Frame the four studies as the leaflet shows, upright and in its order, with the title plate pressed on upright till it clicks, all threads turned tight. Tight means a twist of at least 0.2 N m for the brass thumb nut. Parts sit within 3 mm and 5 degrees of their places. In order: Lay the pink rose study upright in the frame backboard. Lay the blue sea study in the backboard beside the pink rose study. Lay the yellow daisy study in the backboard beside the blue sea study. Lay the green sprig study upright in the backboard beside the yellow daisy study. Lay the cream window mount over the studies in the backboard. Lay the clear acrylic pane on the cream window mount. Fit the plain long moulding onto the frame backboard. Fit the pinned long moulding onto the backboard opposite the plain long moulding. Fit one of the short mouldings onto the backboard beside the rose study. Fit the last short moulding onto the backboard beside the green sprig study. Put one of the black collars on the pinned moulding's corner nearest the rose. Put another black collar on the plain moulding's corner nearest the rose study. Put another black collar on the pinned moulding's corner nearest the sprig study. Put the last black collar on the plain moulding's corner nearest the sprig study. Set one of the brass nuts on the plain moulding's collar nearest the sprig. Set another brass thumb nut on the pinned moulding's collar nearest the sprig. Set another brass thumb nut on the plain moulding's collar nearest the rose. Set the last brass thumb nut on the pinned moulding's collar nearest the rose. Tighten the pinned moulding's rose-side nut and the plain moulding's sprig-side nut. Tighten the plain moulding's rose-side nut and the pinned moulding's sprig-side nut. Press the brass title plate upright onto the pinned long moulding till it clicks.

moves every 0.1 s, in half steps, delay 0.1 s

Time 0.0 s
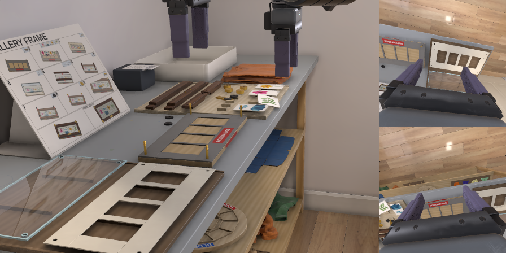C517 R550551530500600500466500406094e627493500 L499532489500600500466500406094e537495409

hold
B502497498
B508490494
B516479488
B524469483
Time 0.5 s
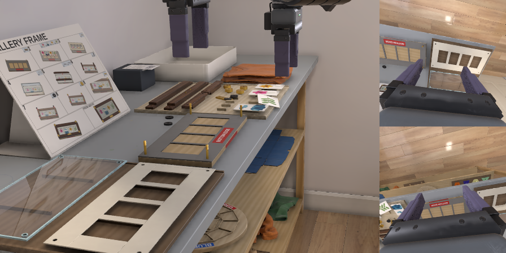C517 R550551533500600500465500406094e627493502 L499532493500600500464500407094e536495411

B530461478
B534455475
B536451473
B537450472
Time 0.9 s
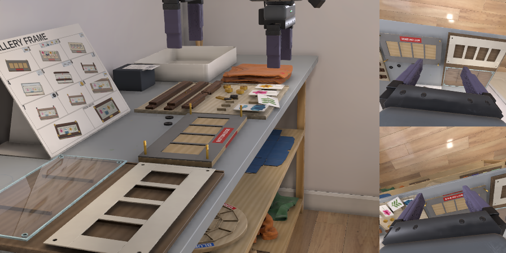C517 R550551557500600500458500409094e625493518 L496532520500600500458500409094e528495434

B537451472
B534454474
B530460478
B524468482
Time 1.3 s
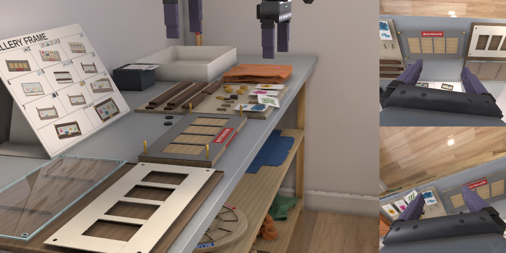C517 R553551586500600500451500413094e624493540 L496532553500600500451500413094e521495464

B518477486
B510487492
hold
hold
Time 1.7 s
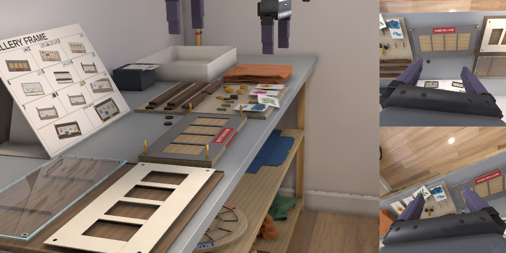C517 R555551598500600500448500415094e625493552 L497532567500600500448500415094e518495480

hold
hold
hold
hold
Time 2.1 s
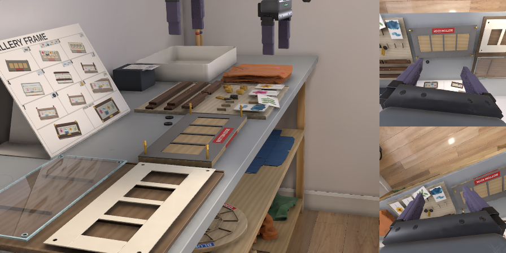C517 R555551596500600500448500415094e625493552 L497532566500600500448500415094e518495480

hold
R500506500e500506500 L500506500
R500518500e500518500 L500518500e500518500
R500532500e500532500 L500532500e500532500
R500544500e497542495 L500544500e500540500
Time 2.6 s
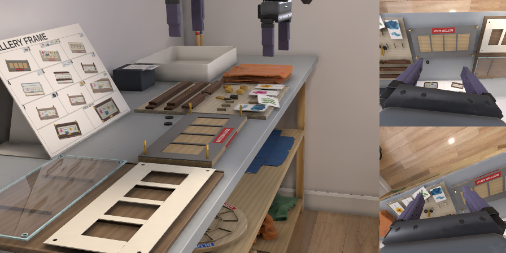C517 R555553596500600500448500415094e625495551 L497534566500600500448500415094e518496480

R500554500e490544487 L500554500e501542498
R500548500e494542492 L500548500e501542498
R500540500e500540500 L500540500e500540500
R502536501e503540503 L500536500e500540500
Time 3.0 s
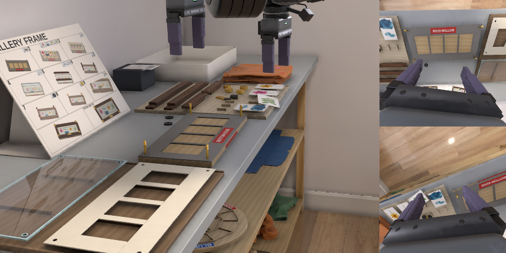C517 R555564596500600500448500415094e623505549 L497545566500600500448500415094e519505480

R500540500e500540500 L500538500e500540500
R500542500e498540499 L500542500e500540500
R500540500e500540500 L500540500e500540500
R500538500e502540501 L500538500e500540500
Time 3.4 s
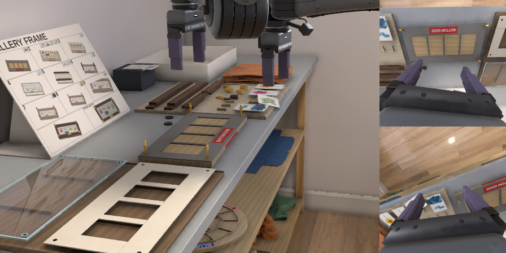C517 R555572596500600500448500415094e623513549 L497553566500600500448500415094e519514480

R500536500e503540505 L500536500e500540500
R500526500e512538517 L500528500e499540502
R499512502e511522515 L500512500e497524503
Re503506505
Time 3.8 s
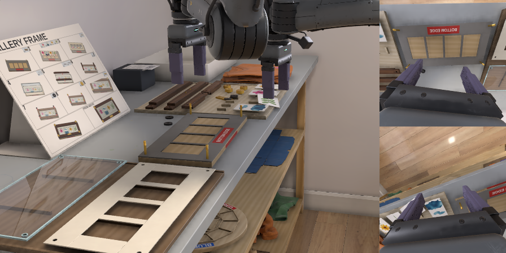C517 R555580596500600500448500415094e624522551 L497561566500600500448500415094e519523480

hold
hold
R501502498
R502500501500500500483
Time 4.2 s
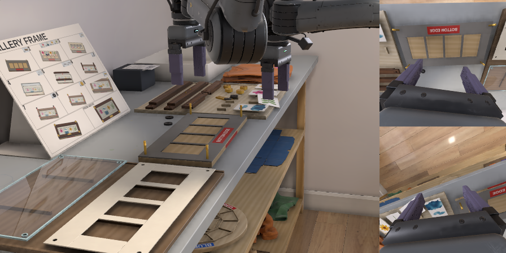C517 R555580596500600500448500415094e625523552 L497561566500600500448500415094e518524480

R500500516500498500500 L495504491500496500500
R497502534 L488506474500488500500
R496502561500494500500 L477510455500480500500
R495502587500492500500 L470512439500474500500
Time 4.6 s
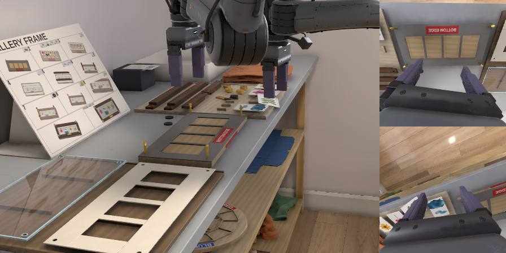C517 R555580600500600500449500414077e623524552 L496562563500600500451500413094e518525478

R494502601500490500500 L466516428500470500500
R494502607500490500500 L463516422500466500500
R494502607500490500500 L463516420500464500500
R493502609503490500500 L462518421500466500500
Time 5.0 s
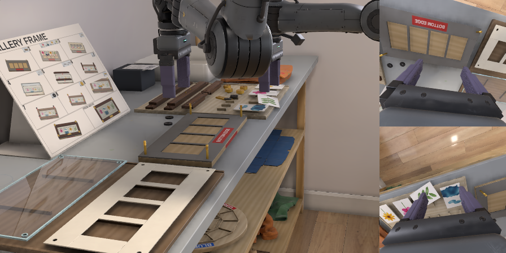C517 R554581621500600499455499411077e608528557 L489565548500600500472500404094e518528465

R494502610503490500500 L462518421498466499500
R496502608501490498500 L462516421497466500500
R495504606501490498500 L463516420499466502500
R495508597502492501500 L464518421500466500500
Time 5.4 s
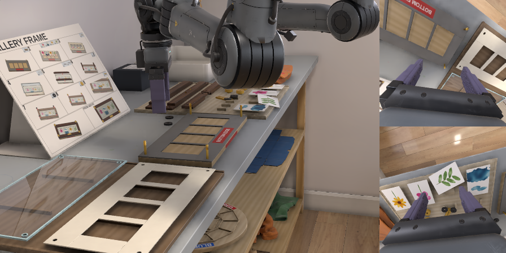C517 R552582645500600499462499407077e594528570 L480568531500600500499500400094e520529452

R496516567502494501500 L464518421500466500500
R497524534 L462516421499466502500
R499522510 L463516420499466502500
L463518420500464500500
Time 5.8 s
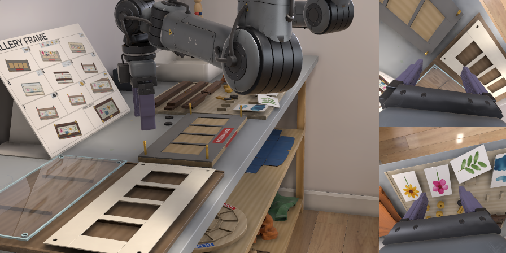C517 R551585660500600499466499406077e583526579 L472572513500600500525500403094e525528442

L463518420500464500500
L463516422498466499500
L463516422498466499500
R500500500 L462516421499466502500
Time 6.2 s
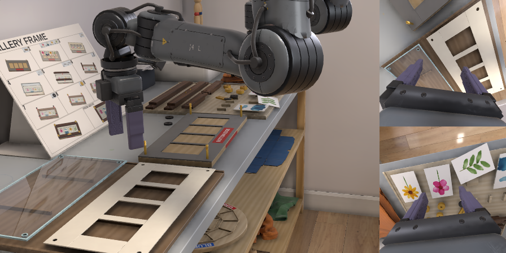C517 R551586660500600500466500406077e583526579 L464576495500600500550500413094e531528438

L465516424499468502500
L468514429500470500500
L472512446500476500500
L481508463499484502500
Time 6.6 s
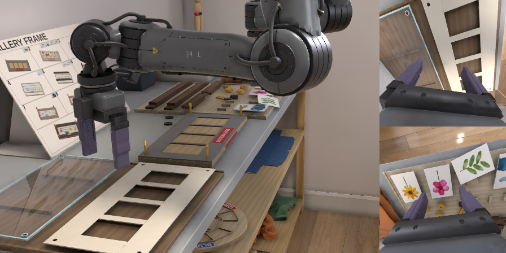C517 R551586660500600500466500406077e583526579 L456579479500600501570500428094e535528440

L490504481499492502500
hold
hold
R509512502
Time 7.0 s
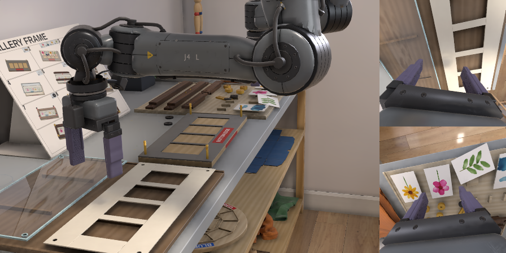C517 R551586660500600500466500406077e583526579 L454580473500600500575500434094e535528441

R517526501
R517530498
R511526499500502500500
R504522501
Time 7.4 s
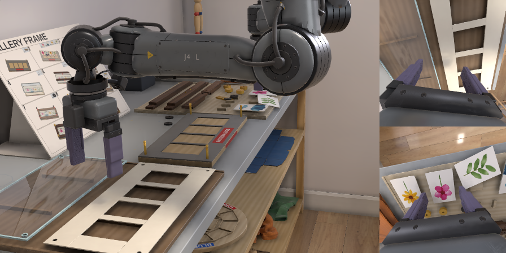C517 R554590661500600500466500406077e582526578 L454580474500600500575500434094e535528441

R502520501
R500512500
hold
R500500500
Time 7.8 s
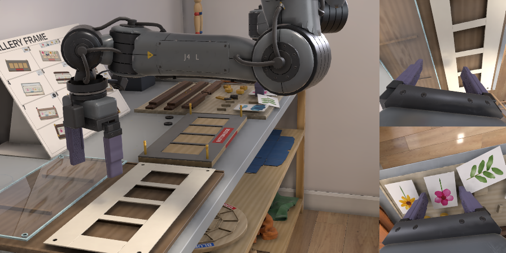C517 R555594661500600500465500406077e580526578 L454580474500600500575500434094e535528441

R500500500500500500484
hold
hold
hold
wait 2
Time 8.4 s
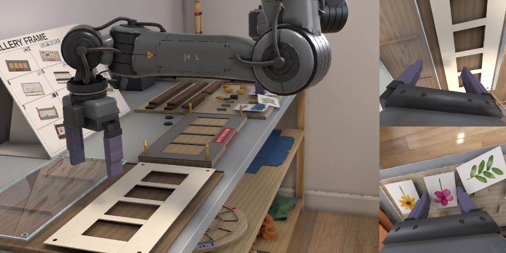C517 R555594661500600500465500406063e580526578 L454580474500600500575500434094e535528441

hold
R500500500500500500496
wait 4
Re514504496
hold
Re518504494
hold
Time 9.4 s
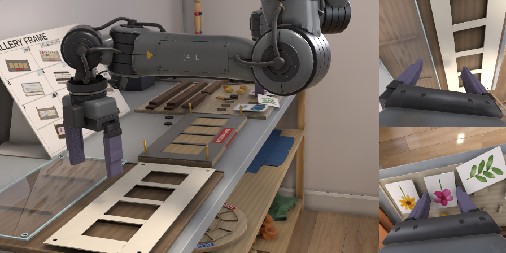C517 R555594661500600500466500406063e582526577 L454580474500600500575500434094e535528441

Re515502497
R499488502
R502470501
R493456489500500500500
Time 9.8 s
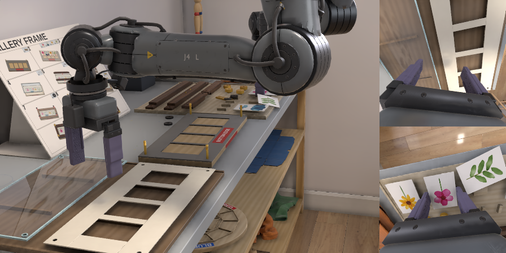C517 R555593661500600500466500406063e585527576 L454580474500600500575500434094e535528441

R485446474
R474454450
R462474427
R451490412500498500500
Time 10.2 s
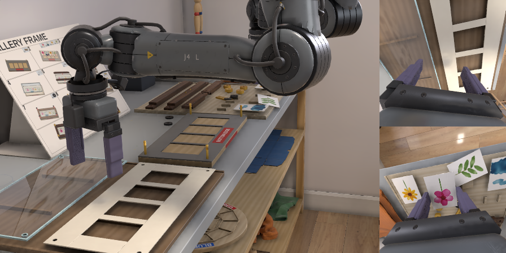C517 R552583655500600500465500406063e587528572 L454580474500600500575500434094e535528441

R449498408
R449500408
R451500409
R449500408497498500500
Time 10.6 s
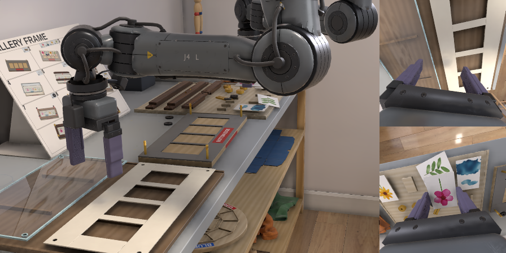C517 R541582635500600501466501406063e593529561 L454580474500600500575500434094e535528441

R449500408
R449500411
R451502409
R451500409
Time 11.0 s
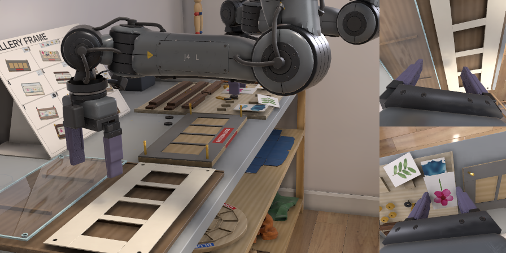C517 R530582615500600500467500406063e598529557 L454580474500600500575500434094e535528441

R451500409
R448500410500498500500
R448500410
R449500411
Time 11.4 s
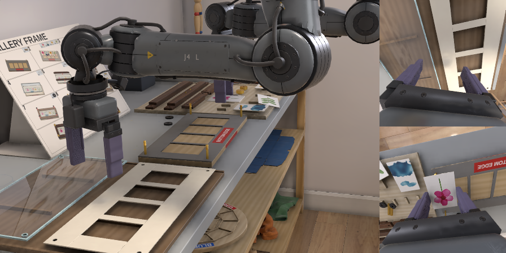C517 R519582595501600500467501405063e600529558 L454580474500600500575500434094e535528441

R451500409
R449500408
R449500408499498502500
R449500408
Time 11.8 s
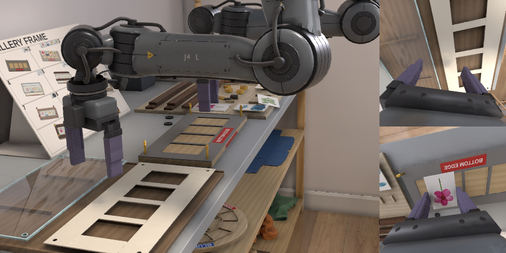C517 R508582575501600501468501405063e596529561 L454580474500600500575500434094e535528441

R449498408
R449500408
R451502409
R452508413
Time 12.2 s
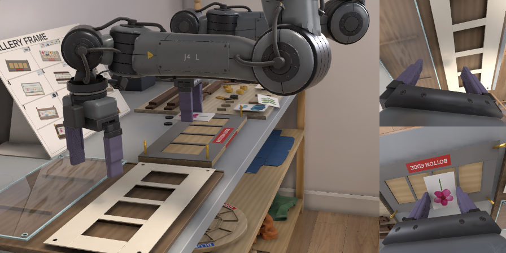C517 R496582555500600500468501405063e586529560 L454580474500600500575500434094e535528441

R456518422500498500500
R468528445
R485532474
R499526494 L502500501
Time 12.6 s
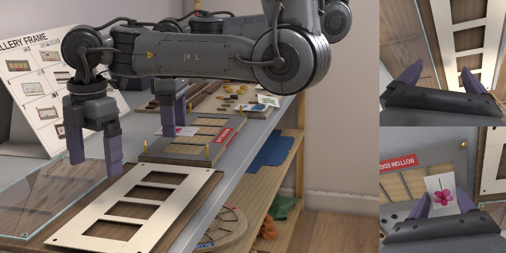C517 R487586538501600501469501405063e575527555 L453580473500600500575500434094e535528441

R503512500
hold
hold
R502500501
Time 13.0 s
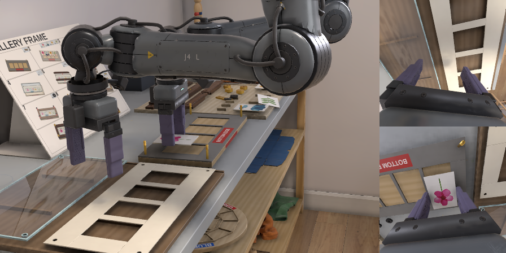C517 R487589537500600500469501405063e575527553 L454580474500600500575500434094e535528441

R510508501
R518514500
R518514500499502502500
R514514502
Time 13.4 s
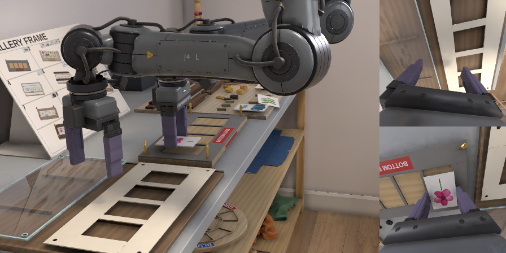C517 R489591537500600500469501405063e576528553 L454580474500600500575500434094e535528441

R510514501
R504512501
R500508500
hold
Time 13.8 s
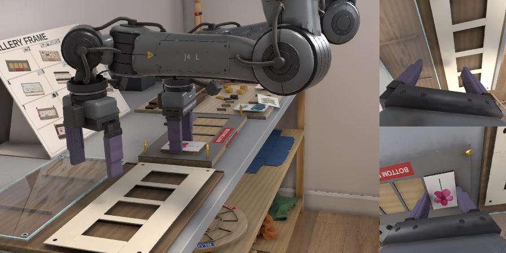C517 R491594537500600500468500405063e579528553 L454580474500600500575500434094e535528441

hold
hold
R501500498
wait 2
R500500500500500500511
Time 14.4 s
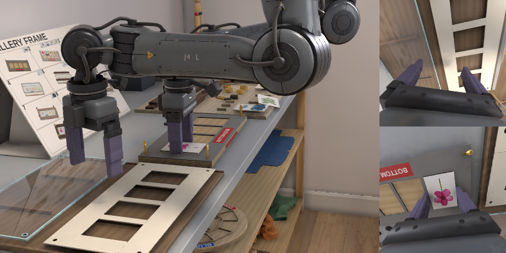C517 R491594537500600500468500405063e579528553 L454580474500600500575500434094e535528441

hold
hold
hold
hold
R500502500
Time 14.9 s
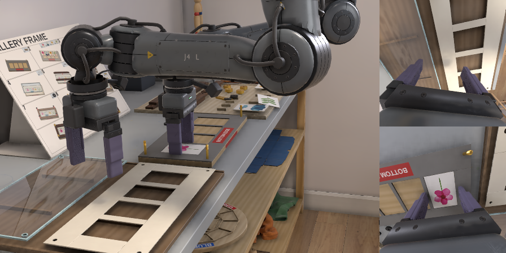C517 R491594537500600500468500405074e579528553 L454580474500600500575500434094e535528441

R500504500
hold
R500504500
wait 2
R500486500
R502468501
R505450512
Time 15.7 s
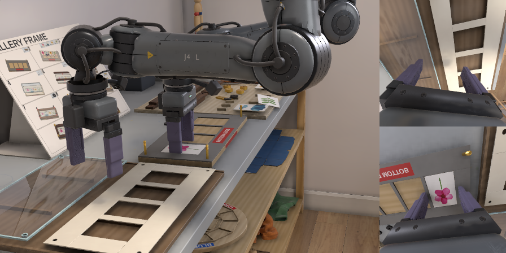C517 R491592537500600500468500405074e579528553 L454580474500600500575500434094e535528441

R515444528500500500503
R530458554
R544478576
R550492586
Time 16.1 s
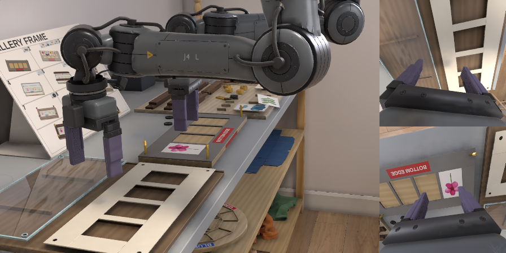C517 R496582546499600500468500405077e583529558 L453580474500600500575500434094e535528441

R551498589
R551500589
R551502589
R549502588501502498500
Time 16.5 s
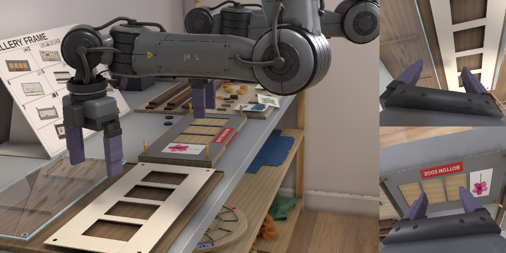C517 R507581565499600500468499405077e596529560 L454580474500600500575500434094e535528441

R549500588
R551500589
R552502588500500500500
R549500588
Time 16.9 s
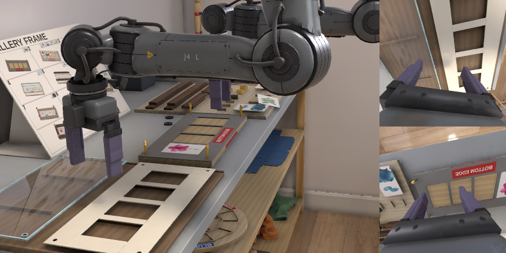C517 R518582585500600500468500405077e603529558 L454580474500600500575500434094e535528441

R549500588
R551502589
R549502588501502498500
R546504582
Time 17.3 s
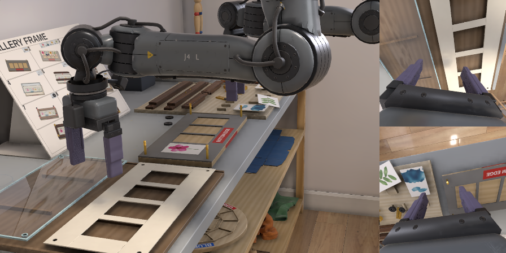C517 R530582604500600499468499405077e604528553 L454580474500600500575500434094e535528441

R541508576
R527518549
R512524520
R503516505
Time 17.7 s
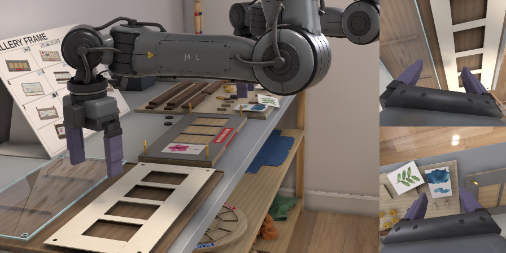C517 R537585618500600499467499406077e600529553 L454580474500600500575500434094e535528441

hold
hold
hold
hold
hold
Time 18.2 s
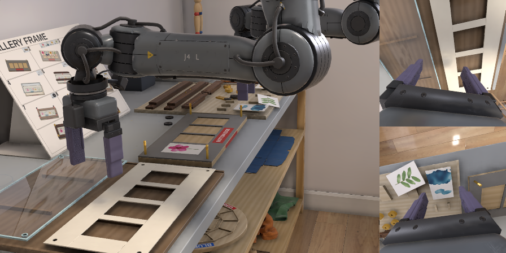C517 R537586618500600500467500406077e599529553 L454580474500600500575500434094e535528441

hold
R498500499
hold
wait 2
R502514501500502500500
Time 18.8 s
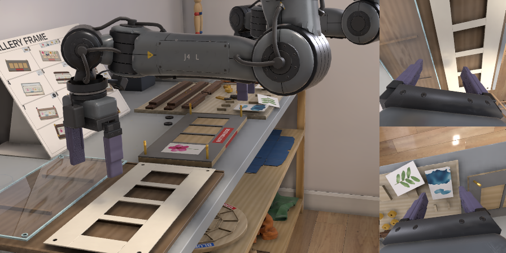C517 R537586618500600500467500406077e599529553 L454580474500600500575500434094e535528441

R502526504
R502528504
R502526504
R500524503
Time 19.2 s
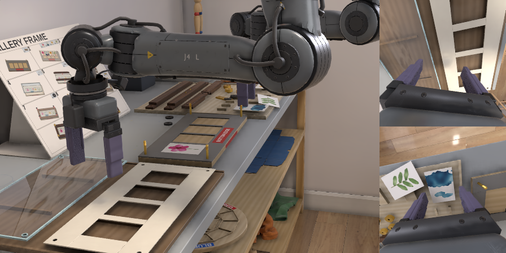C517 R537591618500600500466500406077e598529552 L454580474500600500575500434094e535528441

R499520502
R500510500
hold
hold
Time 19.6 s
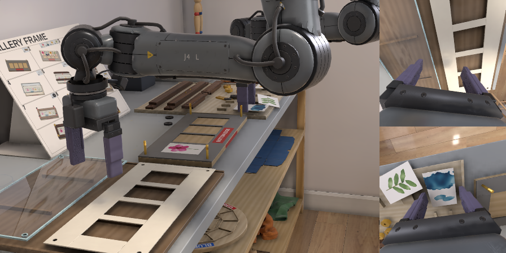C517 R537594619500600500466500406077e597529552 L454580474500600500575500434094e535528441

R500500500502502501483
hold
R500500500500500500500
hold
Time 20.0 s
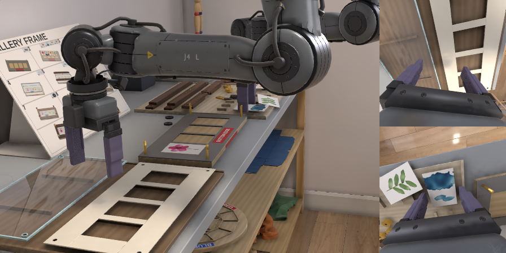C517 R537594619500600500465500406075e598529552 L454580474500600500575500434094e535528441

hold
hold
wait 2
R500484500
R498466499
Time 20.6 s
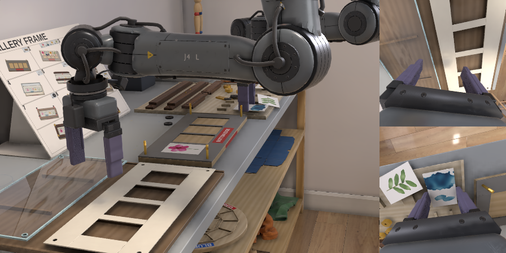C517 R537594619500600500466500406063e598529552 L454580474500600500575500434094e535528441

R492450488
R482446475
R467460452
R451478433
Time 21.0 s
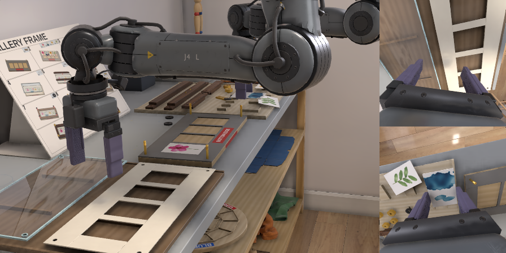C517 R535583615500600501465501406063e600529553 L454580474500600500575500434094e535528441

R445490423499498502500
R444496420
R443500419
R442500420
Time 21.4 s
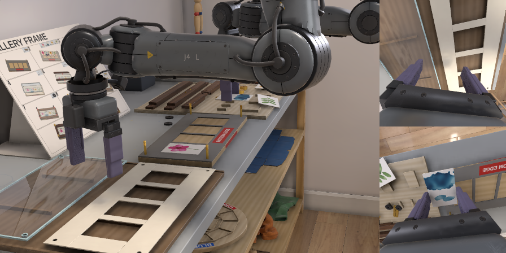C517 R523581598500600500466500406063e603529555 L454580474500600500575500434094e535528441

R442500420
R443500419498498499500
R443500419
R443500421
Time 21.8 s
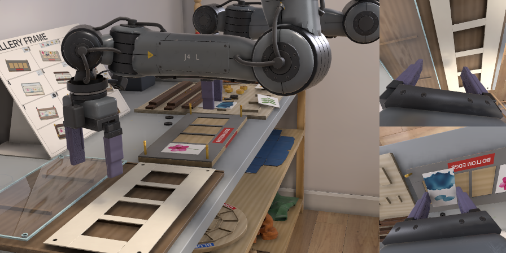C517 R510582580500600500467500406063e599529559 L454580474500600500575500434094e535528441

R442500420499498502500
R443504421
R449514427
R457522439
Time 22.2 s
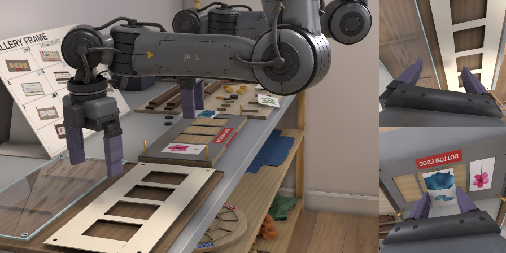C517 R498582562500600500468500405063e589529560 L454580474500600500575500434094e535528441

R475528464
R492530488
R498520499
hold
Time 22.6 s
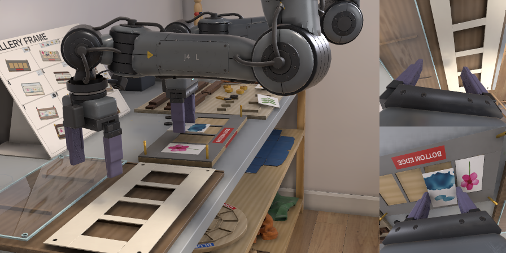C517 R493589556500600500468500405063e583529558 L454580474500600500575500434094e535528441

hold
hold
R502500501
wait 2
R502500501
hold
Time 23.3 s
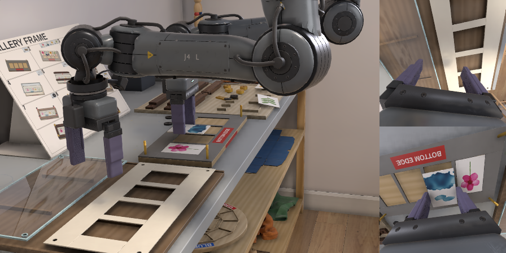C517 R493589556500600500468500405063e583529557 L454580474500600500575500434094e535528441

hold
hold
R507510498
R512520495
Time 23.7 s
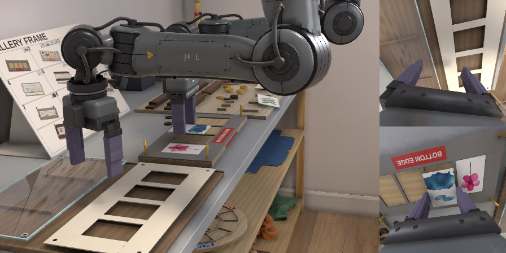C517 R493589556500600500468500405063e583529557 L454580474500600500575500434094e535528441

R512522495
R507518498
R503510500
R500504500
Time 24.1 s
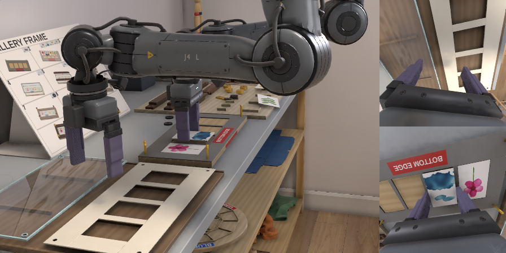C517 R496593555500600500468500405063e585529556 L454580474500600500575500434094e535528441

hold
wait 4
R498500499
hold
hold
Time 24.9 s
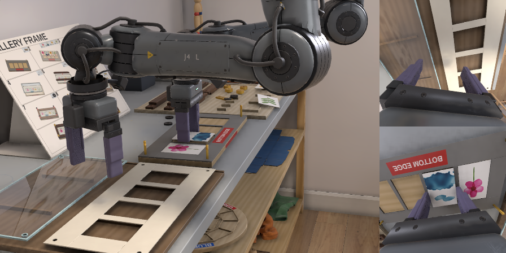C517 R495593555500600500468500405063e585529556 L454580474500600500575500434094e535528441

hold
R502502501500498500500
hold
R502502501
R500502500500500500511
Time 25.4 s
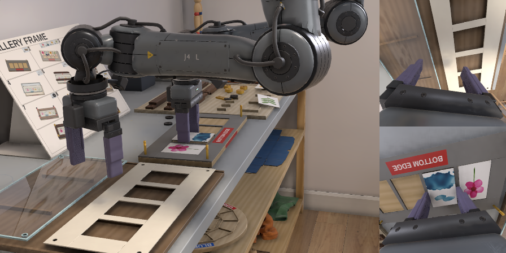C517 R495594555500600500469500405063e585529556 L454580474500600500575500434094e535528441

R500502500
hold
hold
hold
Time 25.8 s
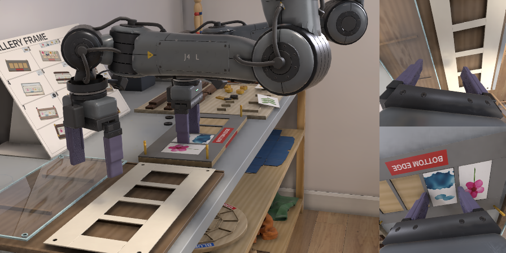C517 R495594555500600500469500405074e585529556 L454580474500600500575500434094e535528441

hold
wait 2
R500482500
R502462501500500500503
R507450516
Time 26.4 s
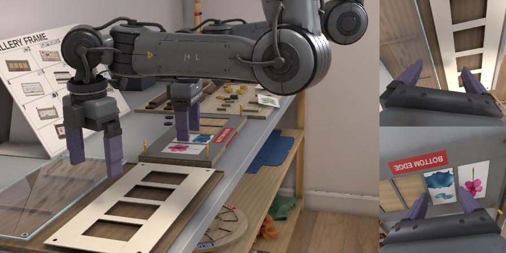C517 R495591555500600500469500405074e585529556 L454580474500600500575500434094e535528441

R519446534
R534462559
R543480580e534500518
R549494591e535500511
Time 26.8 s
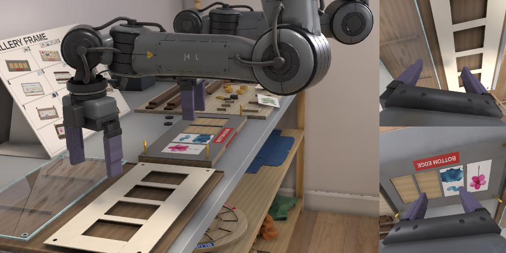C517 R501582565500600500469500405077e590529560 L454580474500600500575500434094e535528441

R548498592e534500500
R549502591501502498500e529500493
R549500591
R548500592
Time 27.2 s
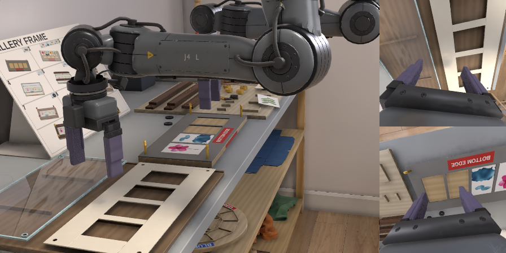C517 R511581585500600500468500405077e597529560 L454580474500600500575500434094e535528441

R550500593
R548500592
R548500589
R548500592
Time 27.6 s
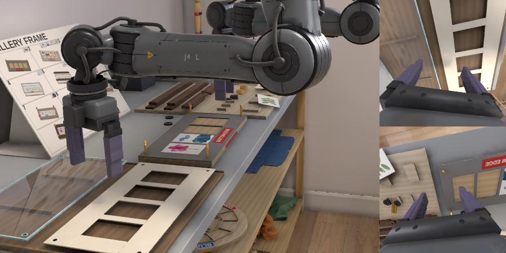C517 R522581605500600500468500405077e598529557 L454580474500600500575500434094e535528441

R548500592
R548500592
R549500591501502498500
R548500592
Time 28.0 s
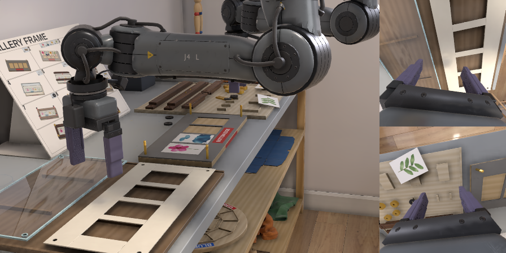C517 R533581626500600500468500405077e594529558 L454580474500600500575500434094e535528441

R548500592
R548498592
R549498591
R551500592
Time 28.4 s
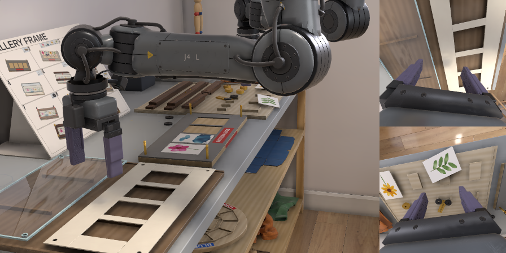C517 R544581646500600500467500406077e589529566 L454580474500600500575500434094e535528441

R548500592
R548498592502502501500
R548500592
R548504587
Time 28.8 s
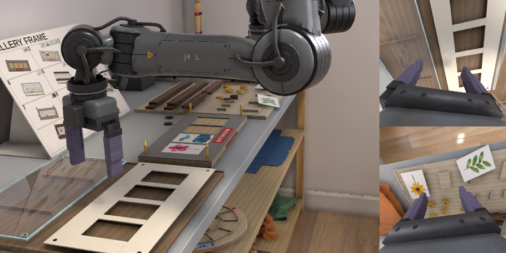C517 R554581666499600500467500406077e585526579 L454580474500600500575500434094e535528441

R542508577
R527516549
R510524522
R502518504
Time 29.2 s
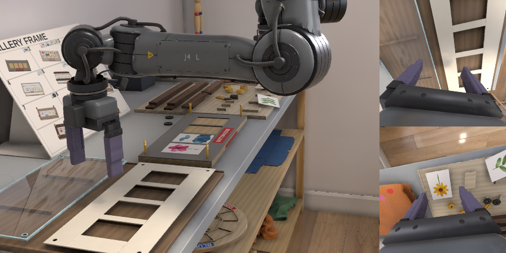C517 R562584680500600500467500406077e584521592 L454580474500600500575500434094e535528441

hold
hold
R503514503
R507528504498502499500
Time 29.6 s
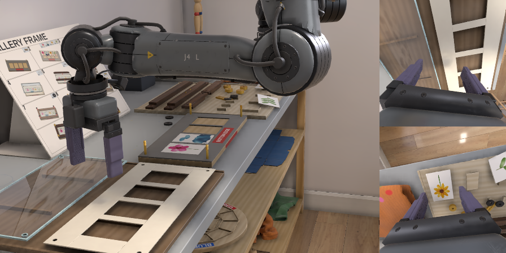C517 R562586681500600500466500406077e584521593 L454580474500600500575500434094e535528441

R507528504
R505524504
R502522501
R500520500
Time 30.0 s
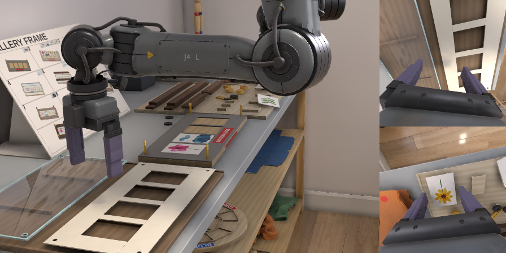C517 R563592681500600499466499406077e584520595 L454580474500600500575500434094e535528441

R500512500
hold
hold
R500500500500500500483
hold
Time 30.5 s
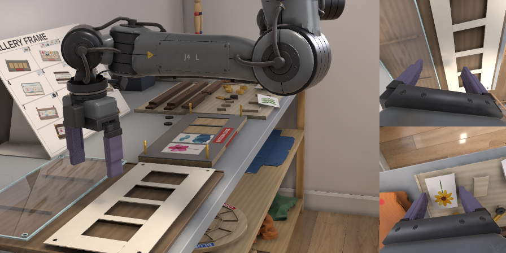C517 R563594681500600500466500406077e584520595 L454580474500600500575500434094e535528441

hold
hold
hold
hold
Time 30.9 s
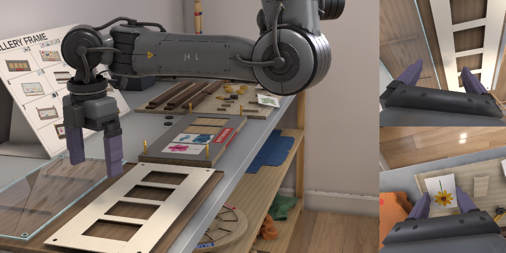C517 R563594681500600500466500406063e584520595 L454580474500600500575500434094e535528441

R500500500500500500497
R500500500500500500497
R500500500501500498497
R500500500501500498497
hold
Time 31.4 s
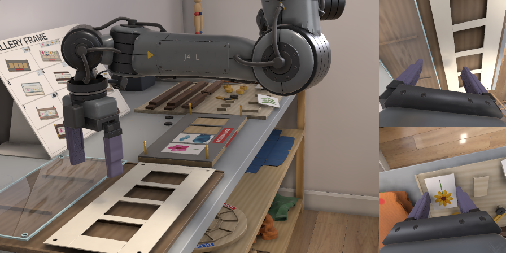C517 R563594681501600500466500406063e584520595 L454580474500600500575500434094e535528441

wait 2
R500484500500500500497
R500466497500500500497
R493452486
R492466485
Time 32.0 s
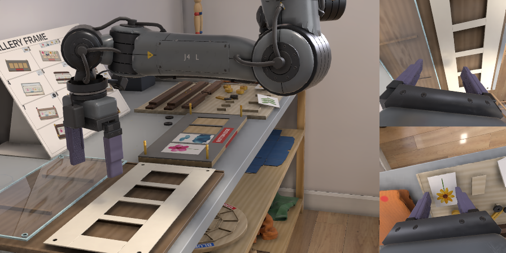C517 R563590681501600500466500406060e584520594 L454580474500600500575500434094e535528441

hold
hold
hold
R500500500500500500517
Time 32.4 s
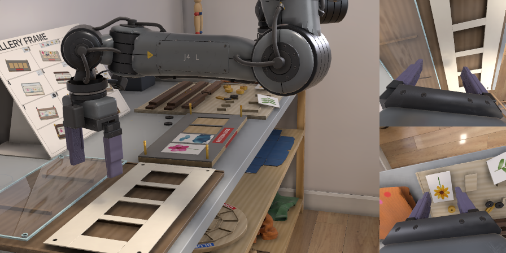C517 R562586679501600500466500406060e584521592 L454580474500600500575500434094e535528441

hold
hold
hold
hold
hold
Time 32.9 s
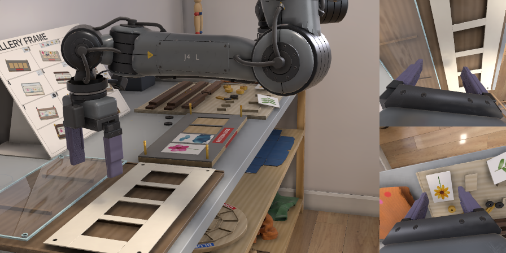C517 R562586679501600500466500406077e584521592 L454580474500600500575500434094e535528441

R500504500
R502516504
R505524507
R503526505
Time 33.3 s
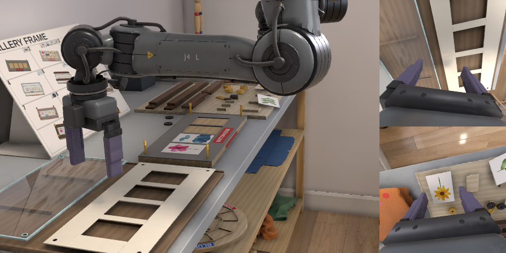C517 R563588680501600500466500406077e584521592 L454580474500600500575500434094e535528441

R503526503
R502524501499500502500
R500518500
R500508500
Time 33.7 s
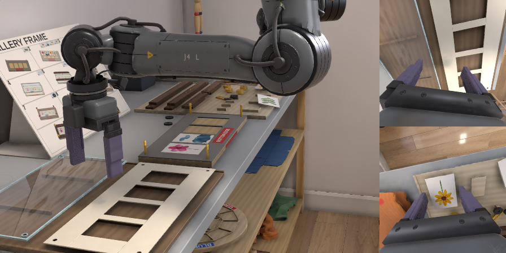C517 R563594680500600499466499406077e584520594 L454580474500600500575500434094e535528441

hold
R500500500500500500483
hold
hold
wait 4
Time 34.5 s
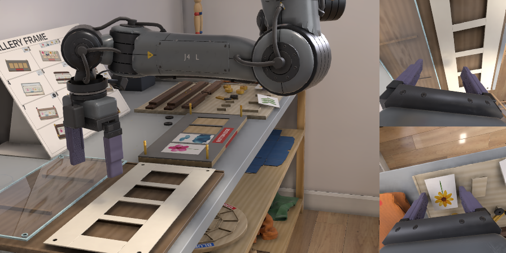C517 R563594680500600499466499406077e584520594 L454580474500600500575500434094e535528441

hold
hold
hold
R500482500500498500497
R498464499500498500497
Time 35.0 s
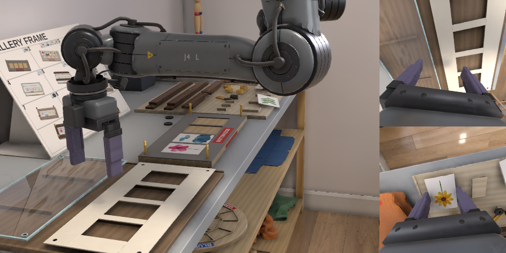C517 R563594680500600499466499406063e584520594 L454580474500600500575500434094e535528441

R492450488500500500497
R483446470500500500497
R468460445500500500497
R456480424
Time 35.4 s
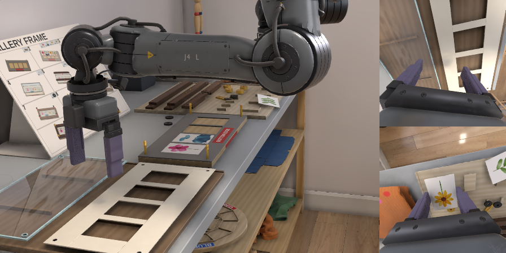C517 R561584677500600500466500406063e584522590 L454580474500600500575500434094e535528441

R450494414
R446498411
R447500414
R447502414
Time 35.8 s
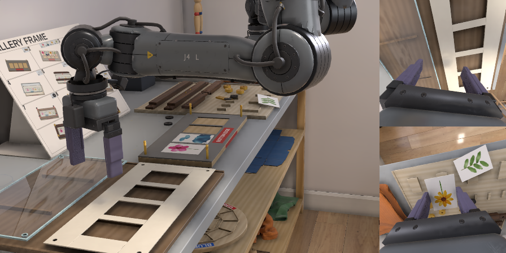C517 R551581660500600500466500406063e586527576 L454580473500600500575500434094e535528441

R448502412
R448500412500498500500
R448500412
R447500414
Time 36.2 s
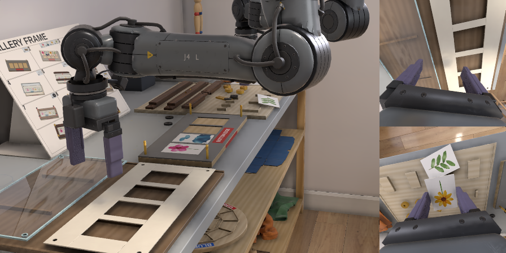C517 R539581640500600501467501406063e589529565 L454580474500600500575500434094e535528441

R447500414
R448500415
R450502414
R448500415
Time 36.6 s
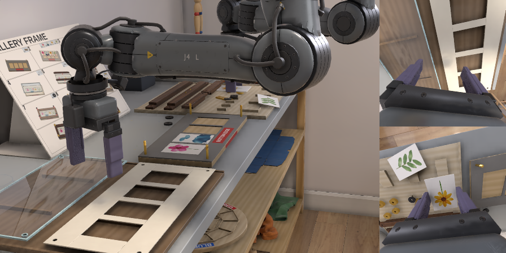C517 R528581621500600501467501406063e594529560 L454580474500600500575500434094e535528441

R447500414499498502500
R447500414
R447500414
R447500414
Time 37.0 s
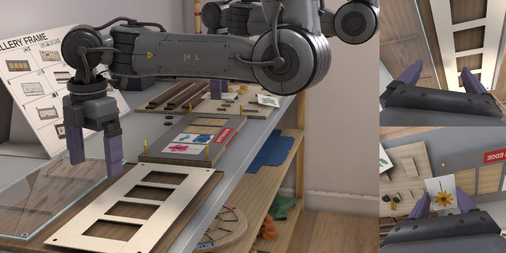C517 R516581602500600500468500405063e595529559 L454580474500600500575500434094e535528441

R447500414
R448504415
R453514422498498499500
R460522433
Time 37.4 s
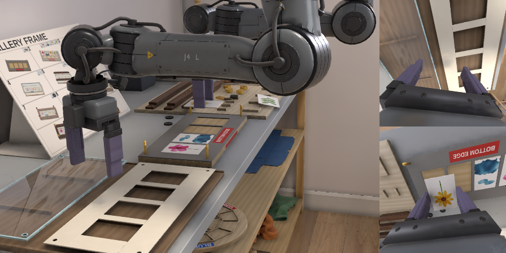C517 R505582583500600501468501405063e592529560 L454580474500600500575500434094e535528441

R475530458
R492532485
R500520497
hold
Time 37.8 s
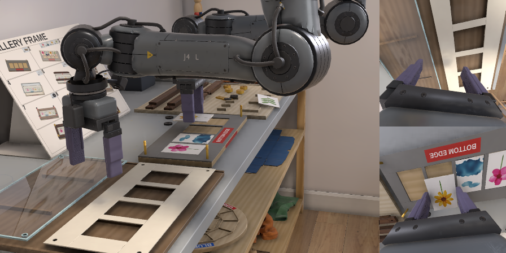C517 R499588574501600500468500405063e587529559 L454580473500600500575500434094e535528441

hold
hold
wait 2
R500500503
hold
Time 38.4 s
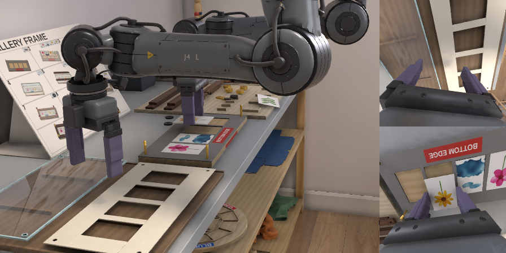C517 R499589573500600500468500405063e588529559 L454580474500600500575500434094e535528441

hold
hold
R512506495
R523514491
R525518492
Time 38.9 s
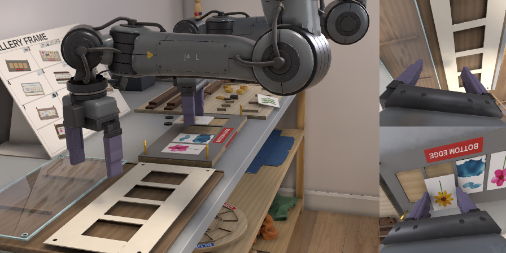C517 R500589573500600500468500405063e588529559 L453580474500600500575500434094e535528441

R518516494
R509514495
R505514497
hold
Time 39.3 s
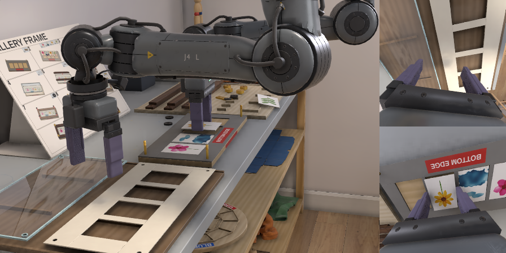C517 R504593572500600500468500405063e592529557 L454580474500600500575500434094e535528441

hold
hold
hold
R497502500
hold
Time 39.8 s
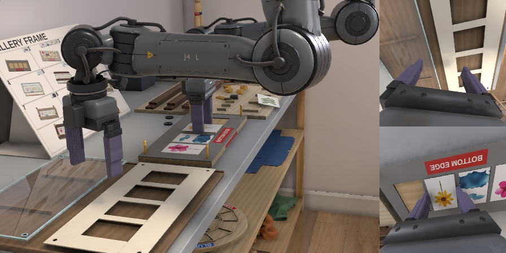C517 R504594572500600500468500405063e592529557 L454580474500600500575500434094e535528441

R500502500502500501511
hold
hold
R500500500
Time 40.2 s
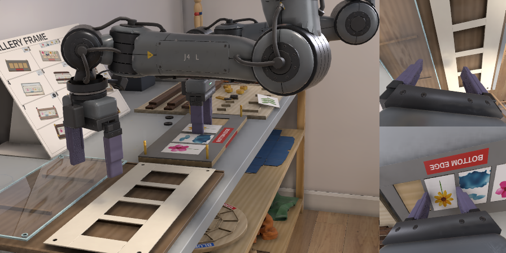C517 R504594572500600500468500405063e593529557 L454580474500600500575500434094e535528441

hold
hold
hold
hold
R500482500
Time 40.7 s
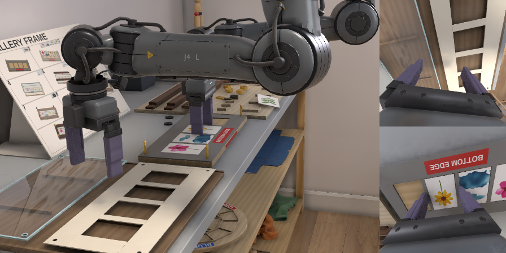C517 R504594572500600500468500405074e593529557 L454580474500600500575500434094e535528441

R500466500
R500474500
hold
R500500500
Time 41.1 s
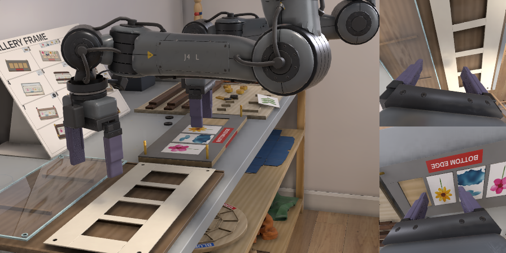C517 R504589572500600501468500405074e593529558 L454580474500600500575500434094e535528441

hold
hold
R503492505500500500503e506500487
R514468517500498500500e513500482
R533452533500488500500e521500478
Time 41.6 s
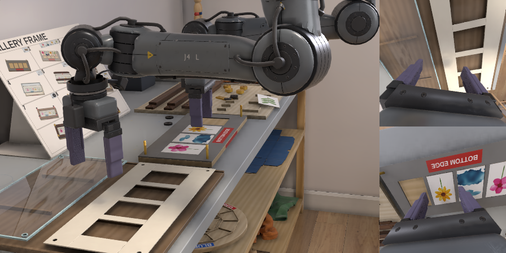C517 R504589572500600500468500405074e593529558 L454580474500600500575500434094e535528441

R543466546498464499500e522498477
R547486553498444499500
R556494565500436500500
R565498575500434500500
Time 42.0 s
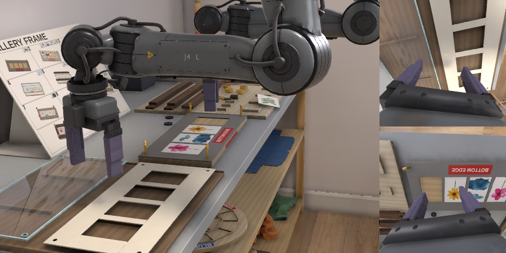C517 R512582581500600500492500400077e598529553 L454580474500600500575500434094e535528441

R570500579500434500500
R570500579500434500500
R568500580501434498500
R568500580503434500500
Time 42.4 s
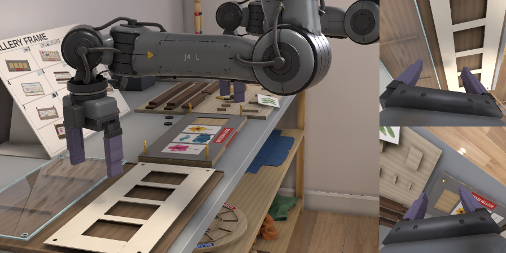C517 R527581598499600499541500409077e598528545 L454580474500600500575500434094e535528441

R570500582503434500500
R570500582501432498500
R570500579501434498500
R565500575500434500500
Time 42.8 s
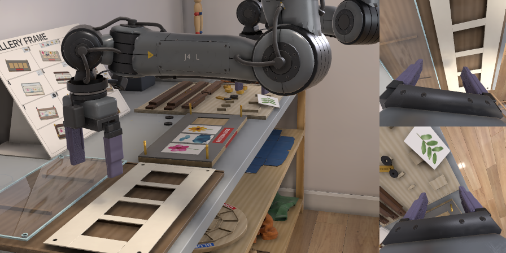C517 R543582616500600500581500441077e591528544 L454580474500600500575500434094e535528441

R559502567500434500500
R548506558505442504500
R536514551510464519500
R523518538513484531500
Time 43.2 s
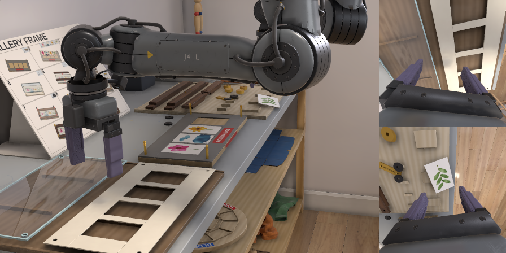C517 R555582631498600500599502485077e583528551 L453580474500600500575500434094e535528441

R507518519513494529500
R496514505509500520500
R497508500504502511500
R499502502502500504500
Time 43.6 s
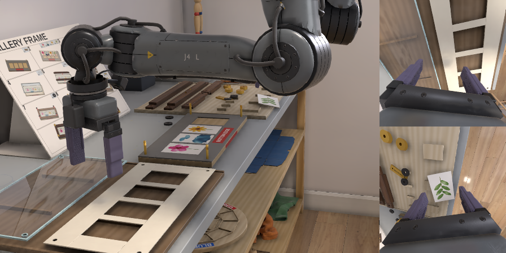C517 R558586636478597508597523493077e579528550 L454580474500600500575500434094e535528441

hold
hold
R496512499
R493526499
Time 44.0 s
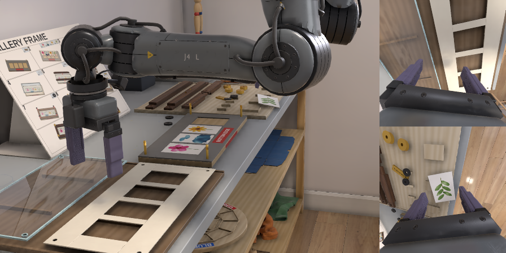C517 R557586636476597508597525493077e579528550 L454580474500600500575500434094e535528441

R496530499
R494526498503500500500
R493522499
R496520499
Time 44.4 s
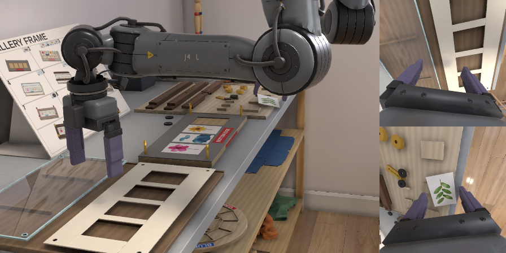C517 R556592636476597509597524493077e589529550 L454580474500600500575500434094e535528441

R497512503
R499504502
hold
R501500498500500500483
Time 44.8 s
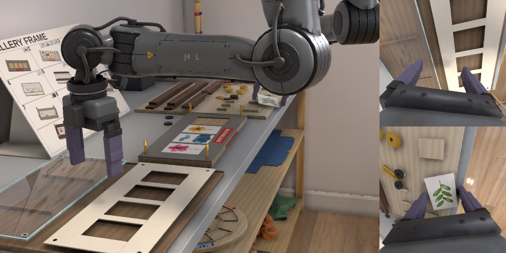C517 R555595636476597509597525493077e593529550 L454580474500600500575500434094e535528441

R500500500
hold
hold
hold
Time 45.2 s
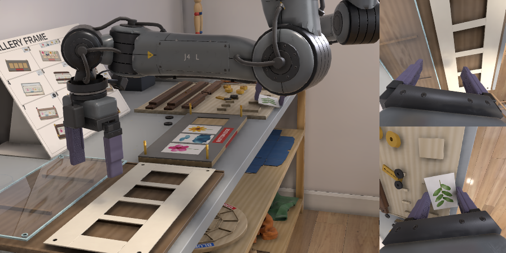C517 R555595636476597509597524493063e593529550 L454580474500600500575500434094e535528441

hold
R500500500500500500497
R500500500500500500497
R500500500500500500497
R500500500500500500497
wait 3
R500500500500500500497
R500500500500500500497
R500500500500500500497
R500500500500500500497
R501496498500500500497
R504484498497500497497
R505468497495500491497
R501452490491500474497
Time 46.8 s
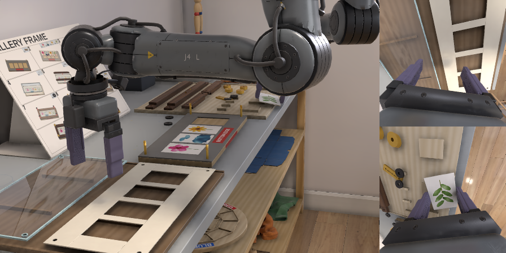C517 R556592635478597508597523493063e591529550 L454580473500600500575500434094e535528441

R493444481485502462500
R475454471486524470500
R458474463492550485500
R446490450497566495500
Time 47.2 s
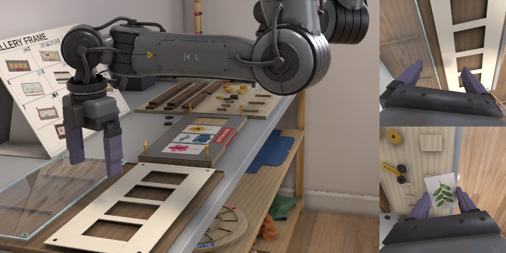C517 R552582631499600501598501479063e585529552 L453580474500600500575500434094e535528441

R435496443498572499500
R425498440500576500500
R421500439502576501500
R423502436502576501500
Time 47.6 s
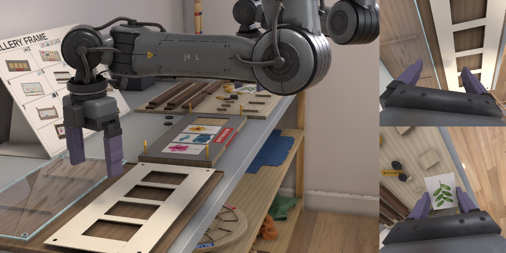C517 R537581618501600500572500431063e590529549 L454580474500600500575500434094e535528441

R423502436499578502500
R420500436499578502500
R422500438499576502500
R428502443500576500500
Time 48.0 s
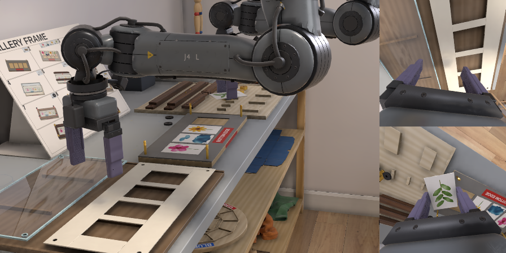C517 R520582604500600500522500402063e594529552 L454580474500600500575500434094e535528441

R437506447500574500500
R445514454499558502500
R454522462499540502500
R472528477500520500500
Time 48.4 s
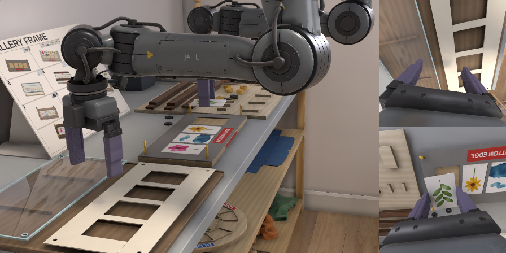C517 R507584593500600500474500403063e591529558 L454580474500600500575500434094e535528441

R491530492
R497520500
R500506500
R500500500502500501497
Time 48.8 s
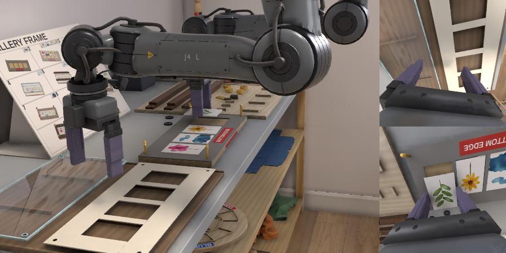C517 R505589591501600500469500405063e589529559 L454580474500600500575500434094e535528441

R500500500500500500497
hold
R499498502500500500497
R500498500500500500497
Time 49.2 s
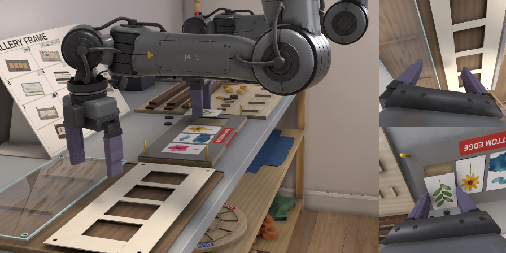C517 R505589591501600500469500405063e589529559 L454580474500600500575500434094e535528441

hold
R500500500500500500497
R500500500500500500497
hold
R506504499500500500497
R515512494502500501497
R521516494500500503497
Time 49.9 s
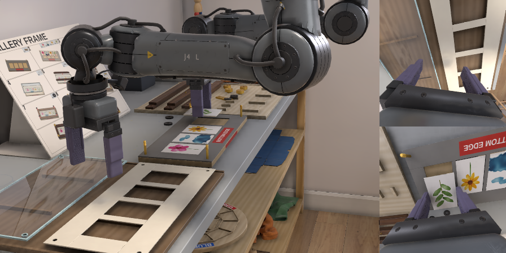C517 R505589591501600500469500405063e589529559 L454580474500600500575500434094e535528441

R521516494
R514514496500498500497
R507514498500500500497
R503512500500500500497
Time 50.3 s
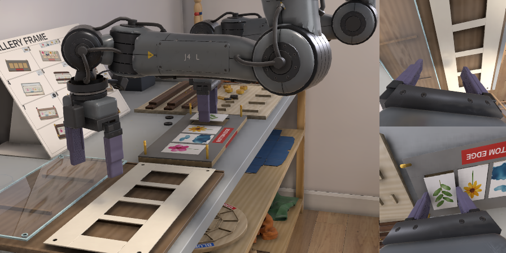C517 R509592590499600500469500405063e593529557 L454580474500600500575500434094e535528441

hold
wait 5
R500502500500500500511
hold
hold
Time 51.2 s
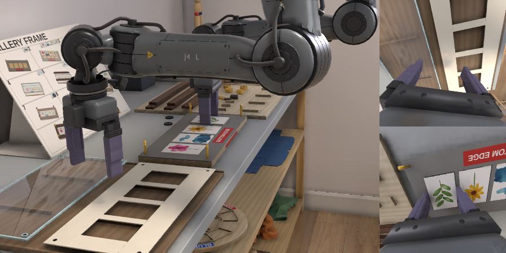C517 R509594590499600500469500405063e594529557 L454580474500600500575500434094e535528441

hold
hold
hold
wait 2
R498482499 L510500498500516500460
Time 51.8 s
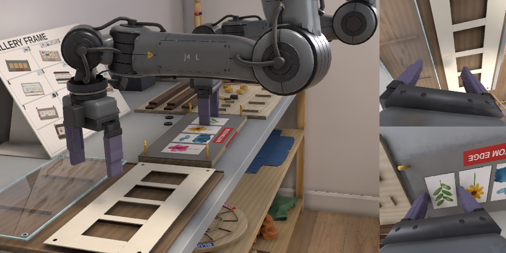C517 R509594590499600500469500405074e594529557 L454580474500600500575500434094e535528441

R502464501 L519502495500534500460
R515450510 L532502490500554500460
R529446522 L541502488500572500500
R549458538 L550504484500582500500
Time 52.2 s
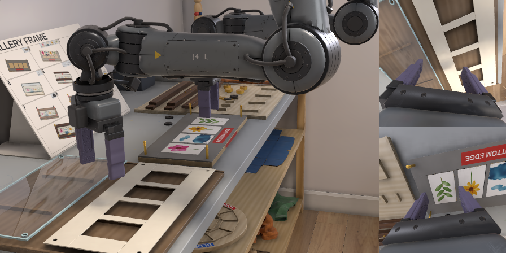C517 R510587590499600500469500405074e595529556 L457580473500600500556500417093e540528440

R567478554 L551504485500584500462
R577490561 L550504487500582500500
R575494563 L544502487500576500500
R572496560 L532502490500558500500
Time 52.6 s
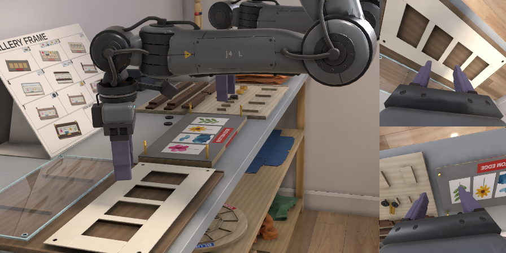C517 R524581601499600500469500405074e600529551 L468581469500600500497500400054e553525440

R566496555 L521502494500540500500
R551498542 L511500496500520500500
R532498527
R515500513
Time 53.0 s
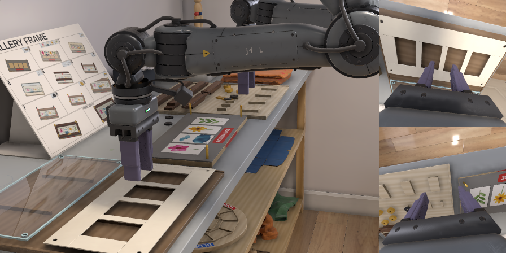C517 R538580613499600500469500405074e600528547 L474581468500600500465500406041e560522441

hold
hold
hold
hold
hold
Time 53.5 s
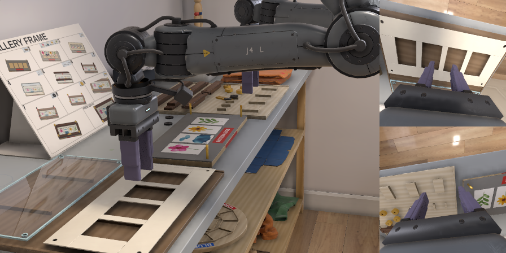C517 R540580614499600500469500405074e600528547 L474581468500600500465500406041e560522441

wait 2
L500516500
L500534500
L500540500
L500538500497500500500
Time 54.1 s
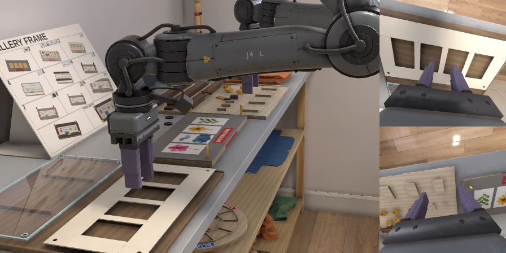C517 R540580614499600500469500405074e600528547 L474586468500600500465501406041e560523442

L500532500
R498500499 L498526499
L500524500
L502522501
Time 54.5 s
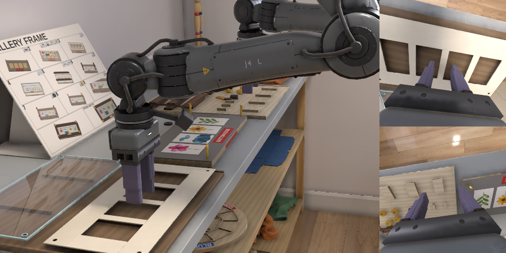C517 R540580614499600500469500405074e600528547 L473593468500600499465499406041e559523442

L500512500
hold
L500500500
L500500500500500500470
hold
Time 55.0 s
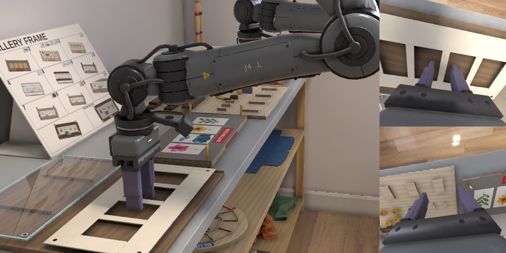C517 R540580614499600500469500405074e600528547 L474595468500600499465499406041e559523443

L500500500
hold
hold
hold
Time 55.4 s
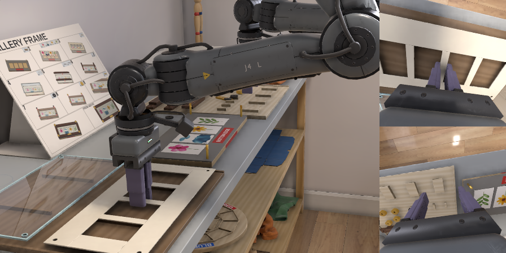C517 R540580614499600500469500405074e600528547 L473595468500600499465499406016e559523443

hold
L500500500500500500495
L500500500500500500504
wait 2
L500482500
L500462503
L504446514
L509440533
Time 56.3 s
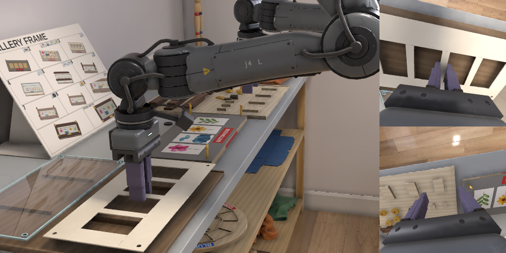C517 R540580614499600500469500405074e600528547 L474591468500600499465499406015e559523442

L517456564
L525478589503498500500
L529492600
L531498604
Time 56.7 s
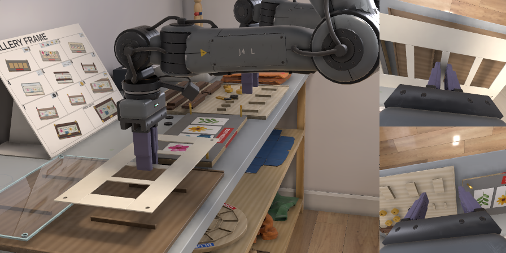C517 R540580614499600500469500405074e600528547 L477582481500600499466499406015e553523433

L529500602500500500500
L528500604
L528500604
L529500605501498498500
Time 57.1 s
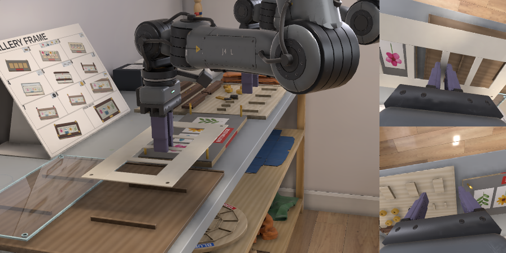C517 R540580614499600500469500405074e600528547 L484582503499600499466499406015e539526432

L529500605
L529498605
L531498604
L529500602
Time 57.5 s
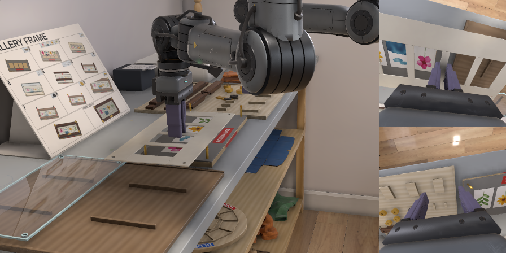C517 R540580614499600500469500405074e600528547 L490582526500600499467499405015e528529445

L529500602
L529498602
L529500597
L526502587500498500500
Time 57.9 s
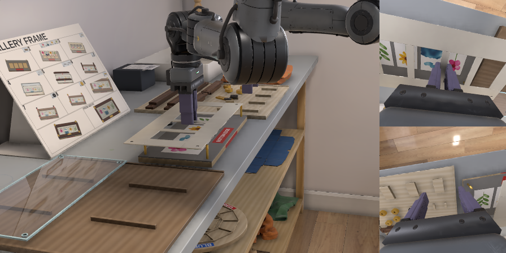C517 R540580614499600500469500405074e600528547 L497582548500600499467499405015e523528463

L518510562
L510514535
L504510511
hold
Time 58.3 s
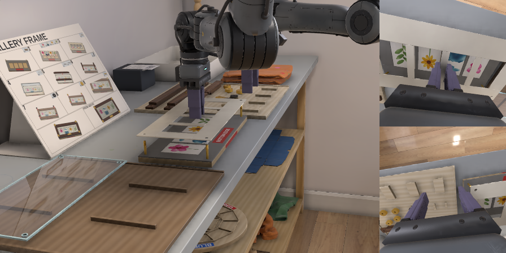C517 R540580615499600500469500405074e600528547 L501584563500600499468499405015e523526476

L498500499
hold
hold
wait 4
L499508502
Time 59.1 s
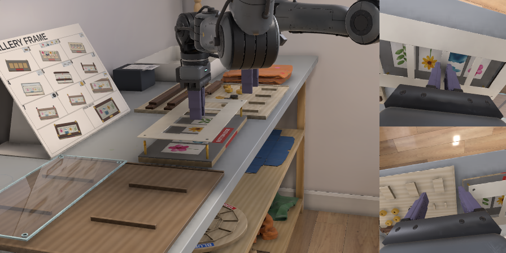C517 R540580614499600500469500405074e600528547 L501584563500600499468499405015e523526476

L499514502503500500500
L499516502
R500500500 L500516500
L500522500
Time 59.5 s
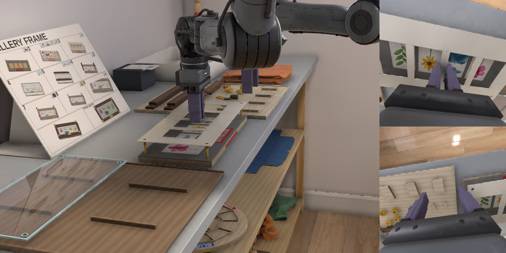C517 R540580614499600500469500405074e600528547 L501587563500600500468500405015e524526476

L500528500e498500499
L500528500
L498524499
L502514501
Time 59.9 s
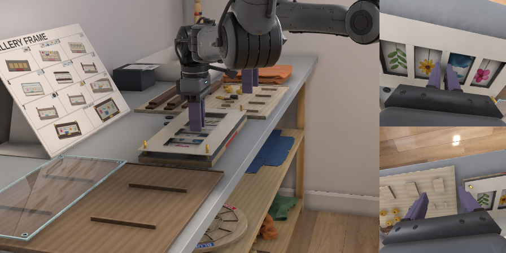C517 R540580614499600500469500405074e600528547 L501592563500600500468500405015e524526476

L502504501
L500500500
hold
L500500500500500500512
L500500500
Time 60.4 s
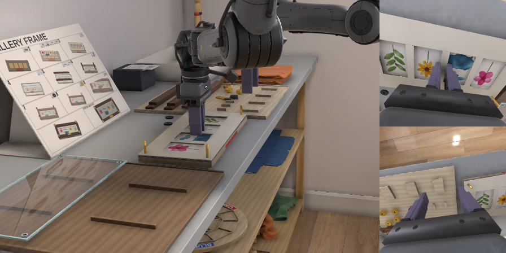C517 R540580614499600500469500405074e600528547 L501594563500600500468500405015e524525476

hold
hold
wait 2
L500498500
L500488500
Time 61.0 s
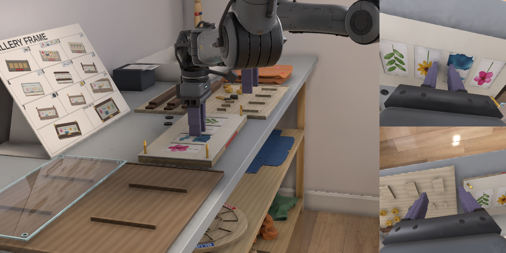C517 R540580614499600500469500405074e600528547 L501594563500600501468501405027e524525476

L500474500
L500458500
L500448500
L500456500
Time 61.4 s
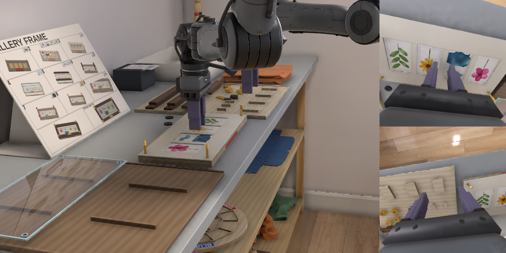C517 R540580614499600500469500405074e600528547 L501589563500600501468501405027e524526476

L498470499
L500486500
L500496500
hold
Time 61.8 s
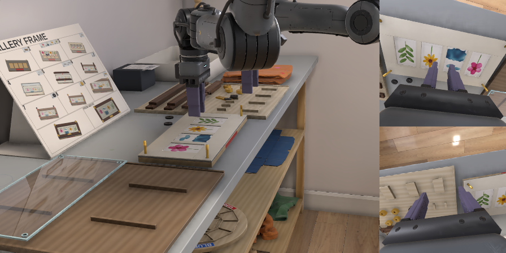C517 R540580614499600500469500405074e600528547 L501582563500600501468501405027e523526475

hold
L500500500 B501504505
B504516518
B507532534
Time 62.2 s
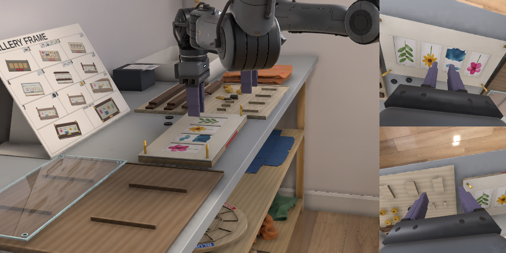C517 R538580614500600500470500405074e599528546 L500582562500600501469501405027e523526474

B508544546
B509548551
B509544548
B507533536
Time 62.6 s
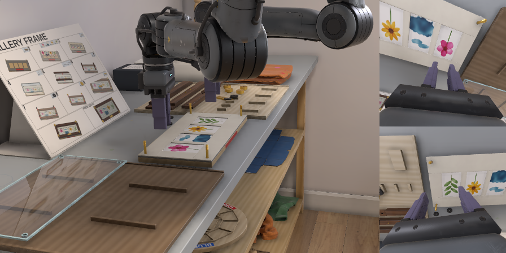C517 R509580593499600500484500401074e582528537 L478582536500600500483500401027e515526456

B503517518
hold
hold
hold
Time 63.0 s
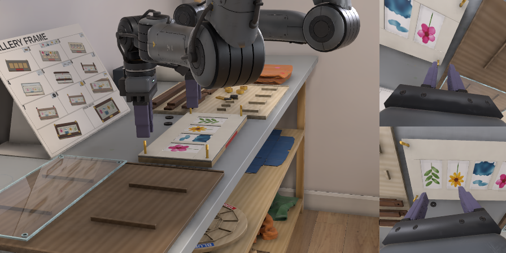C517 R500580585500600500489500401074e573528531 L473582527500600501488501401027e512526445

hold
hold
hold
hold
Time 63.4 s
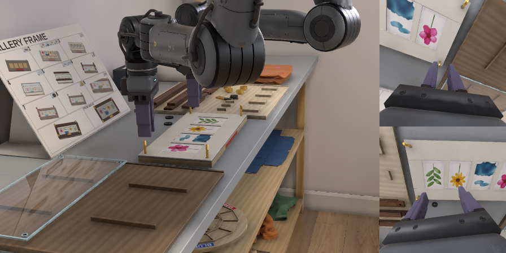C517 R501580585499600500489500401074e573528531 L473582527500600500488500401027e512526446

hold
R491500489500508500462 L488500483500494500509
R480500481500518500500 L476500467500486500500
R467502467500530500500 L461500444500476500500
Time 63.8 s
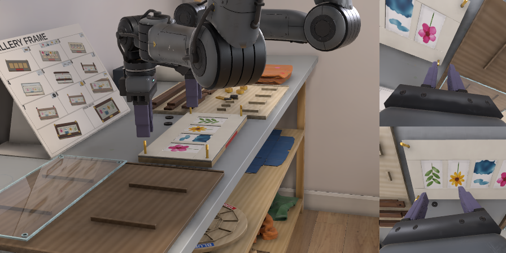C517 R499580584499600500484500401074e573528531 L471582525500600501491501400027e512526445

R454502459500540500500 L448500428500468500500
R446500450500548500500 L441500417500464500500
R441500446500554500500 L438500415500464500500
R439500442499556502500 L438500415500464500500
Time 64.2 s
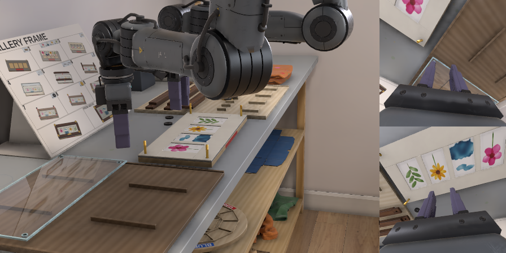C517 R489580574500600501454500411036e572529537 L460581509500600501515501401036e512528437

R439502442499556502500 L438500415500464500500
R438502443500556500500 L438500412497462500500
R438500443500556500500 L440500413497462500500
R438500443499554502500 L438500415500462500500
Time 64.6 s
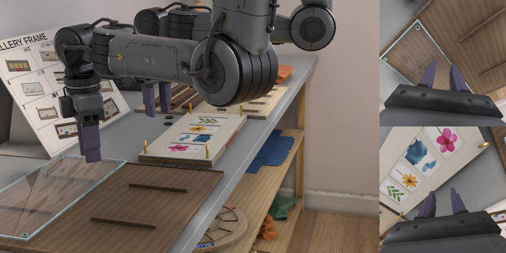C517 R476581562500600501421500439036e565529543 L446581490500600500542500409036e513528430

R439502442499554502500 L440502413500464500500
R439500442499556502500 L440502413500464500500
R439500442500556500500 L437500413499462502500
R440500444498556499500 L437498416499462502500
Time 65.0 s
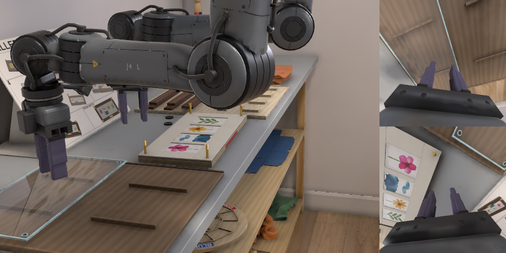C517 R462581549500600500403500477036e553528544 L433582471500600501566501425036e512528428

R441500446499554502500 L437500413498464499500
R449502449499554502500 L437500413498464499500
R455502454500552500500 L440500416499462502500
R460502461500540500500 L443500419499462502500
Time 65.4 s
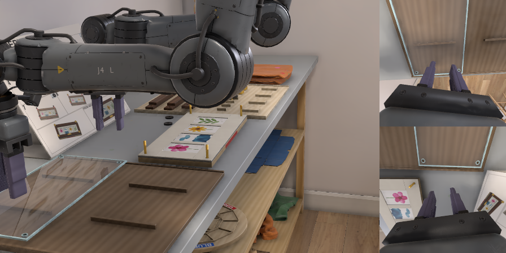C517 R450581537500600500402500518036e539525540 L419582452500600500585500447036e505527428

R464506468500526500500 L448504425500464500500
R477512478 L463512448500478500500
R489516491 L482518475
R502514501500500500500 L497514495
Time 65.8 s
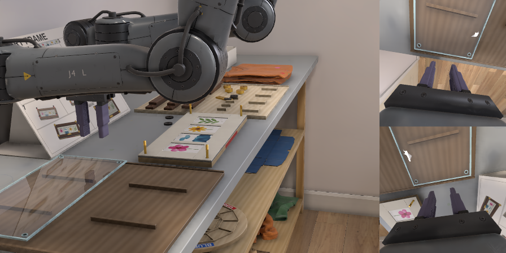C517 R443583531500600500406500534036e530522535 L409583438500600501594500465036e498526428

L500506500
hold
R498500499
hold
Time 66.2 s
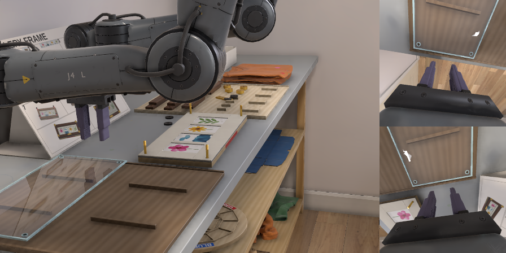C517 R443584531500600500406500534036e530522534 L409585437500600500594500465036e497525428

Re507504504
hold
Re515506510
hold
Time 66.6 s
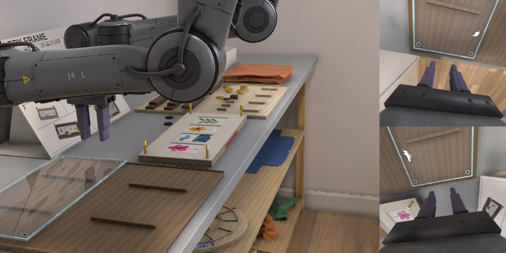C517 R443585531500600500406500534036e531522534 L409585438500600500594500465036e497525428

Re512506510
hold
R500502500 L502504501
R500514497e506502502 L502516501500498500500
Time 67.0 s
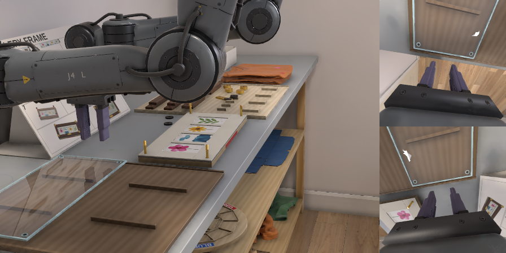C517 R443585531500600500406500534036e533523537 L409585438500600500594500465036e497525428

R500528497 L502528504
R500536500 L502534507
R498534496 L502534507
R498530496 L500528503
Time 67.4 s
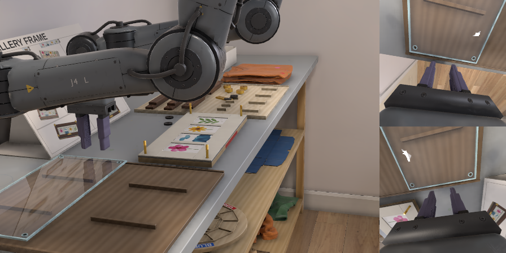C517 R443591531500600500406500534036e533523537 L410591439500600500594500466036e497525430

R500522497 L500520503
R498512496 L502512507
R496506492 L504506508
R495502491 L505502509
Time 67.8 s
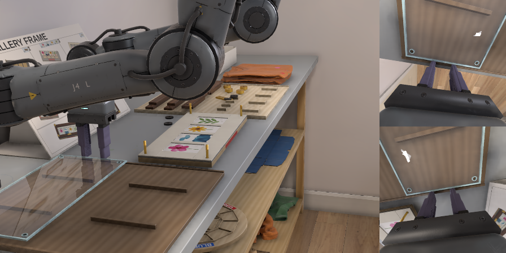C517 R443595530500600500406500534036e532523536 L410595440500600500594500466036e497525432

R495500488 L505502512
hold
hold
R496488486 L505490512
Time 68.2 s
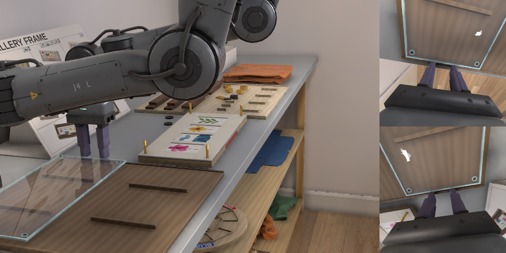C517 R443595530501600501406500534036e531522536 L410595440499600499594500466036e497525432

R496474486 L505476512
R495462488 L504464514
R495458488 L504460514
R498456490 L507460516
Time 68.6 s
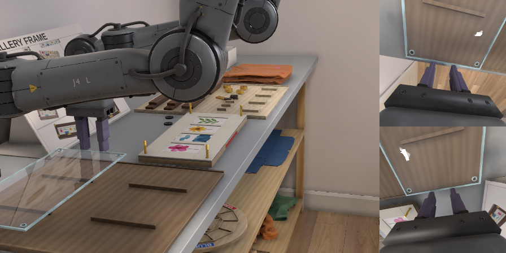C517 R443590530501600501406500534036e532523536 L410589440499600499594500466036e498526430

R502460494 L513464519
R512470505 L524474530
R523478516 L534482541
R534486528 L545490553
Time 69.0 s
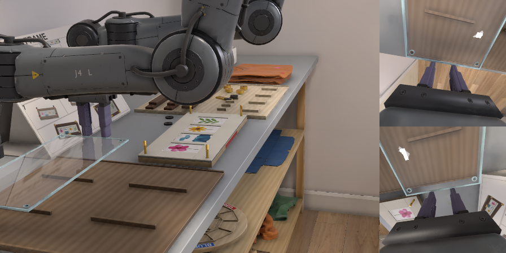C517 R445583532501600502406500534036e534524538 L412582442499600499594500466036e499526427

R540492536 L551496561
R543496539 L556498565
R545496540 L557498566504500498500
R545496540 L558498564
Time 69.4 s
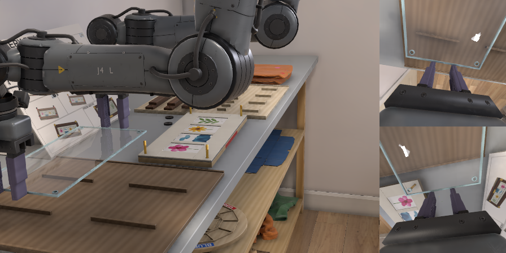C517 R455582543501600501406500534036e544527541 L422582453499600498594500466036e505527425

R545498540 L557498566
R544498541496500502500 L557500566503500497500
R544498541 L557498566
R545498540 L557498566504500498500
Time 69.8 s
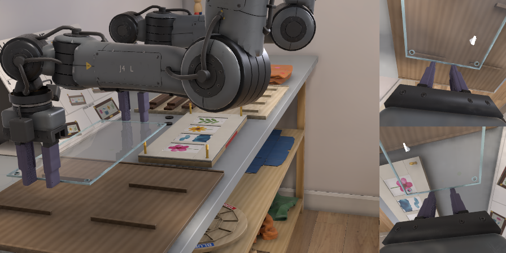C517 R465582554500600501406500533036e554528543 L433582464499600498594500467036e510528423

R546498541499500502500 L558498564
R546498541 L560498566
R545498540 L557498566
R545498540496500502500 L557496566504500498500
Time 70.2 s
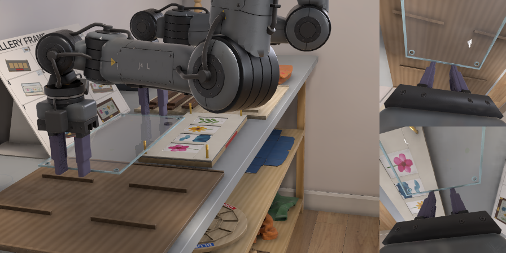C517 R476582566500600502406500533036e563529543 L444582475499600498595500467036e512529421

R545498540 L557496566
R546500541 L557496566
R546500541497500500500 L557496566505500497500
R544500541 L557496566
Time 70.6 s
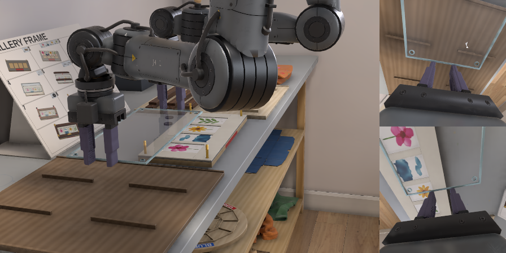C517 R487582577500600501405499533036e569529540 L455582486499600498595500468037e512528421

R545500540 L557496566
R545498540 L558496564
R546500541496498502500e494498469 L558496564
R546500541e490498471 L559494567504500498500
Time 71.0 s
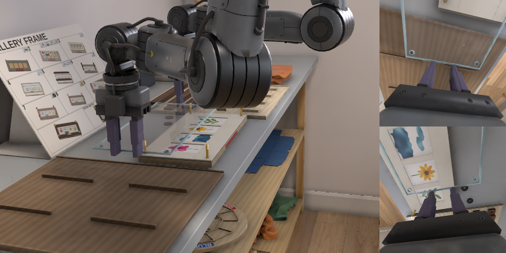C517 R497581589500600502405499532036e572529537 L467582498499600498595500468036e511528424

R545500540e488500480 L557494566
R544500541e487500484 L557494566
R545502540e483500489 L556496565
R542504537e482500490 L555498562506500499500
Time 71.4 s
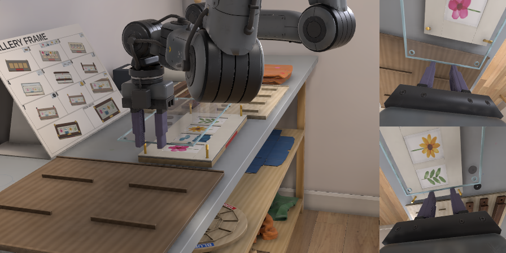C517 R508581600500600502405499531036e571529534 L478582509499600497595500469037e510528430

R536508532e481502495 L549500557
R523514516496500499500e485500496 L535506542
R509518502 L519512527505500497500
R502514491 L512506517
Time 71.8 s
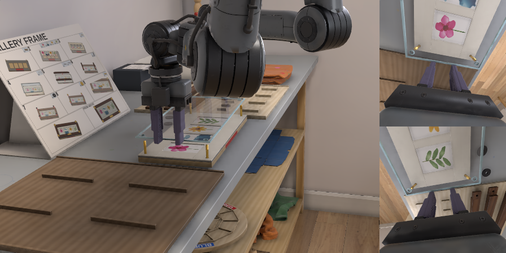C517 R515583608500600502405499531036e569529534 L485584517499600498595500469037e511528437

hold
hold
hold
R496506489 L504498514
R497514487 L503502515
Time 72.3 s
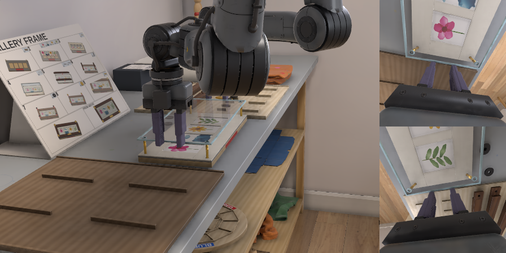C517 R516585608500600502405500531036e569529534 L486585517500600498595500469037e513527438

R497516487 L504504514
R497516487 L505504512
R496520486 L505510512
R495524488496500502500 L505516512506500499500
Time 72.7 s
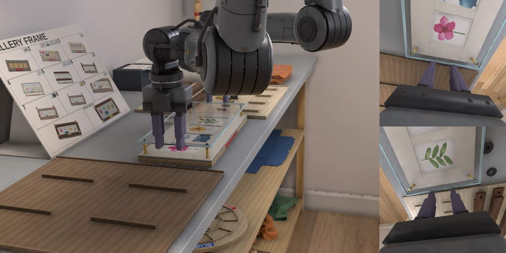C517 R516587609500600502405500531036e569529534 L486587518500600498595500469036e514527438

R495524488 L505518512
R495524488 L504518514
R495520488 L504514514
R495516488 L505508512
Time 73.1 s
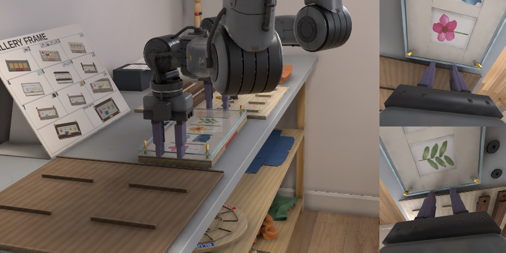C517 R516592609500600502405500531036e569529535 L486592518500600498595500469036e518527440

hold
R496504486
hold
hold
R496502492 L504496508
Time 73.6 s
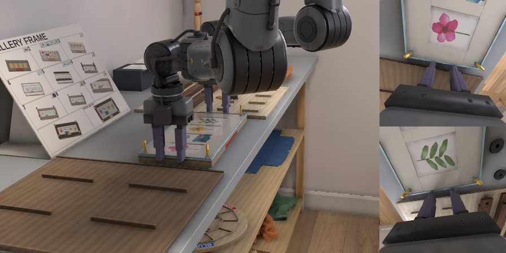C517 R516594609500600502405499531036e569529535 L486594518500600498595500469036e519527440

R498502496 L502496504
R502500501 L500494500503500500500
R502496507 L498492496
R502486510 L498488490
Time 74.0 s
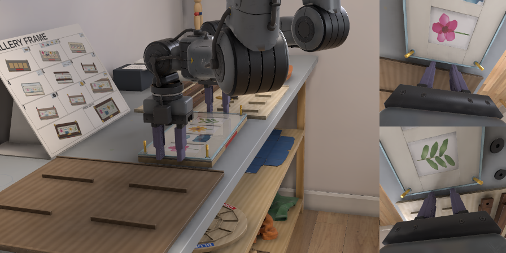C517 R516594609500600500405500531036e568529535 L485593517500600499595500469036e520528440

R501476508 L498480490
R502462504 L498466493
R502450501 L498456499
R502456501 L498460499
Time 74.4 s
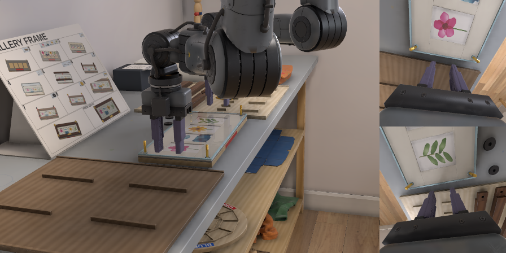C517 R517587610499600500405500531036e567529535 L485587516500600500595500469036e517528437

R502468501 L501470498
R502484501 L501484498
hold
R500500500
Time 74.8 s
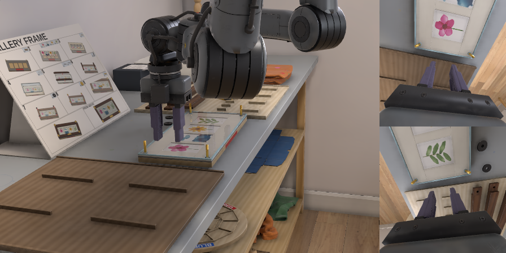C517 R517582611500600500405500531036e566529534 L485582516500600500595500469036e511528435

hold
B500499500
B501491500
L499500502 B502476500
B504461500
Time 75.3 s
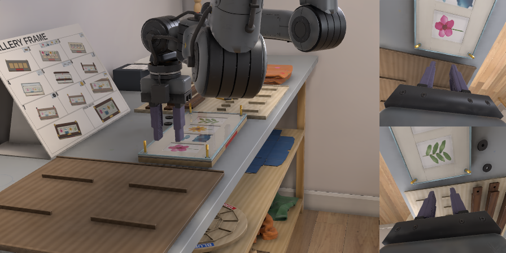C517 R517582612500600500405500531036e567529536 L485582517500600499595500469036e512528436

B505451500
B505448500
B505452500
B504462500
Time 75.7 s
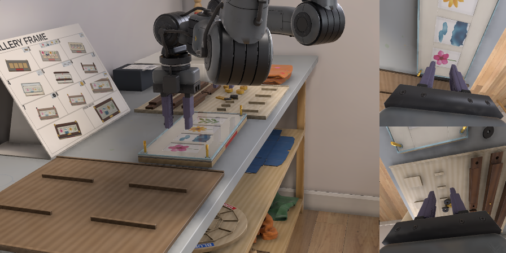C517 R523581634500600500405500531036e572529555 L491582539500600500595500469036e517528455

B503477500
hold
L498500490
hold
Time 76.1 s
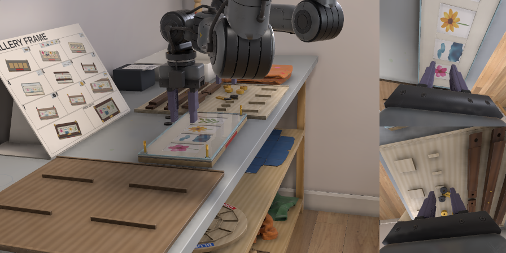C517 R525581643500600500405500531036e574529566 L493582548500600500595500469036e519528467

hold
hold
hold
hold
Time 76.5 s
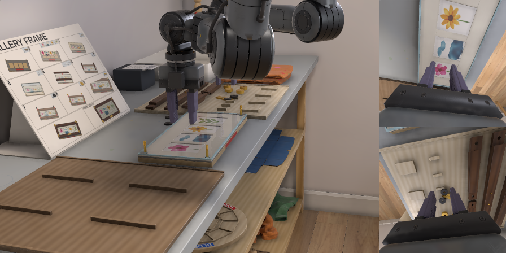C517 R525582642500600500405500531036e574529566 L493582547500600500595500469036e519528466

R484500500500500500510 L493500484
R465500505 L484500466
R442500507 L472500443
R424500507500502500500 L465498427
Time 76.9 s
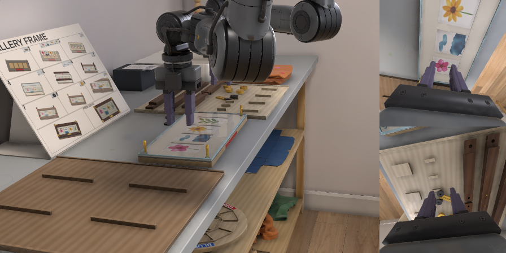C517 R519582642500600500405500531037e573529568 L490581542500600500595500469036e519528463

R414498509 L458498416
R406498510 L455498410
R406500510500502500500 L456498409
R404500509 L456498409
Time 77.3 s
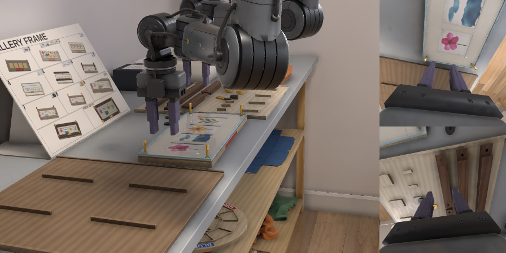C517 R500582644500600500405500532046e565528578 L481581523500600500595500469036e521528450

R406500510 L458500410
R407500511502502501500 L455500410
R411504509 L455498410
R424512507 L456498409
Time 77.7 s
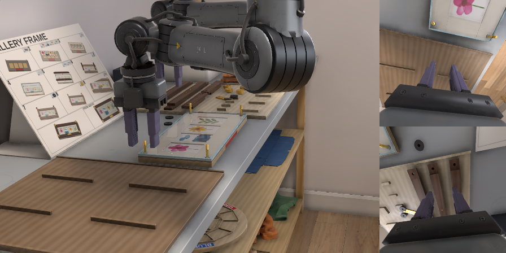C517 R480582646500600500406500534046e552525588 L472581503500600500595500469036e528528440

R455520504499500502500 L458500410
R483524502 L458500410
R498518499 L458498410
L458498410
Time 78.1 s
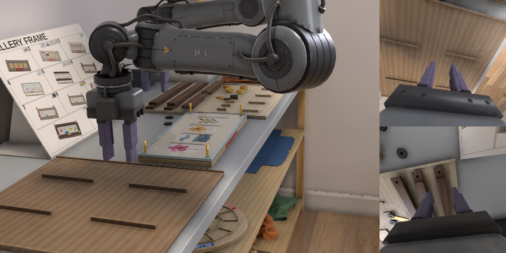C517 R471586647500600500406500534046e543521593 L462580483500600500595500469036e535527439

L457498414
L462500424
L472498443
L482498462
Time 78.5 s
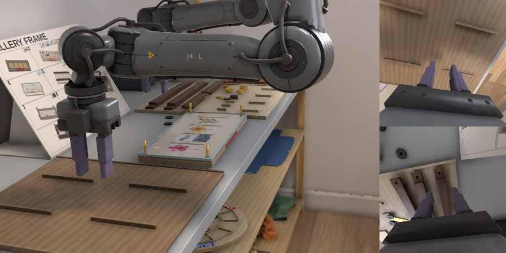C517 R471587647500600500406500534046e543521592 L454580465500600500595500469036e537528442

L490500481
hold
L500500500
hold
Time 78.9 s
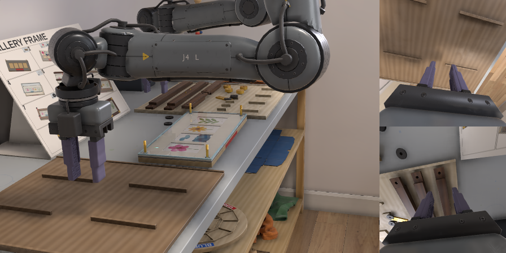C517 R471587647500600500406500534046e543521592 L452580462500600500595500469036e536528443

hold
hold
R504500517
R512502533
R519504552
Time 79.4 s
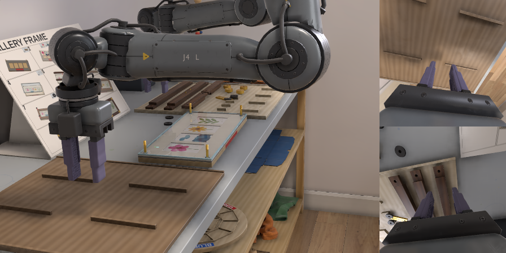C517 R472587649500600500406500534046e542521593 L452580461500600500595500469036e536528443

R524506565
R526506571
R525506573
R524508565
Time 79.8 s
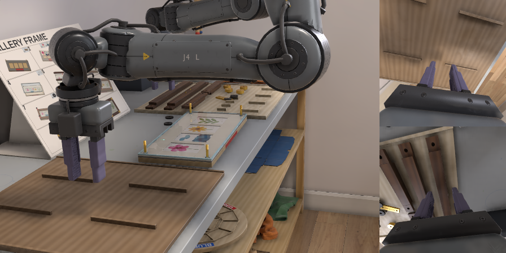C517 R477588663500600500406500534046e541518600 L452580461500600500595500469036e536528443

R520508554
R515508538
R508510525
R504514514
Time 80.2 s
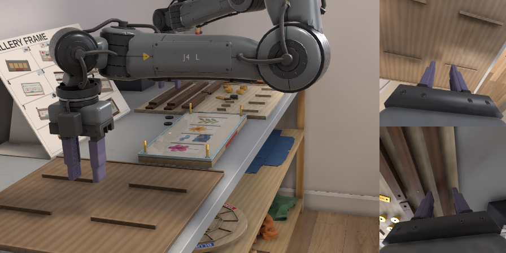C517 R481590674500600500406500534046e539514608 L452580461500600500595500469036e536528443

R502520507
R502522501
R500520500
R500512500
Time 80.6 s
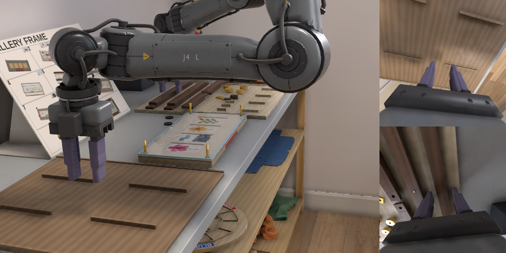C517 R481594675500600500406500534046e538512610 L452580461500600500595500469036e536528443

hold
hold
R500500500501500498475
hold
R500500500
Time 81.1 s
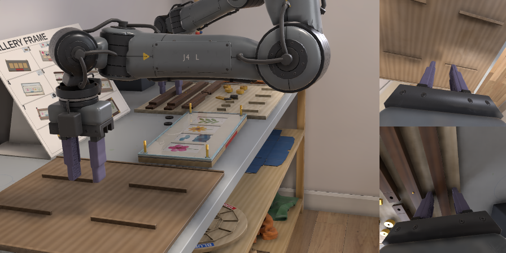C517 R481595675500600500406500534046e538511611 L452580461500600500595500469036e536528443

hold
hold
hold
hold
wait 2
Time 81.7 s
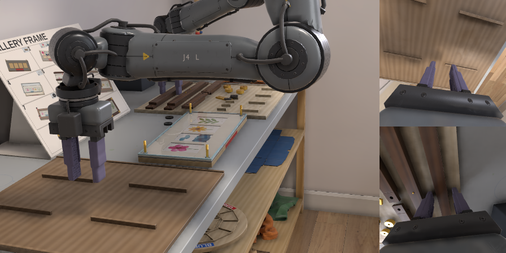C517 R481595675500600500406500534039e538511611 L452580461500600500595500469036e536528443

hold
hold
R500500500500500500494
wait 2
R500482500
R500464497
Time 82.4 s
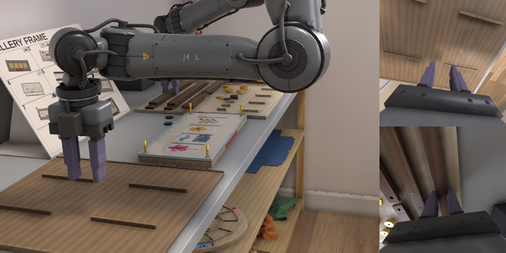C517 R481595675500600500406500534025e538511611 L452580461500600500595500469036e536528443

R500448487
R499440470
R500454440
R502476413
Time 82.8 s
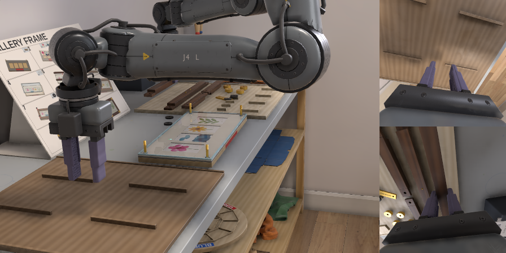C517 R481583671500600501406500534025e541515605 L452580462500600500595500469036e536528443

R504494399
R503500396
R502500398500498500500
R502500398
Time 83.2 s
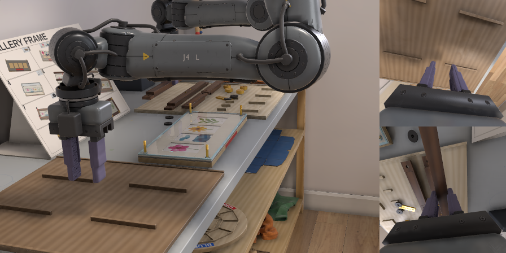C517 R482581649500600501406500534025e550523591 L452580461500600500595500469036e536528443

R502502398
R502502398
R502500398
R502500398497498500500
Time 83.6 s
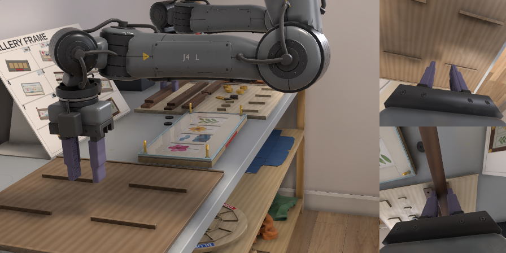C517 R482581626500600501406500533025e559527581 L452580461500600500595500469036e536528443

R502500398
R502500398e534504471
R504500399e534502478
R502500398e530502486
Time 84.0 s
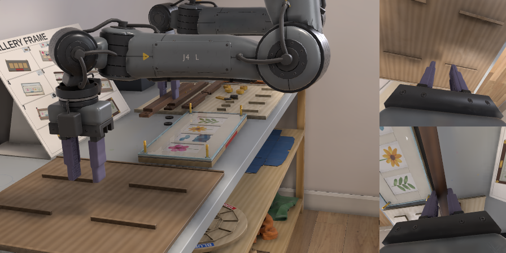C517 R483581603500600500405500533025e568529574 L452580461500600500595500469036e536528443

R501500399500498500500e525500492
R501500399
R503502403
R503504412
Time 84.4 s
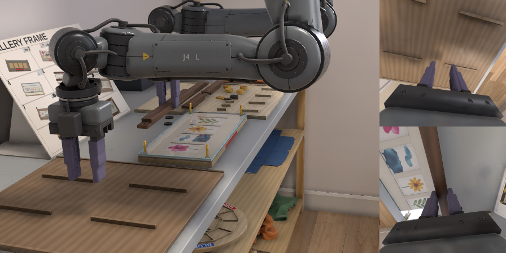C517 R484582581500600501405500532025e573529573 L452580461500600500595500469036e536528443

R501506436
R499508463
R499506486
hold
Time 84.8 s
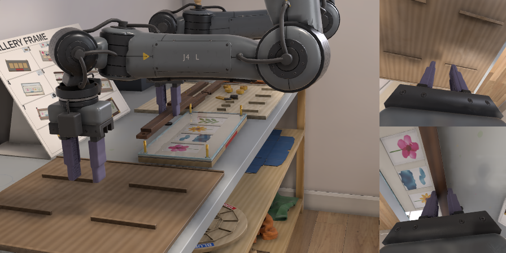C517 R484583569500600500405500532025e574529573 L452580461500600500595500469036e536528443

R500500500
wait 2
R500506500
R500510500
R500512500
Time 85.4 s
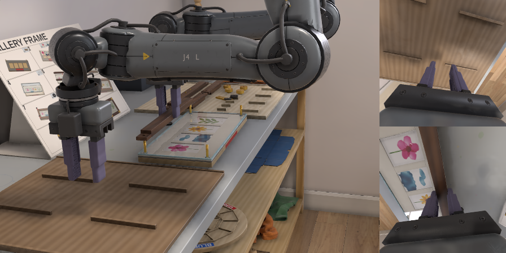C517 R484584568500600500405500532025e574529573 L452580461500600500595500469036e536528443

R500512500
R499520502
R499526502
R498522499
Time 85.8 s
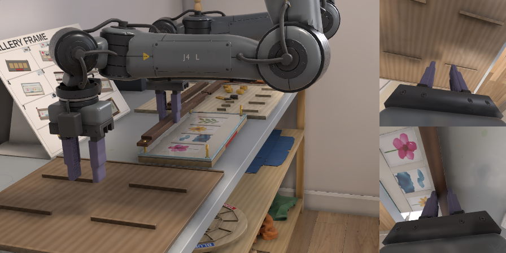C517 R484588569500600500405500532025e574529572 L452580461500600500595500469036e536528443

R497514500
R497510500
R497508500
hold
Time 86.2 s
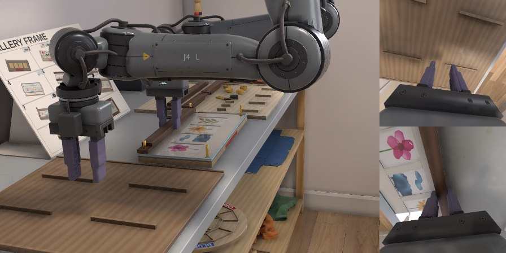C517 R484591569500600500405500531025e574529571 L452580461500600500595500469036e536528443

hold
R497502500499500502521
hold
hold
hold
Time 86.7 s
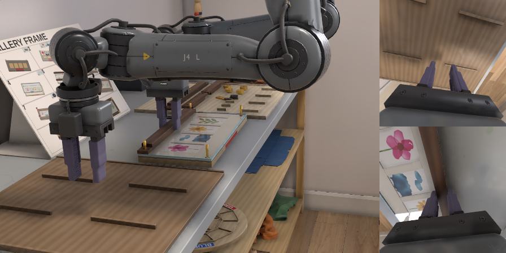C517 R484592569500600500405500531025e574529571 L452580461500600500595500469036e536528443

hold
R499502502500500500500
R502498501
R502482501
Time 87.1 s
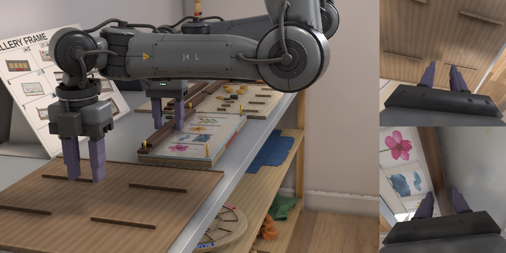C517 R483592569500600500405500531046e573529571 L452580461500600500595500469036e536528443

R500466503
R501458524
R501458552
R502470579
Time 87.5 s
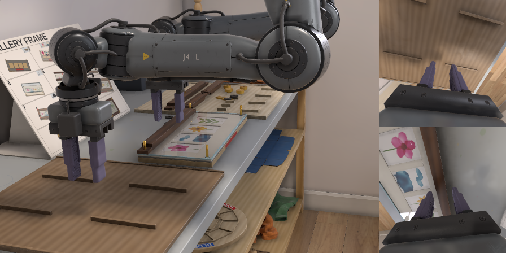C517 R483586571500600500405500531046e574529572 L452580461500600500595500469036e536528443

R503486593500502500500
R504496602
R502498603
R502500603
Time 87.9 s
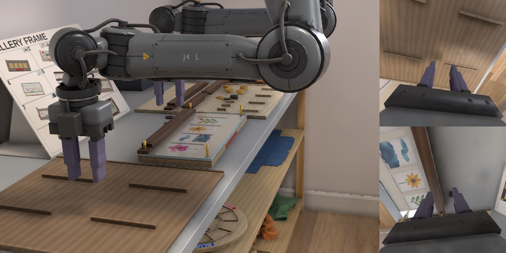C517 R484582590500600500405500532046e573529572 L452580461500600500595500469036e536528443

R504500602501502498500
R504500602
R501500602
R501500602
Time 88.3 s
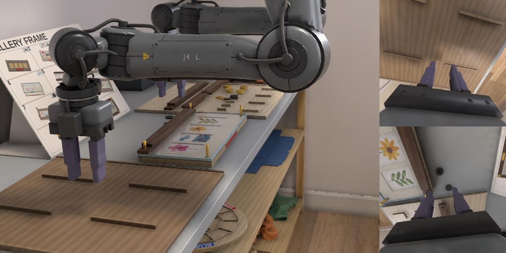C517 R485582613500600500406500533046e566529574 L452580461500600500595500469036e536528443

R502500601502502501500
R503504596
R502512585500502500500
R502520554
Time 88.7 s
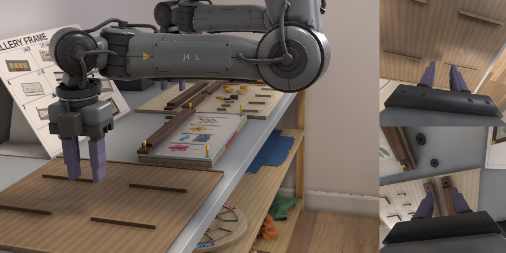C517 R485582635500600500406500534046e558527581 L452580461500600500595500469036e536528443

R502526523
R502520504
hold
hold
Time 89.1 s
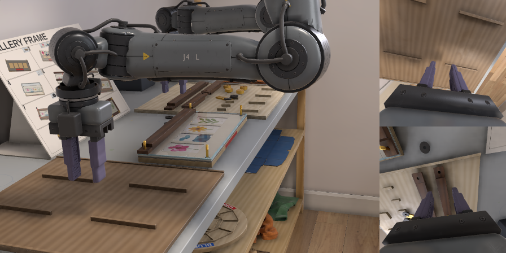C517 R485587642500600499406500534046e555526585 L452580461500600500595500469036e536528443

hold
hold
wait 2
R501500498
hold
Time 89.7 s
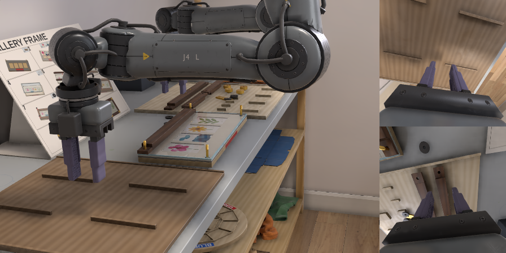C517 R485587642500600500406500534046e555526585 L452580461500600500595500469036e536528443

hold
hold
R504502514
R511502530
R517504551
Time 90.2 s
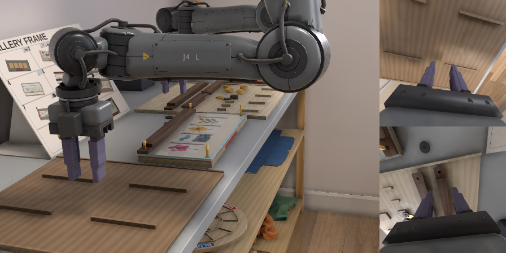C517 R486587643500600500406500534046e555526585 L452580461500600500595500469036e536528443

R522506565
R525506573
R527506574
R523506563
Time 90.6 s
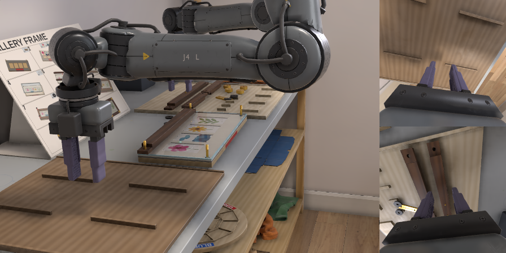C517 R490588656500600500406500534046e552524591 L452580461500600500595500469036e536528443

R519506552
R513508537
R508510525
R504516514
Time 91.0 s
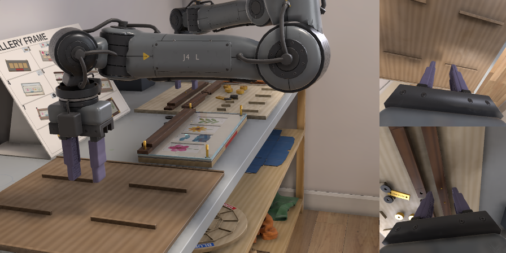C517 R495590668500600499406500534046e550522598 L452580461500600500595500469036e536528443

R503520505
R502522501
R500520500
R500510500
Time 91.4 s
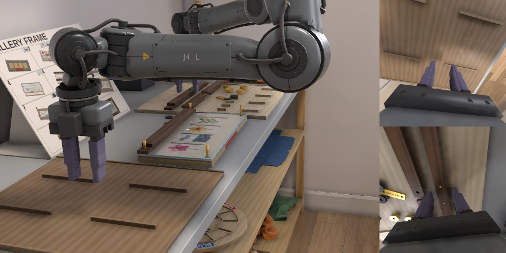C517 R495594670500600500406500534046e550521600 L452580461500600500595500469036e536528443

hold
R500500500
R500500500500498500475
hold
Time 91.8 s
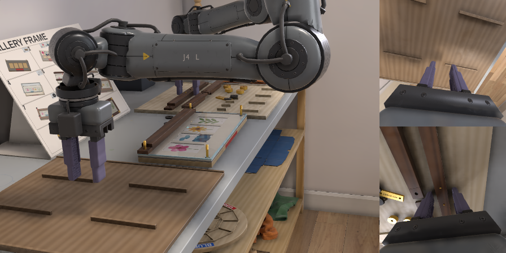C517 R495595670500600500406500534046e549521600 L452580461500600500595500469036e536528443

hold
hold
hold
hold
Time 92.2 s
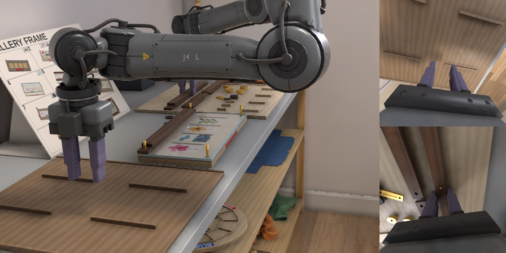C517 R495595670500600500406500534025e549521600 L452580461500600500595500469036e536528443

hold
R500500500500500500494
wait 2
R500484500
R500464497
R502446488
R506440474
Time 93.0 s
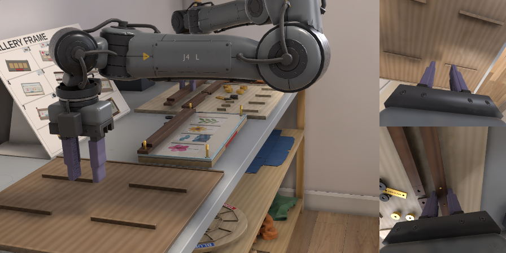C517 R495590670500600500406500534025e550521599 L452580461500600500595500469036e536528443

R512456445
R517478418
R518492403
R519498402500500500500
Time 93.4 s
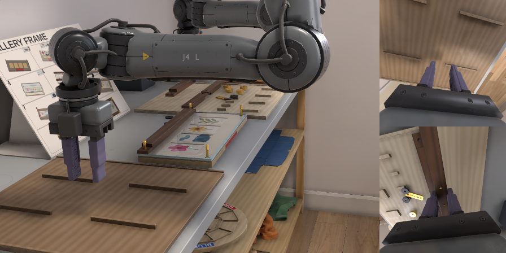C517 R498581656500600500406500534025e556525589 L452580461500600500595500469036e536528443

R521500403
R521500403
R519502402e553504440
R519502402500498500500e555500444
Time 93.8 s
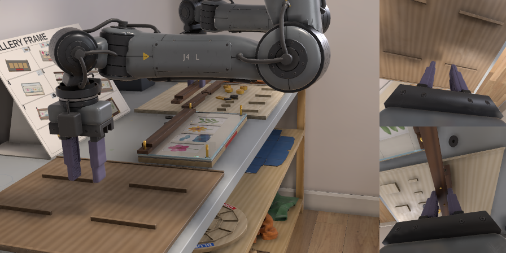C517 R503581634500600500406500534025e569529575 L452580461500600500595500469036e536528443

R519500402
R519500402
R519500402
R519500402
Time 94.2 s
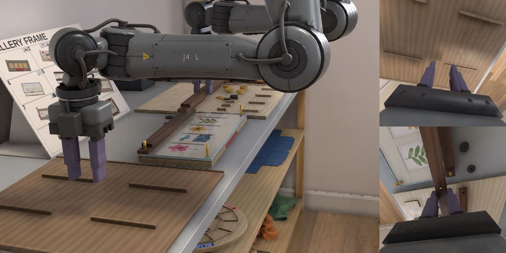C517 R507581612500600501406499533025e582528565 L452580461500600500595500469036e536528443

R521500403
R519502402498498499500
R518502403
R518500403
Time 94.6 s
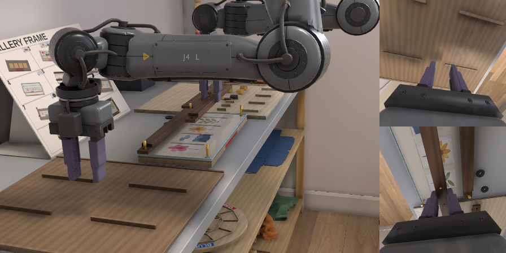C517 R512582590500600501405500532025e597525564 L452580461500600500595500469036e536528443

R518498403
R519500402
R518502406
R515504416499498502500
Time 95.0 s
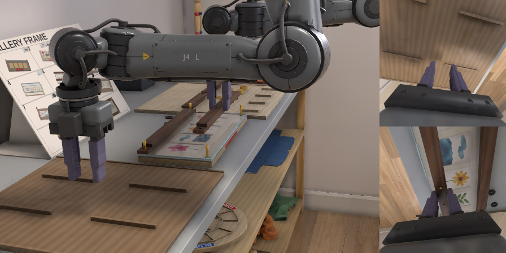C517 R516582569500600501405500532025e606522574 L452580461500600500595500469036e536528443

R510506441
R505510465
R502506486
hold
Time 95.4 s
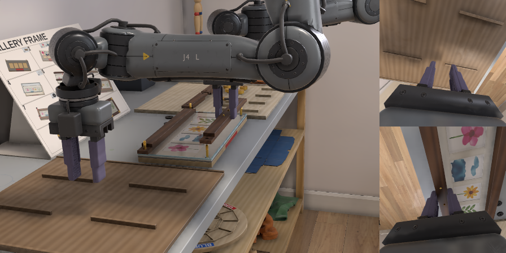C517 R519583557500600500405500531025e605521582 L452580461500600500595500469036e536528443

hold
R499500502
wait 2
R499500502
R497500503
hold
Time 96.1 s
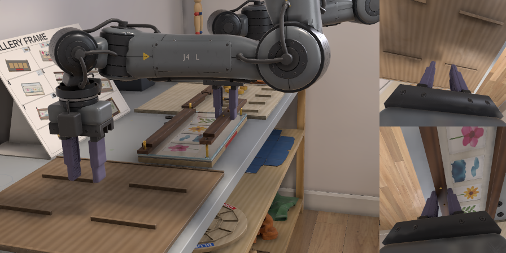C517 R518583557500600500405500531025e605521582 L452580461500600500595500469036e536528443

hold
hold
R501504498
R500510497500500497500
R500512500
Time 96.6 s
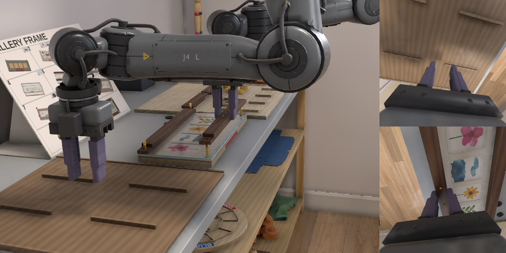C517 R518584557500600500405500531025e605521582 L452580461500600500595500469036e536528443

R500512500
R503518500
R501524498
R501522498
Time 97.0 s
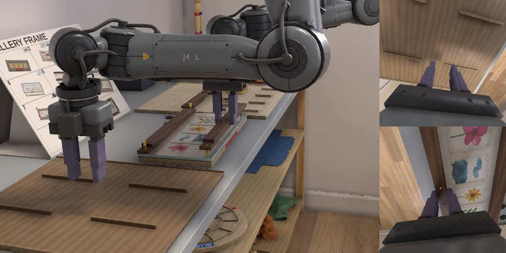C517 R518587557501600500405501531025e605522581 L452580461500600500595500469036e536528443

R501516498
R503510500
R503508500
hold
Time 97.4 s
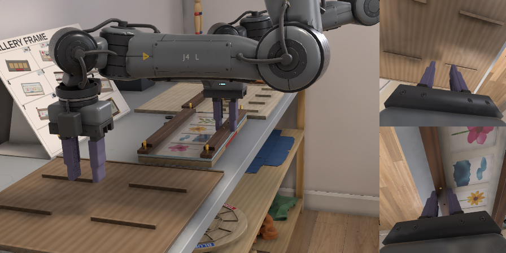C517 R518591557501600500405500531025e604522580 L452580461500600500595500469036e536528443

R501502498500500500500
hold
hold
R503502500500500500521
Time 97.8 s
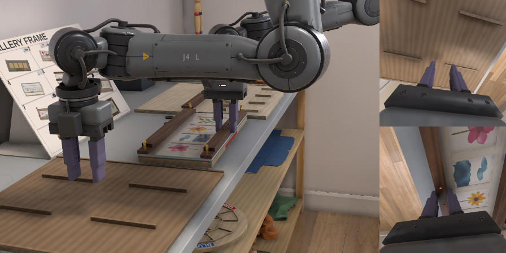C517 R518592557500600500405500531025e605522580 L452580461500600500595500469036e536528443

hold
hold
hold
hold
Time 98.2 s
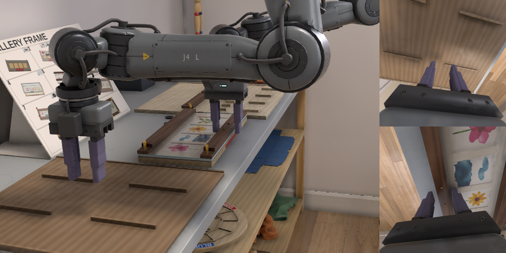C517 R519592557500600500405500531046e605522580 L452580461500600500595500469036e536528443

hold
R500490500
R500474500
R496462515
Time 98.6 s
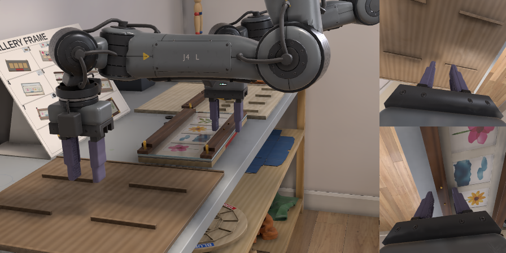C517 R519590557500600500405500531046e605522580 L452580461500600500595500469036e536528443

R489456538
R484462562
R479478584501502498500e495506444
R476492594e477510440
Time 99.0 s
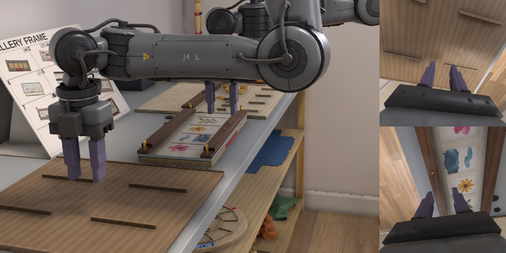C517 R516582567500600500405500531046e606521576 L452580461500600500595500469036e536528443

R476498597e466512451
R476500600e455516463
R476500600500502500500e447518476
R475500599e440516491
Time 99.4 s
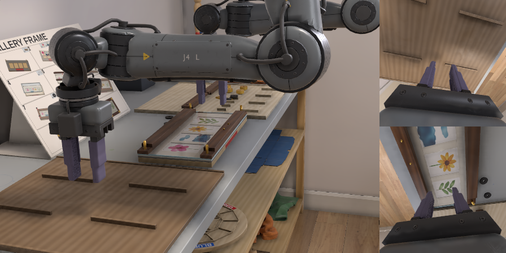C517 R511582589501600500405501532046e599524564 L452580461500600500595500469036e536528443

R474500600e436516504
R475500602e435514516
R475498602e435512524
R475498599502502501500e435510534
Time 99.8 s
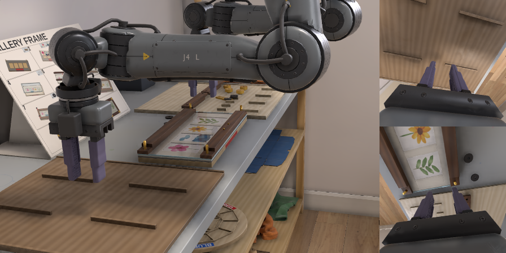C517 R506582611501600499406501533046e585528563 L452580461500600500595500469036e536528443

R475500599e437506541
R477504596e442502548
R480508590e448498550
R483514567501502498500e461496540
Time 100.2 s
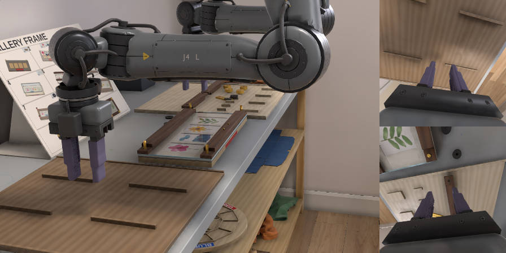C517 R500582632500600499406500534046e570529572 L452580461500600500595500469036e536528443

R491524536
R498524512
hold
R500502500502500501500
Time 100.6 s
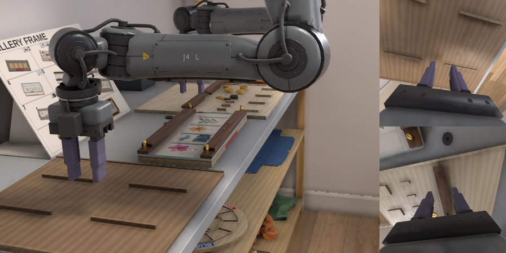C517 R499587639501600500406501534046e565528578 L452580461500600500595500469036e536528443

hold
hold
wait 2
R501500498
hold
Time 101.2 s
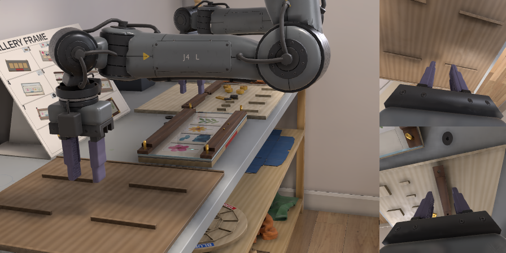C517 R499587639500600500406500534046e565528578 L452580461500600500595500469036e536528443

hold
hold
R504506511
R508512522
R508516525
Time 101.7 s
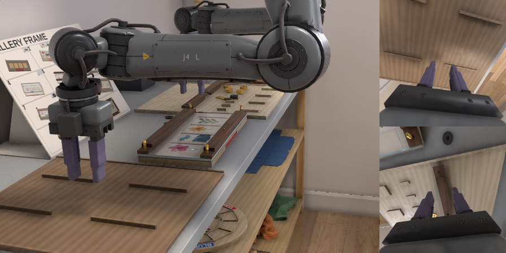C517 R499587640500600500406500534046e565528578 L452580461500600500595500469036e536528443

R506518521500498500500
R505520512
R503522505
R500522500
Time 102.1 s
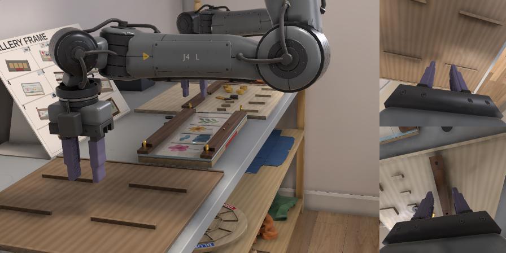C517 R501591644501600500406501534046e564528580 L452580461500600500595500469036e536528443

R498520499
R500512500
hold
hold
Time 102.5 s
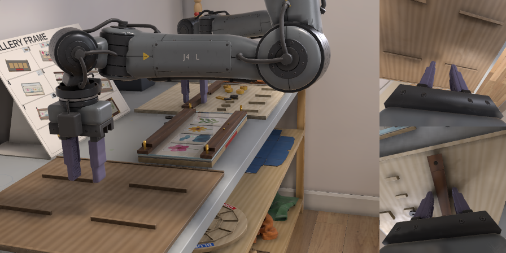C517 R501595644501600500406500534046e564528580 L452580461500600500595500469036e536528443

R500500500500500500475
hold
hold
hold
hold
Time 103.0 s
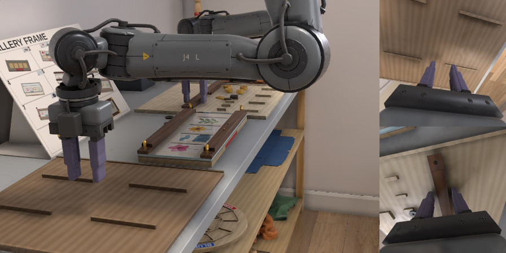C517 R501595644500600500406500534036e564528580 L452580461500600500595500469036e536528443

hold
hold
R500500500500500500494
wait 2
R500482500
R500462497
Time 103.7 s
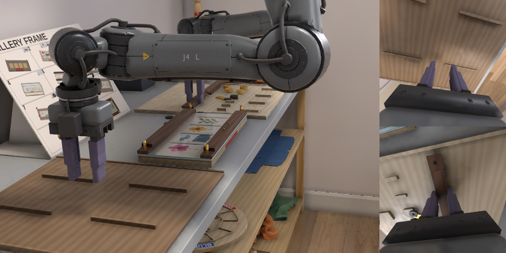C517 R501595644501600500406501534025e564528580 L452580461500600500595500469036e536528443

R499446486
R496440471500498500500
R495456456500486500500
R494480445500474500500
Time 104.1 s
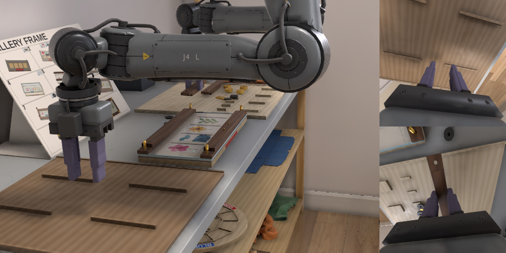C517 R500583640500600501405500532025e565528577 L452580461500600500595500469036e536528443

R494494432498468499500
R493496424498464499500
R492498415499464502500
R493500411499464502500
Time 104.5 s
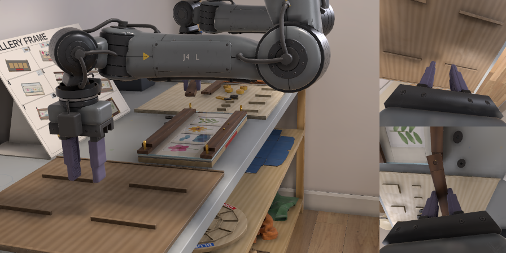C517 R499581624501600500400501507025e570529571 L452580461500600500595500469036e536528443

R492502410500464500500
R491500411500464500500
R491500411498464499500
R491500411498466499500
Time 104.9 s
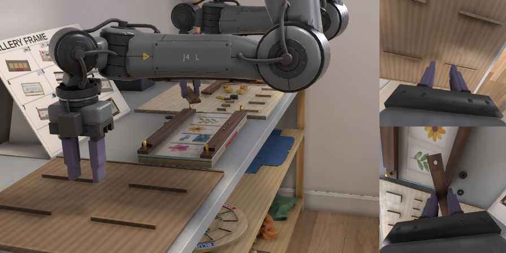C517 R497581605500600501402500479025e578529566 L452580461500600500595500469036e536528443

R492500410500464500500
R492500410499464502500
R493500411497464500500
R491500411498464499500
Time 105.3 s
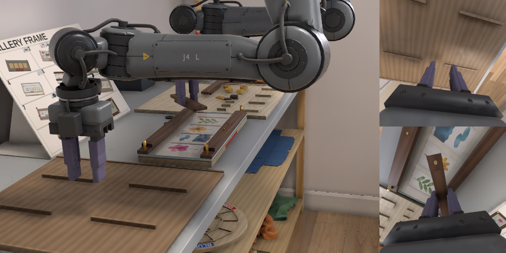C517 R495581585500600500411500454025e583528566 L452580461500600500595500469036e536528443

R491500411500464500500
R491500411499466502500e494502501
R492500410497466500500
R490500409498464499500
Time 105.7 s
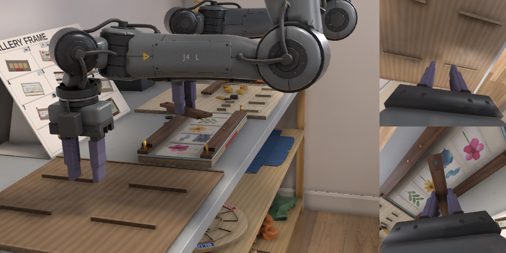C517 R494581565500600500427500432025e583528568 L452580462500600500595500469036e536528443

R491500411500464500500
R492500413500464500500
R494500417500464500500
R492500423497466500500
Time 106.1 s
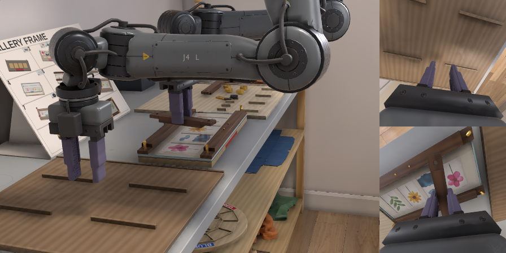C517 R492581545500600501449501414025e579529568 L452580461500600500595500469036e536528443

R493500434497470500500
R493502442500474500500
R496510458500486500500
R498516475
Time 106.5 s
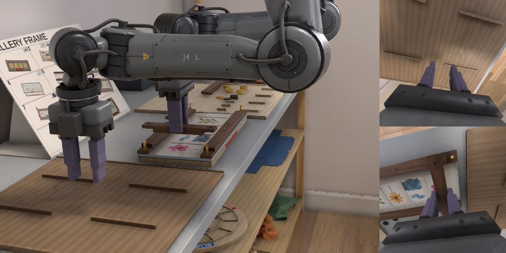C517 R490582531500600500468500405025e573529567 L452580461500600500595500469036e536528443

R501512490
R500504497
hold
hold
R495504488500498500500
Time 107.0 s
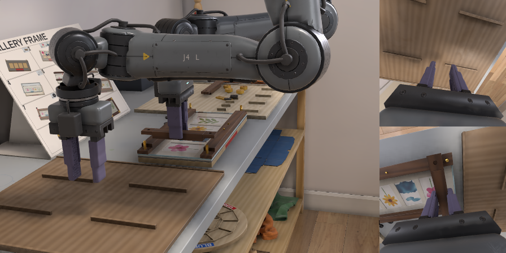C517 R490584529500600500468500405025e571529567 L452580461500600500595500469036e536528443

R491506477
R491508474
R492510478
R495510488
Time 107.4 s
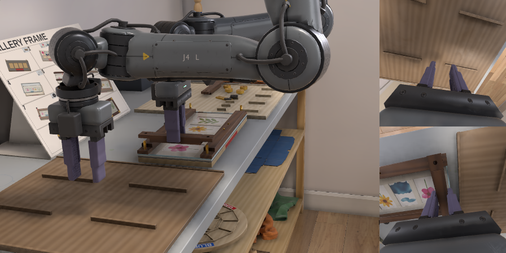C517 R489585525500600500469500405025e568529566 L452580461500600500595500469036e536528443

R498510496
R501514498
R501520498
R500522497
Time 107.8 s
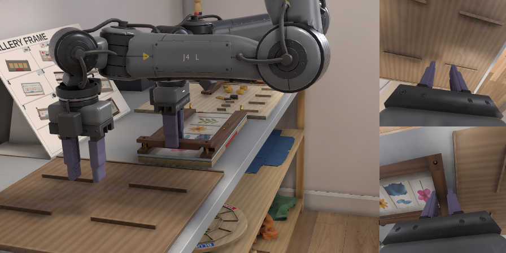C517 R488588524500600500469500405025e566529567 L452580462500600500595500469036e536528443

R498516499
R498510499
hold
hold
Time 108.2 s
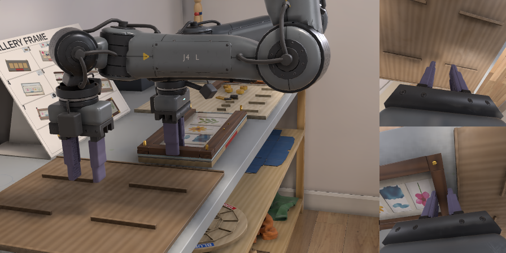C517 R488592524500600500469500405025e565529568 L452580462500600500595500469036e536528443

R498500499500500500521
hold
hold
hold
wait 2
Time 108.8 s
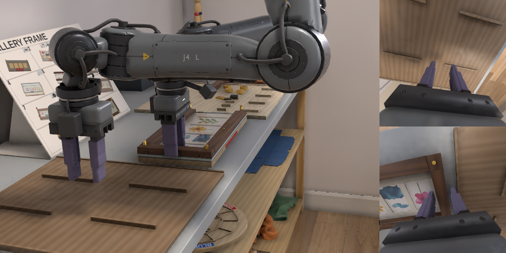C517 R488592523500600500469500405045e565529568 L452580461500600500595500469036e536528443

hold
hold
R500490500
R501472498
R504460514500502500500
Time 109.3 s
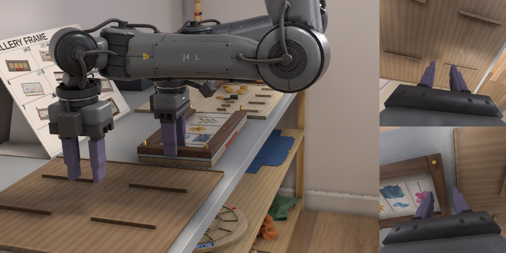C517 R488590523500600500469500405046e565529568 L452580461500600500595500469036e536528443

R508458540500508500500
R512468567500516500500
R515482588500526500500
R516492599500532500500
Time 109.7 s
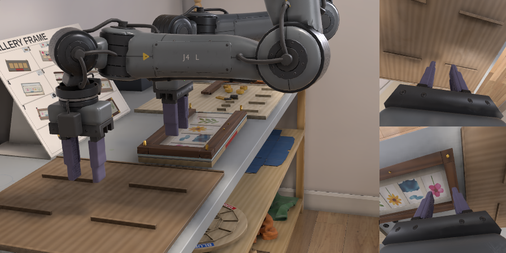C517 R490582534500600499460499408046e572529567 L452580461500600500595500469036e536528443

R517498605501534498500
R517500608501532498500e537496497
R517500608502530501500e530496492
R518500606502532501500e526496491
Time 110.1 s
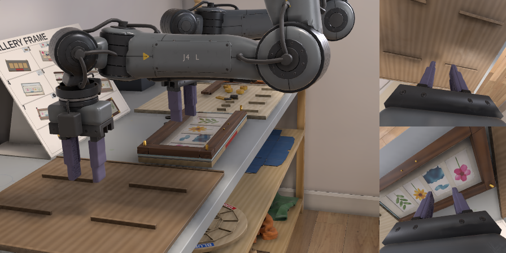C517 R493581557500600499439500421046e581528567 L452580461500600500595500469036e536528443

R518500606501532498500
R515500607501530498500
R515500607502530501500
R517500608502532501500
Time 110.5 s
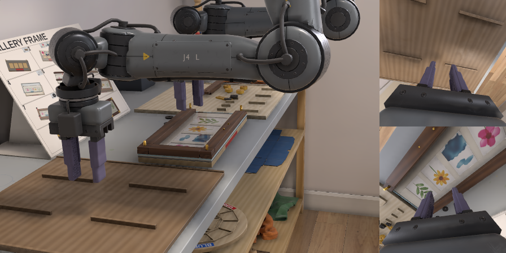C517 R497581581500600500422500438046e585528564 L452580461500600500595500469036e536528443

R518500606500532500500
R515500607500530500500
R514500605501530498500
R515498607503532500500
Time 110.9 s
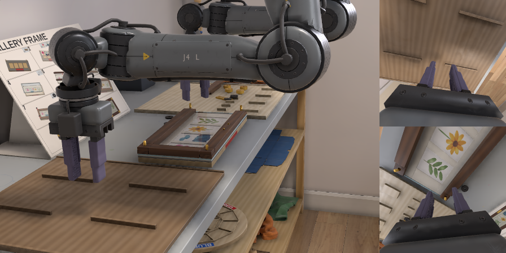C517 R501582604500600499409500458046e581528561 L452580461500600500595500469036e536528443

R517498608503532500500
R517500608500530500500
R515500607500530500500
R515500607503532500500
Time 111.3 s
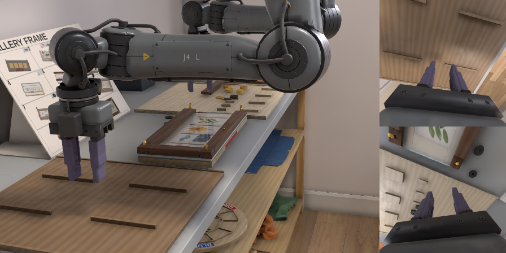C517 R505582628500600499402500480046e573529566 L452580461500600500595500469036e536528443

R517498608503532500500
R518498609500532500500
R517500608500530500500
R517500608501530498500
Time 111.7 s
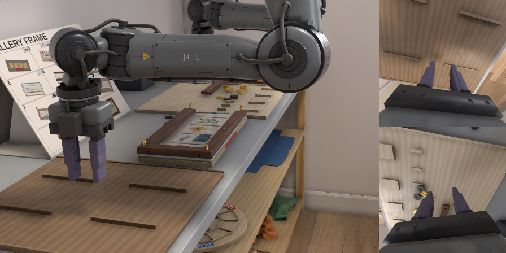C517 R509581652500600499400500505046e564528578 L452580461500600500595500469036e536528443

R518500606501532498500
R516502599502532501500
R514506587502528501500
R510514563501518498500
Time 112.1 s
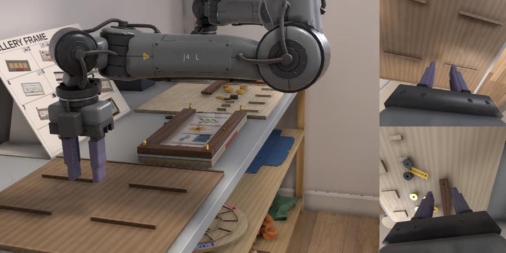C517 R512582674500600499404500528046e558525594 L452580462500600500595500469036e536528443

R507524535501508498500
R503524513
R500514503
hold
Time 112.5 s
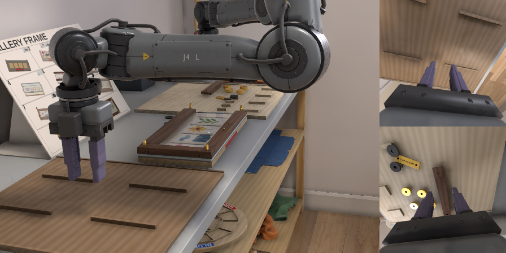C517 R514586681500600500406500534046e556522602 L452580461500600500595500469036e536528443

hold
hold
R505506509
R509514520
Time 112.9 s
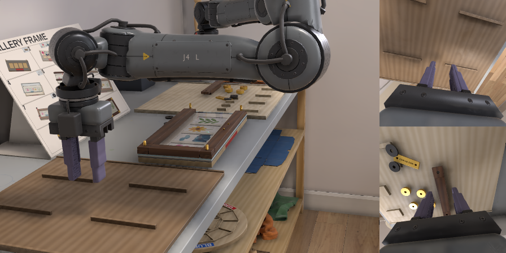C517 R514587681500600500406500534046e556522602 L452580461500600500595500469036e536528443

R509516523
R509518518
R505522509
R502522504
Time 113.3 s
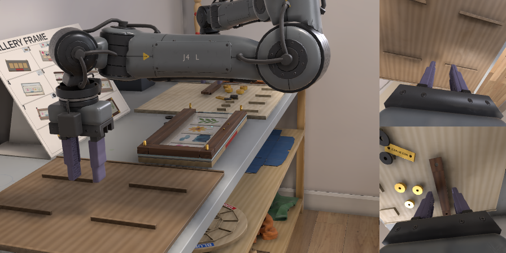C517 R516591686500600500406500534046e555520606 L452580461500600500595500469036e536528443

R500520503
R499518502
R500512500
hold
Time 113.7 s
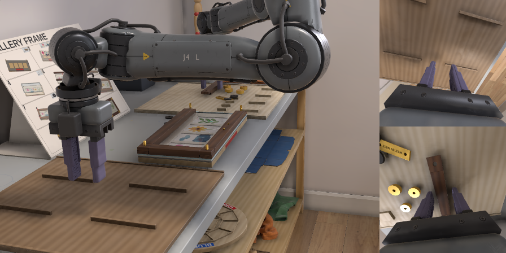C517 R515595686500600500406500534046e555519607 L452580461500600500595500469036e536528443

hold
R500500500500500500475
hold
hold
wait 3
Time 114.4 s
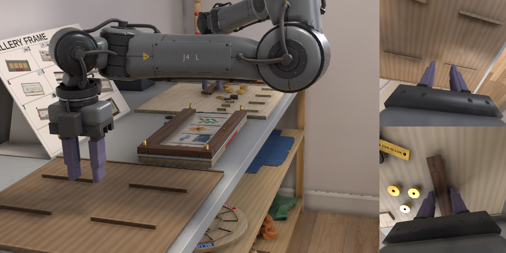C517 R516595686500600500406500534032e555519607 L452580461500600500595500469036e536528443

hold
hold
R500500500500500500494
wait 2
R500482500
R500462497
R500446484
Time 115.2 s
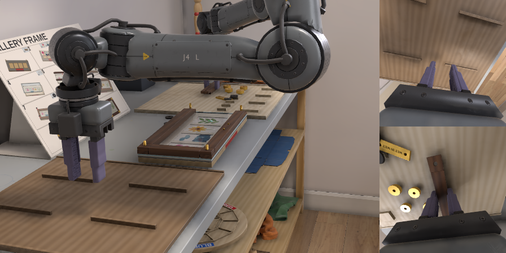C517 R516594686500600500406500534025e555519607 L452580461500600500595500469036e536528443

R501440467500496500500
R499458448500476500500
R499480432500452500500
R499492416498440499500
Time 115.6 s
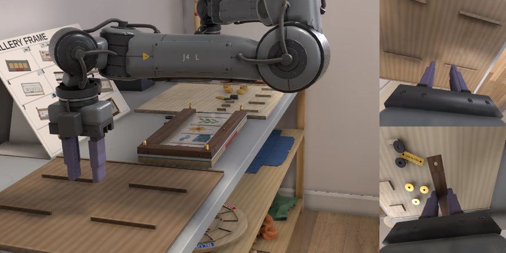C517 R515582679500600501404500526025e558523599 L452580462500600500595500469036e536528443

R501498405498438499500
R501502396499438502500
R500502393499438502500
R500500393498438499500e518508422
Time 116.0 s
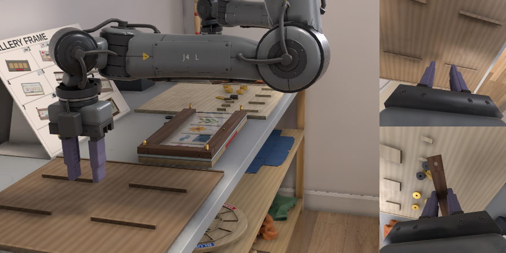C517 R516581659500600501402500480025e563528582 L452580461500600500595500469036e536528443

R499500395498438499500
R499500395500438500500
R499502392500438500500
R501502396498438499500
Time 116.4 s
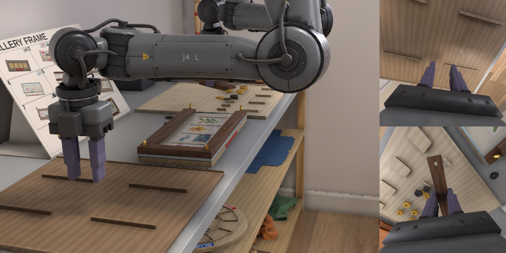C517 R516581636500600501422500437025e569529565 L452580462500600500595500469036e536528443

R501502405498440499500
R500502419497446500500
R499504432497454500500e539492475
R498510452500474500500
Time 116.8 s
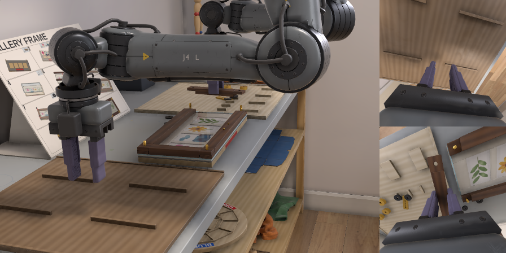C517 R516582615500600500458500409025e577527554 L452580461500600500595500469036e536528443

R500518472500492500500
R501512490
R497504497
hold
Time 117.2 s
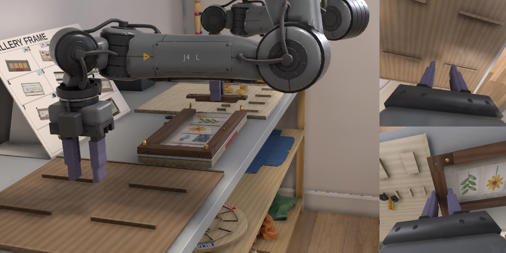C517 R516584607500600500469500405025e584526553 L452580461500600500595500469036e536528443

R500500500
hold
hold
R497504487
R496506476
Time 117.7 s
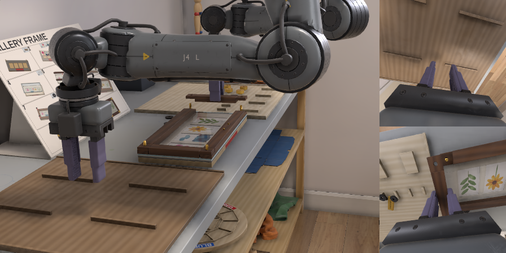C517 R516584607500600500469500405025e584526553 L452580461500600500595500469036e536528443

R496508476
R495510481
R496510489
R500512497
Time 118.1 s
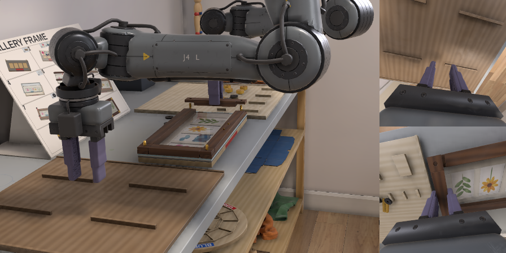C517 R515586603500600500469500405025e588526555 L452580461500600500595500469036e536528443

R502514501
R502518501
R502520501
R500518503
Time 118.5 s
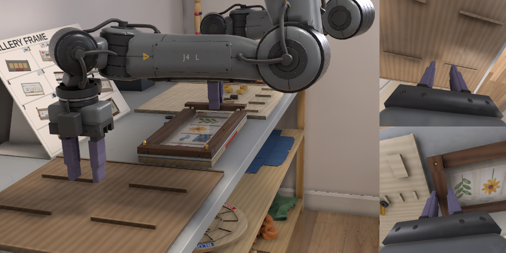C517 R515589602500600500468500405025e589526557 L452580461500600500595500469036e536528443

hold
R500502503
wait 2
R502502501502500501521
hold
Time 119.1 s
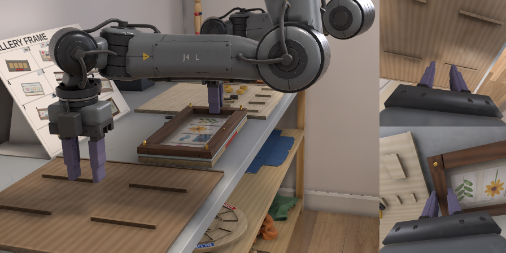C517 R515592602500600500468500405025e590526559 L452580461500600500595500469036e536528443

hold
hold
R500500503500500500500
hold
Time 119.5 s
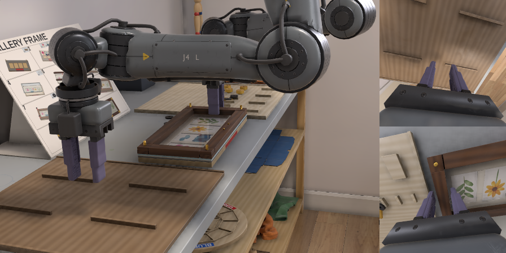C517 R515592602500600500468500405046e591526559 L452580461500600500595500469036e536528443

R498490499
R500476500
R488466498
R470458496500502500497
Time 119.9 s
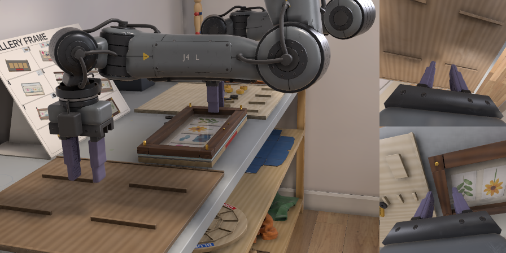C517 R515589602500600500468500405046e590526557 L452580461500600500595500469036e536528443

R447462495500510500497
R424476494500520500500
R413490495500528500500
R406496494500528500500
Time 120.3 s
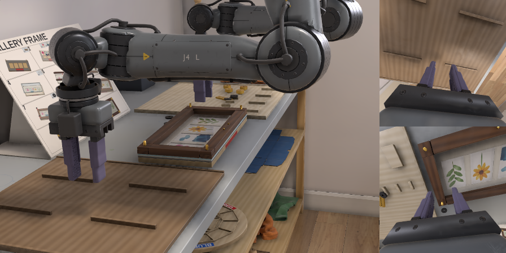C517 R504582601500600500461500408043e581528559 L452580461500600500595500469036e536528443

R411502494500524500500
R421508494500520500500
R444516495500514500500
R474524497
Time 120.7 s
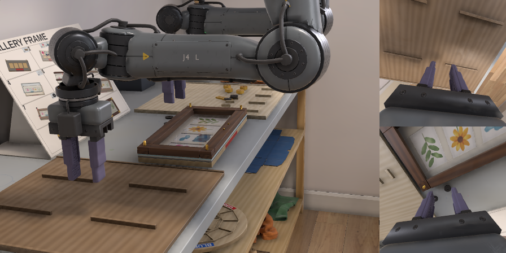C517 R485582600500600500444500417043e568529569 L452580461500600500595500469036e536528443

R493524499
hold
hold
hold
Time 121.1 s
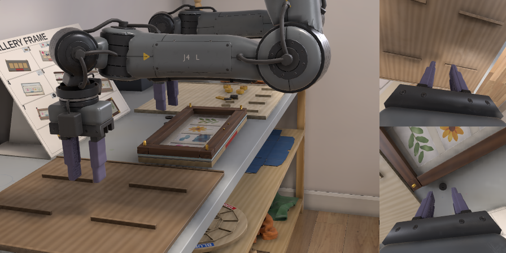C517 R481586600501600500442500418043e566529572 L452580461500600500595500469036e536528443

hold
R501514498
R501528498
R502534501
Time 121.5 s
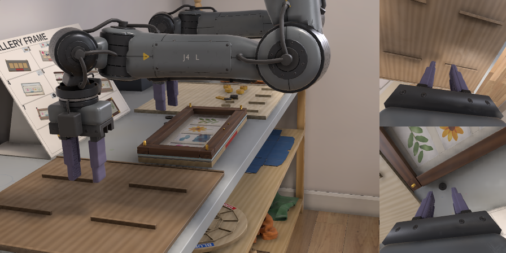C517 R481587600500600500442500418043e566529572 L452580461500600500595500469036e536528443

R500532503
R500526500
R498522499
R500522500
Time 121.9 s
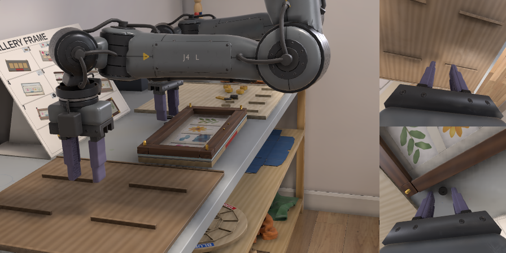C517 R481594600500600500442500418043e566529574 L452580461500600500595500469036e536528443

R502518501
R500510500
hold
hold
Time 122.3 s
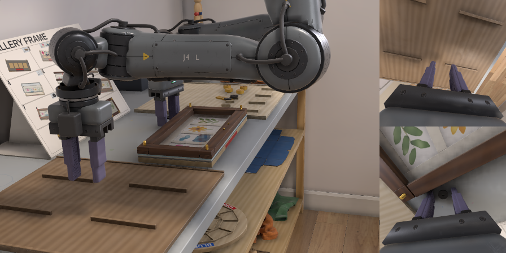C517 R481598600500600500442500418043e566529576 L452580461500600500595500469036e536528443

R500500500499500502477
hold
hold
hold
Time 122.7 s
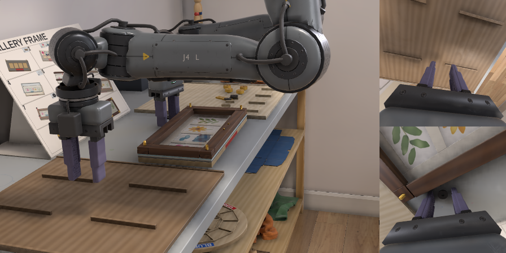C517 R481598600500600500442499418042e566529575 L452580461500600500595500469036e536528443

hold
hold
hold
R500500500500500500496
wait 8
R500482500
R500460500
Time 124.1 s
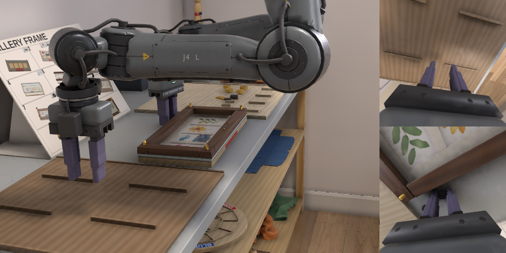C517 R481598600500600500442499418023e566529575 L452580461500600500595500469036e536528443

R501440496
R504430485
R512444455
R519468424
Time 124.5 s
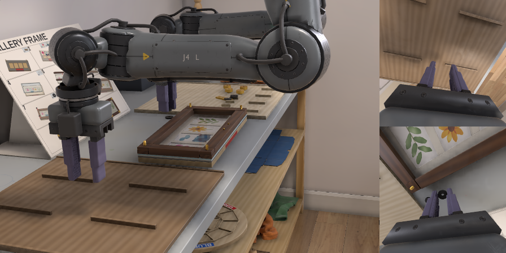C517 R482586598499600500442499418023e567529570 L452580461500600500595500469036e536528443

R526486407
R527496402
R525500398
R525500398500500500500
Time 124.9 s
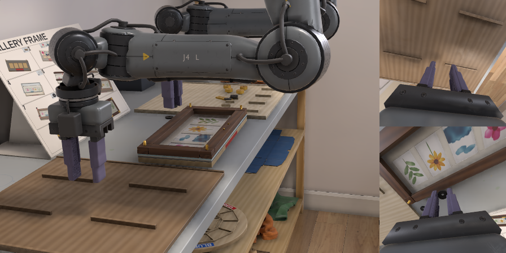C517 R487581580500600500442500418023e576529567 L452580461500600500595500469036e536528443

R526500397
R526500400
R525500398
R525500398
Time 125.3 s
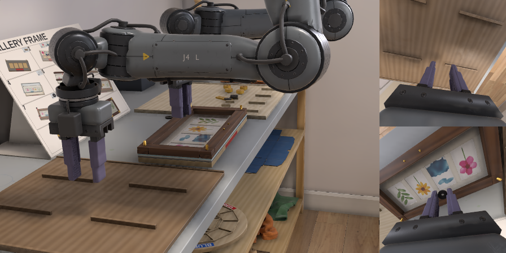C517 R492581557500600501442500418023e582528570 L452580461500600500595500469036e536528443

R525500398
R526502400
R525502404
R522504414
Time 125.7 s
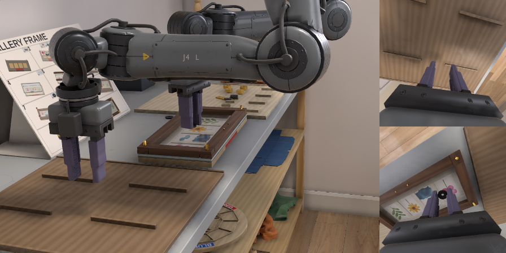C517 R498581535499600501442500418023e580529573 L452580461500600500595500469036e536528443

R513510441
R507518467
R502512488
hold
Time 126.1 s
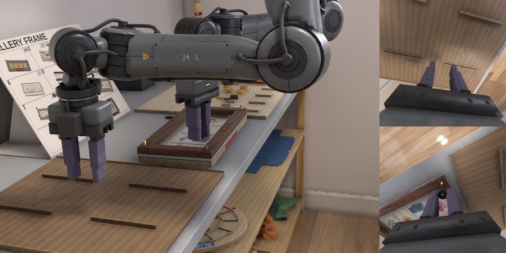C517 R501584521500600500442500418023e576529573 L452580461500600500595500469036e536528443

hold
hold
R512502492
R520504485
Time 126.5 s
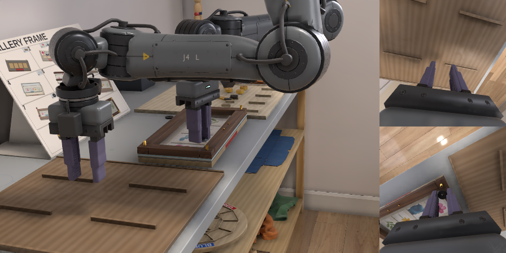C517 R502584521500600500442500418023e576529573 L452580461500600500595500469036e536528443

R519506487
R512508492
R505510497
R501512498
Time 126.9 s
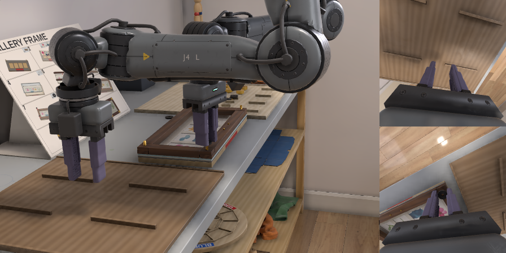C517 R505586518500600500442500418023e577529574 L452580461500600500595500469036e536528443

R500514500
R500514500
R500508500
hold
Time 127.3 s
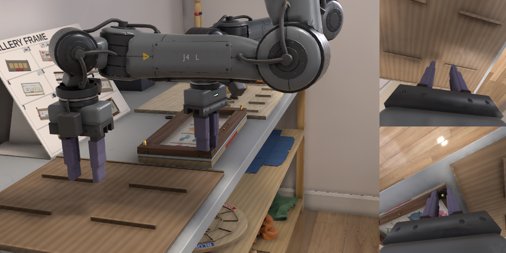C517 R505588518500600500442500418023e576529574 L452580461500600500595500469036e536528443

hold
R500500500500500500521
hold
hold
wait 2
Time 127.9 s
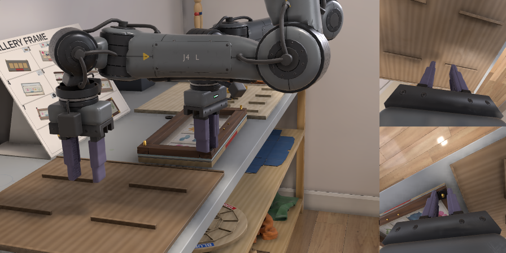C517 R505589518500600500442500418031e576529574 L452580461500600500595500469036e536528443

hold
R500490500
R499474502
R495466519500504500500
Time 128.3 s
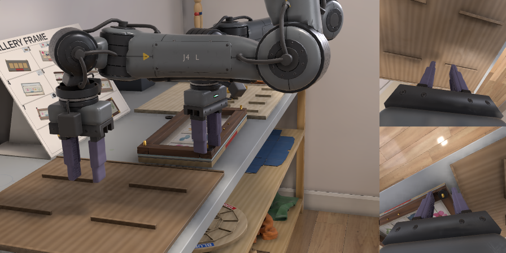C517 R505588518500600500442500418044e576529574 L452580461500600500595500469036e536528443

R488472552500510500500e524498494
R482482581501516498500e531496494
R479490594501522498500e530496499
R475496599500524500500e524498499
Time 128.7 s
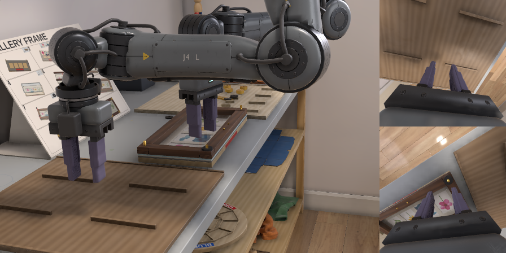C517 R503582528500600500437500423044e581528573 L452580461500600500595500469036e536528443

R474500600500524500500
R475500602500524500500
R475500602502524501500
R475500602502524501500
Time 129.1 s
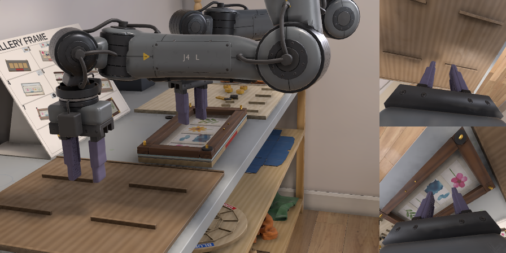C517 R497581550500600499424500435044e585528571 L452580461500600500595500469036e536528443

R474500600500524500500
R474500600500524500500
R475498599503522500500
R475498602503522500500
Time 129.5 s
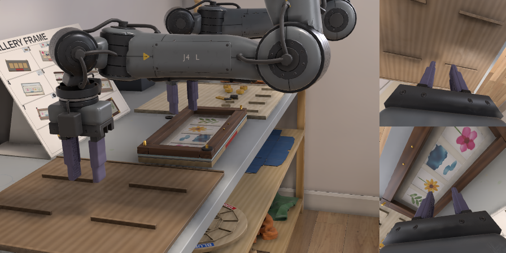C517 R492582572500600499413499451044e582528568 L452580461500600500595500469036e536528443

R475500602502524501500
R475500599500524500500
R475500599500524500500
R476502597502524501500
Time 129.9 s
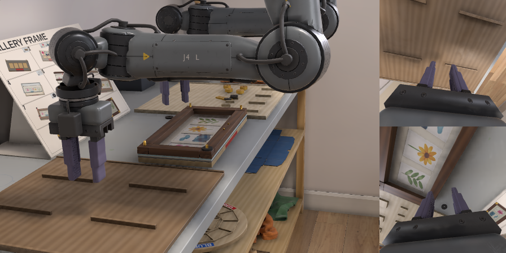C517 R487582595500600499406500467044e573529569 L452580461500600500595500469036e536528443

R478508591503522500500
R485516568501516498500
R491524536
R497524510
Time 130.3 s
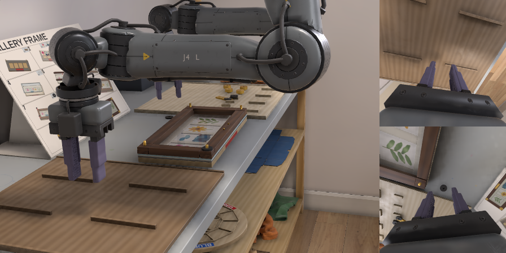C517 R482583614500600500402500482044e563529574 L452580462500600500595500469036e536528443

R500512500
hold
R500500500
hold
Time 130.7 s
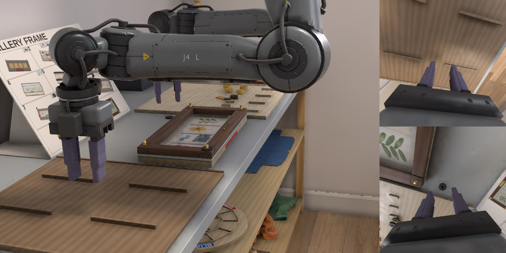C517 R481586615500600500402500483044e563528575 L452580461500600500595500469036e536528443

R501508498
R500520500
R500530500
R500532500
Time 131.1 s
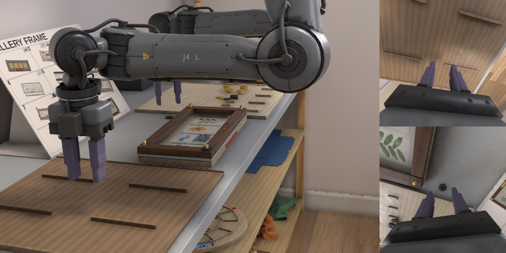C517 R482589615500600500402500483044e563528576 L452580461500600500595500469036e536528443

R500530500
R500526500
R500522500
R500520500
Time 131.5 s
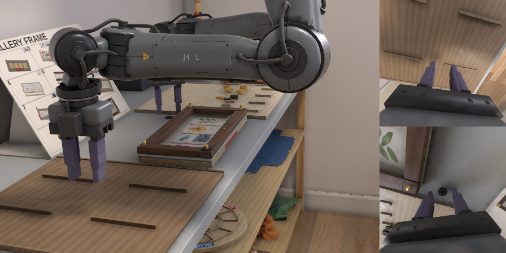C517 R481595615500600500402500483044e562528576 L452580461500600500595500469036e536528443

R500514500
hold
R502502501
R502500501500500500476
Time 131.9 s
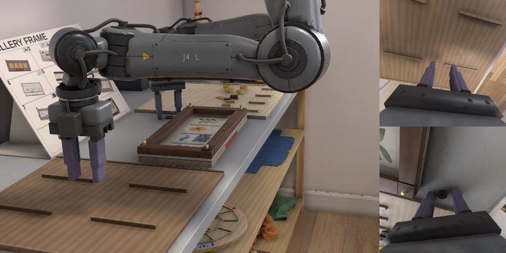C517 R482598615500600500402500483044e562528577 L452580461500600500595500469036e536528443

R500500500
hold
hold
hold
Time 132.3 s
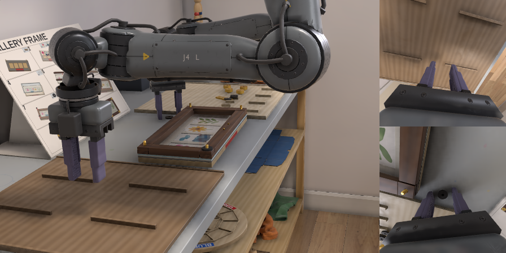C517 R482598615500600500402500483040e562528577 L452580461500600500595500469036e536528443

hold
hold
hold
R500482500500500500496
R500460500
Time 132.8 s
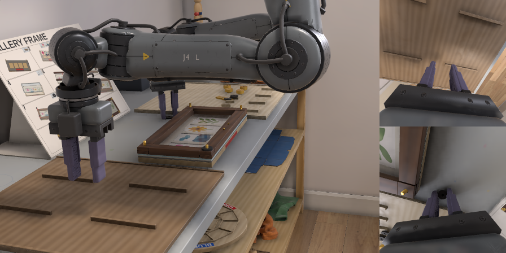C517 R482598615500600500402500483023e562528577 L452580461500600500595500469036e536528443

R499440494
R499430486500500500500
R493444455
R489466423
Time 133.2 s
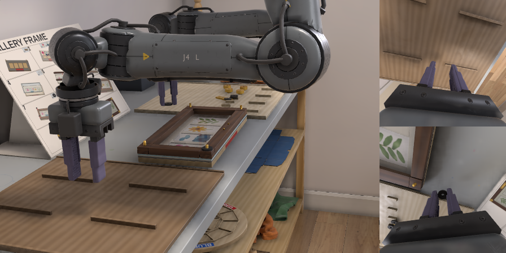C517 R481586614500600500402500482023e563529575 L452580461500600500595500469036e536528443

R485486402
R485496396
R485500396
R486500398
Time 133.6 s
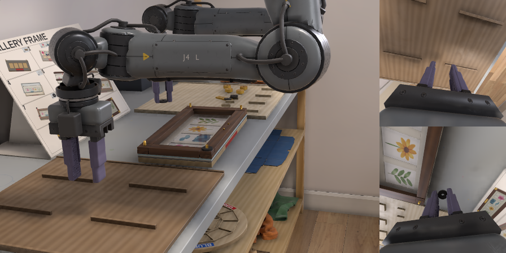C517 R479581594500600501402500482023e567529573 L452580461500600500595500469036e536528443

R486500395
R486500395
R485500396
R485500396
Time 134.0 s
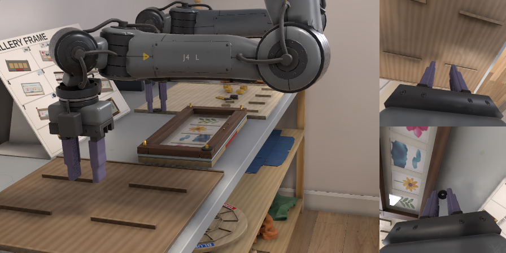C517 R476581571500600501402500483023e566529572 L452580461500600500595500469036e536528443

R485500396
R485502396
R484500401
R486502410
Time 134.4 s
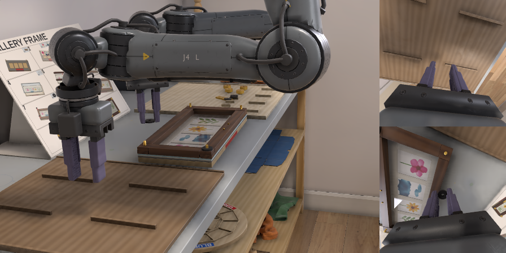C517 R472582548500600501402500483023e560528570 L452580461500600500595500469036e536528443

R492510438
R496516468
R499512489
hold
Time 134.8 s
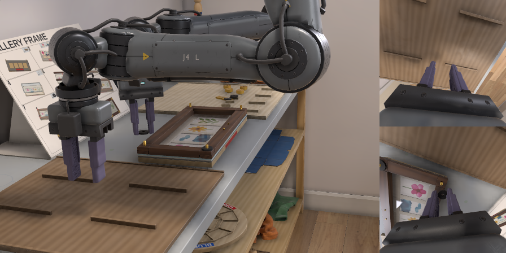C517 R470584534500600500402500483023e555527566 L452580461500600500595500469036e536528443

hold
hold
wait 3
R500500503
hold
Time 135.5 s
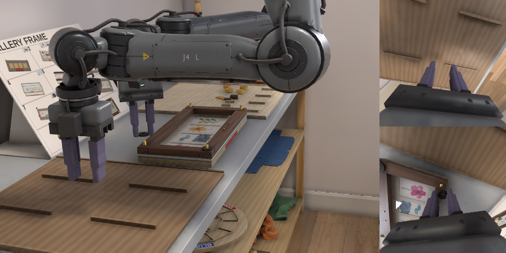C517 R470584534500600500402500482023e555527565 L452580461500600500595500469036e536528443

hold
hold
R502502486
R503506474
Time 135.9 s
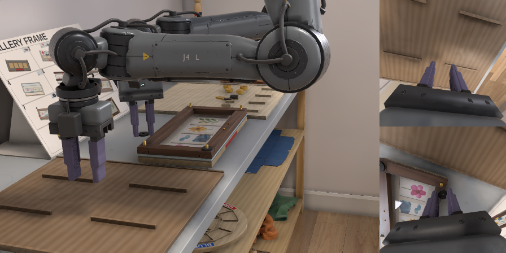C517 R470584534500600500402500483023e555527565 L452580461500600500595500469036e536528443

R503506474
R504508483
R504510493
R501512498
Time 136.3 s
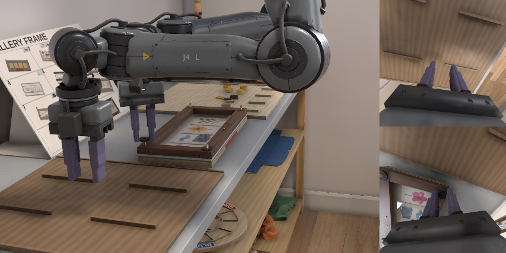C517 R471586529500600500402500483023e554527564 L452580461500600500595500469036e536528443

R500514500
R500514500
R500508500
hold
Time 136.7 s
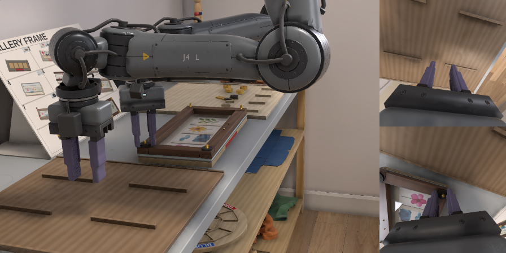C517 R471589529500600500402500482023e555527563 L452580461500600500595500469036e536528443

hold
R500502500500500500521
hold
hold
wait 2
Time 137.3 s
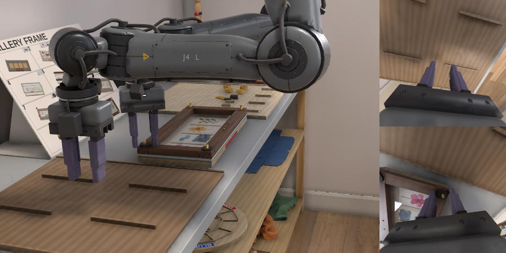C517 R471589529500600500402500482039e554527563 L452580461500600500595500469036e536528443

hold
R500490500
R502472501
R509464520500502500500
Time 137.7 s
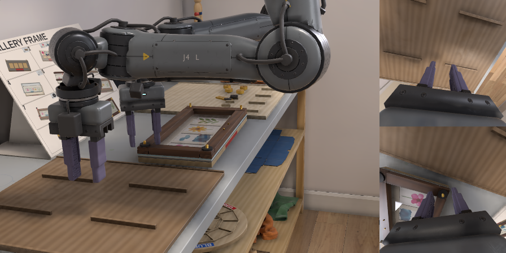C517 R471587529500600500402500482044e555527563 L452580461500600500595500469036e536528443

R525472552500506500500
R540482580500510500500
R545492592500512500500e567508529
R546498595500512500500e567504522
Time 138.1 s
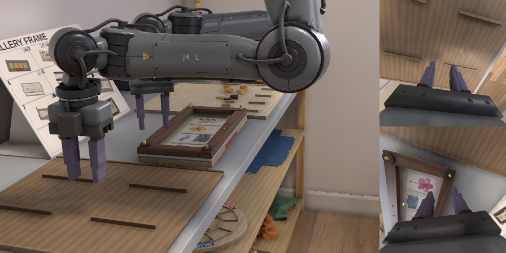C517 R477582542500600500401500488044e562528569 L452580461500600500595500469036e536528443

R547500594501512498500e564502517
R547500594501512498500e561500512
R546500595500512500500
R546500595500510500500
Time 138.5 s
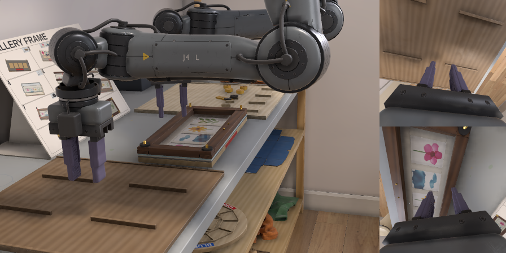C517 R488581563500600500400500497044e576529572 L452580461500600500595500469036e536528443

R545502592501510498500
R545502592501512498500
R547500594502512501500
R546500595502512501500
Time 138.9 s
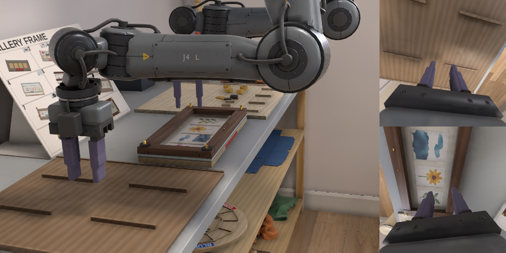C517 R498582584500600500400500506044e586528570 L452580461500600500595500469036e536528443

R546500595501512498500
R544500594501512498500
R544500594500512500500
R547500594500512500500
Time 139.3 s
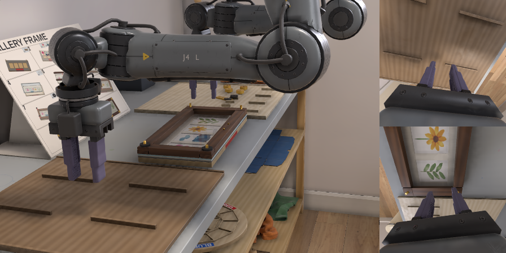C517 R508581605500600500401500515044e589527564 L452580461500600500595500469036e536528443

R547500594501512498500
R544500594503510500500
R543500596502510501500
R544500594500512500500
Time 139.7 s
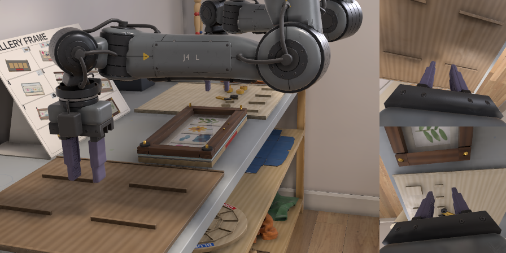C517 R518582626500600500403500523044e584528561 L452580461500600500595500469036e536528443

R544500594501512498500
R544500594501512498500
R542504590501512498500
R532512568500508500500
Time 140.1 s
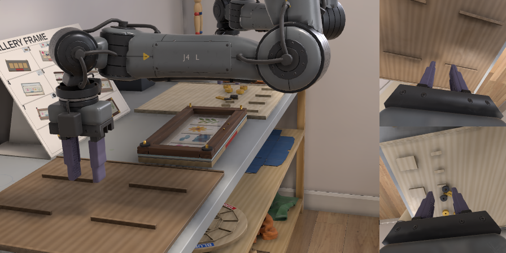C517 R528582646500600500405500532044e575529567 L452580461500600500595500469036e536528443

R519522537500504500500
R507522511
R502512501
hold
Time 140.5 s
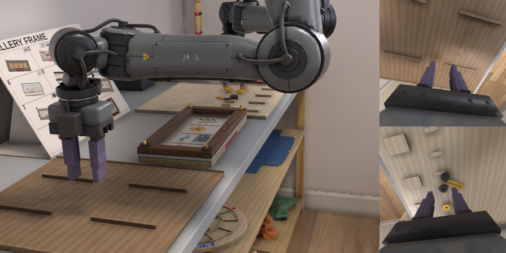C517 R532586653500600499406500534044e571529572 L452580461500600500595500469036e536528443

hold
hold
R500514500
R499526502
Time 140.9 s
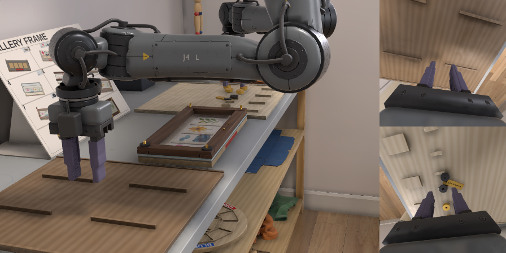C517 R531586653500600500406500534044e572529572 L452580461500600500595500469036e536528443

R499528502
R499524502
R500522500
R500520500
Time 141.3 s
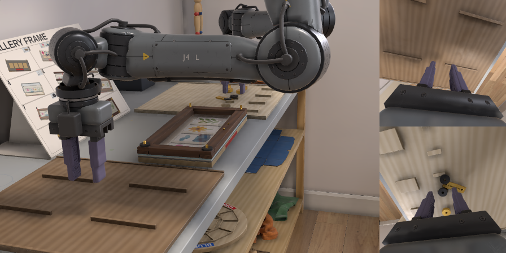C517 R531592654500600500406500534044e571529573 L452580461500600500595500469036e536528443

R500512500
hold
hold
R500500500502500501476
hold
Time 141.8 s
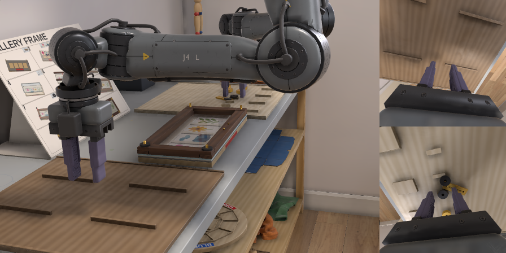C517 R531594654500600500406500534044e571529573 L452580461500600500595500469036e536528443

hold
hold
hold
hold
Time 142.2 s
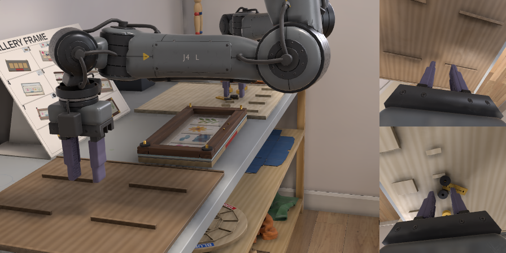C517 R531594654499600500406499534031e571529572 L452580461500600500595500469036e536528443

hold
hold
R500480500500500500496
R500460497
R501448480
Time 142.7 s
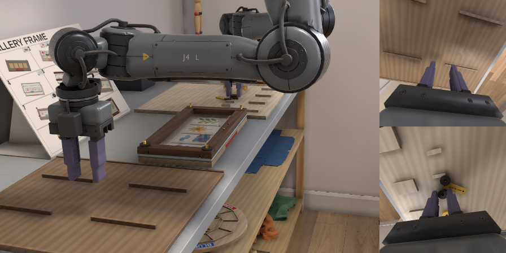C517 R531593654499600500406499534023e571529572 L452580461500600500595500469036e536528443

R501448459
R502464429
R503482406498500499500
R503494393
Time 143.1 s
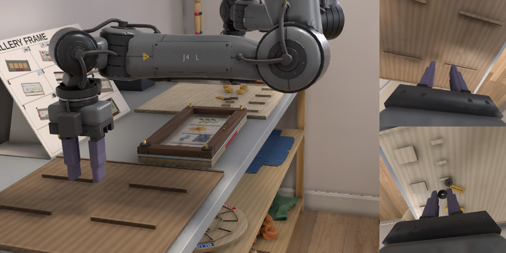C517 R532582645499600501406499534023e576529565 L452580462500600500595500469036e536528443

R503500393e558480431
R503502396e562476438
R502502395e569472451
R504502399e572470466
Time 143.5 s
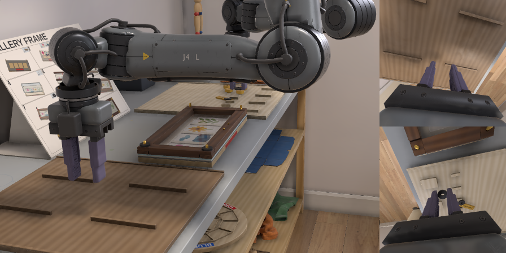C517 R532581622500600501406500534023e590525551 L452580461500600500595500469036e536528443

R503504409e569470482
R501512436e546480494
R500516466e523490498
R499512489e505498497
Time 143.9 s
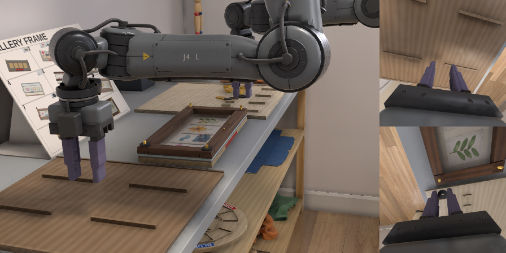C517 R533583602500600500406500534023e605519548 L452580461500600500595500469036e536528443

Re500500497
hold
hold
R495502488
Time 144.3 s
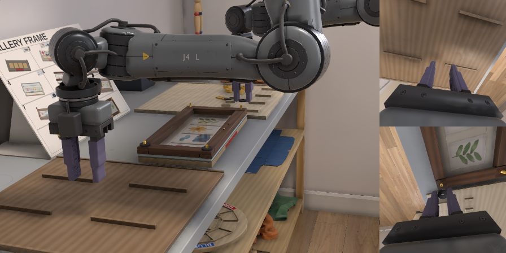C517 R533584601500600500406500534023e605518547 L452580461500600500595500469036e536528443

R491504477
R494506479
R496508486
R497510495
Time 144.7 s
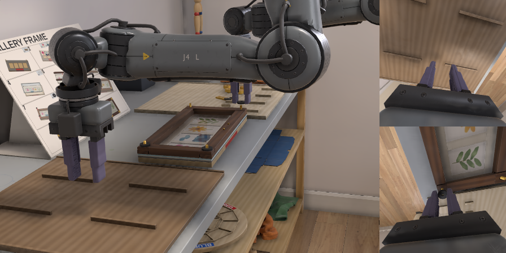C517 R532585597500600500406500534023e608518550 L452580461500600500595500469036e536528443

R498512499
R500514500
R500514500
R500508500
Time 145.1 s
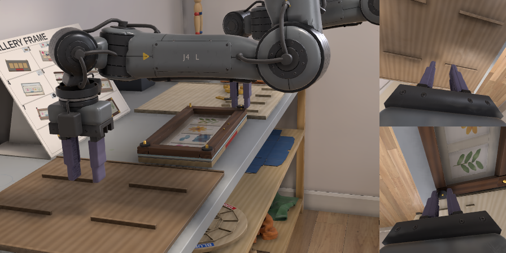C517 R531588597500600500406500534023e607518550 L452580461500600500595500469036e536528443

hold
hold
R500500500500500500521
hold
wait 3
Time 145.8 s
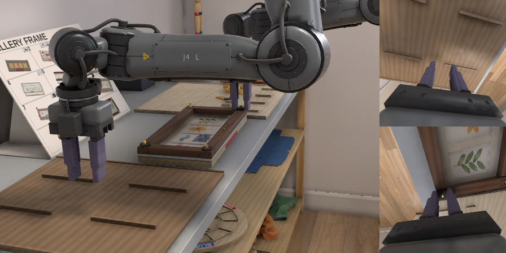C517 R531589597500600500406500534023e607518550 L452580461500600500595500469036e536528443

hold
R500498500
R500482503
R499466510
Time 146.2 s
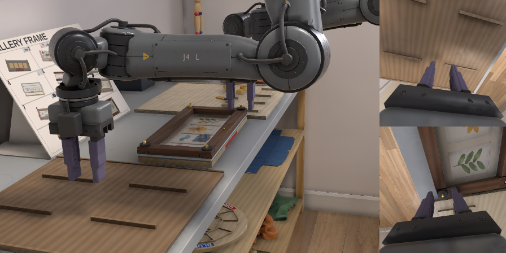C517 R531589597500600500406500534044e607518550 L452580461500600500595500469036e536528443

R497466541
R493476577500498500500
R489486598500496500500
R488494605501496498500
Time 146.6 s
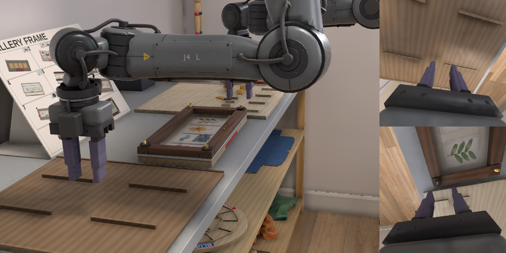C517 R531582606500600500406500534044e601521549 L452580461500600500595500469036e536528443

R490498609501496498500
R492498610500496500500
R491500607500496500500
R489504603500496500500
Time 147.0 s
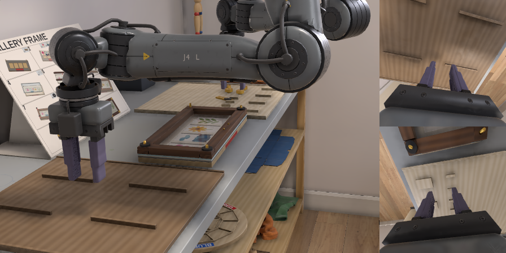C517 R528581629500600500405500531044e584527558 L452580461500600500595500469036e536528443

R492512585493496502500
R494518557483498504500
R495518525482500506500
R499514504486500504500
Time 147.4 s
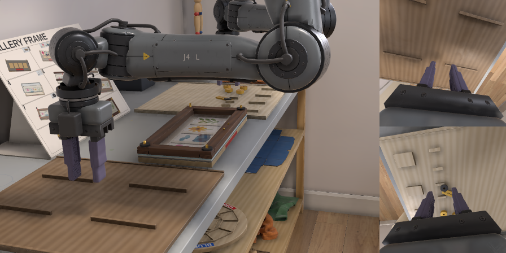C517 R526584647498600493404500528044e568529570 L452580462500600500595500469036e536528443

R501510496
hold
hold
hold
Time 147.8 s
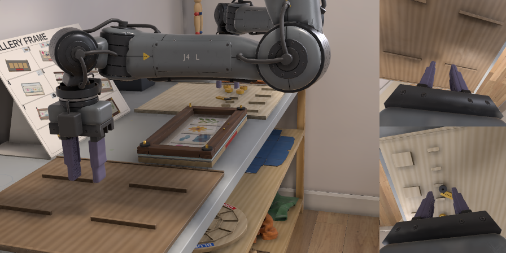C517 R526586648496599486404500528044e564529572 L452580461500600500595500469036e536528443

R500512500
R500526497
R499530494
R498526496
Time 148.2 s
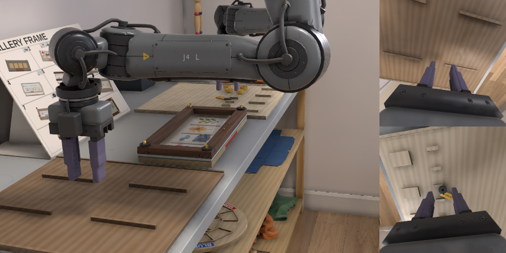C517 R526589648496599487404500528044e564529572 L452580461500600500595500469036e536528443

R498522496
R498518499
R500512497
hold
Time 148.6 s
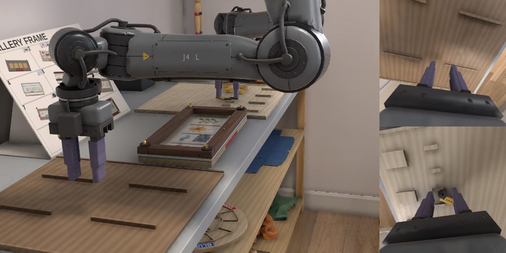C517 R526594647496599487404500528044e564529572 L452580461500600500595500469036e536528443

hold
R500500500499500502476
hold
hold
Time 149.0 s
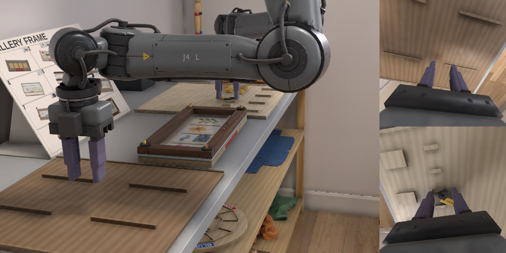C517 R526594647496599486404500528044e564529572 L452580461500600500595500469036e536528443

hold
hold
hold
hold
R500500500500500500497
R500500500500500500497
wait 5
R500484503503500500500
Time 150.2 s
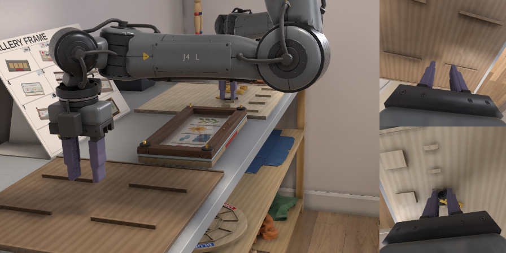C517 R526594646496599486404500528023e563529571 L452580461500600500595500469036e536528443

R502466504506500499500
R497452500514500496500
R489448491521500494500
R473458464517500496500
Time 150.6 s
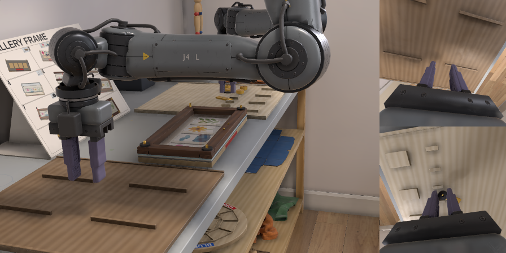C517 R526588647497600492404500528023e567529570 L452580462500600500595500469036e536528443

R453476440508500496500
R441490427
R438496422
R439498420
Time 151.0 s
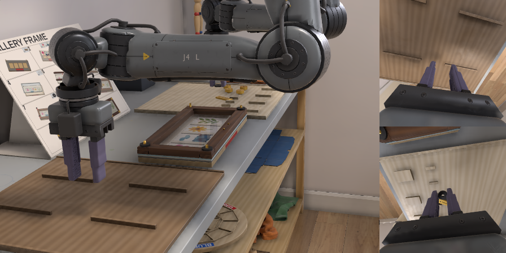C517 R517582636500600500404500528023e577529568 L452580461500600500595500469036e536528443

R440502422e507500498
R442502426
R447504435
R463510456
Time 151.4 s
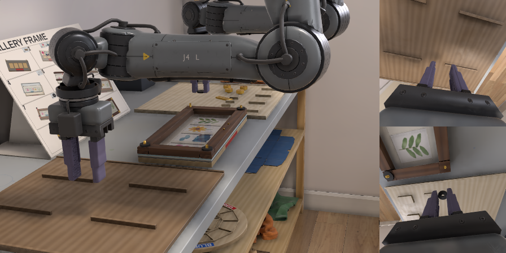C517 R503582618500600500404500528023e579529569 L452580461500600500595500469036e536528443

R482516477
R495512491
hold
hold
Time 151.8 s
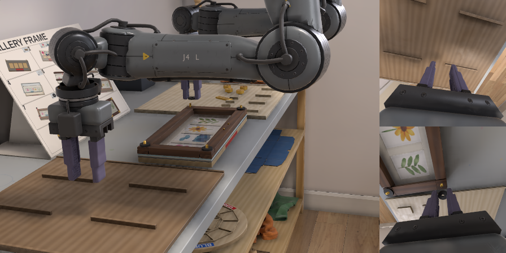C517 R498584612500600500404500528023e578529570 L452580461500600500595500469036e536528443

R499500502
R498500499
R495502488
R492504478
R494506479
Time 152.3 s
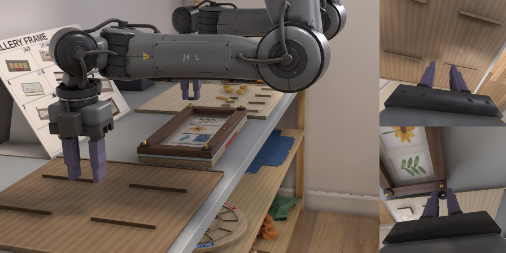C517 R498584611500600500404500528023e578529569 L452580461500600500595500469036e536528443

R496508486
R498510493
R500512497
R500514500
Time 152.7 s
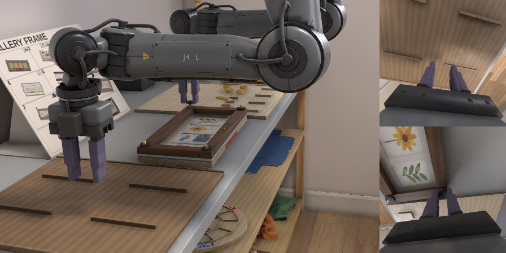C517 R497586608500600500404500528023e578529569 L452580461500600500595500469036e536528443

R500516500502500501500
R500508500
hold
hold
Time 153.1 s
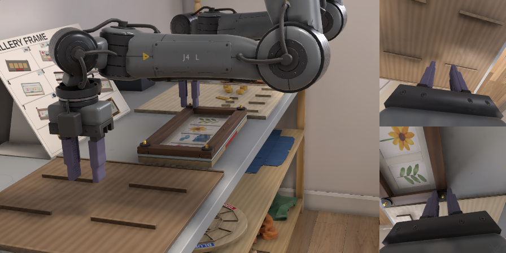C517 R497589607500600500404499528022e579529569 L452580461500600500595500469036e536528443

R500502500500500500522
hold
R500500500
hold
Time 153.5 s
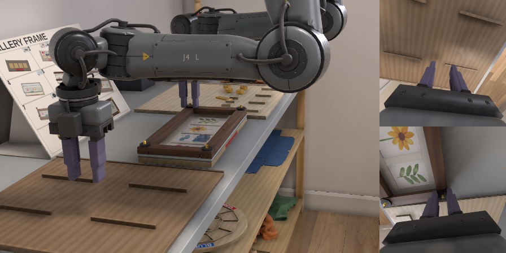C517 R497589607499600501404499528022e579529569 L452580461500600500595500469036e536528443

hold
hold
R500498500
R500482500
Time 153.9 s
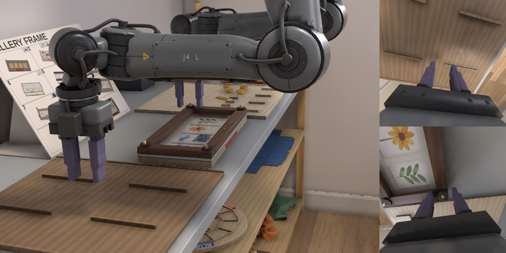C517 R497589607500600501404499528044e579529569 L452580461500600500595500469036e536528443

R502468507
R513468537500498500500
R526474566500496500500
R532484584500494500500
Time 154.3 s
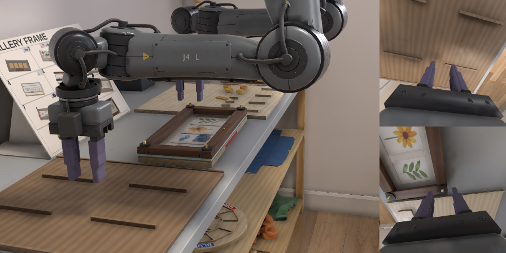C517 R498584611499600501404499528044e579529570 L452580461500600500595500469036e536528443

R535494592500494500500
R537498596501494498500
R537498596501492498500
R537500596500492500500
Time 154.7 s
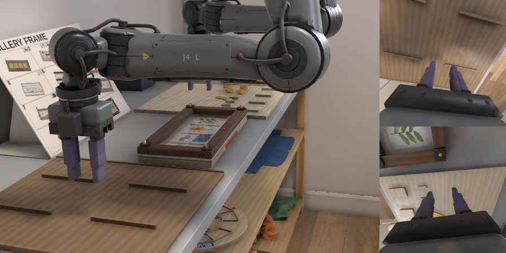C517 R506581630499600500403499523044e574529571 L452580461500600500595500469036e536528443

R538500594500494500500
R538500594501494498500
R537498596501494498500
R536498595500494500500
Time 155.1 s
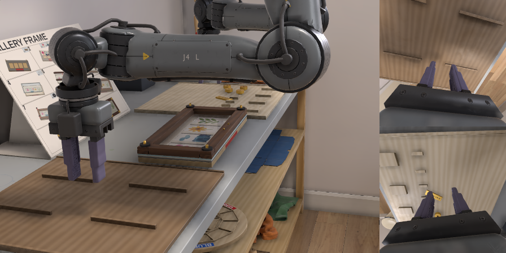C517 R514581651500600500402500518044e567529578 L452580461500600500595500469036e536528443

R537498596500494500500
R537500596503492500500
R536500595503492500500
R535504589500494500500
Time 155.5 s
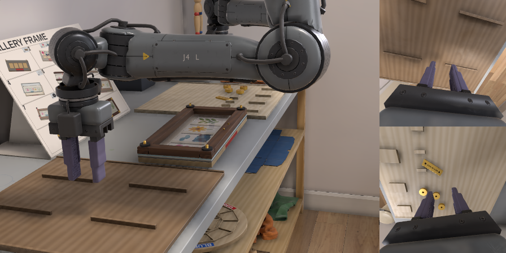C517 R522581672500600500401500513044e562526591 L452580461500600500595500469036e536528443

R530510580500496500500
R519520549
R509526520
R503520503
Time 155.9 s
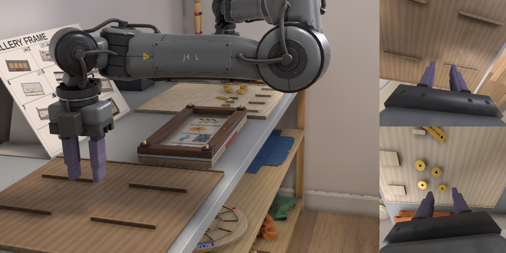C517 R528584689500600500400500509044e560521604 L452580462500600500595500469036e536528443

hold
hold
hold
R500514497
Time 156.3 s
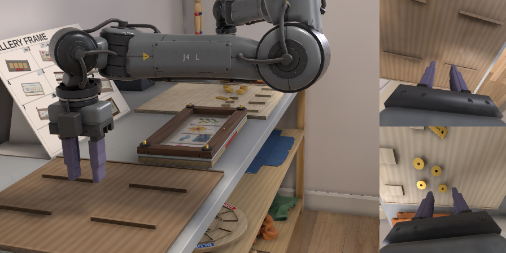C517 R529586689500600500400500509044e560521605 L452580461500600500595500469036e536528443

R500528497500498500500
R500530500
R499528502
R500526500
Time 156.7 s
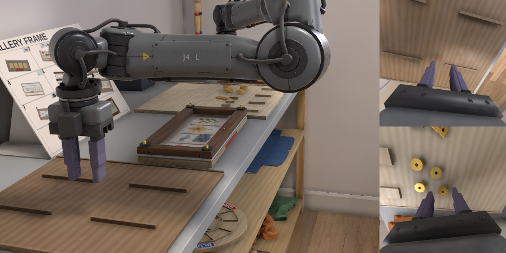C517 R529591689500600500400500509044e560521605 L452580461500600500595500469036e536528443

R500522500
R500512500
hold
hold
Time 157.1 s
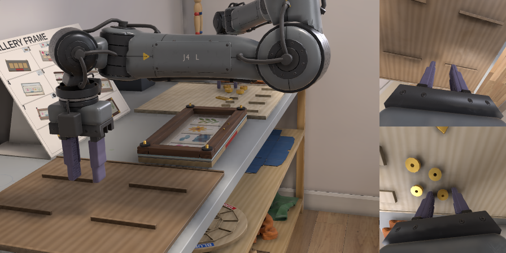C517 R529595689500600500400500509044e559520606 L452580461500600500595500469036e536528443

R498500499500500500474
hold
R500500500
hold
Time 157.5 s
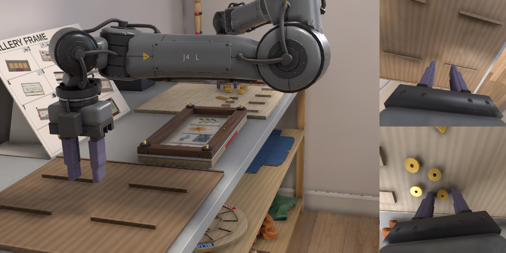C517 R528595689500600500400500509044e559520606 L452580461500600500595500469036e536528443

hold
hold
hold
hold
R500500500500500500492
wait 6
R500482500
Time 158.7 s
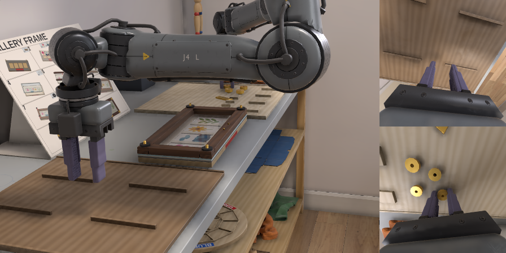C517 R529595689500600500400500509024e559520606 L452580461500600500595500469036e536528443

R500462497
R495446488
R488440474500498500500
R479456456500480500500
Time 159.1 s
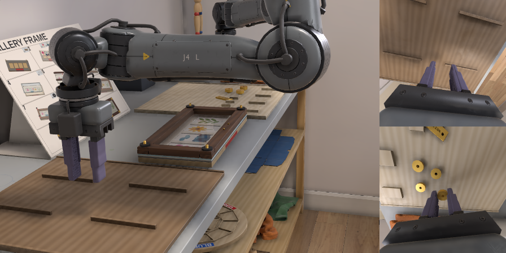C517 R528586687500600501400500508024e560522604 L452580462500600500595500469036e536528443

R473478441498460499500
R468492426498450499500
R462498414500448500500
R458502407500448500500
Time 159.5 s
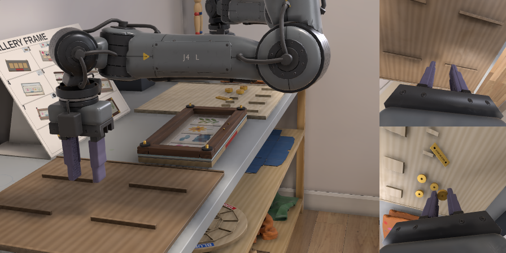C517 R521581673500600501402500479024e561525594 L452580461500600500595500469036e536528443

R456502403498446499500
R456500406498446499500
R456500406500448500500
R457502404499448502500e504504451
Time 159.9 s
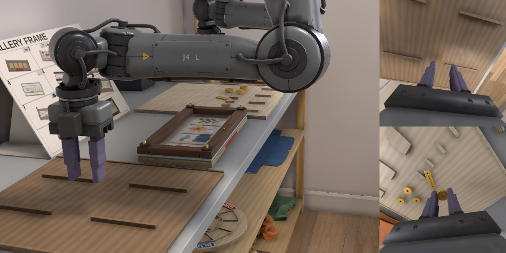C517 R512581652501600501419501442024e564528581 L452580461500600500595500469036e536528443

R457502404497446500500
R456500406498446499500
R456500406500446500500
R458500407499448502500
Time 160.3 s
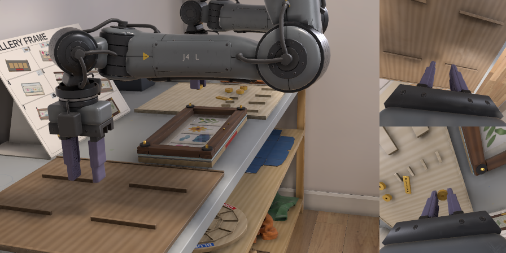C517 R502581631501600501449501414024e566529571 L452580461500600500595500469036e536528443

R461502413499448502500
R465502427500452500500
R472504440498460499500
R481508458498476499500
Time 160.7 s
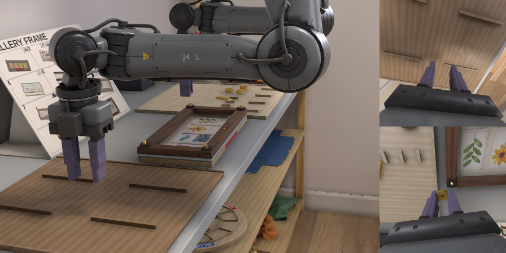C517 R494582613500600501485501401024e569529567 L452580461500600500595500469036e536528443

R487510471
R494508485
hold
hold
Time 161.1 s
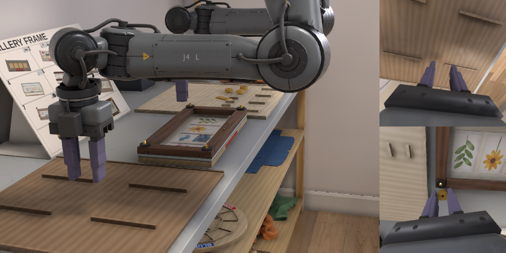C517 R492584608500600500492501400024e569529567 L452580461500600500595500469036e536528443

hold
R512502502
R523502501
R527504499499500502500
R520504498
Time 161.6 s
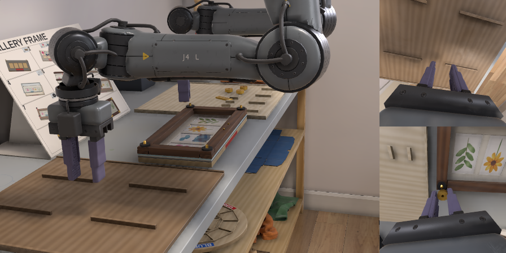C517 R494584608500600500491500400024e571529566 L452580461500600500595500469036e536528443

R508506499
R503508500
R502508501
R500508500
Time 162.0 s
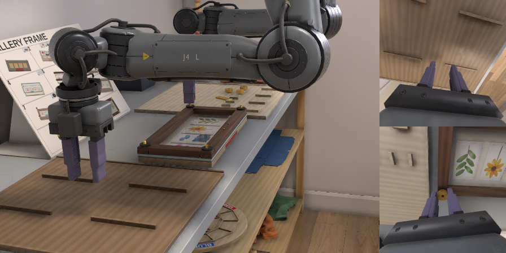C517 R497585608500600500491500400024e573529565 L452580461500600500595500469036e536528443

hold
hold
R500504500500544500500
R500504500500590500500
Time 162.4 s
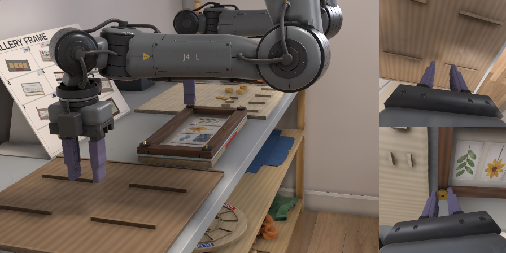C517 R497586608500600500487500401024e573529565 L452580461500600500595500469036e536528443

R500504500500606500500
R500504500500608500500
R500504500500610500500
R500504500500610500500
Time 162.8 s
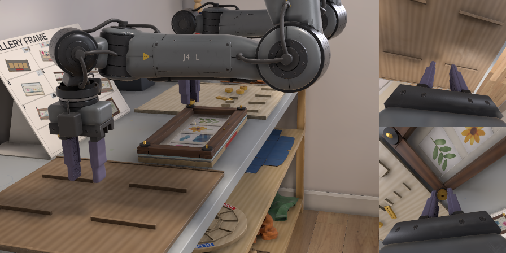C517 R497586608500600500421500439024e577529566 L452580461500600500595500469036e536528443

R500504500500608500500
R500504500500608500500
R500504500500608500500
R500502500500610500500
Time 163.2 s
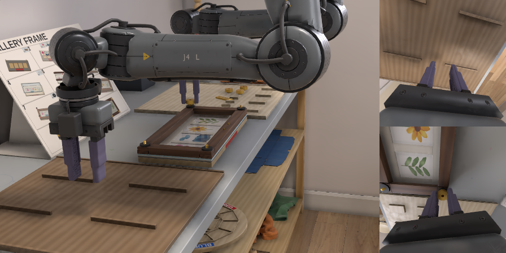C517 R497586608500600500401500516024e579529569 L452580461500600500595500469036e536528443

R500502500500610500500
R500502500500608500500
R500502500500608500500
R500502500500608500500e495500506
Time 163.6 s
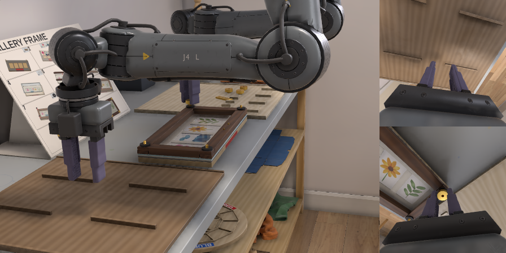C517 R497586608500600500444500583024e578529572 L452580461500600500595500469036e536528443

R500502500500608500500
R500502500500610500513
R500502500500608500500
R499502502500600500500
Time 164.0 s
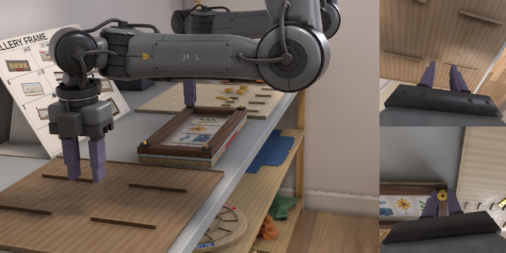C517 R497586608500600500522500597024e577529574 L452580461500600500595500469036e536528443

R499502502500564500500
hold
hold
hold
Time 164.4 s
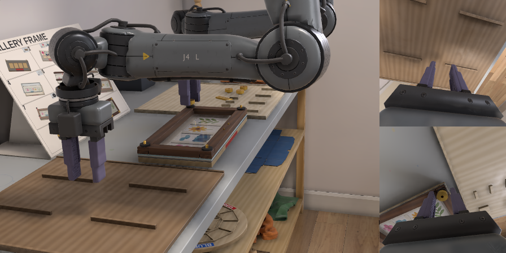C517 R497586608500600500557500582037e575529577 L452580461500600500595500469036e536528443

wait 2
R503484503
R507470511500498500508
R520476535500486500500
R532490555500470500500
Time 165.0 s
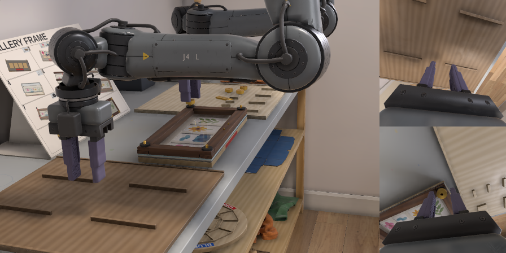C517 R498583609500600500556500583037e576528580 L452580461500600500595500469036e536528443

R543498567500456500500
R548498577500448500500
R550498586500444500500
R554500592500444500500
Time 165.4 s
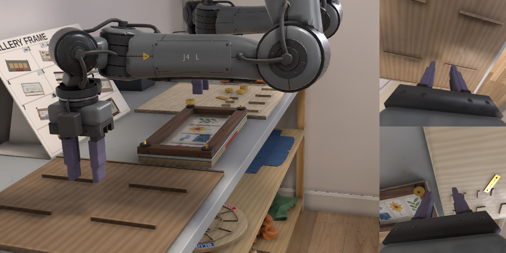C517 R506581623500600500529500596045e579528578 L452580461500600500595500469036e536528443

R555502593500444500500
R555500593502442501500
R555500593503442500500
R555500593501444498500
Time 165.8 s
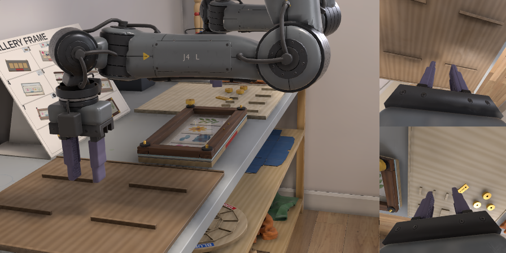C517 R518582644500600499486500599045e575529576 L452580461500600500595500469036e536528443

R557500594500444500500
R555498593500444500500
R552500588501444498500
R549502582503446500500
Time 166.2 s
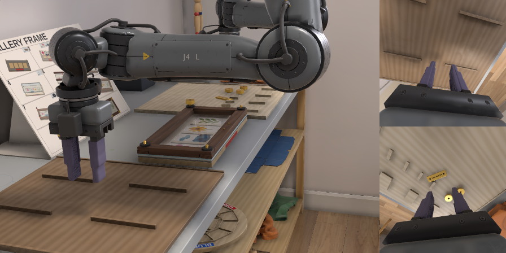C517 R531582664500600499446500584045e568528583 L452580461500600500595500469036e536528443

R544504573502452501500
R535508561500462500500
R522520539501480498500
R513528519501494498500
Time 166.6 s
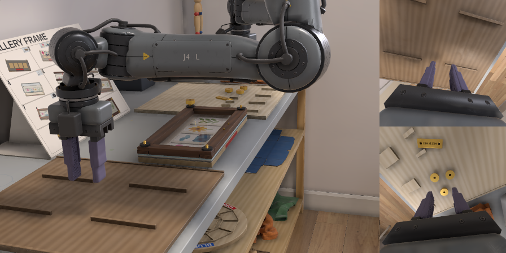C517 R540583680500600499420500560045e565526593 L452580461500600500595500469036e536528443

R505520504
hold
hold
hold
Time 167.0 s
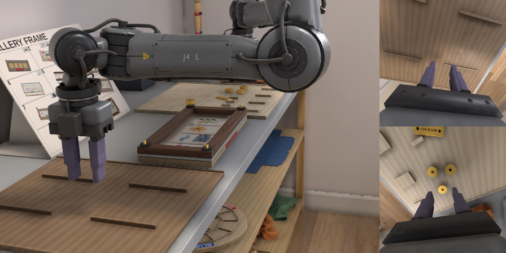C517 R542587683500600500418500557045e565525595 L452580461500600500595500469036e536528443

R501514498
R503526500
R502530501
R500526500
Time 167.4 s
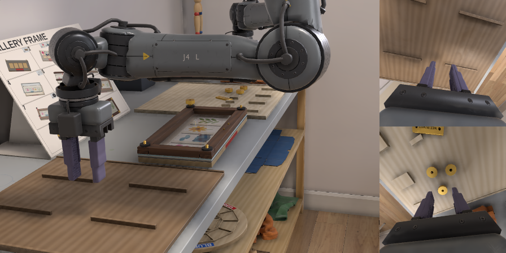C517 R542589683500600500418500557045e565525596 L452580461500600500595500469036e536528443

R500524500
R500522500
R500514500
hold
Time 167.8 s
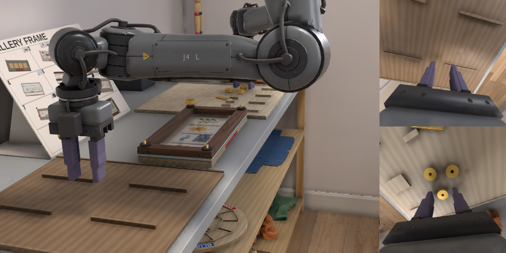C517 R542595683500600500418500557045e564525596 L452580461500600500595500469036e536528443

hold
R500500500500500500473
hold
hold
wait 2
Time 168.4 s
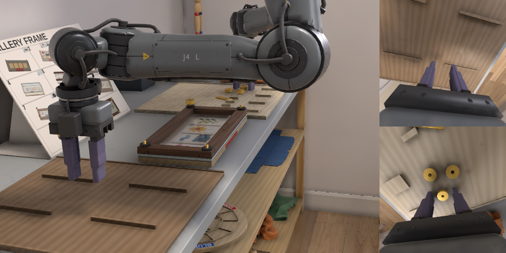C517 R542596683500600500418500557038e564525596 L452580461500600500595500469036e536528443

hold
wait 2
R500498500500500500493
hold
R500500500
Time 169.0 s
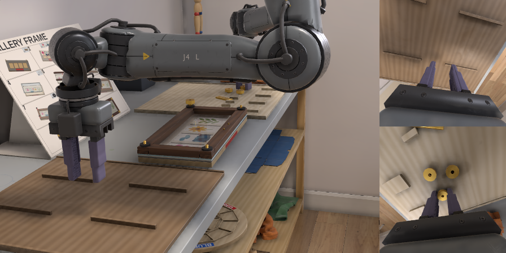C517 R542595683500600500418500557024e564525596 L452580461500600500595500469036e536528443

hold
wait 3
Re490500499
hold
Re483498502
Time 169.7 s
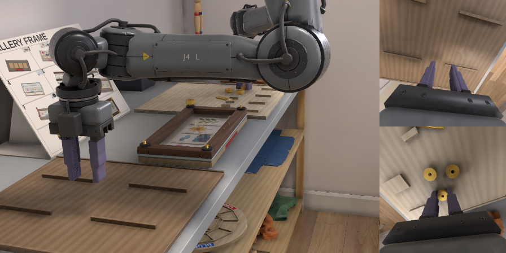C517 R542595683500600500418500557024e563525596 L452580461500600500595500469036e536528443

R502500501500500500500e478496505
Re479494506
R500494500
R501478498e500498503
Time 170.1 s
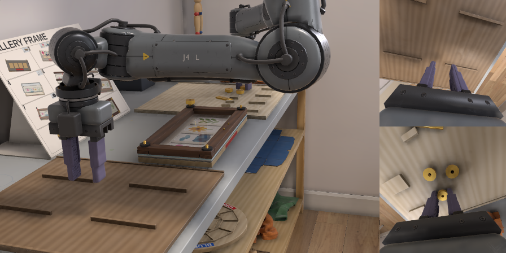C517 R542596683500600500418500557024e559524597 L452580461500600500595500469036e536528443

R501460496
R496444486
R494442469500490500500
R493460450500464500500
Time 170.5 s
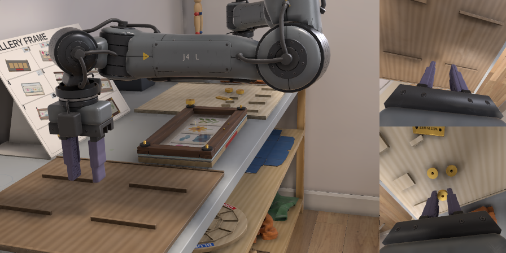C517 R542587681500600500418500557024e562524596 L452580462500600500595500469036e536528443

R488482433500438500500
R484496416497424500500
R483500405497420500500
R482500399500420500500
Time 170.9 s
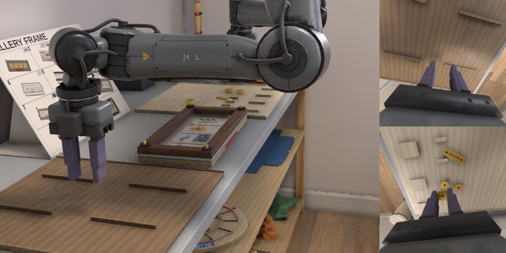C517 R539581667500600500402500520024e570528584 L452580461500600500595500469036e536528443

R482500397500420500500
R479500397500420500500
R479500397500420500500
R481500398497422500500
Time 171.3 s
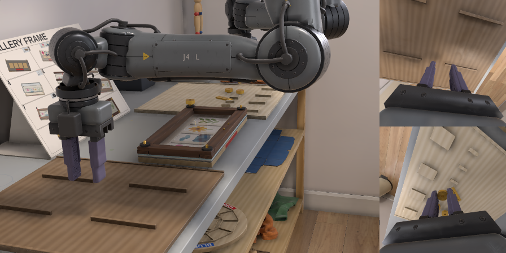C517 R535581645500600501409500460024e579528566 L452580461500600500595500469036e536528443

R481502398497422500500
R481500398500420500500
R481500398500420500500
R483500402499420502500
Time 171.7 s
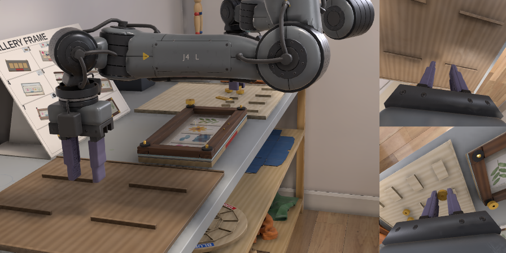C517 R531581622500600500448500414024e589525553 L452580461500600500595500469036e536528443

R483502411499422502500
R485502425500430500500
R487504440500444500500
R491510458500470500500
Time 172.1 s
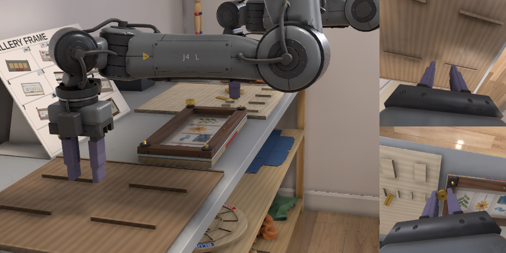C517 R527582602500600501504501400024e601521550 L452580461500600500595500469036e536528443

R495512472
R497508487
R500502497
hold
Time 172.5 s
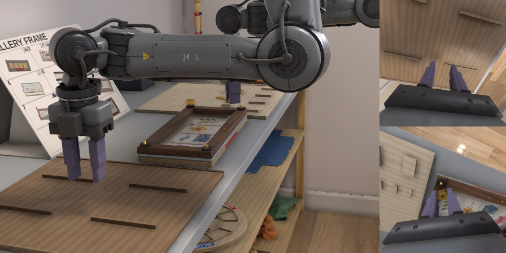C517 R526583595500600501518501402024e605520552 L452580461500600500595500469036e536528443

hold
R512502505498500499500
R523504506
R526506503
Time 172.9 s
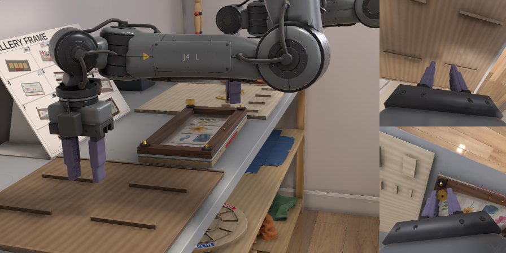C517 R527584596500600500518500402024e605520551 L452580461500600500595500469036e536528443

R523506504
R512506505
R502508501
R500508500
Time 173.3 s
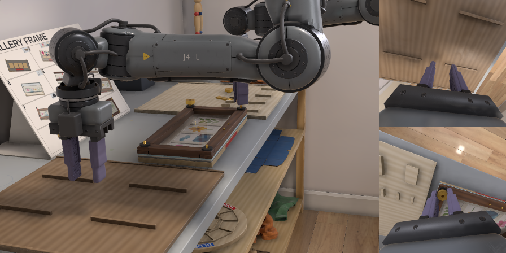C517 R531585596500600500517500402024e606518547 L452580461500600500595500469036e536528443

R500508500
hold
hold
R500502500500544500500
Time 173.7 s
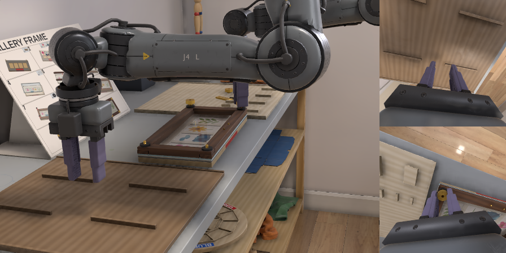C517 R531586596500600500517500401023e606518548 L452580461500600500595500469036e536528443

R500502500500590500500
R500502500500606500500
R500502500500608500500
R500502500500610500500
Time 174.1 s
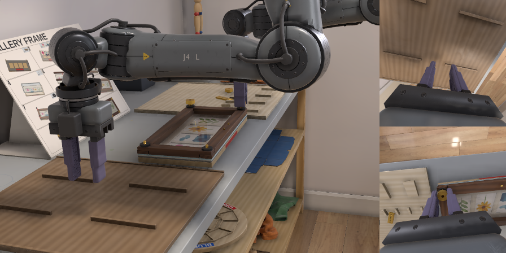C517 R531586596500600500465500406023e607518549 L452580461500600500595500469036e536528443

R500502500500610500500
R500502500500608500500
R500502500500608500500
R500502500500608500500
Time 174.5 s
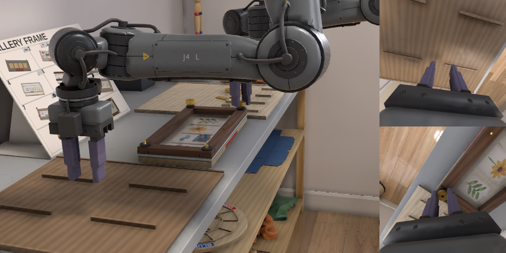C517 R531586597500600500408500461023e607519552 L452580461500600500595500469036e536528443

R500502500500610500500e491512526
R500502500500610500500
R499502502500608500500
R499502502500608500500
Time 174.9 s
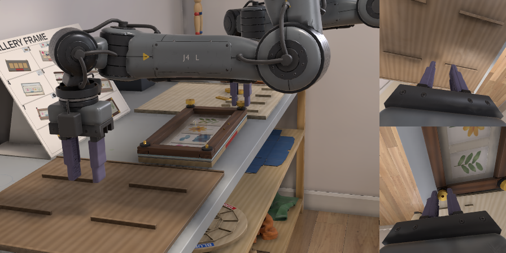C517 R531586597500600500408500540023e606521557 L452580461500600500595500469036e536528443

R499502502500608500500
R499502502500610500500e487506518
R499502502500610500515e494502508
R499502502500610500500e497500500
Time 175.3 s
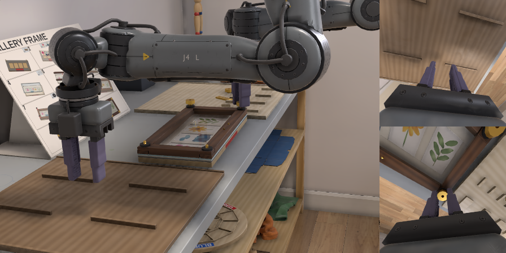C517 R531586596500600500466500594023e604522562 L452580461500600500595500469036e536528443

R499502502500600500500e497500500
R499502502500564500500
Re497500500
hold
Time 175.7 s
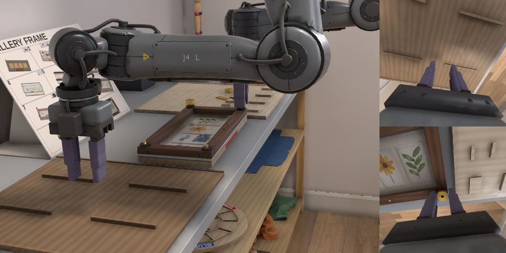C517 R531587597500600500532500595037e603523562 L452580461500600500595500469036e536528443

hold
hold
hold
R499482504e513496534
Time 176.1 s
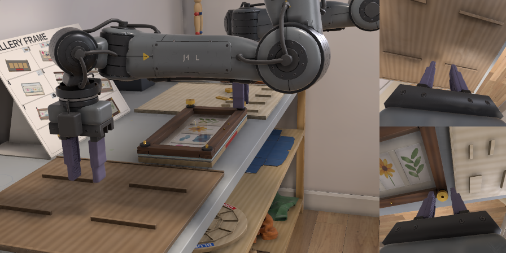C517 R531587597500600500534500594038e603523562 L452580461500600500595500469036e536528443

R500470513500500500508e522492555
R500476547500494500500e503500534
R498488577500486500500e475510505
R494494594498480499500e454516498
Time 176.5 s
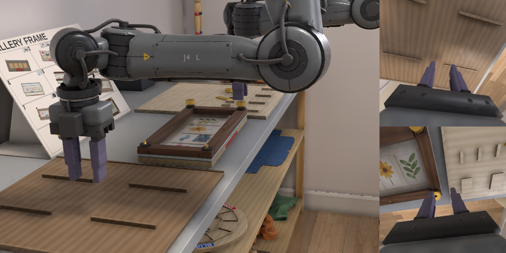C517 R531582604500600500531500595039e605522570 L452580462500600500595500469036e536528443

R495498603500480500500e445518504
R498500605500480500500e440520513
R499500604500480500500e440516523
R498500605500480500500
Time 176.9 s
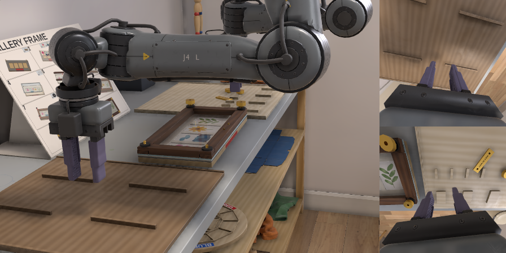C517 R530582626500600499516501599046e594526570 L452580461500600500595500469036e536528443

R497500607502480501500
R497500607503480500500
R498500602501480498500
R498500605501480498500
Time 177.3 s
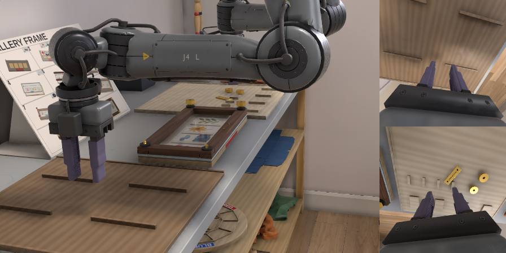C517 R530582649500600499500501600046e579528578 L452580461500600500595500469036e536528443

R498500605502480501500
R496504598502482501500
R498510587503484500500
R499520557501490498500
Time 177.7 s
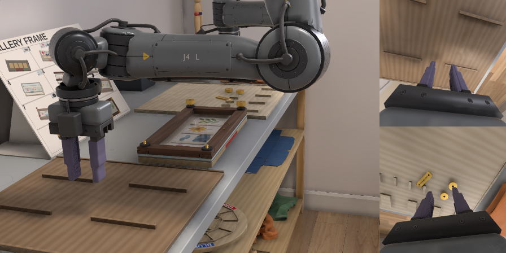C517 R529583671500600499486501599046e565526591 L452580461500600500595500469036e536528443

R501526524
R501520506
R500508500502500501500
hold
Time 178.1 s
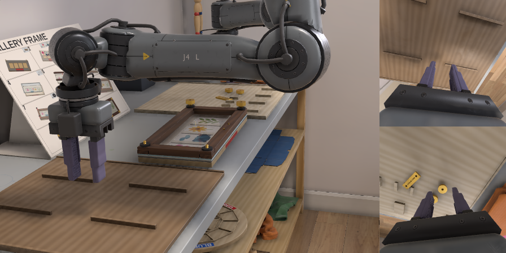C517 R529587677500600499483501598046e559524596 L452580461500600500595500469036e536528443

hold
R500512497
R500526497501500498500
R498530499
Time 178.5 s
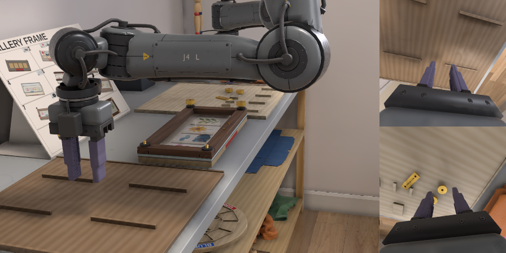C517 R529589677500600500483500598046e558524595 L452580461500600500595500469036e536528443

R500526500
R502524501
R500522500
R500512500
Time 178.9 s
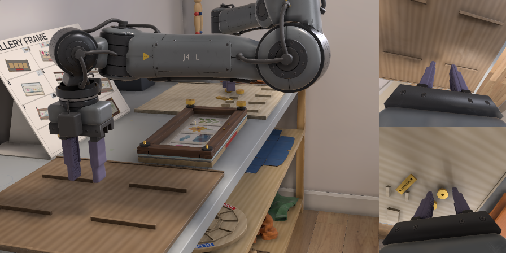C517 R529594677500600500483500598046e555524595 L452580461500600500595500469036e536528443

R500504500
hold
R500500500500500500472
hold
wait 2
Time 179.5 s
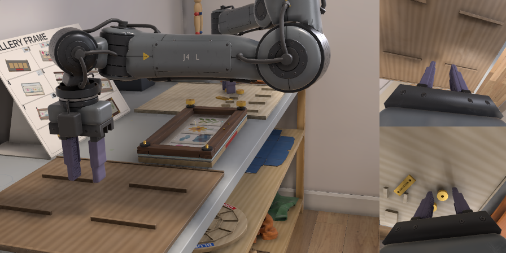C517 R529595677500600500483500598046e555524595 L452580461500600500595500469036e536528443

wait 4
R500500500500500500493
hold
hold
hold
R500500500500500500504
hold
hold
R500480500
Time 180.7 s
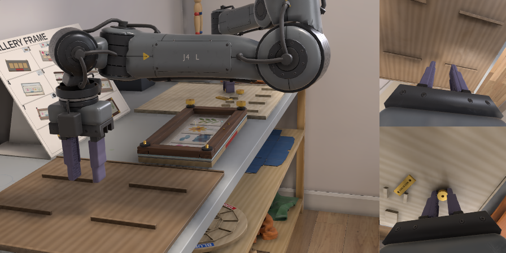C517 R529595677500600500483500598024e555524595 L452580461500600500595500469036e536528443

R500460497
R496444486
R487440471500496500500
R480456452500470500500
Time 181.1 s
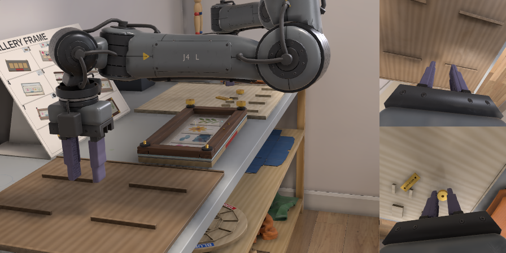C517 R529588675500600500482500598024e559525594 L452580462500600500595500469036e536528443

R474480437497444500500
R467494421497430500500
R463498410500426500500
R461500403500424500500
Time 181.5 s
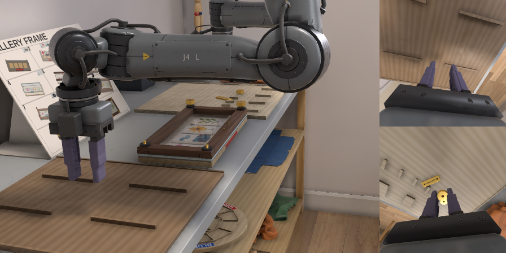C517 R523581662500600500449500586024e567527587 L452580461500600500595500469036e536528443

R461500400499426502500
R460500401499426502500
R458500400498426499500
R458500400498426499500
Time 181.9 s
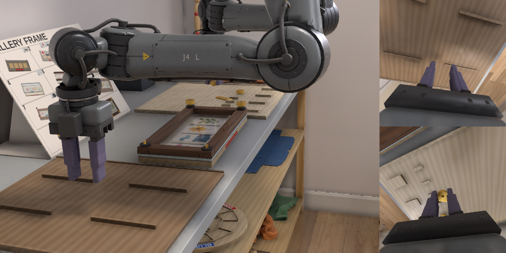C517 R514581640500600501410500545024e575529575 L452580461500600500595500469036e536528443

R460500401499426502500
R460502401499426502500
R460502401500426500500
R459500403500426500500
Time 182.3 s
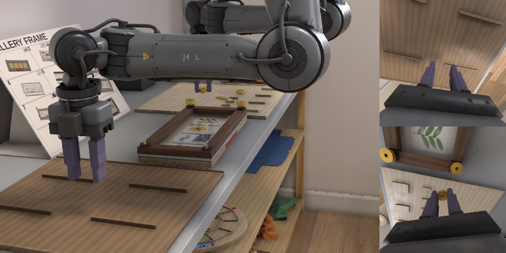C517 R506582618500600500401500489024e581528570 L452580461500600500595500469036e536528443

R460500401498426499500
R458500400497426500500
R458500400499426502500
R460500401500426500500
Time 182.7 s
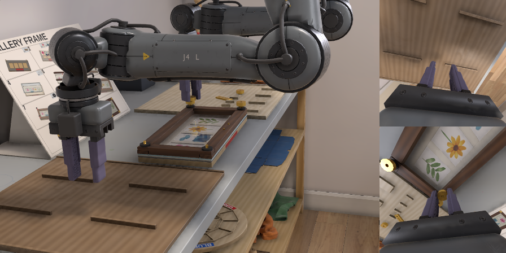C517 R497582596500600500423501437024e583528570 L452580461500600500595500469036e536528443

R459500403500426500500
R457498402497426500500
R458500400497426500500
R458500400500428500500
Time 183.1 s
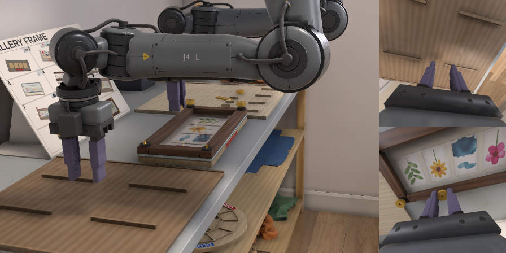C517 R488582574500600500469500405024e578529571 L452580462500600500595500469036e536528443

R460500401500428500500
R458498400498426499500
R458498400498426499500
R460500404499426502500
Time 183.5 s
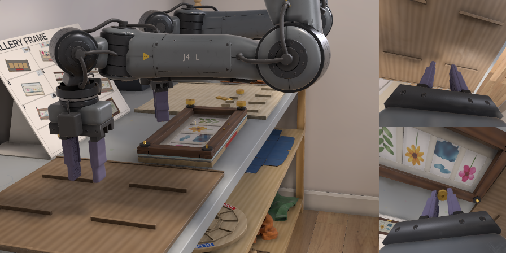C517 R479582552501600501525500403024e567529569 L452580462500600500595500469036e536528443

R463502410499428502500
R469502422498432499500
R473502436498442499500
R482506453499466502500
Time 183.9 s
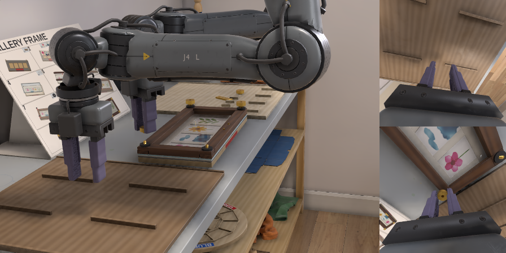C517 R471582533501600501572500431024e554527563 L452580461500600500595500469036e536528443

R489510470
R496508486
hold
hold
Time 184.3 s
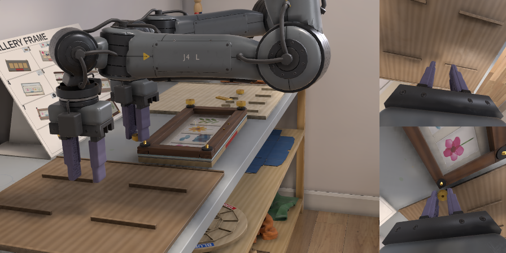C517 R468584525500600500582500443024e549525562 L452580461500600500595500469036e536528443

hold
R507502511
R513504519
R516506521
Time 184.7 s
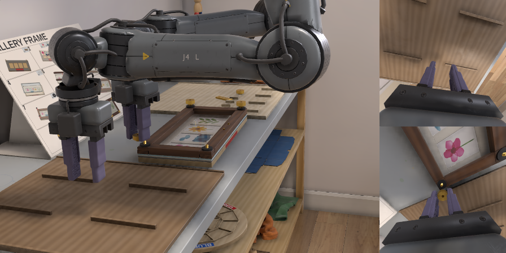C517 R469584526500600500582500442024e550526562 L452580461500600500595500469036e536528443

R513504519
R507506511
R503508503
R500508500
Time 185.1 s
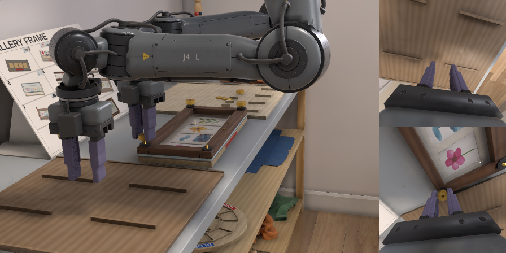C517 R471585530500600500582500442024e553527564 L452580461500600500595500469036e536528443

R500508500
hold
hold
R500504500500546500500
R500504500500592500500
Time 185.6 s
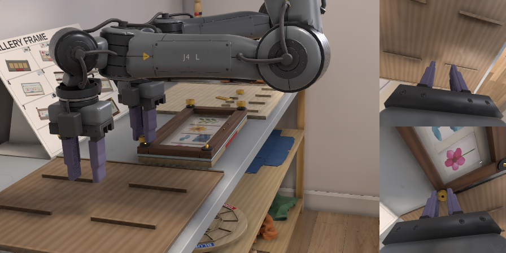C517 R471586530500600500582500442023e553527564 L452580461500600500595500469036e536528443

R500504500500608500500
R498504499500610500500
R498504499500610500500
R498504499500610500500
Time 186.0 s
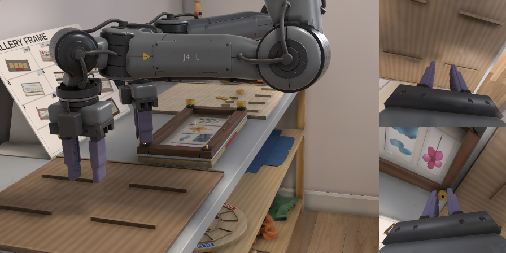C517 R471586530500600500521500402023e555527564 L452580461500600500595500469036e536528443

R498504499500612500500
R498504499500612500500
R498504499500610500500
R498504499500610500500
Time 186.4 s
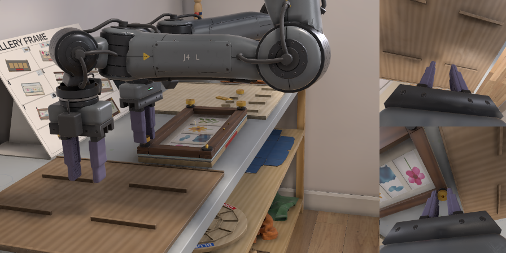C517 R471586529500600500442500419023e554527564 L452580461500600500595500469036e536528443

R498502499500612500500
R498502499500612500500
R497502500500610500500
R497502500500610500515e487496487
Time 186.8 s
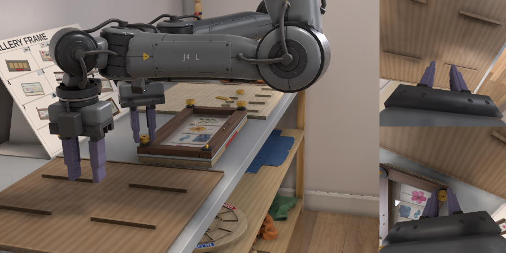C517 R471586529500600500401500488023e551526562 L452580461500600500595500469036e536528443

R497502500500612500500e492498491
R497502500500604500500
R499502502500564500500e497498495
R500502500500524500500
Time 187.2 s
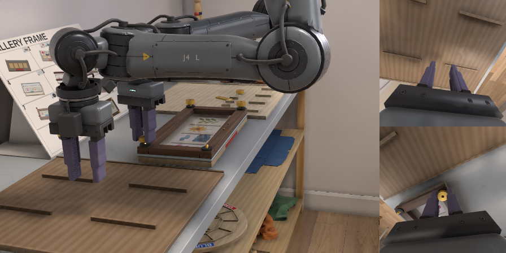C517 R471586529500600500423500563026e549525559 L452580461500600500595500469036e536528443

hold
hold
R498500499
hold
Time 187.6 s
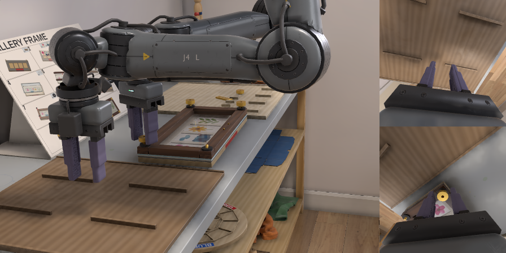C517 R471586530500600500430500571038e549525559 L452580461500600500595500469036e536528443

hold
R502484504
R505470512500498500508
R515476536500486500500
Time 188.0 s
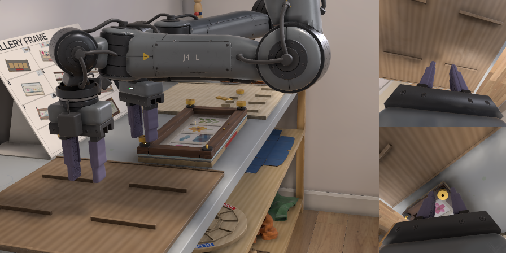C517 R471584530500600500429500571038e549525560 L452580461500600500595500469036e536528443

R526488556500470500500
R536496572500456500500
R540500580500448500500
R544500588500446500500
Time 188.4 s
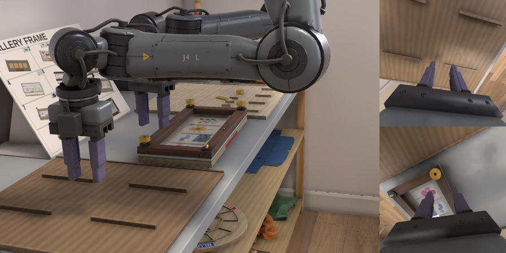C517 R477581543500600500414500551046e555527571 L452580461500600500595500469036e536528443

R547500594501446498500
R547500597501446498500
R547500597500444500500
R547500597500444500500
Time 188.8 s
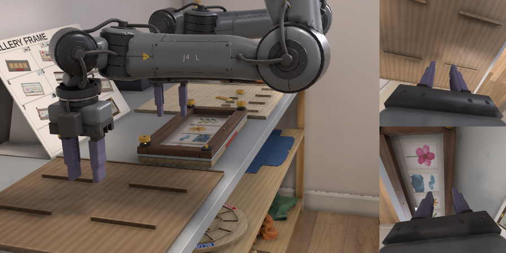C517 R487581564500600500401500511046e571529579 L452580462500600500595500469036e536528443

R547502597500446500500
R546502595500446500500
R546500595500444500500
R546500595501444498500
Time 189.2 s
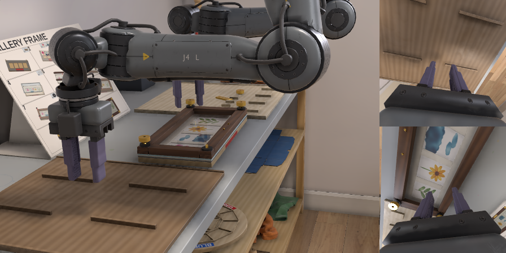C517 R498581585500600499405500470046e585528576 L452580461500600500595500469036e536528443

R544500597503444500500
R544500597502444501500
R547500597500446500500
R546500595501446498500
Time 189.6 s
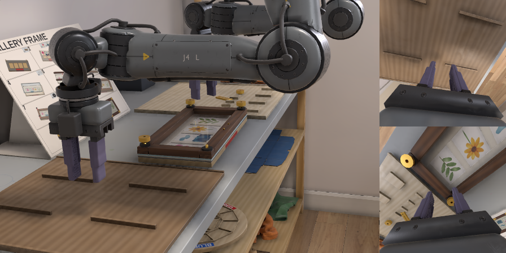C517 R508581606500600500426500433046e589527567 L452580461500600500595500469036e536528443

R544500597501444498500
R546498598500444500500
R547500597500446500500
R546500595503446500500
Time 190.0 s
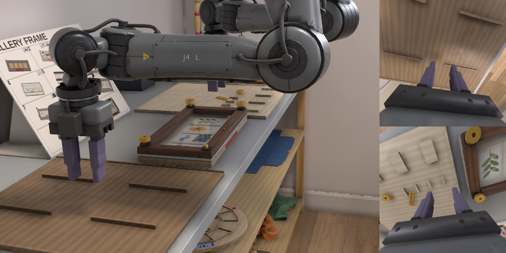C517 R518581628500600499459499409046e582528562 L452580461500600500595500469036e536528443

R546498598503444500500
R546498598501444498500
R544500597500444500500
R544500591500444500500
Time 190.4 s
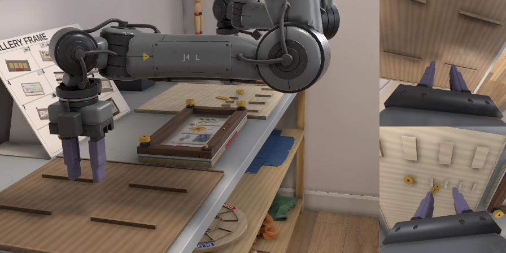C517 R528581649500600500500500400046e572529568 L452580461500600500595500469036e536528443

R542500584501448498500
R537504575501454498500
R530510564500464500500
R519520539500480500500
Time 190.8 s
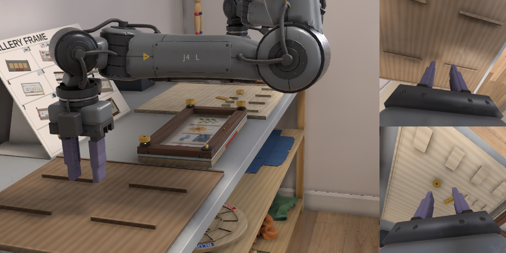C517 R537582666500600500537499407046e566528580 L452580461500600500595500469036e536528443

R510526519
R505520504
hold
R500500500
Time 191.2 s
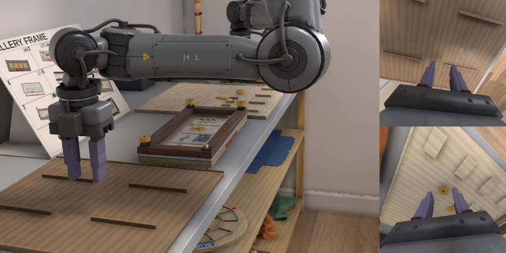C517 R539586670500600500542499409046e567528586 L452580461500600500595500469036e536528443

hold
R500502500
R495514496502500501500
R494526495
R494530495
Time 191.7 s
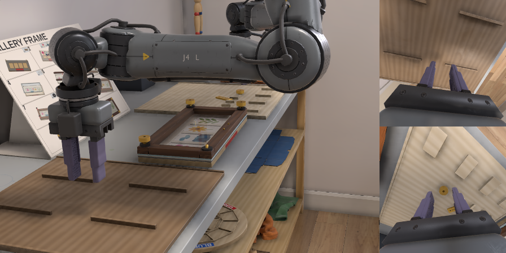C517 R538588670500600500542500409046e567528585 L452580462500600500595500469036e536528443

R496526499
R497524500
R500522500
R501514498
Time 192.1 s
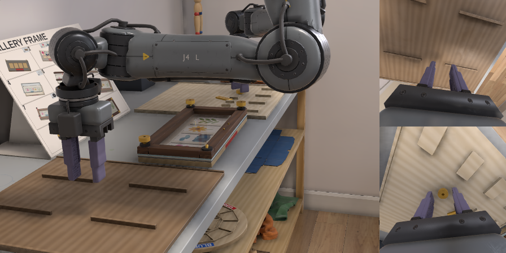C517 R537594670500600500542500409046e569528586 L452580461500600500595500469036e536528443

hold
hold
R500500500500500500472
hold
hold
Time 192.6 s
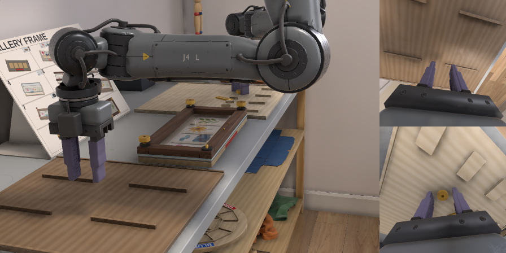C517 R538595669500600500542500409046e569528586 L452580461500600500595500469036e536528443

hold
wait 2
R499500502500500500492
hold
R500500500
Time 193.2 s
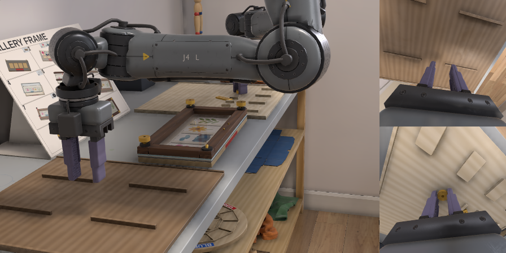C517 R538595670500600500542500409024e569528586 L452580461500600500595500469036e536528443

hold
hold
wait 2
Re494500492
hold
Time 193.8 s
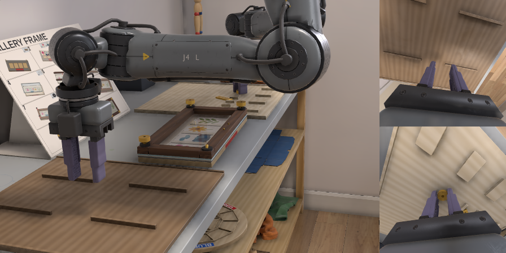C517 R538595670500600500542500409024e569528586 L452580461500600500595500469036e536528443

Re492500494
R500498503
R497486500
R498468499
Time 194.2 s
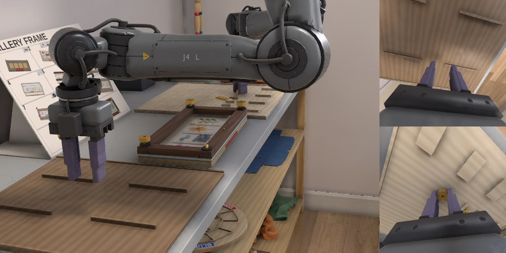C517 R538595670500600500542500409024e567528585 L452580461500600500595500469036e536528443

R499450489
R496438476
R492450454500490500500
R488474433498476499500e521506447
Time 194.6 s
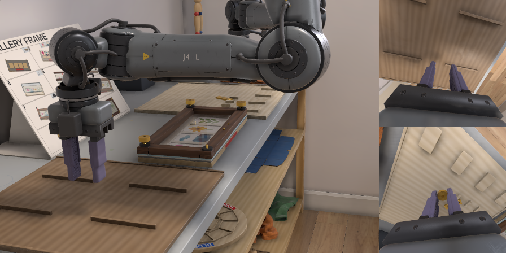C517 R537583666500600501543501410024e568528582 L452580462500600500595500469036e536528443

R484490413498470499500e530504436
R481496404500470500500
R480500400500470500500
R480502400499470502500
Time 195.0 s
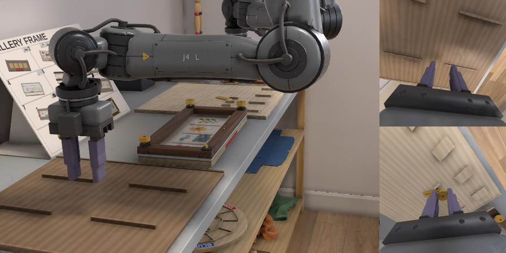C517 R533581647500600501561501421024e574529568 L452580461500600500595500469036e536528443

R481502401499472502500
R480502400498472499500
R481500398498470499500
R482500399500470500500
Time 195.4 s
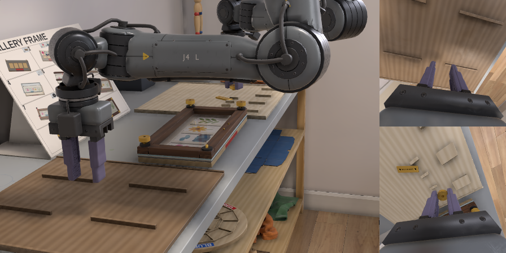C517 R529581624501600501577500437024e584527555 L452580461500600500595500469036e536528443

R481502401499472502500
R480500400499472502500
R478500401500470500500
R480502402500470500500
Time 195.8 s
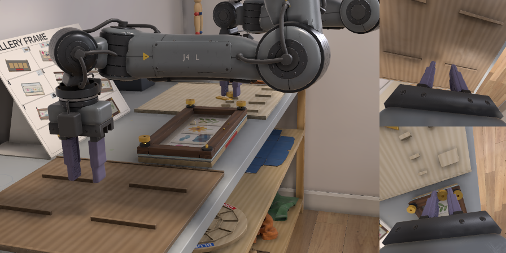C517 R525581602500600501589500455024e597522550 L452580461500600500595500469036e536528443

R480500402497470500500
R480500400497472500500
R478500398500472500500
R480502400500470500500
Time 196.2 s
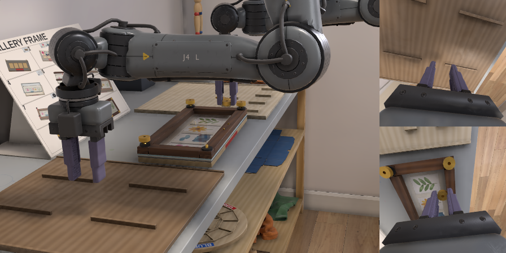C517 R520581580500600501597500476024e608520560 L452580461500600500595500469036e536528443

R480502402498470499500
R477502400498472499500e468514551
R478502401500472500500
R480500402500470500500
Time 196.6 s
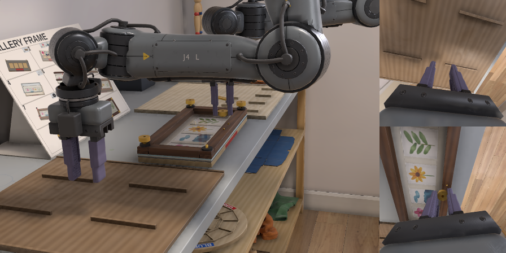C517 R516582557500600501600500499024e605522575 L452580461500600500595500469036e536528443

R480500402500470500500
R477500400499470502500
R477502400498470499500
R478502401498470499500
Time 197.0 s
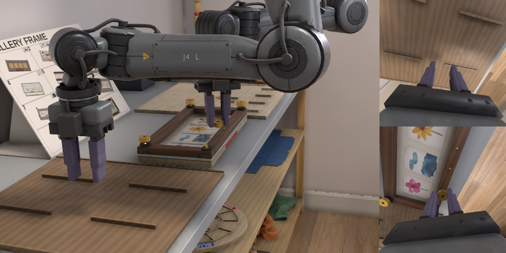C517 R512582535500600501598500521024e592526579 L452580461500600500595500469036e536528443

R481500411500472500500
R485502425500474500500
R489508444500482500500
R493512465
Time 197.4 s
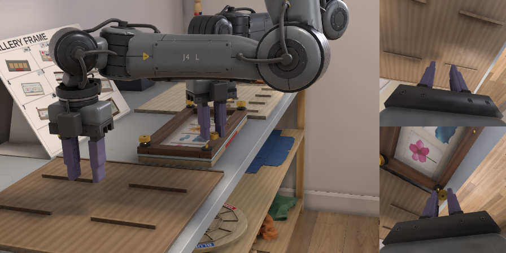C517 R508582517500600501591499541024e579529573 L452580461500600500595500469036e536528443

R496508483
hold
hold
hold
R495502512
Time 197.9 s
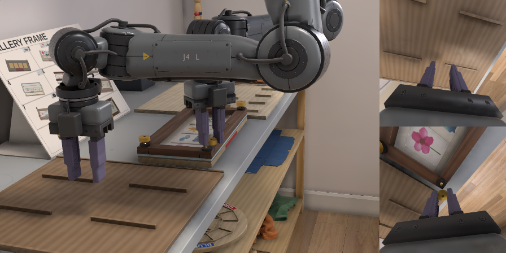C517 R507584513500600501591500542024e576529571 L452580461500600500595500469036e536528443

R491504521497500500500
R491504524
R492504519
R494506510
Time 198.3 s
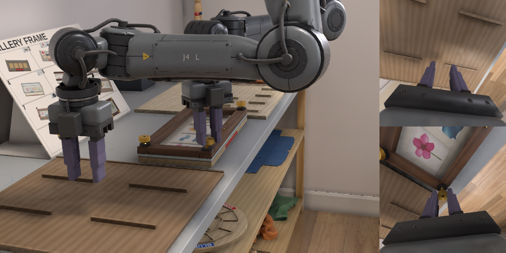C517 R506584517500600499591500542024e577529571 L452580461500600500595500469036e536528443

R497508503
R499508502
R500508500
hold
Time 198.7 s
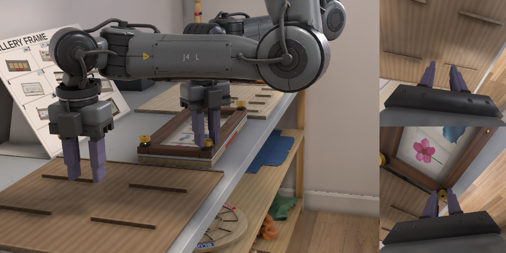C517 R505586518500600500591500542024e577529572 L452580461500600500595500469036e536528443

hold
R500506500500546500500
R500506500500590500500
R500504500500606500504
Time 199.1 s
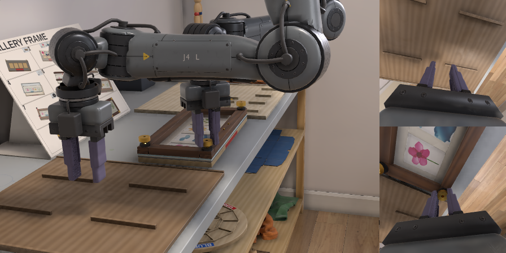C517 R505586518500600500598500520023e577529572 L452580462500600500595500469036e536528443

R500504500500608500500
R500504500500608500500
R500504500500610500500
R500504500500610500500
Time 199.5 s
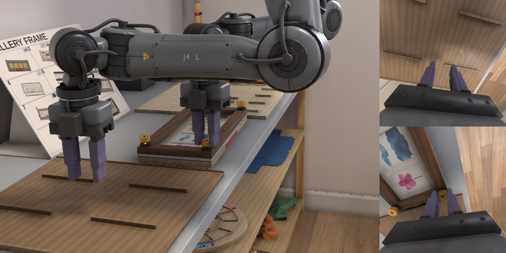C517 R505586518500600500582500443023e576529575 L452580462500600500595500469036e536528443

R500504500500610500500
R500504500500608500500
R500504500500608500500
R500504500498610499500
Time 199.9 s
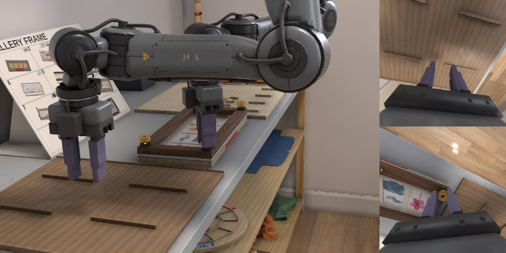C517 R505586518500600500515500401023e573529576 L452580461500600500595500469036e536528443

R500504500498608499500
R500504500500608500500
R500504500500610500500
R500502500500610500500
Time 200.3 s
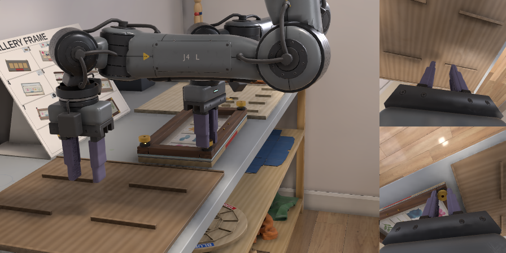C517 R505586518500600500438500421023e570529576 L452580461500600500595500469036e536528443

R500502500500608500515e471500488
R500502500500608500500
R500502500500602500500e488500493
R500502500500564500500
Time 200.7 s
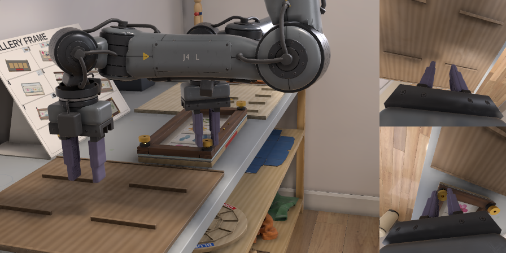C517 R505586518500600500401500490029e564528574 L452580461500600500595500469036e536528443

R501502498500522500500
hold
R500500500
hold
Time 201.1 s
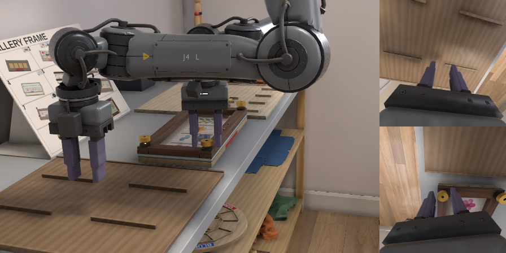C517 R505587518500600500400500509038e564528573 L452580461500600500595500469036e536528443

hold
hold
R499484502 L505500507500500500503
R498470509500498500500 L511500512
R497476529500480500500 L517500520
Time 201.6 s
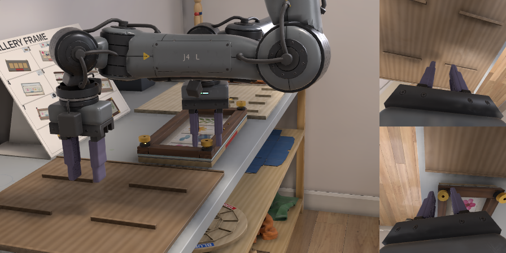C517 R505585518500600500400500509038e562528575 L452580462500600500595500469036e536528443

R498490546498460499500 L524502525
R499496551498438499500 L534502534
R498498553500422500500 L539500540
R494498557502416501500 L539500543
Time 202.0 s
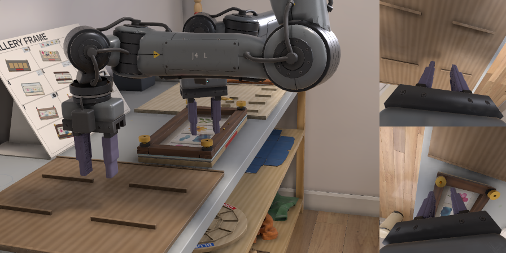C517 R505582527500600499402500480038e565528582 L458580467500600500595500469039e539527441

R493500562500414500500 L539502543
R495500566500414500500 L542502543
R495500569500414500500 L542500543
R492500569500414500500 L541500545
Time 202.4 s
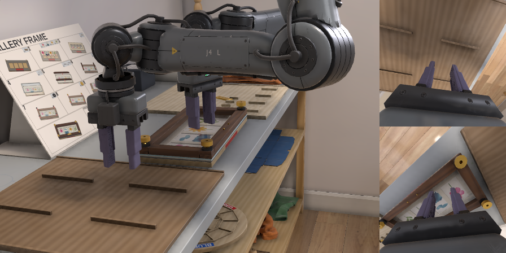C517 R503581540500600500434500425038e576528585 L466580477500600500595500469039e542526436

R492500569502414501500 L541500545
R495500569502414501500 L541500545
R495500569500416500500 L542502543
R493500567500416500500 L541500545
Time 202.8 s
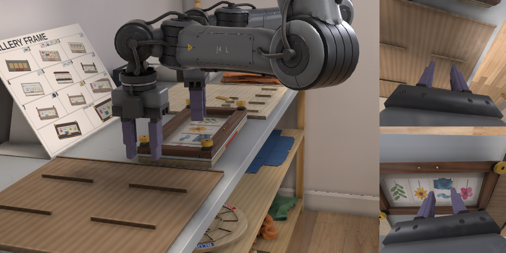C517 R502581555500600500493500400038e586527582 L476580487500600500595500469039e540525431

R492500569502414501500 L541500545
R494500570502414501500 L541500545
R494498570500414500500 L543500546
R493498567500414500500 L541500545
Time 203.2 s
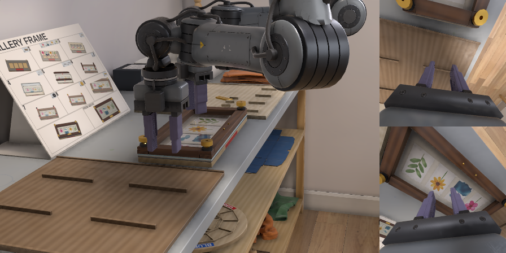C517 R500581571500600500555500416038e591527575 L485580497500600500595500469039e536524428

R493500567500414500500 L541500545
R494500570502414501500 L541500545
R494500570502414501500 L541500545
R492498569500414500500 L541500542
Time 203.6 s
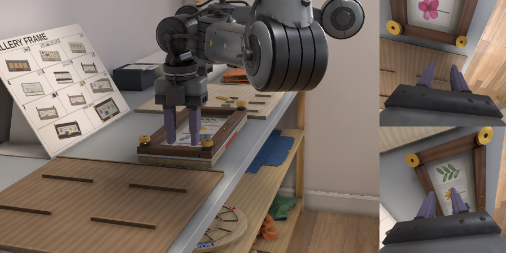C517 R499581586500600499594500467038e588527566 L494580506499600500595500469039e529525429

R493498567500416500500e464506491 L538500539
R493500565502420501500 L531500534
R497500560502426501500 L525500529
R497500544500444500500 L519500521
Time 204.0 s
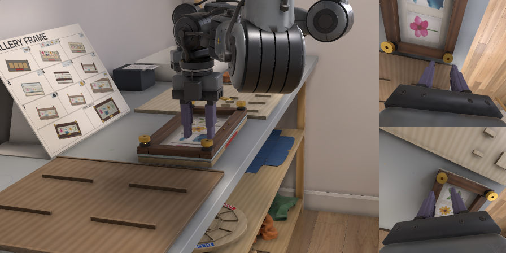C517 R498581601500600500596500529038e580528564 L502581515500600500595500469039e524526432

R497500529500464500500 L511500512
R498500514500482500500 L506500505
hold
hold
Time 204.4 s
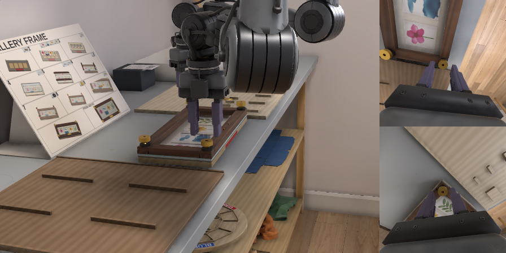C517 R497581608500600499582501557038e574529563 L505581518500600500595500469039e523526434

L500500500
L500502500
R498510499 L500512500
R498522499 L500522500
R500524500 L502526501
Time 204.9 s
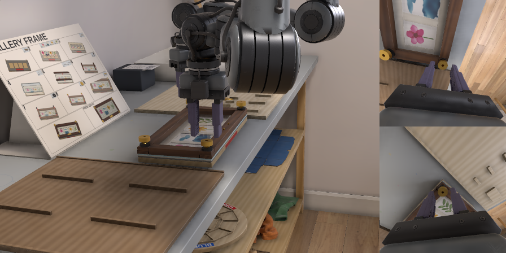C517 R497582608500600499582501557038e575529564 L505582518500600500595500469039e524526435

R502520501 L500522500
R500512500 L500512500
hold
R500500500
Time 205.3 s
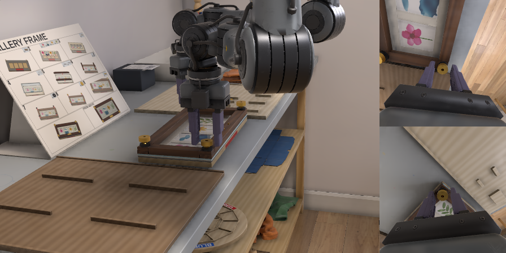C517 R497586608500600499582500557038e575529565 L505586518500600500595500469039e528527436

R500500500500498500480 L498500499500500500479
hold
hold
hold
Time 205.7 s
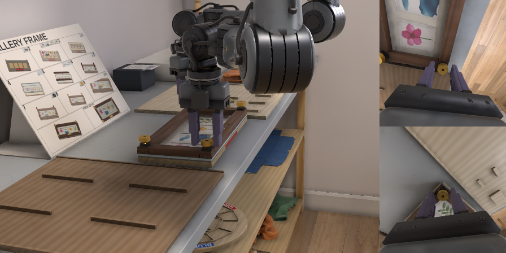C517 R497586608500600499582500557038e575529565 L505586518500600500595500469039e528527436

hold
hold
hold
L500500500500500500492
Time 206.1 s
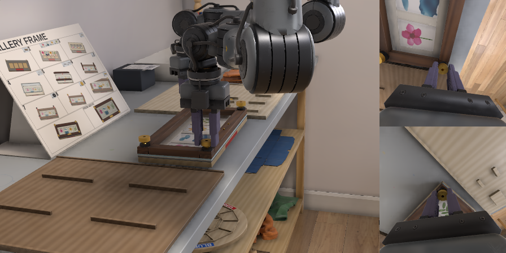C517 R497586608500600499582500558023e575529565 L505586518500600500595500469025e528527436

R500500500500500500494
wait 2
R500500500500546500500 L500500500500544500500
R500500500500590500500 L500500500500590500500
R500500500500604500500 L500500500500606500500
R500500500501606498500 L500500500500606500500
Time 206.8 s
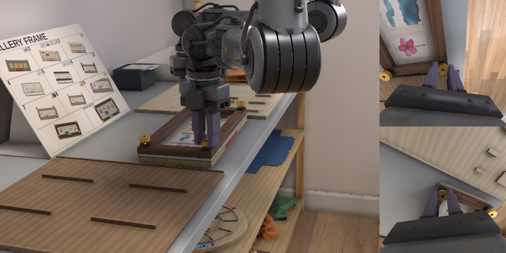C517 R497586608500600499598500518023e577529566 L505586518500600500573500432025e530527435

R500500500501606498500 L500500500500604500500
R500500500500606500500 L500500500500606500500
R500500500500606500500 L500500500500606500500
R500500500500606500500 L500500500500606500500
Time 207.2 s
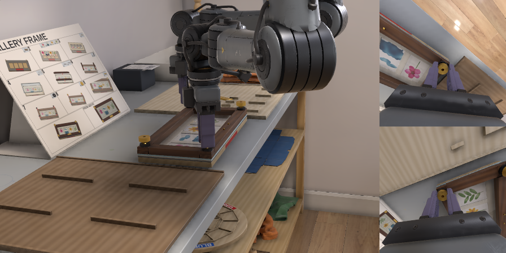C517 R497586608500600500581500441023e578529568 L505586518500600500501500400025e534526433

R500500500500604500500 L500500500500604500500
R500500500500604500500 L500500500500604500500
R500500500500606500500 L500500500500606500500
R500500500498606499500 L500500500500606500500
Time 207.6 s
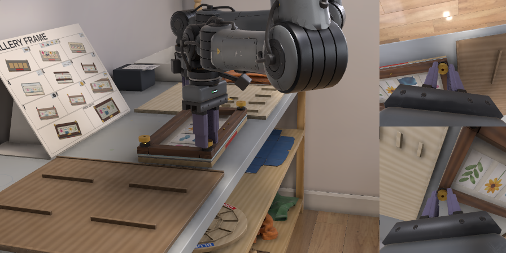C517 R497586608500600500514500401023e579529571 L505586518500600500429500429025e538526434

R501500498500606500500e488500521 L500500500500606500500
R501500498500606500500 L500500500500606500500
R501500498498604499500 L500500500500604500500
R501500498500604500500 L500500500500604500500
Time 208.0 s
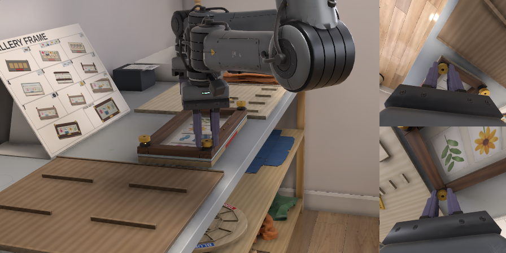C517 R497586608500600500438500422023e576529575 L505586518500600500400500503025e541526436

R501500498500606500500 L500500500500606500500
R500500497500606500500 L500500500500606500500
R498500499499604502500 L500500500500604500500
R498500499499604502500e492500504 L500500500500606500500
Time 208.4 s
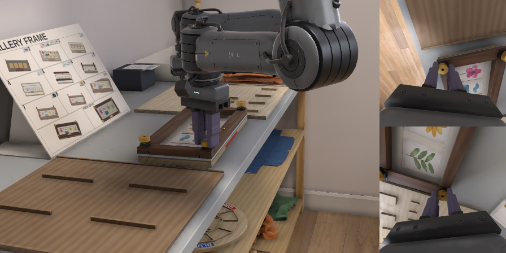C517 R497586608500600501400500490023e573529579 L505586518500600500432500574025e543526440

R498500499500606500500e503500497 L500500500500606500500
R498500499500606500500e502500494 L499500502500604500500
R498500499499606502500e498500496 L499500502500606500500
R498500499499606502500e498502499 L499500502500606500500
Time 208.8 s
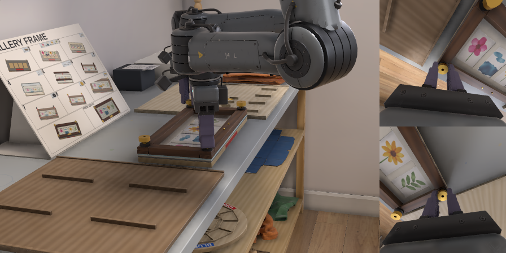C517 R497586608500600500424500565023e572528580 L505586518500600500506500600025e544527445

R498500499500606500500e500500497 L499500502500606500500e499502510
R498500499500604500500e501500496 L499500502502604501500e495500496
R498500499500606500500e500500497 L499500502500606500500e497500497
R498500499500606500512e498500499 L499500502500606500510e500500500
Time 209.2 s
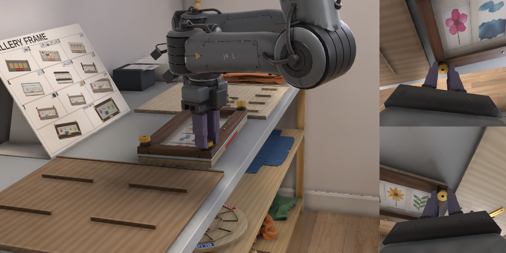C517 R497587608500600500494500600023e572529580 L505586518500600500576500565025e545527449

R497500500500606500500e498500499 L499500502500606500500e499500502
R497500500502598501500 L499500502500598500500
R497500500502562501500 L499500502503560500500
R497500500500522500500 L500500500501520498500
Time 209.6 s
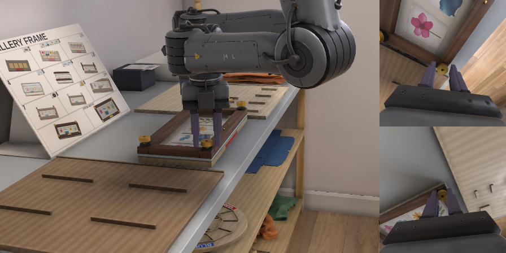C517 R497586608500600500563500578029e572529580 L505586518500600500600500496035e545527450

L500500497500502500500
hold
hold
hold
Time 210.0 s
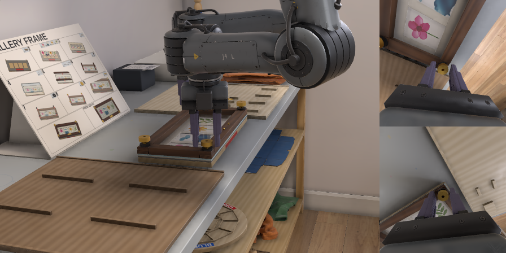C517 R497587608500600500566500575035e571528581 L505586518500600500600500492035e545527450

R500500500500454500500 L502500501500456500500
R502500501500410500500 L502500501500410500500
R501500498500396500500 L500500497498394499500
R500500500500394500500 L501500498500394500500
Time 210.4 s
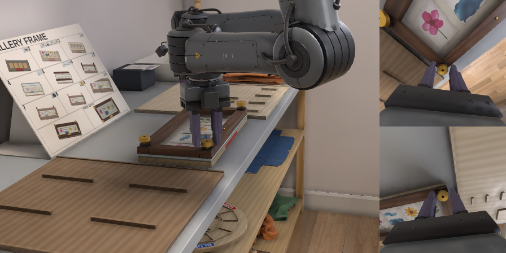C517 R497587608500600500528500596035e573529579 L505586518500600500594500535035e544527447

R502500501500394500500 L500500500500396500500
R501500498500396500500 L497500500500394500500
R500500500500396500500 L500500500500394500500
R500500500500394500500 L500500500500396500500
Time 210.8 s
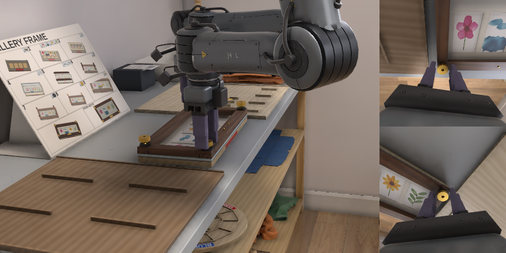C517 R497587608500600500450500587035e576529575 L505586518501600500539500592035e544527442

R498500499499394502500 L500500500500396500500
R500500500500396500500 L500500500500394500500
R502500501500396500500 L500500500499394502500
R499500502500396500500 L500500500500396500500
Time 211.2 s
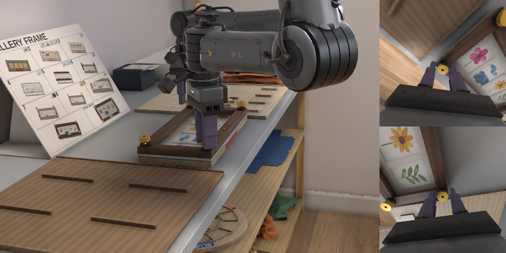C517 R497587608500600500403500524035e578529572 L505586518501600500461500592035e542526438

R498500499500394500500 L500500500500396500500
R500500500500394500500 L500500500500394500500
R502500501500394500500 L500500500500394500500
R500500500500396500500 L500500500500396500500
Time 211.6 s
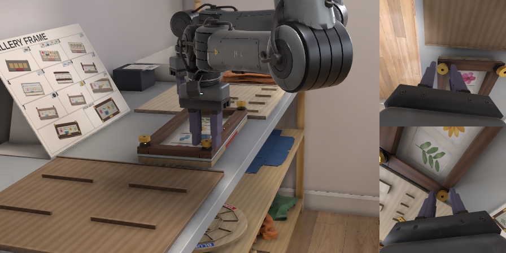C517 R497587608500600501415500447035e579529569 L505587518500600500407500536035e540526435

R500500500498396499500 L500500500500396500500
R500500500498394499500 L500500500500394500500
R498500499500394500500 L500500500500394500500
R500500500500394500500 L500500500498394499500e473502504
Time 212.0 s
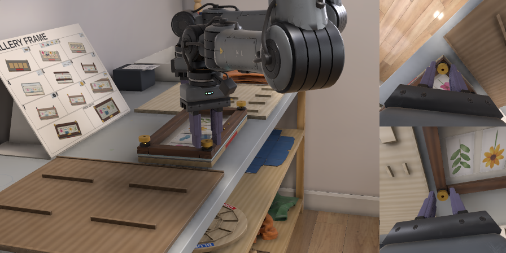C517 R497587608500600500480500402035e577529567 L505586518500600501410500457035e537526434

R500500500500396500500 L500500500498396499500
R499498502500396500500e475500495 L499500502500396500500
R500500500500394500500 L500500500500394500500
R500500500500396500500 L500500500500394500500
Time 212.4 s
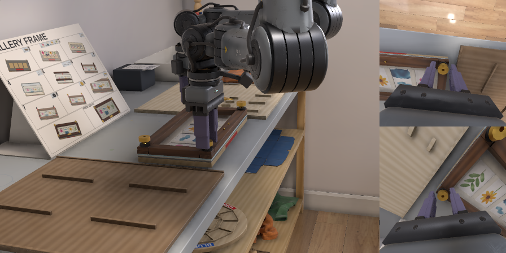C517 R497586608500600500557500418035e574529566 L505586518500600500468501405035e532526435

R500500500500396500500 L500500500500394500500
R500500500498394499500 L500500500500396500500
R500500500498394499500 L500500500498396499500
R498500499500394500483e482500503 L500500500498394499484
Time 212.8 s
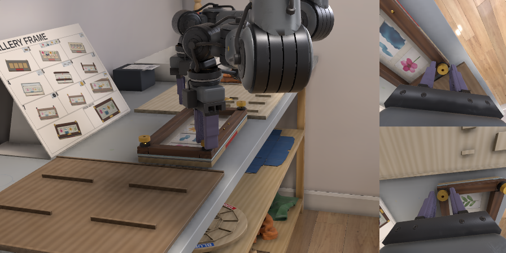C517 R497587608500600500599500484035e568529566 L505586518500600501546501411035e528527437

R500500500500394500500e495500503 L499500502500394500500
R502500501500402500500 L502500501500402500500e488502508
R500500500500440500500e497500500 L500500500500440500500
R498500499500480500500 L498500499500480500500
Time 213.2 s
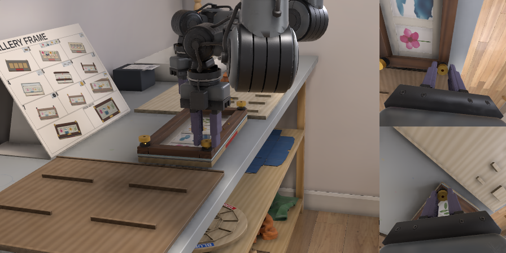C517 R497587608500600500584500554025e565528566 L505587518500600500594500465025e524527440

hold
R498500499500500500492
L498500499500500500492
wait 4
L497500497
hold
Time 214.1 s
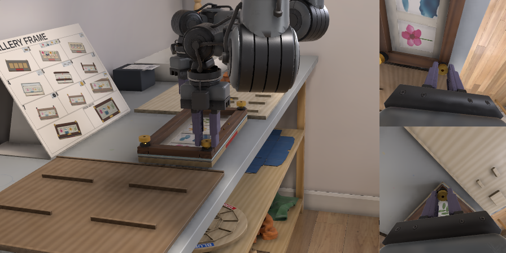C517 R497587608500600500582500558025e565528566 L505587518500600501595500469025e524527440

hold
R498500499500546500500 L497500497499546502500
R498500499500590500500 L497500497499590502500
R498500499500604500500 L495500496500604500500
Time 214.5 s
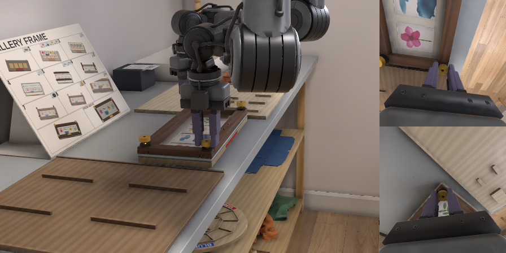C517 R497587608500600500589500546025e566529566 L505587518500600501590500456025e525527440

R498500499500606500500 L495500496500608500500
R498500499500608500500 L495500496499608502500
R498500499500608500500 L494500498500608503500
R498500499500606500500 L494500498502606501500
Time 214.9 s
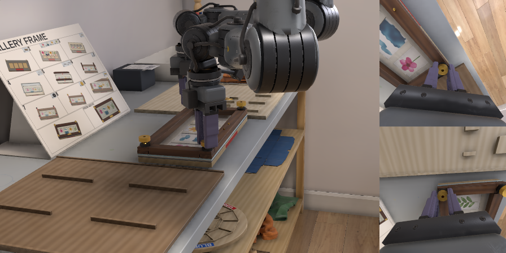C517 R497587608500600500595500468025e572529566 L506587518501600500532500405025e530527436

R498500499500604500500 L496500499502606501500
R498500499500604500500 L496500499502608501500
R498500499500606500500 L494500501502608501500
R498500499500606500500 L494500501502608501500
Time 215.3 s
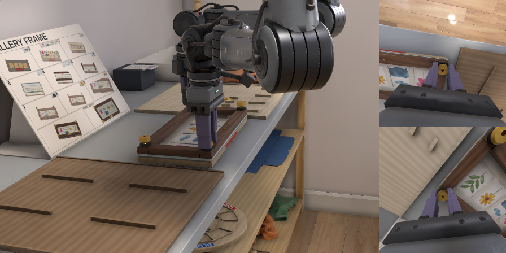C517 R497587608500600500543500410025e576529566 L506587518501600500454500411025e534526434

R497500500500606500500 L494500501502608501500
R497500500500606500500 L496500502502606501500
R497500500500606500500 L496500502502606501500
R497500500500604500500 L496500502502608501500
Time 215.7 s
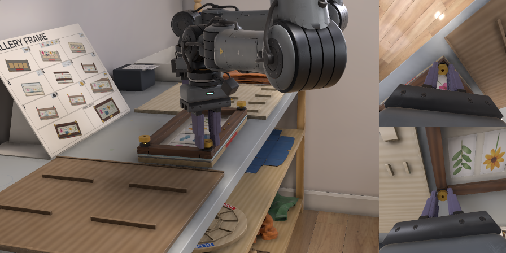C517 R497587608500600500464500407025e578529568 L505587518501600500404500472025e538526434

R497500500500604500500 L497500503502608501500
R497500500500606500500 L499500502502606501500
R497500500500606500500 L499500502502606501500
R497500500500604500500 L499500502502606501500
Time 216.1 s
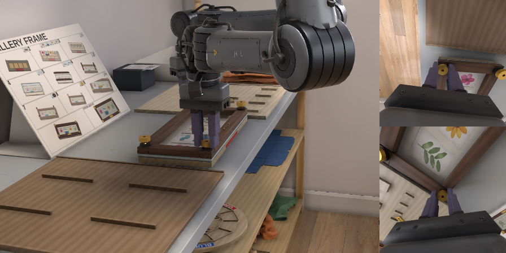C517 R497587608500600500408500461025e579529570 L505587518501600500413500550025e541526435

R499500502500606500500 L499500502502606501500
R499500502500606500500 L500500500502606501500
R499500502500606500500 L500500500500606500500
R499500502500604500500 L500500500500606500500
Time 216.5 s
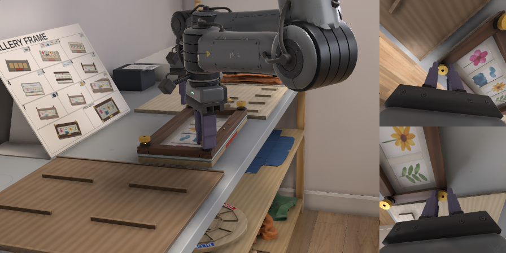C517 R497587608500600500408500540025e577529573 L505587518500600500476500597025e542526439

R499500502500604500500 L500500500500606500500
R500500500500606500500 L501500498500606500500
R500500500500606500500 L500500497500604500500
R500500500500606500500 L500500497500604500500
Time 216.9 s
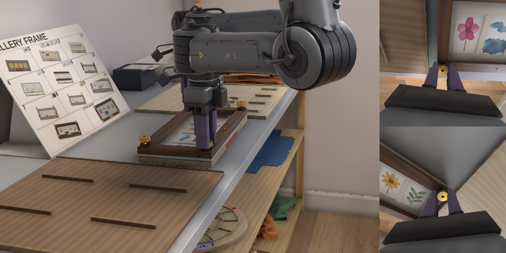C517 R497587608500600500464500593025e574529576 L505587518500600500554500584025e544527444

R500500500500606500510e491500514 L500500497500606500511e504502517
R499500502500606500500e499500504 L500500497500606500500
R497500500500598500500e500500503 L498500496500598500500e501500506
R498500499500562500500 L497500497500562500500
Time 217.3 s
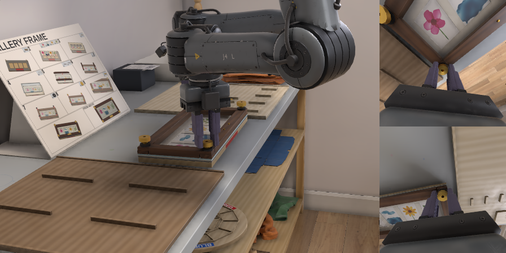C517 R497587608500600500543500590025e572529579 L505587518500600500598500520025e545527449

hold
hold
hold
L501500498
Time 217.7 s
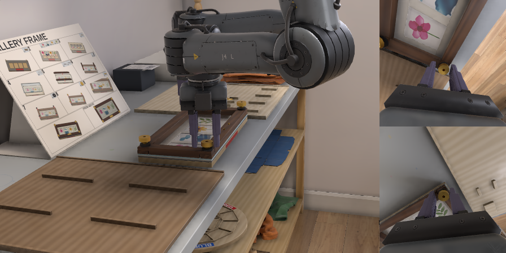C517 R497587608500600500566500575035e572529579 L505587518500600500600500492036e545527449

R500500500
hold
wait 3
L502500501
hold
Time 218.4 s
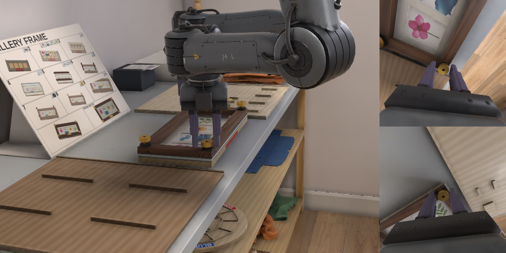C517 R497587608500600500565500576035e572529579 L505587518500600500600500493036e545527449

hold
hold
R500500500500456500500 L500500500500456500500
R500500500500412500500 L500500500500412500500
R501500498500396500500 L501500498500396500500
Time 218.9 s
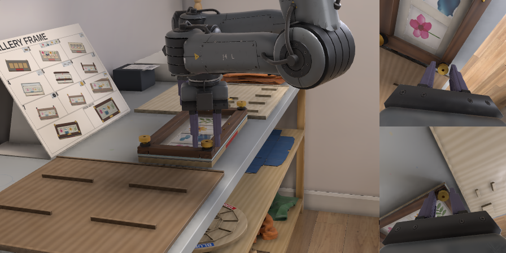C517 R497587608500600500555500583035e572529579 L505587518500600500600500506036e545527448

R500500500500394500500 L501500498500394500500
R500500500500394500500 L500498503500394500500
R499500502500394500500 L500500500500394500500
R500500500500394500500 L500500500500394500500
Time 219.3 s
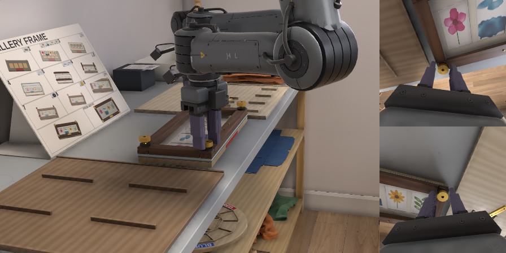C517 R497587608500600500478500598035e576529575 L505587518501600500565500576036e544527442

R500500500500396500500 L500500500500396500500
R500500500499396502500 L500500500500396500500
R500500500499396502500 L500500500499394502500
R501500498500394500500 L500500500499394502500
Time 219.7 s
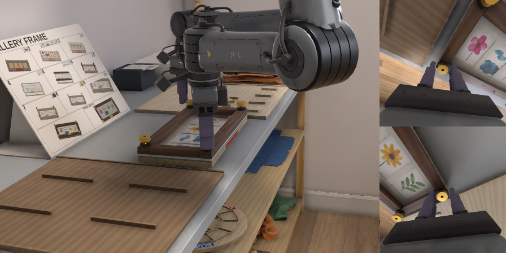C517 R497587608500600500415500552035e578529572 L505587518501600500490500600036e542526438

R500500500500394500500 L498500499500396500500
R499500502500396500500 L499500502500396500500
R500500500500396500500 L502500501500394500500
R500500500500394500500 L500500500500394500500
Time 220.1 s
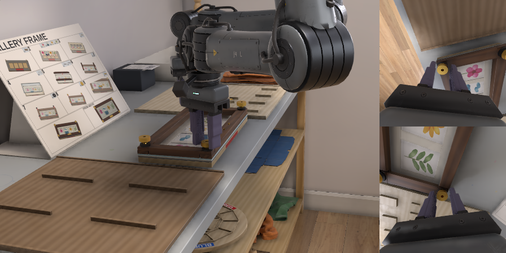C517 R497587608500600500403500474035e579529569 L505587518500600500422500562036e540526435

R500500500500394500500 L500500500500394500500
R500500500500396500500 L500500500500396500500
R500500500500394500500 L500500500500396500500
R498500499500394500500 L500500500500394500500
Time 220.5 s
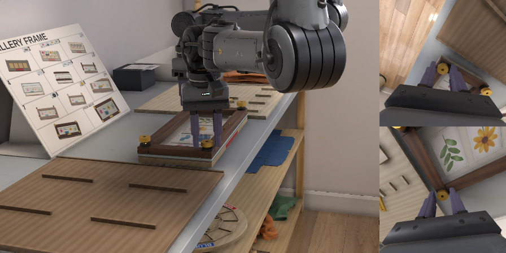C517 R497587608500600500451500413035e578529567 L505587518500600500401500486036e537526434

R500500500500396500500 L500500500500394500500
R499498502500396500500 L500500500500396500500e475504508
R500500500498394499500e471500497 L500500500498396499500
R500500500501394498500 L500500500498394499500
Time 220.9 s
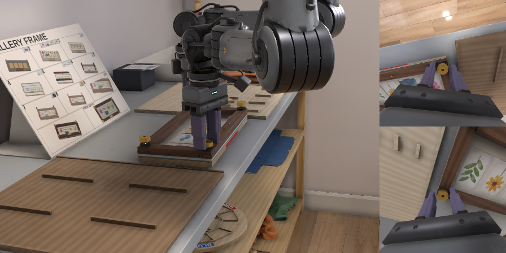C517 R497587608499600500529500404035e575529566 L505587518500600501441500419036e533526434

R500500500500394500500 L499500502500394500500
R501500498498396499500 L500500500500394500500
R498500499500396500500 L500500500500396500500
R497500500500394500500 L498500499500396500500
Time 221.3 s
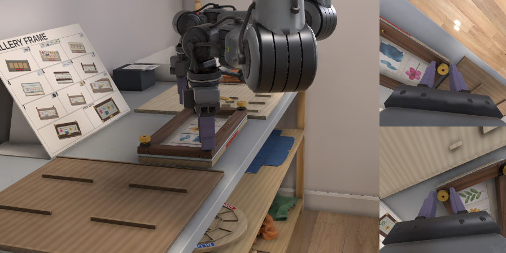C517 R497587608500600500589500455035e569529566 L505587518500600500518500402036e529527437

R502500501500394500484e482500500 L500500500500394500483
R500500500500394500500e494500498 L502500501498394499500e480502509
R500500500500402500500e498500499 L500500500498402499500
R500500500500440500500 L498500499500440500500e494500501
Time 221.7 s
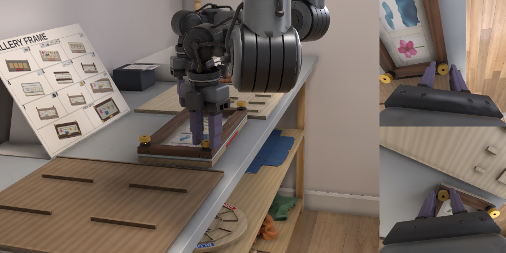C517 R497587608500600500594500533035e566529566 L505587518500600500583500444036e525527440

R498500499500480500500 L499498502500478500500
hold
R498500499500500500493
R498500499500500500504 L500500500500502500494
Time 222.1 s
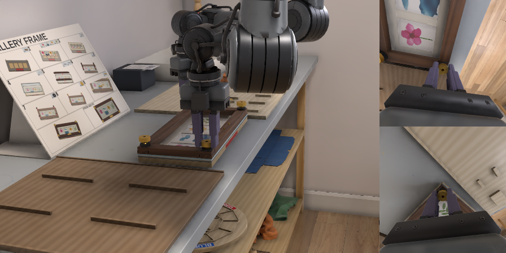C517 R497587608500600500582500557023e565529566 L505587518500600500595500469024e523528440

hold
hold
R497500500500544500500 L500500500500544500500
R497500500500590500500 L500500500500590500500
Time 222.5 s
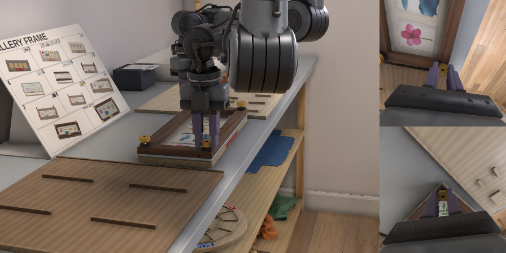C517 R497587608500600500584500554023e565529566 L505587518500600500594500465024e524527440

R498500499500606500500 L500500500500606500500
R498500499500608500500 L500500500500606500500
R498500499500608500500 L500500500502606501500
R497500500500608500500 L500500500502606501500
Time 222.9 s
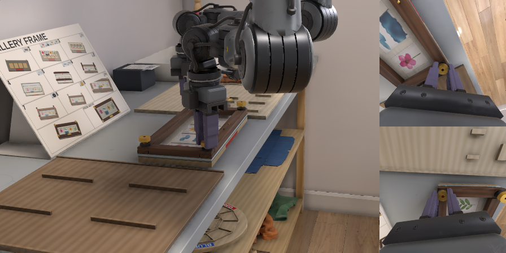C517 R497587608500600500598500479023e571529566 L505587518500600500541500409024e528527437

R497500500500608500500 L500500500500606500500
R497500500500608500500 L500500500500606500500
R497500500500608500500 L500500500500606500500
R497500500500608500500 L500500500500604500500
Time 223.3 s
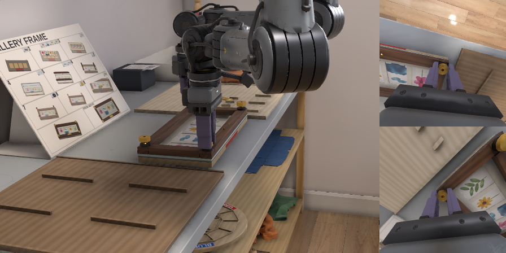C517 R497587608500600500552500415023e575529566 L505587518500600500462500408024e532526434

R497500500502608501500 L500500500500604500500
R497500500502608501500 L500500500500604500500
R497500500500608500500 L500500500500606500500
R497500500500608500500 L500500500500606500500
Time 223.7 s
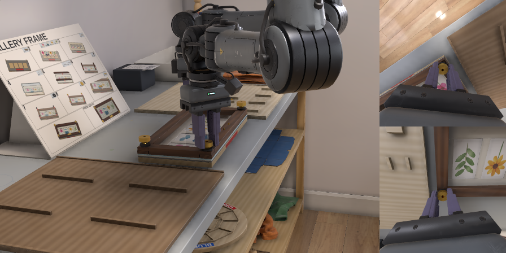C517 R497587608500600500475500403023e578529567 L505587518500600500407500463024e536526433

R497500500502608501500 L500500500500606500500
R497500500502608501500 L500500500500606500500
R497500500502608501500 L500500500500604500500
R497500500500608500500 L500500500500606500500
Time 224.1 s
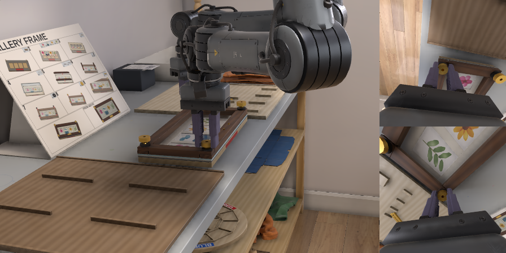C517 R497587608500600500413500451023e579529569 L505587518500600500409500541024e539526434

R497500500500608500500 L500500500500606500500
R497500500500608500500 L500500500500606500500
R497500500500608500500 L500500500500606500500
R497500500500608500500 L500500500500604500500
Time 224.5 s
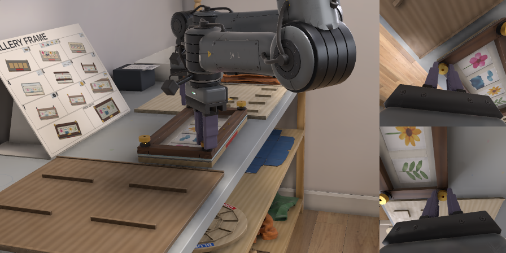C517 R497587608500600500404500529023e578529572 L505587518500600500467500594024e541526437

R499500502502608501500 L500500500500604500500
R499500502500608500500 L500500500500606500500
R499500502500608500500 L500500500500606500500
R497500500500608500500 L499500502500606500500
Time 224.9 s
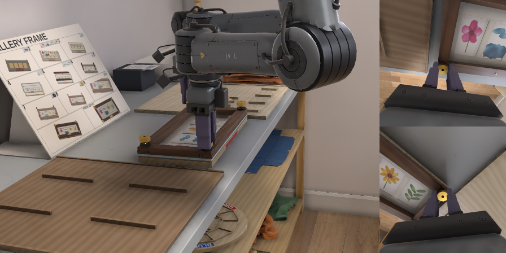C517 R497587608500600500454500589023e575529575 L505587518500600500545500589024e543527442

R497500500500610500500 L499500502500606500500e504502524
R497500500500608500512e489498509 L499500502500606500512
R497500500500608500500e499500502 L499500502500606500500e502500517
R500500500500602500500e500500500 L499500502500598500500e501500506
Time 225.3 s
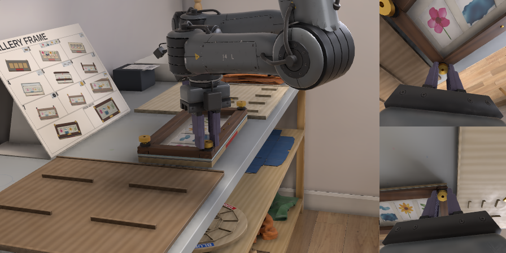C517 R497587608500600500533500595023e572529579 L505587518500600500596500529024e544527448

R500500500500562500500 L500500500500560500500
R500500500500522500500 L500500500500520500500
R500500500
L500500500
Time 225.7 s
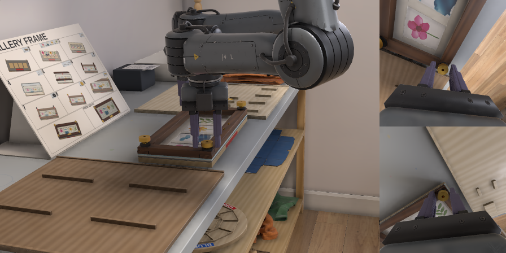C517 R497587608500600500566500575035e572529579 L505587518500600500600500492036e544527449

hold
hold
R500500500500454500500 L500500500500456500500
R500500500500410500500 L500500500500410500500
R501500498500396500500 L501500498500396500500
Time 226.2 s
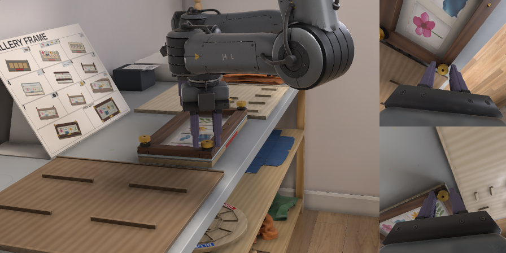C517 R497587608500600500547500588035e572529578 L505587518500600500599500516036e544527448

R500500500500394500500 L501500498500396500500
R500500500500394500500 L499500502500394500500
R500500500502394501500 L500500500500394500500
R500500500500396500500 L498500499500394500500
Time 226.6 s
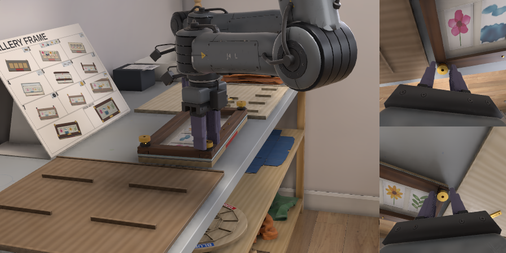C517 R497587608500600500468500595035e576529575 L505587518501600500557500582036e543527442

R500500500500396500500 L498500499500396500500
R499498502499396502500 L499498502500396503500
R500500500500396500500 L500500500499394502500
R501502498500394500500 L500500500500394500500
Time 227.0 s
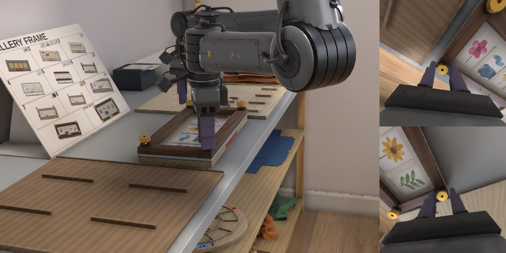C517 R497587608500600500410500544035e578529571 L505587518500600500481500598036e542526437

R500500500500394500500 L502500501500394500500
R500500500500394500500 L500500500500396500500
R500500500500394500500 L498500499500396500500
R500500500498396499500 L500500500500396500500
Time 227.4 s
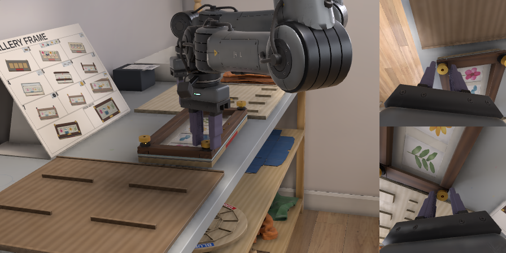C517 R497587608500600501407500464035e579529569 L505587518500600500416500554036e539526435

R500500500500396500500 L500500500500394500500
R499500502500394500500 L500500500500394500500
R500500500500394500500 L500500500500394500500
R498498499500396500500 L500500500500396500500
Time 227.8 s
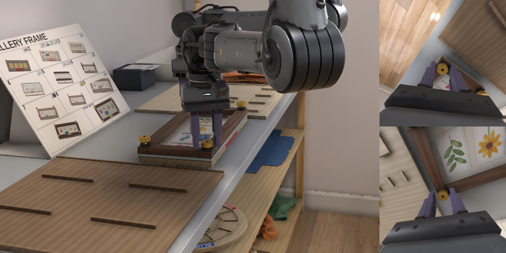C517 R497587608500600500461500408035e578529567 L505587518500600500403500476036e537526434

R500498500500396500500 L500500500500396500500
R500500500500394500500 L500500500500394500500
R500502500500394500500 L500500500500394500500
R500500500501396498500e472500503 L500500500498394499500e474504515
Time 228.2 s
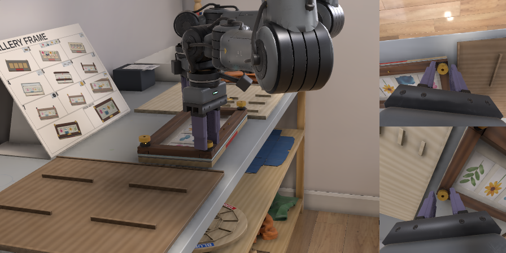C517 R497587608499600500539500408035e575529566 L505587518500600501450500413036e534526434

R500500500501396498500 L500500500498396499500
R499500502498394499500 L497500503500396500500
R500500500498394499500 L500500500500394500500
R500500497500394500500e482498500 L501500498500394500500
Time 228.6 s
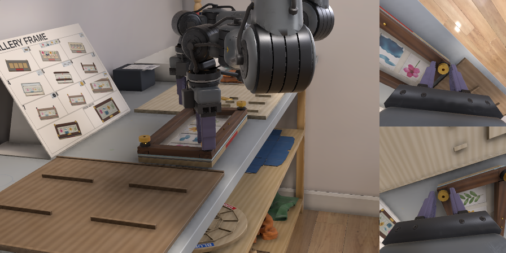C517 R497587608500600500593500464035e569529566 L505587518500600500527500404036e529527437

R500500500500396500483e493500502 L500500500500396500483
R500500500500396500500e496500499 L502500501500396500500e483502512
R500500500500402500500e500500500 L500500500498402499500e489500507
R500500500500438500500 L498500499498438499500
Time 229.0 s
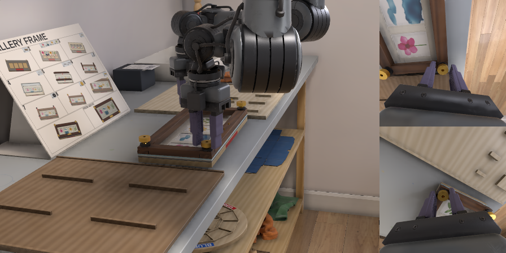C517 R497587608500600500591500542026e566529566 L505587518500600500588500452036e525527440

R500500500500478500500
hold
R500500500500500500492
L500500500500500500491
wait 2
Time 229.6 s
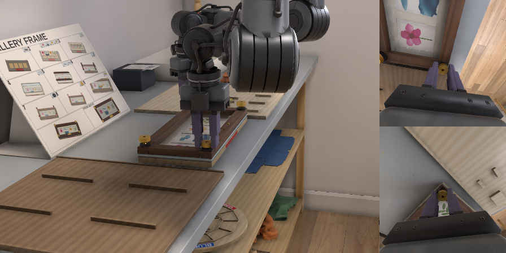C517 R497587608500600500582500558024e566529567 L505587518501600500595499469025e524527441

R500500500500548500500 L500500500502546501500
R500500500500594500500 L500500500502592501500
R500500500500608500500 L500500500500608500500
R500500500500610500500 L500500500500610500500
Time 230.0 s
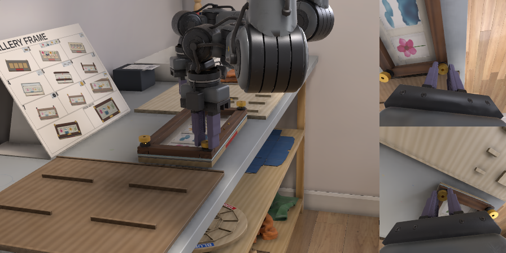C517 R497587608500600500599500516024e569529566 L505587518501600500573500431025e527527439

R500500500500610500500 L500500500502610501500
R500500500500608500500 L500500500502610501500
R500500500500608500500 L500500500502610501500
R500500500500610500500 L500500500502610501500
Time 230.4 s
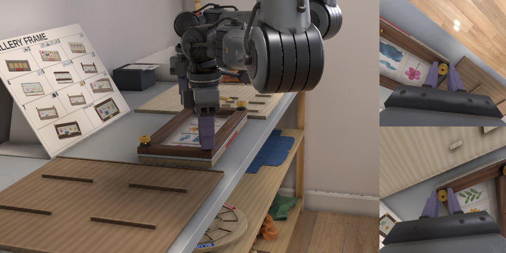C517 R497587608500600500578500438024e574529566 L505587518500600500498500400025e531527436

R500500500500610500500 L500500500500608500500
R500500500500608500500 L500500500500608500500
R500500500500608500500 L500500500500610500500
R500500500500610500500 L500500500500610500500
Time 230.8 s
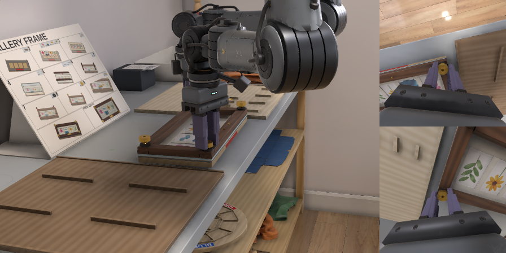C517 R497587608500600500507500400024e577529567 L505587518500600500424500435025e535526434

R500500500500610500500 L500500500500608500500
R500500500500608500500 L500500500500608500500
R499500502500608500500 L500500500500610500500
R499500502500610500500 L500500500500610500500
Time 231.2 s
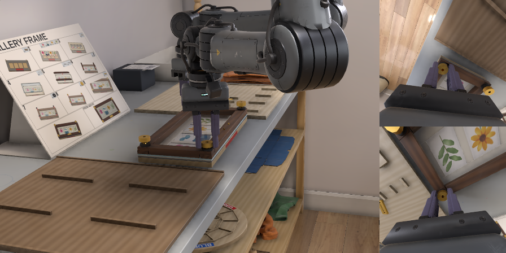C517 R497587608500600500431500428024e578529568 L505587518500600500401500512025e538526434

R499500502502610501500 L500500500500610500500
R499500502502608501500 L500500500500608500500
R500500500500608500500 L500500500500608500500
R500500500500610500500 L500500500500608500500
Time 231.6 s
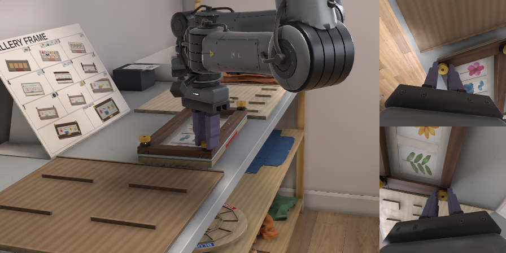C517 R497587608500600500400500502024e578529571 L505587518500600500442500581025e541526436

R500500500500610500500 L500500500500610500500
R500500500500610500500 L500500500500610500500
R500500500500610500500 L500500500500610500500
R498500499500608500504 L500500500500610500500
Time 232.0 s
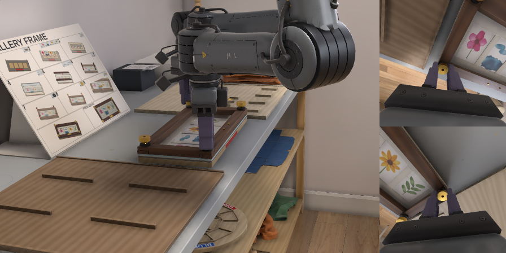C517 R497587608500600500435500576023e576529574 L505587518500600500521500598025e542527440

R498500499500610500500 L500500500500610500500
R498500499500604500500 L499500502500602500500
R498500499500566500500 L499500502500564500500
R500500500 L500500500
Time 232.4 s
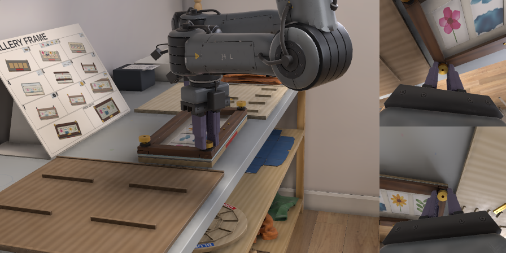C517 R497587608500600500504500600025e572529579 L505587518500600500583500556024e543527446

hold
R500500500500502500500
L500500500500502500504
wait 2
R500500500500534500500e505500494 L500500500500534500500
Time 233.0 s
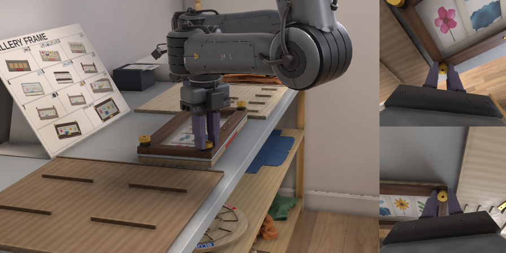C517 R497587608500600500508500600024e571529579 L505587518500600500585500553024e543527447

R500500500500562500500 L500500500500560500500e506500505
R503500500500546500490e503500497 L500500500500546500500
hold
hold
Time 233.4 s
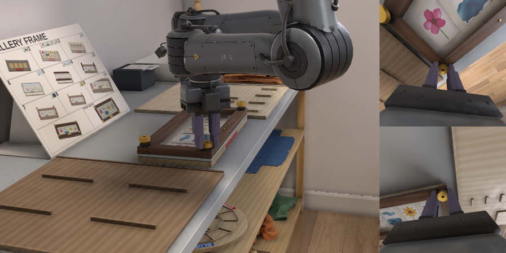C517 R497587608500600500536500593025e572529579 L505587518500600500596500528024e543528447

R500500500500500500500
hold
hold
R500500500500532500500 L500500500500534500500
R500500500500560500500e496500505 L500500500500562500500e508502509
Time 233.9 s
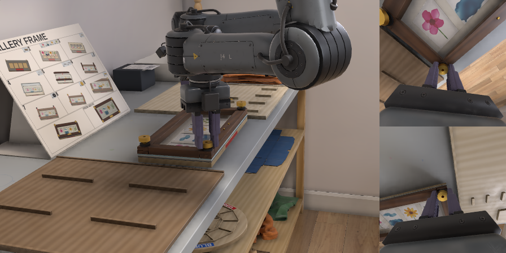C517 R497587608500600500540500591024e572529578 L505587518500600500597500523024e543527447

R500500500500546500500 L500500500500546500500
R501500498500516500504 L500500497500518500490
hold
hold
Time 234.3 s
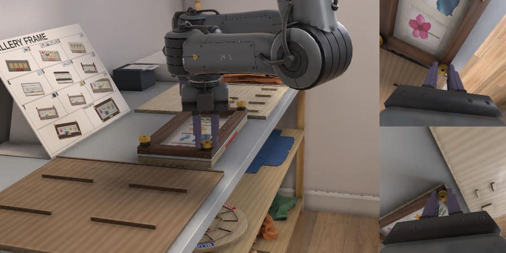C517 R497587608500600500562500578023e572529579 L505587518500600501600500496025e544528448

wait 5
R500502497
hold
hold
R500502497500502500517 L500500500498500499515
hold
L500500500500500500500
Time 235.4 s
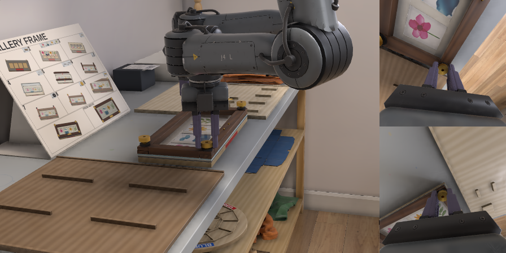C517 R497587608500600500563500578023e572529579 L505587518500600500600500496025e544527449

hold
R500500497
R500498500500500500500 L500500500
R500492503 L499490502
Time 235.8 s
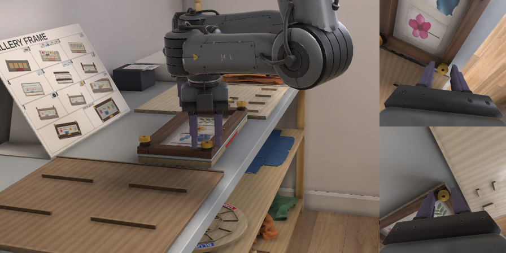C517 R497587607500600500563500577040e572529579 L505587518500600500600500496040e544528449

R500478500e517496527 L496474502
R510472498500492500500e530496530 L489472504500488500500
R529478493500480500497e541496519 L475482508500468500500
R530488489500460500500e540496499 L471490507500448500500
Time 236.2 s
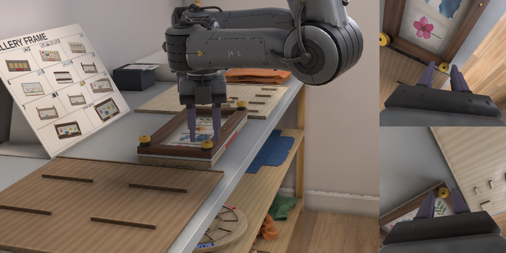C517 R498583607500600500561500579040e575528583 L504583519500600501600500500040e550527454

R518496491500438500500e528498485 L481496505500428500500
R509500495500424500500e519502480 L490500502499416502500
R508500496500422500500e518502478 L490498502499412502500
R510498498500422500500e519500477 L490498502500412500500
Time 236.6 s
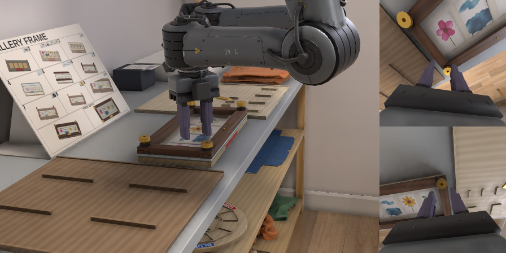C517 R502582605500600500523500597037e582528582 L499582520500600500587500548040e548527453

R510498498500420500500e518498476 L491498505501412498500
R511500496500420500500e518498476 L489500504500412500500
R511498496500422500500e518498476 L489500504500414500500
R511500496500422500500 L489498504500414500500
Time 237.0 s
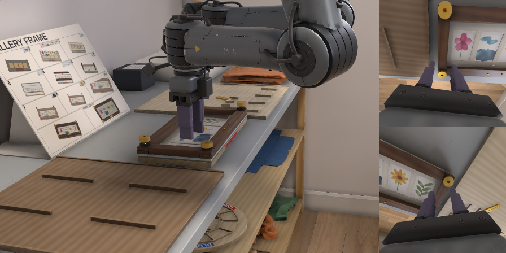C517 R505582605500600500463500593037e586528577 L497582521500600500538500593040e546527450

R511500496500420500500 L489498504500412500500
R512500495500420500500 L487500503500412500500
R512498495500422500500 L488500505500412500500
R514498496500422500500 L486500504500414500500
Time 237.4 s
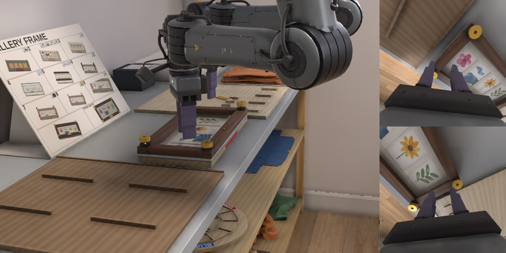C517 R507582604500600500417500555037e589527571 L495581522500600500472500596040e543527448

R513500497500422500500 L486498504500414500500
R514500496500422500500 L486498504500412500500
R514500496500420500500 L488500505500412500500
R515500494500420500500 L486500504500412500500
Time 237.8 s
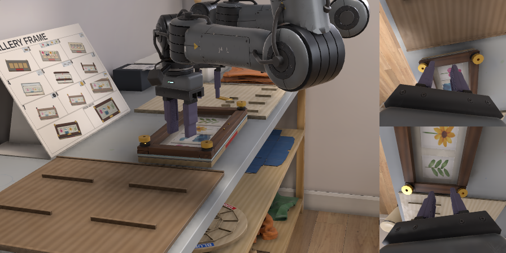C517 R510581603500600500400500499037e592526566 L492581523500600501419500558040e540528446

R515500494500422500500 L486500504500414500500
R515500494500422500500 L485500506498414499500
R517500496501420498500 L484498507498412499500
R514498496500420500500 L484498507500412500500
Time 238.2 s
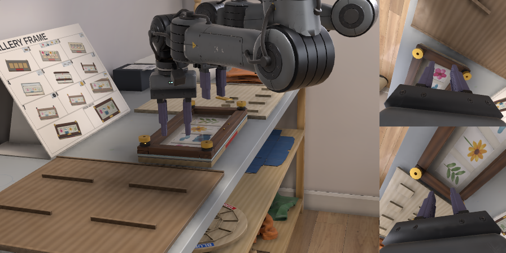C517 R514581602500600500419500442037e594525561 L489581524500600500400500496040e536528446

R514498496500422500500 L485500506500414500500
R516500493500422500500 L485500503500414500500
R517500496500420500500 L486500504500412500500
R517500496500420500500 L485500506500412500500
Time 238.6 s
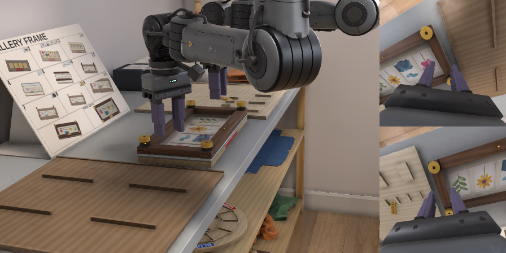C517 R517581601500600500466500406037e596524556 L485581525500600500424501434040e532529448

R515500494500422500500 L483500504500414500500
R515500494501422498500 L483498504500414500500
R515500494501422498500 L485500506498412499500
R517500496500420500500 L484500507500412500500e464500515
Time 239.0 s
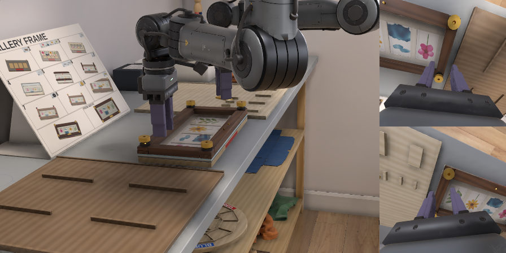C517 R520581600500600500526500403037e596523551 L482581526500600501481501402040e527529449

R515500494498422499500 L485500506500414500500e467498514
R515500494500422500500e507494488 L483498504498414499500e473498514
R515500494500420500500e521492497 L485500506498412499500e476498516
R518500497500420500500e521492497 L486500507500412500500
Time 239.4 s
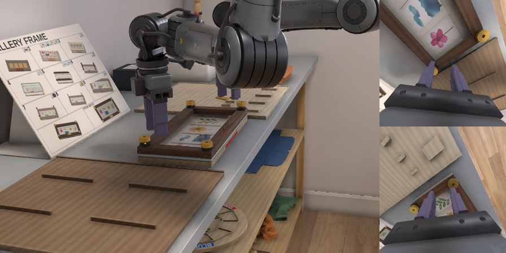C517 R524581598500600500576500435037e596522547 L478581527500600500546500411040e521528453

R515498497500420500500e519492495 L485500506500414500500
R515500494500420500500e519492495 L483498504500412500500
R515500494500420500500e518492497 L483498504500412500500
R515500494500424500500e517492496 L485500506500416500500e482496516
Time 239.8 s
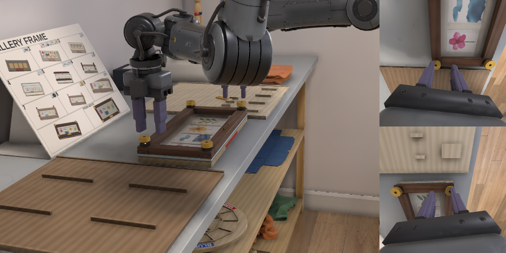C517 R527581597500600500600500490037e600520546 L475581528500600501592500460040e515528457

R515500494500430500500e515492494 L485500506500420500500e491498514
R511500496500442500500e513492497 L489500504498432499500e495498509
R508500496500458500500e511494499 L492500504500452500500e498498506
R504500498500476500500 L495500503500472500500e500500503
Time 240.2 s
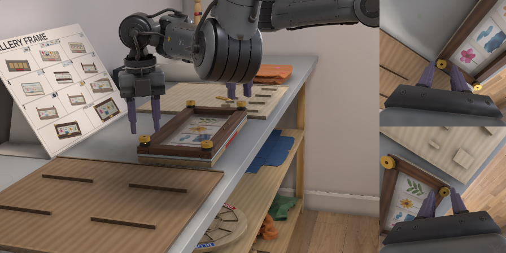C517 R530581596500600500591500541037e604518545 L472581529501600500598499518040e513527460

R503500500500490500500
hold
hold
R500510500 L498512499
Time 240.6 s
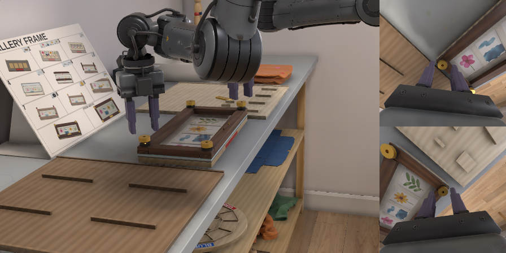C517 R531581596500600500586500551037e604518544 L471581530501600500595499531040e513527460

R501522498 L498522499
R503524500 L500526500
R502522501 L502522501
R500512500 L500512500
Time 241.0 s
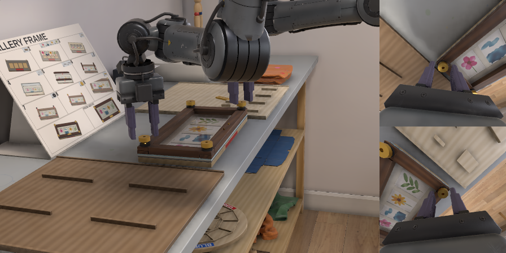C517 R531585596500600500586500551037e605518546 L471585529501600500595499530040e517528463

R498504499
hold
R500500500500500500481 L500500500499500502479
hold
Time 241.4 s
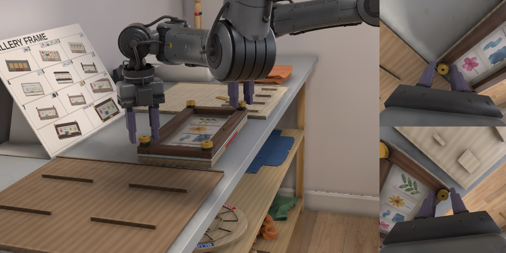C517 R531586596500600500586500551037e605518547 L471586529501600500595499530040e519528464

hold
hold
hold
hold
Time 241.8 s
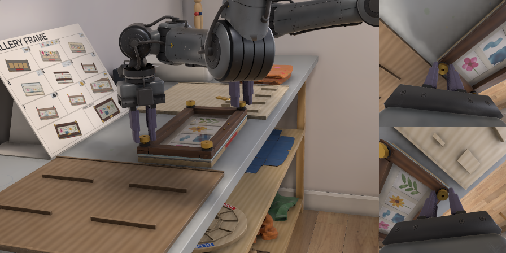C517 R531586596500600500586500551024e606518547 L471586530500600500595500530025e518528464

L498500499500500500492
R500500500500500500493
R500500500500500500504
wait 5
R498500499500544500500 L498502499500544500500
R498500499500590500500 L498502499500590500500
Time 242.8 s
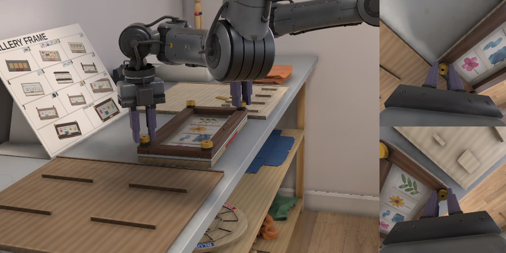C517 R531586596500600500586500551023e606518547 L471586530500600500595500530024e518528464

R500500500500604500500 L500500497500606500500
R500500500500604500500 L498500499500608500504
R500500500500606500500 L498500499500610500500
R500500500500606500500 L498500499500610500500
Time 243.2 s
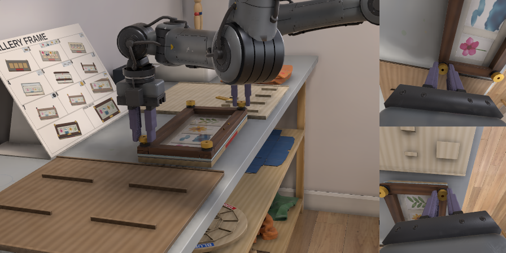C517 R531586596500600500598500481023e607518549 L471586530500600500591500459024e522529461

R500500500500606500500 L498500499500608500500
R500500500500606500500 L498500499500608500500
R500500500500606500500 L498500499500610500500
R500500500500606500500 L498500499500610500500
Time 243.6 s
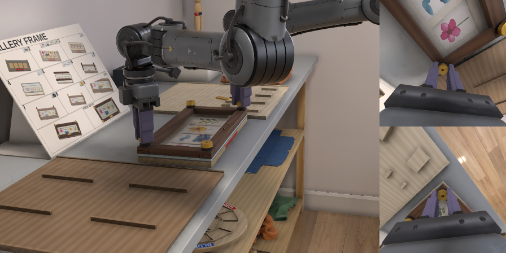C517 R531586596500600500554500416023e608518551 L471586530500600500533500405024e525529459

R500500500500604500500 L498500499500608500500
R501500498500604500500e494508526 L498500499500608500500
R501500498500606500500 L498500499500610500500
R500500500500606500500 L498500499500610500500
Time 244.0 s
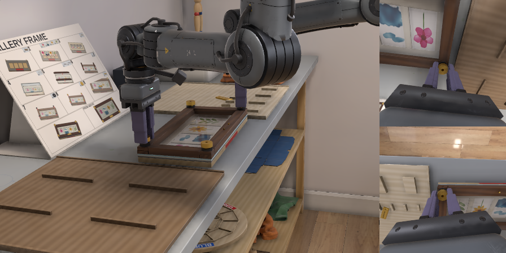C517 R531586596500600500477500403023e607520555 L471586529500600500453500412024e527529458

R500500500500604500500 L498500499500608500500
R498500499500606500500 L498500499500608500500
R498500499500606500500 L498500499500608500500
R498500499500606500500e490504515 L498500499500610500500
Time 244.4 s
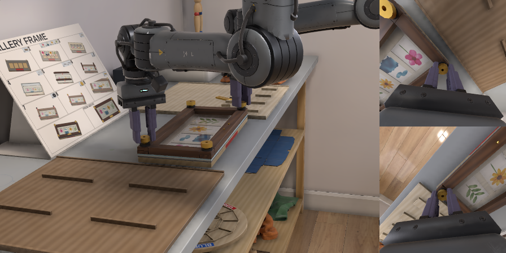C517 R531586596500600500414500449023e605522560 L471586529500600500404500474024e528529460

R498500499500606500500e496500502 L500500500500610500500
R498500499500606500500e500500500 L500500500500608500500
R498500499500604500500e500502503 L500500500500606500500
R498500499500604500500e500502503 L500500500500606500500
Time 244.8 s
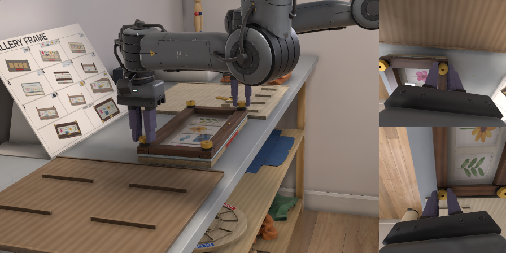C517 R532586596500600500404500527023e604522562 L471586529500600500415500553024e527529463

R497500497500606500500e499500502 L500500500500608500500
R497500497500606500500e500500500 L500500500500608500500
R496500499500606500500e498502499 L500500500500606500500
R496500499500604500500e499502502 L500500500500606500500
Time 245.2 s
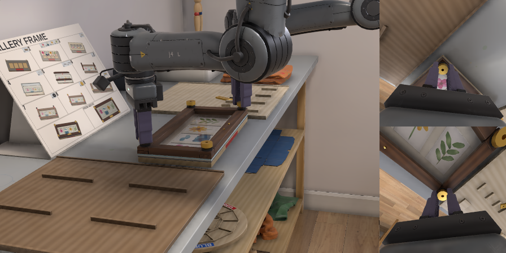C517 R532586596500600500453500588023e604522562 L471586530500600500481500598024e525528467

R497500500500606500500e498502499 L498500499500608500500e496500505
R497500500502606501512e498502499 L498500499500608500512e502502494
R497500500502604501500e498502499 L498500499500606500500e501502496
R497500500500598500500e499502502 L498500499500598500500e498502499
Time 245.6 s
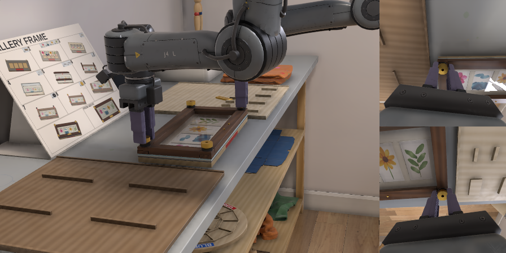C517 R532586596500600500531500595023e604522562 L471586530500600500559500581024e523528469

R497500500500562500500 L498500499500562500500
hold
hold
R500500500500500500500 L500500500500500500500
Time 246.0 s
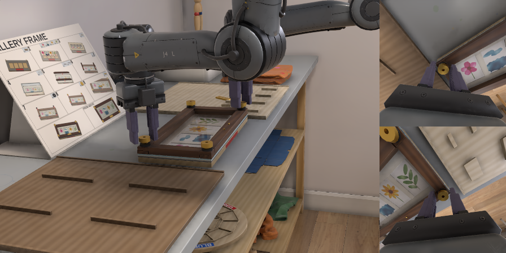C517 R531586596500600500571500571035e603522563 L471586529500600500589500545036e523528469

hold
L500500500
hold
hold
hold
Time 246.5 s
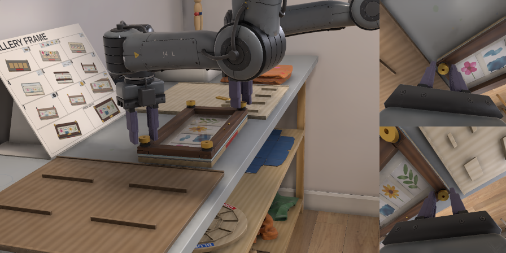C517 R531586596500600500571500571035e603522563 L471586529500600500589500545036e523528469

hold
R500500503
hold
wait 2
R500500500500456500500 L500500500500454500500
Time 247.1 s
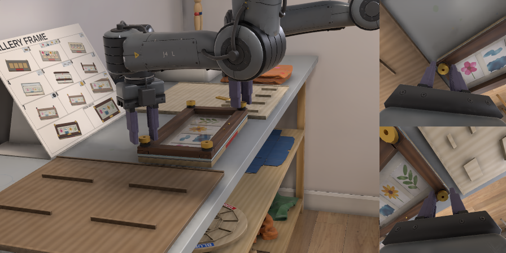C517 R531586596500600500571500571035e603522563 L471586529500600500589500545036e523528469

R500500500500410500500 L500500500500410500500
R501500498500394500500 L501500498500394500500
R501500498500394500500 L500500500500392500500
R500500500500396500500 L500500500500394500500
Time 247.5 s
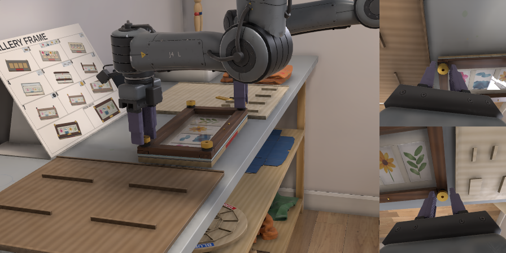C517 R531586596500600500515500599035e605521560 L471586529500600500544500590036e525528466

R500500500500396500500 L500500500499394502500
R500500500499394502500 L500500500499394502500
R500500500499396502500 L500500500502394501500
R498500499500396500500 L500500500502392501500
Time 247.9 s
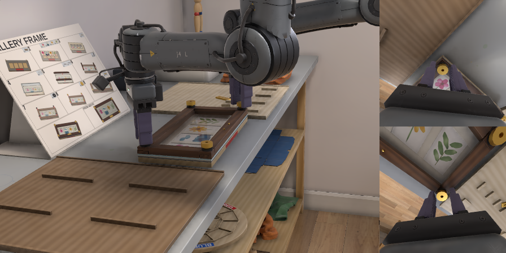C517 R531587596500600500439500579035e607519555 L471586529500600500465500594036e527529462

R500500500500394500500 L500500500500392500500
R502498501500394500500 L499500502500394500500
R498500499500394500500 L500500500500394500500
R500500500500394500500 L500500500500394500500
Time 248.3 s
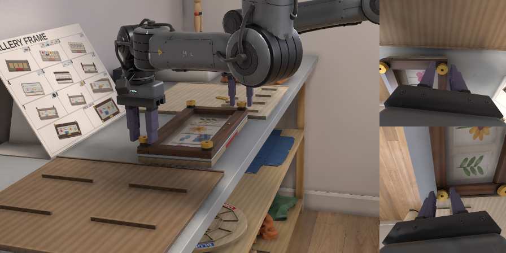C517 R531586596500600500401500511035e608518552 L471586529500600500408500539036e528529460

R500500500500396500500 L500500500500394500500
R500500500500396500500 L500500500500392500500
R500500500500396500500 L500500500500392500500
R500500500500394500500 L500500500500394500500
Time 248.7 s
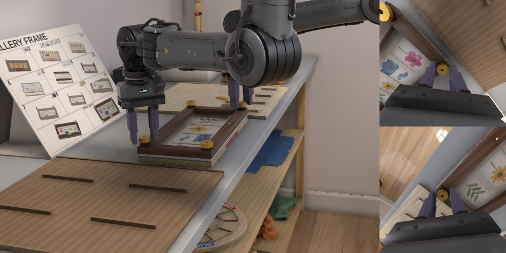C517 R531586596500600501423500436035e608518550 L471587529500600500409500459036e527529458

R500500500500394500500 L500500500500394500500
R500500500498394499500 L500500500500394500500
R500500500498396499500 L500500500500394500500
R497500500500396500500 L499500502500394500500
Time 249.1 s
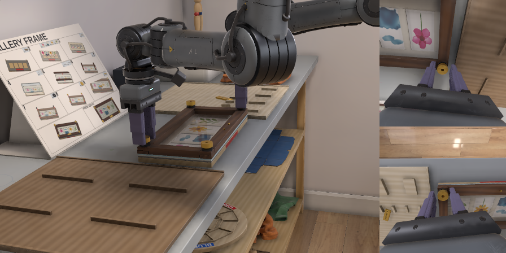C517 R532586596500600500493500400035e605518548 L471587529500600500467500406036e525529459

R500500500500396500500e476510498 L500500500500394500500
R502500501500394500500 L502500501500392500500e477498518
R498500499500394500500 L500500500500392500500
R498500499500394500500 L499498502500394500500
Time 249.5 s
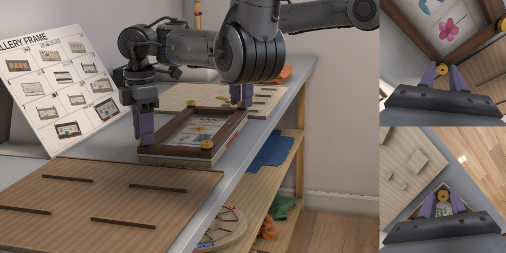C517 R531586596500600500567500426035e600520547 L471587529499600500547501412036e522528461

R500500500500396500500e483504499 L500500500498394499500
R500500500498396499500e495500496 L500500500498392499500e491498508
R500500500501394498483 L500500500500394500483e500500500
R501500498500394500500e500502500 L501502496500394500500e500502500
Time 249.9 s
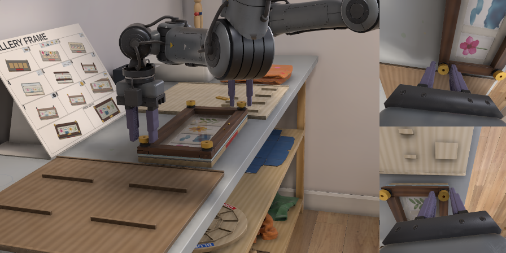C517 R531586596500600500600500496035e597521547 L471586530500600500596500473036e518528465

R502500501500402500500e499500494 L500500500500400500500e500500500
R500500500500438500500 L500498500500438500500
L498500499500478500500
hold
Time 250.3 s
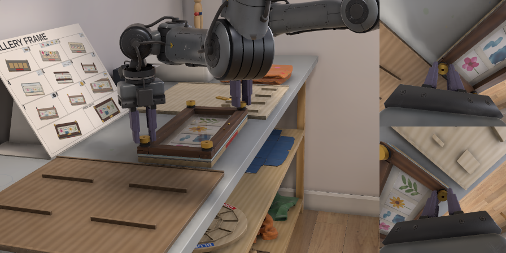C517 R531586596500600500586500551024e597521547 L471586530500600500595500530025e518528465

R500500500500500500492
L498500499500500500492
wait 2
R500500500500544500500 L498500499500546500500
R498500499500590500500 L498500499500592500500
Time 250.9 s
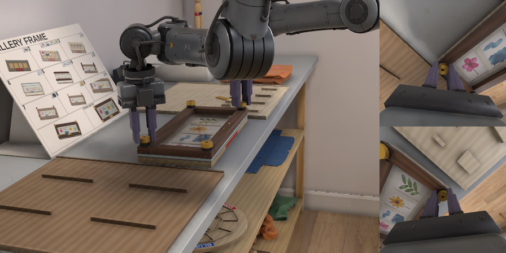C517 R531586596500600500588500548024e597521547 L471586530500600500596500527025e518528465

R498500499500606500500 L498500499500608500500
R498500499500606500500 L498500499500608500500
R498500499500606500500 L498500499500610500500
R498500499499606502500 L498500499500610500500
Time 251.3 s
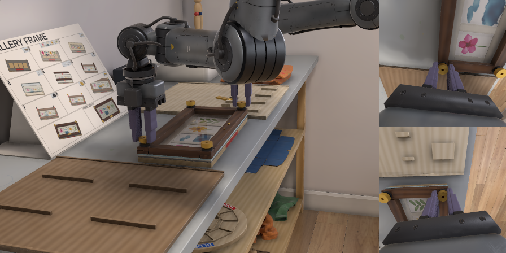C517 R532586596500600500596500471024e602520547 L471586530500600500587500450025e521528461

R496500499499606502500 L498500499500610500500
R496500499500606500500 L498500499500610500500
R497500500502606501504 L498500499500608500500
R497500500502606501500 L498500499500610500500
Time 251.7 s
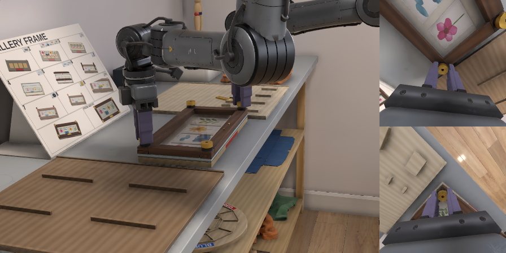C517 R532586596500600500545500411023e605518547 L471586530500600500523500403025e524529459

R496500502502606501500 L498500499502610501500
R496500502502604501500 L498500499502610501500
R496500502502604501500 L498500499500610500500
R496500502502606501500 L498500499500610500500
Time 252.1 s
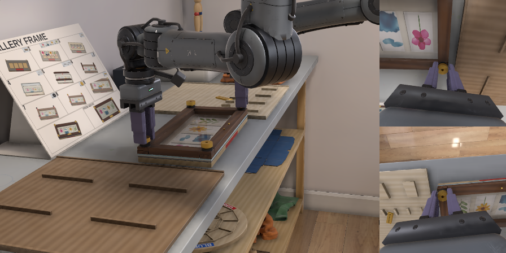C517 R532587596500600500467500405023e607518549 L471586529500600500444500417025e527529458

R496500502502606501500 L498500499499608502500
R497500503502606501500 L498500499499608502500
R497500503502606501500 L498500499499610502500
R497500503502604501500 L498500499499610502500
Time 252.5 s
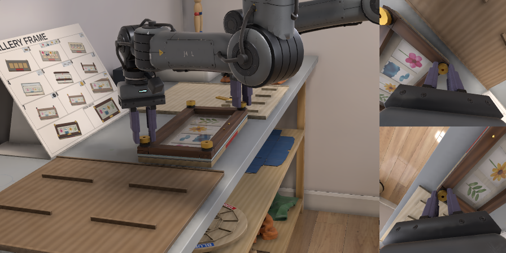C517 R532587596500600500409500459023e608518551 L471586529500600501401500484025e528529459

R497500503500604500500 L498500499499608502500
R497500503500606500500 L498500499499608502500
R497500503501606498500e489512532 L498500499499610502500
R499500504501606498500 L498500499499608502500
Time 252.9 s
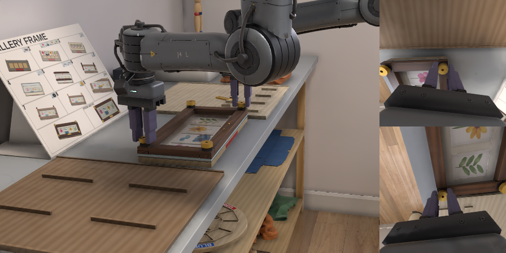C517 R531587596500600500407500537023e607520554 L471587529500600500421500561025e527529462

R499500504500606500500 L498500499500608500500
R500500503500606500500 L498500499500610500500
R500500503501604498500 L498500499499610502500
R500500503501606498500e497506519 L498500499499608502500
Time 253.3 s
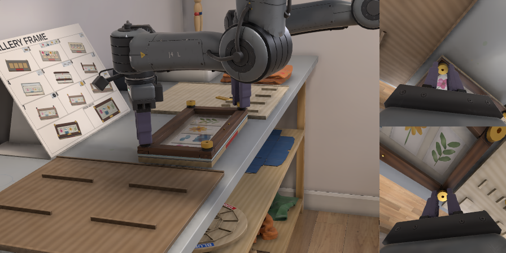C517 R531587596500600500462500592023e604522559 L471587529500600500490500600025e525528466

R499500502500606500500e500502503 L497500500499608502500e491500511
R499500502502604501512e502502501 L497500500499608502511e496500502
R499500502502606501500e500500500 L497500500500608500500e498500496
R499500502500598500500e499500502 L498500499500600500500
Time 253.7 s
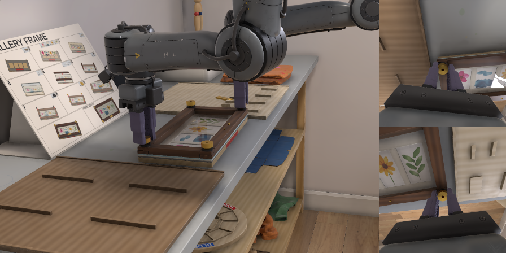C517 R531587596500600500540500592023e603522562 L471587529500600500566500575025e523528469

R499500502500562500500 L498500499499564502500e496500499
L499500502
hold
hold
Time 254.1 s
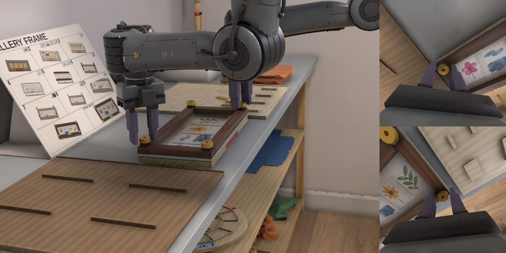C517 R531587596500600500571500570035e603523562 L471587529500600500589501545036e523528468

R500500500
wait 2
R500500500500456500500 L500500500500456500500
R500500500500412500500 L500500500500410500500
R501500498500396500500 L501500498500394500500
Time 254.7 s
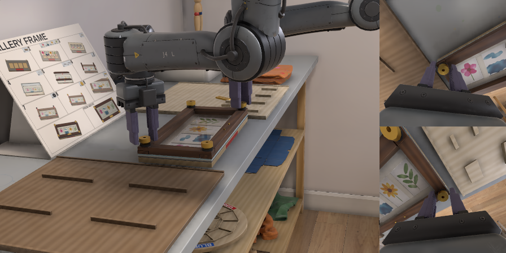C517 R531587596500600500561500579035e603522561 L471587530500600500582501557036e523528468

R501500498500394500500 L501500498502392501500
R500500500500394500500 L500500500502392501500
R500500500500394500500 L500500500500394500500
R500500500500394500500 L499500502500394500500
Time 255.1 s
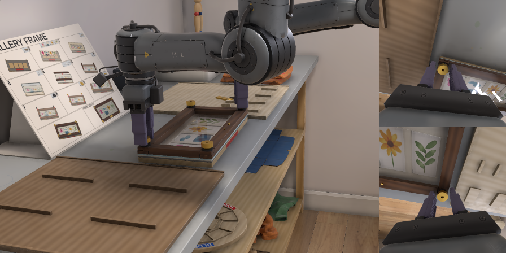C517 R531587596500600500485500599035e606520557 L471587529500600500515500599036e526529464

R500500500500396500500 L500500500500394500500
R500500500500396500500 L500500500502394501500
R500500500500394500500 L500500500502394501500
R500500500500394500500 L500500500500392500500
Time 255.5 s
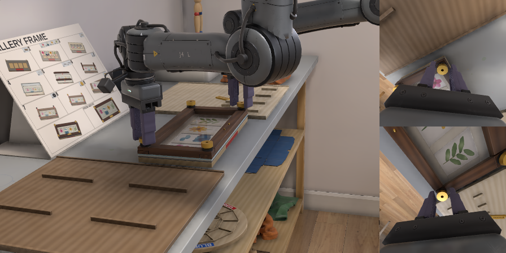C517 R531587596500600500419500558035e608519554 L471587529500600500439500579036e528529461

R500500500499396502500 L500500500500392500500
R500500500499396502500 L500500500500394500500
R498500499500394500500 L498500499500394500500
R500498500501394498500 L500500500500394500500
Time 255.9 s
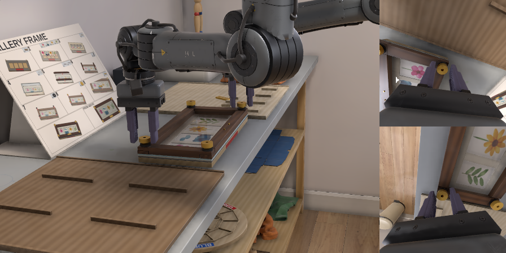C517 R531587596500600500402500481035e608518549 L471587529500600500400500509036e528529459

R500498503500394500500 L500500503500394500500
R502500501500396500500 L500500500500392500500
R498502499500396500500 L498498499500392500500
R500500500500394500500 L500500500500394500500
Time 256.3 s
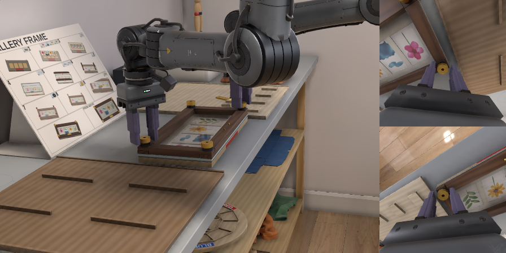C517 R531587596500600500445500416035e607518548 L471587529500600500425500433036e526529458

R500500500500394500500 L502500501500394500500
R498500499500394500500 L500500500500394500500
R500500500498396499500 L500500500500394500500
R500500500500396497500e472512500 L500500500500394500500e481496520
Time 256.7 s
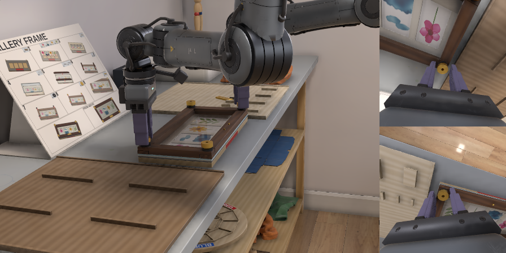C517 R531587596499600500523500403035e604519547 L471587529500600500497500400036e524529459

R498500499500394500500 L499500502500392500500
R499500502500394500500 L500500503500392500500
R500500500500396500500 L500500500500394500500
R501500498500396500500 L500500497500394500500e492498506
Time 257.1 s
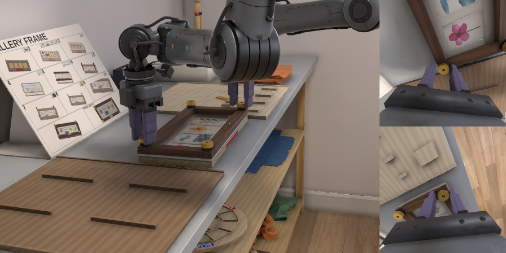C517 R531587596500600500586500449035e598521547 L471587530500600500571500430036e520528464

R500500500500396500483e488504498 L500500500500394500483e498500499
R500500500500394500500e498500499 L501502498500394500500e500500500
R501500498500402500500e498500499 L501500498501400498500e500500500
R500500500500440500500 L500498500501438498500
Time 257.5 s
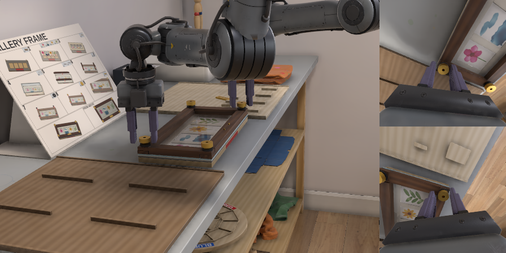C517 R531587596500600500596500527035e596522548 L471587529499600500600501503035e518528465

R499500502500478500500 L499500502500478500500
hold
L499500502500500500493
R499500502500502500492 L499500502500500500504
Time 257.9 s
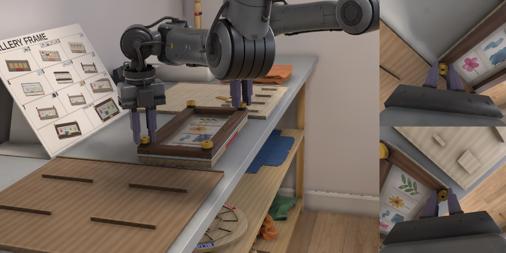C517 R532587596500600500586500552025e595522547 L471587529500600500595500531024e518528465

hold
hold
R497500500500544500500 L497500500500546500500
R497500500500588500500 L497500500500592500500
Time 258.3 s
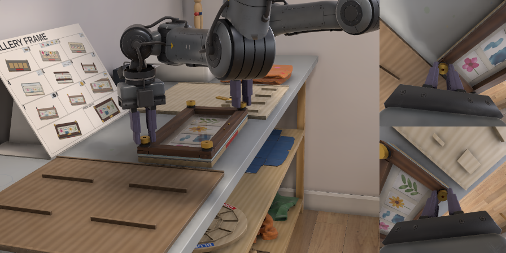C517 R532587596500600500588500547025e595522547 L471587529500600500596500527024e518528465

R497500500500604500500 L499500502499608502500
R497500500500606500500 L499500502499608502500
R497500500500608500500 L499500502500608500500
R497500500500608500500 L499500502500606500500
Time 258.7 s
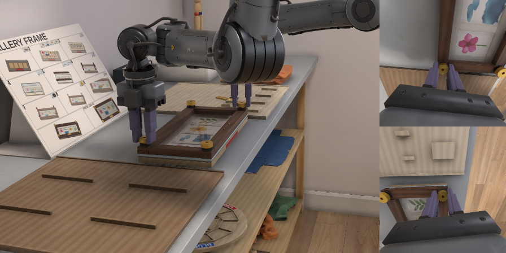C517 R532587596500600500596500472025e600521547 L471587529500600500586500449024e521528462

R497500500500606500500 L499500502500606500500
R497500500500606500500 L500500500500608500500
R496500502500606500500 L500500500500606500500
R496500502500608503500 L500500500500606500500
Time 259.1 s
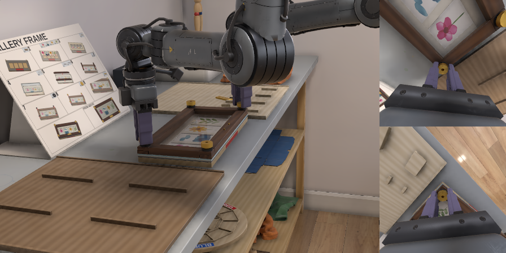C517 R532587596501600500546500411025e604519547 L471587529500600500521500402024e524529459

R496500502500606503500 L500500500500606500500
R496500502502606501500 L500500500500608500500
R496500502502606501500 L500500500500608500500
R496500502502608501500 L498500499500606500500
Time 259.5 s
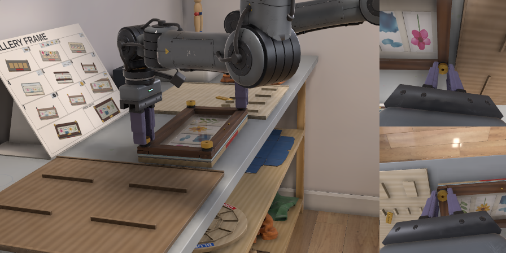C517 R532587596501600500468500405025e607518548 L471587530500600500443500418024e526529458

R496500502502608501500 L498500499500606500500
R497500503502606501500 L498500499500606500500
R497500503502606501500 L498500499500606500500
R497500503502606501500 L498500499500606500500
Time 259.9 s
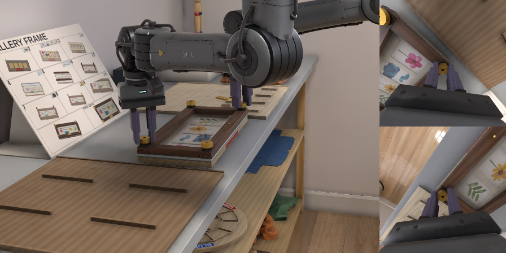C517 R532587596500600500409500458025e608518550 L471587530500600500401500485024e528529459

R497500503502606501500 L498500499500606500500
R497500503502606501500 L497500497500608500500
R497500503500608500500 L497500497499608502500
R497500503500608500500 L497500497499606502500
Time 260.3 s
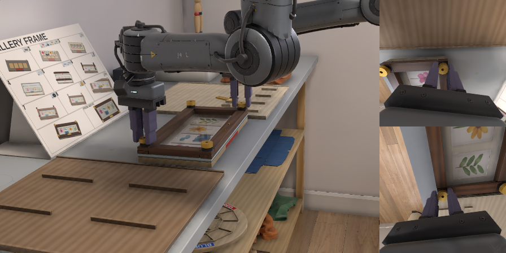C517 R532587596500600500407500536025e608519553 L471587530500600500422500562024e527529462

R497500503503606500500 L497500497499606502500
R497500503501606498500 L496500499499606502500
R499500502500608500500 L496500499499606502500
R499500502502608501500 L496500499499606502500
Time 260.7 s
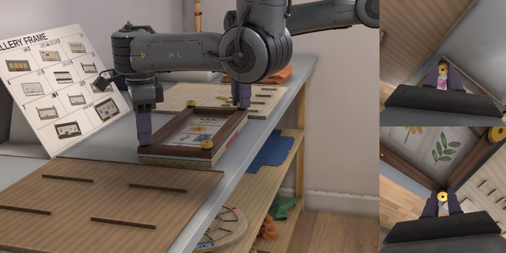C517 R531587596500600500461500592025e606521559 L471587529500600500491500600024e525528466

R499500502502606501500e487506510 L496500499499606502500e487498510
R499500502500606500510e492504501 L496500499499608502512e494500501
R499500502500606500500e496502499 L497500500499608502500e498500496
R499500502502598501500e497502500 L497500500500600500500
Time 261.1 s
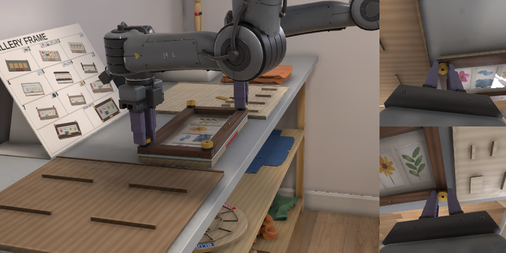C517 R531587596500600500540500592025e603522561 L471587529500600500567500575024e523528468

R499500502502562501500 L497500500500560500500e496500499
L497500500500520503500
L498500499
L500500500500500500500
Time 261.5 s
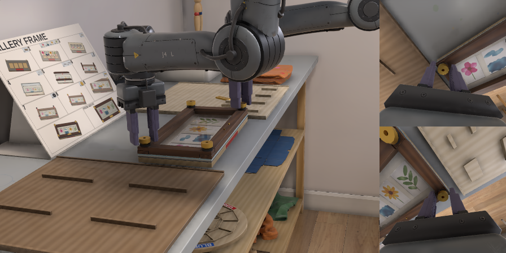C517 R531587596500600500571500570035e602523560 L471587529499600500589501545036e522528468

hold
hold
hold
R500500500500456500500 L500500500500454500500
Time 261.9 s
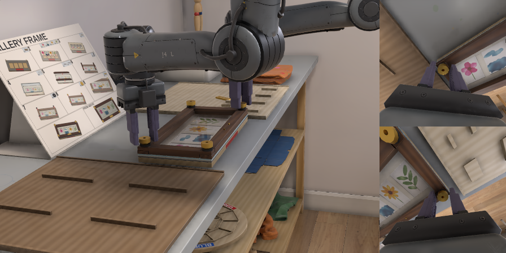C517 R531587596500600500571500571035e602523561 L471587529500600500589500545036e522528468

R500500500500410500500 L500500500500410500500
R501500498500396500500 L501500498500394500500
R501500498500396500500 L500500500500392500500
R499500502500394500500 L499498502502392501500
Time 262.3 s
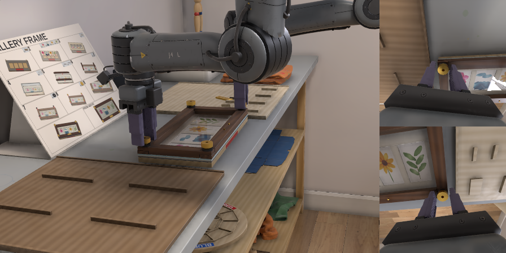C517 R531587596500600500516500599035e604521558 L471587529500600500544500590036e525528465

R500500500500394500500 L500500500502394501500
R501500498500394500500 L500500500500394500500
R500500500500396500500 L500500500500394500500
R499498502500396500500 L500500500500394500500
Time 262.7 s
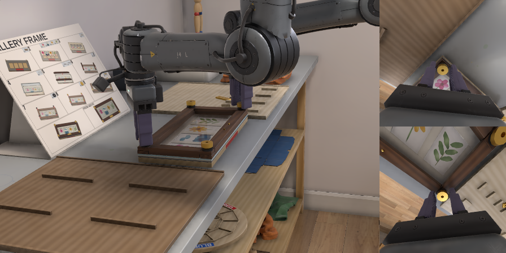C517 R531587596500600500439500579035e607519554 L471587529500600500465500594036e527529462

R500498500500396500500 L500500500500394500500
R500500500500394500500 L500500500500392500500
R500502500500394500500 L500500500500392500500
R498500499500394500500 L500500500500394500500
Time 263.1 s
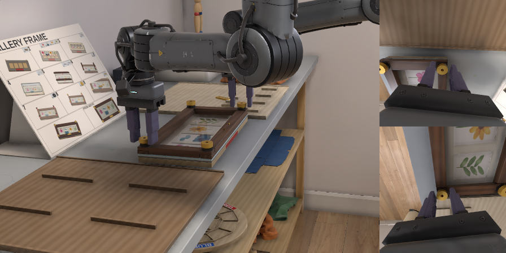C517 R531587596500600501401500511035e608518552 L471587529500600500408500538036e528529459

R500500500500396500500 L500500500500394500500
R500500500500396500500 L500500500500394500500
R500500500498394499500 L500500500500394500500
R500500500498394499500 L500500500500392500500
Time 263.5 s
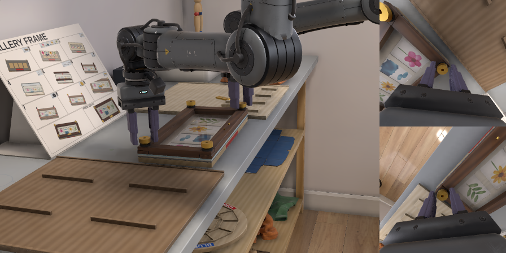C517 R531587596500600501423500436035e608518550 L471587529500600500409500459036e527529458

R500500500500396500500 L499498502500392500500
R500500500500396500500 L500500500500394500500
R500500500500394500500 L500502500498394499500
R498500499500394500500 L500500500500394500500
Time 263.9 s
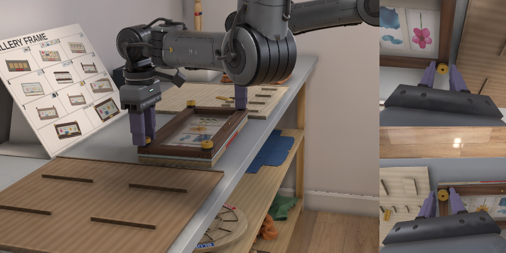C517 R531587596500600501492501400035e606518548 L471587529500600500467500406036e525529459

R497500500500394500500e471512494 L499498502500394500500
R500500500498396499500 L500500500500394500500
R500500500498396499500 L499500502500392500500e478496520
R500500500500394500500 L500500500500392500500
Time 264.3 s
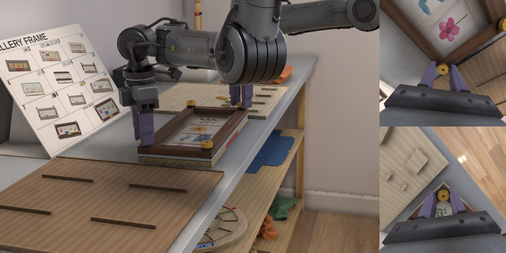C517 R531587596500600500567500425035e600521547 L471587529500600500546500411036e522529461

R500500500500394500500 L500500500500394500500
R500500500500394500500e481506505 L501500498498394499500e491496508
R498500499500396500484e490502502 L498500499500394500483e497498500
R500500500501396498500e496502502 L501500498500394500500e501500498
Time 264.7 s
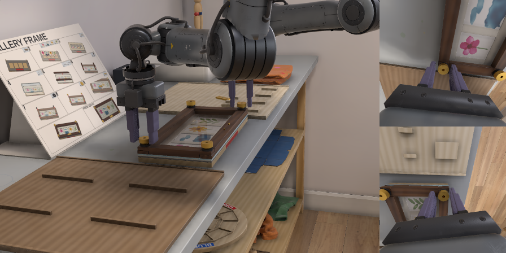C517 R531587596500600500600500497035e596522548 L471587529500600500596500473036e519528465

R503500500501402498500e498500499 L502500501500400500500e500500500
R500500500500438500500 L500500500500438500500
L500500500500478500500
R499500502500498500500
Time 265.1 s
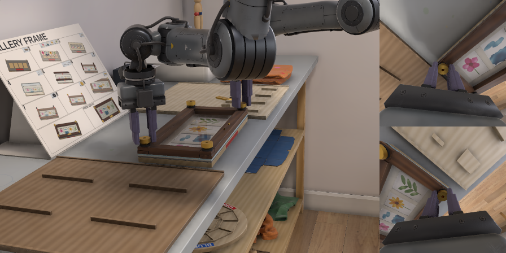C517 R532587596500600500586500551023e595522548 L471587529500600500595500530025e519528465

R499500502500500500493
R499500502500500500504
L498500499500500500492
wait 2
R499500502500544500500 L498500499500544500500
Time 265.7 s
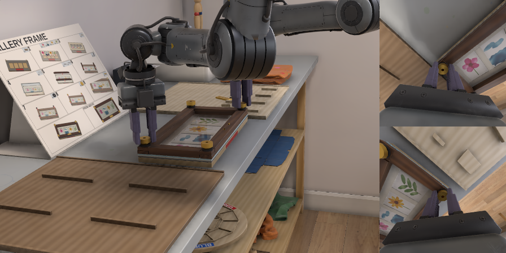C517 R532587596500600500586500552023e595522548 L471587529500600500595500531025e519528465

R497500500500586500500 L498500499500588500500
R497500500500600500500 L498500499500602500500
R497500500500602500500 L498500499500604500500
R497500500500602500500 L498500499499604502500
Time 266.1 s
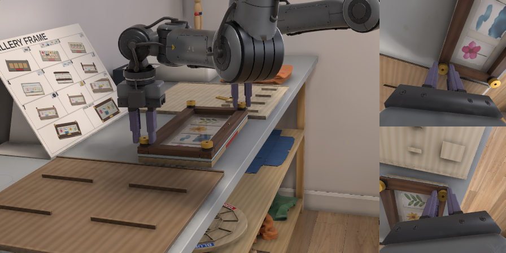C517 R532587596500600500600500494023e598521547 L471587529500600500596500471025e521528463

R497500500500602500500 L497500500499606502500
R497500500502602501500 L497500500500606500500
R497500500502602501500 L497500500500604500500
R497500500502602501500 L497500500500604500500
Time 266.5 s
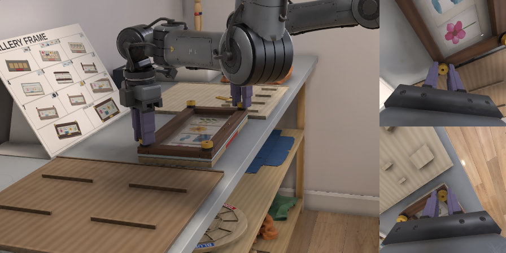C517 R532587596501600500567500426023e603519547 L471587529500600500547500412025e524529460

R496500502502602501500 L497500500500604500500
R496500502500600503500 L497500500500604500500
R496500502502600501500 L497500500500604500500
R496500502502602501500 L497500500500604500500
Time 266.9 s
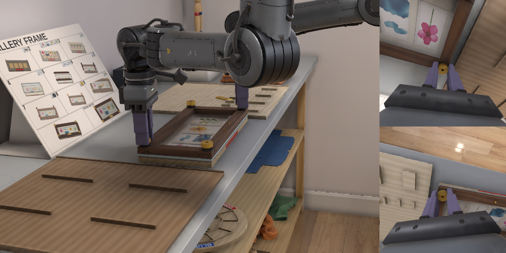C517 R532587596500600500496500400023e606518548 L471587529500600500470500405025e526529459

R496500502502602501500 L497500500500604500500
R496500502502602501500 L497500500500604500500
R496500502502602501500 L497500500500602500500
R497500503502602501500 L497500500500602500500
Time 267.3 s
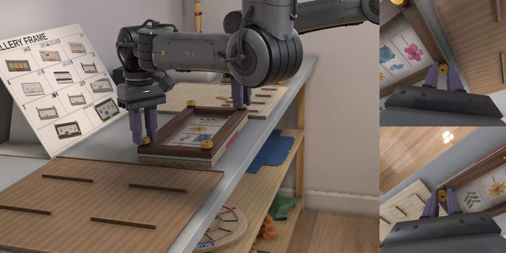C517 R532587596501600500427500432023e608518550 L471587529500600500411500454025e527529459

R497500503502600501500 L497500500500604500500
R497500503502600501500 L497500500500604500500
R497500503502602501500 L497500500500602500500
R497500503502602501500 L497500500500602500500
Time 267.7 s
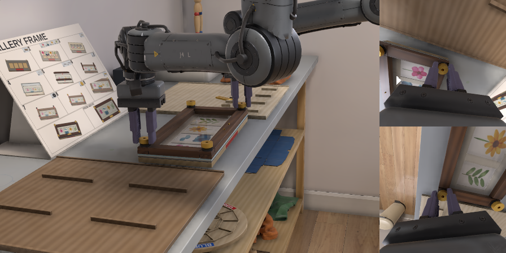C517 R532587596500600500400500502023e608519552 L471587529500600500405500530025e527529461

R497500503502602501500 L497500500500602500500
R497500503502602501500 L497500500500604500500
R497500503500602500500 L497500500500604500500
R497500503500602500500 L497500500500604500500
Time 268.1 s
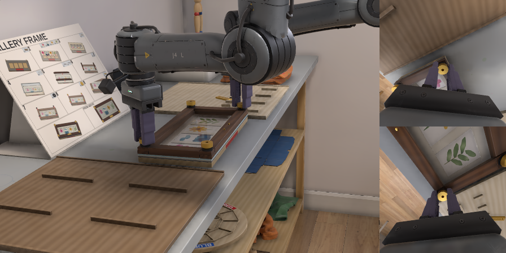C517 R531587596500600500430500571023e606520555 L471587529500600500454500589025e526528464

R497500503500602500500 L499500502500604500500
R499500502502602501500 L502500501500604500500
R497500500502596501500 L498500499500596500500e492498506
R499500502501562498490 L498500499500560500500
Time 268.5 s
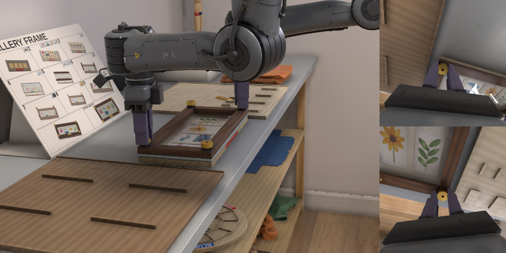C517 R531587596499600500498500600026e603522558 L471587529500600500529500596025e523528468

R500500503501522498490 L501500498500522500500
hold
hold
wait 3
R500500500500532500500e504500495 L500502497500534500500e502500501
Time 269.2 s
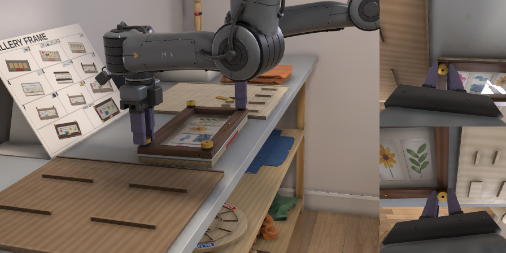C517 R531587596500600500516500599024e602523561 L471587530500600500545500589025e522528468

R500500500500558500500e503500497 L500502497500562500500e500500503
R500500500500542500504 L500500497497546500500
R499500502500518500500
L498500499500502500500
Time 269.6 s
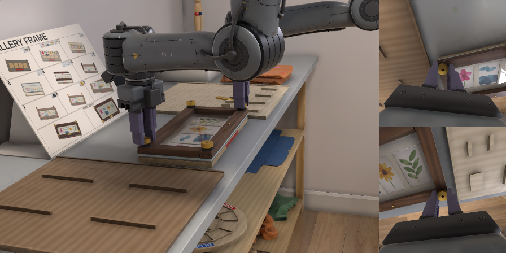C517 R532587596500600500541500591023e603523561 L471587530500600500569500572025e522528468

hold
hold
hold
R499500502502534501500e501498493 L498500499500532500500e501500496
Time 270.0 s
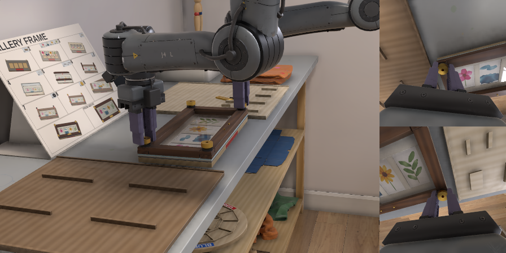C517 R532587596500600500544500590024e603523561 L471587530500600500570500571025e522528468

R499500502502562501500e502498491 L498500499500558500500e502500494
R500500500500546500500 L498500499499544502500
R500502500500518500490 L498500499499516502504
R500502500500504500490
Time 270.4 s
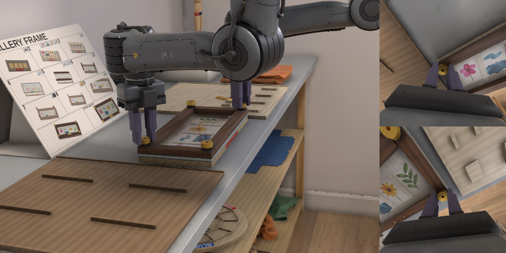C517 R531587596500600500568500574025e603522560 L471587530500600500587500549024e522528468

hold
hold
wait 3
L500500497498534499500e502500501
L500500497498562499500
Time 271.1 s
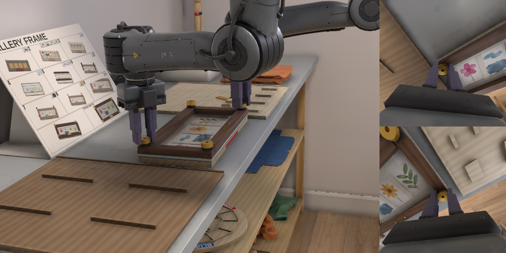C517 R531587596500600500568500573025e602522560 L471587530499600500587500548024e522528468

L498500496500546500500
L498500499500518500490
L497500500499504502490
hold
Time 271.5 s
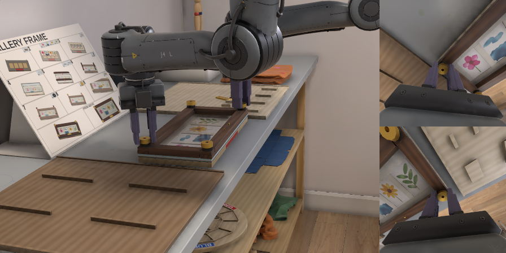C517 R531587596500600500568500573025e602522559 L471587529500600500598500521025e522527469

hold
hold
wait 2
R500500500500500500515 L497500500500500500515
hold
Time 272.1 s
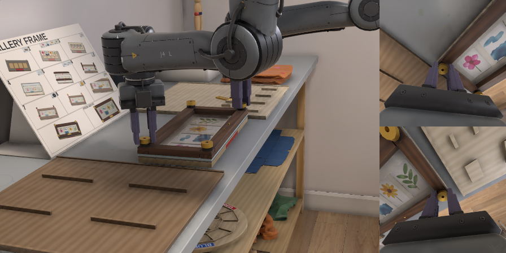C517 R531587596500600500568500573025e602522559 L471587529500600500598500520025e522527469

hold
hold
hold
hold
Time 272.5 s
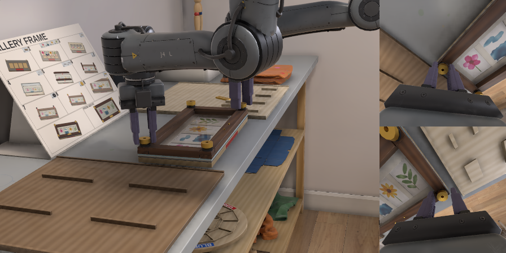C517 R532587596500600500568500573040e602522560 L471587529500600500598500520033e522527469

hold
hold
R499492502 L500490497
R499478502 L499474494e536502517
R498472522500502500496 L495470481502488501500e547502513
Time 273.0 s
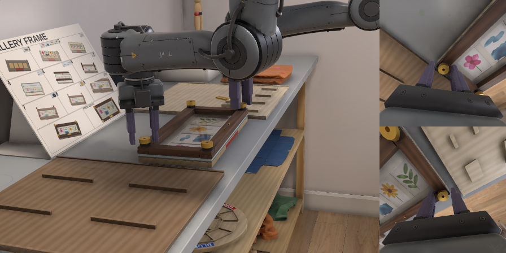C517 R531586596500600500568500573040e603522561 L471586529500600500598500520040e522527470

R495478553 L490480455500466500500e543502499
R487486575500504500500 L479490428500444500500
R482494587500506500500 L474494413500428500500
R484498594500506500500 L474496406500418500500
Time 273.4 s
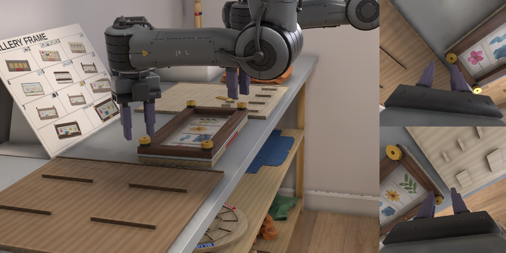C517 R530582606500600500570500572040e602523572 L468581520500600500590500543040e532528470

R486500598500506500500 L473498402500414500500
R486500598501506498500 L471498398499414502500
R484500594501506498500 L471498395499416502500
R486500595500506500500 L471498395500416500500
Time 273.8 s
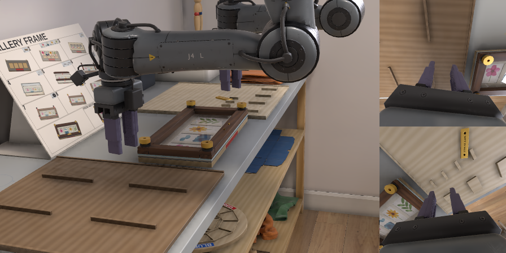C517 R526581627500600500573500568036e590527577 L462581498500600500546500589040e539528465

R485500597502506501500 L469498396500416500500
R486502592503506500500 L470498399498418499500
R488508583 L473496402498420499500
R492516563500504500500 L478498417499434502500
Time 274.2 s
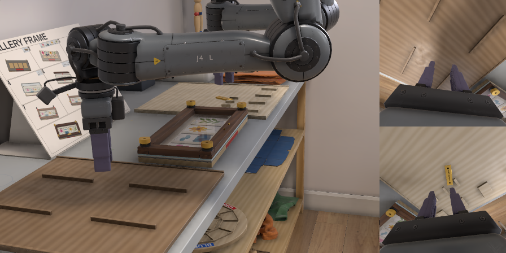C517 R523582648500600500576500565036e575528585 L456580475500600501484499599040e541528465

R494524532 L483498442499452502500
R498524509 L490498465500472500500
L496500486
hold
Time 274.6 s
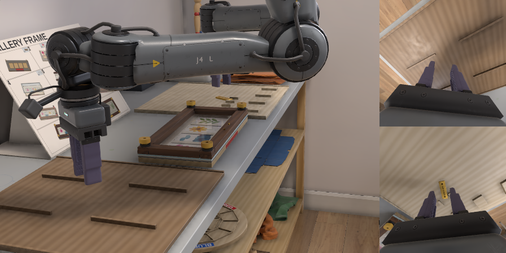C517 R522586657500600499577501564036e564527587 L452580462500600501448499585040e539528465

L502502501497500500500
hold
hold
hold
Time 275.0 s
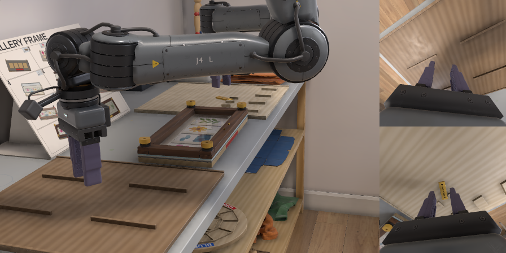C517 R522586657500600500577500564036e564527586 L452580461500600500447500585040e539528464

R500516500500498500500
R500532500500496500500
R500534497
R498528499
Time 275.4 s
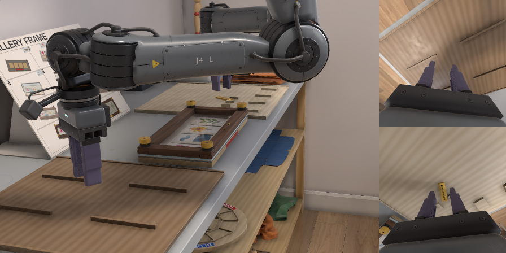C517 R522590657500600500576500565036e561527584 L452580461500600500447500585040e539528464

R502524501
R500522500
R500514500
hold
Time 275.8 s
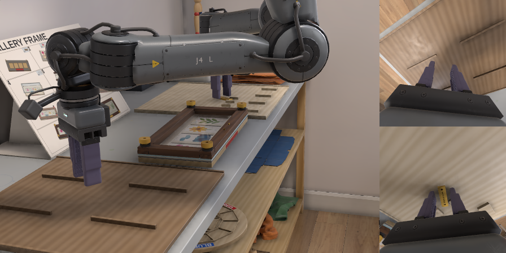C517 R522596657500600500576500565036e556527582 L452580461500600500447500585040e539528464

hold
R500498500500500500464
hold
R500500500
hold
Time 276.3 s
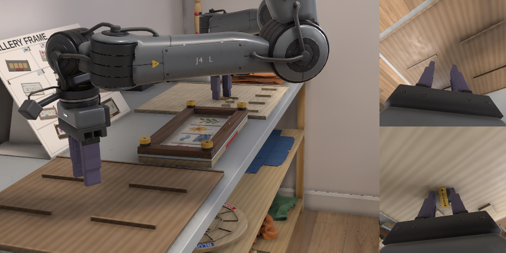C517 R522596657500600500576500565029e555527581 L452580461500600500447500585040e539528464

hold
hold
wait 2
R500484500
R500464500
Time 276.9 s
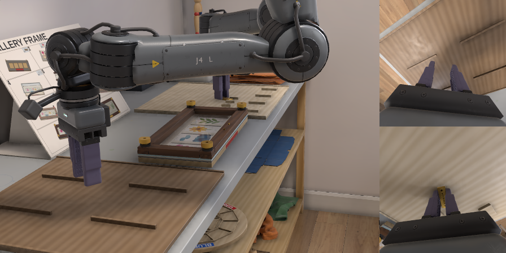C517 R522596657500600500576500565017e555527581 L452580461500600500447500585040e539528464

R501444493
R501436483500496500500
R501454459500478500500
R499474439500460500500
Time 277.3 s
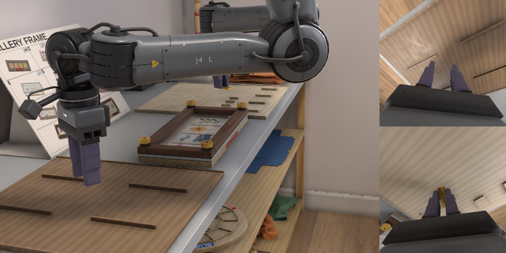C517 R522585655500600501575500566017e567527586 L452580461500600500447500585040e539528464

R499490423498446499500e557506459
R498496415498438499500e555504450
R500498406499434502500e554500448
R498500402499434502500e555494452
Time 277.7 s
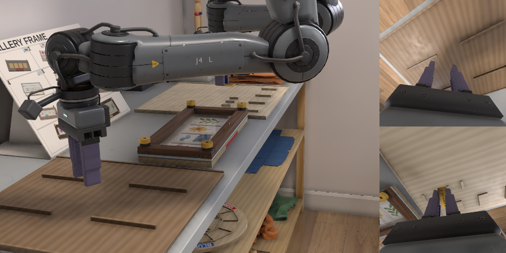C517 R521582639501600501545499589017e580528580 L452580461500600500447500585040e539528464

R500502401500434500500
R500500401500434500500
R500500401500434500500
R498500399498434499500
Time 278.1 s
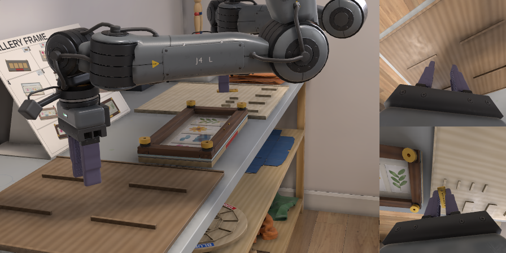C517 R521582617500600501496499600017e593526571 L452580461500600500447500585040e539528464

R498500399498434499500
R498500402499434502500
R498500402499434502500
R497500401498434499500
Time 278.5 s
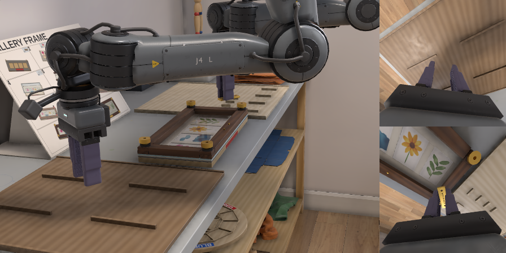C517 R521582595500600501448499585017e604523570 L452580461500600500447500585040e539528464

R499500408500434500500
R498500415499436502500
R497502425498446499500
R497506438498458499500
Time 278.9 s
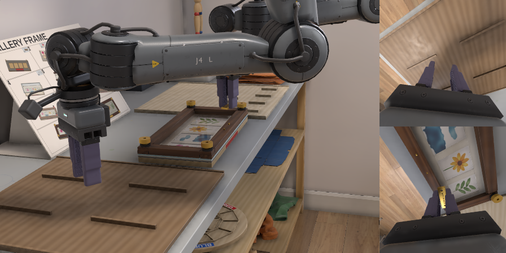C517 R521582574500600501413499549017e609520579 L452580461500600500447500585040e539528464

R498514462500478500500
R498518480
R498514493500500500500
hold
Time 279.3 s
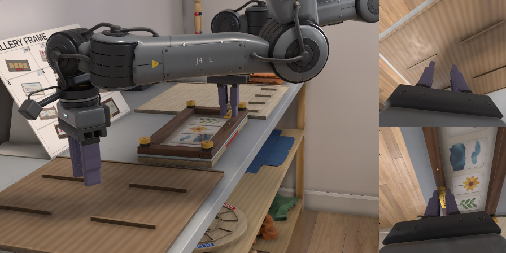C517 R521584565500600501405500531017e607521583 L452580461500600500447500585040e539528464

hold
hold
hold
R496500486
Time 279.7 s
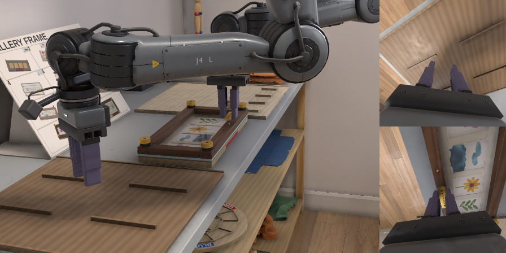C517 R521585564500600501405500531017e607521582 L452580461500600500447500585040e539528464

R492502472
R488504464
R488506461
R491506467
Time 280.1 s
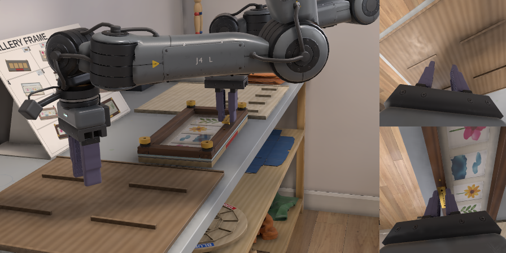C517 R519586558500600501405500531017e603522585 L452580461500600500447500585040e539528464

R495504478497502500500
R498504490
R500508497500500500500
R500510500
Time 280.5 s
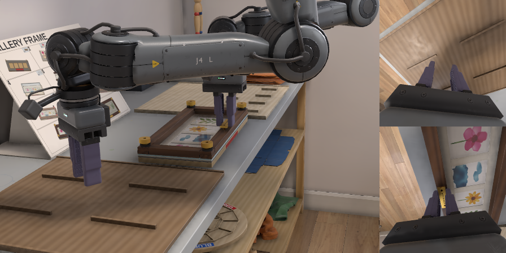C517 R518587554500600500405500532017e600523584 L452580461500600500447500585040e539528464

R499508502
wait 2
R500506500
R500510500
R500514500
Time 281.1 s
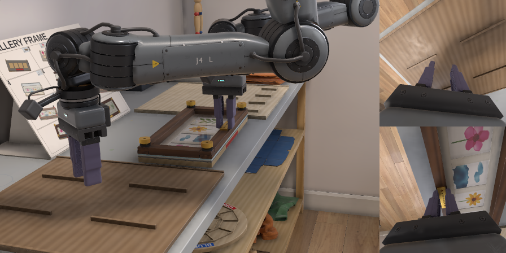C517 R518588554500600500405500532017e600523584 L452580461500600500447500585040e539528464

R500516500
R502516501
hold
hold
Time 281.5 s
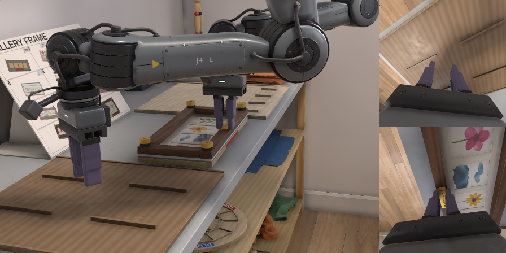C517 R518589554500600500405500532017e601523583 L452580461500600500447500585040e539528464

R500506500
R500498500
R500496500 L500498500
hold
hold
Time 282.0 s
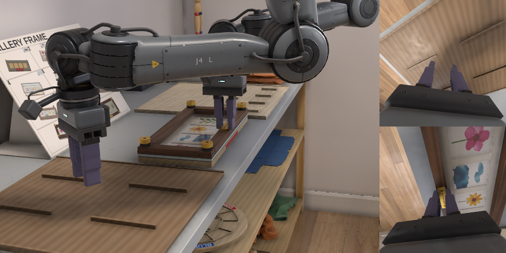C517 R518589554500600500405500532017e601523583 L452580461500600500447500585040e539528464

hold
R500496500500500500523 L500500500500500500540
L500500500500500500540
L500500500500500500540
L500500500500500500540
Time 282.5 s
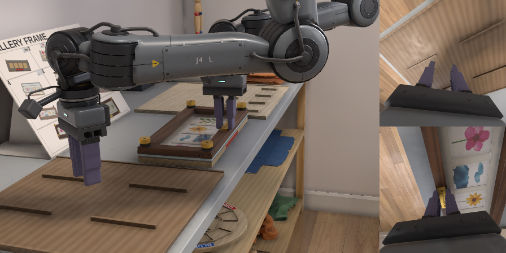C517 R518589554500600500405500532017e601523583 L452580461500600500447500585045e539528464

L500502500500500500534
R502500501 L500502500
hold
hold
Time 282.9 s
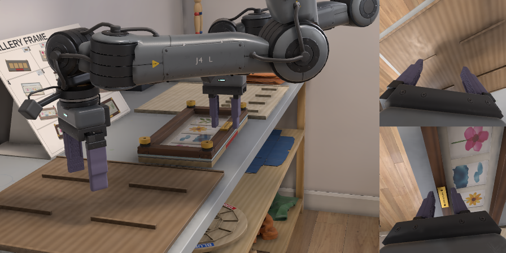C517 R518588554500600500405500532040e601523584 L452580461500600500447500585094e539528464

R500492500
R499476502
R502468520500500500540
R506470549500500500540
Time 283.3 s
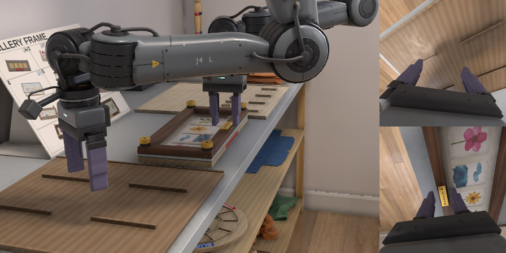C517 R518586554500600500405500532040e600523586 L452580461500600500447500585094e539528464

R509476573500500500540
R511482587500500500540
R510486594501500498540
R510490597501500498534
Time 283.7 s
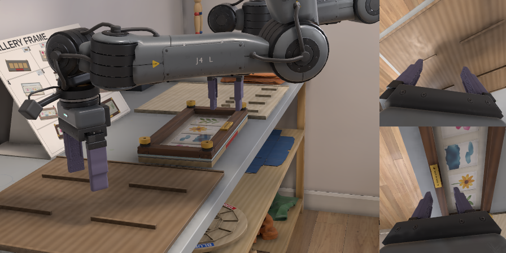C517 R519580569500600499405500532060e607521582 L452580461500600500447500585094e539528464

R510492600
R512492598
R512490596
R510490597
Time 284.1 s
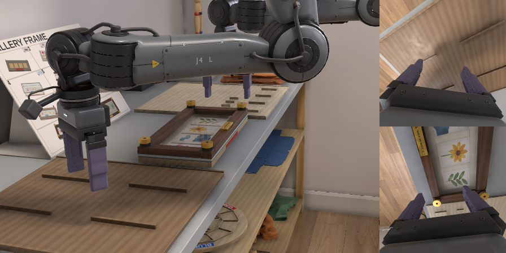C517 R522578590500600499405500532094e608521569 L452580461500600500447500585094e539528464

R509492599
R510492597
R510490594
R509490589
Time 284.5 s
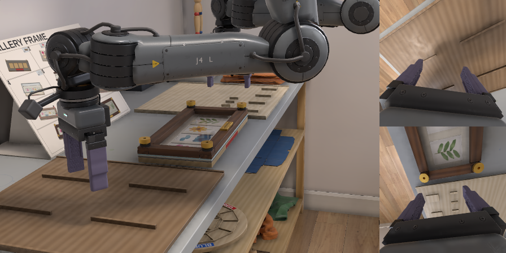C517 R524576611500600500405500532094e599524564 L452580461500600500447500585094e539528464

R507492573
R505496551
R503498528
hold
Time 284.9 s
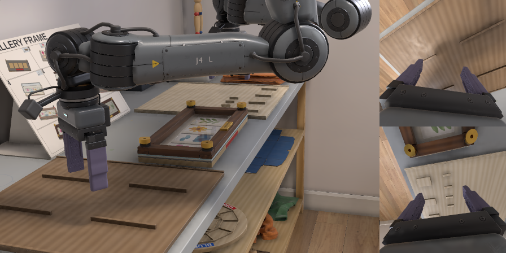C517 R526574627500600500405500532094e590527567 L452580461500600500447500585094e539528464

R502500501
hold
R500500500
hold
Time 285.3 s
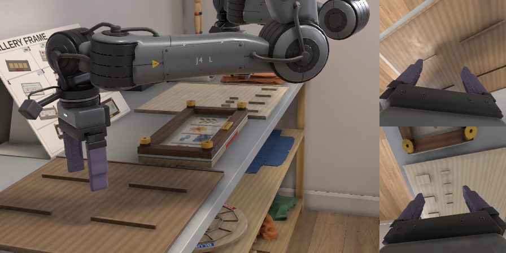C517 R526574629500600500405500532094e590527567 L452580461500600500447500585094e539528464

hold
hold
hold
hold
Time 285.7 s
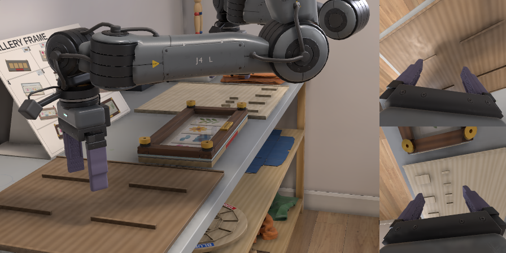C517 R526574629500600500405500532094e590527567 L452580461500600500447500585094e539528464

hold
hold
hold
hold
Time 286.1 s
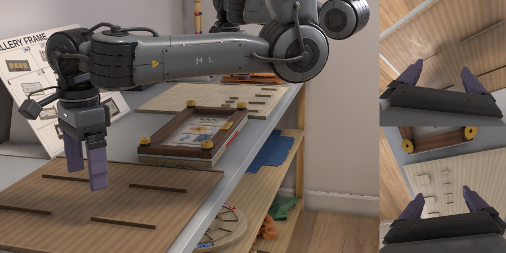C517 R526574629500600500405500532094e590527567 L452580461500600500447500585094e539528464

done
